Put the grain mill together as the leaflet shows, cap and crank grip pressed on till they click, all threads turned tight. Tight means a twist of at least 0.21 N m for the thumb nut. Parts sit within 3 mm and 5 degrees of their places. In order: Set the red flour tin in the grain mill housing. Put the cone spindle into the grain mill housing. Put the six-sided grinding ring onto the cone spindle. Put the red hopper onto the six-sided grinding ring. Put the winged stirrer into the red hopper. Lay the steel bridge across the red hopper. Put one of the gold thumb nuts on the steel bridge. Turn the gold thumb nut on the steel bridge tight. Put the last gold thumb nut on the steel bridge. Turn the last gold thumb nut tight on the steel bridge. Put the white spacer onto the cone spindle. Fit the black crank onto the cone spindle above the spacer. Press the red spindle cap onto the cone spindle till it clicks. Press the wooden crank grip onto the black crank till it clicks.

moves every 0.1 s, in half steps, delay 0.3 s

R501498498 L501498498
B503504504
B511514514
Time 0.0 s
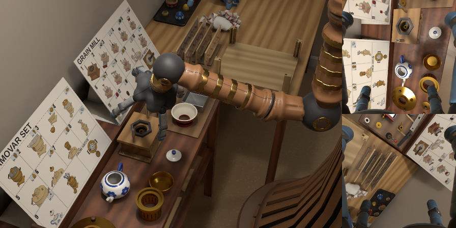C545 R527743651473596491414481548195t500390679i609500679m500609679r391500679e645708657 L480760520475586544590503544195t500610679i610500679m500390679r390500679e597728478

L500502496 B520527525
R492500488 B527537534
B530542539
B530541539
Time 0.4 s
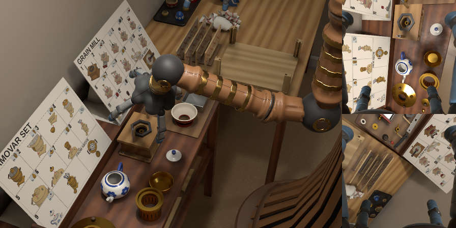C545 R517743644473596490413480544195t500390679i609500679m500609679r391500679e633708653 L476759511473587542588504547195t500610679i610500679m500390679r390500679e592728474

B525534533
B516523522
B506509510
hold
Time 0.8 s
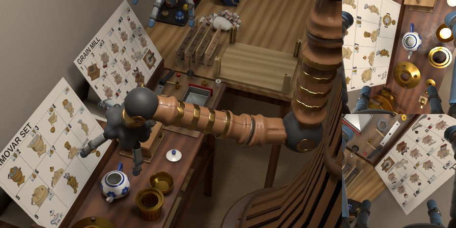C545 R487744618476596488408481535195t500390679i609500679m500609679r391500679e607708644 L459761482470587540583503556195t500610679i610500679m500390679r390500679e583728461

hold
hold
hold
hold
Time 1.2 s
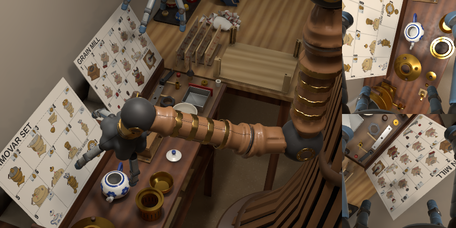C545 R483743613475596487407480533195t500390679i609500679m500609679r391500679e598708639 L459760476468586539581504558195t500610679i610500679m500390679r390500679e581728455

hold
hold
hold
hold
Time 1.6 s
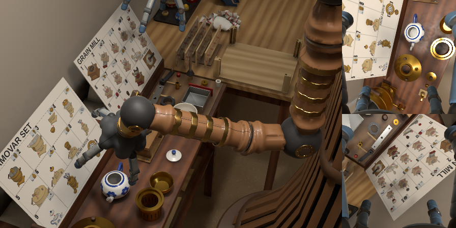C545 R481743613476596487407481532195t500390679i609500679m500609679r391500679e597708639 L457761476468587539581503558195t500610679i610500679m500390679r390500679e580728455

R516514504500488506500t500503500i497500500m500498500r503500500 L513508516497500503500t500497500i497500500m500503500r503500500
R525528503500474511500t500508500i492500500m500492500r508500500e549504501 L522522532495502507500t500492500i491500500m500509500r509500500
R535534505502460518500t500512500i488500500m500488500r512500500e572484529 L535532548495502513500t500488500i488500500m500512500r512500500
R540536507503450525500t500510500i489500500m500489500r511500500e586472539 L545538557496502518500t500490500i489500500m500511500r511500500
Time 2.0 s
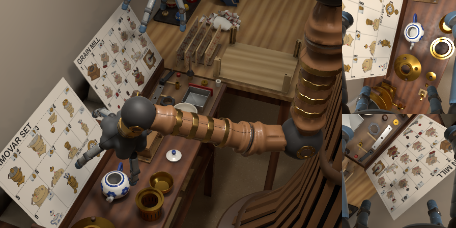C545 R483744613474596486407479529195t500391679i609500679m500609679r391500679e599708638 L459761477468587538581504558195t500609679i609500679m500391679r391500679e582728455

R544540508508446531500t500508500i489500500m500489500r511500500e597476526 L552544565497502520500t500492500i489500500m500511500r511500500
R545540506512444537500t500505500i489500500m500489500r511500500e601478517 L555548570500502523500t500495500i489500500m500511500r511500500
R543542505519442539500t500505500i489500500m500489500r511500500 L556552572502500522500t500495500i489500500m500511500r511500500
R542544503525442541500t500506500i489500500m500489500r511500500 L555552574503502516500t500494500i489500500m500511500r511500500
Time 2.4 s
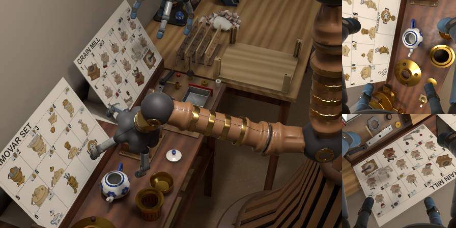C545 R489751614466592479406465500173t500404679i596500679m500596679r404500679e612706643 L465768488461585536581514557173t500597679i596500679m500404679r404500679e593727451

R542544503529444541500t500507500i489500500m500489500r511500500 L553552574500502504500t500492500i489500500m500511500r511500500
R543544505533444538500t500508500i489500500m500489500r511500500 L553552576497502492500t500492500i489500500m500512500r511500500
R543544505535446531500t500509500i489500500m500489500r511500500 L552550577488502476500t500491500i488500500m500512500r512500500
R542544507536448522500t500509500i489500500m500489500r511500500 L549548579479502464500t500491500i488500500m500512500r512500500
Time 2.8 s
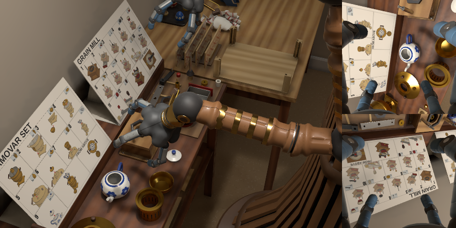C545 R499762616447581475435443451149t500412679i581500679m500581679r419500679e638697648 L478780506451579536580524556149t500588679i581500679m500419679r419500679e610723446

R539542504534448513500t500509500i488500500m500488500r512500500 L548548578471502457500t500491500i488500500m500512500r512500500
R539542504529450502500t500509500i488500500m500488500r512500500 L548548578465504451500t500491500i488500500m500512500r512500500
R537542503524450492500t500509500i488500500m500488500r512500500e441430572 L542544569466504455500t500491500i488500500m500512500r512500500
R537540505520450486500t500511500i488500500m500488500r512500500 L536540558468504465500t500489500i488500500m500512500r512500500
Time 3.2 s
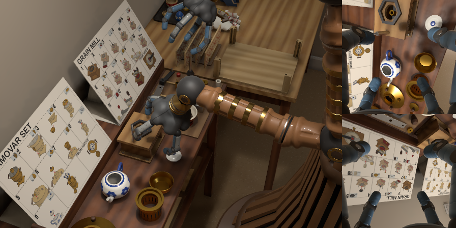C545 R507772617444578474472452417125t500423679i567500679m500568679r433500679e643684659 L490792523471593524584513552123t500576679i567500679m500434679r433500679e599726452

R537540503515448482500t500512500i487500500m500487500r513500500e405428565 L526536538477502476500t500488500i488500500m500512500r513500500
R538540506510448478500t500512500i487500500m500487500r513500500e397436553 L516530521486502486500t500488500i487500500m500513500r513500500
R537540503507448481500t500513500i487500500m500487500r513500500 L511520506495502492500t500487500i487500500m500513500r513500500
R535540503506448489500t500513500i487500500m500487500r513500500e417468522 Lt500487500i487500500m500513500r513500500
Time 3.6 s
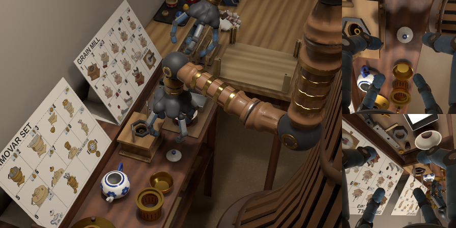C545 R516782619461587468504467406097t500437679i553500679m500553679r447500679e628669673 L498802536496600502587502549095t500563679i552500679m500448679r448500679e578728463

R531542503506456496500t500513499i487500499m500487499r513500499e457502501 Lt500487500i487500500m500513500r513500500
R531546503505466498500t500513499i486500499m500486499r514500499e496536483 Lt500487500i487500500m500513500r513500500
R525546501503480499500t500513500i494500500m500494500r506500500e511546476 Lt500487499i494500499m500506499r506500499
R513542499t500511500i495500500m500495500r505500500 Lt500487499i494500499m500506499r506500499
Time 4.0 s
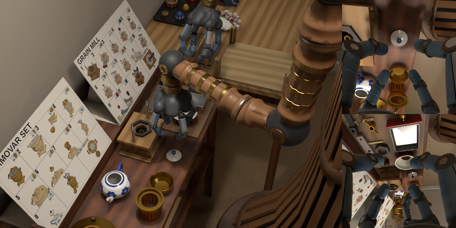C545 R524791620482591462535470411064t500453679i537500679m500537679r463500679e612663678 L499805537500600500588500548064t500547679i537500679m500463679r463500679e575728465

R505528498t500512500i497500500m500496500r503500500 L501500498t500496500i497500499m500503499
Rt500503498i492500497m500492497r508500497 Lt500495497i487500495m500513495r513500495
R501500498t500499500i499500500m500499500r501500500 Lt500498500i498500500m500501500r501500500
Rt500501500i499500500m500499500r501500500 Lt500497501i501500501
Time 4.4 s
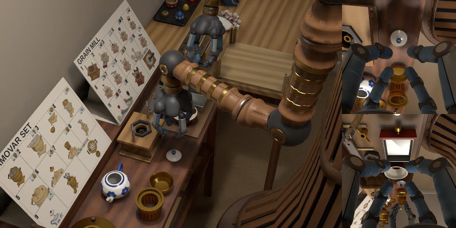C545 R527800620486591461543471415041t500469679i529500679m500529679r471500679e613670674 L499805537500600500588500548040t500532679i528500679m500472679r472500679e575728465

Rt500509498i491500496m500491496r509500496
Rt500517493i480500489m500479489r520500489 Lt500499500i500500501m500500501r500500501
Rt500500501i502500501m500502501r498500501 Lt500492496i488500495m500512495r512500495
R500496496t500495503i510500505m500510505r490500505 L501498496t500499500i499500500m500500501r501500500
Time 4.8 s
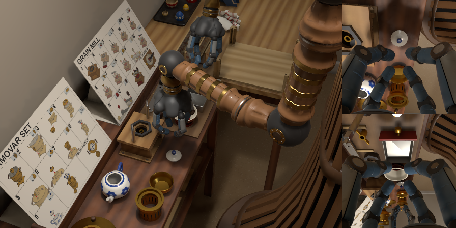C545 R527800620486591462543471415032t500472678i524500678m500524678r476500678e613670674 L499805537500600500588500548036t500529679i526500678m500474678r474500678e575728465

R500496494 Lt500499501i504500501m500497501r497500501
L501498496t500502502
hold
hold
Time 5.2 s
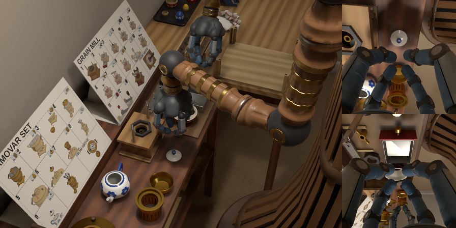C545 R527800620486591462543471414032t500474678i525500678m500525678r475500678e613670674 L499805537500600500588500548030t500527678i523500678m500477678r477500678e575728465

R503500499 L501502496m500499500
R503510499e498514499 L501512498e497514501
R501528498e498532499 L501528498r499500500e497532503
R501542498e498544499 L503542499e497542501
R501548498e497548497 L501548498e496542500
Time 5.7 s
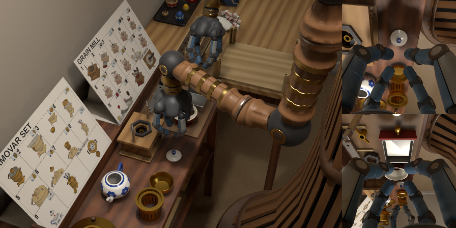C545 R527801620486591462543471414034t500473679i527500679m500527679r473500679e613671674 L499805536500600500588500548034t500527679i527500679m500474679r474500679e575728465

R501546496e497546497 L503548499e496540500
R501540496e498542499 L501542496e497540501
R501536498e497540501 L501536496e499540502
R501526498e500534504 L501526496e499540502
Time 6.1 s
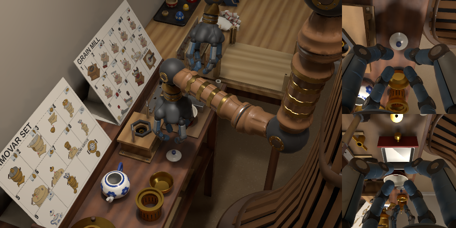C545 R527811620486591462543471415034t500473679i527500679m500527679r473500679e613681673 L499815537500600500588500548034t500527679i527500679m500473679r473500679e575738465

R501510498 L501512498e497524501
hold
hold
hold
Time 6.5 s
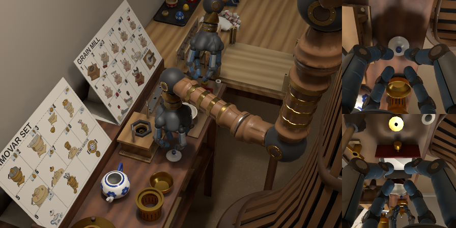C545 R527818620486591462543471414034t500473679i527500679m500527679r473500679e613688674 L499822536500600500588500548034t500527679i527500679m500473679r473500679e575745465

R501500496
R501502496 L501502498
R501514498 L501514498500498500500
R499530497 L501530498
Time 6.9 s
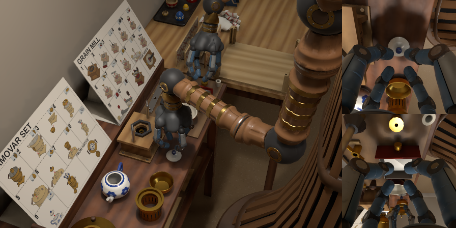C545 R527817620486591462543471414034t500473679i527500679m500527679r473500679e613688674 L499822536500600500588500548034t500527679i527500679m500473679r473500679e575745465

R499544497e495538479 L501544496
R499550497e512556464 L501550496
R501544496e511550466 L501544498
R503532497502500501500t500502500i497500500m500497500r503500500 L503532499t500497500i497500500m500502500r502500500
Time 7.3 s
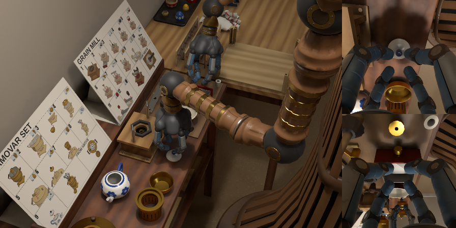C545 R526824620486591462543471415034t500473679i527500679m500527679r473500679e612692671 L499828536500600500587500549034t500527679i527500679m500473679r473500679e574745465

R500518500t500504500i495500500m500495500r505500500 L503518499t500492500i492500500m500508500r508500500
R499506497t500504500i495500500m500495500r505500500 L501506498t500488500i488500500m500512500r512500500
R501500498t500504500i495500500m500495500r505500500 Lt500489500i488500500m500512500r512500500
Rt500499500i499500500m500494500r505500500 Lt500496498i493500497m500506497r507500497
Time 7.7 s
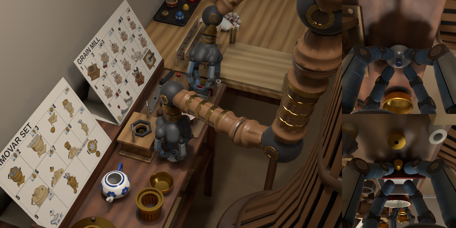C545 R526831620486591462543471415030t500475679i525500679m500525679r475500679e613700666 L499836536500600500587500549029t500524679i524500679m500475679r475500679e573745466

Rt500504498i493500497m500494497r506500497 Lt500490494i483500490m500515491r518500490
Rt500512493i481500489m500482489r518500489 Lt500483488i473500482m500523483r527500482
Rt500521488i470500481m500472481r528500481 Lt500480487i474500483m500527481r526500483
Ri472501482m502475483r524499484 Lt500480486i474500482m500528480r526500482
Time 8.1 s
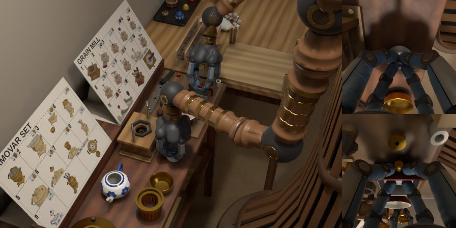C545 R526832620486591462543471415025t500476679i523500680m500521680r479500680e613700666 L499835536500600500587500549012t500516679i516500679m500484678r483500679e573745466

R501498498t500514492m503480487 L501498496t500480487
R501482496m503479486 L501482492
R501458496t500512493i477502486m503481488r519497488 L500464483
R501430496t500509495i481502489m503485491r515497491 L501452458
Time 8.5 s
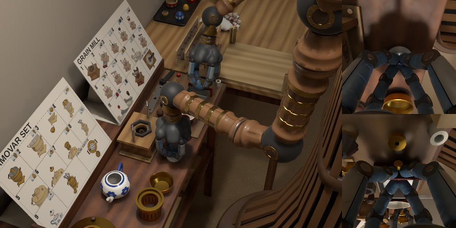C545 R526831620486591462543471415011t500483675i517498677m497514675r486503675e613700666 L499836536500600500587500549009t500514677i514500677m500486677r486500677e573745466

R502410494t500510494i480502487m503483489r517497489 L503450430
R498404478t500512493i477502485m503481487r520497487 L501454413
R495410457t500514491i474502482m503478484r522497484 L502458404
R490432430498504499500t500515490i473502481m503476483r524497483 L501462402t500480487m500528480r525501484
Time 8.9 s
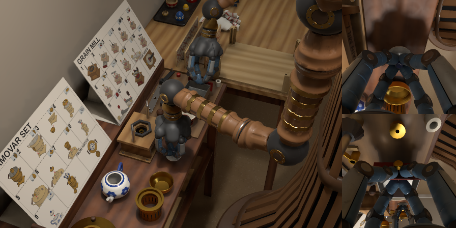C545 R526821620486592462543472414011t500483675i517498677m497514675r486503675e616695670 L499828530500600500587500549009t500514677i514500677m500486677r486500677e577745463

R485454411497512501500 L499462401
R483474397497520501500 L499462401
R486486396500526500500 L501462402
R486492394500532500500e517584438 L501462402
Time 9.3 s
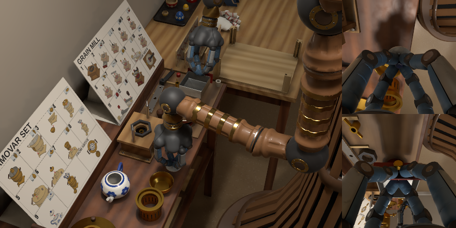C545 R524803606484591463539471413010t500484675i517498677m496514675r486503675e618690673 L499818508500600501587500549009t500514677i514500677m500486677r486500677e590745456

R486492394500536500500e525594424 L501464406
R485492394500540500500e522596412 L501468417
R485494394500544500500e506582417 L499476434
R483494393500546500500e477562436 L499492457
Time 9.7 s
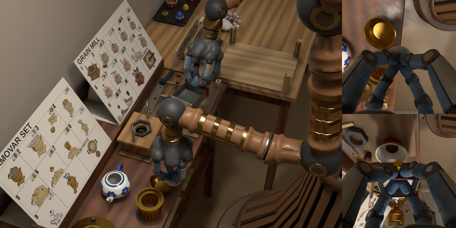C545 R521801584476592468518471406010t500484675i517498677m496514675r486503675e621706660 L499809487500600501587500549009t500514677i514500677m500486677r486500677e598744453

R485494394500546500500e451550447 L500504478t500479486i475499483m500529479r524501484
R485494394499546502500e452554435 L501506492
R486496396501548503500e455558421
R490508408500550500500e460556414
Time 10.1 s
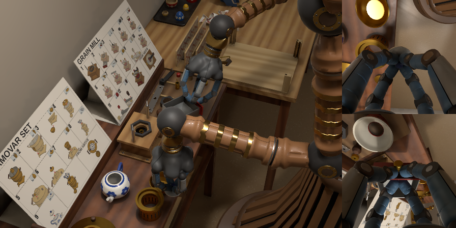C545 R516800562467592477485471405010t500484675i517498677m496514675r486503675e617721645 L499807477500600500587500549008t500514677i514500677m500486677r486500677e600743452

R493524422500548500500e462546419
R493540440500546500500e460534431
R494554453500546500500e459526439
R498564467500544500500e462520449
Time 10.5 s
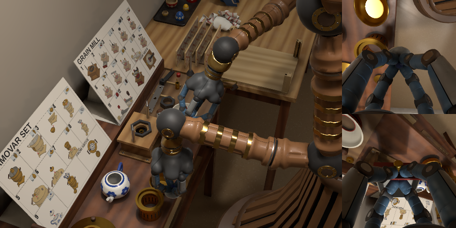C545 R513802543461592491452471417010t500484675i517498677m496514675r486503675e609733628 L499807477500600500587500549008t500514677i514500677m500486677r486500677e600743452

R500568477500540500500e465516457 Lr523502485
R501570485500536500500e467512462
R501568492499534502500e468510466
R502556494499530502500e475508469
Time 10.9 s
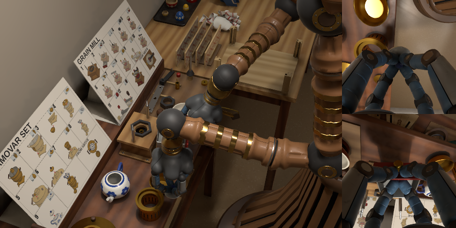C545 R512814536460592503430472434010t500484675i517498677m496513675r486503675e602737618 L499807477500600500587500549008t500514677i514500677m500486677r486500677e600743452

R503542497500524500500e490508469
R503522499500514500500 Li476499484m500530478
R502506501
hold
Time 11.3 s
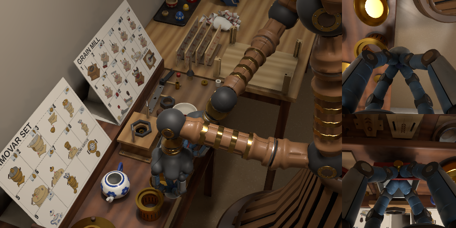C545 R512828534462592514415472455010t500484675i517498677m496513675r486503675e596740608 L499807477500600500587500549008t500514677i514500677m500486677r486500677e600743452

hold
hold
hold
R502498501
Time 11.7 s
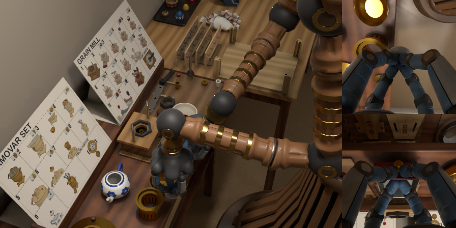C545 R512829534462592514414471457010t500484675i517498677m496513675r486503675e596740607 L499807477500600500587500549008t500514677i514500677m500486677r486500677e600743452

R501500503 L501498503t500478485r522502486
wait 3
R493502506498498495500 L503500499
R483504511497496490500
R476502512498498493500 Li477500485m501530477r522502487
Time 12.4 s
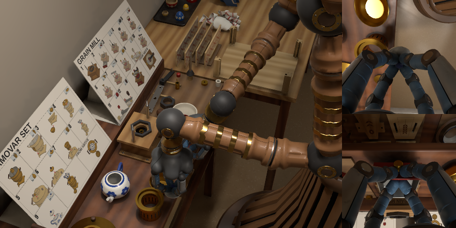C545 R512830535462592514414471457010t500484675i517498677m496513675r486503675e596740607 L499807477500600500587500549008t500514677i514500677m500486677r485500677e599743452

R475498510
R472498513
R466498515500498504500
R458498516
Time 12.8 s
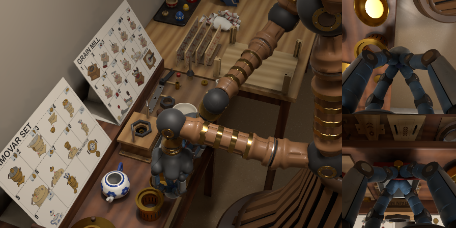C545 R508831536467594512414475456010t500484675i517498677m496513675r486503675e595740606 L499807477500600500587500549008t500514677i514500677m500486677r486500677e600743452

R452496518502500505500e500506478 L502498501
R459498517e500506477
R469500514e498504482
R483498506
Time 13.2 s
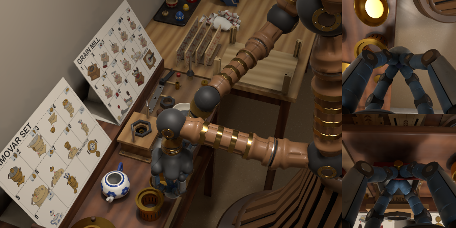C545 R500830539466593512414474455010t500484675i517498677m496513675r486503675e594740604 L499807477500600500587500549008t500514677i514500677m500486677r486500677e600743452

R497498503
R502498501499500502500
hold
Rt500514491i474502482m504477484r523497484 Lt501477484i477499485m501531476r521502487
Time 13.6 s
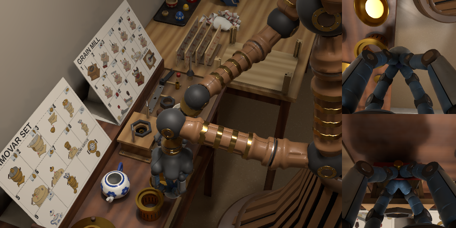C545 R493831542465593513414474455010t500484675i517498677m496513675r486503675e594742600 L499807477500600500587500549008t500514677i514500677m500486677r486500677e600743452

Rt500509495i481502488m504485490r516497490
Rt500498501i497502497m504500499r500497499
R502496501t500490503i509502501m504512503r489497503
Rt500489504i511502502m504514504r486497504
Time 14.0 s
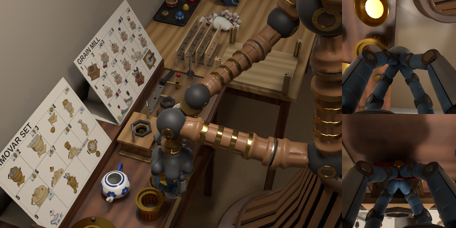C545 R493831542464593513415473455010t500484675i517498677m496513675r486503675e594741601 L499807477500600500587500549008t500514677i514500677m500486677r486500677e600743452

Rt500489504i511502504m502514504r487499504
Rt500496502i505500502m500506502r494500502
R503496499t500499500i501500501m500501500r499500500
R505482498t500501499 Lt501477484i477499486r520503488
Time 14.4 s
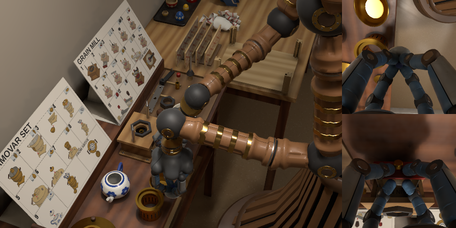C545 R493830542464592513415473455033t500473679i526500678m500526679r474500679e594741601 L499807477500600500587500549008t500514677i514500677m500486677r486500677e600743452

R511468498t500505500i497500500m500496500r503500500
R524476492503500508500t500510500i491500500m500491500r508500500
R539494487507502515500t500505500i496500499m500496500r504500500
R551508483510502525500t500507496i488500495m500489495r511500495
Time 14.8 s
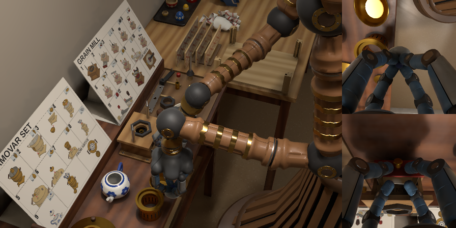C545 R494827542464592513415473455034t500473679i527500679m500527679r473500679e594741603 L499807477500600500587500549008t500514677i514500677m500486677r486500677e600743452

R555520480511502528500t500503500i497500500m500497500r502500500
R542534484512502526500t500503501i497500501m500497501r503500501
R525544490509500522500i499500502m500499502e486502491
R503540499506500517500t500502499i497500499m500497499r503500499e483502489
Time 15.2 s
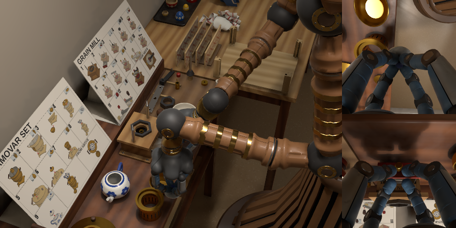C545 R503828539450584519420462454016t500482677i517500677m500517677r482500677e595740608 L499807477500600500587500549008t500514677i514500677m500486677r486500677e600743452

R483528506506500513500t500510494i485500492m500485492r515500492 Lt501476483
R470514512t500501500i499500500m500499500r502500500
R464502516499500502500t500502500i497500499m500497499r503500499
R466498517t500499501i501500501m500501501r499500501
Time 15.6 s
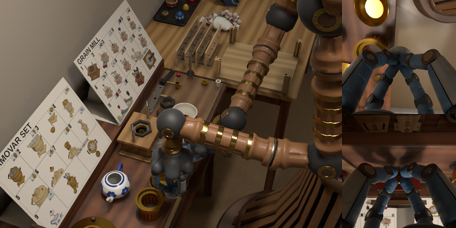C545 R503836539438575524425454452008t500486677i513500677m500514677r486500677e593740605 L499807477500600500587500549008t500514677i514500677m500486677r486500677e599743452

R472498513t500498501i503500502m500503502r498500502
R478498509
R483498506
R492500503 Lt501476483i478499486m501532475r519503489
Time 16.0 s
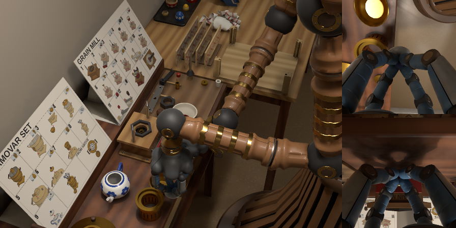C545 R497836541438575524425453453007t500487678i513500677m500513677r487500677e592741604 L499807477500600500587500549008t500514677i514500677m500486677r486500677e600743452

Rr499501500
Rr498502500
R499498502r498503500
R502496501m499501500r498503501
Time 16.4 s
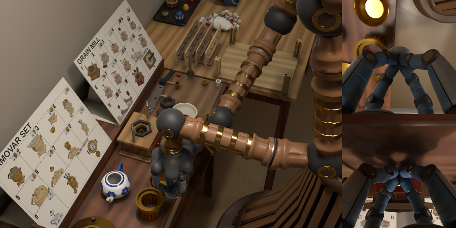C545 R494836542438575524426453453011t500484679i516500679m501515679r486498678e592741603 L499807477500600500587500549008t500514677i514500677m500486677r485500677e600743452

R512488496m498501500
R523476496t500497500i503500500m498504500r494504502
R521454512499500497500t500492500i508500500m499509500r490501501
R514440537498500495500m500507500r493499500e502478563
R513442567494500493500e504468587
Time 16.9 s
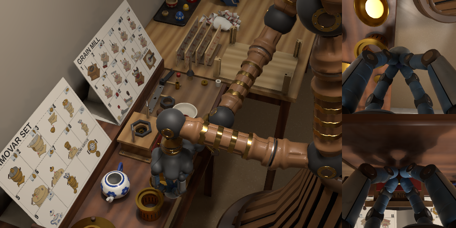C545 R496834542438575524426453452013t500484679i516500679m499517679r483501679e592740605 L499807477500600500587500549008t500514677i514500677m500486677r485500677e600743452

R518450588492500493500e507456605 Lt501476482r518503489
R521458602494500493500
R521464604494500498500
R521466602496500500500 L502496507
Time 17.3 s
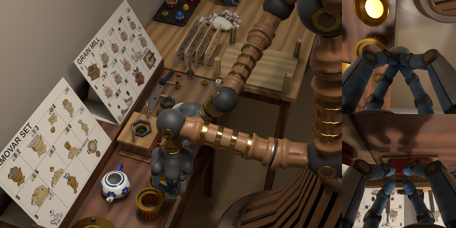C545 R499822554441578520424454454027t500476679i523500679m499523679r477500679e592733624 L499807477500600500587500549008t500514677i514500677m500486677r485500677e600743452

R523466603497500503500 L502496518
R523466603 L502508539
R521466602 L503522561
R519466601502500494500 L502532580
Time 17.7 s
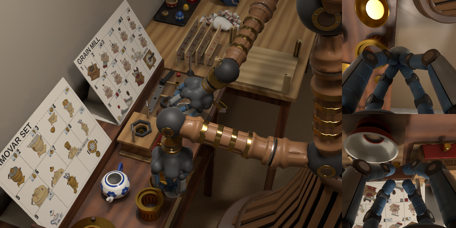C545 R504814577441579517424453456027t500476679i524500679m499523679r476500679e597720646 L499807479500600500587500549008t500514677i514500677m500486677r485500677e599743452

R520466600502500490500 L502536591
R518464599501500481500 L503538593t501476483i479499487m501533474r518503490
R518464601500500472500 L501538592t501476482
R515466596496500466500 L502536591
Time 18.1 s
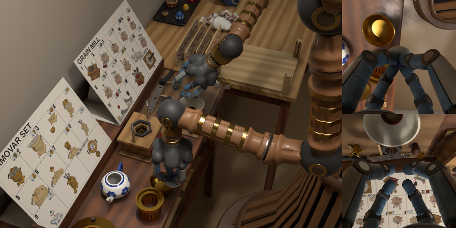C545 R508807599443581517423455455027t500476679i524500679m499523679r476500679e603705662 L499814496500600499587500549008t500514677i514500677m500486677r485500677e594744454

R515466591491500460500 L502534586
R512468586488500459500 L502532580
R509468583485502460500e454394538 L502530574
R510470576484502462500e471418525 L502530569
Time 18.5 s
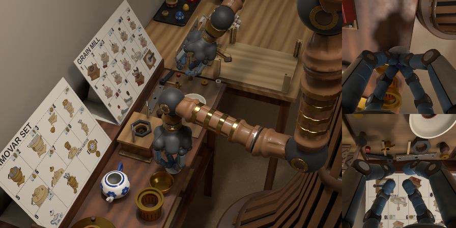C545 R512801618460590516415470456028t500476679i524500679m499524679r476500679e600689673 L499821514500600499587500549008t500514677i514500677m500486677r485500677e588745458

R512476571485500466500e473436515 L504532563t501476482r517503490
R508486559487500472500e480462507 L504534553t501475482
R504502536491500479500e490500498 L503536531t501475482m501533473
R501510515493500489500e494518493 L499530513t501475482
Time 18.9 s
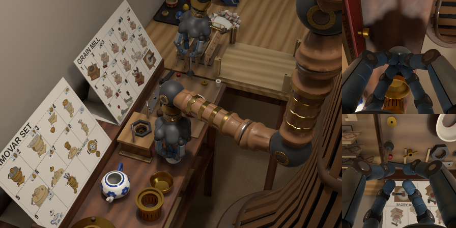C545 R515795636487599506409491459028t500476679i524500679m499524679r476500679e593667682 L499828530500600499587500549008t500514677i514500677m500486677r485500677e578745463

R503508503498500495500e495514496 L499516502t501476482
Lt501476482
Lt501476482
Lt501475482
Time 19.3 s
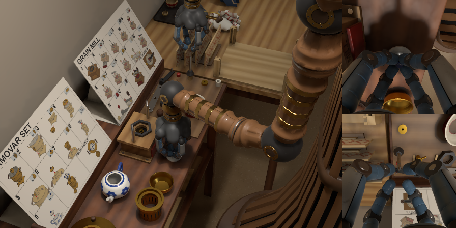C545 R516796643500600499409500459028t500476679i524500679m499524679r476500679e591664682 L499836537500600499587500549008t500514677i514500677m500486676r485500677e573745466

hold
Lt501476482
R501500496 Lt501476482
Lt501475482r517503491
hold
Lt501475482
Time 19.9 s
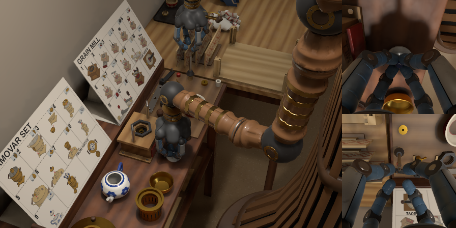C545 R516796643500600500409500459028t500476679i524500679m499524679r476500679e591664682 L499836537500600500587500549008t500514677i514500677m500486676r485500677e573745466

Lt501475482
Lt501479485i482500489m501529477r515502492
R501512498502494501500 Lt500491495i492500496m500513492r506501497
R499528497502490501500 Lt500501500i501500500m500499500r499500500
R500542496500492500500 Lt500501500
R501552496 Lt500501500i502500500m500499500r498500500
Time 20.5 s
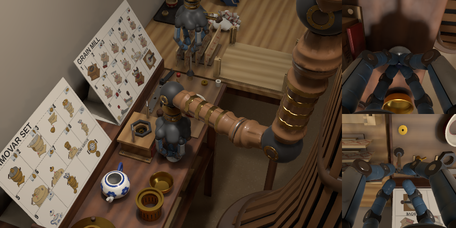C545 R516797643500600500409500459028t500476679i524500679m499524679r476500679e590665682 L499836537500600500587500549008t500514677i514500677m500486676r485500677e573745466

R501556498e506558479 Lt500501499m500498499
R501556498e516566476 L503498499t500504500i505500500m500496500r495500500
R503556499e507558477 L503490499t500507500i508500501m500493501r492500501
R503556497e495544479 L501480498t500506501
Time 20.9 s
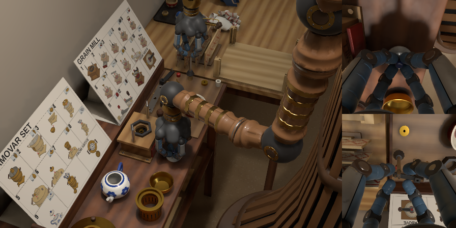C545 R516806643500600500411500454028t500476679i524500679m499524679r476500679e588670680 L499836537500600500587500549013t500517678i516500678m500484677r483500678e573745466

R501548496 L500474496t500504501m500495501r496500501
R501538498t500502500i498500500m501499500r502500500 L501476496m500497501
R501522498t500505500i495500500m501495500r506500500 L503486499
Ri494500500 L503494499
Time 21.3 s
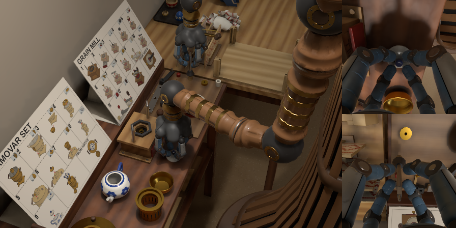C545 R516818643501600499411500454028t500476679i524500679m499524679r476500679e590682675 L499834537500600500587500549025t500523678i522500678m500478678r477500678e574745466

R503498499t500505500i494500500m500495500r506500500
Rt500505500i494500500m500495500r506500500
R501498498t500505500i494500499m500495500r506500499
Rt500505500i494500499m500494500r506500499
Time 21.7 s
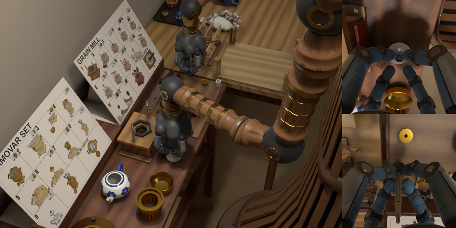C545 R516824643500600500411500454019t500481679i519500679m500520679r481500679e589686673 L499830537500600500587500549029t500524678i524500678m500476678r476500679e574745465

R501498498t500505500i494500500m500494500r506500500
Rt500501500i499500500m500494500r501500500
Rt500503498i494500497m500494497r506500497
R503498499t500512492i481500488m500482488r519500488 L500498496
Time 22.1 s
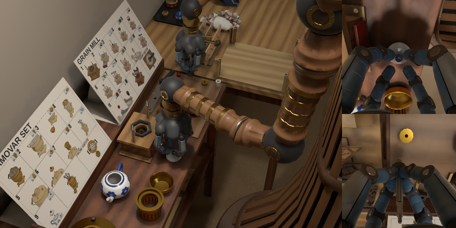C545 R516824643500600500411500454009t500486679i514500679m500515679r486500679e589686673 L499830537500600500587500549029t500524678i524500679m500476678r476500679e574745465

Rt500521487i470500479m500472479r530500479
Rt500523485i467500475m500468476r533500475
Rm500469477
hold
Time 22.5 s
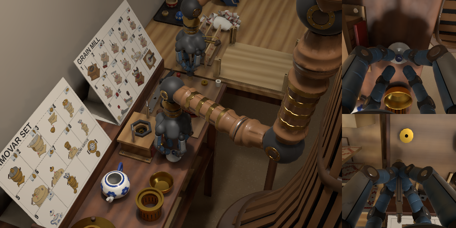C545 R516824643500600500411500454004t500488679i512500679m500512679r488500679e589686673 L499830536500600500587500549029t500524678i524500679m500476678r476500679e574745465

R501490496 L501492498
R500472494 L501474498
R498452482 L501452496
R495438456 L499430491
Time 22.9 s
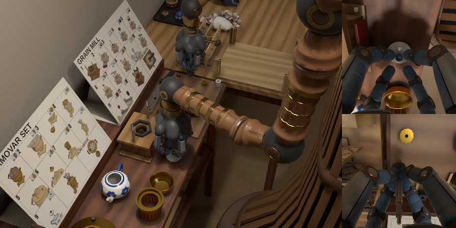C545 R516824643500600500411500454003t500488678i511500679m500511679r489500679e589686673 L499830536500600500587500549029t500524678i524500679m500476678r476500679e574745465

R494436431 L494426481499498502500t500505500i505500500m500495500r495500500
R491444415e471490498 L488438463500498504500t500511500i511500500m500489500r489500500
R487454403501502498500e461502490 L482458446501500509500t500514500i515500500m500486500r485500500
R487462399e459514484 L479476437500500517500
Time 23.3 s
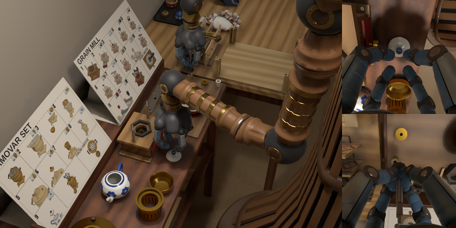C545 R515814637500600500411500454003t500489678i511500679m500511679r489500679e590681676 L498818535500600500587500549029t500524678i524500678m500475678r476500679e576745464

R485468398e457520479 L476486427500500523500
R480468400e450520475 L472488415500500523500
R475466403500502500500e443518470 L468486404500500523500
R466468404e438520466 L465488399499500525500
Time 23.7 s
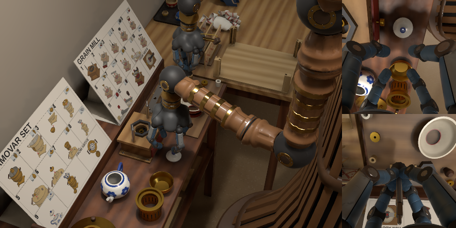C545 R513805619500600500411501455003t500489678i511500679m500511679r489500679e584682674 L494811525492600501587506550055t500538678i537500678m500463678r463500678e582745460

R458468407e433520462 L465488399501500526500
R453468410498502499500e429518456 L465488399501500526500
R447468414e429514452 L465486399501500526500
R441470418e425510448 L467486400501500526500
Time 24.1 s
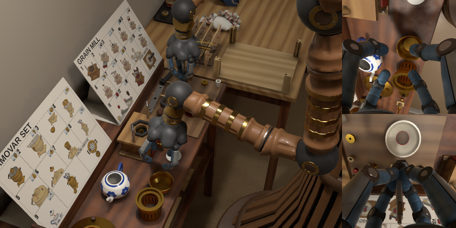C545 R507798598500600501410501456003t500489678i511500679m500511679r489500679e572686667 L487808506475597501584521549059t500539679i540500678m500461679r460500679e595744454

R436472420e425508444 L467488402501500526500e541488475
R433472423e426506440 L468490404499498525500e534488477
R432476425499502502500e429502439 L472490417500498522500
R433486428 L479490437500500517500
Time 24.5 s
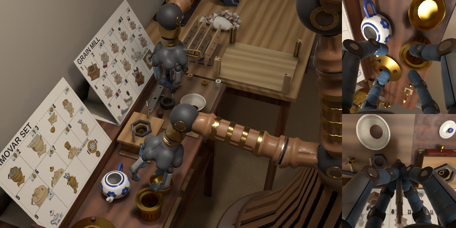C545 R495792579501600500410501457003t500489678i511500679m500511679r489500679e556689657 L479805484458591502579536549059t500539679i540500678m500461679r460500679e607741449

R439498434 L488494459499500513500
R448514444 L496496481
R459530457499502502500
R471548470i468499476e476518450
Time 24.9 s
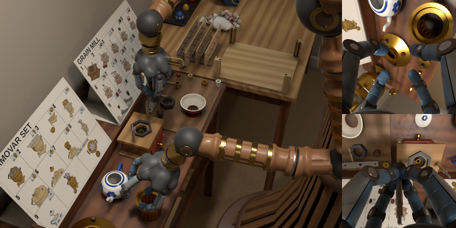C545 R479787561501600500409501458003t500489678i511500679m500511679r489500679e537691639 L471802466444583502573548550059t500539679i540500678m500461679r460500679e614739445

R484558481e487520461
R493552491
R498538499
R503518503
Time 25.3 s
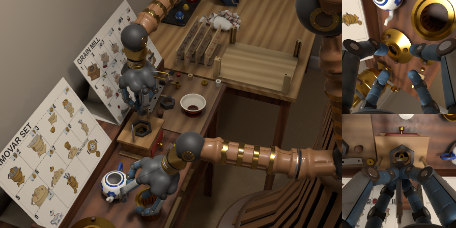C545 R470796552502600500409502459003t500489678i511500679m500511679r489500679e532695628 L471802464443582502572549550059t500539679i540500678m500461679r460500679e614739445

hold
hold
R502498501
hold
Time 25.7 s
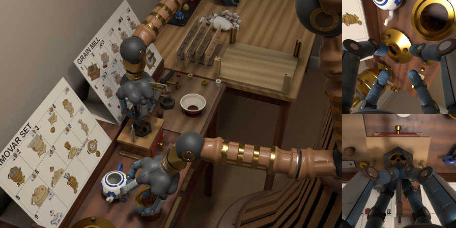C545 R469803551501600500409501459003t500489678i511500679m500511679r489500679e532697626 L471802464443582502572549550059t500539679i540500678m500461679r460500679e614739445

hold
L502500501
R504498501 L503500503
hold
L502498501
R502498501
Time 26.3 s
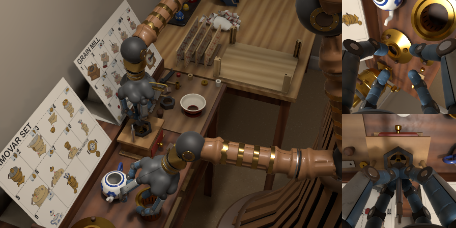C545 R469803551501600499409500459003t500489678i511500679m500511679r489500679e533697627 L471802464443582502572549550059t500539679i540500678m500461679r460500679e614739445

hold
R502504501500492500500i468498476m501470477
R502510501500484500500
R502514501500482500500
R502518501499482502500
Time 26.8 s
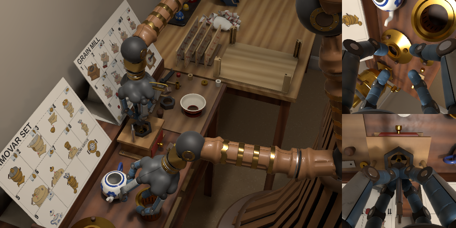C545 R469803551501600499409500458003t500489678i511500679m500511679r489500679e532697626 L471802465443582502572549550059t500539679i540500678m500461679r460500679e614739445

R502522501499488502500
R502526501
R503526499e497506486
R503524499
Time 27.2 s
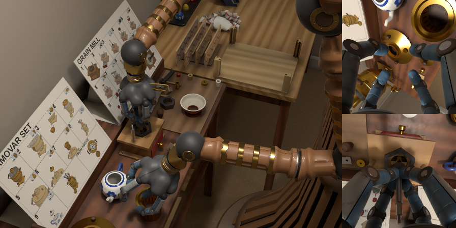C545 R469806552501600499415500447003t500488678i511500679m500511678r489500679e532697626 L471802465443582502572549550059t500539679i540500678m500461679r460500679e614739445

R502514501
hold
hold
Rt500513492i480499487m501481488r520500487
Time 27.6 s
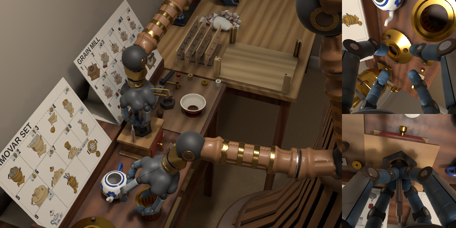C545 R469812552501600499416500446003t500489678i511500678m500511678r489500678e532699623 L471802465443582502572549550059t500539679i540500678m500461679r460500679e614739445

Rt500502499i496500498m500497498r504500498
Rt500499500i501500500m500501500r499500500
Rt500499500i501500500m500501500r499500500
Rt500498499i501500499m500501499r499500499
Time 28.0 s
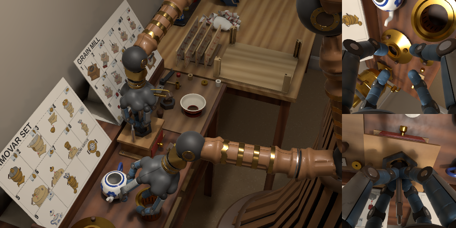C545 R469812552500600499416500446005t500488679i512500679m500512679r488500679e532699623 L471802465443582502572549550059t500539679i540500678m500461679r460500679e614739445

R503500499t500498499i502500499m500502499r498500499
Rt500493500i507500500m500507500r493500500
Ri507500500r492500500
Rt500496501r495500501
Ri502500500
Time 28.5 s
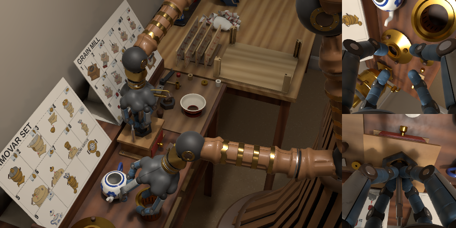C545 R469813552500600499416500446009t500485678i514500679m500514678r486500678e532699623 L471802465443582502572549550059t500539679i540500678m500461679r460500679e614739445

hold
hold
R502496501
R502480501
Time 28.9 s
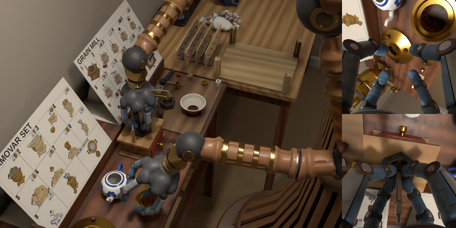C545 R469813551500600499416500446021t500479679i521500678m500520679r479500679e532699623 L471802465443582502572549550059t500539679i540500678m500461679r460500679e614739445

R502460501
R502434501
R504416501t500497500i502500500m500503500r497500500e489464528
R503412503500500506500t500492500i508500500m500508500r492500500e493462536
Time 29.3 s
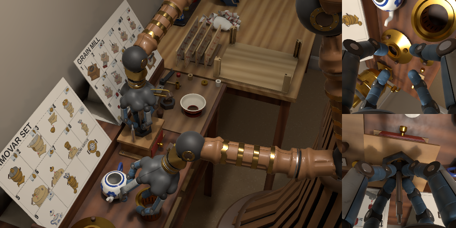C545 R469810551500600499416500446021t500480679i521500678m500521679r479500679e532698625 L471802465443582502572549550059t500539679i540500678m500461679r460500679e614739445

R505420504499502513500t500487500i513500501m500513501r487500500e508470541
R513448518496502522500t500484500i517500501m500517501r483500500e533488555
R520478538495502530500t500485500i516500500m500516500r484500500e558502567
R534512558498502533500e584518572
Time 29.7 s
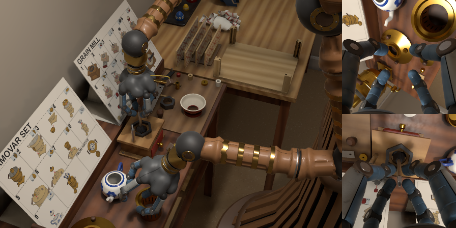C545 R469793552496600499416496446031t500474679i525500678m500525678r475500679e532691633 L471802465443582502572549550059t500539679i540500678m500461679r460500679e614739445

R540532571500502534500t500496500m500505500e598526569
R542542576500504528500r498500500e595524559
R541544578504504519500e582514548
R541544579506502502500e555500536
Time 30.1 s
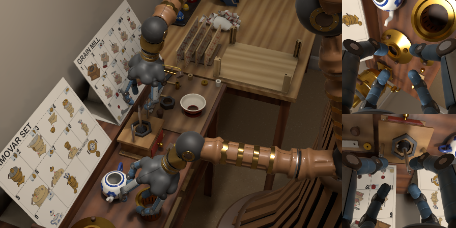C545 R473790561474597497418477448065t500458679i542500679m500542679r458500679e549693649 L471802465443582502572549550059t500539679i540500678m500461679r460500679e614739445

R539544579506504489500e530486528
R533542581505504476500
R533542581502502467500
R530540578499502463500
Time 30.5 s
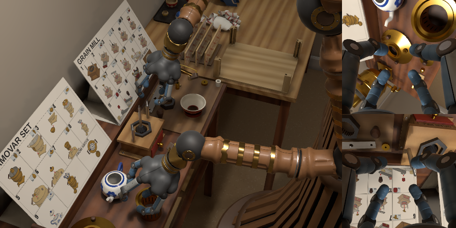C545 R482800579466594500419471449066t500457679i543500679m500543679r457500679e562694658 L471802465443582502572549550059t500539679i540500678m500461679r460500679e614739445

R529540571496504464500
R524544554496502471500
R518550537497500480500
R510546519
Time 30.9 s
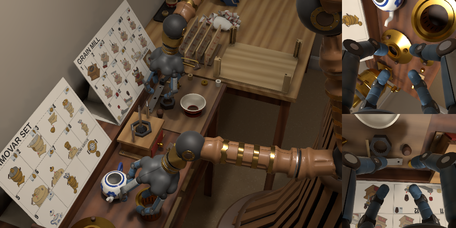C545 R489810596488599502414490450066t500457679i543500679m500543679r457500679e561688660 L471802465443582502572549550059t500539679i540500678m500461679r460500679e614739445

R504538506e489516483
R501520498
R501504498
hold
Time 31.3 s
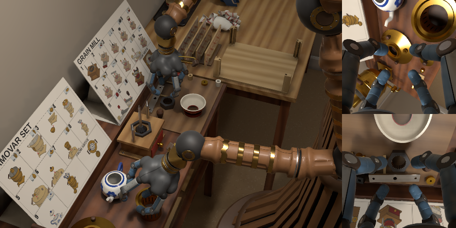C545 R493819603500600499413500451066t500457679i543500679m500543679r457500679e560691658 L471802465443582502572549550059t500539679i540500678m500461679r460500679e614739445

hold
R501514498500502500500
R501530498
R501542498
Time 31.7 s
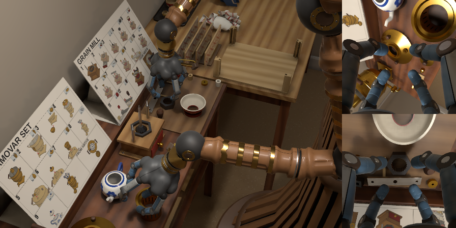C545 R493822604500600500413500451066t500457679i543500679m500543679r457500679e559691657 L471802465443582502572549550059t500539679i540500678m500461679r460500679e614739445

R502546501502500501500
R503542499
R501532496t500503500i498500500m500497500r503500500
R501516498t500509500i492500500m500491500r509500500
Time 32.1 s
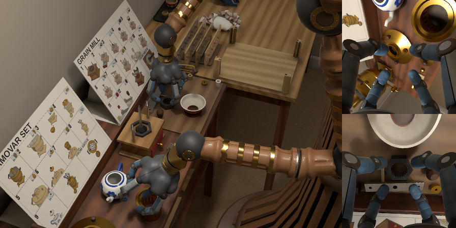C545 R493831604501600500412500452066t500457679i543500679m500543679r457500679e559697653 L471802465443582502572549550059t500539679i540500678m500461679r460500679e614739445

R503504499t500505500i495500501m500496500r504500500
R502500501t500507497i491500497m500490496r510500496
Rt500513494i481500492m500480491r520500491
Rt500521490i471500485m500469484r530500485
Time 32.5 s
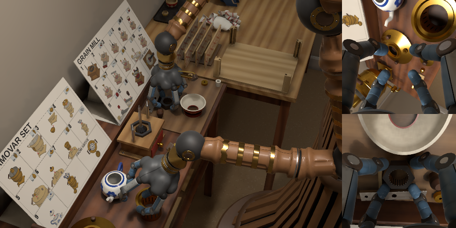C545 R493835603500600500412500452055t500463679i538500679m500537679r463500679e558699651 L471802465443582502572549550059t500539679i540500678m500461679r460500679e614739445

Rt500521490i470500485m499469484r530500485
Rr529501485
hold
R501496498
R501494498
hold
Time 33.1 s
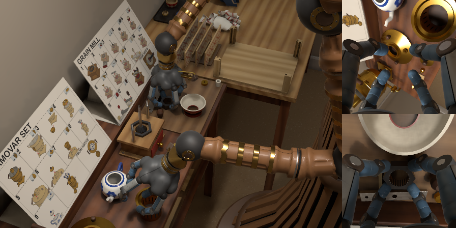C545 R493836604500600500412500452050t500465678i535500678m501535678r466499677e558700650 L471802465443582502572549550059t500539679i540500678m500461679r460500679e614739445

hold
hold
R503480499e495486509
R501456498e497474520
R501430498e501464530
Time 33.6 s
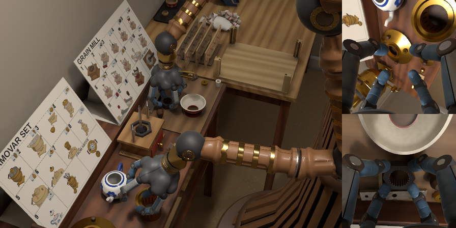C545 R492835603500600500412500452050t500465678i535500678m501535678r466499677e558699651 L471802465443582502572549550059t500539679i540500678m500461679r460500679e614739445

R503412499e501454537
R501404498500490500500e495442537
R499404491500476500500e484438530
R488416470501460498500i471498485r528502486e462442511
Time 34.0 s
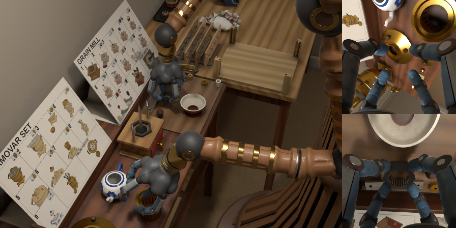C545 R493822603500600500412500452050t500466678i535500678m501535678r466499677e559692657 L471802465443582502572549550059t500539679i540500678m500461679r460500679e614739445

R476432444499448497500e440450490
R468444426501444498500e425458472
R463450416501444498500e421464460
R464454414500444500500e421466453
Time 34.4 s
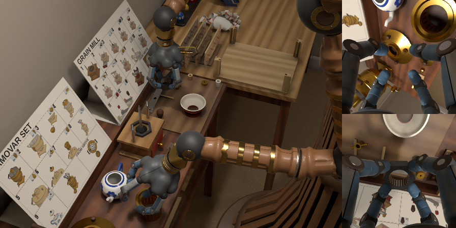C545 R490804598500600500429500430050t500465678i535500678m501535678r466499677e552679661 L471802465443582502572549550059t500539679i540500678m500461679r460500679e614739445

R464454414500442500500
R464454414500444500500
R465454416498444499500
R465454416498444499500e436468442
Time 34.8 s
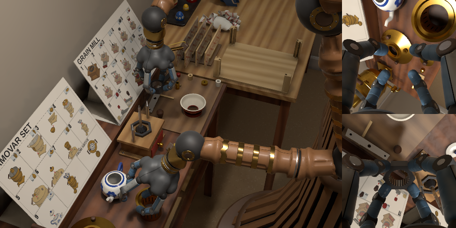C545 R482794579500600501465501406050t500465678i535500678m501535678r466499677e536671651 L471802465443582502572549550059t500539679i540500678m500461679r460500679e614739445

R465456418500446500500e438464438
R467464423499446502500
R473478436499446502500
R485510460500456500500
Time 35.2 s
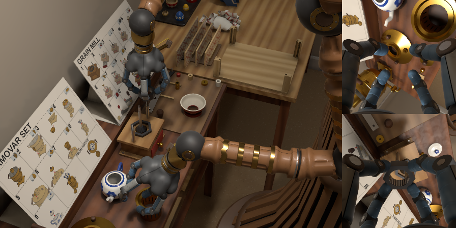C545 R475786563500600500502500400050t500465678i535500678m501535678r466499677e525666642 L471802465443582502572549550059t500539679i540500678m500461679r460500679e614739445

R494540481500468500500
R500560496497484501500e497532475
R502566501
R503568503
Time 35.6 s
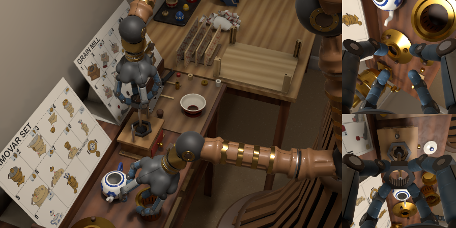C545 R469787551501600501540500408050t500465678i535500678m501535678r466499677e516665629 L471802465443582502572549550059t500539679i540500678m500461679r460500679e614739445

R504568501m497470485r528503486
R504556501
R503540499
R502520501
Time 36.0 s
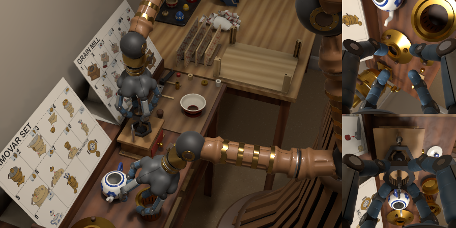C545 R469802551501600500541499409050t500465678i535500678m501535678r466499677e517674624 L471802465443582502572549550059t500539679i540500678m500461679r460500679e614739445

hold
R501496503502500501500
hold
hold
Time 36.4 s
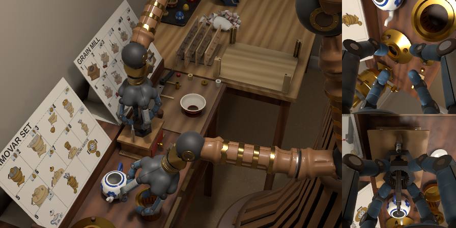C545 R469808551500600500541500409050t500465678i535500678m501535678r466500677e518678622 L471802465443582502572549550059t500539679i540500678m500461679r460500679e614739445

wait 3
R502498501
hold
hold
R504508501e497502492
R504520501502500501500
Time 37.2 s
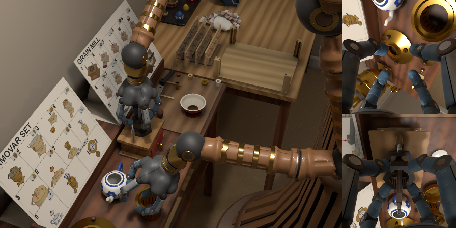C545 R469808551500600500541500409050t500465678i535500678m501535678r466500677e518678622 L471802465443582502572549550059t500539679i540500678m500461679r460500679e614739445

R502524501
R503522499
R502520501
R504516500
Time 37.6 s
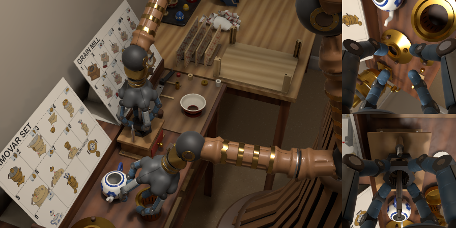C545 R469811552500600501541501409050t500465678i535500678m501535678r466500677e517679621 L471802465443582502572549550059t500539679i540500678m500461679r460500679e614739445

R502508501
hold
hold
Rt500516492i478498489m497477489r522503490
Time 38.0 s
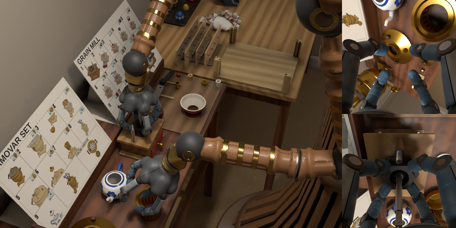C545 R469815551500600501541501409050t500465678i535500678m501535678r466500677e518682618 L471802465443582502572549550059t500539679i540500678m500461679r460500679e614739445

R502498501t500505498i492499497m499492497r508501497
Rt500499500i501500500m500501500r499500500
Rt500499500i501500500m500501500r499500500
Rt500499500i501500500m500502500r499500500
Rt500498500i502500500m500502500r498500500
Rt500497500i503500500m500504500r497501500
Rt500497499i503500499r496501499
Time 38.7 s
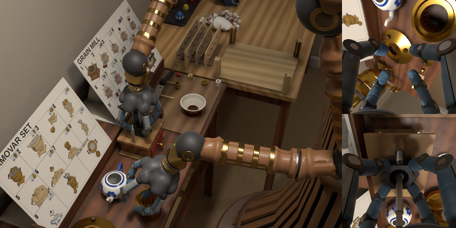C545 R469815552500600501541501409054t500463678i537500678m501536678r464499678e518682619 L471802465443582502572549550059t500539679i540500678m500461679r460500679e614739445

hold
R502490501i501500500r499500500
R504472501i500500501
R504448501t500499501i500500501m499502501r500500501e493466519
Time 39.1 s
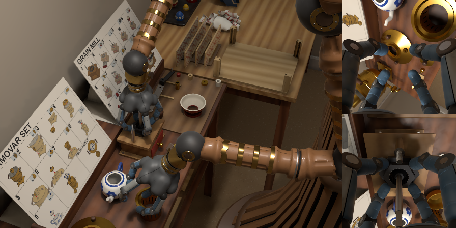C545 R469815552500600501541501409060t500460678i540500678m501539678r461500677e518682618 L471802465443582502572549550059t500539679i540500678m500461679r460500679e614739445

R506424502i501500501r499500501e489450528
R513408505499500502500t500493501i507500501m499508501r492500501e495442541
R522402510499500508500t500488501i513500501m500513501r487500501e505438555
R536410518498500516500t500483500i517500500m500517500r483500500e518442567
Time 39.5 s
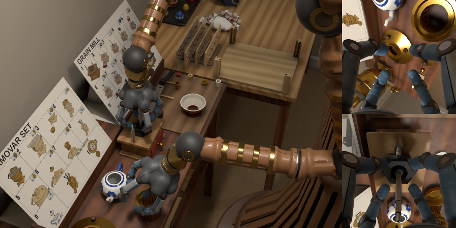C545 R469809552500600501541501409062t500459678i541500678m501540678r460500678e517678621 L471802465443582502572549550059t500539679i540500678m500461679r460500679e614739445

R558430528497500525500t500482500i519500500m500518500r482500500
R576460537495500530500m500513500r486500500
R587494541496500533500r492500500
R591518543497500531500
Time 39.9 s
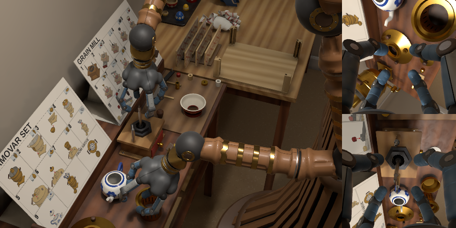C545 R475788555490599500541504409092t500444679i555500679m500555679r445500679e521663638 L471802465443582502572549550059t500539679i540500678m500461679r460500679e614739445

R591528541500500523500
R590532545501500513500
R584536549503500499500
R573540555506502485500
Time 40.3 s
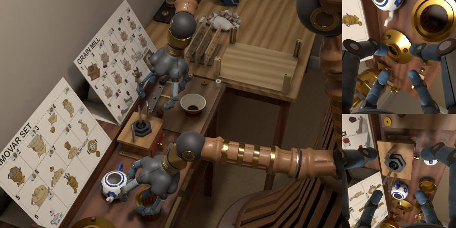C545 R490786563469595498540511409111t500435679i565500679m500565679r435500679e534667651 L471802465443582502572549550059t500539679i540500678m500461679r460500679e614739445

R561544564505502474500
R549548570505500465500e514482518
R533552572502500462500e538508523
R524556567498500465500e552532520
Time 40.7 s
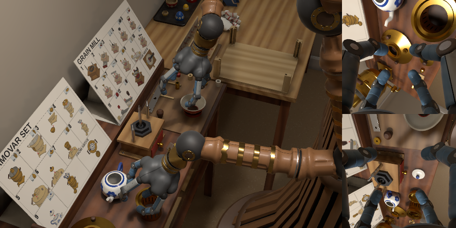C545 R509795576470596500539512409111t500435679i565500679m500565679r435500679e547670661 L471802465443582502572549550059t500539679i540500678m500461679r460500679e614739445

R516556553497500473500e541538509
R512554537497500484500e537546499
R506548517500500494500e534550494
R502534505e518536492
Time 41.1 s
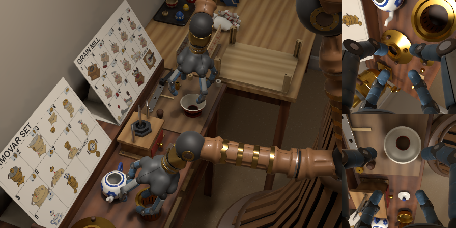C545 R516806589493600501541504409111t500435679i565500679m500565679r435500679e554673665 L471802465443582502572549550059t500539679i540500678m500461679r460500679e614739445

R503516499
hold
R501498498
hold
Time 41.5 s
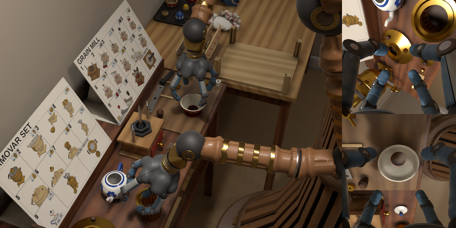C545 R518817595500600500542500409111t500435679i565500679m500565679r435500679e561683664 L471802465443582502572549550059t500539679i540500678m500461679r460500679e614739445

hold
hold
R499498497
hold
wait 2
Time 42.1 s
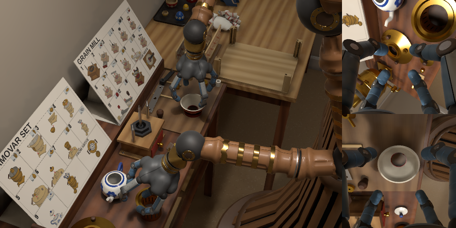C545 R518817594500600500542500409111t500435679i565500679m500565679r435500679e561683664 L471802465443582502572549550059t500539679i540500678m500461679r460500679e614739445

R503514499
R503530499
R503542499
R503546499e518544481
R503542499500502500500e534552483
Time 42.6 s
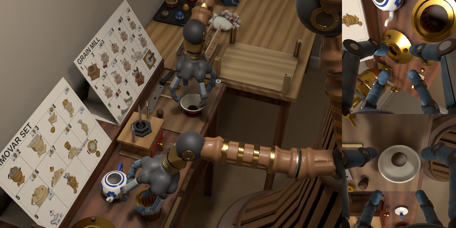C545 R518819594500600500542500409111t500435679i565500679m500565679r435500679e561685663 L471802465443582502572549550059t500539679i540500678m500461679r460500679e614739445

R503532499t500503500i497500500m500497500r503500500e525540486
R501518498t500508500i491500500m500491500r508500500e508518490
Rt500512500i488500500m500488500r512500500e501506496
Rt500503500i498500500m500498500r502500500
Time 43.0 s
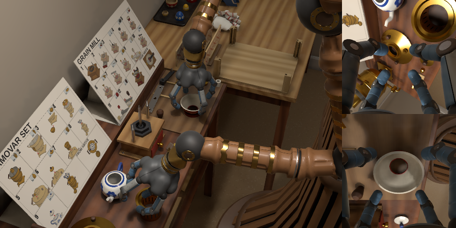C545 R518829594501600500541500409111t500435679i565500679m500565679r435500679e565694660 L471802465443582502572549550059t500539679i540500678m500461679r460500679e614739445

Rt500507499i490500498m500490498r510500498
R503498499t500515496i478500494m500478494r521500494
Rt500524492i465500488m500466488r534500489
Rt500524492i466500488m500466488r533500489
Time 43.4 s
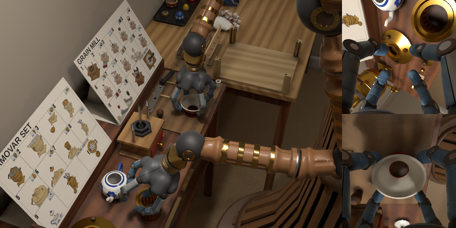C545 R518830594500600500541500409094t500443679i557500679m500557679r443500679e566694659 L471802465443582502572549550059t500539679i540500678m500461679r460500679e614739445

Rt500522493i468500489m500468489r531500490
R501488498t500521493i470500489m501470489r530500490
R501470498t500520494i471500490m501471490r529501491
R499446497t500519494r528501491
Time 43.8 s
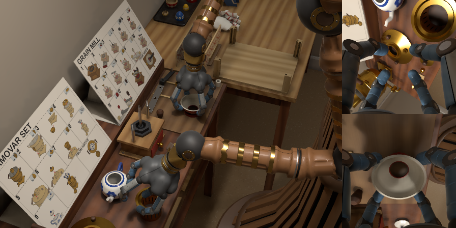C545 R518830594500600500541500409087t500446678i554500678m500553678r446500678e566694659 L471802465443582502572549550059t500539679i540500678m500461679r460500679e614739445

R496424494i472499491m501472491
R481418482r527500491
R459424461
R443434446
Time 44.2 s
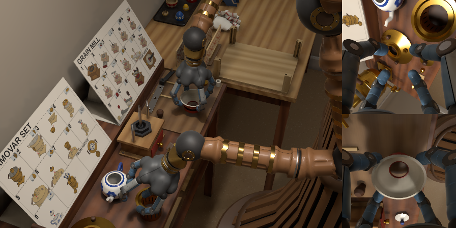C545 R517820594500600500541500409088t500446678i554500678m500554678r446500678e566689663 L471802465443582502572549550059t500539679i540500678m500461679r460500679e614739445

R438440442
R439442441
R439442441
R438442442
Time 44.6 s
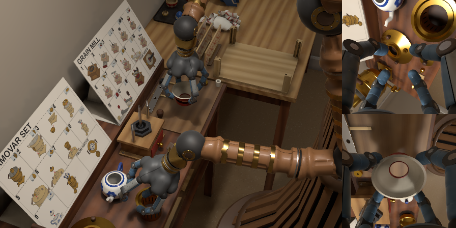C545 R506805584500600500541500409088t500446678i554500678m500553678r446500678e556684660 L471802465443582502572549550059t500539679i540500678m500461679r460500679e614739445

R438442442
R436440442
R436442444
R438442444e439474453
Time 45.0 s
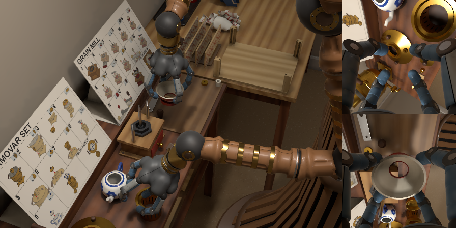C545 R494794573500600500541500409088t500446678i554500678m500553678r446500678e546682654 L471802465443582502572549550059t500539679i540500678m500461679r460500679e614739445

R440442443
R443448446
R451460454
R463486467
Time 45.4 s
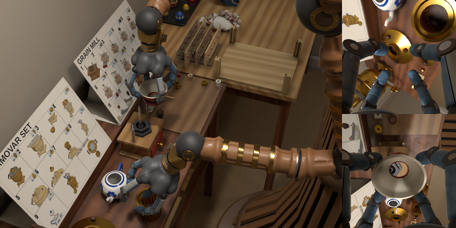C545 R478780559501600500541500409088t500446678i554500678m500553678r446500678e530676643 L471802465443582502572549550059t500539679i540500678m500461679r460500679e614739445

R480520480
R493548491
R501564498e501530479
R504570501e505532481
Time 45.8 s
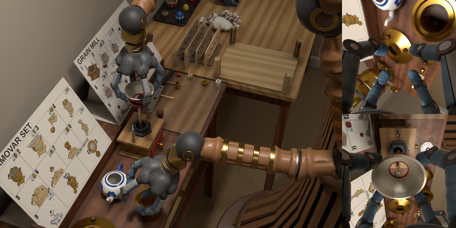C545 R470777551501600500541500409088t500446678i554500678m500553678r446500678e524676634 L471802465443582502572549550059t500539679i540500678m500461679r460500679e614739445

R502570501e506534479
R502562501
R502548501
R504530501
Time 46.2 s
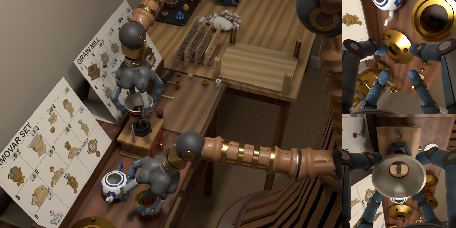C545 R469791551501600500541500409088t500446678i554500678m500553678r446500678e524681631 L471802465443582502572549550059t500539679i540500678m500461679r460500679e614739445

R504512501
hold
hold
hold
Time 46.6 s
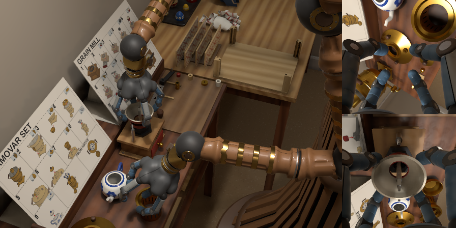C545 R469800551500600500541500409088t500446678i554500678m500553678r446500678e526687627 L471802465443582502572549550059t500539679i540500678m500461679r460500679e614739445

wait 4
R504508501
R504520501
R504524501499500502500
R502522501
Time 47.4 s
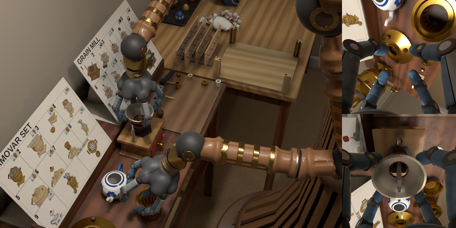C545 R469801551500600500541500409088t500446678i554500678m500553678r446500678e526687627 L471802465443582502572549550059t500539679i540500678m500461679r460500679e614739445

R502520501
R503516499
R503508499
hold
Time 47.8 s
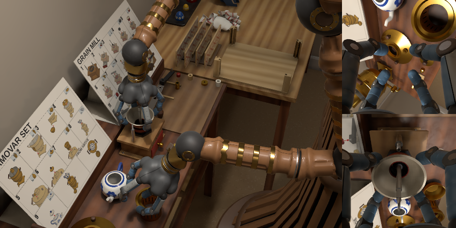C545 R469807552500600500541500409088t500446678i554500678m500553678r446500678e527690626 L471802465443582502572549550059t500539679i540500678m500461679r460500679e614739445

hold
Rt500510498i486500497m501486497r514500497
Rt500501500i499500500m500499500r501500500
Rt500499500i501500500m500501500r499500500
Rt500499500i501500500m500501500r499500500
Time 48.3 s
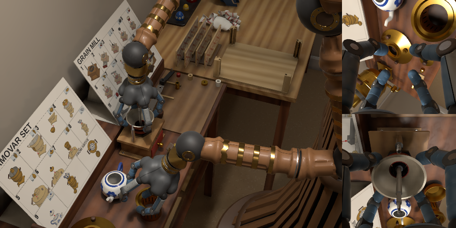C545 R469807552500600500541500409089t500445678i555500678m500554679r446500678e527691625 L471802465443582502572549550059t500539679i540500678m500461679r460500679e614739445

Rt500498500i501500500m500502500r498500500
Rt500497500i502500500m500502500r498500500
Rt500495500i505500500m500505500r495500500
Ri505500500m500505500
hold
R502492501
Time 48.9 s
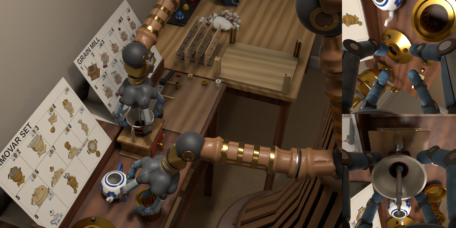C545 R469808551499600500541500409095t500442678i557500679m500557679r443500678e527691625 L471802465443582502572549550059t500539679i540500678m500461679r460500679e614739445

R503474503e493484508
R507454511t500503500i496500500m500496500r503500500
R517440530500496506500t500509500i491500500m500491500r509500500
R526442555499492515500t500511500i488500500m500488500r511500500
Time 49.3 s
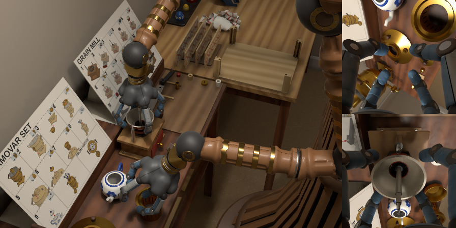C545 R470807552499600500541500409102t500439678i561500679m500561679r440500678e527689626 L471802465443582502572549550059t500539679i540500678m500461679r460500679e614739445

R538466581501488526500t500511500i488500500m500488500r511500500
R546492594502486533500t500511500i489500500m500489500r511500500e580482601
R549514596504486534500t500511500i489500500m500489500r511500500
R548526593508486531500t500511500i489500500m500488500r511500500
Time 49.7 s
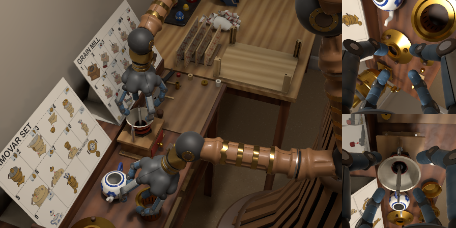C545 R473795560491600500544504410083t500449678i552500679m500552679r448500678e535683643 L471802465443582502572549550059t500539679i540500678m500461679r460500679e614739445

R547532590512486524500t500511500i488500500m500488500r511500500
R545534590514486514500t500511500i488500500m500488500r511500500
R541534588511486498500t500511500i488500500m500488500r511500500
R538532591510488485500t500504500i495500500m500495500r510500500
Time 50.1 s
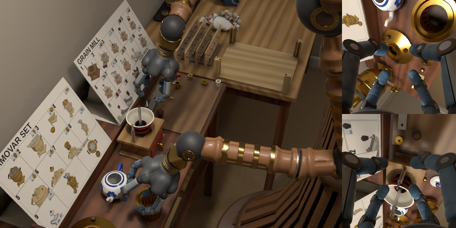C545 R482799581468595502551519416056t500463679i538500679m500538679r461500678e554683660 L471802465443582502572549550059t500539679i540500678m500461679r460500679e614739445

R537532593506488472500t500504500i495500500m500494500r504500500e501460520
R537532593503486465500t500501500i499500500m500499500r502500500e518480520
R538532591497486463500t500506498i491500496m500491496r507500497e534502517
R536530586494486466500t500502500i498500500m500498500r502500500e543518512
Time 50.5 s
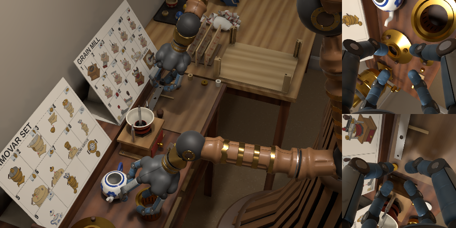C545 R491806601471595506561523424034t500473679i527500679m500527679r473500679e558676666 L471802465443582502572549550059t500539679i540500678m500461679r460500679e614739445

R531528576495484474500t500505498i492500497m500492497r507500497e538520508
R526528561496486483500t500498502i503500502m500503502r497500502e533526502
R516530536498488493500t500499501i502500501m500502501r499500501e529534496
R509526516501492498500t500498501
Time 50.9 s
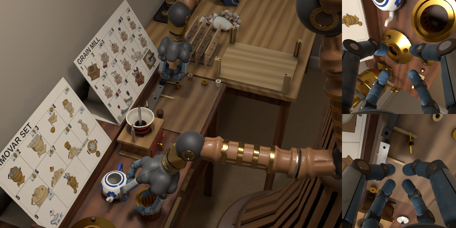C545 R499814621495600502572505431025t500477678i522500678m500522678r477500678e567678670 L471802465443582502572549550059t500539679i540500678m500461679r460500679e614739445

R506514502
hold
R501498498m500501500
hold
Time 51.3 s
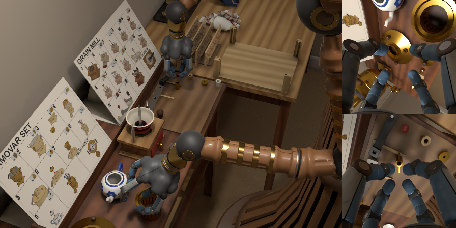C545 R502820628500600500578500437027t500477679i523500679m500523679r477500678e571683669 L471802465443582502572549550059t500539679i540500678m500461679r460500679e614739445

hold
hold
R501498496
hold
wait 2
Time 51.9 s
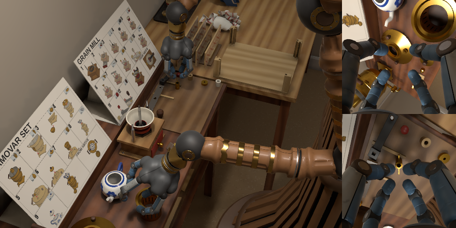C545 R502820629500600500578500437028t500476679i523500679m500524679r477500678e571683669 L471802465443582502572549550059t500539679i540500678m500461679r460500679e614739445

R501512496
R501528496
R501542496
R501548498500502500500e510550474
R501542498e521554474
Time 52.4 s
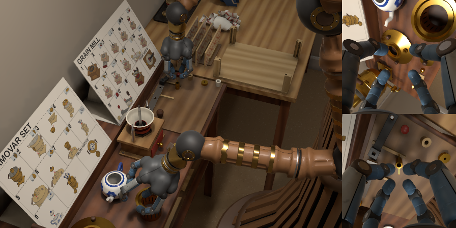C545 R502822628500600500578500437028t500476679i523500679m500524679r477500678e571685668 L471802465443582502572549550059t500539679i540500678m500461679r460500679e614739445

R503532499t500502500i498500500m500498500r502500500e514538480
R503516499t500508500i492500500m500492500r508500500
R501504496t500503499i497500499m500498499r502500499
Rt500509495i487500493m500487493r513500493
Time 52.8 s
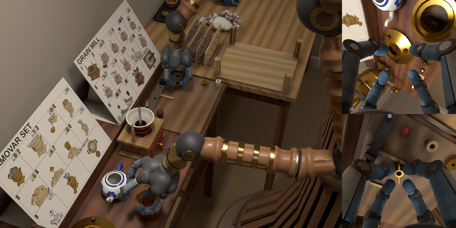C545 R502831628501600500577499436028t500476679i524500679m500524679r477500678e573693664 L471802465443582502572549550059t500539679i540500678m500461679r460500679e614739445

R501498498t500503500i497500500m500496500r503500500
Rt500498501i502500501m500503501r497500501
Rt500505497i490500495m500491495r509500495
R501496498t500514490i477500485m500478485r522500485
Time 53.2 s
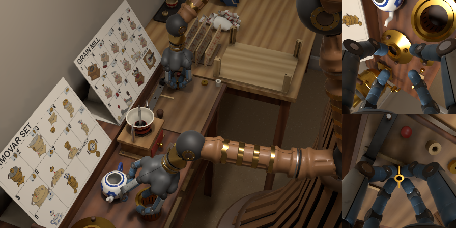C545 R502833628500600500577500436014t500483677i517500677m500517676r483500676e573695662 L471802465443582502572549550059t500539679i540500678m500461679r460500679e614739445

R498482493500502500500t500519488i472500480m500472481r528500481
R494462483500506500500m500474482
R485446460500508500500i474500482m501475483
R476440440500510500500i475498483r526503482
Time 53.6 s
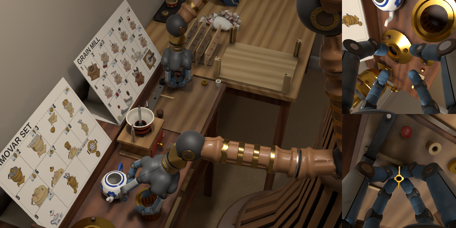C545 R502833628500600500577500436012t500484676i516500677m500516676r484499676e573694663 L471802465443582502572549550059t500539679i540500678m500461679r460500679e614739445

R471440425500512500500i476497483r526504482
R467440419500512500500m503476483
R465442416500512500500
R467442417500512500500i476496483r526504482
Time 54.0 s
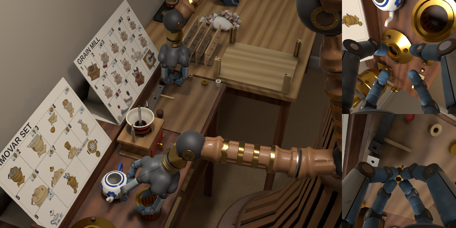C545 R498822618500600500572500431011t500485676i515502676m498515676r484498676e570692663 L471802465443582502572549550059t500539679i540500678m500461679r460500679e614739445

R467442417500512500500
R467442419500512500500
R467442419500512500500i476496484m504476484r526505482
R467442419500510500500
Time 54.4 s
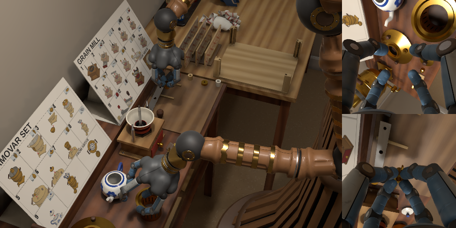C545 R491809601500600500565500424011t500485676i515501675m498515675r484498676e562691659 L471802465443582502572549550059t500539679i540500678m500461679r460500679e614739445

R467442417500510500500e441492463
R467442417500512500500
R467442419500512500500i476495484r526505482
R467442419500512500500
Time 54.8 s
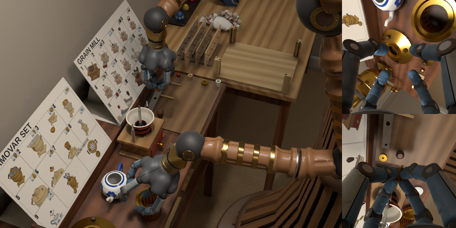C545 R483797583500600500559500419011t500485676i515501676m499515675r484498676e550691652 L471802465443582502572549550059t500539679i540500678m500461679r460500679e614739445

R468444421500512500500
R471448425500512500500
R473458434500512500500e452488456
R480470445500510500500
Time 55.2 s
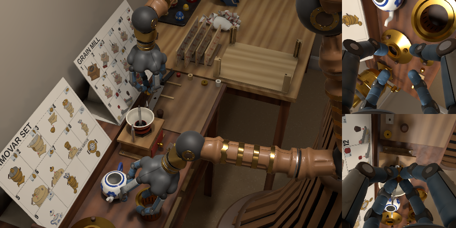C545 R475784566500600501551501414011t500485676i515501676m499515675r484499676e539690642 L471802465443582502572549550059t500539679i540500678m500461679r460500679e614739445

R487492465497508501500
R494510483497506501500i476494483m504476484r526506482
R500512496500504500500
hold
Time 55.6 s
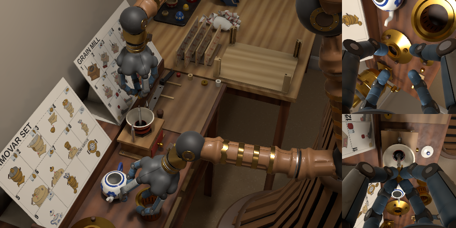C545 R470776552500600501543500410011t500485676i515501676m499515675r484499676e531688634 L471802465443582502572549550059t500539679i540500678m500461679r460500679e614739445

R504500501499500502500
hold
R502500501
R502512501502498501500
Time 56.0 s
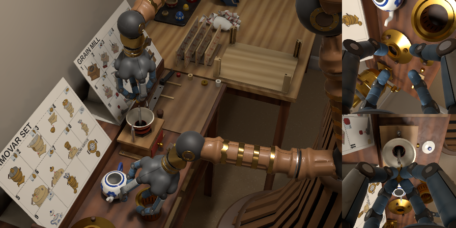C545 R469778551500600500541500409011t500485676i515500676m500515676r485499676e531689633 L471802465443582502572549550059t500539679i540500678m500461679r460500679e614739445

R504528501504498500500
R504534500
R502532501502498501500
R502530501
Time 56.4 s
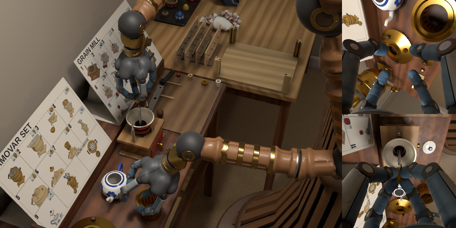C545 R469781551500600501542501409011t500485676i516500676m501515676r485500676e531691631 L471802465443582502572549550059t500539679i540500678m500461679r460500679e614739445

R504528501i475496483m501477484
R504526500
R502522501
R502512501
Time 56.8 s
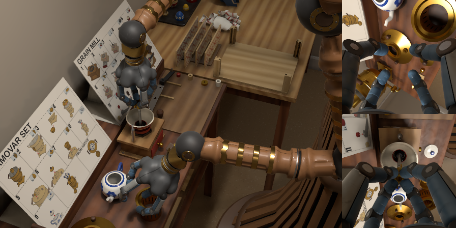C545 R469788551500600502543502410011t500485676i516500676m501515676r485500676e532693629 L471802465443582502572549550059t500539679i540500678m500461679r460500679e614739445

hold
hold
hold
hold
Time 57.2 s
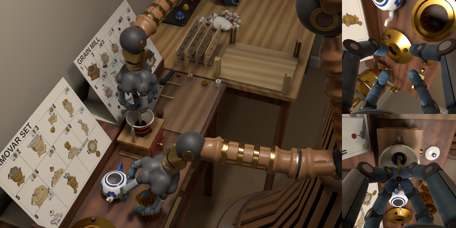C545 R469792551500600503543502410011t500485676i515500676m501515676r485500676e532695629 L471802465443582502572549550059t500539679i540500678m500461679r460500679e614739445

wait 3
R502518501
R504540501e499510487
R504554501
R502556501
R502548501
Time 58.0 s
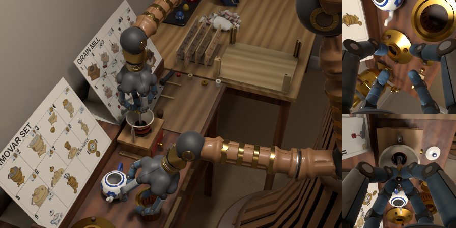C545 R470795551500600502543502410011t500485676i515500676m501515676r485500676e532696627 L471802465443582502572549550059t500539679i540500678m500461679r460500679e614739445

R502532501
R502514501
hold
Rt500517489m500477485r526504482
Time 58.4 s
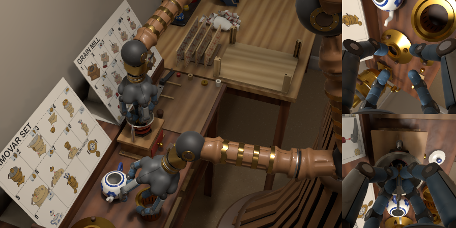C545 R470806552501600502543502410011t500485676i515500676m501515676r485500676e533700624 L471802465443582502572549550059t500539679i540500678m500461679r460500679e614739445

hold
Rt500513492i481497488m500482489r520503487
R503496499t500505497i493499496m500494496r507501496
R503494499t500499500i501500500m500501500r499500500
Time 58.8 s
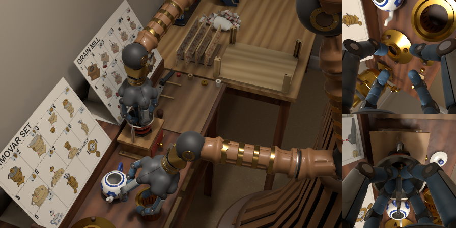C545 R470807552500600502543502410011t500485676i515500676m500515676r485500676e533700624 L471802465443582502572549550059t500539679i540500678m500461679r460500679e614739445

R502494501t500499500
Rt500498500i501499500m501501500r499500500
Rt500498499i502500499m500501499r498500499
Ri502500499m500502499
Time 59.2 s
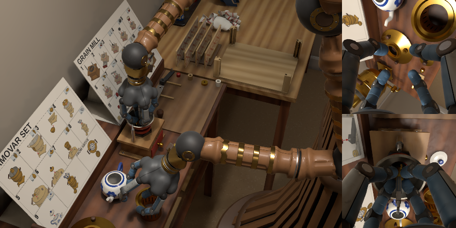C545 R470807551500600502543502410014t500483677i517500677m500516676r483499676e533700624 L471802465443582502572549550059t500539679i540500678m500461679r460500679e614739445

Rt500499500
Rt500499501i502500501m500502501r499501501
R503498499500494500500t500499501i501500501
R503498499501456498500
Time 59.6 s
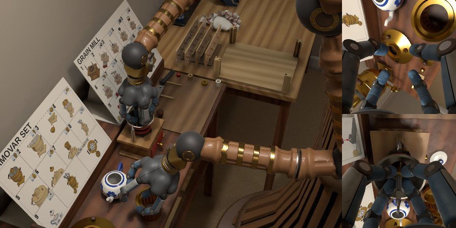C545 R470807552500600502543502410018t500481676i519500676m500518675r481499675e533700624 L471802465443582502572549550059t500539679i540500678m500461679r460500679e614739445

R502498501501424498500
R502500501501444498500
R502498501500480500500t500499500i501500500m500502501r498500500
Rr498500501
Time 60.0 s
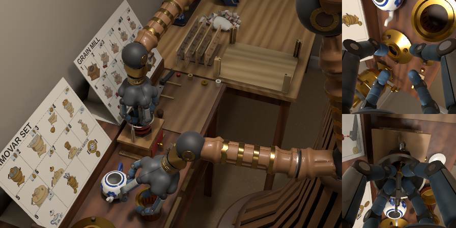C545 R469807551500600503562502421020t500480677i521500677m500519676r480500677e531697624 L471802465443582502572549550059t500539679i540500678m500461679r460500679e614739445

hold
R502496501r498500501
R502480501e493486506
R502458501t500499501i501500501m500502501
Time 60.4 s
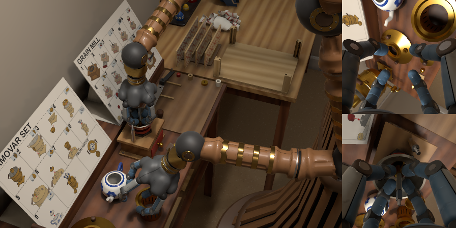C545 R469807552500600503574502433022t500479677i521500677m500520677r480500677e530696624 L471802465443582502572549550059t500539679i540500678m500461679r460500679e614739445

R502430501t500498501i502500501m500502501r498500501
R503412499t500494501i506500501m500506501r495500501
R504410501499502504500t500489501i511500501m500511501r489500501
R505422508498504510500t500485501i515500501m500516501r485500501e505466538
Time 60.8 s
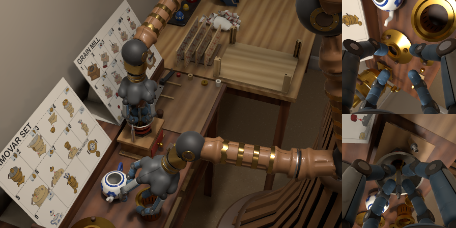C545 R470802552500600503574502433023t500479677i522500677m500521677r478500677e529693626 L471802465443582502572549550059t500539679i540500678m500461679r460500679e614739445

R514454526499506519500t500483501i518500501m500518501r482500501
R524490545499510525500t500482500i519500500m500519500r481500500
R534520564497512531500t500482500i519500500m500519500r481500500
R539538577498512533500t500483500i519500500m500519500r481500500
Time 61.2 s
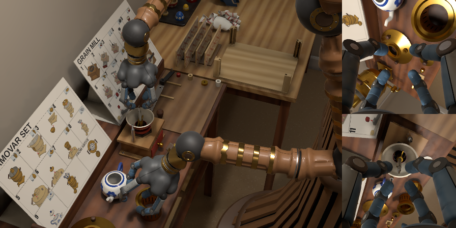C545 R470784552496600502573505432045t500467679i531500678m500531678r469500678e530686634 L471802465443582502572549550059t500539679i540500678m500461679r460500679e614739445

R542546582501512530500t500483500i519500500m500519500r481500500
R541548584504510523500t500483500i519500500m500518500r482500500
R539548583504510512500t500483500i518500500m500518500r482500500
R537548584506512502500t500482500i518500500m500518500r482500500
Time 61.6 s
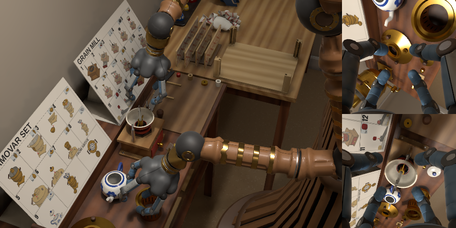C545 R476788567471596502563521425096t500442679i557500679m500557679r443500679e551691652 L471802465443582502572549550059t500539679i540500678m500461679r460500679e614739445

R537546584506514489500t500482500i518500500m500519500r481500500
R535546584503512480500t500482500i518500500m500519500r481500500
R532546585500512472500t500483500i518500500m500518500r482500500
R534546586498512467500t500485500i518500500m500518500r482500500
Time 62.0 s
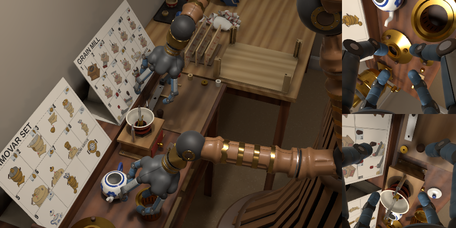C545 R484799586465593508555527421140t500419679i579500679m500579679r421500679e565693659 L471802465443582502572549550059t500539679i540500678m500461679r460500679e614739445

R534544586496510466500t500488500i516500499m500515499r485500499
R534544586497510469500t500492500i510500500
R532542580497510475500t500493500m500504500r496500500
R529540571497510484500t500497499
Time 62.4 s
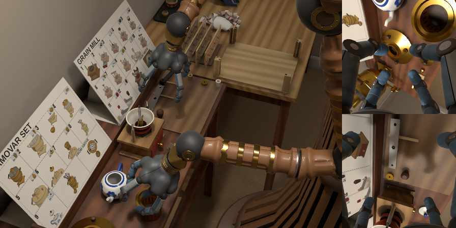C545 R492809605486599510552516416187t500397679i603500679m500604679r397500679e566689663 L471802465443582502572549550059t500539679i540500678m500461679r460500679e614739445

R521538546500508494500
R512534519501506498500t500501500
R503518503502504501500
R501504498
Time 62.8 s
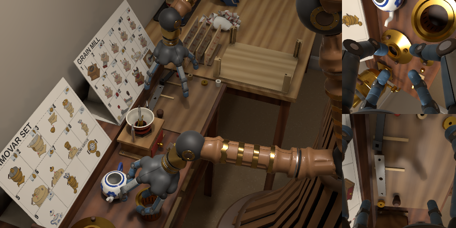C545 R498819622503600508547506412195t500390679i610500679m500610679r390500679e568689664 L471802465443582502572549550059t500539679i540500678m500461679r460500679e614739445

hold
hold
hold
hold
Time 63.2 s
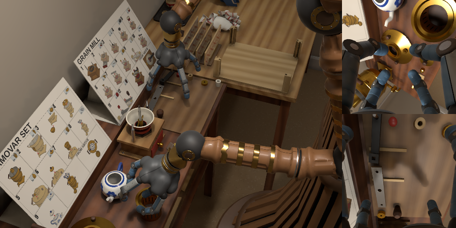C545 R499823624503600508545506411195t500390679i610500679m500610679r390500679e568691663 L471802465443582502572549550059t500539679i540500678m500461679r460500679e614739445

hold
R499498497
hold
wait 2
R501514498
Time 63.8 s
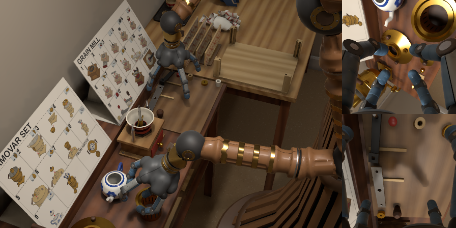C545 R499823623503600508545506411195t500390679i610500679m500610679r390500679e568691663 L471802465443582502572549550059t500539679i540500678m500461679r460500679e614739445

R501530498
R503536497
R501534496
R501530498
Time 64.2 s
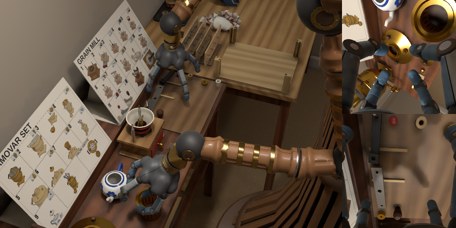C545 R499825623503600508545506411195t500390679i610500679m500610679r390500679e568692662 L471802465443582502572549550059t500539679i540500678m500461679r460500679e614739445

R504522500
R512510496
R518502492
R524498488501500498500
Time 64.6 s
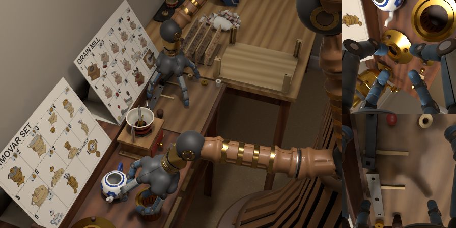C545 R499833623503600508545506411195t500390679i610500679m500610679r390500679e567697658 L471802465443582502572549550059t500539679i540500678m500461679r460500679e614739445

R526498488
R525498490500500500500
R522498491r502501500
hold
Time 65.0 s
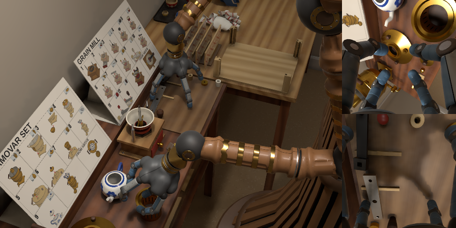C545 R503833621503600508545506411195t500390679i610500679m500610679r389499679e569698658 L471802465443582502572549550059t500539679i540500678m500461679r460500679e614739445

R505500498
R503500499
Rr502501501
hold
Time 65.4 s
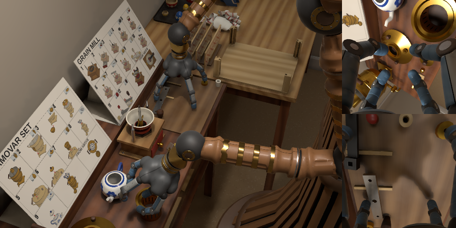C545 R506834620503600508545506411195t500390679i610500679m500610679r390500678e572698659 L471802465443582502572549550059t500539679i540500678m500461679r460500679e614739445

hold
hold
R503500499
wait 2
R501484498r503501502
R498472499t500503500i497500500m500497500r505501501
R489472494t500508500i491500500m500491500r509500500
R482478485t500511500i489500500m500489500r510499500
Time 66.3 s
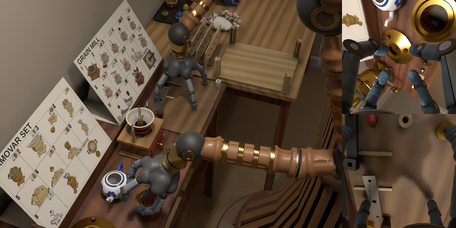C545 R506833621503600508545506411195t500390679i610500679m500610679r390500679e572697660 L471802465443582502572549550059t500539679i540500678m500461679r460500679e614739445

R471482474t500510499i489500499m500489499r510499499
R462482471t500508499i490500499m500489499r510500499
R459480467t500506500i489500500m500489500r510500500
R459480467t500506500i488500500m500488500r511500500
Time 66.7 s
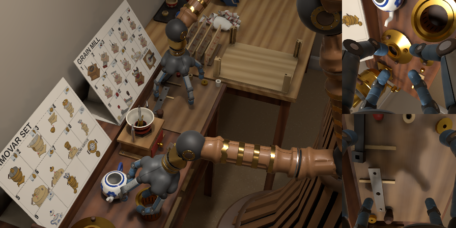C545 R502828618503600508545506411176t500402679i598500679m500598679r402500679e569695660 L471802465443582502572549550059t500539679i540500678m500461679r460500679e614739445

R461482468499500502500t500506500i488500500m500487500r512500500
R461482468t500507500i488500500m500488500r511500500
R462482471t500508500i488500500m500488500r512500500e462494481
R466484472t500509500i488500500m500488500r512500500
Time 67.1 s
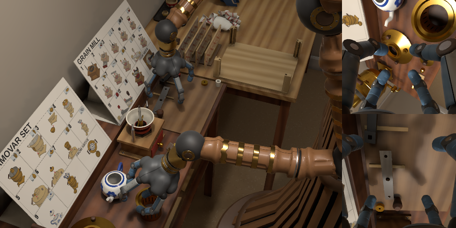C545 R493824611503600508545506411153t500410679i584500679m500583679r416500679e561696656 L471802465443582502572549550059t500539679i540500678m500461679r460500679e614739445

R475494480t500509500i488500500m500488500r512500500
R489506489t500509500i488500500m500488500r512500500
Rt500509500i488500500m500488500r512500500
R502500501499500502500t500510500i488500500m500488500r512500500 L503498499
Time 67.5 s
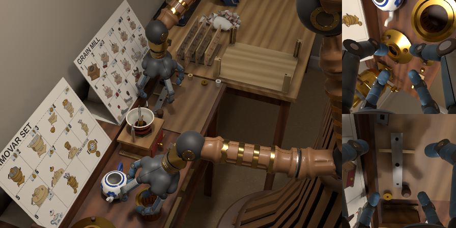C545 R486821606503600508545506411131t500420679i571500679m500570679r428500679e556695653 L471802465443582502572549550059t500539679i540500678m500461679r460500679e614739445

Rt500512500i488500500m500488500r512500500
Rt500512500i488500500m500488500r512500500
R501500498t500512500i488500500m500488500r512500500
Rt500512500i488500500m500488500r512500500
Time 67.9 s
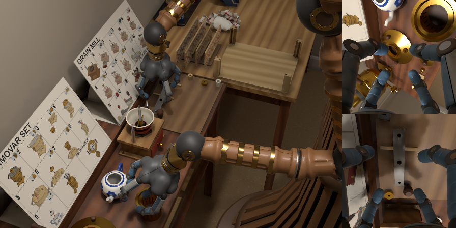C545 R485822605502600508545506411101t500434679i555500679m500554679r444500679e555696651 L471802465443582502572549550059t500539679i540500678m500461679r460500679e614739445

Rt500512500i494500500m500495500r511500500
Rt500512500i495500500m500495500r506500500
Rt500512500i496500500m500496500r504500500
Rt500503499i493500498m500493498r507500498
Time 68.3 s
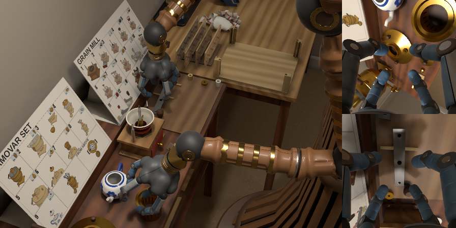C545 R485823605502600508545506411072t500449679i542500679m500541679r458500679e555696651 L471802465443582502572549550059t500539679i540500678m500461679r460500679e614739445

Rt500501500i499500500m500499500r501500500
Rt500501500i499500500m500499500r501500500
R503502499t500509498i490500497m500490497r509500497
R503516497t500502500i500500501m500501500r498500500
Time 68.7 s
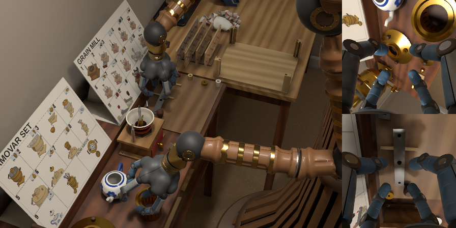C545 R485823605502600508545506411059t500458678i537500678m500536678r465500678e555696651 L471802465443582502572549550059t500539679i540500678m500461679r460500679e614739445

R501532496500498500500t500502499i497500499m500497499r502500499
R501544496t500499502i506500502m500506502r494500502
R503548497t500500501i504500501
R503540499
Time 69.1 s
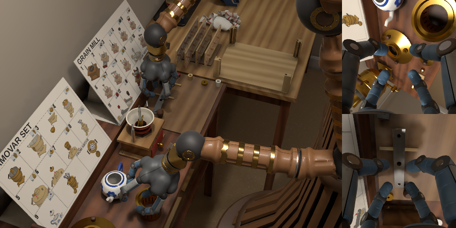C545 R485826605502600507546506411052t500462678i534500678m500534677r466500678e554698649 L471802465443582502572549550059t500539679i540500678m500461679r460500679e614739445

R501526498t500503500i496500500m500496500r504500500
R501512498t500509500i489500500m500490500r510500500
Rt500512500i488500500m500488500r512500500
Rt500512500i488500500m500488500r512500500
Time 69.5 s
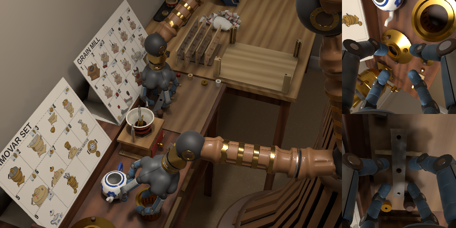C545 R485835605503600507546505411055t500462679i537500679m500537679r463500679e554702645 L471802465443582502572549550059t500539679i540500678m500461679r460500679e614739445

Rt500501499i497500498m500498498r503500498
R503500499t500501497i494499495m499496496r505501495
hold
Rt500506498i492499497m499493498r507502498
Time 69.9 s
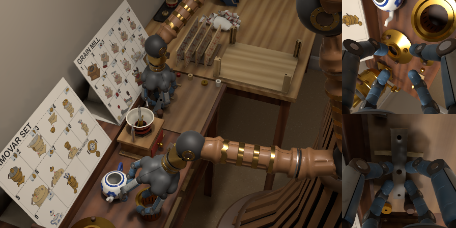C545 R485835605502600508546506411035t500473680i528501680m501527680r473499680e554702644 L471802465443582502572549550059t500539679i540500678m500461679r460500679e614739445

Rt500506499i492499498m499493498r509501498
Rt500506498i491499497m499492497r510501497
Rt500504498i490499496m499491496r510502496
Rt500505498i489498495m498490496r511502495
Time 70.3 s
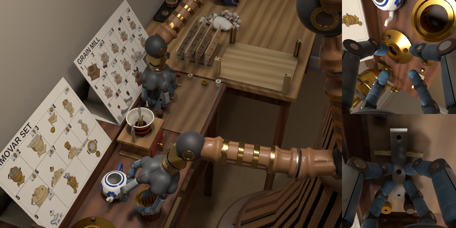C545 R485836605502600507546506411029t500476677i525501678m501525677r475498678e554703644 L471802465443582502572549550059t500539679i540500678m500461679r460500679e614739445

Rt500506498i489498495m498489496r512502495
Rt500506497i488498494m498488495r513502494
R502502501t500507497i487497494m498488494r513503494
Rt500508496i487497493m497487493r514503493
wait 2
R503500499
R503498499
R502496501
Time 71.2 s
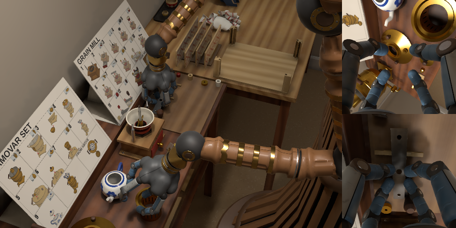C545 R485835605502600508546506411026t500477677i522504677m504522677r478496677e554703644 L471802465443582502572549550059t500539679i540500678m500461679r460500679e614739445

R501494503t500505497i490496495m496491495r510504495
R502490507t500504498i492495496m496493496r507505496
R503484510
R503474508
R501462503m496493497
R500440496t500505498i491496496m496492496r509505496e493468523
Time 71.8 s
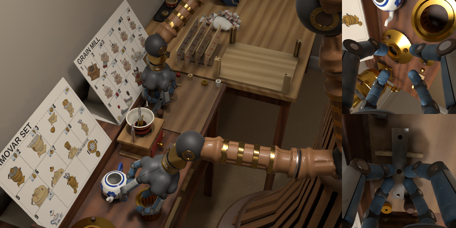C545 R485834606502600508546506411025t500477677i522504677m504522677r478495677e555702646 L471802465443582502572549550059t500539679i540500678m500461679r460500679e614739445

R499420487t500506497i489496495m496490495r510505495e491458529
R497406475t500507497i488496494m496488494r512505494e489458528
R495402462498500499500e486462520
R492406448498502499500e479466509
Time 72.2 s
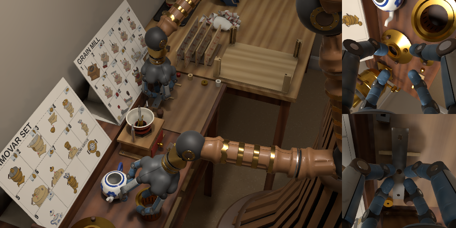C545 R485827606502600507546506411025t500477677i522504677m504522677r478495677e555698650 L471802465443582502572549550059t500539679i540500678m500461679r460500679e614739445

R490412436498502499500e473474498
R488422425496502499500e466482489
R485430420e462486481
R486436413497502501500e457490473
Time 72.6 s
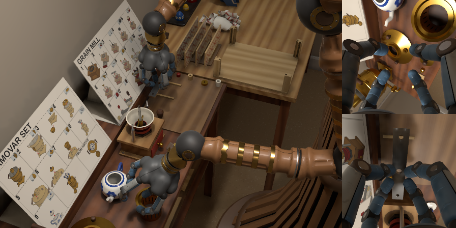C545 R484804597501600507545505411024t500478677i522505677m504521676r478494677e552688655 L471802465443582502572549550059t500539679i540500678m500461679r460500679e614739445

R487442410497502501500e455492466
R485446409e453494461
R486448407497502501500e450496456
R486450407496502500500e453496454
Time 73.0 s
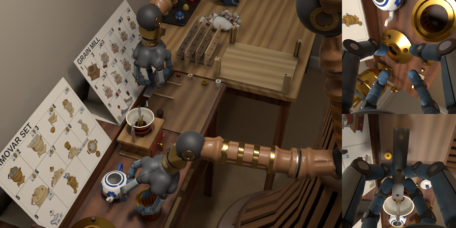C545 R481791582501600505544504410024t500478677i522505677m504521676r478494677e545686652 L471802465443582502572549550059t500539679i540500678m500461679r460500679e614739445

R487452410e454496451
R487460420497502501500e460496453
R491474434e470500461
R494494459497500501500e484506475
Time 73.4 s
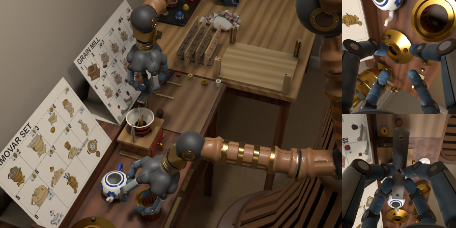C545 R477779560501600502542502409024t500478677i522505677m504521676r478494677e533684640 L471802465443582502572549550059t500539679i540500678m500461679r460500679e614739445

R499512480497500501500e495510485
R502510494e500506496
hold
R502498501
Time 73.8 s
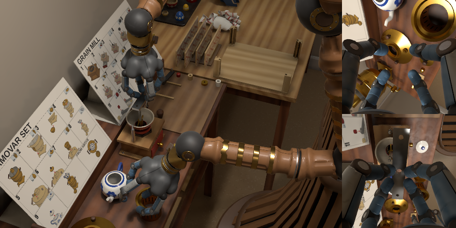C545 R475775548500600501542501409024t500478677i522505677m504521676r478494677e528684634 L471802465443582502572549550059t500539679i540500678m500461679r460500679e614739445

hold
R500500500
R492510503502498501500
R482522508504496501500
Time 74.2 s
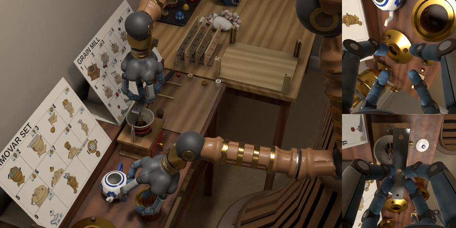C545 R475777547500600501542501409024t500478677i522505677m504521676r478494677e528685633 L471802465443582502572549550059t500539679i540500678m500461679r460500679e614739445

R477530510503494503500
R479532509503494503500
R489532507
R495530502
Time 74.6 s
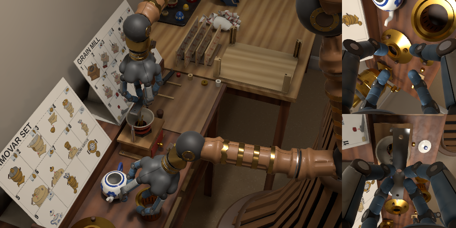C545 R472780548499600502544502410024t500478677i522505677m504521676r478494677e527686631 L471802465443582502572549550059t500539679i540500678m500461679r460500679e614739445

R499522502
R502512501
R502508501
R502506501
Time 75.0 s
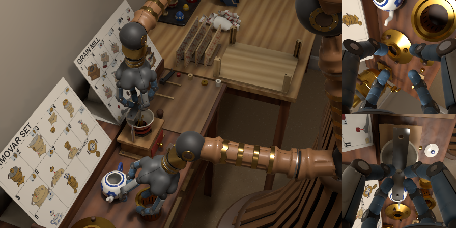C545 R469787549499600503545503411024t500478677i522505677m504521676r478494677e527688629 L471802465443582502572549550059t500539679i540500678m500461679r460500679e614739445

hold
hold
R503498499
hold
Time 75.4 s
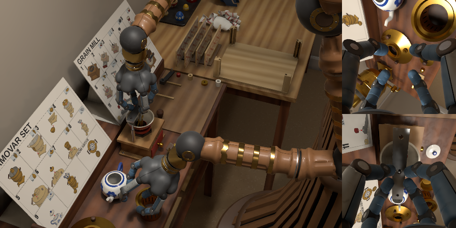C545 R469790549498600503545504411024t500478677i522505677m504521676r478494677e528690628 L471802465443582502572549550059t500539679i540500678m500461679r460500679e614739445

hold
R504504501502500501500
R504512500
R503514499501498503500
R503510499
R502506501
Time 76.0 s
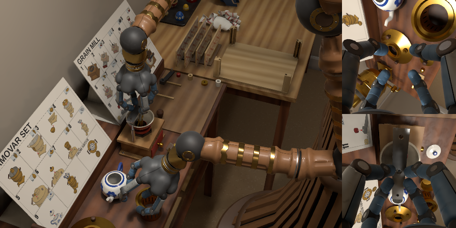C545 R469791549498600504545504411024t500478677i522505677m504521676r478494677e528690628 L471802465443582502572549550059t500539679i540500678m500461679r460500679e614739445

R502504501e496498494
R502504501e495496496
hold
hold
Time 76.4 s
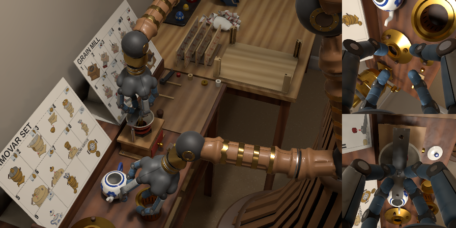C545 R469793549497600504546505411024t500478677i522505677m504521676r478494677e528691627 L471802465443582502572549550059t500539679i540500678m500461679r460500679e614739445

hold
R504496501
R504490501
R502488501
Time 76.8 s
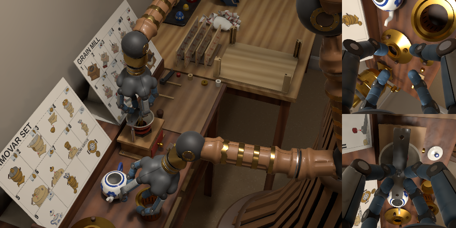C545 R469793549497600505546505411024t500478677i522505677m504521676r478494677e527690627 L471802465443582502572549550059t500539679i540500678m500461679r460500679e614739445

hold
hold
hold
R502502501498500499500
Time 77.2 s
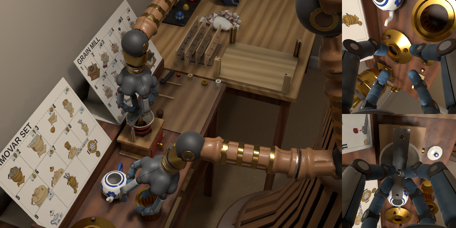C545 R469792549497600504546505411024t500478677i522505677m504521676r478494677e528690628 L471802465443582502572549550059t500539679i540500678m500461679r460500679e614739445

R502508501497498501500
R504508501
R504506501
R502506501
hold
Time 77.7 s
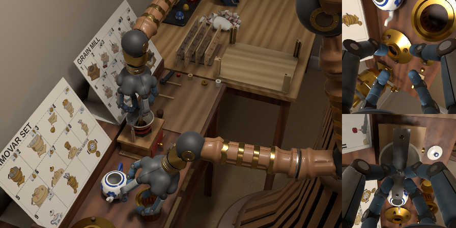C545 R469793549497600503546504412024t500478677i522505677m504521676r478494677e528690628 L471802465443582502572549550059t500539679i540500678m500461679r460500679e614739445

hold
hold
R504498501
R504492501
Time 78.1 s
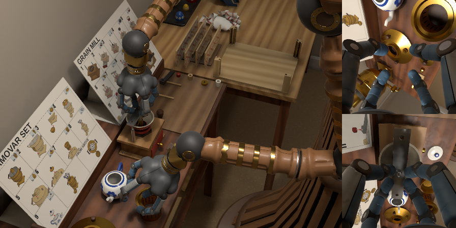C545 R469793549497600503547505412023t500478677i522505677m504521676r478494677e528690628 L471802465443582502572549550059t500539679i540500678m500461679r460500679e614739445

R502490501
hold
hold
hold
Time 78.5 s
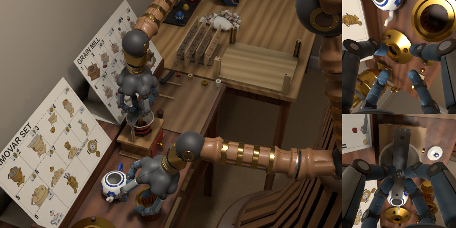C545 R469793549497600503547504412023t500478677i522505677m504521676r478494677e528690628 L471802465443582502572549550059t500539679i540500678m500461679r460500679e614739445

R502500501
R502504501500498500500
R502506501
R504504500
R504502500
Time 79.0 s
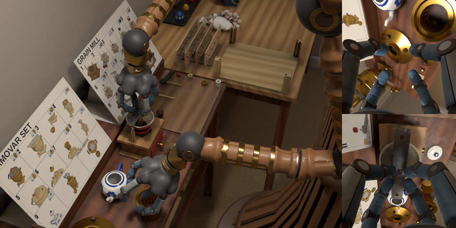C545 R469793549497600503547504412023t500478677i522505677m504521676r478494677e528690628 L471802465443582502572549550059t500539679i540500678m500461679r460500679e614739445

hold
hold
hold
R502502501497500501500
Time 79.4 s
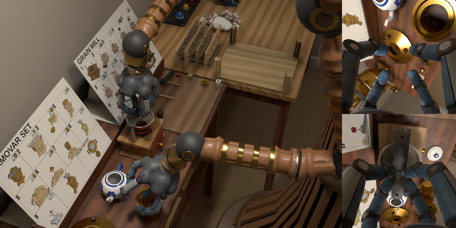C545 R469794549497600503547504412023t500478677i522505677m504521676r478494677e529691628 L471802465443582502572549550059t500539679i540500678m500461679r460500679e614739445

R502506501
R502508501
R502506501499500502500
hold
R502500501
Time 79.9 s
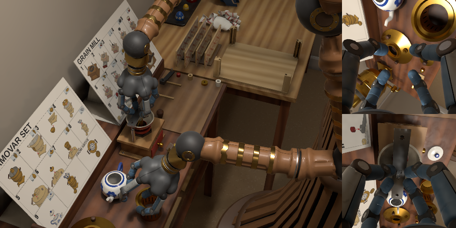C545 R469795549496600502548503412023t500478677i522505677m504521676r478494677e529692628 L471802465443582502572549550059t500539679i540500678m500461679r460500679e614739445

hold
hold
R504506501
R504518501
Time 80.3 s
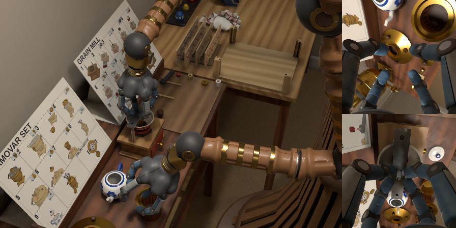C545 R469796549496600501548503412023t500478677i522505677m504521676r478494677e530692628 L471802465443582502572549550059t500539679i540500678m500461679r460500679e614739445

R503522499
R503518499
R502510501
hold
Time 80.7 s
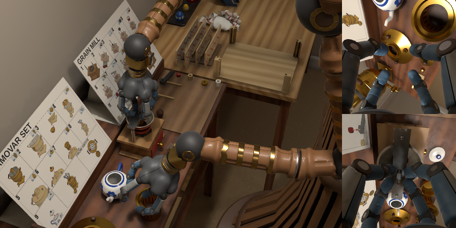C545 R469799550496600501547503412023t500478677i522505677m504521676r478494677e530694627 L471802465443582502572549550059t500539679i540500678m500461679r460500679e614739445

hold
Rt500504497i490496495m496492495r510504494
Rt500498499i499496498m496500498r502504497
Rt500491501i509496501m496509501r492504500
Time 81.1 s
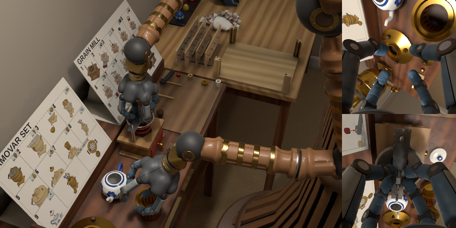C545 R469801549496600502548503412023t500478677i521506677m504521676r478494677e531694627 L471802465443582502572549550059t500539679i540500678m500461679r460500679e614739445

Rt500489503i512496503m497513503r489504502
Rt500489503i513495503m498513504r488505503
Rt500495501i507497502m500507502r493503502
Rt500499500i502499500m500502500r498502500
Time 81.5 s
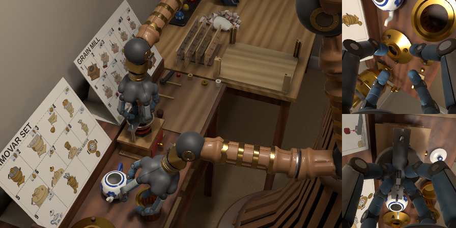C545 R469801550496600502547503412038t500471678i528502677m500528677r472497677e531695627 L471802465443582502572549550059t500539679i540500678m500461679r460500679e614739445

Rr500501500
R502494501m500499500
R504480506
R509466516t500497500i503500500m500503500r497500500e502480524
R519472546499502508500t500491500i509500500m500509500r492500500e526482555
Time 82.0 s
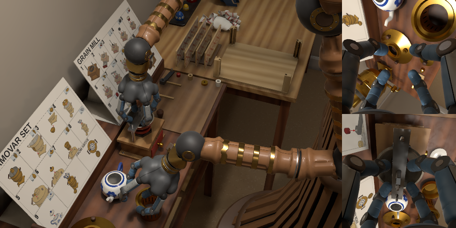C545 R469801550496600502548503412048t500466679i534500679m500534678r466500679e531694627 L471802465443582502572549550059t500539679i540500678m500461679r460500679e614739445

R529488575498502516500t500486500i514500500m500514500r486500500
R537506593497504525500t500484500i517500500m500517500r483500500
R542522597498504527500t500483500i518500500m500518500r482500500
R540534588500504517500t500483500i519500500m500519500r482500500
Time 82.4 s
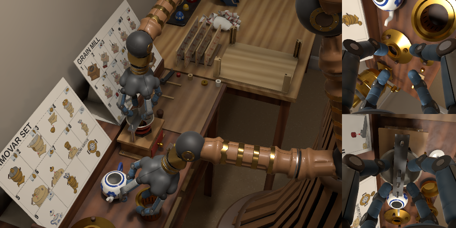C545 R471796556491600501547505412059t500460679i539500679m500539679r461500679e537692638 L471802464443582502572549550059t500539679i540500678m500461679r460500679e614739445

R530542578503504503500t500483500i519500500m500519500r481500500
R522552562502504484500t500483500i519500500m500519500r481500500
R514558548501506468500t500487500r486500500
R508562531500504466500t500493500
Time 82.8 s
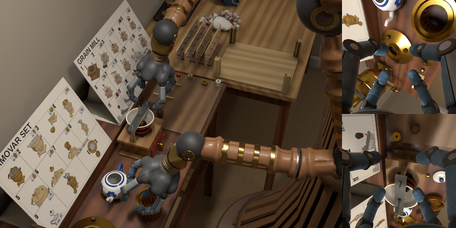C545 R479802576477597501543511410102t500438679i560500679m500560679r440500679e554694653 L471802465443582502572549550059t500539679i540500678m500461679r460500679e614739445

R506564519498502471500
R505558510497502484500e477518466
R505544504
R504522501502500501500
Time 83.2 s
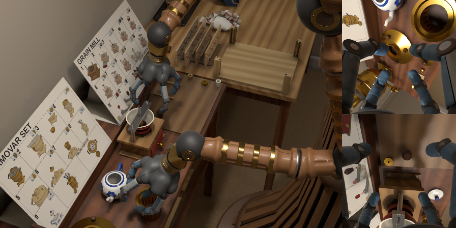C545 R482815586497600501542503409133t500424679i576500679m500576679r424500679e549695647 L471802465443582502572549550059t500539679i540500678m500461679r460500679e614739445

hold
hold
hold
hold
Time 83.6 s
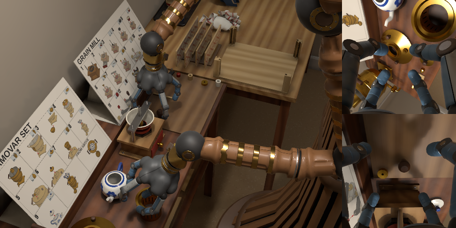C545 R482823587502600501541500409133t500424679i576500679m500576679r423500679e548698644 L471802465443582502572549550059t500539679i540500678m500461679r460500679e614739445

hold
R503518499
R504540500
R504550500
R502546501500500500500
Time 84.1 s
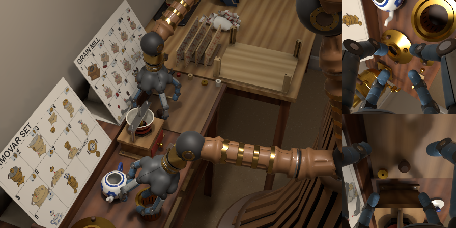C545 R482824587501600501541500409133t500424679i576500679m500576679r423500679e548698644 L471802465443582502572549550059t500539679i540500678m500461679r460500679e614739445

R503536499
R504526501
R511514506
R517502513
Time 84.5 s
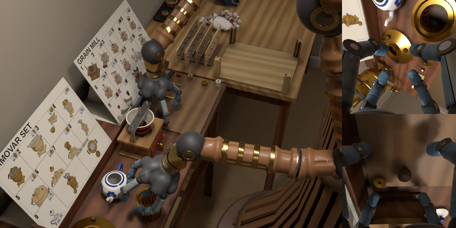C545 R483834587502600501541500409133t500424679i576500679m500576679r423500679e548704638 L471802465443582502572549550059t500539679i540500678m500461679r460500679e614739445

R519498518
R519498518
hold
R506498502
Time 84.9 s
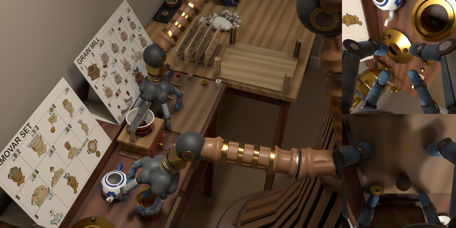C545 R485837589502600501541500409133t500424679i576500679m500576679r423500679e551704640 L471802465443582502572549550059t500539679i540500678m500461679r460500679e614739445

hold
hold
R497498503
R495498507
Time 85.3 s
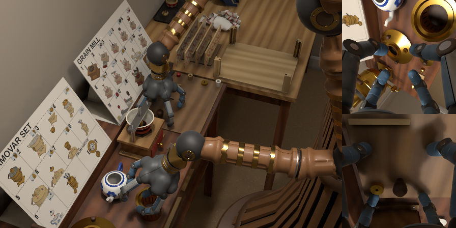C545 R487837591502600501541500409133t500424679i576500679m500576679r423500679e552704641 L471802465443582502572549550059t500539679i540500678m500461679r460500679e614739445

R501498509
R512498509
R517498511
R516500508
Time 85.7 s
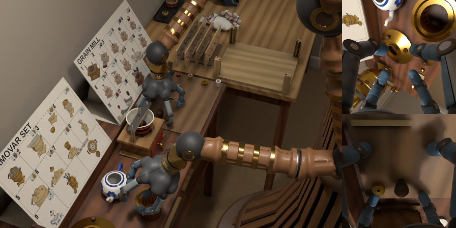C545 R486837592502600501541500409133t500424679i576500679m500576679r423500679e552704641 L471802465443582502572549550059t500539679i540500678m500461679r460500679e614739445

R511500506
hold
hold
hold
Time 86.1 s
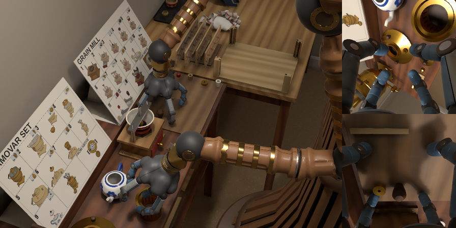C545 R489837594501600501541500409133t500424679i576500679m500576679r423500679e554704644 L471802465443582502572549550059t500539679i540500678m500461679r460500679e614739445

R501480498e493488508
R495462496t500502500i497500500m500497500r503500500e491478514
R479448492499500502500t500508500i491500500m500491500r508500500e485476511
R461444483500500504500t500512500i488500500m500488500r512500500e477476504
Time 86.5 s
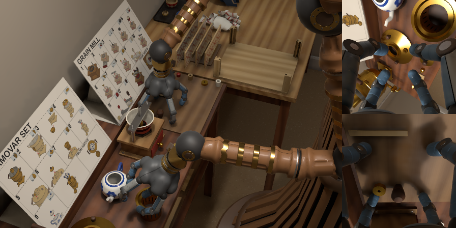C545 R489837594502600501541500409133t500424679i576500679m500576679r423500679e554703644 L471802465443582502572549550059t500539679i540500678m500461679r460500679e614739445

R452448480502500505500t500511500i488500500m500488500r512500500
R448460478502500507500t500512500i488500500m500488500r512500500
R465484485500500506500t500512500i488500500m500488500r512500500
R484506492500500504500t500512500i488500500m500488500r512500500
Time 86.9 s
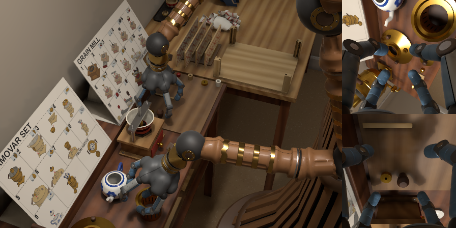C545 R484827593500600501541501409118t500431679i569500679m500569679r430500679e552699646 L471802465443582502572549550059t500539679i540500678m500461679r460500679e614739445

Rt500513500i488500500m500488500r512500500
Rt500513500i488500500m500488500r512500500
Rt500513500i488500500m500488500r512500500
Rt500513500i488500500m500488500r513500500
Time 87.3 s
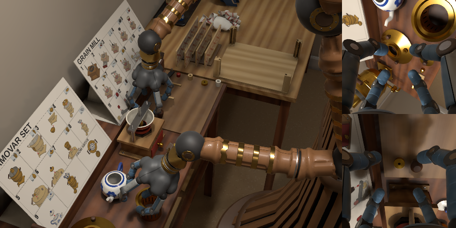C545 R476824589496600502541503409086t500448679i553500679m500553679r446500679e548698644 L471802465443582502572549550059t500539679i540500678m500461679r460500679e614739445

Rt500513500i488500500m500488500r513500500
Rt500511500i488500500m500487500r513500500
Ri489500500m500489500r511500500
Ri494500500m500494500r506500500
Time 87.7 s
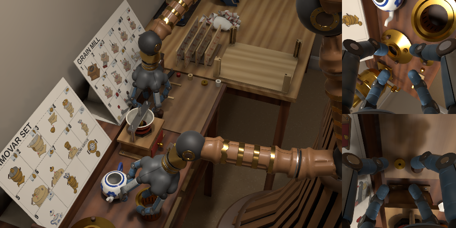C545 R476824589496600502541504409054t500465679i539500679m500539679r460500679e548698644 L471802465443582502572549550059t500539679i540500678m500461679r460500679e614739445

Rt500503499i497500499m500497499r503500499
Rt500500499i498500500r502500500
Ri499500500m500499500r502500500
Rt500499500r501500500
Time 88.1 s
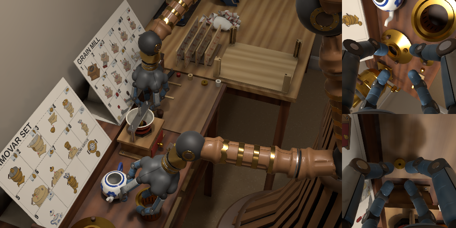C545 R476824589496600502541504409033t500474679i527500679m500527679r472500679e548698644 L471802465443582502572549550059t500539679i540500678m500461679r460500679e614739445

R500504500
R500516500
R503530499
R502544501
R502548501
R503542499
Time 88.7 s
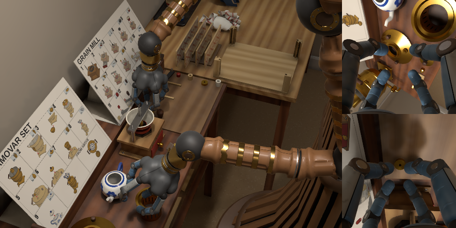C545 R476825589496600502541503409033t500473679i527500679m500526679r474500679e548699643 L471802465443582502572549550059t500539679i540500678m500461679r460500679e614739445

R502528501501502503500t500503500i496500500m500495500r504500500
R501514498t500504500i494500500m500494500r505500500
Rt500505501m500494500r506500500
Rt500505500i494500500m500495500r506500500
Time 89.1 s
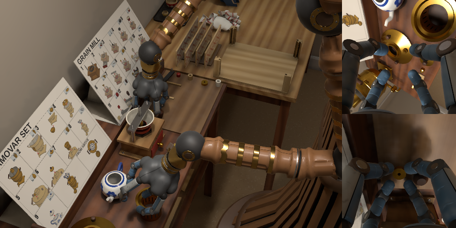C545 R476836590496600502541503409033t500474679i527500679m500526679r474500679e548704637 L471802465443582502572549550059t500539679i540500678m500461679r460500679e614739445

Rt500505497i491500495m500491495r509500495
R502502501t500513491i479500487m500479487r520500487
Rt500518488i472500482m500472482r527500482
Rt500519489i473499483m500473483r527501483
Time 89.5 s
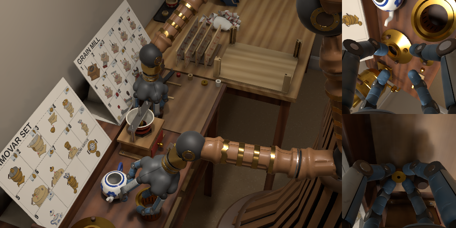C545 R476837590495600502541504409024t500477680i522500680m500522680r478500680e548705637 L471802465443582502572549550059t500539679i540500678m500461679r460500679e614739445

Rt500520488i470499480m501470480r530501480
R503484499
R503462499e496478518
R501436498e492464531
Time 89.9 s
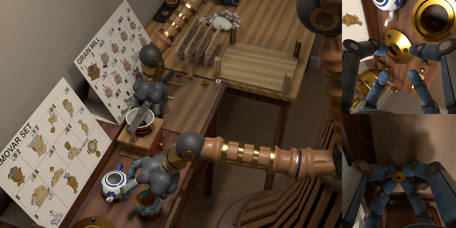C545 R476837590495600502541504409021t500479678i520501678m499519678r480499678e548705636 L471802465443582502572549550059t500539679i540500678m500461679r460500679e614739445

R500414494
R500402489
R497396484
R495396474499498497500
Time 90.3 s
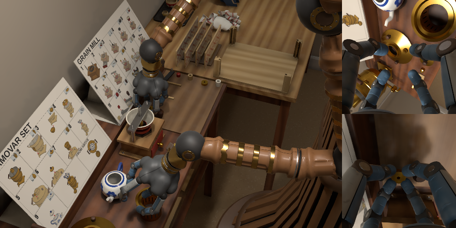C545 R476827589495600502540504409021t500479678i520501678m499519678r480499678e548698643 L471802465443582502572549550059t500539679i540500678m500461679r460500679e614739445

R492398465499496497500e474454514
R491406452499494497500e463456501
R487414439499492497500
R484428423500490496500t500520488i470498480m503470480r530502480
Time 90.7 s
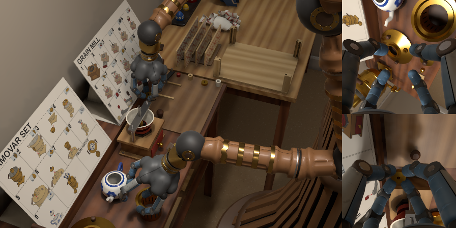C545 R475808586494600502541504409021t500479678i520501678m499519678r480499678e547691649 L471802465443582502572549550059t500539679i540500678m500461679r460500679e614739445

R483442410500490496500
R479460402501490498500
R478474400501490498500e439494430
R479482402499492497500e442494427
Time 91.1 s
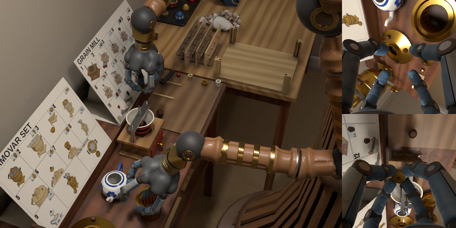C545 R472788571496600501547503412021t500479678i520500678m500519678r480500678e536683644 L471802465443582502572549550059t500539679i540500678m500461679r460500679e614739445

R480486407498492499500
R484500417498490499500
R486514429498490499500
R492526454500492500500
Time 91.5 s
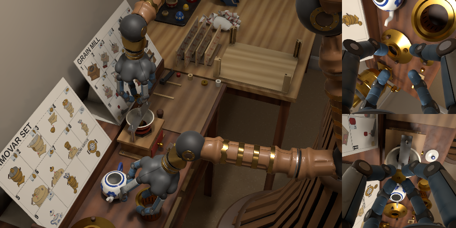C545 R467783552498600501552502415021t500479678i520500678m500519678r480500678e526682633 L471802465443582502572549550059t500539679i540500678m500461679r460500679e614739445

R498534478500494500500
R500526494
R502510501
hold
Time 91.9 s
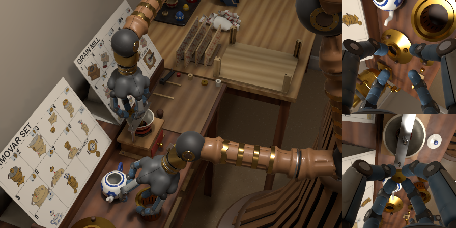C545 R464787537499600501558501419021t500479678i520500678m500519678r480500678e519685618 L471802465443582502572549550059t500539679i540500678m500461679r460500679e614739445

hold
hold
hold
R504510501497500501500
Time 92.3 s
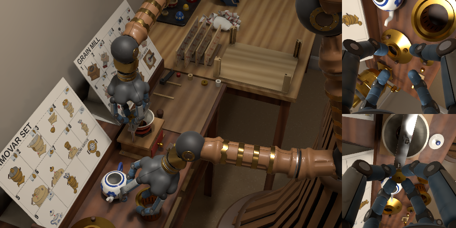C545 R464790536499600501559501419021t500479678i520500678m500519678r480500678e520686617 L471802465443582502572549550059t500539679i540500678m500461679r460500679e614739445

R503522503e503508497
R503526503e502508494
R502520501
R504518501
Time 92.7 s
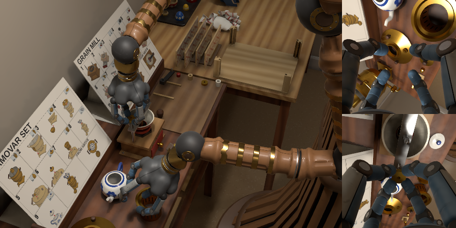C545 R464792536499600500559500419021t500479678i520500678m500519678r480500678e520686618 L471802465443582502572549550059t500539679i540500678m500461679r460500679e614739445

R504514501
hold
R502500501
hold
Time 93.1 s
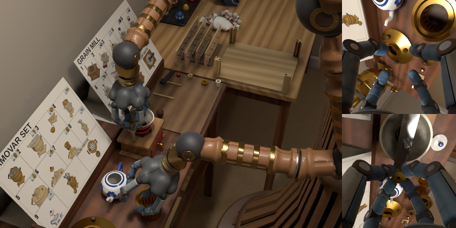C545 R464797536499600500559500419021t500479678i520500678m500519678r480500678e521689616 L471802465443582502572549550059t500539679i540500678m500461679r460500679e614739445

hold
R502508501
R502516501
hold
R502502501r529502482
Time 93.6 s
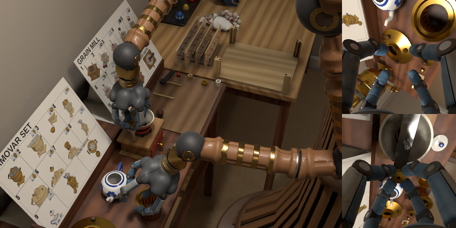C545 R464797536499600500559500419021t500479678i520500678m500519678r480500678e521689616 L471802465443582502572549550059t500539679i540500678m500461679r460500679e614739445

hold
hold
R502502501498524499500t500517490i474498484m502474483r525501485
R503502499498548499500t500515491i476498486m502476485r522501487
R503502499500556500500t500514492i478499488m501478487r520501489e510518495
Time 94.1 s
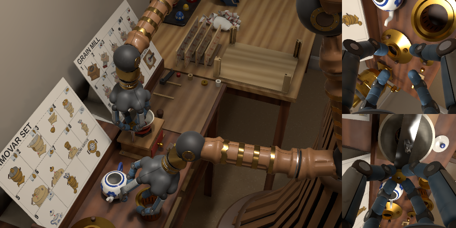C545 R464799537499600500559501419021t500479677i520500678m500519678r480500678e521690615 L471802465443582502572549550059t500539679i540500678m500461679r460500679e614739445

R502502501500552500500t500510494i484499491m501484491r515501492
R502500501500532500500t500504498i494500497m500494497r505500497
R502498501t500499500i500500499m500501500r499500500
R502492501i501500500r499500500
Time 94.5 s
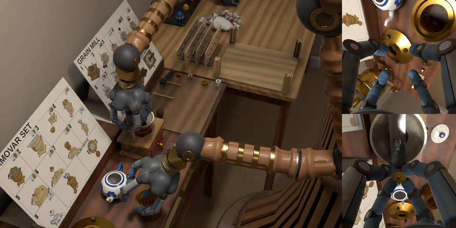C545 R464799537499600500530500405021t500479678i521499678m501519678r480501678e524693615 L471802465443582502572549550059t500539679i540500678m500461679r460500679e614739445

R502488501501500498500i497501499m499498499r501499500
R502490501t500505498i490501496m499490495r509499496
Rt500509496i483501492m499484492r515499493
Rr514500493
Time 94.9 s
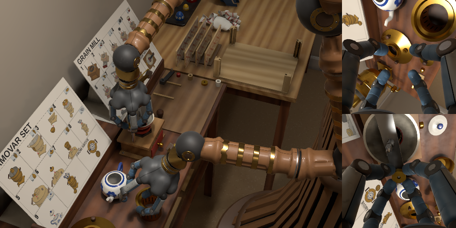C545 R464798537499600500521500402026t500477678i523499679m501522679r478501678e524694615 L471802465443582502572549550059t500539679i540500678m500461679r460500679e614739445

Rt500509495i484500491m500484491r515500492
Ri484500491
Rt500509495r515501491
hold
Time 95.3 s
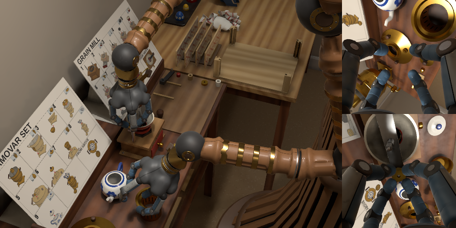C545 R464798536500600500521500402021t500479677i521499678m501519678r480500678e524693615 L471802465443582502572549550059t500539679i540500678m500461679r460500679e614739445

hold
R502498501500544500500t500504498i489500494m500490495r508501496
R502500501500586500500t500499501i495501498m499497499r501499500e516528491
R501504503500602500500t500497502i496501499r502500500
R503504503500604500500t500498501i495501498m499497499r504500499
R504504501500604500500t500499500i494502497m499496498r505500498e526540486
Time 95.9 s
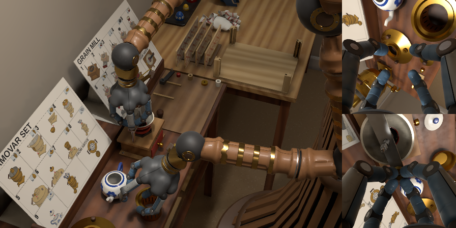C545 R464797536500600500499500400011t500484675i517499676m501515676r484500675e524695615 L471802465443582502572549550059t500539679i540500678m500461679r460500679e614739445

R504504501500602500500t500501500i493501496m499494497r506500497
R504504501500602500500t500502499i492501495m499493496r507500496e525538484
R504504501500604500500t500503499i491501495m499492496r508500496
R504504500500604500500t500503498i490502494m499491495r509500495
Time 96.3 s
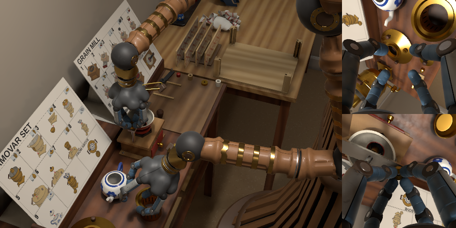C545 R463797537500600500423500436013t500482675i517499677m501515676r484500676e531704613 L471802465443582502572549550059t500539679i540500678m500461679r460500679e614739445

R506504500500602500500t500503498i489502493m500490494r510500494e528536476
R506504500500602500500t500504498i488502493r511500494
R505504498500602500500e527534474
R505504498500604500500
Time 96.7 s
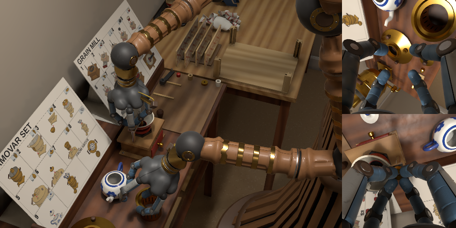C545 R463797537500600500400500508011t500483675i517499676m500514676r484500676e537712609 L471802465443582502572549550059t500539679i540500678m500461679r460500679e614739445

R505504498500604500500e528532470
R503504497499602502500
R503502497499594502500e526526471
R503498497499560502500t500501499i492501496m500494496r508501496
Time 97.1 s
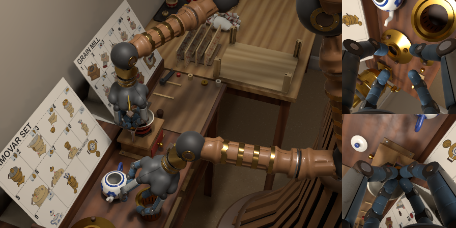C545 R464797537501600500434500575011t500484675i517499676m500514676r484499676e543720603 L471802465443582502572549550059t500539679i540500678m500461679r460500679e614739445

R501492496499514502500t500497502i500501500m500502500r500501500
R501490496499458502500t500494504i505501503m500507503r495500503
R503492497500412500500i507500503m501508503r494500502e475474527
R503498499500392500500i506500502r495500502e466464534
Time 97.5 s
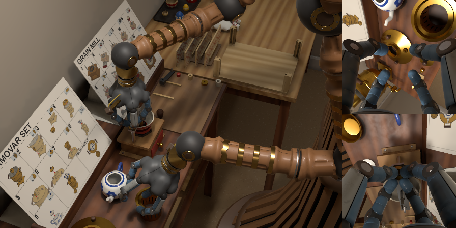C545 R464797537500600500472500596012t500484675i516500676m499515676r483500677e547723600 L471802465443582502572549550059t500539679i540500678m500461679r460500679e614739445

R502500501498390499500m500503501
R503498503498392499500e468464528
R504498501500394500500
R504498501500396500500e468460522
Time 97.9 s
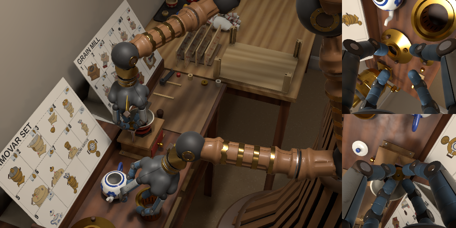C545 R464796536500600500420500561024t500478679i522500679m500522679r478500679e543719604 L471802464443582502572549550059t500539679i540500678m500461679r460500679e614739445

R504498501501396498500
R501498503499396497500
R502500501498396499500e466460515
R502498501500396500500
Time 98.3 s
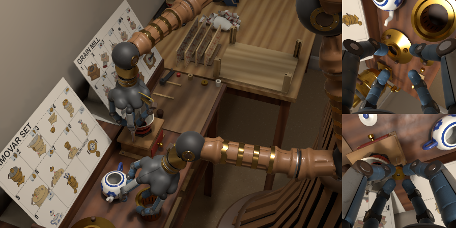C545 R464796537500600501403500475025t500478679i523500679m500522679r478500679e535709611 L471802465443582502572549550059t500539679i540500678m500461679r460500679e614739445

R502496501500396500500
R503498499498398499500e471460508
R502498501500400500500
R502498501500400500500
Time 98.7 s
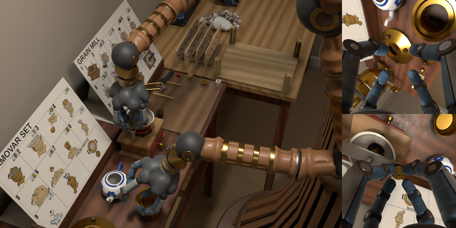C545 R464796537500600501450500413025t500478679i523500679m500522679r478500679e529700614 L471802465443582502572549550059t500539679i540500678m500461679r460500679e614739445

R504498501501400498500e474464501
R504498501500400500500
R502496501500400500500
R502498501500402500500e477464498
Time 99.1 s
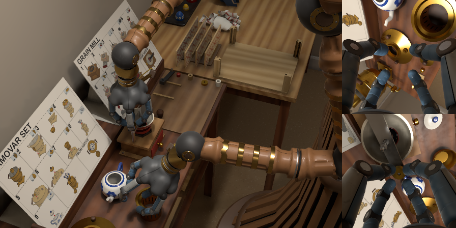C545 R464796537500600501524501403025t500478679i523500679m500522679r478500679e523692616 L471802465443582502572549550059t500539679i540500678m500461679r460500679e614739445

R502498501500402500500
R502498501500400500500
R502498501498400499500e481470495
R504498501500402500500t500501500r501500500
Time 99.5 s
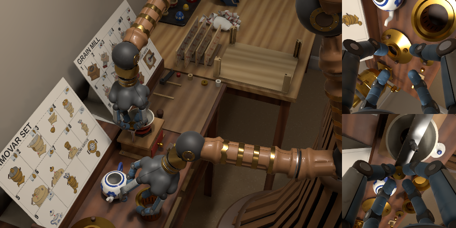C545 R464796537499600501584501446025t500478679i523500679m500522679r478500679e518684616 L471802465443582502572549550059t500539679i540500678m500461679r460500679e614739445

R501500503500428500500t500505500i496500500m500495500r505500500
R502508501500466500500
R502508501t500505500i495500500m500495500r505500500
Rt500501500i499500500m500499500r501500500
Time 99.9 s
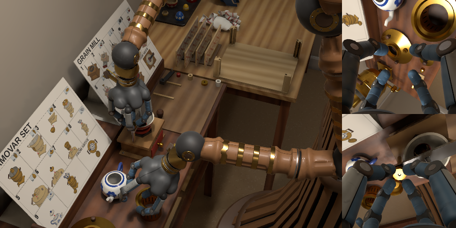C545 R464796537500600500599500511023t500479679i522500679m500522679r479500679e515679615 L471802465443582502572549550059t500539679i540500678m500461679r460500679e614739445

Rt500505497i493500496m500492496r507500496
Rt500506496m500491495r508500495
R504506501500502500500
R502506501500528500500t500503498
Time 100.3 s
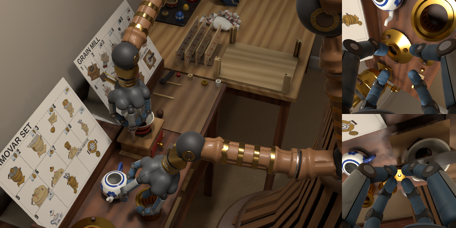C545 R464797537499600500599500515018t500482679i519500679m500519679r482500679e515679614 L471802465443582502572549550059t500539679i540500678m500461679r460500679e614739445

R502506501500568500500t500502499i494501497m500493496r506501497e511522498
R502506501500592500500t500502499i493501497m500492496r507501497
R502506501500600500500t500503499i492501496m500491496r508501496
R502506501500600500500t500504498i490501495m500490495r509500495e519534501
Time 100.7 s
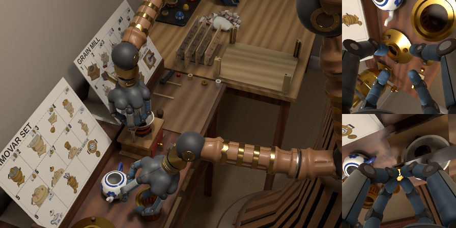C545 R464797537500600500600500491010t500487676i517499677m500517677r484499677e516681615 L471802465443582502572549550059t500539679i540500678m500461679r460500679e614739445

R504506501500600500500t500505497i489501494m500489494r510500494
R504506501500602500500i488501494m500488493r511500494e520534499
R504506500499604502500t500506496i487501493m500486492r513500493
R504506500500604500500t500507496i486501492m500485492r514500492
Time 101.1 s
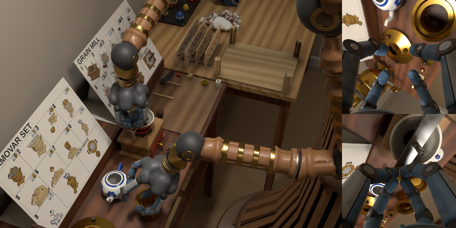C545 R464797537500600500568500427010t500487677i517499677m500517678r485500677e520687615 L471802465443582502572549550059t500539679i540500678m500461679r460500679e614739445

R503506499500604500500e524540492
R503506499500604500500
R504506500500606500500e526540488
R504506500500606500500
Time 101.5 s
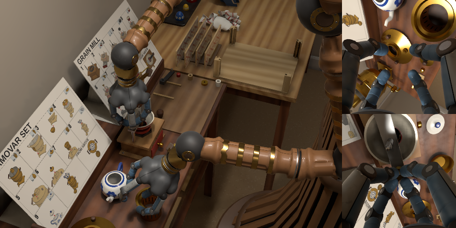C545 R464797537500600500498500400010t500486677i518498677m501516678r485499677e524695615 L471802465443582502572549550059t500539679i540500678m500461679r460500679e614739445

R504506500500606500500
R503506499500606500500e529540485
R503506499499606502500
R503506499499604502500e529538481
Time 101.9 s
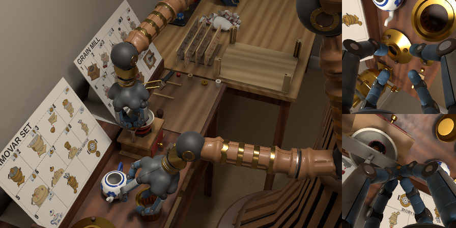C545 R464797537501600500435501424010t500486677i517498677m500516678r485499677e529701614 L471802465443582502572549550059t500539679i540500678m500461679r460500679e614739445

R503506499500606500500
R503506499500608500500
R503506499499610502500e531540473
R503504497499612502500
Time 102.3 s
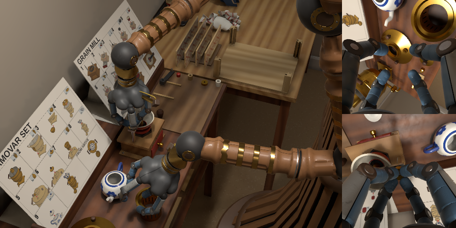C545 R464797537501600500400501502010t500486677i517498677m500515678r485499677e536711609 L471802465443582502572549550059t500539679i540500678m500461679r460500679e614739445

R501504498499612502500e529534468
R501504498499610502500
R501502498499586502500t500507496i487502493m500487492r513502492
R501496498499542502500t500501499i494502497m500495497r505502497
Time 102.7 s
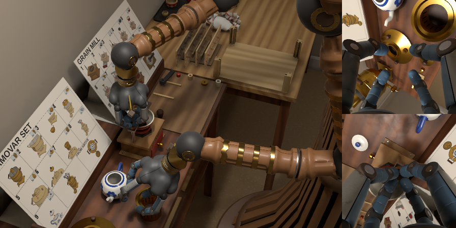C545 R464797537501600500433501574010t500486677i517498677m500516678r484498677e543719603 L471802465443582502572549550059t500539679i540500678m500461679r460500679e614739445

R501492498499488502500t500494501i502502500m500503500r497501500e491492507
R501492498499434502500t500491502i505501501m500506501r493501501e476476523
R500494500499402502500i507500502m501507501r493501501e470468529
R501498503500394500500i505500502m501505501r495501501
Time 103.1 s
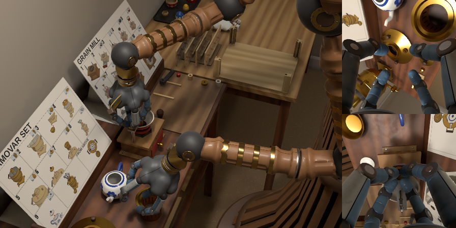C545 R464797537501600500464500593010t500486676i517499677m499516678r484499678e547723600 L471802465443582502572549550059t500539679i540500678m500461679r460500679e614739445

R503498503500394500500i502500501r499500501e469464527
R504498501500396500500
R502496501498396499500e467462524
R502498501499396497500
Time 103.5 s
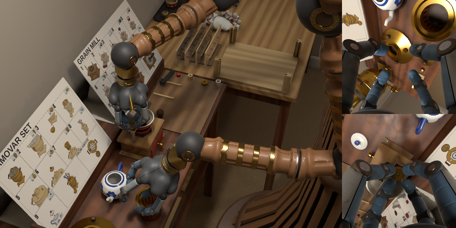C545 R464796536500600500407500537026t500477679i523500679m500523679r477500679e540715607 L471802465443582502572549550059t500539679i540500678m500461679r460500679e614739445

R501498503500396500500e467460520
R504498501500396500500
R504496501500396500500
R502498501499396497500e469458510
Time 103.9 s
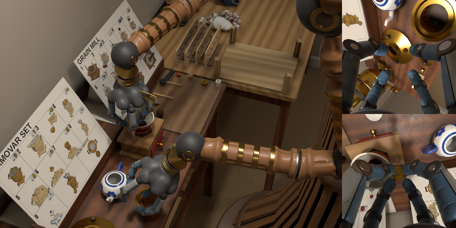C545 R464796536500600500408500460026t500477679i523500679m500523679r478500679e533707612 L471802465443582502572549550059t500539679i540500678m500461679r460500679e614739445

R502498501501396498500
R502498501500398500500e470458506
R503498499498400499500
R502498501498400499500
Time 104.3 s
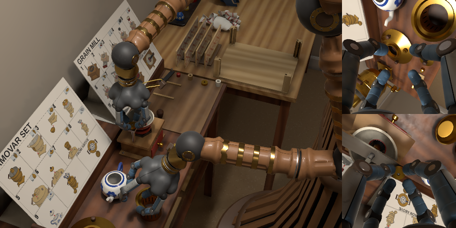C545 R464796537500600501455501411026t500477679i523500679m500523679r478500679e529701614 L471802465443582502572549550059t500539679i540500678m500461679r460500679e614739445

R502498501500400500500e477464500
R502498501500400500500
R502498501500400500500
R504498501500402500500e479468499
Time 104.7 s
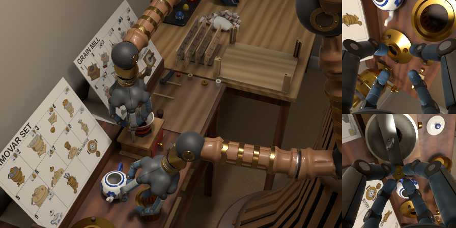C545 R464796537500600500530500405026t500477679i523500679m500523679r478500679e523692616 L471802465443582502572549550059t500539679i540500678m500461679r460500679e614739445

R504496501500402500500
R502498501500400500500
R502498501500400500500e483470494
R501498503500408500500t500502500i497500500m500498500r503500500
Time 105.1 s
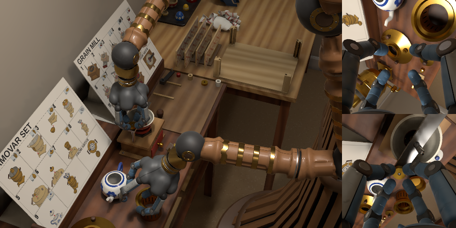C545 R464796537500600501587501451026t500477679i523500679m500523679r478500679e518685616 L471802465443582502572549550059t500539679i540500678m500461679r460500679e614739445

R502506501498442499500t500505500i495500500m500496500r505500500
R504512501i495500500m500496500r506500500
R504508501500498500500t500505500i495500500m500495500r506500500
Rt500501499i497500498m500498499r504500498
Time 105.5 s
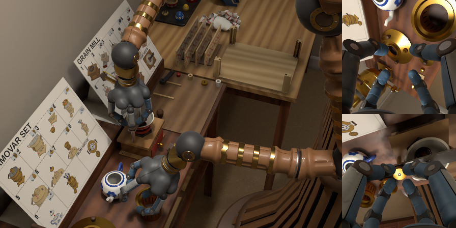C545 R464796537500600500598500521022t500479679i521500679m500521679r480500679e514678614 L471802465443582502572549550059t500539679i540500678m500461679r460500679e614739445

Rt500504497i492500495m500493496r509500494
hold
R504504501500508500500
R504504501500544500500r507501497e506512500
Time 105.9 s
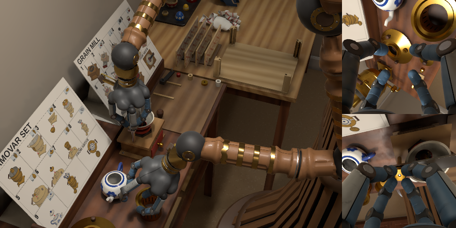C545 R464797537500600500597500522018t500482679i519500679m500520679r482500680e514679614 L471802465443582502572549550059t500539679i540500678m500461679r460500679e614739445

R502506501500580500500t500502499i493500497m500495497r507501497
R502506501500598500500t500502499i492501496m499494497r508500496e515530499
R502506501500602500500t500503499i491502496m498492496r509499496
R502506501500602500500t500503499i490502495m498492496r510499495
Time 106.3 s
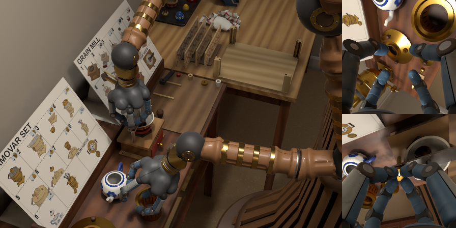C545 R464797537500600500600500492012t500486676i517498677m502517677r485501677e516681615 L471802465443582502572549550059t500539679i540500678m500461679r460500679e614739445

R502506501500602500500t500503498i488502494m498491495r511500494e520536499
R502506501502604501500i487502493m498489494r512500493
R503506499502604501500t500505497i486502492r513500492
R503506499500602500500i485503492m498487493r514500492e523536496
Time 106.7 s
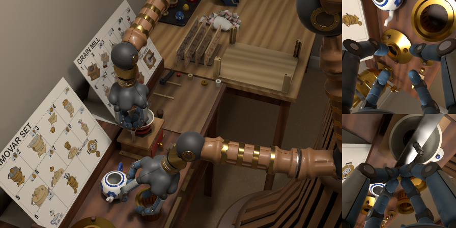C545 R464797537500600500567500426010t500487676i517498677m502516677r485500677e520687615 L471802465443582502572549550059t500539679i540500678m500461679r460500679e614739445

R504506501499602502500t500506496i484503491m498487492r515500491
R504506501499602502500
R503506499500604500500e526540488
R503504499500606500500
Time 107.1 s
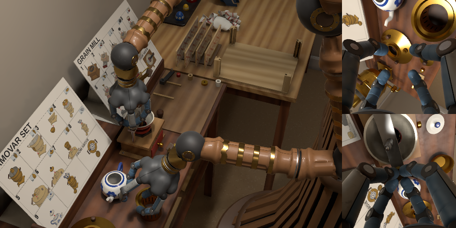C545 R464797537500600500497500400010t500486676i517497677m501516677r485500677e524695615 L471802465443582502572549550059t500539679i540500678m500461679r460500679e614739445

R503504499500608500500e527540485
R503504499500608500500
R503504499500606500500e529540481
R503504499499606502500
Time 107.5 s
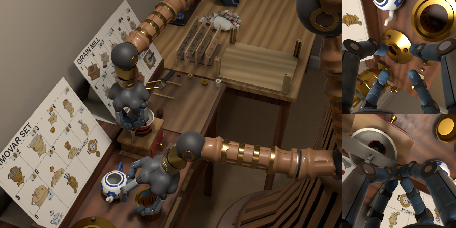C545 R464797537500600500435500424010t500486676i517497677m501515677r485500677e529701614 L471802465443582502572549550059t500539679i540500678m500461679r460500679e614739445

R503504499499608502500e531538480
R503504499498608499500
R503504499498608499500
R503504499499608502500e530536473
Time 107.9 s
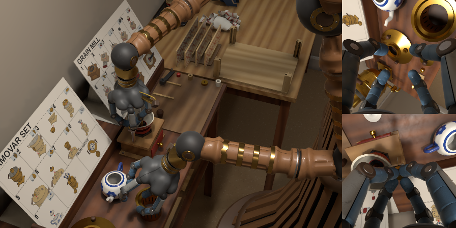C545 R464797537500600501400500503010t500486676i517497677m501515676r485500677e537712609 L471802465443582502572549550059t500539679i540500678m500461679r460500679e614739445

R501504496501608503500
R501504498499610502500
R501500498499586502500t500505497i487503492m499489493r514500492e522524476
R501494498499544502500t500499500i494503497m499496498r506500497
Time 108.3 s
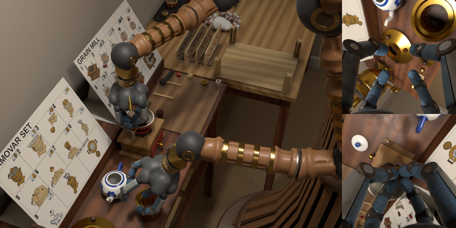C545 R464797537501600500433500574010t500486676i516497677m501515677r485500677e543719603 L471802465443582502572549550059t500539679i540500678m500461679r460500679e614739445

R501492498499488502500t500494502i503503500m499504501r497500500
R501492498499432502500t500491503i506502501m499506502r493500501
R502494501499402502500t500493503i508501502m500507502r493500501e472468530
R501496503500396500500i505500502m500504502
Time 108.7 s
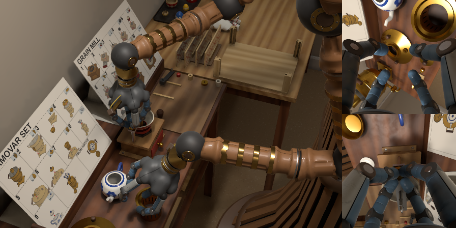C545 R464797537501600500460500591012t500485676i516499677m500517677r483500678e546722601 L471802465443582502572549550059t500539679i540500678m500461679r460500679e614739445

R503498503500396500500r498500501e466462528
R504498501498394499500
R501498503498394499500r501500500
R501498503501396498500e466458521
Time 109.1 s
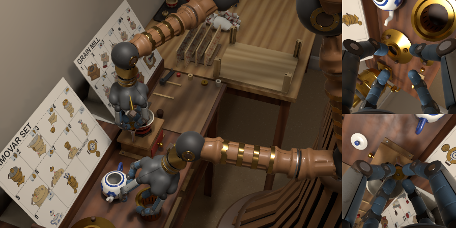C545 R464796536500600500412500547025t500478679i523500679m500523679r477500679e541717605 L471802465443582502572549550059t500539679i540500678m500461679r460500679e614739445

R502498501500396500500
R502498501500396500500
R504498501501396498500e467458513
R502496501501396498500
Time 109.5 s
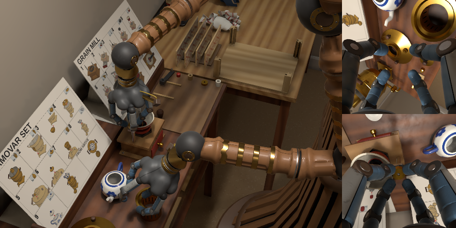C545 R464796537500600500408500460026t500478679i523500679m500523679r478500679e533707612 L471802465443582502572549550059t500539679i540500678m500461679r460500679e614739445

R502498501498396499500e471458508
R502498501498398499500
R502498501500400500500
R503498499500400500500e474464501
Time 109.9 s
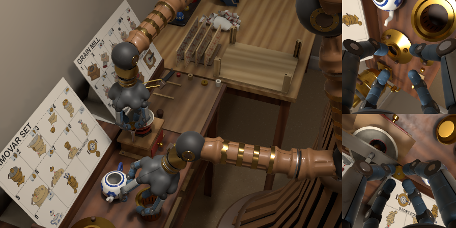C545 R464796536500600500464500407026t500478679i523500679m500523679r478500679e527698615 L471802465443582502572549550059t500539679i540500678m500461679r460500679e614739445

R502498501500400500500
R501496503500402500500
R504498501500402500500e477466498
R504498501500400500500
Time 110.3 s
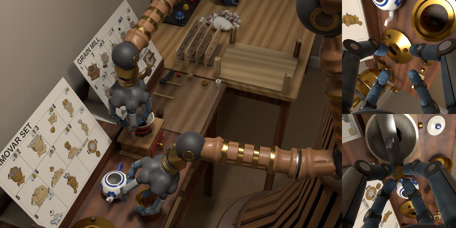C545 R464796536499600500539501408025t500478679i523500679m500523679r478500679e522690616 L471802465443582502572549550059t500539679i540500678m500461679r460500679e614739445

R502498501500400500500
R502498501500400500500e481470493
R502498501500400500500
R502498501500408500500t500503500i497500500m500496500r503500500
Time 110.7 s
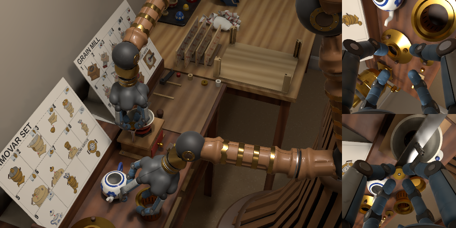C545 R464796537499600500592501460025t500478679i523500679m500523679r478500679e517683615 L471802465443582502572549550059t500539679i540500678m500461679r460500679e614739445

R504506501500444500500t500505500i495500500m500494500r505500500
R502510501498480499500t500505500i495500500m500494499r505500500
Rt500505500i494500500m500498499r506500500
Rt500502499i495500498m500495498r504500498
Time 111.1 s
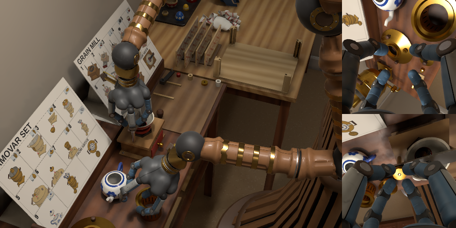C545 R464797537499600500598501521020t500480679i521500679m500520680r480500679e515678614 L471802465443582502572549550059t500539679i540500678m500461679r460500679e614739445

Rt500505497i492500495m500490495r508500495
hold
R502506501500508500500
R502506501500544500500t500503498i493500497m500490496r506500497e503512497
R502506501500582500500t500504498i492501496m500490496r508500496
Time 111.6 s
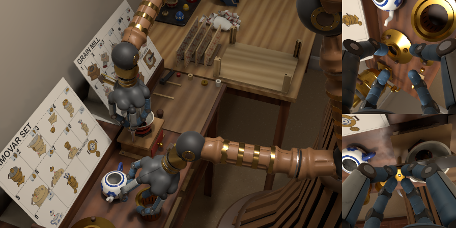C545 R464797537500600500597500523015t500484678i518500679m500518679r483500678e515679614 L471802465443582502572549550059t500539679i540500678m500461679r460500679e614739445

R502506501500598500500i491501495m500489495r509500495
R502506501502602501500t500504498i489501495m500489494r510501495e518532498
R502506501502602501500t500505497i488501494m500488493r511501494
R502506501500602500500t500506496i487501493m500486492r512501493e520534499
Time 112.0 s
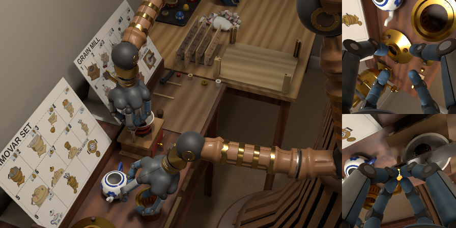C545 R464797537500600500598500483010t500486677i517499678m500516678r484499678e517683615 L471802465443582502572549550059t500539679i540500678m500461679r460500679e614739445

R502506501499604502500t500507496i486502492m500485492r513501493
R502506501499604502500i485501491m500484491r515501492
R502506501500602500500t500508495i484502490m500483490r516501491e521536495
R502506501500602500500
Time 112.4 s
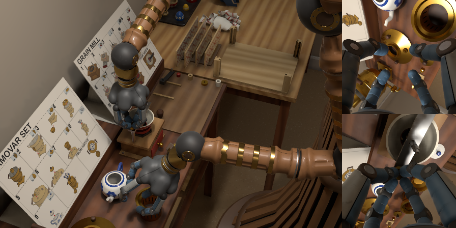C545 R464797537500600500567500426010t500486677i516499678m500515678r484499678e520687615 L471802465443582502572549550059t500539679i540500678m500461679r460500679e614739445

R502506501500602500500
R502506501500604500500e526540488
R502506501500606500500
R502506501500608500500e525540484
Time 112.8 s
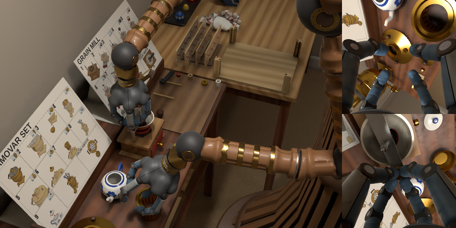C545 R464797537500600500488500401009t500486677i517498678m500515678r485499678e526697615 L471802465443582502572549550059t500539679i540500678m500461679r460500679e614739445

R502506501500608500500
R503506499500608500500
R503506499500608500500e529540479
R503506499498606499500
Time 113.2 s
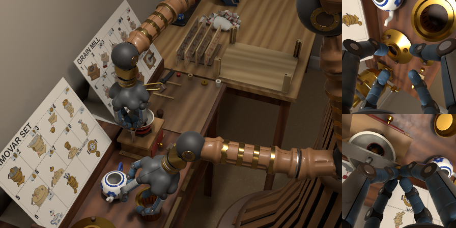C545 R464797537500600500421500438009t500486677i516498678m499515678r484498678e532705612 L471802465443582502572549550059t500539679i540500678m500461679r460500679e614739445

R503506499497606501500e532538478
R503506499499608502500
R503506499500608500500e530536471
R503506499499608502500
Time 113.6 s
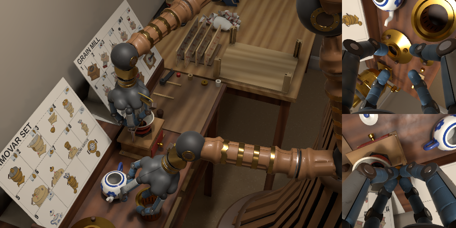C545 R464797537501600500401501513009t500486677i516498678m499515678r484498678e538713608 L471802465443582502572549550059t500539679i540500678m500461679r460500679e614739445

R503506499499610502500e531534469
R503502499499588502500t500507496i486501492m501486492r514502492
R503496499499544502500t500501499i494501496m501494496r506502496
R501492498499488502500t500494501i503501500m501504500r497502500
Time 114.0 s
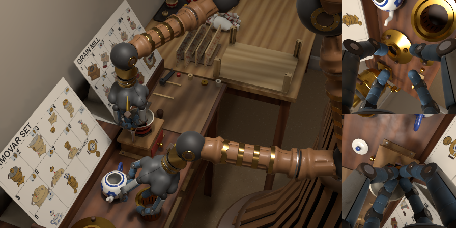C545 R464797537501600500440500580009t500486677i516499678m499515678r484498678e544721602 L471802465443582502572549550059t500539679i540500678m500461679r460500679e614739445

R501492498499434502500t500492502i506501501m501507501r494502501e481478523
R503494499497402501500i507501502m501508501r493502501e471468532
R501498503498394499500r495500501
R503498503500394500500m500502501r498500501e469464527
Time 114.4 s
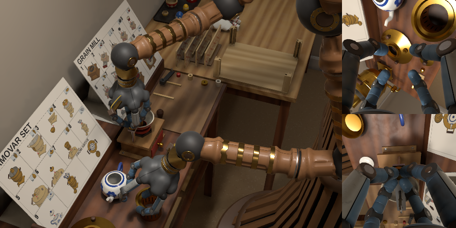C545 R464797537501600500459500591011t500485676i516499677m499515678r483499678e545722601 L471802465443582502572549550059t500539679i540500678m500461679r460500679e614739445

R504498501500396500500
R502498501498396499500m500499500e467462524
R502498501498396499500
R501498503500396500500e468458518
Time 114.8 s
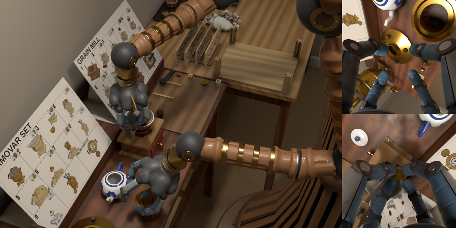C545 R464796536500600501407500537025t500478679i522500679m500523679r477500679e539715607 L471802465443582502572549550059t500539679i540500678m500461679r460500679e614739445

R504498501501396498500
R502498501501396498500
R503498499498396499500e470460512
R502496501498396499500
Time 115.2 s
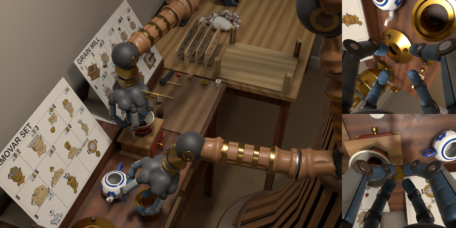C545 R464796537500600501413500451025t500478679i522500679m500522679r477500679e531704613 L471802465443582502572549550059t500539679i540500678m500461679r460500679e614739445

R502496501500398500500
R502498501500400500500e473462503
R502498501500400500500
R502498501500400500500
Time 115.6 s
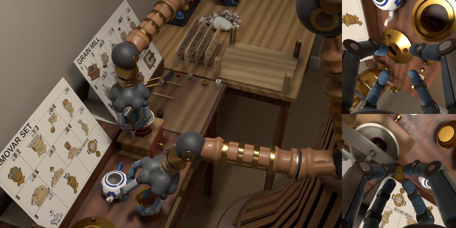C545 R464796537500600500473500404025t500478679i522500679m500522679r477500679e525696615 L471802465443582502572549550059t500539679i540500678m500461679r460500679e614739445

R504498500500400500500e477466498
R504498501500400500500
R501498503500402500500
R502498501501402498500e479468494
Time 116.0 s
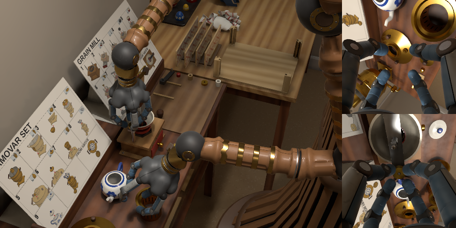C545 R464796536499600500539501408025t500478679i522500679m500522679r477500679e522690616 L471802465443582502572549550059t500539679i540500678m500461679r460500679e614739445

R502498501500400500500
R502498501498400499500
R504498501498408499500t500502500i497500500m500497500r504500500e485474494
R504504501500442500500t500505500i495500500m500495500r506500500
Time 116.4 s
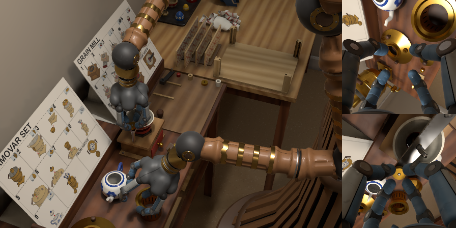C545 R464796536500600501595501468025t500478679i522500679m500522679r477500679e516681615 L471802465443582502572549550059t500539679i540500678m500461679r460500679e614739445

R502510501m500495500r506500499
Rt500505500i495500500m500494500r506500499
R502506501t500502499i496500498m500495498r505500498
Rt500504497i492500495m500492495r509500495
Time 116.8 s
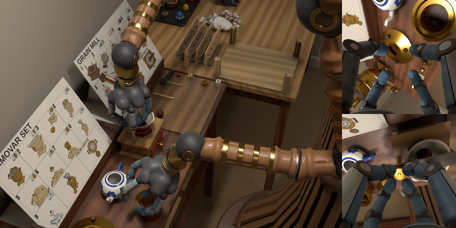C545 R464797537500600500597500522018t500481679i520500679m500519679r481500680e514678614 L471802465443582502572549550059t500539679i540500678m500461679r460500679e614739445

hold
R502506501500508500500t500505498i491500496m500491496r509500496
R502506501500542500500m500492496r508500496
R502506501500580500500t500503499i490500496m500491496r509500496
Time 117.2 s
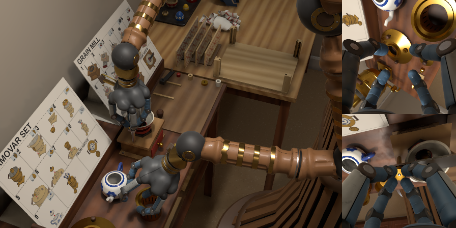C545 R464797537500600500598500522014t500484678i518500678m500518679r483500679e514678614 L471802465443582502572549550059t500539679i540500678m500461679r460500679e614739445

R502508501499598502500t500503498i489500495m500490495r510499495e516532502
R502508501499602502500t500504497i488501494m500489494r511499494e515530499
R502508501500602500500t500505497i487501493m500488493r513500493e520534499
R502508501500604500500t500506497i486501493m500487493r514500493e522538500
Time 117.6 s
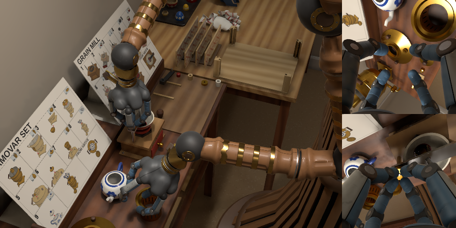C545 R464797537500600500600500492010t500486677i517499678m500516678r485501678e516681614 L471802465443582502572549550059t500539679i540500678m500461679r460500679e614739445

R502508501500604500500t500507496i485501492m500486492r515500492e522538498
R502508501500602500500t500508496i483501491m500484491r516500491e523540496
R504508501500602500500t500509495i482501490m500483490r517500490e525540497
R504508501500602500500e526540495
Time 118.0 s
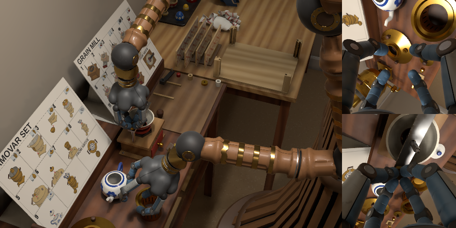C545 R464797537500600500559500420010t500486677i517499678m500515678r485500678e520689615 L471802465443582502572549550059t500539679i540500678m500461679r460500679e614739445

R504508501500602500500e526540493
R504508500500604500500e528542489
R504506500500606500500e528544487
R504506500500608500500
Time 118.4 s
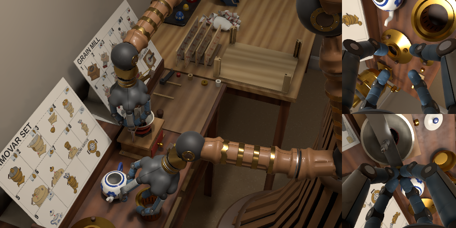C545 R464797537500600500488500401010t500486677i517499678m500515678r485500678e525696615 L471802465443582502572549550059t500539679i540500678m500461679r460500679e614739445

R504506500500608500500e530542483
R504506500500606500500
R503506499500606500500
R503506499499608502500e530540477
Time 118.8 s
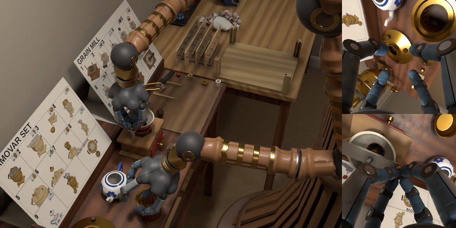C545 R464797537501600500421501438009t500486677i517499678m500515678r485500678e531705612 L471802465443582502572549550059t500539679i540500678m500461679r460500679e614739445

R503506497499608502500
R503506499499606502500e529538475
R503506499500606500500
R501506496500608500500e529536468
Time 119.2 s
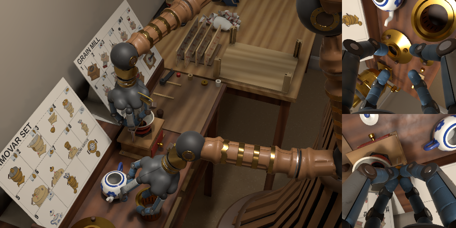C545 R464797537501600500401500513009t500486677i517499678m500515678r485500678e538713608 L471802465443582502572549550059t500539679i540500678m500461679r460500679e614739445

R501506496499612502500
R501502498499588502500t500507496i485501492m501486492r515500491e524524475
R501496498499544502500t500501498i493501495m501494495r507500495
R501494498499488502500t500494500i502501499m501504499r497500499
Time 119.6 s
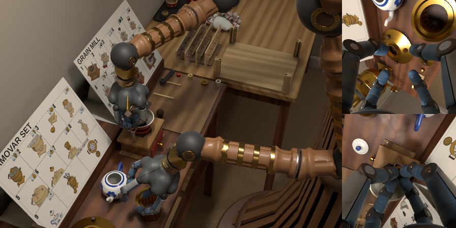C545 R464797537501600500432501573009t500486677i517499678m499515678r485500678e543719604 L471802465443582502572549550059t500539679i540500678m500461679r460500679e614739445

R501494498499432502500t500492502i506501501m501507501r493500501e481480521
R503494499499402502500t500492503i507500502m501507502r493501501
R502496501499394502500i505500502e469464531
R502498501500394500500t500499500r498500500
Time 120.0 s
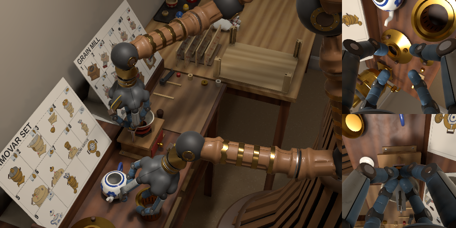C545 R464797537501600500453501588014t500483677i516500677m499517677r483499678e544720602 L471802465443582502572549550059t500539679i540500678m500461679r460500679e614739445

R503498503500396500500
R503498503498396499500e467462524
R501498503499396497500
R501498503501396498500
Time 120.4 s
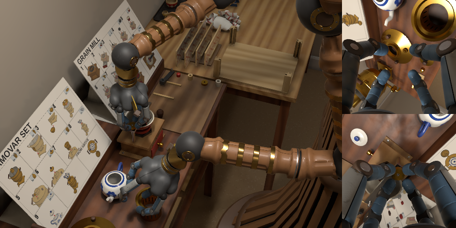C545 R464796536500600501407499537025t500478679i522500679m500522679r477500679e539715607 L471802465443582502572549550059t500539679i540500678m500461679r460500679e614739445

R503498499500396500500e466460515
R503496499498396499500
R502496501498396499500
R504498501500396500500e471458508
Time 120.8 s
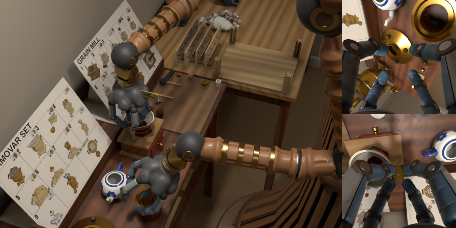C545 R464797537500600501413500451025t500478679i522500679m500523679r477500679e531704613 L471802465443582502572549550059t500539679i540500678m500461679r460500679e614739445

R502498501500398500500
R502498501500400500500
R502498501500400500500e474464501
R502498501500400500500
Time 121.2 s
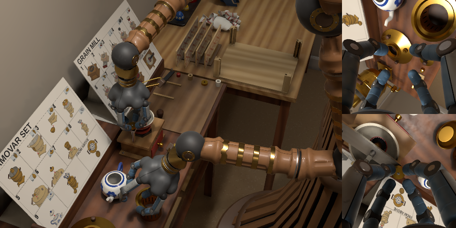C545 R464796537500600500474500403025t500478679i522500679m500523679r477500679e525696615 L471802465443582502572549550059t500539679i540500678m500461679r460500679e614739445

R502498501500400500500
R504498501500402500500e478466496
R504498501500402500500
R502498501500400500500
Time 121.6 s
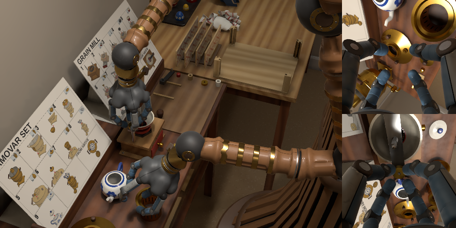C545 R464796537499600500539501408025t500478679i522500679m500523679r477500679e521690616 L471802465443582502572549550059t500539679i540500678m500461679r460500679e614739445

R502498501500400500500e479470492
R502498501500400500500
R502498501500408500500t500502500i496500500m500497500r503500500
R502504501500444500500t500504500i494500500m500494500r505500500
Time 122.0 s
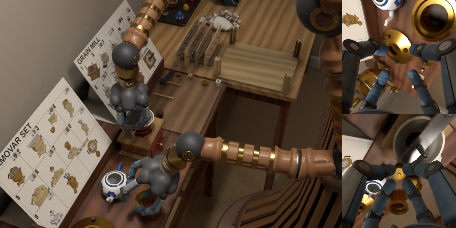C545 R464797536499600500595501469025t500478679i522500679m500523679r477500679e516681615 L471802465443582502572549550059t500539679i540500678m500461679r460500679e614739445

R502510501500480500500t500504500
R504508501t500505500m500494499r505500500
Rt500505500i500500499m500499499r501500499
Rt500501499i495500498m501495498r504501498
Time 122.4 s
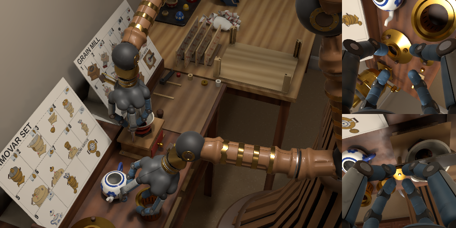C545 R464797537499600500598501521021t500480679i520500680m500521679r479500679e514678614 L471802465443582502572549550059t500539679i540500678m500461679r460500679e614739445

Rt500504497i490500495m501491495r508501495
R504506500498508499500
R503506499498542499500e505512498
R503506499500580500500m500491496r507500497
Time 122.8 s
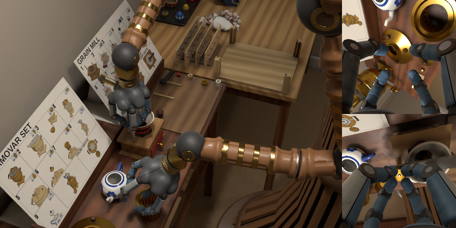C545 R464797537499600500597500523016t500483679i518500679m499519679r482500679e514678614 L471802465443582502572549550059t500539679i540500678m500461679r460500679e614739445

R503506499500598500500t500502499i491502496m499491496r508499497
R501506498500602500500i490502495m499490495r509499496e520534503
R500508500500604500500t500503498i489502494m499489494r510499495
R502508501499604502500t500504497i487502493r511499494e519534501
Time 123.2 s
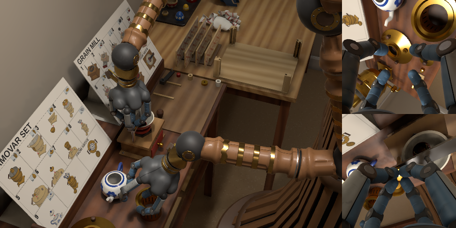C545 R464797537500600500599500484009t500487677i516498678m501516678r484501677e515680614 L471802465443582502572549550059t500539679i540500678m500461679r460500679e614739445

R502508501499602502500t500505497i486502493m499487493r512499493
R502506501500602500500i485503492m499486492r513499493
R500506500500602500500t500507496i484503491m499485491r514500492e522538493
R502506501500602500500i483503490m499484491r515500491
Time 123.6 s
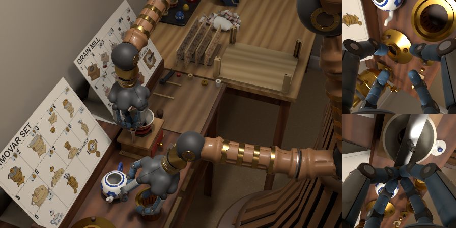C545 R464797537500600500552500415009t500486676i516497678m501515678r484500678e520689615 L471802465443582502572549550059t500539679i540500678m500461679r460500679e614739445

R502506501500604500500
R502506501500604500500e525540490
R502506501500606500500
R502506501500608500500e526540486
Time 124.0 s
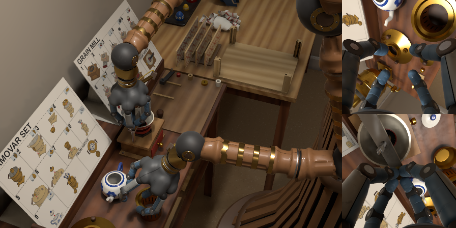C545 R464797537501600500479500402009t500486677i516497678m501515678r484500678e526697615 L471802465443582502572549550059t500539679i540500678m500461679r460500679e614739445

R502506501500608500500
R502506501502606501500
R503506499500606500500e529540479
R503506499499608502500
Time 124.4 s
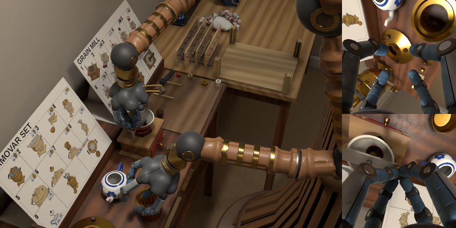C545 R464797537501600500422501438009t500486677i516497678m501514678r484500678e530703613 L471802465443582502572549550059t500539679i540500678m500461679r460500679e614739445

R504506500499608502500e532538478
R503506499500608500500
R503506499500608500500
R503506499500608500500e530536471
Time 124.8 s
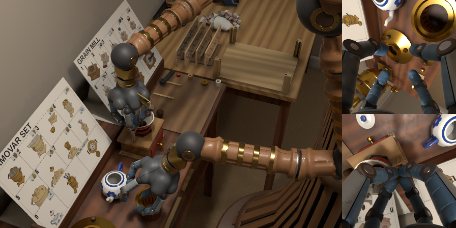C545 R464797537500600500401500512009t500486677i516497678m501514678r484500678e536711609 L471802465443582502572549550059t500539679i540500678m500461679r460500679e614739445

R503506499499610502500
R503506499499586502500e522524476
R503506499499544502500
Rr516500491
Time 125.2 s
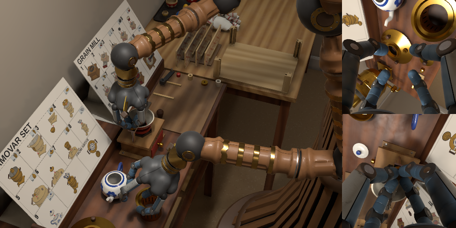C545 R464797537501600500440500580009t500486677i515497678m501514678r484500678e543719604 L471802465443582502572549550059t500539679i540500678m500461679r460500679e614739445

hold
hold
R501500498t500506496i485503491m499487491r514500492
R501494498t500500499i494503496m499495496r506500496
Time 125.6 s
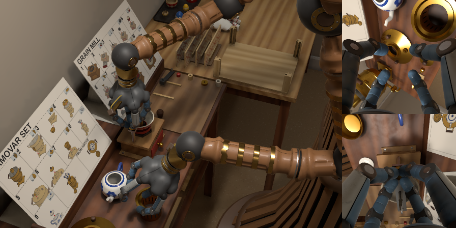C545 R464797537500600500465500594009t500486677i515497678m501514678r484500678e546722601 L471802465443582502572549550059t500539679i540500678m500461679r460500679e614739445

Rt500493502i504503500m499505500r496500500
Rt500491503i508503501m499508501r493500501
Ri510502502m500509502r493500501
Ri506500501m500506501
R504498501r498500500
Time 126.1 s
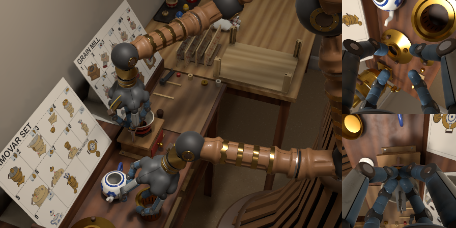C545 R464797537500600500465500594014t500482677i516499677m500516677r482500678e546722601 L471802465443582502572549550059t500539679i540500678m500461679r460500679e614739445

hold
hold
hold
Rm500499500
R503500503
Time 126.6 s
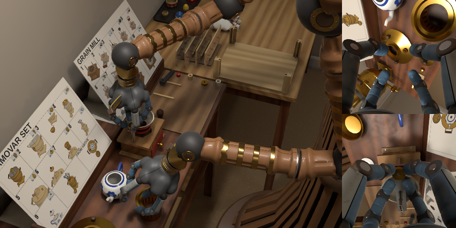C545 R464797537500600500466500594027t500477679i523500679m500524679r476500678e546722601 L471802465443582502572549550059t500539679i540500678m500461679r460500679e614739445

hold
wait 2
R503476503
R508454507500498500500t500497499i502500500m500503500r498500500
R520442527499492504500t500494499i505500500m500506500r495500500
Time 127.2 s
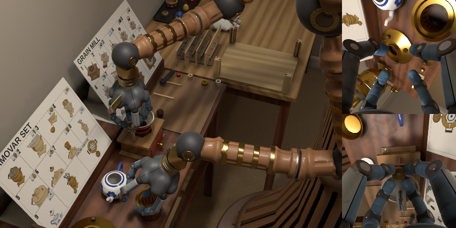C545 R464797537500600500466500594026t500477679i523500679m500523679r476500678e546722601 L471802465443582502572549550059t500539679i540500678m500461679r460500679e614739445

R533442542499484508500t500495500
R538462551499480513500
R538488551499480513500
R537502550501480513500
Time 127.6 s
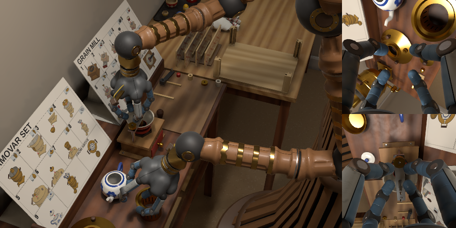C545 R466787540497600499462500592034t500473678i526500678m500526678r474500678e549723604 L471802464443582502572549550059t500539679i540500678m500461679r460500679e614739445

R536504546501480513500
R534508541503482514500
R529512537504484517500e576524509
R528514534504484517500e574520507
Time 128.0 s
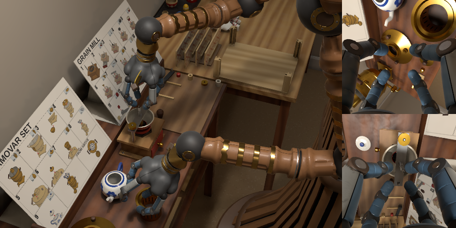C545 R474784552485599497447495584038t500471679i528500679m500529679r472500678e569730614 L471802465443582502572549550059t500539679i540500678m500461679r460500679e614739445

R528512534505484515500
R529512537505484515500
R531516542506484517500
R534520545510482519500
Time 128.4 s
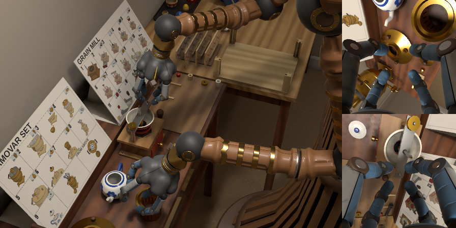C545 R480787560473596497438485577038t500471679i528500679m500529679r472500678e585734618 L471802465443582502572549550059t500539679i540500678m500461679r460500679e614739445

R535522548512480519500
R545526557514476518500
R557534571521472519500
R562536579525468512500
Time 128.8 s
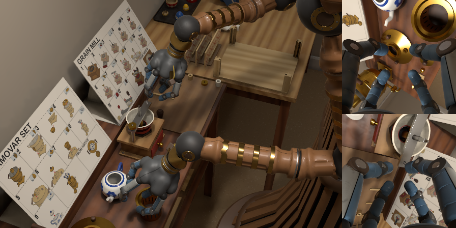C545 R486791570460592499431470566038t500471679i528500679m500529679r472500678e598730632 L471802465443582502572549550059t500539679i540500678m500461679r460500679e614739445

R563536582529468502500
R559536582527468491500
R557536581525468479500
R555536581522466470500e456420571
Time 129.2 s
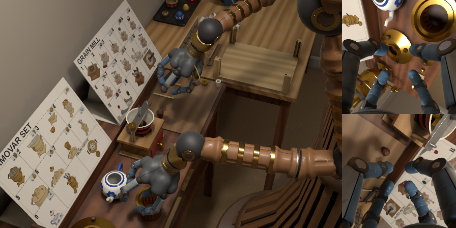C545 R497798585451587504423455545038t500471679i528500679m500529679r472500678e607720647 L471802465443582502572549550059t500539679i540500678m500461679r460500679e614739445

R555536581517466461500
R554536583510464457500
R554534583504462456500
R554532583498462461500
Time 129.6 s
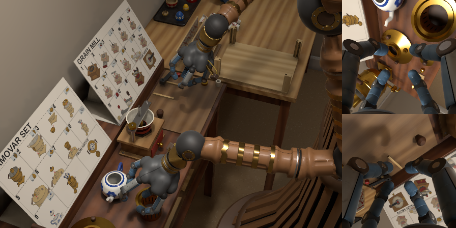C545 R510806603463593509409462516038t500471679i528500679m500529679r472500678e606705662 L471802465443582502572549550059t500539679i540500678m500461679r460500679e614739445

R552530582494462466500e465436530
R547530573493462474500e505474515
R541530562494462483500e531502503
R531530542495468490500e532518495
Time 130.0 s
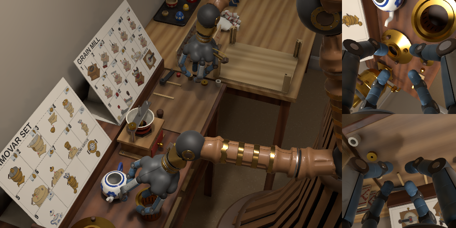C545 R524816624492600504402493484038t500471679i528500679m500529679r472500678e592683675 L471802465443582502572549550059t500539679i540500678m500461679r460500679e614739445

R517530522500476496500e528530487
R508522507501484498500e518526487
Re507512494
hold
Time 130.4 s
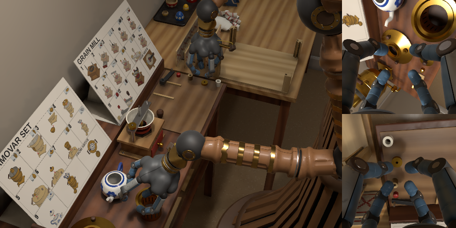C545 R531823634500600500408500461038t500471679i528500679m500529679r472500678e599686675 L471802465443582502572549550059t500539679i540500678m500461679r460500679e614739445

hold
hold
hold
hold
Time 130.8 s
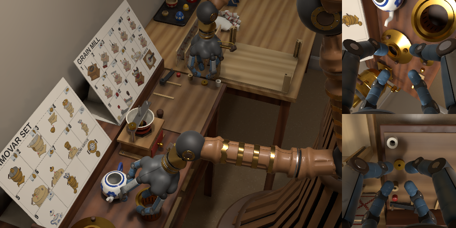C545 R531824634501600500409501458038t500471679i528500679m500529679r472500678e600687674 L471802465443582502572549550059t500539679i540500678m500461679r460500679e614739445

R500498494
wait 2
R501498498
hold
R501502498
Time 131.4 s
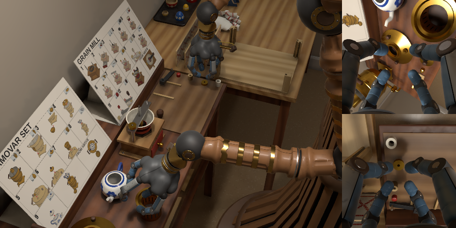C545 R531824634501600500409501458038t500471679i528500679m500529679r472500678e600687674 L471802465443582502572549550059t500539679i540500678m500461679r460500679e614739445

R501516498e516528487
R501530498501502503500e526546476
R503542499e514542473
R502546501e496532477
R501542498e490526481
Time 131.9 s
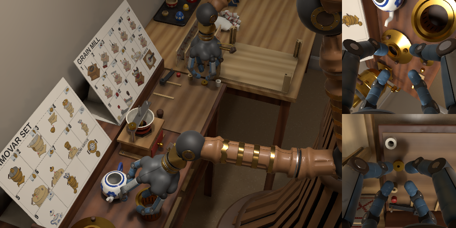C545 R531827634501600500409500459038t500471679i528500679m500529679r472500678e601690673 L471802465443582502572549550059t500539679i540500678m500461679r460500679e614739445

R499530497t500504500i497500500m500497500r503500500e492520486
R501514498t500510500i491500500m500491500r509500500
Rt500502499i498500499m500498499r502500499
Rt500508496i488500494m500488494r512500494
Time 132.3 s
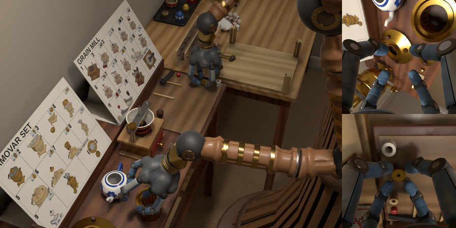C545 R531836634500600500409500459038t500472679i528500679m500529679r472500678e602697668 L471802465443582502572549550059t500539679i540500678m500461679r460500679e614739445

Rt500516491i477500487m500477487r522500487
Rt500523487i468500481m500468481r531500481
R501498498t500521488i470500482m500470482
R499494497500496500500
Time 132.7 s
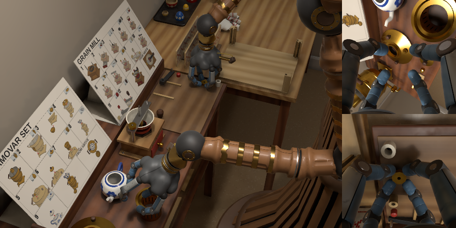C545 R531837634500600500409500459022t500480677i521500676m500521676r479500676e602699667 L471802465443582502572549550059t500539679i540500678m500461679r460500679e614739445

R497478492500488500500r529499482
R488460481500478500500
R470448461500464500500
R455444443500456500500
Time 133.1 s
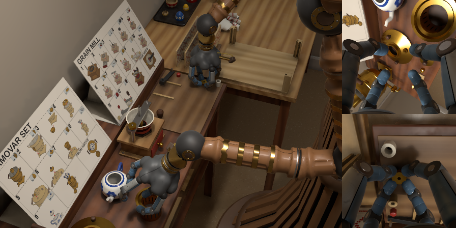C545 R530837634500600500410500457020t500480677i520500677m500520677r480500676e602698667 L471802465443582502572549550059t500539679i540500678m500461679r460500679e614739445

R446446433500454500500
R442448427500454500500
R442450427501454498500
R444450428500454500500
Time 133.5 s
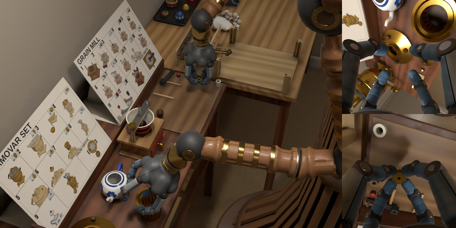C545 R523826625499600500425500434020t500480677i520500677m500520677r480500677e593692670 L471802465443582502572549550059t500539679i540500678m500461679r460500679e614739445

R444450428500454500500
R444448428500452500500e404464477
R444448428500452500500e404460472
R442450427500454500500e409464468
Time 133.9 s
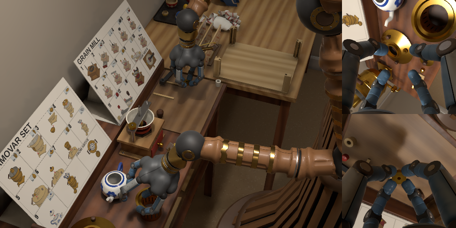C545 R509814607500600500456500410020t500480677i520500677m500520677r480500677e569684667 L471802465443582502572549550059t500539679i540500678m500461679r460500679e614739445

R442450427500454500500e413466463
R443448429500454500500e417466458
R444448428500454500500e421464455
R443450429498454499500e424464452
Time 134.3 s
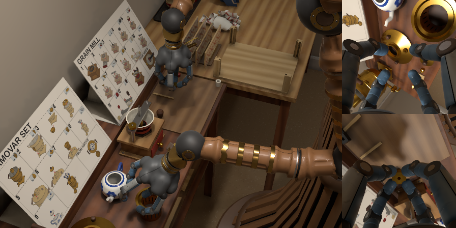C545 R496803591500600501491501400020t500480677i520500677m500520677r480500677e549676660 L471802465443582502572549550059t500539679i540500678m500461679r460500679e614739445

R447452431498454499500e429464450
R449456436499454502500i470501480
R455466443499454502500
R464478454500458500500
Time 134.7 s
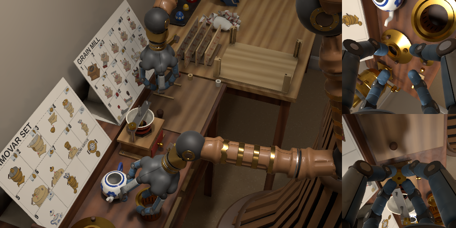C545 R483792576500600500526500403020t500480677i520500677m500520677r480500677e533668650 L471802465443582502572549550059t500539679i540500678m500461679r460500679e614739445

R480498473500466500500
R492512488499476502500
R500510496
R502502501
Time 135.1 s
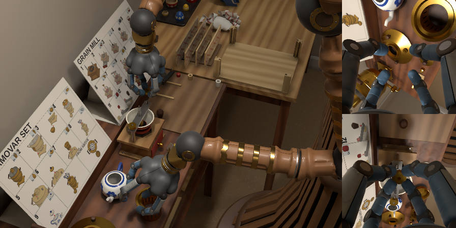C545 R475788566500600500555500416020t500480677i520500677m500520677r480500677e524664641 L471802465443582502572549550059t500539679i540500678m500461679r460500679e614739445

R504500501500500500500
hold
R502498501
R502502501
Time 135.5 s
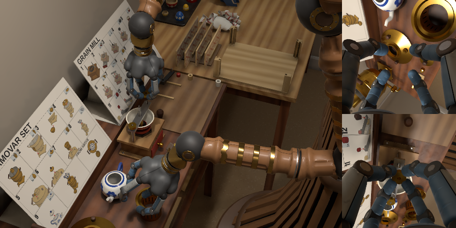C545 R475790566500600500559500419020t500480677i520500677m500520677r480500677e523665640 L471802465443582502572549550059t500539679i540500678m500461679r460500679e614739445

R502514501
R502522501e497512490
R502522501e497512490
R502520501e499512491
R503518499
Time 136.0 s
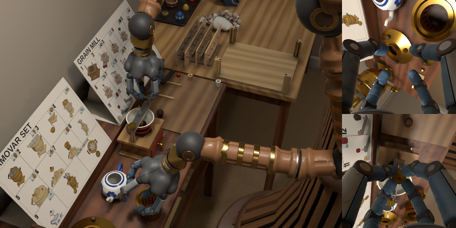C545 R475792566500600500559500419020t500480677i520500677m500520677r480500677e523667639 L471802465443582502572549550059t500539679i540500678m500461679r460500679e614739445

R503512499
R502506501
hold
hold
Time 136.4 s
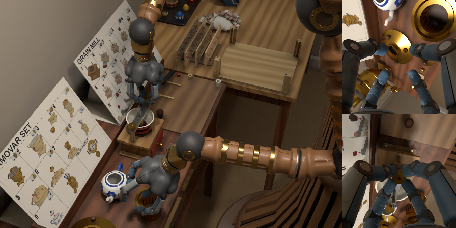C545 R475796566500600500559500419020t500480677i520500677m500520677r480500677e523668638 L471802465443582502572549550059t500539679i540500678m500461679r460500679e614739445

R502492501
R502478501
R502468501
R503468499
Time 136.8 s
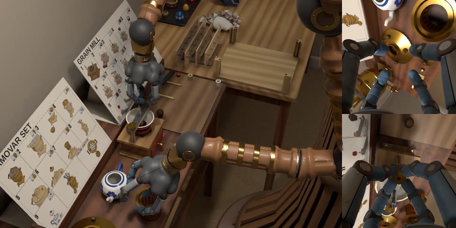C545 R475796566500600500559500419020t500480677i520500677m500520677r480500677e523668638 L471802465443582502572549550059t500539679i540500678m500461679r460500679e614739445

R503480499
hold
hold
hold
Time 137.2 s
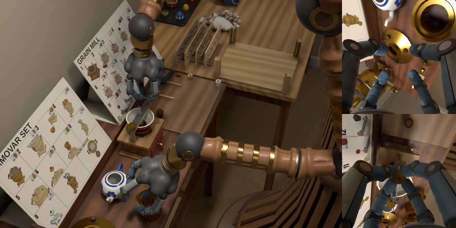C545 R475791566500600500559500419020t500480677i520500677m500520677r480500677e524666640 L471802465443582502572549550059t500539679i540500678m500461679r460500679e614739445

R503498499
hold
R504498501
R504498501
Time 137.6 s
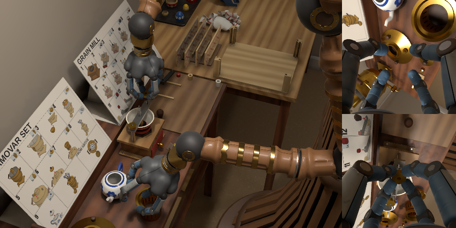C545 R475790566500600500559500419020t500480677i520500677m500520677r480500677e524665640 L471802465443582502572549550059t500539679i540500678m500461679r460500679e614739445

hold
hold
R502512501
R503524499502502501500
R503524499
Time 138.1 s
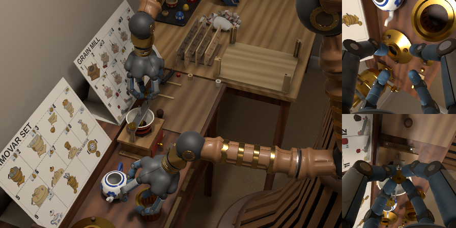C545 R475790566500600500559500419020t500480677i520500677m500520677r480500677e524665640 L471802465443582502572549550059t500539679i540500678m500461679r460500679e614739445

R502516501
R502512501e497506492
R503512499e495504492
hold
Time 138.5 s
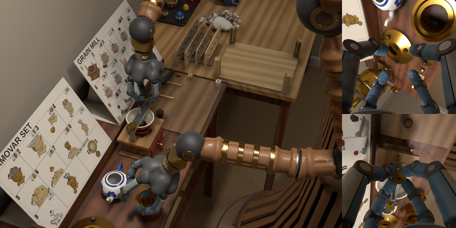C545 R475795566500600501558501419020t500480677i520500677m500520677r480500677e524668639 L471802465443582502572549550059t500539679i540500678m500461679r460500679e614739445

R502502501t500520488m499470481r529500482
hold
hold
R503506499
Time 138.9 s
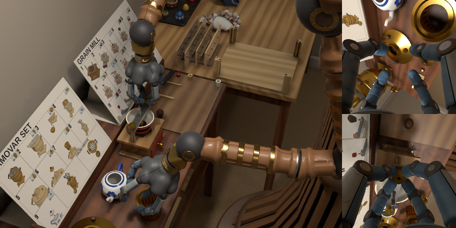C545 R475797566500600501558501419020t500480677i520500677m500520677r480500677e523669638 L471802465443582502572549550059t500539679i540500678m500461679r460500679e614739445

R503514499
R503512499
hold
hold
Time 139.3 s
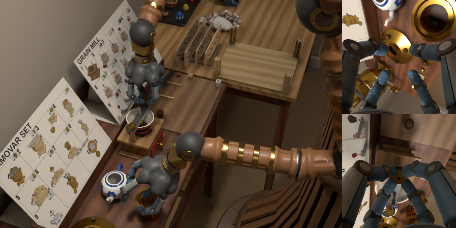C545 R475798566500600501558501419020t500480677i520500677m499520677r480500677e523669638 L471802465443582502572549550059t500539679i540500678m500461679r460500679e614739445

R503502499500522500500t500518490i473501483m500472483r527500484
R503502499500546500500t500516491i476501485m500475485r523500486
R503500499500556500500t500514493i478501487m499478487r521500488
R503502499498552499500t500510495i484501491m499484491r515500492e512520502
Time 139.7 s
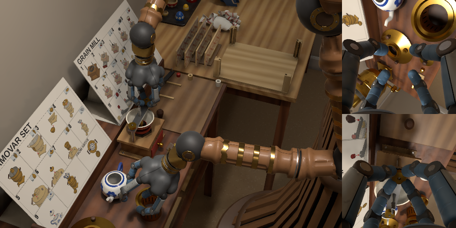C545 R475799566500600501557501418020t500480677i520500677m500521677r480500677e524671638 L471802465443582502572549550059t500539679i540500678m500461679r460500679e614739445

R503500499498532499500t500504498i494500497m500494497r505500497
R503496499500512500500t500500499i501500500m500501500r499500500
R503492499t500499500
R503488497r500499500
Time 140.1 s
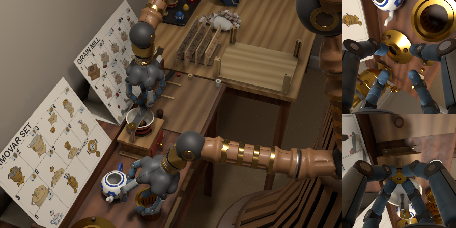C545 R475799566500600500523500403021t500480678i520500677m500521677r479500677e526675639 L471802465443582502572549550059t500539679i540500678m500461679r460500679e614739445

Rt500505498i492500497m500492497r507499497
R503494499t500510495i486500493m500486493r514500493
Rt500512494i485500492m500485492r515500492
Rt500509496i491500496m500491496r510500495
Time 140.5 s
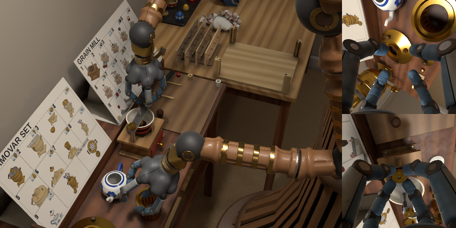C545 R475798566500600501520501402025t500478678i522500678m500523678r477500678e526674639 L471802465443582502572549550059t500539679i540500678m500461679r460500679e614739445

Rt500501500i498500500m500499500r501500500
Rt500499501i497501499m500498499r503500499
Ri496501498m500497498r504500498
Rt500501499i495501497m500496497r505500497
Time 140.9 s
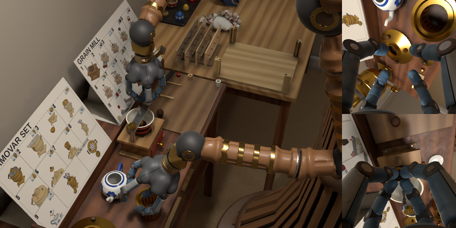C545 R475797566500600501520501402011t500485675i516499676m500516675r483500675e526674639 L471802465443582502572549550059t500539679i540500678m500461679r460500679e614739445

R502504501500506500500i494501496m500494497r506500496
R502504501500542500500t500502499i493501496m500493496r507500496
R502504501500580500500t500503499i491501496m500492496r508500496e523534507
R502502501499598502500t500504498i490501495m500491495r510500495
R502504501499600502500e529546502
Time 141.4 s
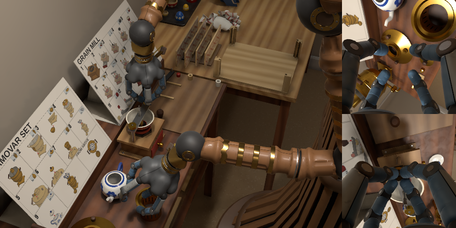C545 R475797566500600501508501400011t500485675i517499675m500516675r483500675e527675639 L471802465443582502572549550059t500539679i540500678m500461679r460500679e614739445

R502504501500602500500
R503504499500602500500e530546499
R503504499500600500500
R503504499500600500500e534548496
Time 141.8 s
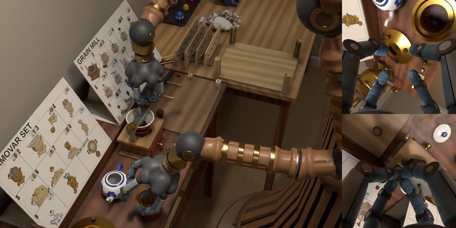C545 R475797566500600500438501421011t500485675i516499676m500516675r483500676e533684641 L471802465443582502572549550059t500539679i540500678m500461679r460500679e614739445

R504504500500602500500
R504502500499602502500e536552490
R504502500499600502500
R503502499500600500500r510500494e535552481
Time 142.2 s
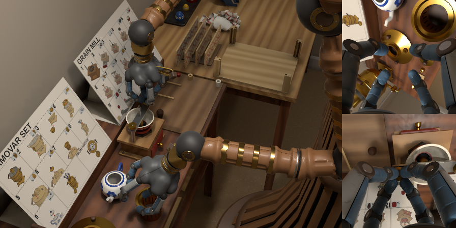C545 R475797566501600500403501476011t500485675i516499676m500516675r483500676e538691640 L471802465443582502572549550059t500539679i540500678m500461679r460500679e614739445

R503502499500602500500
R503502497500602500500i490501494e538550474
R503502497500600500500
R503502497500594500500e534546472
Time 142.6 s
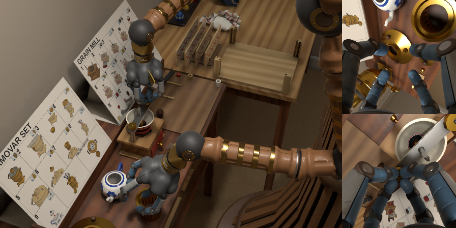C545 R475797566501600500413501549011t500485675i516499676m500516675r483500676e546702638 L471802465443582502572549550059t500539679i540500678m500461679r460500679e614739445

R503496497499560502500t500501500i494501497m500494497r506500497
R503490497499514502500t500496502i501501501m500501501r500500501
R503490497500456500500t500492504i505500503m500506503r495500503
R503494499502412501500i506500503m500506503r494500503e462452526
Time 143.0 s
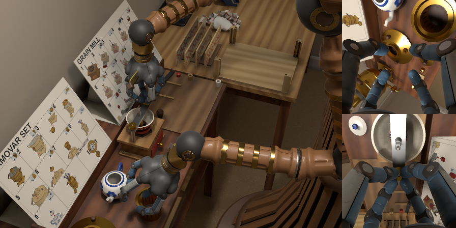C545 R475797566500600500467501594011t500486675i516500676m500516675r483500676e555714632 L471802465443582502572549550059t500539679i540500678m500461679r460500679e614739445

R503498499500394500500
R502498501500390500500r498500501e456440526
R502498501500392500500
R502498501498394499500e459446517
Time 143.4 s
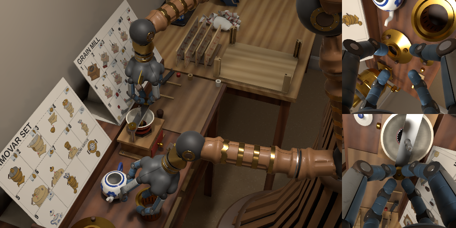C545 R475796566500600500424500565024t500478679i521500678m500522679r478500679e549706636 L471802465443582502572549550059t500539679i540500678m500461679r460500679e614739445

R503498499499396497500
R502498501500396500500e460448509
R503498499500396500500
R502498501498396499500
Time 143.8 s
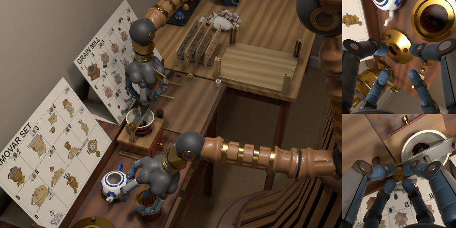C545 R475796566500600500401500489025t500478679i522500679m500522679r478500679e541694640 L471802465443582502572549550059t500539679i540500678m500461679r460500679e614739445

R502498501499396497500e467452498
R503498499500396500500
R501498498500396500500e466454494
R503498499500398500500
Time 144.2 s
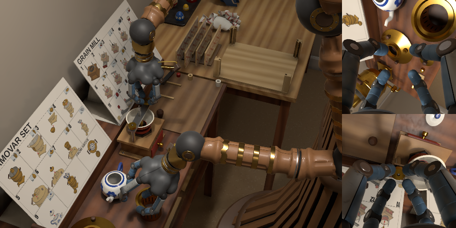C545 R475796566500600500438500421025t500478679i522500679m500522679r478500679e534684641 L471802465443582502572549550059t500539679i540500678m500461679r460500679e614739445

R501496503500400500500e471458491
R502498501500402500500
R503498499500402500500e473462488
R504500500500400500500
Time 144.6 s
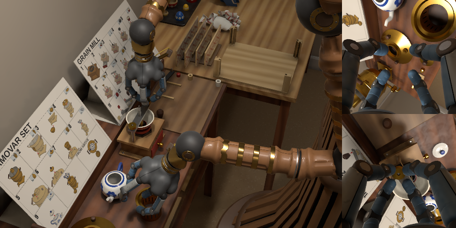C545 R475796566500600500502500400025t500478679i522500679m500522679r478500679e529676641 L471802465443582502572549550059t500539679i540500678m500461679r460500679e614739445

R502498501500400500500
R502498501500400500500e478468485
R503498499500400500500
R500496500500402500500e479468483
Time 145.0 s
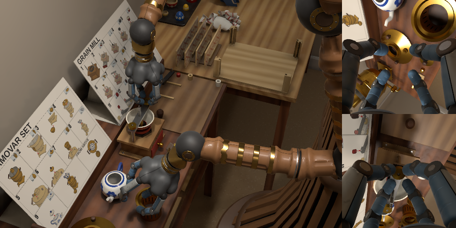C545 R475796566500600500576500435025t500478679i522500679m500522679r478500679e522666638 L471802465443582502572549550059t500539679i540500678m500461679r460500679e614739445

R503498499500404500500
R502502501500426500500t500505500i495500500m500495500r505500500
R503508499500466500500e501510496
R502508501500492500500t500505500i495500500m500495500r505500500e507518503
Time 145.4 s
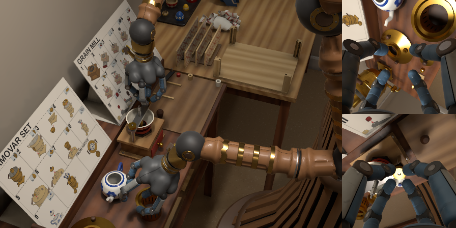C545 R475796566500600500600500496025t500478679i522500679m500522679r478500679e519661635 L471802465443582502572549550059t500539679i540500678m500461679r460500679e614739445

Rt500501499i499499499m500498499
Rt500505497i493499496m500492496r508500496
Rt500506497i492500496m501491495r508500495
Rm501492496
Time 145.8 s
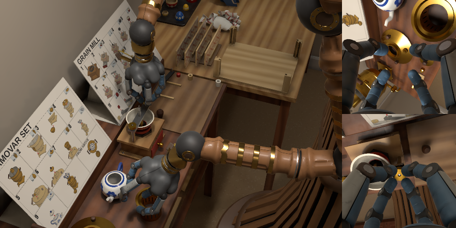C545 R475797566500600500598500521018t500482680i519501679m500520680r481500680e518660634 L471802465443582502572549550059t500539679i540500678m500461679r460500679e614739445

R503506499500524500500m500493496e519536512
R503506499500564500500i492500496m500493496r506500497e536560522
R504508500500592500500t500503498i492500496m500492496r507499496
R503506499500600500500i491500495m500492496r508500496
R503506499500602500500t500504498i490500495m500491495r509500495e526542510
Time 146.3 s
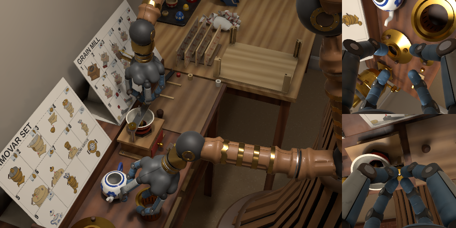C545 R475796566500600500599500514011t500486677i517500678m500517678r485501677e519663636 L471802465443582502572549550059t500539679i540500678m500461679r460500679e614739445

R503506499499602502500t500505497i489501494m500490494r510500494
R503506499499602502500i488501494m500488494r512500494e528544506
R503506499498602499500t500506496i486501492m500487493r513500493
R503506499498604499500
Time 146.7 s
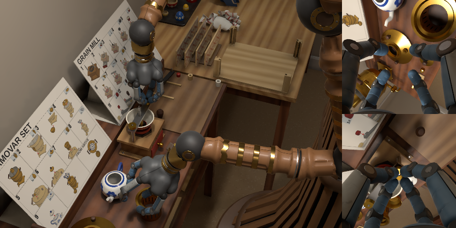C545 R475797566500600501579500439010t500486677i517499678m500516677r484500677e527675640 L471802465443582502572549550059t500539679i540500678m500461679r460500679e614739445

R502506501500606500500t500508495i484501491m500486491r515501491e530550499
R503506499500606500500
R503506499500606500500e533550493
R503506499500606500500
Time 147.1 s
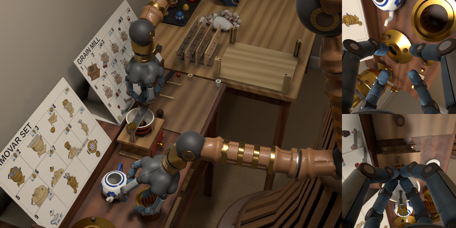C545 R475797566500600500515500401010t500486677i517499678m500515677r484499677e534684641 L471802465443582502572549550059t500539679i540500678m500461679r460500679e614739445

R503506499500608500500
R504506500500610500500e537556486
R504506500500610500500
R503506499500612500500e538556478
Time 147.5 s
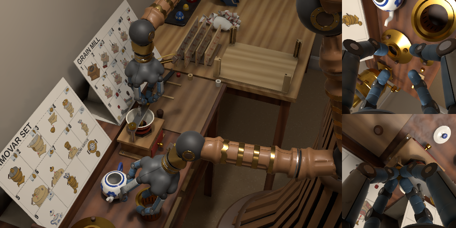C545 R475797566500600500449500414010t500486677i517499678m500515677r484499677e539692640 L471802465443582502572549550059t500539679i540500678m500461679r460500679e614739445

R503506499498612499500
R503506499500612500500e542558469
R503506497500612500500
R503504497499610502500e542554462
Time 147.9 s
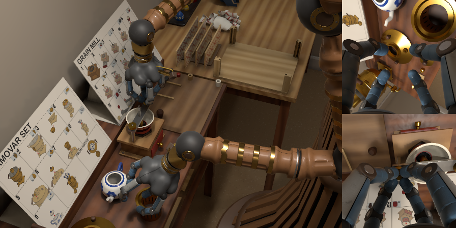C545 R475797566500600501402501479010t500486677i516499678m500515677r484499677e547704637 L471802465443582502572549550059t500539679i540500678m500461679r460500679e614739445

R503504497499610502500
R503504497499612502500e539552453
R503500499500584500500t500506497i487500493m501488493r513501493
R503494499500538500500t500500499i495500497m501496497r505501497
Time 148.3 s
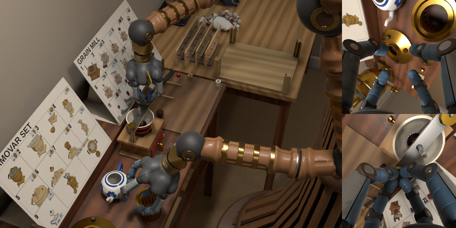C545 R475797566501600500418500557010t500486677i516500678m499515677r484499677e556716630 L471802465443582502572549550059t500539679i540500678m500461679r460500679e614739445

R501492498499482502500t500494501i503500500m501504500r496501500
R501492498499428502500t500492502i506500501m500506501r494500501e474466535
R503494499500398500500t500492503i508500502m501507502r493500502e461448547
R502498501500392500500i505500502m500504502r496500502
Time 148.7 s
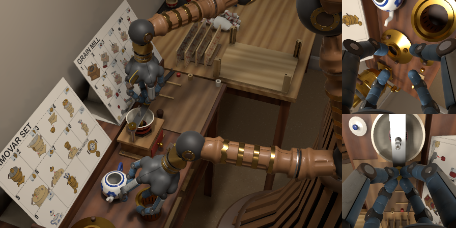C545 R475797566501600500462500592010t500486676i516500678m500516677r484500677e562723623 L471802465443582502572549550059t500539679i540500678m500461679r460500679e614739445

R502500501500392500500t500499501e460444538
R502498501498390499500
R502498501498390499500e456442531
R502498501498390499500i499500500
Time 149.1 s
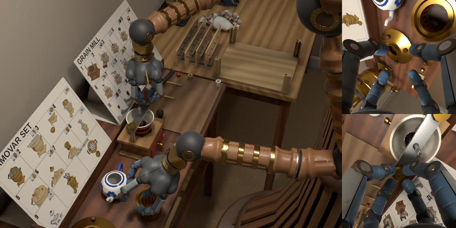C545 R475796566500600500408500540025t500478679i523500679m500522679r477500679e553711633 L471802465443582502572549550059t500539679i540500678m500461679r460500679e614739445

R502498501500392500500
R503496499500394500500e458446514
R503498499500396500500
R500498500498396499500
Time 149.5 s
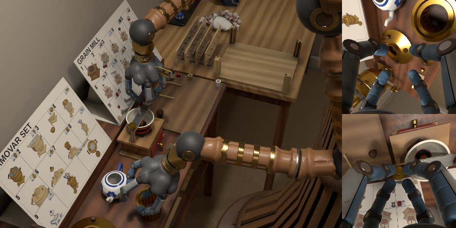C545 R475796566500600500405500468025t500478679i523500679m500522679r477500679e546702638 L471802465443582502572549550059t500539679i540500678m500461679r460500679e614739445

R503498499499396497500e463448503
R502498501500396500500
R503498499500396500500
R503498499500398500500e467454496
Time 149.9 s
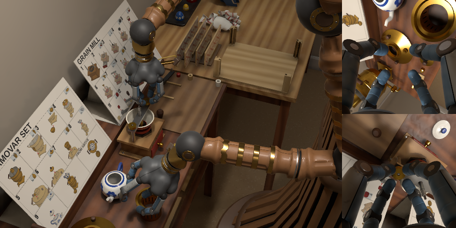C545 R475796566500600500466500406025t500478679i522500679m500522679r477500679e536688641 L471802465443582502572549550059t500539679i540500678m500461679r460500679e614739445

R502496501500400500500
R502498501500400500500
R503498499500400500500e472462489
R503498499500400500500
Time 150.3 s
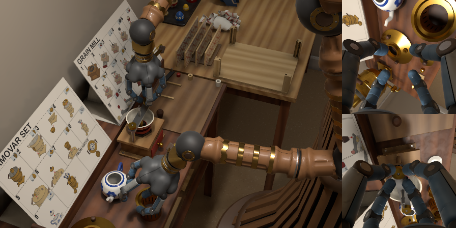C545 R475796566500600500533501406025t500478679i522500679m500522679r477500679e531680641 L471802465443582502572549550059t500539679i540500678m500461679r460500679e614739445

R502498501500402500500
R503498499500402500500e475464486
R503498499500400500500
R500502500500422500500t500506500i494500500m500494500r506500500
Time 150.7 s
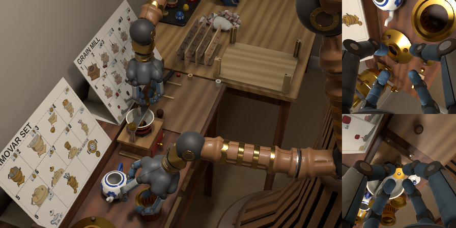C545 R475796566500600500589501455025t500478679i522500679m500522679r477500679e525671639 L471802465443582502572549550059t500539679i540500678m500461679r460500679e614739445

R502508501498464499500
R502508501t500506499i494500499m500494499r507500499
R504506501500500500500t500503498i495500497m500495497r504500497
Rt500506497i491500495m501491495r508500495
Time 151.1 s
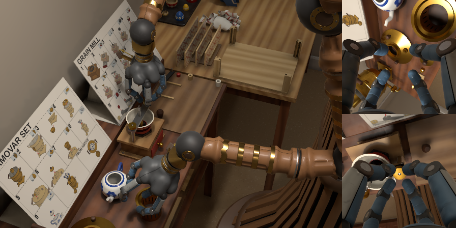C545 R475796566500600500598500522023t500479679i521500679m500522679r478500680e521665637 L471802465443582502572549550059t500539679i540500678m500461679r460500679e614739445

R503508499t500505497
Rt500505497i491500496m501492496r508500496
R503508499500524500500t500504497i490500495m501491495r507500496
R503508499500564500500t500504498i489500494m501491495r508501496e511524504
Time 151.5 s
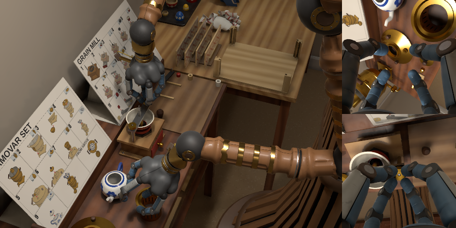C545 R475797566500600500596500526014t500484679i518500679m499518679r483500678e521665637 L471802465443582502572549550059t500539679i540500678m500461679r460500679e614739445

R502508501500592500500i488500494m500490495r510500495e519534507
R502506501500602500500t500505497i487501493m500489494e524542509
R502508501500604500500t500506497i486501493m500488494r512500494
R503508499500604500500t500507496i485501492m500487493r513500493e527544508
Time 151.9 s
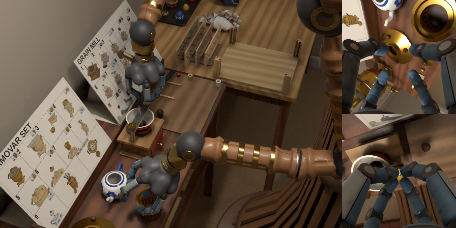C545 R475797566500600500600500496010t500486677i517499678m500516678r485500677e523668638 L471802465443582502572549550059t500539679i540500678m500461679r460500679e614739445

R503508499500602500500t500508496i484501491m500485492r514500492e526542505
R503508499500602500500t500509495i483501490m500484491r515500491e528546504
R503508499500604500500e531548503
R504508500500604500500e532548501
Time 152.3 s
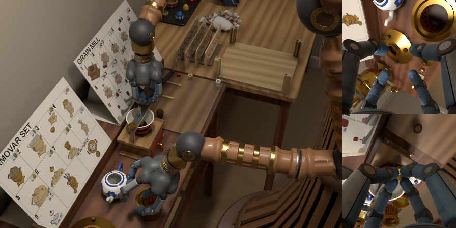C545 R475797566500600501570500428010t500486677i517499678m500516678r485499678e528676640 L471802465443582502572549550059t500539679i540500678m500461679r460500679e614739445

R504506500500606500500e535552498
R504506500500608500500
R504506500500608500500
R504506500500606500500e536554490
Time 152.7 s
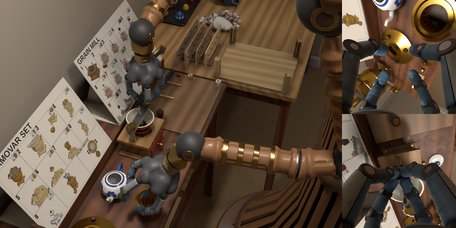C545 R475797566500600501501501400010t500486677i517499678m500515678r485499678e535686641 L471802465443582502572549550059t500539679i540500678m500461679r460500679e614739445

R504506500500606500500
R503506497500608500500e538554484
R503506497500612500500
R503506497500612500500e541558475
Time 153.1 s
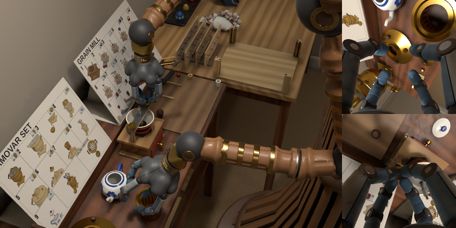C545 R475797566500600501429501429010t500486677i517499678m500515678r485499678e543697639 L471802465443582502572549550059t500539679i540500678m500461679r460500679e614739445

R503506497499612502500
R503506497499614502500e542558467
R503506497500614500500
R501506496500612500500e540554455
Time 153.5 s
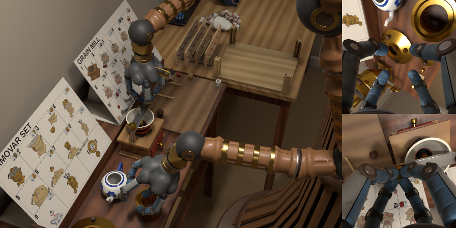C545 R475797566501600500400501503010t500486677i517499678m499515678r485499678e551709634 L471802465443582502572549550059t500539679i540500678m500461679r460500679e614739445

R501506496499612502500
R501502496499592502500t500508495i484501491m501486491r514501491e533542459
R501496498499550502500t500502498i492500495m501493495r507501496
R501494498499494502500t500494501i502500500m501503500r498501500
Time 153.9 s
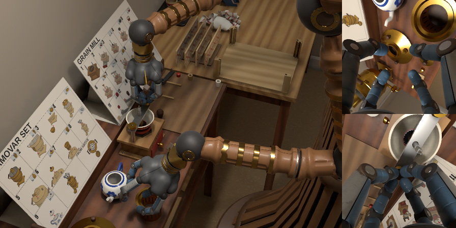C545 R475797566501600500428500569010t500486677i517499678m499515678r484499678e558718628 L471802465443582502572549550059t500539679i540500678m500461679r460500679e614739445

R501492498500438500500t500491502i506500501m501506501r494501501e476470529
R503494499500404500500i507500501m501507501r493501501e462452543
R502498501500392500500i505500501r495500501
R502498501498390499500m500502500e459444540
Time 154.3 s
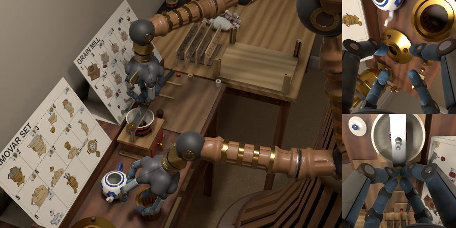C545 R475796566500600500451500587014t500484677i516500677m499517678r483500678e560720626 L471802465443582502572549550059t500539679i540500678m500461679r460500679e614739445

R502498501498390499500
R502498501500390500500e458442531
R502498501500390500500
R502498501498392499500e458444520
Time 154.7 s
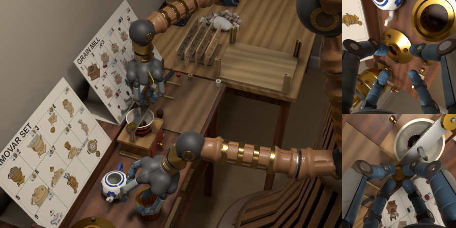C545 R475796566500600500403500524026t500477679i522500679m500523678r478500679e551709635 L471802465443582502572549550059t500539679i540500678m500461679r460500679e614739445

R503498499499394497500
R503498499500396500500
R503498499498396499500e462448509
R503498499498396499500
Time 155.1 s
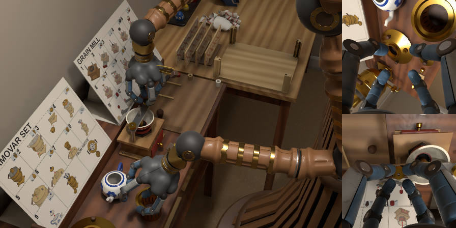C545 R475796566500600500412500453026t500477679i522500679m500523678r477500679e545700639 L471802465443582502572549550059t500539679i540500678m500461679r460500679e614739445

R502496501500396500500
R502498501500396500500e465452497
R502498501500398500500
R502498501500400500500
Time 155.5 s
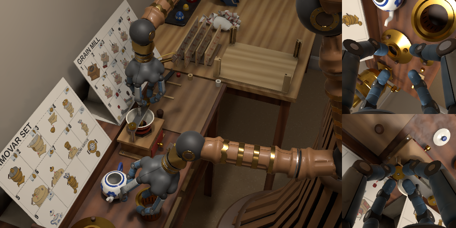C545 R475796566500600500481500402026t500477679i522500679m500523678r477500679e535686641 L471802465443582502572549550059t500539679i540500678m500461679r460500679e614739445

R503498499500400500500e469462491
R503498499500400500500
R503498499500400500500e472460489
R502498501500400500500
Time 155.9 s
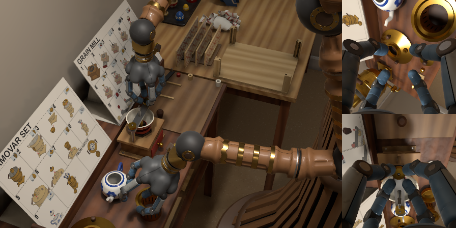C545 R475796566500600500555500417026t500477679i522500679m500523678r477500679e529676641 L471802465443582502572549550059t500539679i540500678m500461679r460500679e614739445

R502498501500402500500
R503498499500402500500e477466487
R503500499500416500500t500505500i496500500m500496500r504500500
R503506499500454500500r505500500
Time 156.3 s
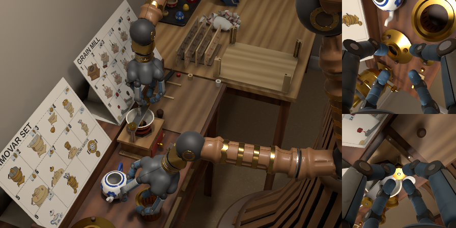C545 R475796566500600500598501478026t500477679i522500679m500523678r477500679e523668638 L471802465443582502572549550059t500539679i540500678m500461679r460500679e614739445

R502510501t500505500i495500500m500496500r505500500
Rt500501500i500501500m500495500r505500500
Rt500502499i498500499m500498499r502500499
Rt500506497i492500496m500493496r508500496
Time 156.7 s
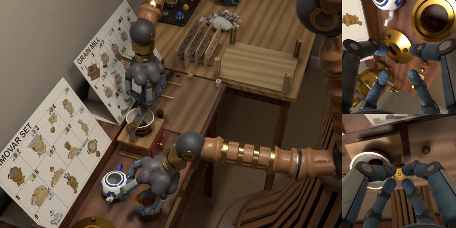C545 R475797566500600500597500526020t500481679i520500679m500520679r480500679e521665637 L471802465443582502572549550059t500539679i540500678m500461679r460500679e614739445

R502506501
R502506501500516500500r506500496
R502506501500556500500r506500497e511522504
R504506500498588499500i493500497m500493497r506500497
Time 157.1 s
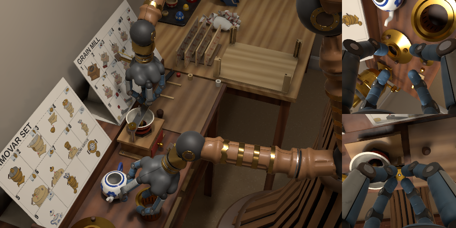C545 R475797566499600500597501526014t500484678i519500678m500518678r483500679e521665637 L471802465443582502572549550059t500539679i540500678m500461679r460500679e614739445

R503506499498600499500t500502498i492501496m500493496r507500496e522540508
R503506499500602500500t500503498i491501496m500492496r508500496
R503506499500604500500t500504498i490501495m500491495r509500495
R503506499500604500500t500505497i489502494m499490494r511500494e526544505
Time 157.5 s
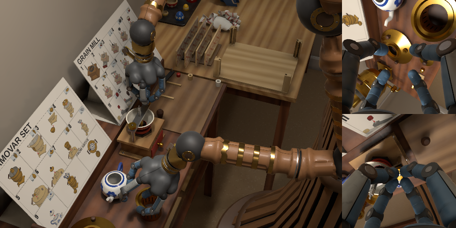C545 R475797566500600500598500481009t500487677i517499677m500516677r485500677e523668638 L471802465443582502572549550059t500539679i540500678m500461679r460500679e614739445

R503506499500602500500t500506497i488502494m499489494
R503506499500602500500t500507496i486502492m500488493r513500492
R503506499498604499500t500508496i485502492m500487492r514500492e532548501
R503506499498606499500i485502491m500486491r515500491
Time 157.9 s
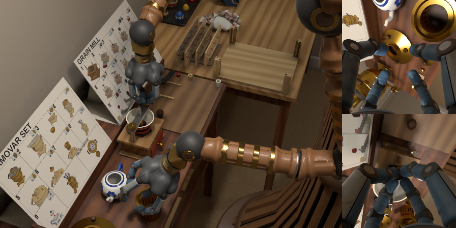C545 R475797566500600501550501414009t500487677i517498677m500516677r485500677e530678640 L471802465443582502572549550059t500539679i540500678m500461679r460500679e614739445

R503506499500606500500
R503506497500606500500e535554492
R503506497500608500500
R503506497500608500500e537554488
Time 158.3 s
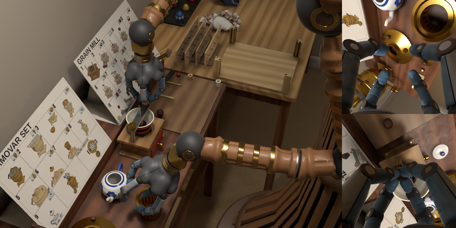C545 R475797566500600501475501403009t500487677i517498677m501516677r485500677e537689641 L471802465443582502572549550059t500539679i540500678m500461679r460500679e614739445

R503506497499608502500
R503506497499610502500e541558481
R503506499497612501500
R503506499498612499500e543558471
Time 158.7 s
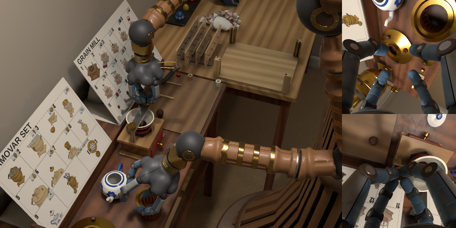C545 R475797566500600501413501450009t500487677i517498677m500516677r485500677e544700639 L471802465443582502572549550059t500539679i540500678m500461679r460500679e614739445

R501506496500612500500
R501506496499612502500e542556462
R501504496499614502500
R501504498499614502500e541554454
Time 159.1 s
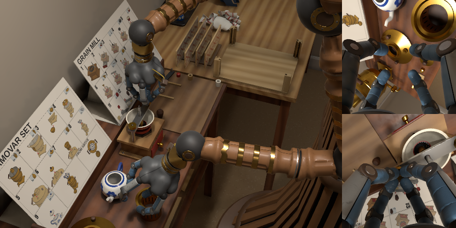C545 R475797566501600500402501520009t500487677i517498677m500516677r485500677e551709635 L471802465443582502572549550059t500539679i540500678m500461679r460500679e614739445

R501502498499598502500i485501492m500486493r514500492
R501498498499556502500t500502498i491501495m500492496r508500495
R501492498501506503500t500495500i500501499m500501499r499500499
R501492498501450503500t500491502i506501501m500506501r493500501e479474526
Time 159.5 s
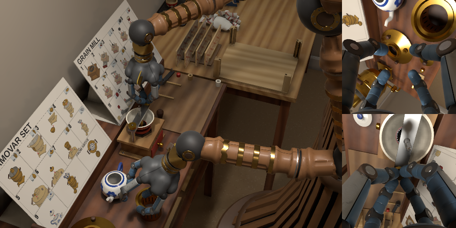C545 R475797566501600500448501586009t500487677i517499677m500516677r485500677e560720626 L471802465443582502572549550059t500539679i540500678m500461679r460500679e614739445

R503494499500408500500t500491503i507501502m500507502e464454544
R502498501500392500500r494500502
R502498501498390499500m500502501r498500501e459446540
R502498501498390499500
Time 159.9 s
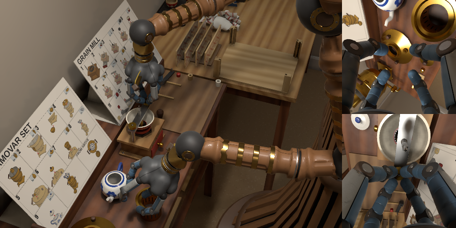C545 R475796566500600500439500579018t500481678i518499677m500519677r481500678e560721625 L471802465443582502572549550059t500539679i540500678m500461679r460500679e614739445

R502498501500390500500e456442531
R502498501500390500500
R502496501501392498500e457442522
R503498499499394497500
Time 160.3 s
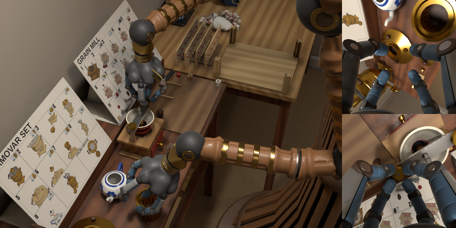C545 R475797566500600500400500507025t500478679i522500679m500522679r478500679e552710634 L471802465443582502572549550059t500539679i540500678m500461679r460500679e614739445

R503498499498396499500e461446513
R502498501498396499500
R502498501500396500500
R502498501500396500500e464450504
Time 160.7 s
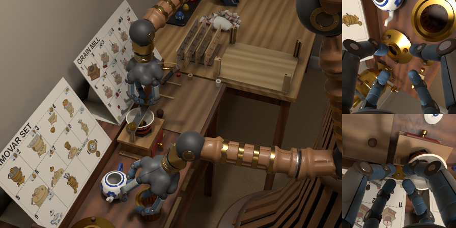C545 R475796566500600500434500425025t500478679i523500679m500522679r478500679e541695640 L471802465443582502572549550059t500539679i540500678m500461679r460500679e614739445

R502498501500396500500
R503498499500398500500
R503498499500400500500e468456494
R503498499500400500500
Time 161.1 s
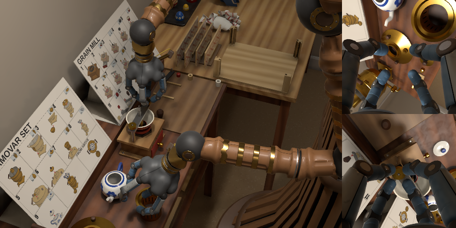C545 R475796566500600501507501400025t500478679i523500679m500522679r478500679e534684641 L471802465443582502572549550059t500539679i540500678m500461679r460500679e614739445

R502498501500400500500
R503498499501400498500
R502496501500400500500e473462488
R502498501500400500500
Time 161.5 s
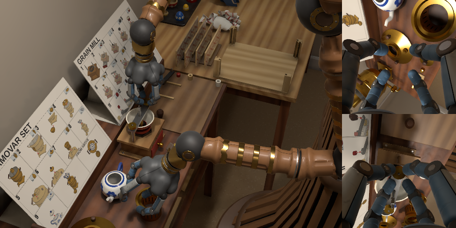C545 R475796566499600500574501433025t500478679i523500679m500522679r478500679e528675640 L471802465443582502572549550059t500539679i540500678m500461679r460500679e614739445

R502498501500402500500
R503500499500410500500t500504500i496500500m500497500r504500500e480472486
R503506499500446500500t500506500i495500500m500495500r505500500
R502510501t500506500i494500500m500495500r505500500
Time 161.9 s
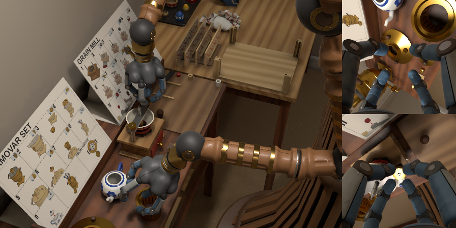C545 R475796566500600500600500502025t500478679i523500679m500522679r478500679e522667638 L471802465443582502572549550059t500539679i540500678m500461679r460500679e614739445

Rt500505500i499500500m500495500r506500500
Rt500504497i495500497m500495497r505500497
Rt500506496i492500495m500492495r508500495
Rt500505496
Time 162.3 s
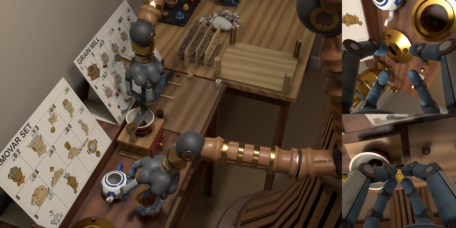C545 R475797566499600500597500526017t500483680i519500680m500519680r482500680e521665636 L471802465443582502572549550059t500539679i540500678m500461679r460500679e614738445

R502506501500510500500
R502506501500546500500t500503499i492500497m500493497r506500497
R502506501500584500500t500503499i491500496m500492496r507500496e517532506
R502506501498600499500t500504498i490500495m500491495r508500495
R503506499500602500500i489500495m500490495r510500495
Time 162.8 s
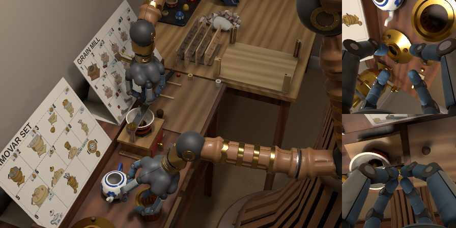C545 R475797566500600500598500519010t500487677i517500678m500516677r485500677e522666637 L471802465443582502572549550059t500539679i540500678m500461679r460500679e614739445

R503506499500602500500t500505497i488500494m500489494r511500494e523542507
R503506499500602500500t500506496i487500493m500488493r512500493
R503506499500602500500t500507496i486500492m501487492r513500492
R503506499500604500500t500508496i485500492m501486492r514500492e531548503
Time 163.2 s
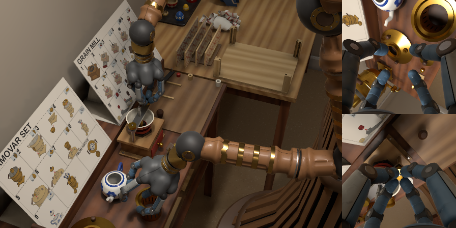C545 R475797566500600501586500449010t500487677i517500678m499516678r485500677e526674639 L471802465443582502572549550059t500539679i540500678m500461679r460500679e614739445

R503506499499604502500t500509495i484500491m501485491r515500491
R503506499499604502500e532548499
R503506499498606499500
R503506499498608499500
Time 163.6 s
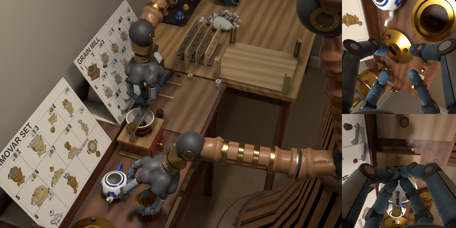C545 R475797566500600501527501404010t500487677i517500678m499516677r485500677e533683641 L471802465443582502572549550059t500539679i540500678m500461679r460500679e614739445

R503506499500608500500e535554492
R503506499500608500500
R503506499499608502500e538554484
R503506497499610502500
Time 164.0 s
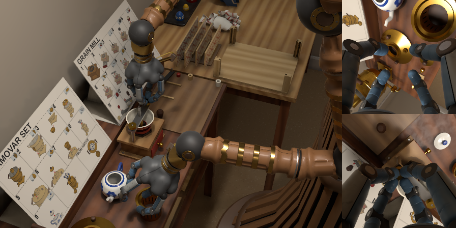C545 R475797566501600500451501413010t500487677i517500678m499516677r484500677e540693640 L471802465443582502572549550059t500539679i540500678m500461679r460500679e614739445

R503506497500612500500
R503506499500612500500e540558472
R503506499499612502500
R503506499499612502500e541556464
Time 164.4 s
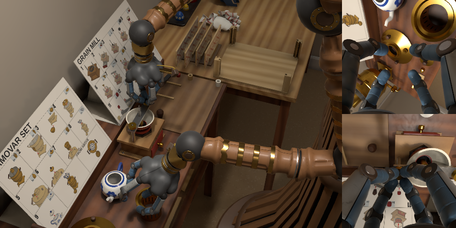C545 R475797566501600500403501475010t500487677i516500678m499516677r484499678e548705636 L471802465443582502572549550059t500539679i540500678m500461679r460500679e614739445

R503506499499612502500
R501506498500614500500e539554453
R501504498500606500500
R501498498501566503500t500504497i489500494m501490494r510501494
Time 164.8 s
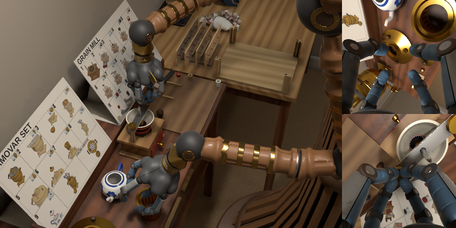C545 R475797566501600500411501546010t500487677i516500678m499516677r484499678e555714631 L471802465443582502572549550059t500539679i540500678m500461679r460500679e614739445

R503494499501518503500t500497500i499500499m501499499r501501499
R501492498499460502500t500492502i505500501m501506501r494501501e483478523
R501492498499414502500t500491502i507500501m502507501r493501501e465454542
R502496501500394500500m501506502e459446546
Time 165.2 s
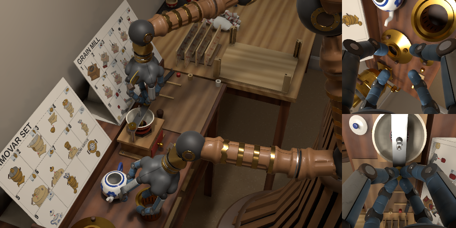C545 R475797566501600500461500592010t500487677i516500678m499516677r484499678e562724623 L471802465443582502572549550059t500539679i540500678m500461679r460500679e614739445

R504498501500390500500i503500501r497500501
R502498501498390499500m500501500e459446536
R502498501498390499500
R502498501500390500500e456442526
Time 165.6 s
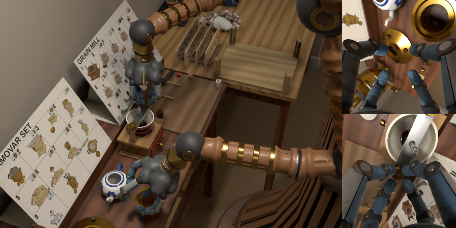C545 R475797566500600501414500551025t500478679i522500679m500522679r478500678e555713632 L471802465443582502572549550059t500539679i540500678m500461679r460500679e614739445

R502498501500390500500r501500500
R502498501501394498500
R503498499501396498500e459446512
R502498501498396499500
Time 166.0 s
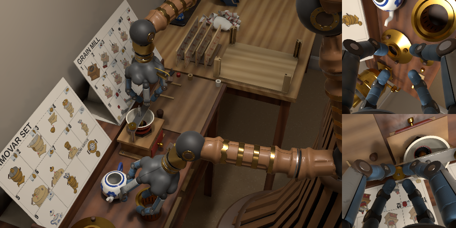C545 R475797566500600501405500470026t500477679i522500679m500523678r477500679e546701638 L471802465443582502572549550059t500539679i540500678m500461679r460500679e614739445

R502498501498396499500
R502498501500396500500e463450503
R502496501500396500500
R503496499500396500500
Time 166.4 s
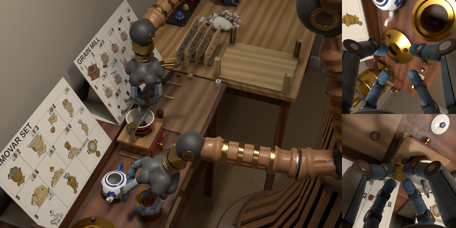C545 R475797566500600500455500411026t500477679i522500679m500523678r478500679e538690641 L471802465443582502572549550059t500539679i540500678m500461679r460500679e614739445

R503498499500398500500e468456494
R503498499500400500500
R502498501500402500500
R502498501500402500500e471458491
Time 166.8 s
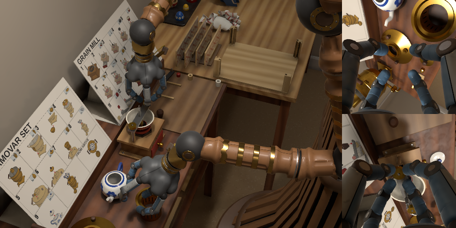C545 R475796566500600500532501405026t500477679i522500679m500523678r478500679e531680641 L471802465443582502572549550059t500539679i540500678m500461679r460500679e614739445

R503498499500400500500
R503498499500400500500
R503498499500400500500
R502498501500406500500t500502500i497500500m500499500r502500500e479468488
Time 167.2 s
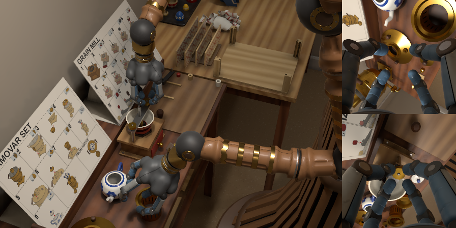C545 R475796566499600500588501453026t500477679i522500679m500523678r478500679e525670639 L471802465443582502572549550059t500539679i540500678m500461679r460500679e614739445

R502504501500438500500t500504500i495500500m500496500r505500500
R502510501t500504500i494500500r505500500
R502510501t500505500i494500499m500496500r506500499
Rt500499500i499500499m500499500r502500499
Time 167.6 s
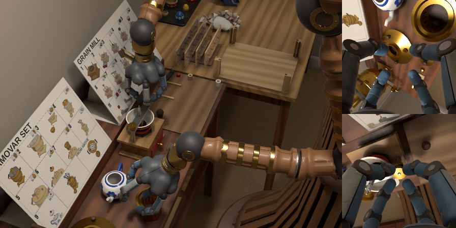C545 R475796566499600500599501516025t500478679i522500679m500523678r478500679e521665637 L471802465443582502572549550059t500539679i540500678m500461679r460500679e614739445

Rt500503498i493500496m500493497r508499496
Rt500504497i492500496m500492496r509499495
R503504499500504500500m500493496
R503506499500538500500r508500496
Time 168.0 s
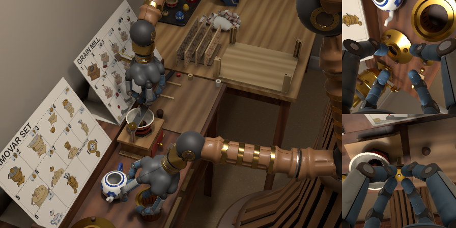C545 R475797566499600500597501526019t500481679i519500679m500520679r481500679e521665636 L471802465443582502572549550059t500539679i540500678m500461679r460500679e614739445

R503506499498578499500t500502499i491500495e517532506
R503506499498598499500t500502499i490501495m500495497r507500496
R503506499500602500500t500502499i489501495m500494497r509500496
R501506498500604500500t500503499i489501495m499493496r510499495e522542504
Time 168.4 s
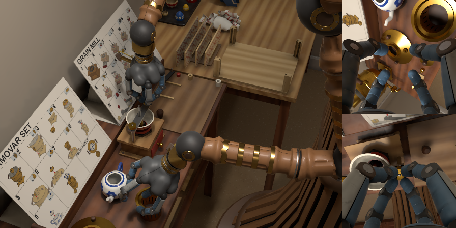C545 R475797566500600500600500507011t500485676i518499679m500516677r484500678e522667638 L471802465443582502572549550059t500539679i540500678m500461679r460500679e614739445

R503506499500604500500t500504498i488501494m499492495r511499494
R503506499500602500500i487502493m499490494r512499493
R502506501500602500500t500505497i486502492m499489494r513499492e529548502
R502506501500602500500t500506497i485502492r514499492
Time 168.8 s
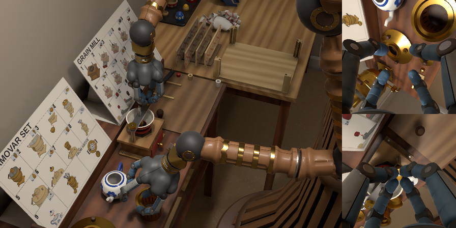C545 R475797566500600500577500437011t500486676i517498678m501516677r484501678e528675640 L471802465443582502572549550059t500539679i540500678m500461679r460500679e614739445

R502506501500604500500t500507496i484502491m499487493r516499491e530550499
R503506499500608500500
R503506499500608500500e534552494
R503506499500608500500
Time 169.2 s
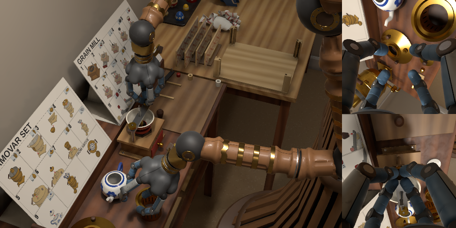C545 R475797566500600500513500401010t500486677i516498678m501515677r484501678e534685641 L471802465443582502572549550059t500539679i540500678m500461679r460500679e614739445

R504506500500606500500
R504506500500608500500e537554486
R504506500500610500500
R504506500500610500500
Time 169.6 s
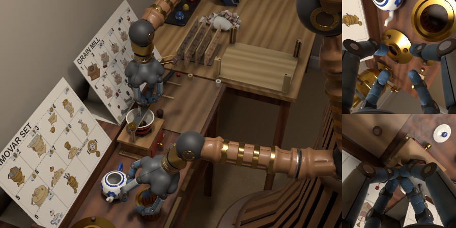C545 R475797566500600500446500416010t500485677i516498678m501515677r484501678e540693640 L471802465443582502572549550059t500539679i540500678m500461679r460500679e614739445

R503506497500612500500e540558472
R503506497500614500500
R503506497500612500500e539556464
R503506497500612500500
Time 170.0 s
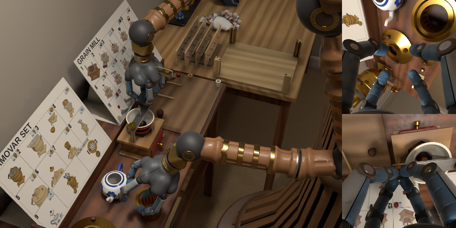C545 R475797566500600500400500491010t500485677i516498678m501515677r484501678e550708635 L471802465443582502572549550059t500539679i540500678m500461679r460500679e614739445

R503506497500614500500i484503491e541552454
R503504497499610502500
R503506497499576502500
hold
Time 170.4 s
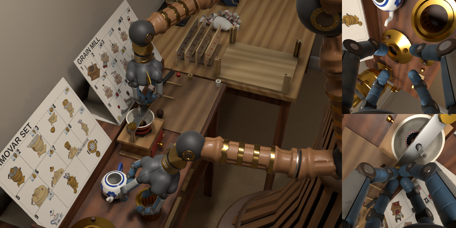C545 R475797566501600500420500560010t500486676i516496678m502515677r484502678e557717629 L471802465443582502572549550059t500539679i540500678m500461679r460500679e614739445

hold
hold
R501498496t500506497i485504492m498488493r514497492
R501492496498498499500t500500498i494504495m498496496r506497495e495494507
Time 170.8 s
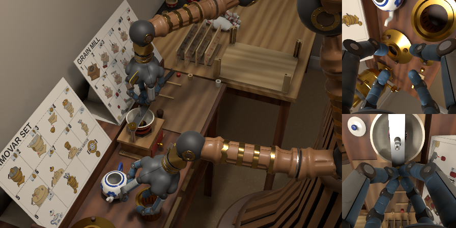C545 R475797566500600500462500592010t500486676i516496678m502515677r484503678e563724622 L471802465443582502572549550059t500539679i540500678m500461679r460500679e614739445

R503492497498468499500t500492501i505504499m498506500r495497499e486482520
R503492499499436502500t500488503i511503501m498511502r490497501e477470532
R503494499499422502500i512501503r489498502e471462536
R502500501500424500500i508500502r493500502
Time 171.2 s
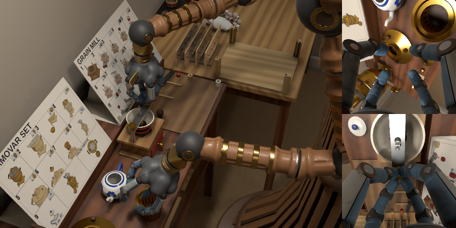C545 R475797566501600500452501588011t500485675i515500676m501515676r483502677e561722624 L471802465443582502572549550059t500539679i540500678m500461679r460500679e614739445

R501512503500454500500i503500501
R501520503498484499500t500503500i497500500m500498500r503500500
R503516499t500509500i491500500m500492500r509500500
R503506499t500504500i496500500m500496500r504500500
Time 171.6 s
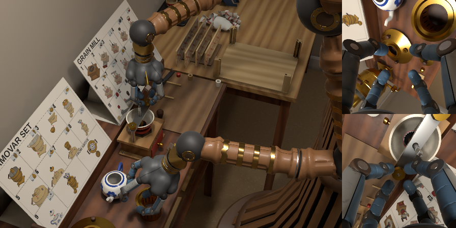C545 R475797566500600500417500556032t500474679i526500679m500526679r474500679e557716630 L471802465443582502572549550059t500539679i540500678m500461679r460500679e614739445

Rt500507495i489500494m500489494r511500494
Rt500516489i477500485m500476484r525500484
Rt500523485i469500478m500467477r533500477
Rt500518489i476500484m500474484r526500483
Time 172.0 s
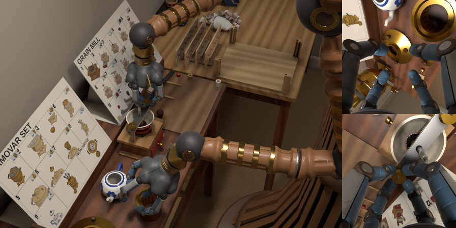C545 R475800566500600500415500553024t500479679i521500679m500522679r478500679e557716630 L471802465443582502572549550059t500539679i540500678m500461679r460500679e614739445

Rt500519488i475500483m500473483r527500482
Rt500521487i471500481m500470480r531500479
Rt500524485i468499478m500466477r534500476
R502496501500508500500t500525484i466499476m500465475r536500474
R502496501500542500500e510516485
R503496499500580500500
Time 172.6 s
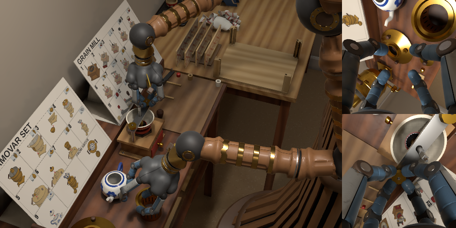C545 R475800566500600500416501554021t500480677i519500677m500520677r479500677e557716630 L471802465443582502572549550059t500539679i540500678m500461679r460500679e614739445

R501496498500598500500t500522486i470502479m497469479r532498478e531540458
R501496498502602501500t500525484i466503476m496465475r534497475
R501496498502602501500r534496475e527538452
R500496500502596501500i466504476m495465475
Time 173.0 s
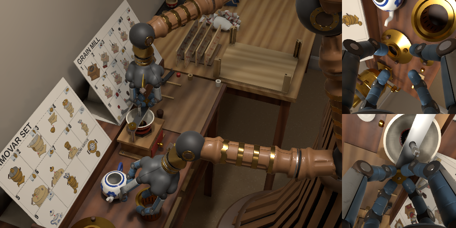C545 R475800566501600499444501583020t500480677i520498677m503520677r480502677e562723624 L471802465443582502572549550059t500539679i540500678m500461679r460500679e614739445

R502496501502560501500r534495475
hold
hold
hold
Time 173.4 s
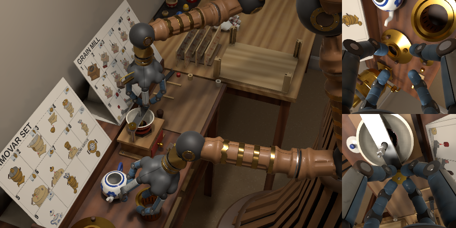C545 R475800566501600499511501599020t500481677i520498677m503520677r480502677e567730614 L471802465443582502572549550059t500539679i540500678m500461679r460500679e614739445

R503494499500502500500t500513492i482502489m498481489r519498489
R503492499500494500500t500501500i500499500m501500500r500501500
R501492498499458502500t500499500i501499500m501501500r499501500e484480526
R501494498499420502500t500499500i501499500m501501500e470466546
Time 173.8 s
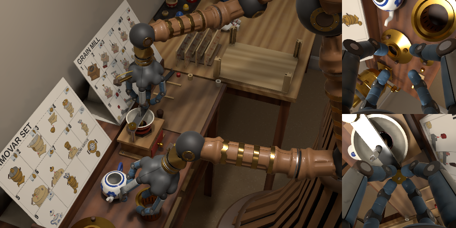C545 R475800566500600500514500599020t500480677i520499677m501520677r480501677e568730614 L471802465443582502572549550059t500539679i540500678m500461679r460500679e614739445

R502496501500402500500t500498499i501499499m502500499r500501499
R502498501500398500500e463456548
R502498501500398500500
R502498501499406497500t500500502i501501502m498502501r499499501
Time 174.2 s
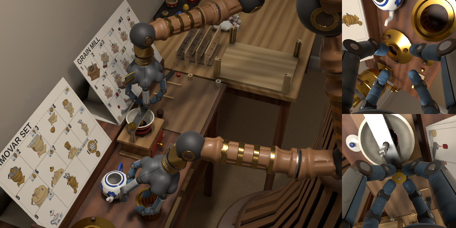C545 R475800566500600500475500597026t500478678i522499678m502523678r477501678e563724622 L471802465443582502572549550059t500539679i540500678m500461679r460500679e614739445

R502500501499440497500t500497502i495501502r498499501
R502502501t500502499i497501499m498496498r505499498e488486510
Rt500515492i480501488m499478489r523499488
Rt500525485i468500477m499465478r536499477
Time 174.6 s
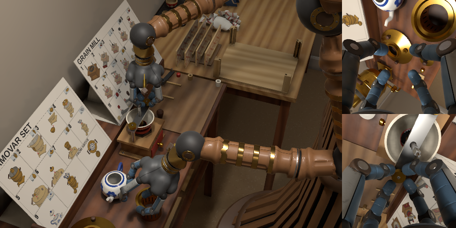C545 R475799566500600500418500557028t500477679i523499678m502524678r476501678e557716629 L471802465443582502572549550059t500539679i540500678m500461679r460500679e614739445

R503498499t500520489i472500481m499472483r530500482
Rt500518490i473500483m500474484r528500483
Rt500521488i470500480m500471481r531500480
Rt500523485i467500476m500467477r535500476
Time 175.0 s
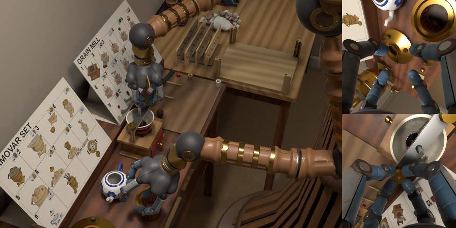C545 R475800566501600500416500554021t500479677i520500677m500520676r479500677e556716630 L471802465443582502572549550059t500539679i540500678m500461679r460500679e614739445

Rt500524484i465500475m500465476r536500474
R503496499500506500500
R503496499500542500500
R503496499499580502500e529536468
R503496499499598502500
R501496498500602500500i465505475m493466476r534494476e530542454
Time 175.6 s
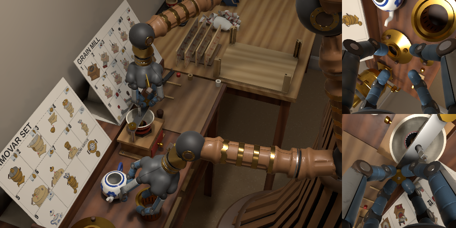C545 R475800566501600500424501565020t500480677i520498677m503519676r480502677e558718628 L471802465443582502572549550059t500539679i540500678m500461679r460500679e614739445

R501496498502604501500i465508474r533491476
R502496501502596501500i468512476m487467476r533485476e526532454
R502496501502560501500i469515477m484468477r533481476
R502494501502522501500t501523485i469517477m483468477r533480476
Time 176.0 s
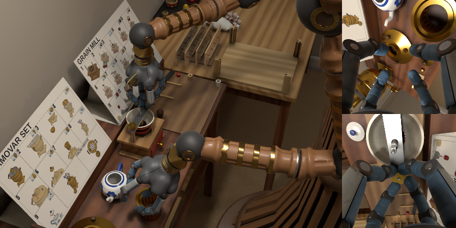C545 R475800566501600499478501598017t500481676i517491676m510518675r482510676e563725621 L471802465443582502572549550059t500539679i540500678m500461679r460500679e614739445

Rt501523485i469518477m482468476r533478475
Rt501523485i469519477m482468476r534477475
Rt501523485i469520477m482467476r534477474
R504496500t501524485i470520477m482467476r535476474
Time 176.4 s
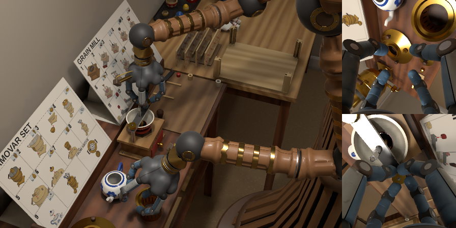C545 R475800566501600500514500599017t500481676i517492676m509518675r482510676e567729615 L471802465443582502572549550059t500539679i540500678m500461679r460500679e614739445

R504494500t501513493i483510490m493481489r522492487
Rt500501500i500499500m502499500r501502500
R505492498499480502500t500499499m502500499r500502499
R503494499499438502500t500499499i501499499m501501499r499501499e481478533
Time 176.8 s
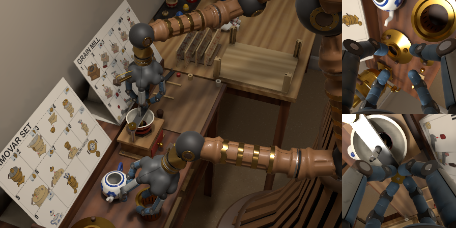C545 R475800566500600500514500599019t500480677i517494676m507518676r480508677e567729615 L471802465443582502572549550059t500539679i540500678m500461679r460500679e614739445

R502496501500408500500t500499499r500500499
R502498501500400500500e463458548
R502498501498400499500
R502498501498400499500e462452543
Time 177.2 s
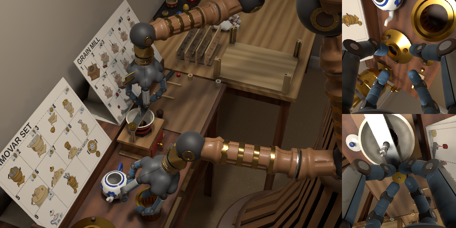C545 R475799566500600500474500596023t500478677i520492677m509521676r478510677e564725621 L471802465443582502572549550059t500539679i540500678m500461679r460500679e614739445

R503500499498422499500i498508500m491499500r503491499
R502502501500462500500t500510494i484508491m491484491r518490490
Rt500520488i471506481m494471481r531493480
Rt500523486i467503476m497467477r536496475
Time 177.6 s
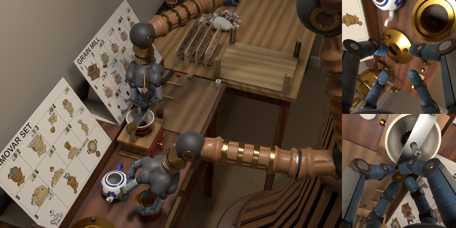C545 R475800566500600500418500557023t500477677i520493676m507520676r479508677e557716629 L471802465443582502572549550059t500539679i540500678m500461679r460500679e614739445

Rt500521487m497469478
Rt500514491i472506481m495473481r530493479
Rt500515491i471506480m495472480r531493478
Rt500515490i471506479m495471479r532493477
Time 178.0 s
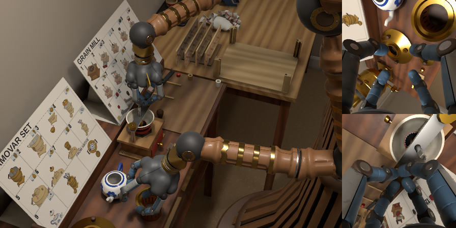C545 R475799566500600500415500553011t500485673i516494674m505516674r482507675e556716630 L471802465443582502572549550059t500539679i540500678m500461679r460500679e614739445

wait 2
R504508500501524498500
R504508500501566498500e521532472
R505508498500594500500e532544461
R505508498500604500500e535546453
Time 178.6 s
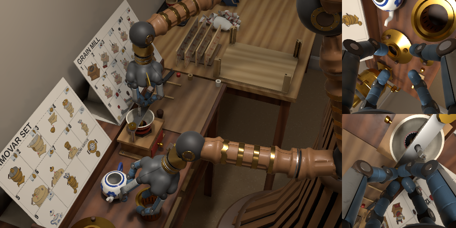C545 R475799566500600500419500558011t500485673i516493674m506516674r483507675e557716629 L471802465443582502572549550059t500539679i540500678m500461679r460500679e614739445

R503508497500606500500e532544448
R503508497503606499500e529540445
R503508497503582499500e521530455
R503508499502542501500
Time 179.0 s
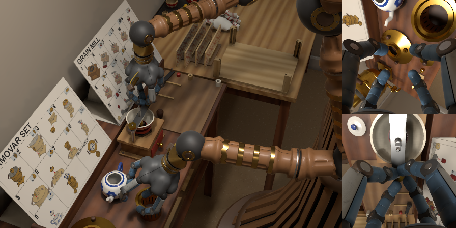C545 R475799566500600499477501597011t500485673i516491674m509515674r484511675e564725621 L471802465443582502572549550059t500539679i540500678m500461679r460500679e614739445

hold
hold
R500504500t500513492i472509479m489473480r525488480
R500502500t500507496i480508486m490480487r518488487
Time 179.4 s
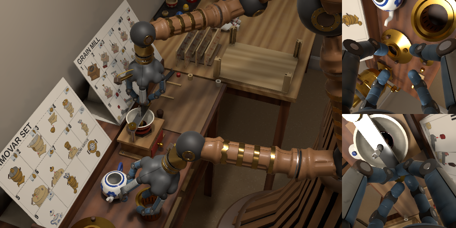C545 R475799566499600499513501599009t500486671i515489674m513515673r488515673e568730615 L471802465443582502572549550059t500539679i540500678m500461679r460500679e614739445

Rt500494503i498508498m490498498r500488498
Rt500485507i513508504m490513505r485488505
Rt500483508i516508506m490516506r482488507
Rt500482508i517508506m492518506r481489507
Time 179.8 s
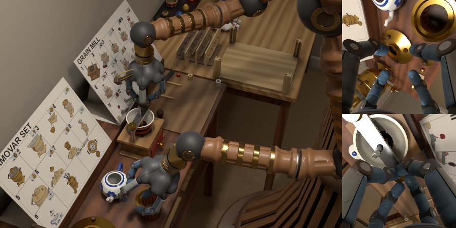C545 R475799566500600499513501599009t500486671i515489674m513515673r488515673e568730615 L471802465443582502572549550059t500539679i540500678m500461679r460500679e614739445

Rt500493503i508505503m495508503r487492504
Rt500499500i501502500m498502500r497496500
R503488499t500502499r502500499
R503472499m501498499r504502499
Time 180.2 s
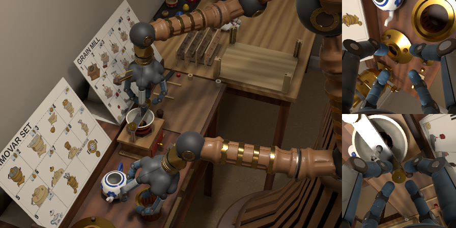C545 R475799566500600500514500599043t500468680i531499679m501531679r469501679e567730615 L471802465443582502572549550059t500539679i540500678m500461679r460500679e614739445

R498454489500492500500t500505500i496500500m500496500r506501500
R491438473501476498500t500506498i492500497m500492497r508500497e458474514
R482436451500458500500t500502500i498500500m500499500r502500500e435460514
R475450431500440500500t500504498i494500497m500495498r506500497e421452504
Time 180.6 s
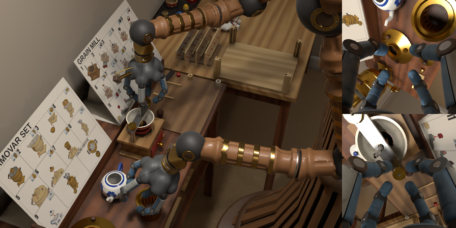C545 R475794565500600500512500599040t500470679i530500679m500530679r470500679e566729615 L471802465443582502572549550059t500539679i540500678m500461679r460500679e614739445

R471470418500428500500t500509496i487500494m500488495r513500494e414450491
R472488417498424499500t500501500i499500500m500499500r501500500e417452482
R474508426498424499500t500502499i497500499m500497499r504500499e429458478
R481530442498424499500t500494503i509500504m500508504r492500504e445466477
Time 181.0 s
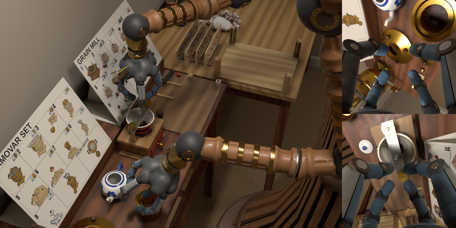C545 R470784554500600500477500597030t500475678i524500677m500525677r476500677e555722617 L471802465443582502572549550059t500539679i540500678m500461679r460500679e614739445

R487548461497432501500r494500503e465478480
R493560478497448501500i506500503e483492483
R499558491497468501500m500502501e495502485
R503548497e502508488
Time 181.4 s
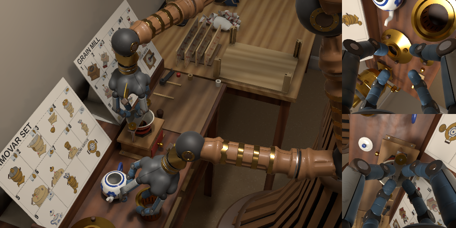C545 R464789538501600501424500565031t500475678i524500677m500525678r476500678e538712611 L471802465443582502572549550059t500539679i540500678m500461679r460500679e614739445

R501530503499498502500
R504514501
hold
hold
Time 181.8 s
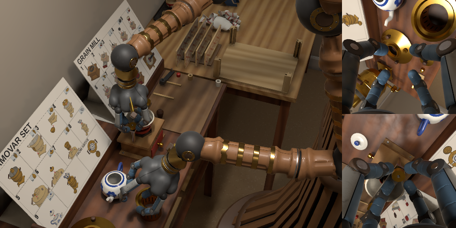C545 R464799536501600500416500554034t500473679i527500679m500527679r474500679e537712608 L471802465443582502572549550059t500539679i540500678m500461679r460500679e614739445

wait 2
R501498503
hold
R501500503
R501500503
hold
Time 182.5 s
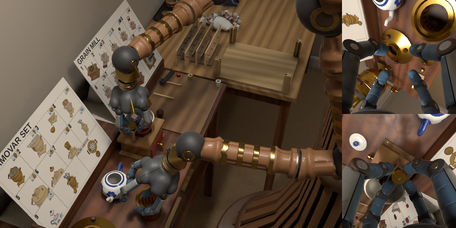C545 R464800537500600500416500554034t500473679i527500679m500527679r474500679e538713608 L471802465443582502572549550059t500539679i540500678m500461679r460500679e614739445

hold
Rt500506500i494500500m500495500r505500500
Rt500511500i489500500m500489500r511500500
Rt500503499i494500498m500495498r505500498
Rt500511493i484500490m500484490r516500490
Rt500521485i471500478m500471479r530500478
Rt500526482i464500473m500465474r536500473
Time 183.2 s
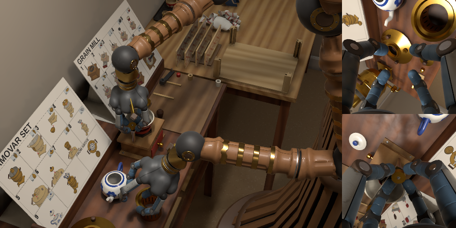C545 R464800537500600500416500554024t500478680i522500680m500522680r478500680e537713608 L471802465443582502572549550059t500539679i540500678m500461679r460500679e614739445

Rt500525483i466499475m500466476r535500475
Rt500524484
hold
hold
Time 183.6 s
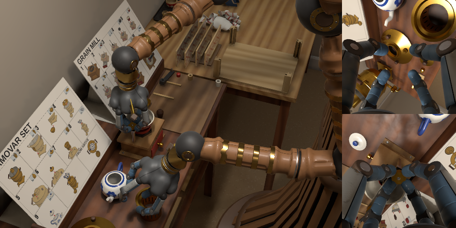C545 R464800537500600500416500554020t500480677i520501677m499520677r480500677e538713608 L471802465443582502572549550059t500539679i540500678m500461679r460500679e614739445

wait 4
R502496501500522500500
R502496501500562500500
R502496501499592502500e523528479
R500496500499602502500
R500496500500604500500i466506476m493467477r533492476e523528472
R502494501500602500500i469511478m489469478r534487476
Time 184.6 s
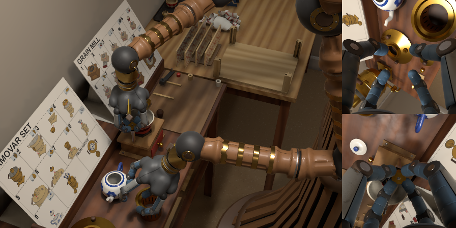C545 R464801537501600500436500577020t500480677i520496677m504519677r481503676e541717606 L471802465443582502572549550059t500539679i540500678m500461679r460500679e614739445

R501494503502578501500t500524484i471515479m485470478r533481476
R504494501502538501500i474519481m482471479r533476475
Ri476520482m481474481r533473475
Rt501524483i477521482m480474481r533470474
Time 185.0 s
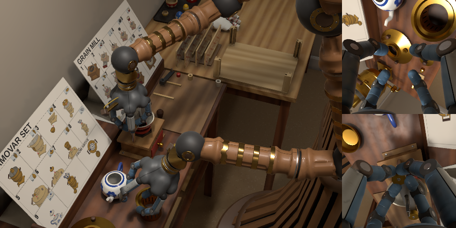C545 R464801537501600499498501600016t500481677i515489674m511516675r483513675e545722601 L471802465443582502572549550059t500539679i540500678m500461679r460500679e614739445

Rt501525483i477522483m479475481r533468474
Rt500513493i486506492m489486492r519483489
R508492501t500500501i499499500m500499500r501500500
Rt500499500i500499500m500501500r499500500
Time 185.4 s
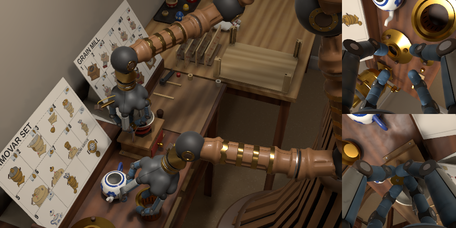C545 R463801537500600500514500599014t500481676i514492674m510515674r482515675e547723599 L471802465443582502572549550059t500539679i540500678m500461679r460500679e614739445

Rt500499499i501500499m500501499
Rt500499499i501501499m499501499r498499500
R504496500500500500500t500498499i501501499m499502499r497499500
Ri500501499
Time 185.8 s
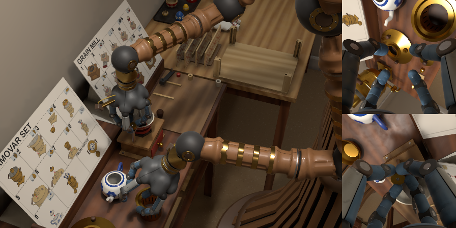C545 R463800537500600500515500599020t500478678i517489675m512517675r481515675e547723599 L471802465443582502572549550059t500539679i540500678m500461679r460500679e614739445

R504490501i500501499m498501500e493494506
R504474501t500501500i500501499e492492510
R505452508500490500500t500502500i498501499m500499500r501500500e494490517
R509432516500476500500t500500501i504505502m496503502r498494502e494486528
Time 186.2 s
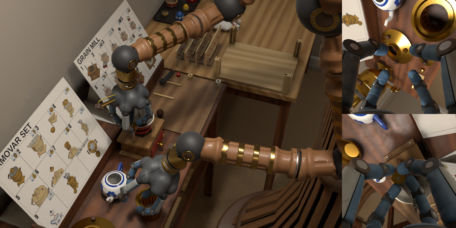C545 R464799537500600500515500599024t500476677i518490674m511519674r478514675e547723600 L471802465443582502572549550059t500539679i540500678m500461679r460500679e614739445

R515430534500458500500t500498502i506507504m493505504r497490503e498482546
R524446556501438498500t500497501i507507504m492506503r496489502e506482562
R531472576501426498500t500498501i505504503m494505502r497492501e519484574
R534498586501424498500i504503502r498496501e530486578
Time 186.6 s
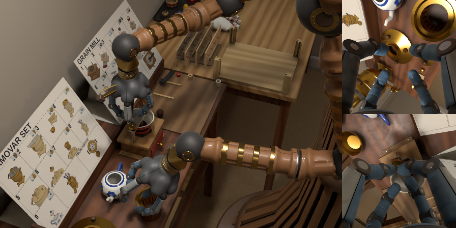C545 R465788539499600500502500600024t500477677i519493675m508520675r478511677e546721604 L471802465443582502572549550059t500539679i540500678m500461679r460500679e614739445

R533520583501424498500t500499501m498502501r498498501e530484573
R529534571501424498500t500499500e523480564
R523544553501432498500
R516552536501448498500r500499500
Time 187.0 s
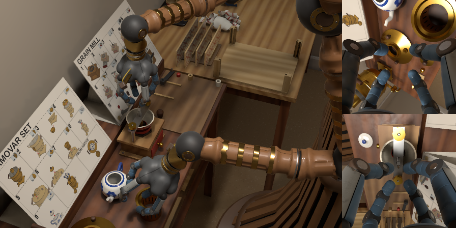C545 R471785557499600500444499583032t500474679i526500679m501526678r474501679e553718623 L471802465443582502572549550059t500539679i540500678m500461679r460500679e614739445

R511552521499468497500
R505542510501486498500
R503528503
hold
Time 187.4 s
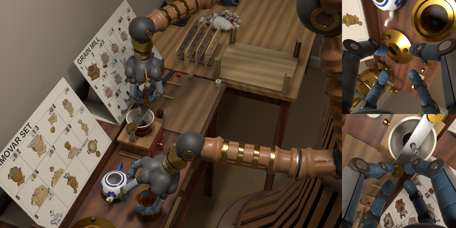C545 R475796566500600500416500555034t500473679i526500679m500526679r473500679e557716630 L471802465443582502572549550059t500539679i540500678m500461679r460500679e614739445

R503500499
hold
hold
hold
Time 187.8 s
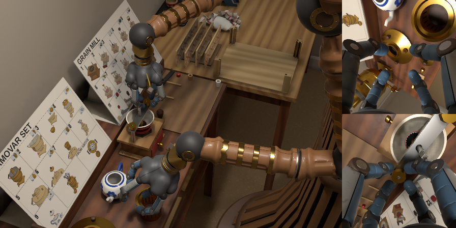C545 R475800566500600500416500554034t500473679i526500679m500526679r473500679e557717629 L471802465443582502572549550059t500539679i540500678m500461679r460500679e614739445

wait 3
Rt500505500i494500500m500494500r505500500
R501500498t500511500i489500500m500489500r511500500
Rt500509500i491500500m500492500r509500500
Rt500506496i490500494m500489494r511500494
Rt500516488i476500483m500475482r526500482
Rt500523483i467500474m500466474r535500473
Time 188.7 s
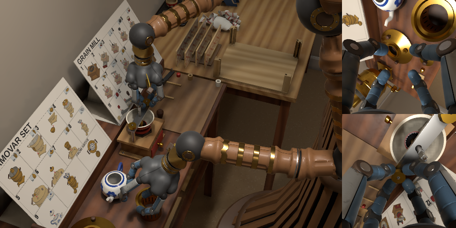C545 R475800566500600500416500554024t500478680i521500680m500521680r477500680e557717629 L471802465443582502572549550059t500539679i540500678m500461679r460500679e614739445

Rt500524483i466500474m500465474r536500473
Rt500524484i466499475
Rt500524484r536501473
Rm501465474
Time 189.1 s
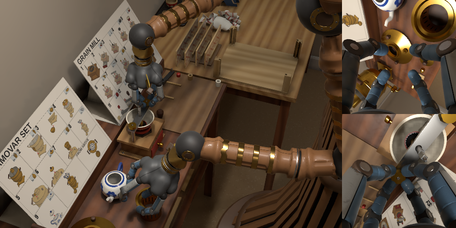C545 R475800566501600500416500554021t500479677i519500677m499519678r479499678e557717629 L471802465443582502572549550059t500539679i540500678m500461679r460500679e614739445

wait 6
R503496499500524500500e504504495
R503496499500566500500
R503496499500572500500
R503494499499538502500m496466475r535497474
R501496498499510502500i465505475m492466475r534493475
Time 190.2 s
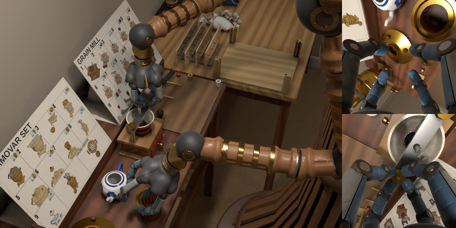C545 R475800566501600500430500572020t500479677i519497677m503519677r480503677e559719627 L471802465443582502572549550059t500539679i540500678m500461679r460500679e614739445

Ri466507475m491466475r534491475
hold
R501494498500516500500i466508476m490466475r534489475e497500497
R501494498500542500500
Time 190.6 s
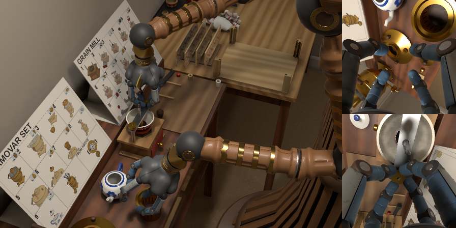C545 R475800566500600499443501582020t500480677i519495677m505519677r480506677e561722624 L471802465443582502572549550059t500539679i540500678m500461679r460500679e614739445

R503494499502544501500t500524484i467510476m489466475r535487474
R504494500502524501500i469512477r536485474
Ri469515477m486467475r536483473
Rr535481474
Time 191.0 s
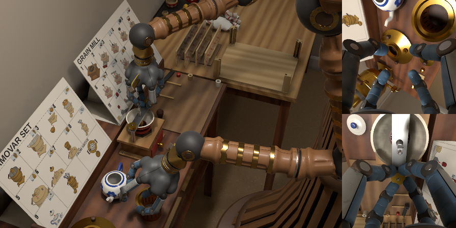C545 R475801566500600500462501593018t500480677i517493676m507518677r480508677e563724622 L471802465443582502572549550059t500539679i540500678m500461679r460500679e614739445

Ri469517477m485467475r536480473
R502494501500516500500
R502494501500540500500t501524484i470519477m484467475r536478473e506512485
R504494500500542500500
R504494500500524500500t501524484i470521477m482467475r536475472
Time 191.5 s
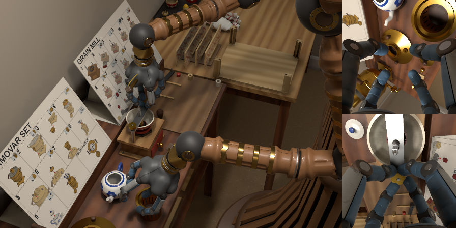C545 R475801566500600500465500594018t500480676i517493676m507518676r480508677e564725620 L471802465443582502572549550059t500539679i540500678m500461679r460500679e614739445

Rt501524484i470522477m481467475r536474472
Rt501524484i470523478m480468476
Rt501525484i471514478m480470477
R505496493500516500500t502527483i474487480m488475483r536481472
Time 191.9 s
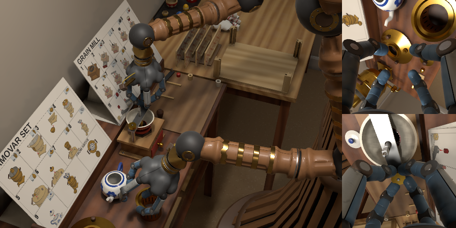C545 R475801566500600500485500599018t500480677i517494676m507518676r480509677e565727618 L471802465443582502572549550059t500539679i540500678m500461679r460500679e614739445

R496496500501540503500t500524485i490485494m516479486r532506477
R495498507502542501500m518488493r525514483e506510483
R497500507502522501500m517486491e500502494
Rt500489506i517496514m516515514r492512508
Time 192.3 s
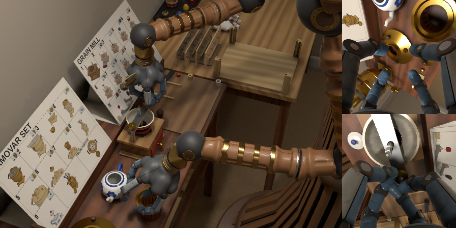C545 R476800565500600499494501600000t500484675i497509663m482500664r489487671e567729616 L472802465443582502571549550059t500539679i540500678m500461679r460500679e614739445

Ri516496514m516514513r493512508
Rr495512506
R500508506500500500500t500494501i524499509m506521507r491504501
R498504506t500497500m505521506r493504499
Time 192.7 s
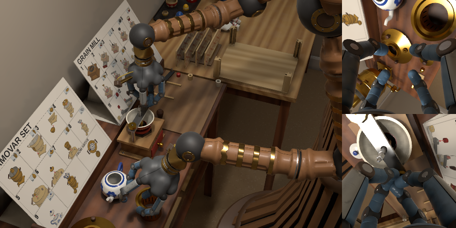C545 R475799565500600499509500600000t500483676i501502668m487503670r486489675e567729615 L471802464443582502572549550059t500539679i540500678m500461679r460500679e614739445

R497502503i524500508m505523507r494504499
Ri517500506m507520507
Ri515500505m508519507
Ri503500501m509519508
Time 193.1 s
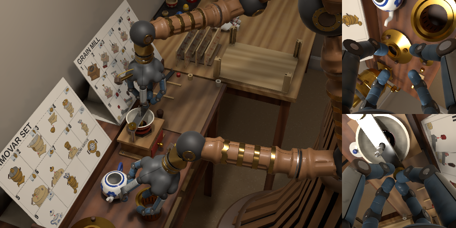C545 R475798566500600499510501599021t500475679i515500674m493516674r477497678e567729615 L471802465443582502572549550059t500539679i540500678m500461679r460500679e614739445

Ri498500500m510520509
Rm511520509r500501500
Rm512521509
R501496509m513522509
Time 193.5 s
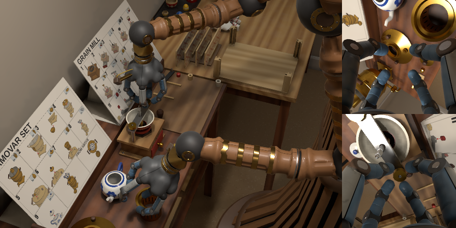C545 R475798565500600499510501599027t500474679i529500679m495521674r475499678e567729615 L471802465443582502572549550059t500539679i540500678m500461679r460500679e614739445

R504480512m514523509
R519472518501496503500m501500500
R537480531500494506500m494487496e556520504
R549490540501492509500i499500500m492485496e575526505
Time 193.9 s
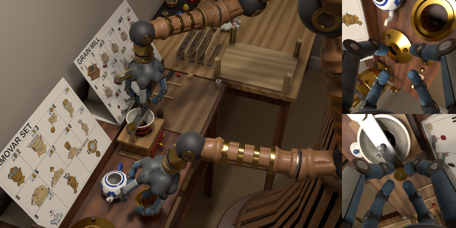C545 R475797566500600500510500599040t500474679i527500679m504534681r475500678e567729615 L471802465443582502572549550059t500539679i540500678m500461679r460500679e614739445

R550500538503490510500e569514520
R542508535502490511500e559496542
R536514535502490511500e550484560
R537514533504488512500e547476569
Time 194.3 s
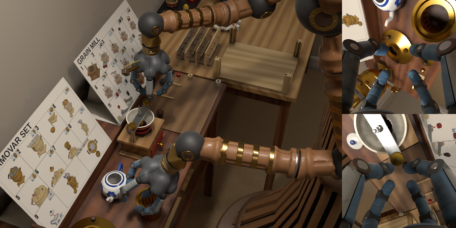C545 R481793572496600499506501600036t500474679i526500679m502530680r475500678e578733617 L471802465443582502572549550059t500539679i540500678m500461679r460500679e614739445

R543516538504486517500e552464584
R555520546507486520500e570458586
R563524554509484522500e584458577
R571526557511480521500e589454570
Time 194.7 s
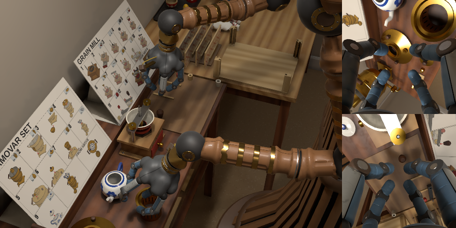C545 R489796580486599501498499600032t500474679i526500679m500526679r475500678e591731628 L471802465443582502572549550059t500539679i540500678m500461679r460500679e614739445

R575528562515480516500e582448565
R576530565516480508500
R573530566514480497500
R573528568512480485500
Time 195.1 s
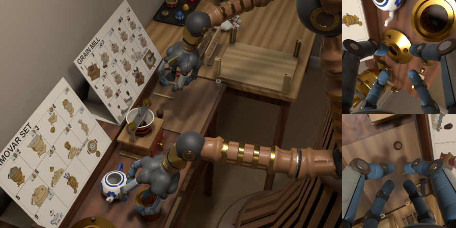C545 R503802593467594506485488598032t500474679i526500679m500526679r475500678e613718649 L471802465443582502572549550059t500539679i540500678m500461679r460500679e614739445

R571528567509480476500
R571528567501478468500e498446546
R569528567496478464500e489444547
R569526567493478467500e480438548
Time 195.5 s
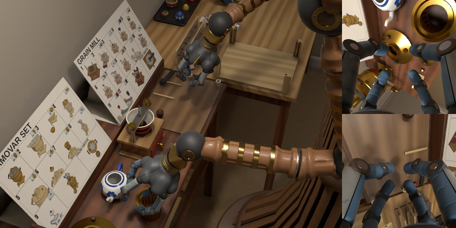C545 R517807606468594511471480594032t500474679i526500679m500526679r475500678e620709658 L471802465443582502572549550059t500539679i540500678m500461679r460500679e614739445

R566526563490478470500
R559526559490478477500
R548526548493478485500
R532526529497482492500
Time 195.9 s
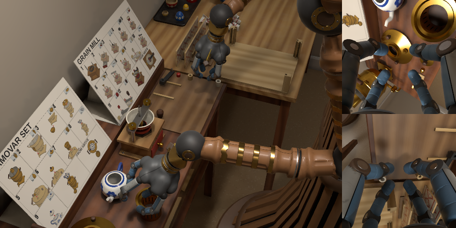C545 R535815623491599505450491586032t500474679i526500679m500526679r475500678e618693670 L471802465443582502572549550059t500539679i540500678m500461679r460500679e614739445

R517524513497488497500
R506514502498494499500
R503504499
hold
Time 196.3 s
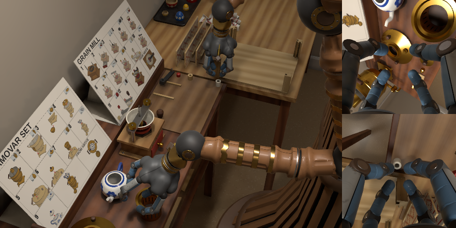C545 R545821632500600500438500578032t500474679i526500679m500526679r475500678e616688674 L471802465443582502572549550059t500539679i540500678m500461679r460500679e614739445

hold
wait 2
R500498496
hold
hold
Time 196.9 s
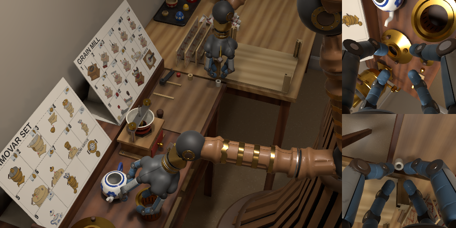C545 R545823633500600499436501577032t500474679i526500679m500526679r475500678e616688674 L471802465443582502572549550059t500539679i540500678m500461679r460500679e614739445

hold
R503512499
R502528501502500501500
R502542501e485522488
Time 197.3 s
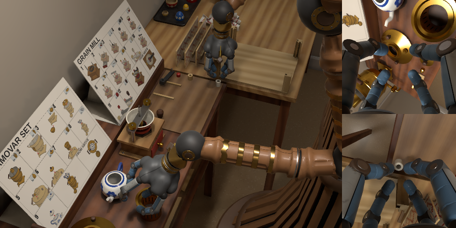C545 R545823632500600499437501577032t500474679i526500679m500526679r475500678e616689673 L471802465443582502572549550059t500539679i540500678m500461679r460500679e614739445

R503548499
R501542498
R501530498t500502500i497500499m500496499r502500500e506530479
R501516498t500508500i494500499m500494499r508500500e511524483
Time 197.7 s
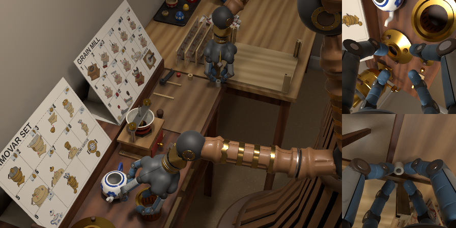C545 R545831633500600500436500577032t500474679i526500679m500526679r475500678e614693671 L471802465443582502572549550059t500539679i540500678m500461679r460500679e614739445

Rt500505500i495500500m500494500r509500500
Rt500505500i496500500m500495500r505500500
Rt500504500i496500500m500495500r504500500
R501500498t500501499i499500499m500499499r501500499
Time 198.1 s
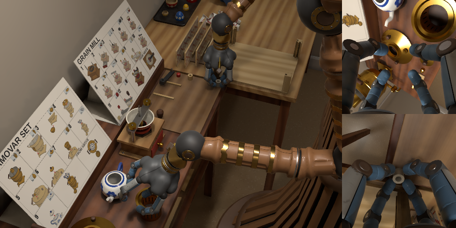C545 R545836633500600500437500577024t500479679i522500678m500522679r478500679e615697668 L471802465443582502572549550059t500539679i540500678m500461679r460500679e614739445

Rt500508495i488500493m500488493r513500493
R501496496t500515491i478500487m500478486r523500486
R497480492t500517490i474500484m500475484r526500483
R489464485t500519488i472500482m500472482r528500481
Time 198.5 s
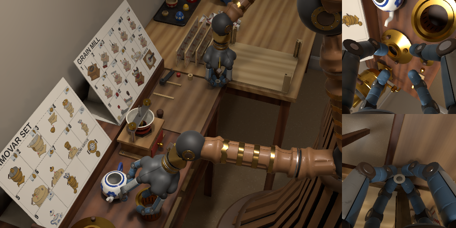C545 R545836633500600500436500577018t500481679i520500679m500519679r482500679e615697668 L471802465443582502572549550059t500539679i540500678m500461679r460500679e614739445

R470452465
R454448446m500473482
R441450435e448510495
R437452429e440514490
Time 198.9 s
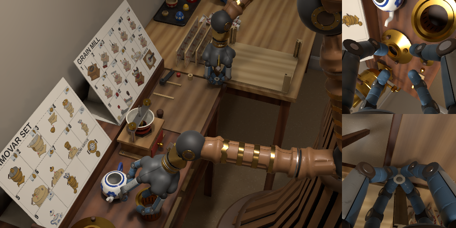C545 R542829629500600500436500577014t500483677i518500677m500517677r484500678e614696669 L471802465443582502572549550059t500539679i540500678m500461679r460500679e614739445

R438452427e439516486
R439452430e438516483
R439454430500500500500
R437454429
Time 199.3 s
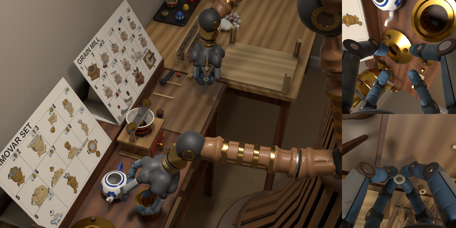C545 R528819615500600500437500577014t500483677i518500677m500517677r484500678e603699667 L471802465443582502572549550059t500539679i540500678m500461679r460500679e614739445

R437452429
R437452429e428514471
R437454429e424510469
R437454429e424510465
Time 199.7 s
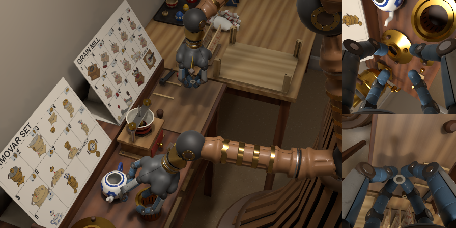C545 R514809600500600500437500577014t500483677i518500677m500517677r484500678e589703662 L471802465443582502572549550059t500539679i540500678m500461679r460500679e614739445

R437452429e425508461
R438452432e423504460
R439454430e424502458
R440454428e423500454
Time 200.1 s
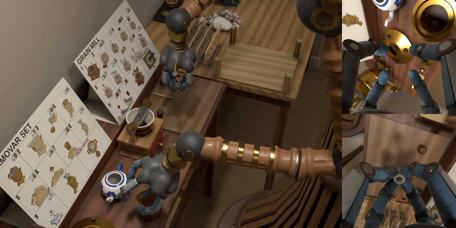C545 R500799584501600500437500577014t500483677i518500677m500517677r484500678e573704654 L471802465443582502572549550059t500539679i540500678m500461679r460500679e614739445

R437452429e422494451
R437452429e423490449
R440454432e427486449
R443458436r529500480e431482450
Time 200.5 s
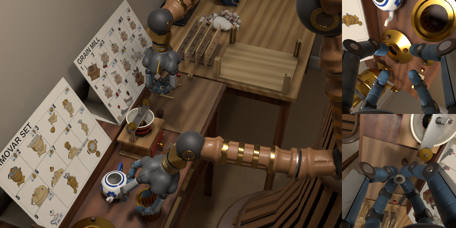C545 R488790571501600500437500577014t500483677i518500677m500517677r484500678e560705647 L471802465443582502572549550059t500539679i540500678m500461679r460500679e614739445

R448466444
R459478455
R475496471
R489512485
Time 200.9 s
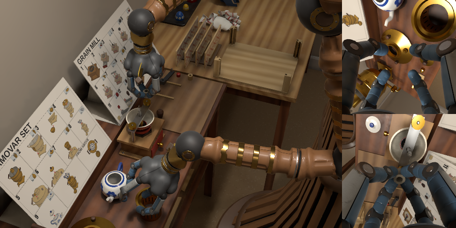C545 R473780555501600500437500577014t500483677i518500677m500517677r484500678e541701633 L471802465443582502572549550059t500539679i540500678m500461679r460500679e614739445

R500512496
hold
hold
hold
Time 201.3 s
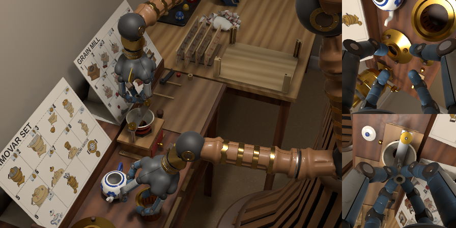C545 R469781551501600500437500577014t500483677i518500677m500517677r484500677e537701629 L471802465443582502572549550059t500539679i540500678m500461679r460500679e614739445

hold
hold
hold
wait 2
R503516503
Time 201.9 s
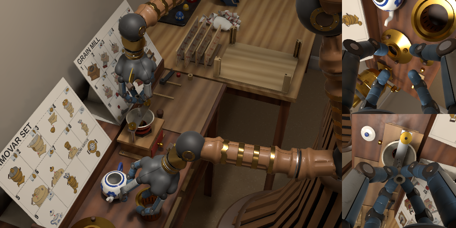C545 R469781551500600500437500577014t500483677i518500677m500517677r484500677e538701629 L471802465443582502572549550059t500539679i540500678m500461679r460500679e614739445

R502534505e506508496
R503538503498502499500e504508495
R504534501
R504532501
R502530501
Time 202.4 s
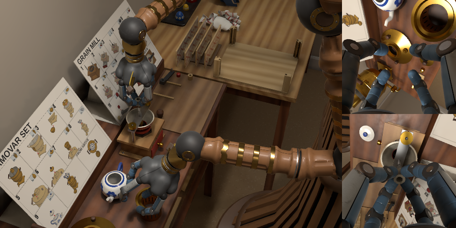C545 R469786552500600500437500577014t500483677i518500677m500517677r484500677e538702629 L471802465443582502572549550059t500539679i540500678m500461679r460500679e614739445

R502530501
R502530501
R502530501
R503526499
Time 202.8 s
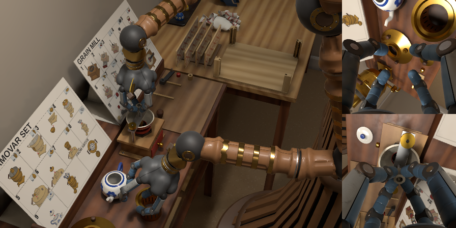C545 R470794552501600499437501578014t500483677i518500677m500517677r484500677e540705626 L471802465443582502572549550059t500539679i540500678m500461679r460500679e614739445

R504514500
hold
hold
Rt500514492i478500487m500479487r523499486
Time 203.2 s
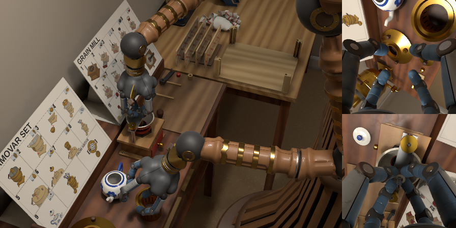C545 R470799552501600499437501578014t500483677i518500677m500517677r484500677e541707625 L471802465443582502572549550059t500539679i540500678m500461679r460500679e614739445

R502500501t500505497i492500496m500492496r508500496
Rt500499500i501500500m500501500r499500500
Rt500499500i501500500m500501500
Rt500499500i501500500m500502500r499500500
Rt500498500i502500500m500502500r498500500
Rt500497499i503500499m500503499r497500499
Rt500497499i503500499r497500499
Rt500498500i502500500m500503500r496500500
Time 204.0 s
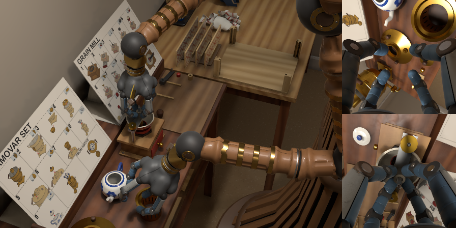C545 R470799552500600499437501578019t500481678i520500678m500519678r482500678e541707625 L471802465443582502572549550059t500539679i540500678m500461679r460500679e614739445

R503490499t500498501i502500501m500503501r496500501e492492503
R503472499t500498501r496500501e490486509
R502448501501500503500t500502501i499500501m500499501r501500501e496482516
R504426501501502509500i497500501m500498501e503482527
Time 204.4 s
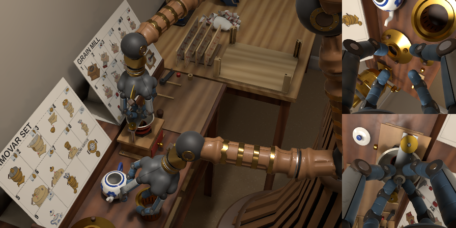C545 R470799552500600499437501578025t500478677i523500677m500522677r478500677e541707625 L471802465443582502572549550059t500539679i540500678m500461679r460500679e614739445

R505424508499504519500t500501500i499500500m500499500r501500500e519488541
R514446526499506530500t500506497i490500495m500490495r510500495e548502554
R519474546499508536500t500501500i499500500m500499500r501500500e569504567
R525506563500510540500t500504498i493500497m500494497r506500497e588506572
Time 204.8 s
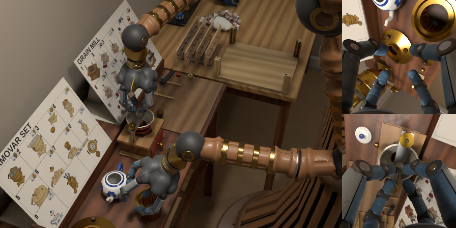C545 R470787552495600500438497578024t500479679i522500679m500522678r478500679e542703632 L471802465443582502572549550059t500539679i540500678m500461679r460500679e614739445

R529526577501510543500t500507497i489500495m500490495r510500495e607514568
R531536587503508542500t500509495i487500493m500487493r513500493e621520559
R534538592506510541500t500505497i493500496m500493496r507500496e623520547
R533538594509510533500t500492504i510500505m500509505r490500505e611514535
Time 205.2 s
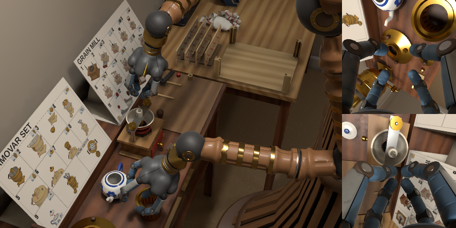C545 R472784563467595500446481582015t500482677i517500676m500517676r483500676e561705647 L471802465443582502572549550059t500539679i540500678m500461679r460500679e614739445

R533538594510510525500m500509506r490500506e593508526
R530538595510512512500m500508505e568498524
R528538596510512502500t500498501e545490521
R526536595508512490500e523478524
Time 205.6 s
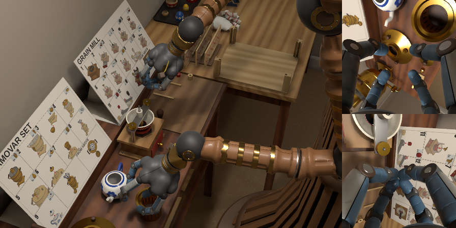C545 R478791584444582508460464584012t500483677i515499676m500515675r485500675e585708656 L471802465443582502572549550059t500539679i540500678m500461679r460500679e614739445

R526536595505510481500e506468528
R526534595499510474500e492460533
R526534595496510471500e483454534
R525532597495508468500e477450532
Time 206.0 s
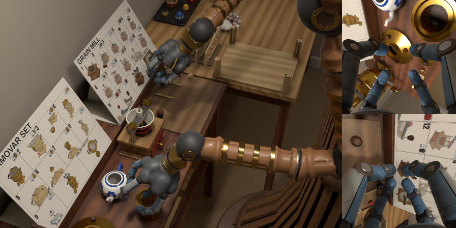C545 R484800605445582517466460585022t500479679i521499678m500520679r479500679e592704661 L471802465443582502572549550059t500539679i540500678m500461679r460500679e614739445

R523532597492508469500e477452528
R525534597490508475500e484458524
R526534595490510481500e495468519
R526532591493510489500e508480514
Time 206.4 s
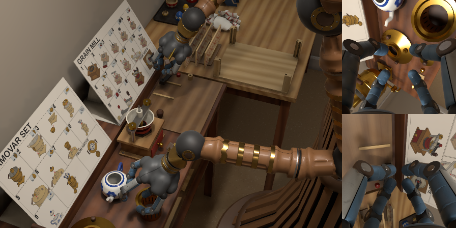C545 R489807624463591518465468588022t500479679i521499678m500520679r479500679e590696667 L471802465443582502572549550059t500539679i540500678m500461679r460500679e614739445

R523530579496508494500
R518532549498506499500
R509530521501504503500
R503518503
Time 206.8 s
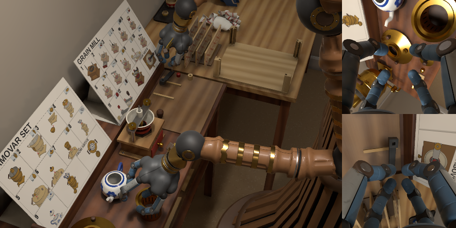C545 R495816647478596514467479592022t500479679i521500678m500520679r479500679e591689671 L471802465443582502572549550059t500539679i540500678m500461679r460500679e614739445

hold
R501500498
hold
R503500497
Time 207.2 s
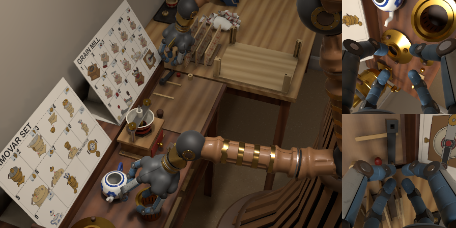C545 R497822652477596514470479593022t500479679i521500678m500521679r479500679e592692670 L471802465443582502572549550059t500539679i540500678m500461679r460500679e614739445

R501512496
R502526494e490514488
R500540494e486522482
R501546496e486526480
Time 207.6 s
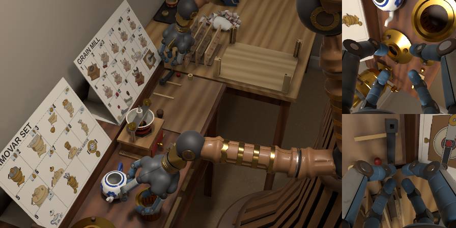C545 R497822652477596515470479593022t500479679i521500678m500521679r479500679e592693669 L471802465443582502572549550059t500539679i540500678m500461679r460500679e614739445

R501542496e488526481
R501530498t500503500i498500501m500497500r503500500e491518484
R501516498t500505500i496500501m500495500r505500500e495510490
Rt500503501i495500500m500495500r505500500e498506495
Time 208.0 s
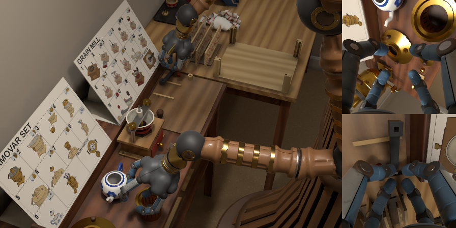C545 R497832652478596514470479593022t500479679i521500678m500521679r479500679e589698665 L471802465443582502572549550059t500539679i540500678m500461679r460500679e614739445

Rt500501502i494500500m500495500r506500500
Rt500501502i494500500m500494500r506500500
Rt500502502i494500500m500499500r506500500
R501502498t500502501i493500499m500500499r507500499
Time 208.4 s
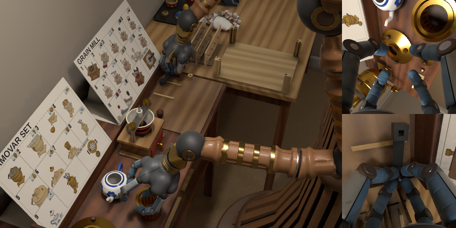C545 R497835652477596514470479593011t500487677i518500679m500517679r483500679e589699664 L471802465443582502572549550059t500539679i540500678m500461679r460500679e614739445

Rt500504501i493500499r508501499
Rt500503498i491500495m499489495r509500495
Rt500513491i475500483m499473484r524500484
Rt500522483i462500469m500461472r536500470
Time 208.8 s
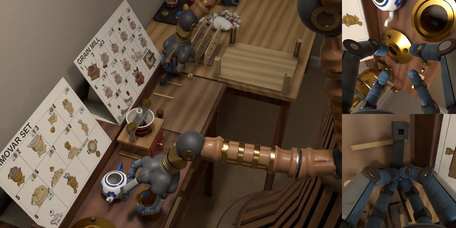C545 R497834652478596515470479593007t500490678i512500680m501516680r488500680e589699664 L471802465443582502572549550059t500539679i540500678m500461679r460500679e614739445

R499500497t500525481i459501466m500459468r539501467
R499486497r538501468
R501470496i461503468
R507462494i461503467r537500469e509478516
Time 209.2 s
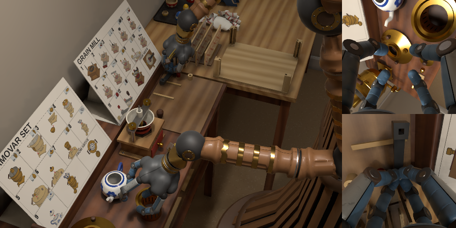C545 R497835652478596515470479593002t500492677i510499679m500514679r491499679e589699664 L471802465443582502572549550059t500539679i540500678m500461679r460500679e614739445

R512466490498500499500i461504467m501460469
R522476481496500494500
R532490472492500488500
R536496467490500486500
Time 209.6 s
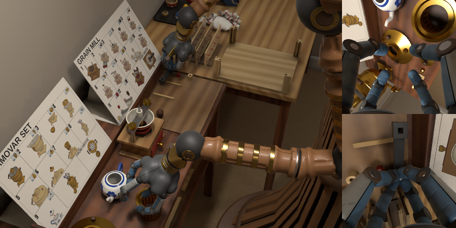C545 R497830651477596515470479593001t500493677i510498679m500513679r491500678e591697666 L471802465443582502572549550059t500539679i540500678m500461679r460500679e614739445

R535498468492500486500e492490505
R538498467492500486500i460505467r537499469e492490505
R538498467492500486500e499494504
R538496467490500488500e497496503
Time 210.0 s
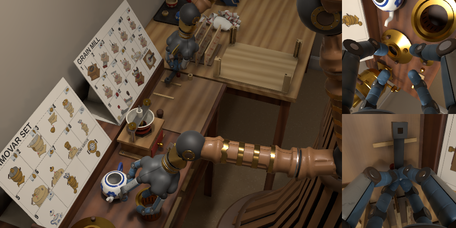C545 R505828645485598509468486594001t500493677i510498679m500513679r491500678e591694669 L471802465443582502572549550059t500539679i540500678m500461679r460500679e614739445

R536498467490500488500e495496502
R531502473493500489500t500523483i460506467e494500500
R526508478495500490500e493504495
R516516485496500494500e493510491
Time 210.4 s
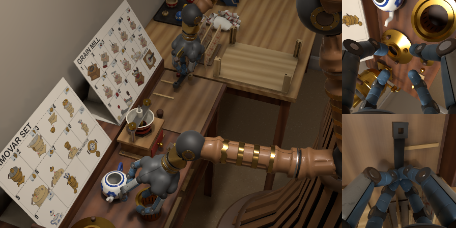C545 R513827639494600503467495594001t500493677i510498679m500513679r491500678e591692670 L471802465443582502572549550059t500539679i540500678m500461679r460500679e614739445

R507524494e492516488
R501528496e492518486
R501524498t500518488i468504477m502468478r529499479e492516488
R503512499t500506496i488502493m501488494r511500494
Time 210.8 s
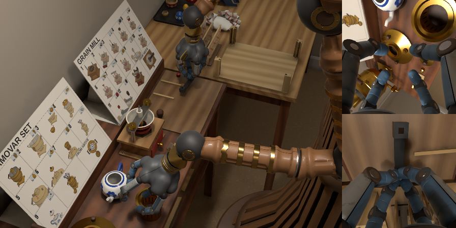C545 R518831635500600500467500595001t500493677i510498679m500513679r491500678e591695668 L471802465443582502572549550059t500539679i540500678m500461679r460500679e614739445

Rt500500499i500501500m500501500r500501500
Rt500500499i501501500m500502500r499501500
Rt500499499i501501499m499503500r498501499
Rt500499499i502501499m499504500r498501499
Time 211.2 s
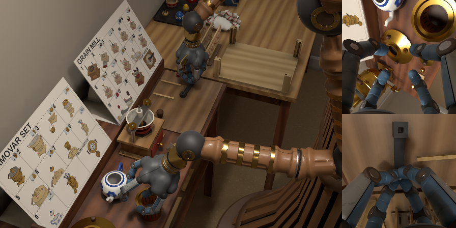C545 R518835634500600500467500594002t500491678i511497679m501513679r490499679e590696667 L471802465443582502572549550059t500539679i540500678m500461679r460500679e614739445

Rt500495499i506502499m499508501r493501499
Rt500489500i511503499m499515502r487501500
Rt500487501m499517503r490500501
Rt500493502i506501501m498517504r494500501
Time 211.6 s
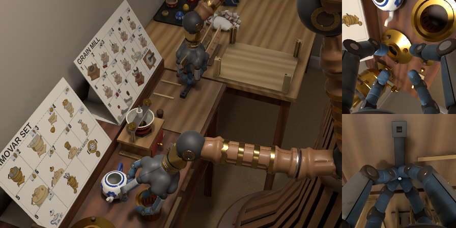C545 R518835634500600500467500594006t500488677i514497679m501513677r488499678e590696667 L471802465443582502572549550059t500539679i540500678m500461679r460500679e614739445

Rt500499501i501500500m498515504
hold
Rt500501500i499500500m499511504
Rm499510504
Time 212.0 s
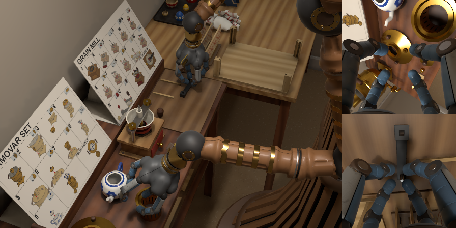C545 R518835634500600500467500594027t500476679i524500679m500523676r477500679e590696667 L471802465443582502572549550059t500539679i540500678m500461679r460500679e614739445

Rm499509505
R501492503
R501478503m499509505
R497462497t500494500i506500500m499513503r494500500
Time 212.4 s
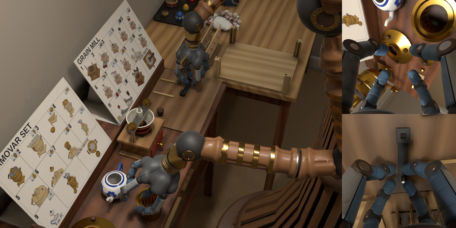C545 R518835634500600500467500594029t500477679i523500679m500526677r477500679e590696667 L471802465443582502572549550059t500539679i540500678m500461679r460500679e614739445

R492450482t500490500i510500500m500515501r490500500
R487448467m501502498e486480510
R483458455m501494497e476488502
R481476459
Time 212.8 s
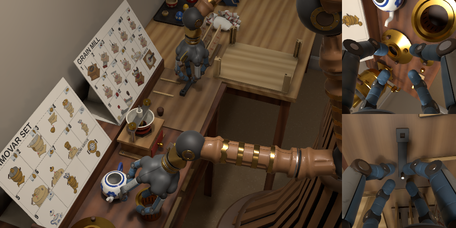C545 R517828633500600500467500595048t500472679i527500679m499539682r473500679e591693669 L471802465443582502572549550059t500539679i540500678m500461679r460500679e614739445

R488500474
R496512488
hold
Rm500499500
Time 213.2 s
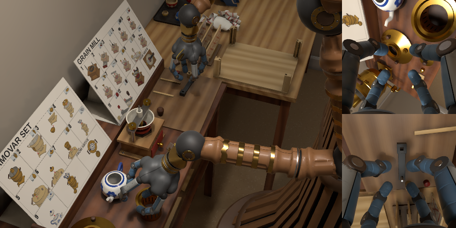C545 R513823626500600500467500595047t500467679i533500679m500534679r468500679e587693668 L471802465443582502572549550059t500539679i540500678m500461679r460500679e614739445

hold
hold
hold
hold
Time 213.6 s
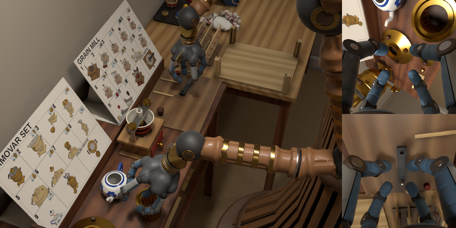C545 R513824625500600500467500595046t500467679i533500679m500533679r467500679e587693668 L471802465443582502572549550059t500539679i540500678m500461679r460500679e614739445

R499498497
hold
hold
hold
R498498506500496500500
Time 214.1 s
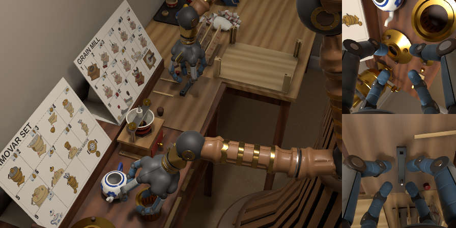C545 R513824625500600500467500595046t500467679i533500679m500533679r467500679e587693668 L471802465443582502572549550059t500539679i540500678m500461679r460500679e614739445

R496498511500494500500
R496498509500496500500
hold
R501498498
hold
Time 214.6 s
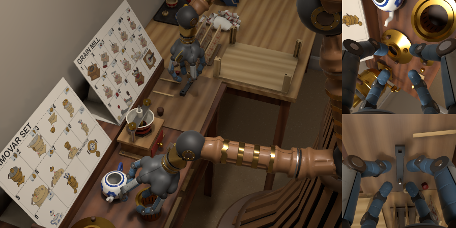C545 R512824627500600500465500594046t500467679i533500679m500533679r467500679e586693668 L471802465443582502572549550059t500539679i540500678m500461679r460500679e614739445

R501500496
R501514498
R503528499
R503542499e489522483
R503546499e486524480
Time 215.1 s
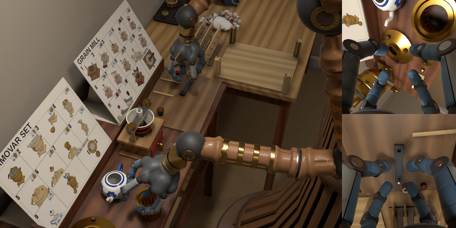C545 R512824627500600500465500593046t500467679i533500679m500533679r467500679e586693668 L471802465443582502572549550059t500539679i540500678m500461679r460500679e614739445

R501542498e488524481
R501530498t500502500i497500500m500497500r503500500e493518485
R501516498t500508500i492500500m500491500r508500500
Rt500511500i488500500m500487500r512500500
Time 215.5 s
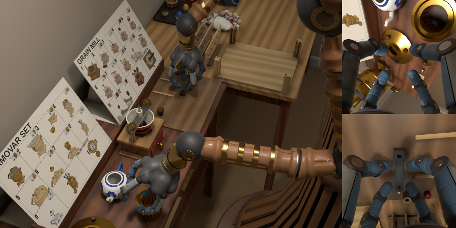C545 R512834627501600499464501593046t500467679i533500679m500533679r467500679e584697665 L471802465443582502572549550059t500539679i540500678m500461679r460500679e614739445

Rt500512500i487500500m500487500r512500500
Rt500502499i496500498m500496498r504500498
Rt500503497i494500495m500493495r507501495
R501502498
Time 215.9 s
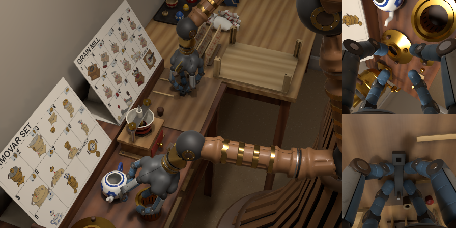C545 R512837628500600500465500594026t500477679i523500680m500523680r476500680e584700663 L471802465443582502572549550059t500539679i540500678m500461679r460500679e614739445

Ri496499498m499496497r504501498
Ri498498500
Rm498498499r503502499
Rt500502499
Ri497499498m499497499r504501498
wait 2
Ri496499498m499496498r505501498
Rt500502499i495499498m499495498r506501497
Rt500503498i494499497m499494497r507501496
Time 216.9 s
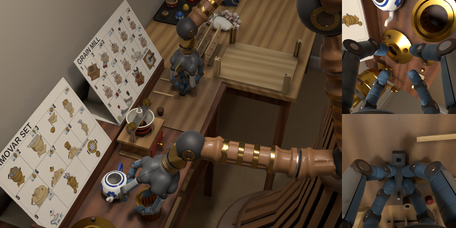C545 R512837628500600500465500594018t500481676i519502676m502518676r480498676e584700663 L471802465443582502572549550059t500539679i540500678m500461679r460500679e614739445

Rt500504498i493499496m499493496r508501496
Rt500504498i492499496m499492496r509502496
Rt500504498i491499495m498491495r510502495
Rt500505498i491498495m498490495r510502495
Ri490498495r511502494
R501498496
hold
R501496498t500503498i493497496m497493496r508503496
R501492498t500502499i495497497m497494497r506504497
R501482498t500501499m497495497r505504497
R501472498i496497498
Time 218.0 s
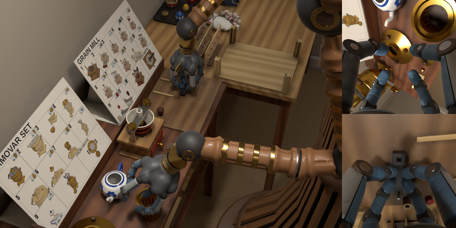C545 R512837627500600500464500593016t500481676i518503676m503517676r482496676e584700663 L471802465443582502572549550059t500539679i540500678m500461679r460500679e614739445

R498452493
R492432482t500502499i495497497r506504497e496468522
R481420465t500503498i493497496m497493496r507504496e480466518
R471418446501498498500t500505498i492497495m497492495r509504495e469472510
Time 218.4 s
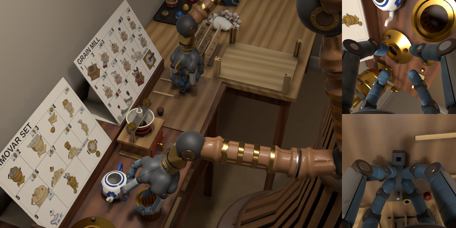C545 R512831627500600500465500594017t500481676i517503676m503517676r482496676e585697665 L471802465443582502572549550059t500539679i540500678m500461679r460500679e614739445

R463424433i491497495m497491495r510504495e458482499
R460432425500498500500e449488489
R455438421500498500500e442494483
R454444418500498500500e436498476
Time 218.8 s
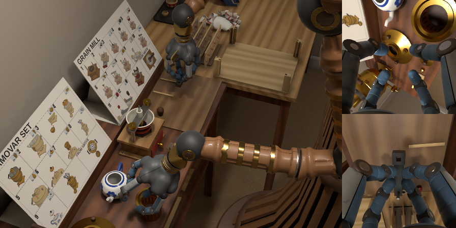C545 R507816619500600500464500593016t500481676i517503675m503517675r482496676e582692668 L471802465443582502572549550059t500539679i540500678m500461679r460500679e614739445

R455446417500496500500e434498471
R455444417e433496468
R454446418e432496466
R454446418500498500500e431496461
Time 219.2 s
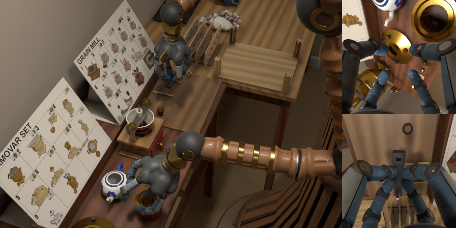C545 R496802600500600500462500592016t500481676i517503675m503517675r482496676e567689663 L471802465443582502572549550059t500539679i540500678m500461679r460500679e614739445

R454444418e430492459
R455446417500498500500e432492455
R454448418500498500500e432490453
R457448422e435488452
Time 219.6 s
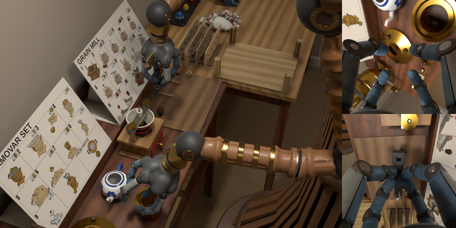C545 R485790582500600500461500592016t500481676i517503675m503517675r482496676e552688655 L471802465443582502572549550059t500539679i540500678m500461679r460500679e614739445

R462458432499498502500e444490455
R469470441499496502500e455492460
R480492462e472500468
R492510482e488506481
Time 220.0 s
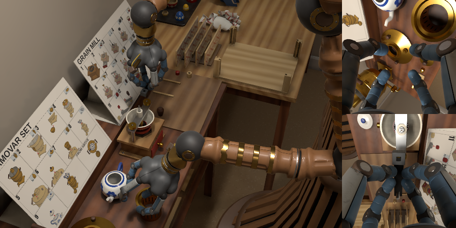C545 R475780565500600500460500591016t500481676i517503675m503517675r482496676e538686645 L471802465443582502572549550059t500539679i540500678m500461679r460500679e614739445

R500512496
hold
hold
hold
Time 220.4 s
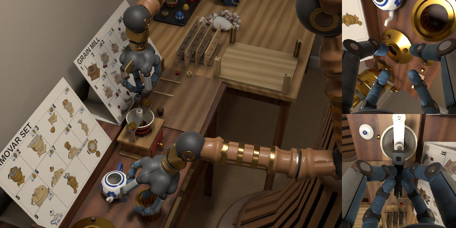C545 R472780560500600500459500591016t500481676i517503675m503517675r482496676e534686640 L471802465443582502572549550059t500539679i540500678m500461679r460500679e614739445

hold
hold
hold
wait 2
R504514501495498496500
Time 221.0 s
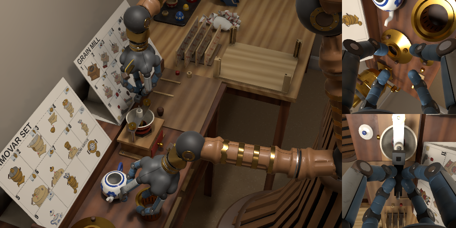C545 R472780560500600500459500591016t500481676i517503675m503517675r482496676e534686640 L471802465443582502572549550059t500539679i540500678m500461679r460500679e614739445

R503530503491498495500
R501534503493498495500
R501528503
R502526501
R503522499e500506494
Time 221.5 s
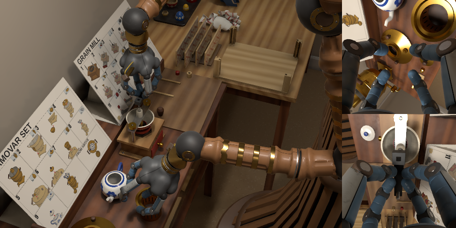C545 R473785560503600496458505590016t500481676i517503675m503517675r482496676e536689639 L471802465443582502572549550059t500539679i540500678m500461679r460500679e614739445

R502512501e497502497
R502502501e498500499
hold
hold
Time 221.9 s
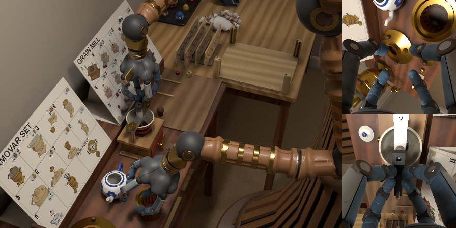C545 R473790560504600496457505590016t500481676i517503675m503517675r482496676e537691638 L471802465443582502572549550059t500539679i540500678m500461679r460500679e614739445

R503510499
R501522498
R501516498
hold
hold
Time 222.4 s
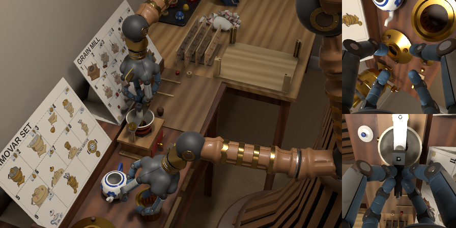C545 R472792560503600496457505590016t500481676i517503675m503517675r482496676e537692637 L471802465443582502572549550059t500539679i540500678m500461679r460500679e614739445

Ri492496496r509504495
Rt500500499i498496498m497497498r504504497
Rt500492502i508496502m497508502r494504501
Rt500487503i515496504m497515504r487504503
Rt500487503i515498504m497516504r486504503
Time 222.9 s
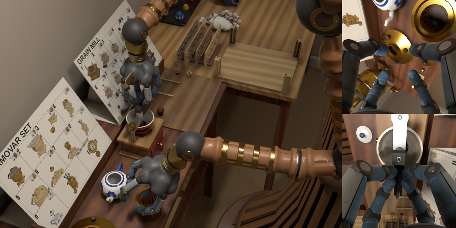C545 R472794560503600496457505590016t500481676i517504675m503517675r482496676e537693637 L471802465443582502572549550059t500539679i540500678m500461679r460500679e614739445

Rt500493501m499510502r490501502
Rt500498500r496500500
Ri501500500m500501500r499500500
R502494501
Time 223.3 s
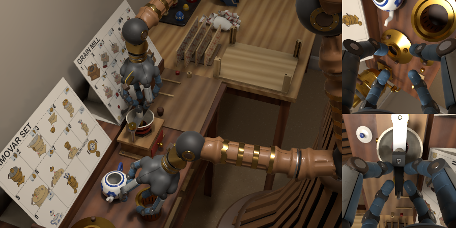C545 R472794560503600496457505590043t500468679i530500679m500530679r470500679e537693637 L471802465443582502572549550059t500539679i540500678m500461679r460500679e614739445

R503478503
R507462511t500503500i497500500m500497500r502500500e501480520
R514460535499500504500t500505500i495500500m500495500r505500500e520478542
R523470562499500508500t500505500i495500500m500495500e546482560
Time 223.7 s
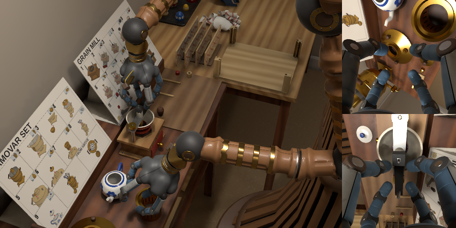C545 R472792560503600496457505590046t500467679i532500679m500532679r468500679e537692638 L471802465443582502572549550059t500539679i540500678m500461679r460500679e614739445

R535496584501500515500t500505500i495500500m500495500r505500500e570492569
R537518595503500520500t500504500i495500500m500495500r505500500e585500570
R539534596504500523500t500505497i492500496m500492496r508500496e594508563
R537540593506502524500t500502500i498500500m500498500r502500500e595508555
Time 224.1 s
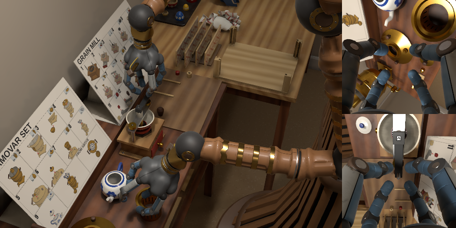C545 R475786570498600496457503590036t500472679i528500679m500528679r472500679e542689646 L471802465443582502572549550059t500539679i540500678m500461679r460500679e614739445

R536542593509502522500t500504498i494500497m500494497r506500497e588506544
R534540592511500517500t500508496i488500494m500488494r512500494e578502536
R534540592510500508500t500499501i502500501m500502501r499500501e561496530
R534542592508502501500t500499501i500500501m500500501r499500501e547492524
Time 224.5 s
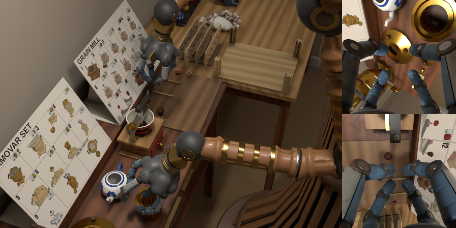C545 R483794591481598499458493590026t500477678i522500678m500523678r477500678e562689661 L471802465443582502572549550059t500539679i540500678m500461679r460500679e614739445

R534542592505502493500t500502499i497500499m500497499r502500499e528484521
R532540591501500485500t500497501i505500502m500504502r495500502e513476518
R529538592499500480500t500496502r495500503e501474515
R531540593496502477500e494476511
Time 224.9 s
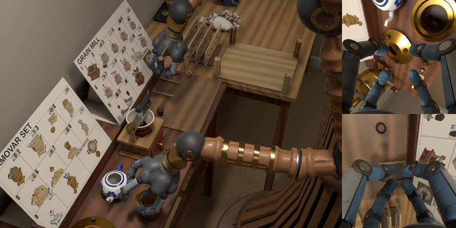C545 R490803612476597505459485590020t500479677i519500677m500519677r481500676e577689668 L471802465443582502572549550059t500539679i540500678m500461679r460500679e614739445

R531540593493500478500e493480508
R530536590493500480500
R528534579495500485500
R523532564497500492500
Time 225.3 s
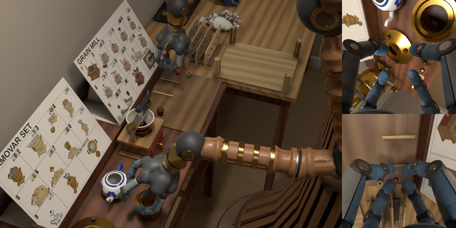C545 R497814635493600503457495590027t500476679i523500678m500523678r477500679e578683672 L471802465443582502572549550059t500539679i540500678m500461679r460500679e614739445

R516532542
R509530521e493514491
R504518506503500499500e486506492
Re493504495
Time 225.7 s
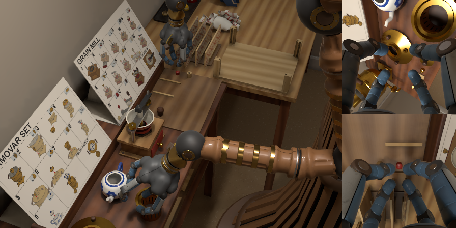C545 R502822650500600499457501590027t500476679i524500678m500523678r477500679e580685671 L471802465443582502572549550059t500539679i540500678m500461679r460500679e614739445

hold
hold
hold
hold
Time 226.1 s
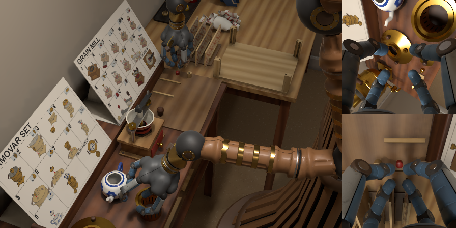C545 R503824651501600500457500590027t500476679i524500678m500523678r477500679e579686670 L471802465443582502572549550059t500539679i540500678m500461679r460500679e614739445

R501512498
R501528498
R501542498
R501546498501502503500e487530478
R501542498
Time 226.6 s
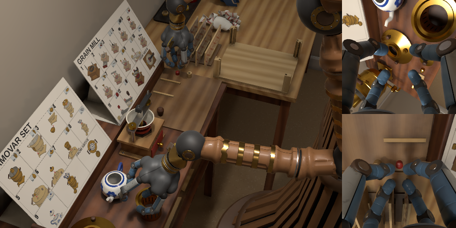C545 R503826651501600500457500590027t500476679i524500678m500523678r477500679e579686670 L471802465443582502572549550059t500539679i540500678m500461679r460500679e614739445

R503530499t500503500i498500500m500498500r503500500
R501514496t500508500i493500500m500492500r505500500
R501504498t500505500i490500500m500496500r505500500
Rt500505500i495500500m500495500r505500500
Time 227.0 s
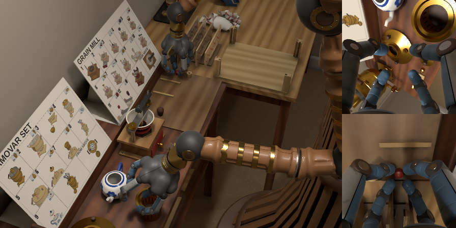C545 R503836651500600500458500591027t500476679i524500678m500523678r477500679e577693665 L471802465443582502572549550059t500539679i540500678m500461679r460500679e614739445

Rt500504500i495500500m500495500r505500500
Rt500504498i494500497m500494497r506500497
Rt500511493i481500489m500482489r517500489
R501498496t500517489i474500483m500475483r525500483
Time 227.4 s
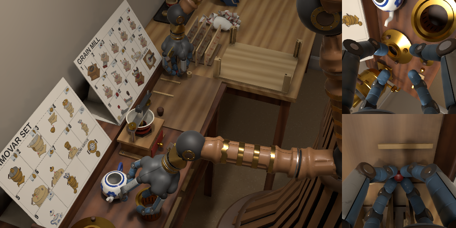C545 R503837651500600500458500591015t500483679i517500679m500518679r482500679e577694664 L471802465443582502572549550059t500539679i540500678m500461679r460500679e614739445

R501480496t500515491i477500485m500478486r522500486
R501458492t500516490i475500483m500476484r524501484
R496434477t500517489i474500482m501475483r525501483e497462525
R488422457r526501483
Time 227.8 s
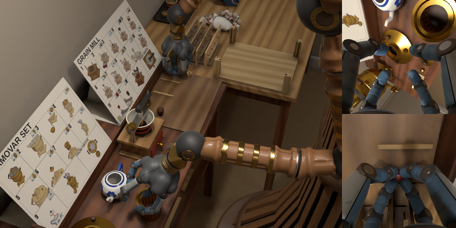C545 R503837651500600500458500591011t500484678i515500678m500515678r484499678e577694664 L471802465443582502572549550059t500539679i540500678m500461679r460500679e614739445

R480424439t500518488i473500481m501474482r527501482
R475432424m501473481
R472442415t500518488i472499480r528501481e461482496
R471450412m501472481e454484491
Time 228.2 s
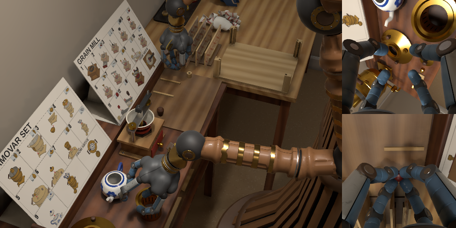C545 R500821643499600500458499591011t500485678i515500678m500515678r484500678e577685670 L471802465443582502572549550059t500539679i540500678m500461679r460500679e614739445

R471454408t500519488i471499480m501472480r528501480e453494484
R471456406e452498480
R471456408e449500476
R471456408e448500474
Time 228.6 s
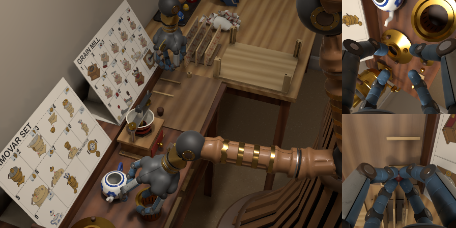C545 R494810624499600500458499591011t500485677i514500678m500515678r484500678e569682669 L471802465443582502572549550059t500539679i540500678m500461679r460500679e614739445

R471456408e447500471
R471456408e446500467
R471456408e443500464
R471456408e442498461
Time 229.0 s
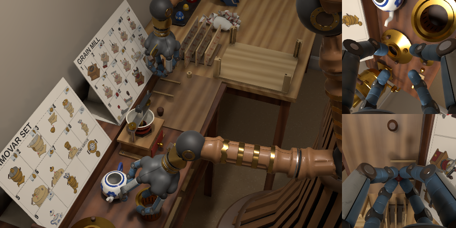C545 R488802607500600500458499591011t500485677i514500678m500515677r484500678e561682665 L471802465443582502572549550059t500539679i540500678m500461679r460500679e614739445

R473458408e441498458
R473456408e442498455
R471456408e442498450
R473456408e443496448
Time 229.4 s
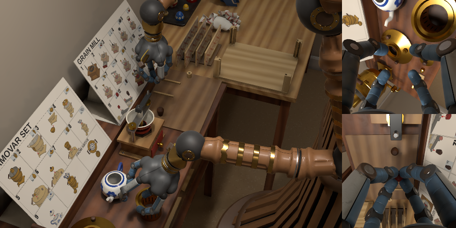C545 R481792587500600500458500591011t500485677i514500678m500515677r484500678e549681657 L471802465443582502572549550059t500539679i540500678m500461679r460500679e614739445

R474458411e443494446
R474460415e448494446
R476468427498500499500e455496449
R480480439e464498454
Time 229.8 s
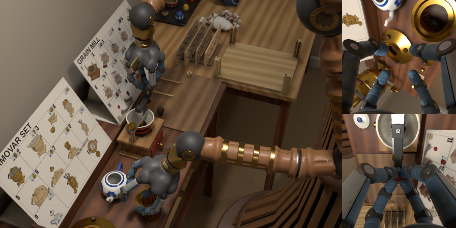C545 R474782565500600500458500591011t500485677i514500678m500515677r484500678e534680644 L471802465443582502572549550059t500539679i540500678m500461679r460500679e614739445

R489500462
R496514481
R500512494
R503504499
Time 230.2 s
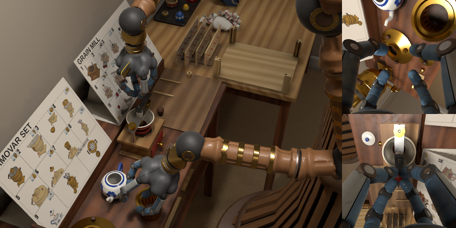C545 R469778552501600500458500591011t500485677i514500678m500515677r484500678e526680635 L471802465443582502572549550059t500539679i540500678m500461679r460500679e614739445

hold
hold
R501510503
R501524503
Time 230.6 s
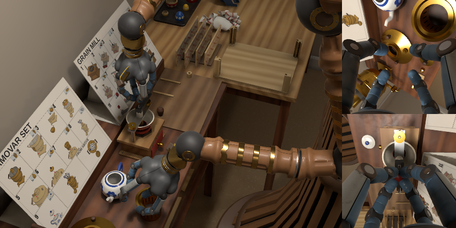C545 R469780551500600500458500591011t500485677i514500678m500515677r484500678e526681634 L471802465443582502572549550059t500539679i540500678m500461679r460500679e614739445

R501530503
R501528503
R503526503e500508494
R504520501
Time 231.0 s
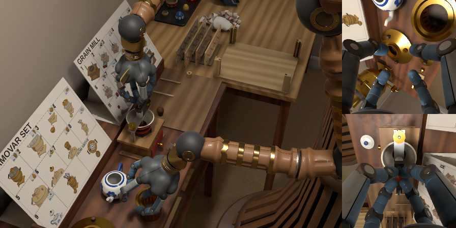C545 R469783551500600500458500591011t500485677i514500678m500515677r484500678e527682633 L471802465443582502572549550059t500539679i540500678m500461679r460500679e614739445

R503510499
hold
hold
hold
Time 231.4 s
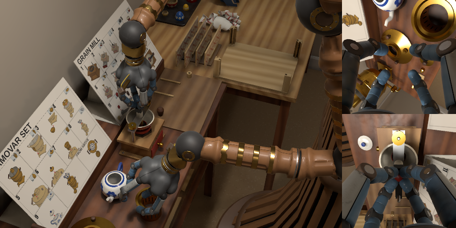C545 R469789552500600500458500591011t500485677i514500678m500515677r484500678e527685632 L471802465443582502572549550059t500539679i540500678m500461679r460500679e614739445

hold
R502504501
R502510501
R502512501
R502516501
Ri470499479m501471480r529501481
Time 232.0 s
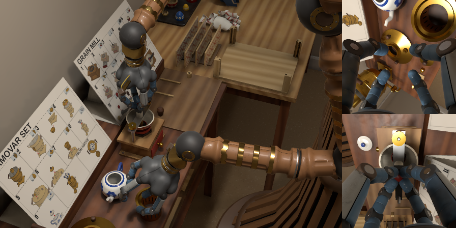C545 R469790552500600500458500591011t500485677i514500678m500515677r484500677e527685631 L471802465443582502572549550059t500539679i540500678m500461679r460500679e614739445

Rt500520487i470500479r530500480
hold
hold
R504506501
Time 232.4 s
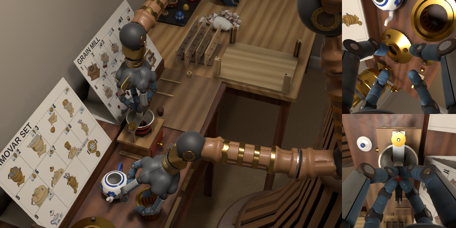C545 R469790551500600499458500591011t500485678i514500678m499515677r484499677e527686631 L471802465443582502572549550059t500539679i540500678m500461679r460500679e614739445

R504500501
R502494501
R502490501
R504490501
hold
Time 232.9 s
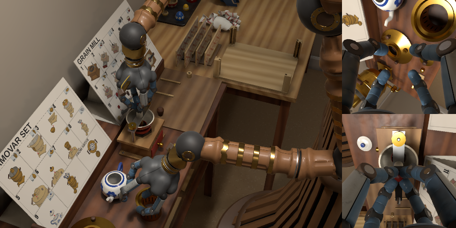C545 R469790552500600500458501591011t500485677i514500678m499515677r484499677e528686631 L471802465443582502572549550059t500539679i540500678m500461679r460500679e614739445

R502494501
hold
R502496501
R502502501
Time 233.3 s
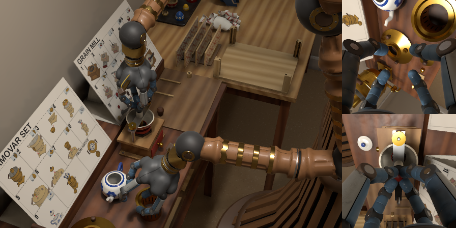C545 R469789552500600500458501591010t500485677i514500678m499515677r484499678e528686632 L471802465443582502572549550059t500539679i540500678m500461679r460500679e614739445

R502508501
hold
R502502501
hold
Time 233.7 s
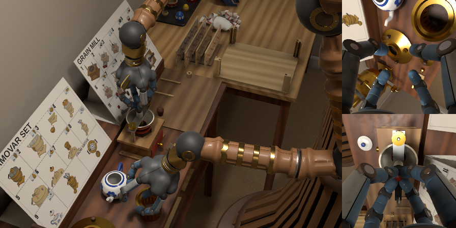C545 R469789552500600500458501591011t500485677i514500678m499515677r484499678e528686631 L471802465443582502572549550059t500539679i540500678m500461679r460500679e614739445

hold
Rt500510494i484500491m500484491r516501491
R502500501t500501500i499500500m500499500r501500500
Rt500499500i501500500m500501500r499500500
Rt500499499i501500499m500501499r499500499
Rt500499499i502500499m500502499r499500499
Rt500498499i502500499m500502499r498500499
Rt500496500i504500500m500504500r496500500
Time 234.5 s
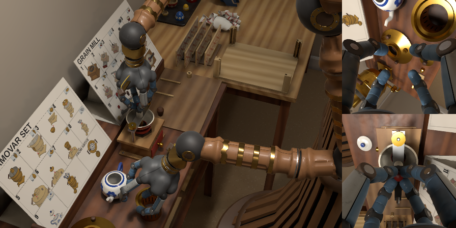C545 R469790552500600500458500591015t500483678i516500679m499517678r482499679e528686631 L471802465443582502572549550059t500539679i540500678m500461679r460500679e614739445

R504498500i503500500m500503500
R504494500i504500501r498500501
R506480502t500499501m501502501r499501501e495486507
R512464509499498502500t500496501i506500501m501505502r496501501e499478519
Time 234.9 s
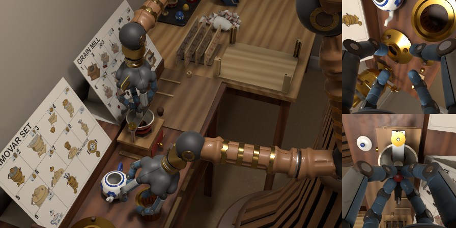C545 R469790552500600500458500591021t500479678i519500678m499520677r479499678e528686631 L471802465443582502572549550059t500539679i540500678m500461679r460500679e614739445

R533464525500486506500t500493501i508500501m501508502r493501501e521478546
R559478542501472515500t500493500r493500500e544480570
R578496555502456524500t500496500m500505500e562480585
R587510563506444530500r498500500e567474587
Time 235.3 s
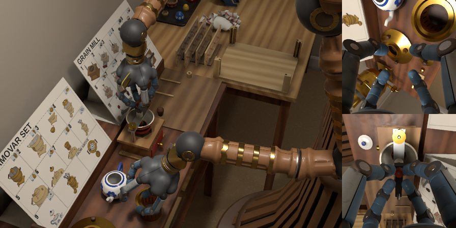C545 R470786552499600500457500590026t500477678i523500678m500522678r477500679e528683634 L471802465443582502572549550059t500539679i540500678m500461679r460500679e614739445

R578520570512438526500i501500500e557462575
R558524578515438516500e536448557
R518530582516438502500e495428530
R485538580518438487500e457418501
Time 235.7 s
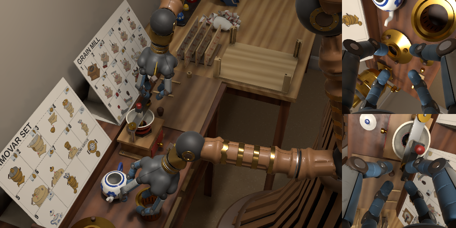C545 R486785565480598499429486569039t500471679i529500679m500529679r470500679e543676655 L471802465443582502572549550059t500539679i540500678m500461679r460500679e614739445

R473544560514442475500
R476550540509446469500
R481556523504452474500e451498454
R488564515500462478500e488548470
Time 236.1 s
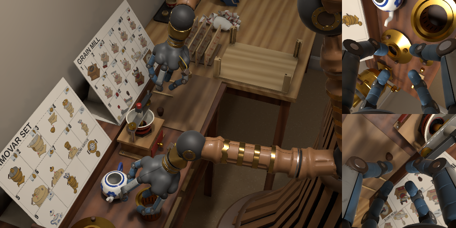C545 R489793583481598501405481526040t500470679i530500679m500530679r470500679e537661657 L471802465443582502572549550059t500539679i540500678m500461679r460500679e614739445

R496570509501478487500e521586484
R500572506500490496500e538600489
R502564505500498500500e533582487
R501550503e515552484
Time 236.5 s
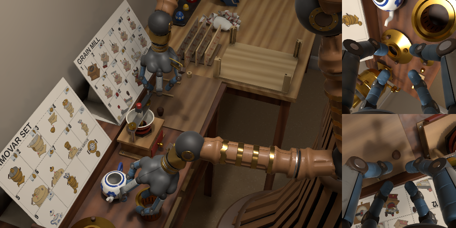C545 R485807588499600500400499494040t500470679i530500679m500530679r470500679e533669650 L471802465443582502572549550059t500539679i540500678m500461679r460500679e614739445

R501530498
hold
hold
hold
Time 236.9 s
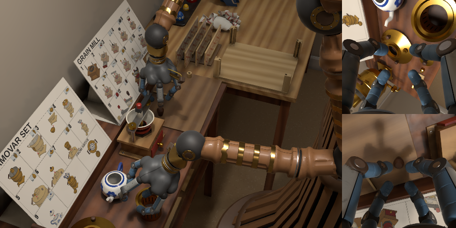C545 R485819589501600499400501492040t500470679i530500679m500530679r470500679e538681648 L471802465443582502572549550059t500539679i540500678m500461679r460500679e614739445

R502512501e513526494
R499530502e525548490
R501544503500502500500e518548481
R502548501
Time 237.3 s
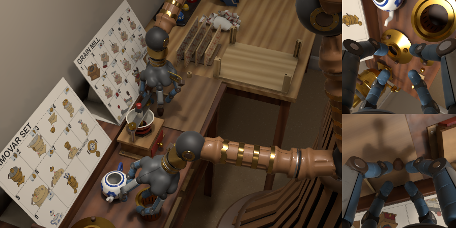C545 R486820589500600500400500492040t500470679i530500679m500530679r470500679e538681648 L471802465443582502572549550059t500539679i540500678m500461679r460500679e614739445

R501542498
R503532499t500502500i497500500m500497500r503500500
R502516501t500508500i491500500m500492500r508500500
R503506499t500507500i494500500m500494500r506500500
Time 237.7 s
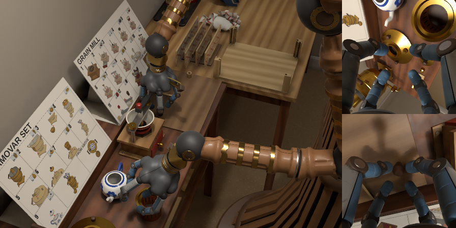C545 R485830589501600499400501493040t500470679i530500679m500530679r470500679e542692643 L471802465443582502572549550059t500539679i540500678m500461679r460500679e614739445

Rt500506498i490500496m500491496r510500496
Rt500501500i497500500m500498500r502500500
Ri498500499m500498499r501500499
Rt500510496i486500493m500487494r513500494
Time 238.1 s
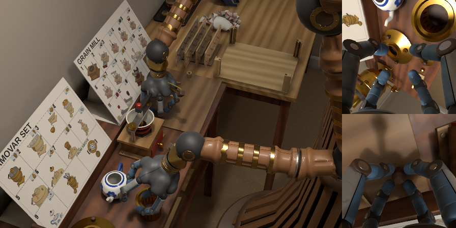C545 R485834589500600500400500493027t500477679i523500679m500524679r476500679e542693642 L471802465443582502572549550059t500539679i540500678m500461679r460500679e614739445

R501494498t500518490i474500484m500474485r526500485
R501480498t500521487i469500480m500470481r531500480
R503460499
R503438499m500471481e494462528
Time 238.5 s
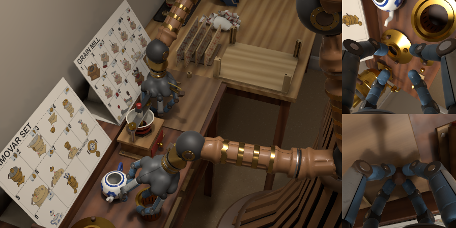C545 R485834589500600500400500493024t500478679i521500678m500522678r478500678e542693642 L471802465443582502572549550059t500539679i540500678m500461679r460500679e614739445

R501420498e491450531
R498408493e491446531
R497402490e491444529
R496402488e489446524
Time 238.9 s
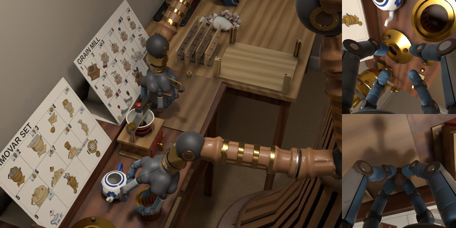C545 R485826589500600500400500493021t500480678i520500678m500521677r479500677e542689646 L471802465443582502572549550059t500539679i540500678m500461679r460500679e614739445

R492402482e485446516
R489406472e480450507
R484410464e472456496
R479418454e467466485
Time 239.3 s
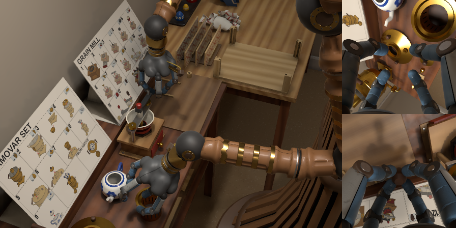C545 R484802587499600500400499493021t500480678i520500678m500521677r479500677e540673654 L471802465443582502572549550059t500539679i540500678m500461679r460500679e614739445

R476428446e462470477
R479446449
R482464457
R488490474
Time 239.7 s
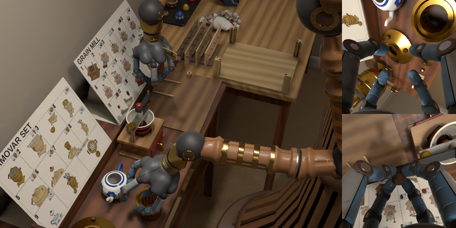C545 R480784579500600500400500493021t500480678i520500678m500521677r479500677e534665653 L471802465443582502572549550059t500539679i540500678m500461679r460500679e614739445

R496508488
R501510496
hold
R502500501
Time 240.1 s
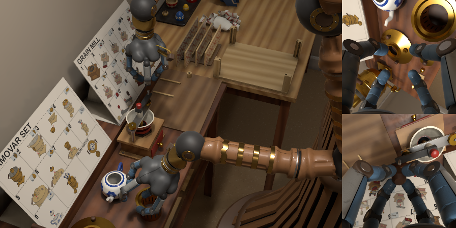C545 R476778571500600500400500493021t500480678i520500678m500521677r479500677e530663649 L471802465443582502572549550059t500539679i540500678m500461679r460500679e614739445

hold
R503502499
R504514501495500502500
R505528504490500505500
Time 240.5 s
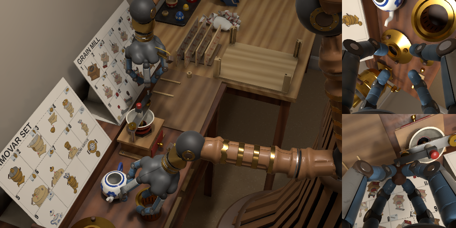C545 R476780571500600500400500493021t500480678i520500678m500521677r479500677e530665649 L471802465443582502572549550059t500539679i540500678m500461679r460500679e614739445

R505532504
R504528501e504516495
R503516499e500506496
Re499502497
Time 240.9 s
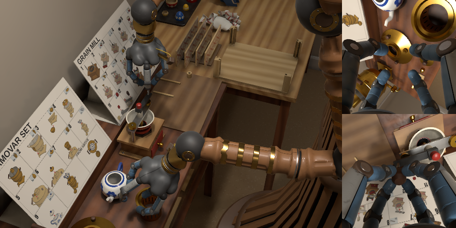C545 R477784572499600495400498493021t500480678i520500678m500521677r479500677e534669650 L471802465443582502572549550059t500539679i540500678m500461679r460500679e614739445

R503498499500500500500
hold
R502500501
R503506499
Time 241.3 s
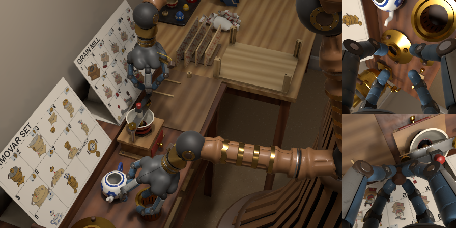C545 R477787572498600495400498493021t500480678i520500678m500521677r479500677e533670650 L471802465443582502572549550059t500539679i540500678m500461679r460500679e614739445

R503514499
R501516498
R501514498
R503512499
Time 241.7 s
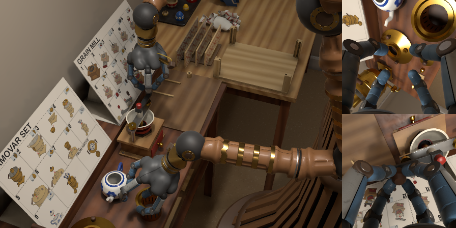C545 R477788572498600495400498493021t500480678i520500678m500521677r479500677e533670650 L471802465443582502572549550059t500539679i540500678m500461679r460500679e614739445

R503514499
R503512499
hold
hold
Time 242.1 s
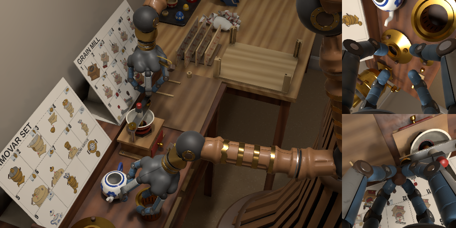C545 R477791571498600495400498493021t500480677i520500677m500520677r479500677e534672649 L471802465443582502572549550059t500539679i540500678m500461679r460500679e614739445

hold
R503506499
R503496499
R503488499e497490503
R504484500e497486503
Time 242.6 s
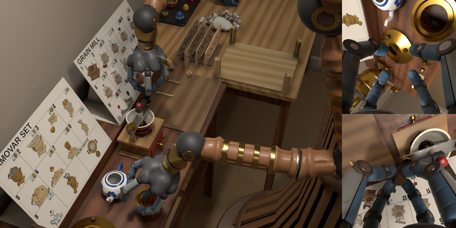C545 R477790572498600495400498493021t500480677i520500677m500520677r480500677e534672649 L471802465443582502572549550059t500539679i540500678m500461679r460500679e614739445

R504486500
hold
hold
R502494501
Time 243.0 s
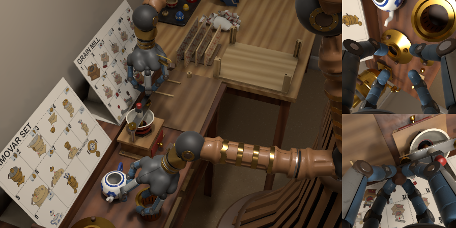C545 R477788571499600495400498493021t500480677i520500678m500521677r480500677e533670649 L471802465443582502572549550059t500539679i540500678m500461679r460500679e614739445

R502496501
R502506501
R502516501
R503512499
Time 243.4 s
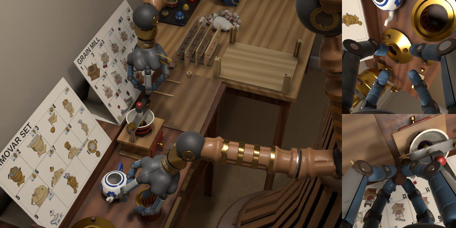C545 R477788571498600495400498493021t500480677i520500678m500521677r480500677e533670649 L471802465443582502572549550059t500539679i540500678m500461679r460500679e614739445

hold
hold
hold
Rt500510495i484500491m500485492r515500492
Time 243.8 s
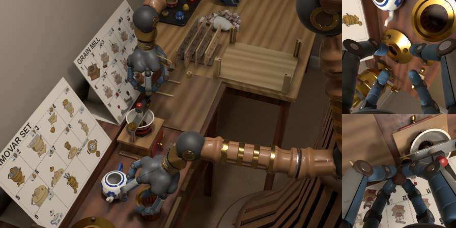C545 R477790571498600495400498493021t500480677i520500678m500520677r480500677e533671649 L471802465443582502572549550059t500539679i540500678m500461679r460500679e614739445

R503500499t500501500i499500500m500499500r501500500
Rt500499500i501500500m500501500r499500500
Rt500499500i501500500m500501500r499500500
Rt500498499i501500499m500501499r499500499
Rt500498499i502500499m500502499r498500499
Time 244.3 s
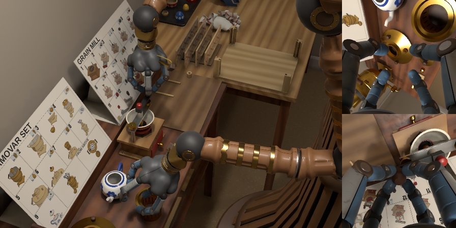C545 R477790571498600495400498493024t500478678i522500678m500522678r478500678e534671649 L471802465443582502572549550059t500539679i540500678m500461679r460500679e614739445

Rt500494500i506500500m500506500r494500500
Ri507500501m500506501r494500501
R503496499t500496501i505500501
R503480499t500498501m500502501r498500501
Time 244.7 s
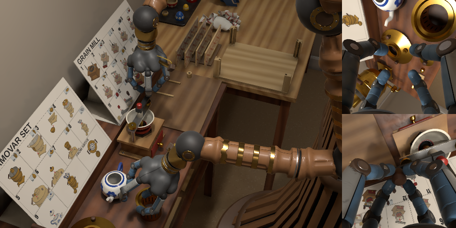C545 R477790571498600495400498493030t500475677i524500678m500525677r475500677e533672649 L471802465443582502572549550059t500539679i540500678m500461679r460500679e614739445

R504460500
R515442501r499500501e502468518
R525434501499500502500t500497500i503500500m500503500r496500500e507460526
R534446500499500513500t500491500i509500500m500509500r491500500e521468534
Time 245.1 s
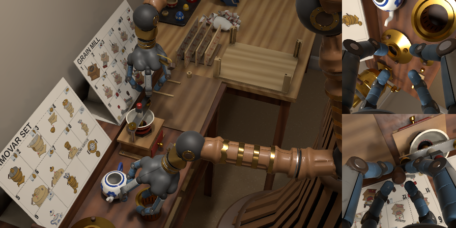C545 R477786571498600495400498493039t500471679i529500678m500529678r471500678e534669650 L471802465443582502572549550059t500539679i540500678m500461679r460500679e614739445

R542464501502500524500t500486500i514500500m500514500r486500500
R553472501503502531500t500488500i513500500m500513500r488500500
R564474501502502533500
R569472498502500535500
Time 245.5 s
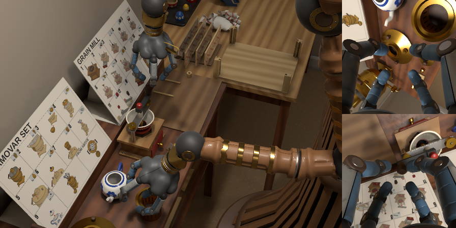C545 R483775572489599495401488493055t500462679i537500678m500537678r463500678e539663658 L471802465443582502572549550059t500539679i540500678m500461679r460500679e614739445

R571472499502500535500e570530535
R573472500502502535500e572534529
R571472499502502535500e574540524
R558476499504502529500
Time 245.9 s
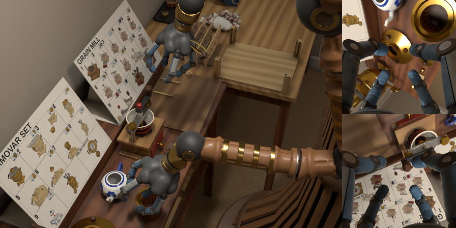C545 R496768572464593497407463493070t500455679i545500678m500545678r456500678e553667667 L471802465443582502572549550059t500539679i540500678m500461679r460500679e614739445

R544482497502500522500
R524492498502500511500
R509498499
hold
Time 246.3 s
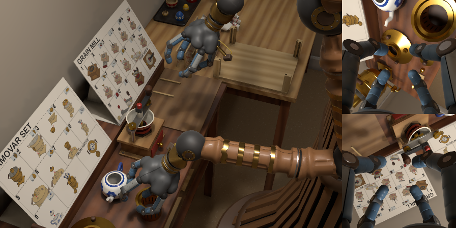C545 R507763572446584498416446494070t500455679i545500678m500545678r456500678e565673671 L471802465443582502572549550059t500539679i540500678m500461679r460500679e614739445

R501500498500500500500
hold
hold
hold
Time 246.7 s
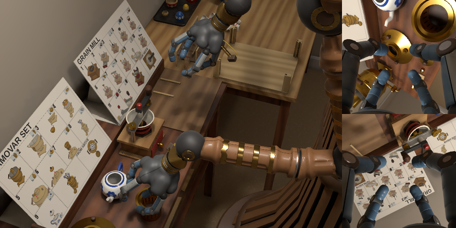C545 R509762572443582498418443494070t500455679i545500678m500545678r456500678e568676671 L471802465443582502572549550059t500539679i540500678m500461679r460500679e614739445

hold
hold
hold
hold
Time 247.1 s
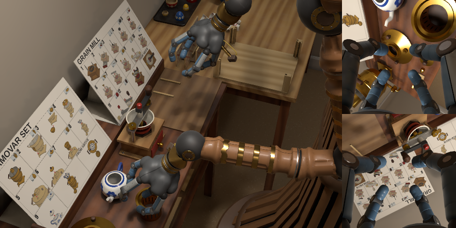C545 R509762572443582498418443494070t500455679i545500678m500545678r456500678e568676671 L471802465443582502572549550059t500539679i540500678m500461679r460500679e614739445

hold
hold
hold
hold
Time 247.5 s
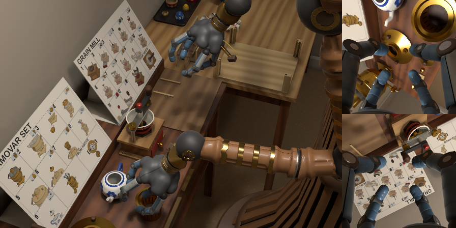C545 R509763572443582498418443494070t500455679i545500678m500545678r456500678e568676671 L471802465443582502572549550059t500539679i540500678m500461679r460500679e614739445

hold
hold
hold
hold
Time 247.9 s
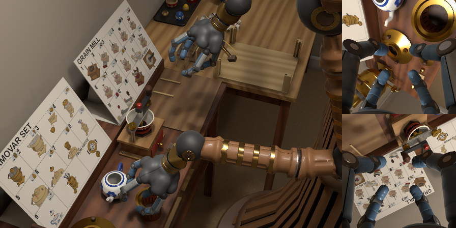C545 R509763572443582498418443494070t500455679i545500678m500545678r456500678e568676671 L471802465443582502572549550059t500539679i540500678m500461679r460500679e614739445

done
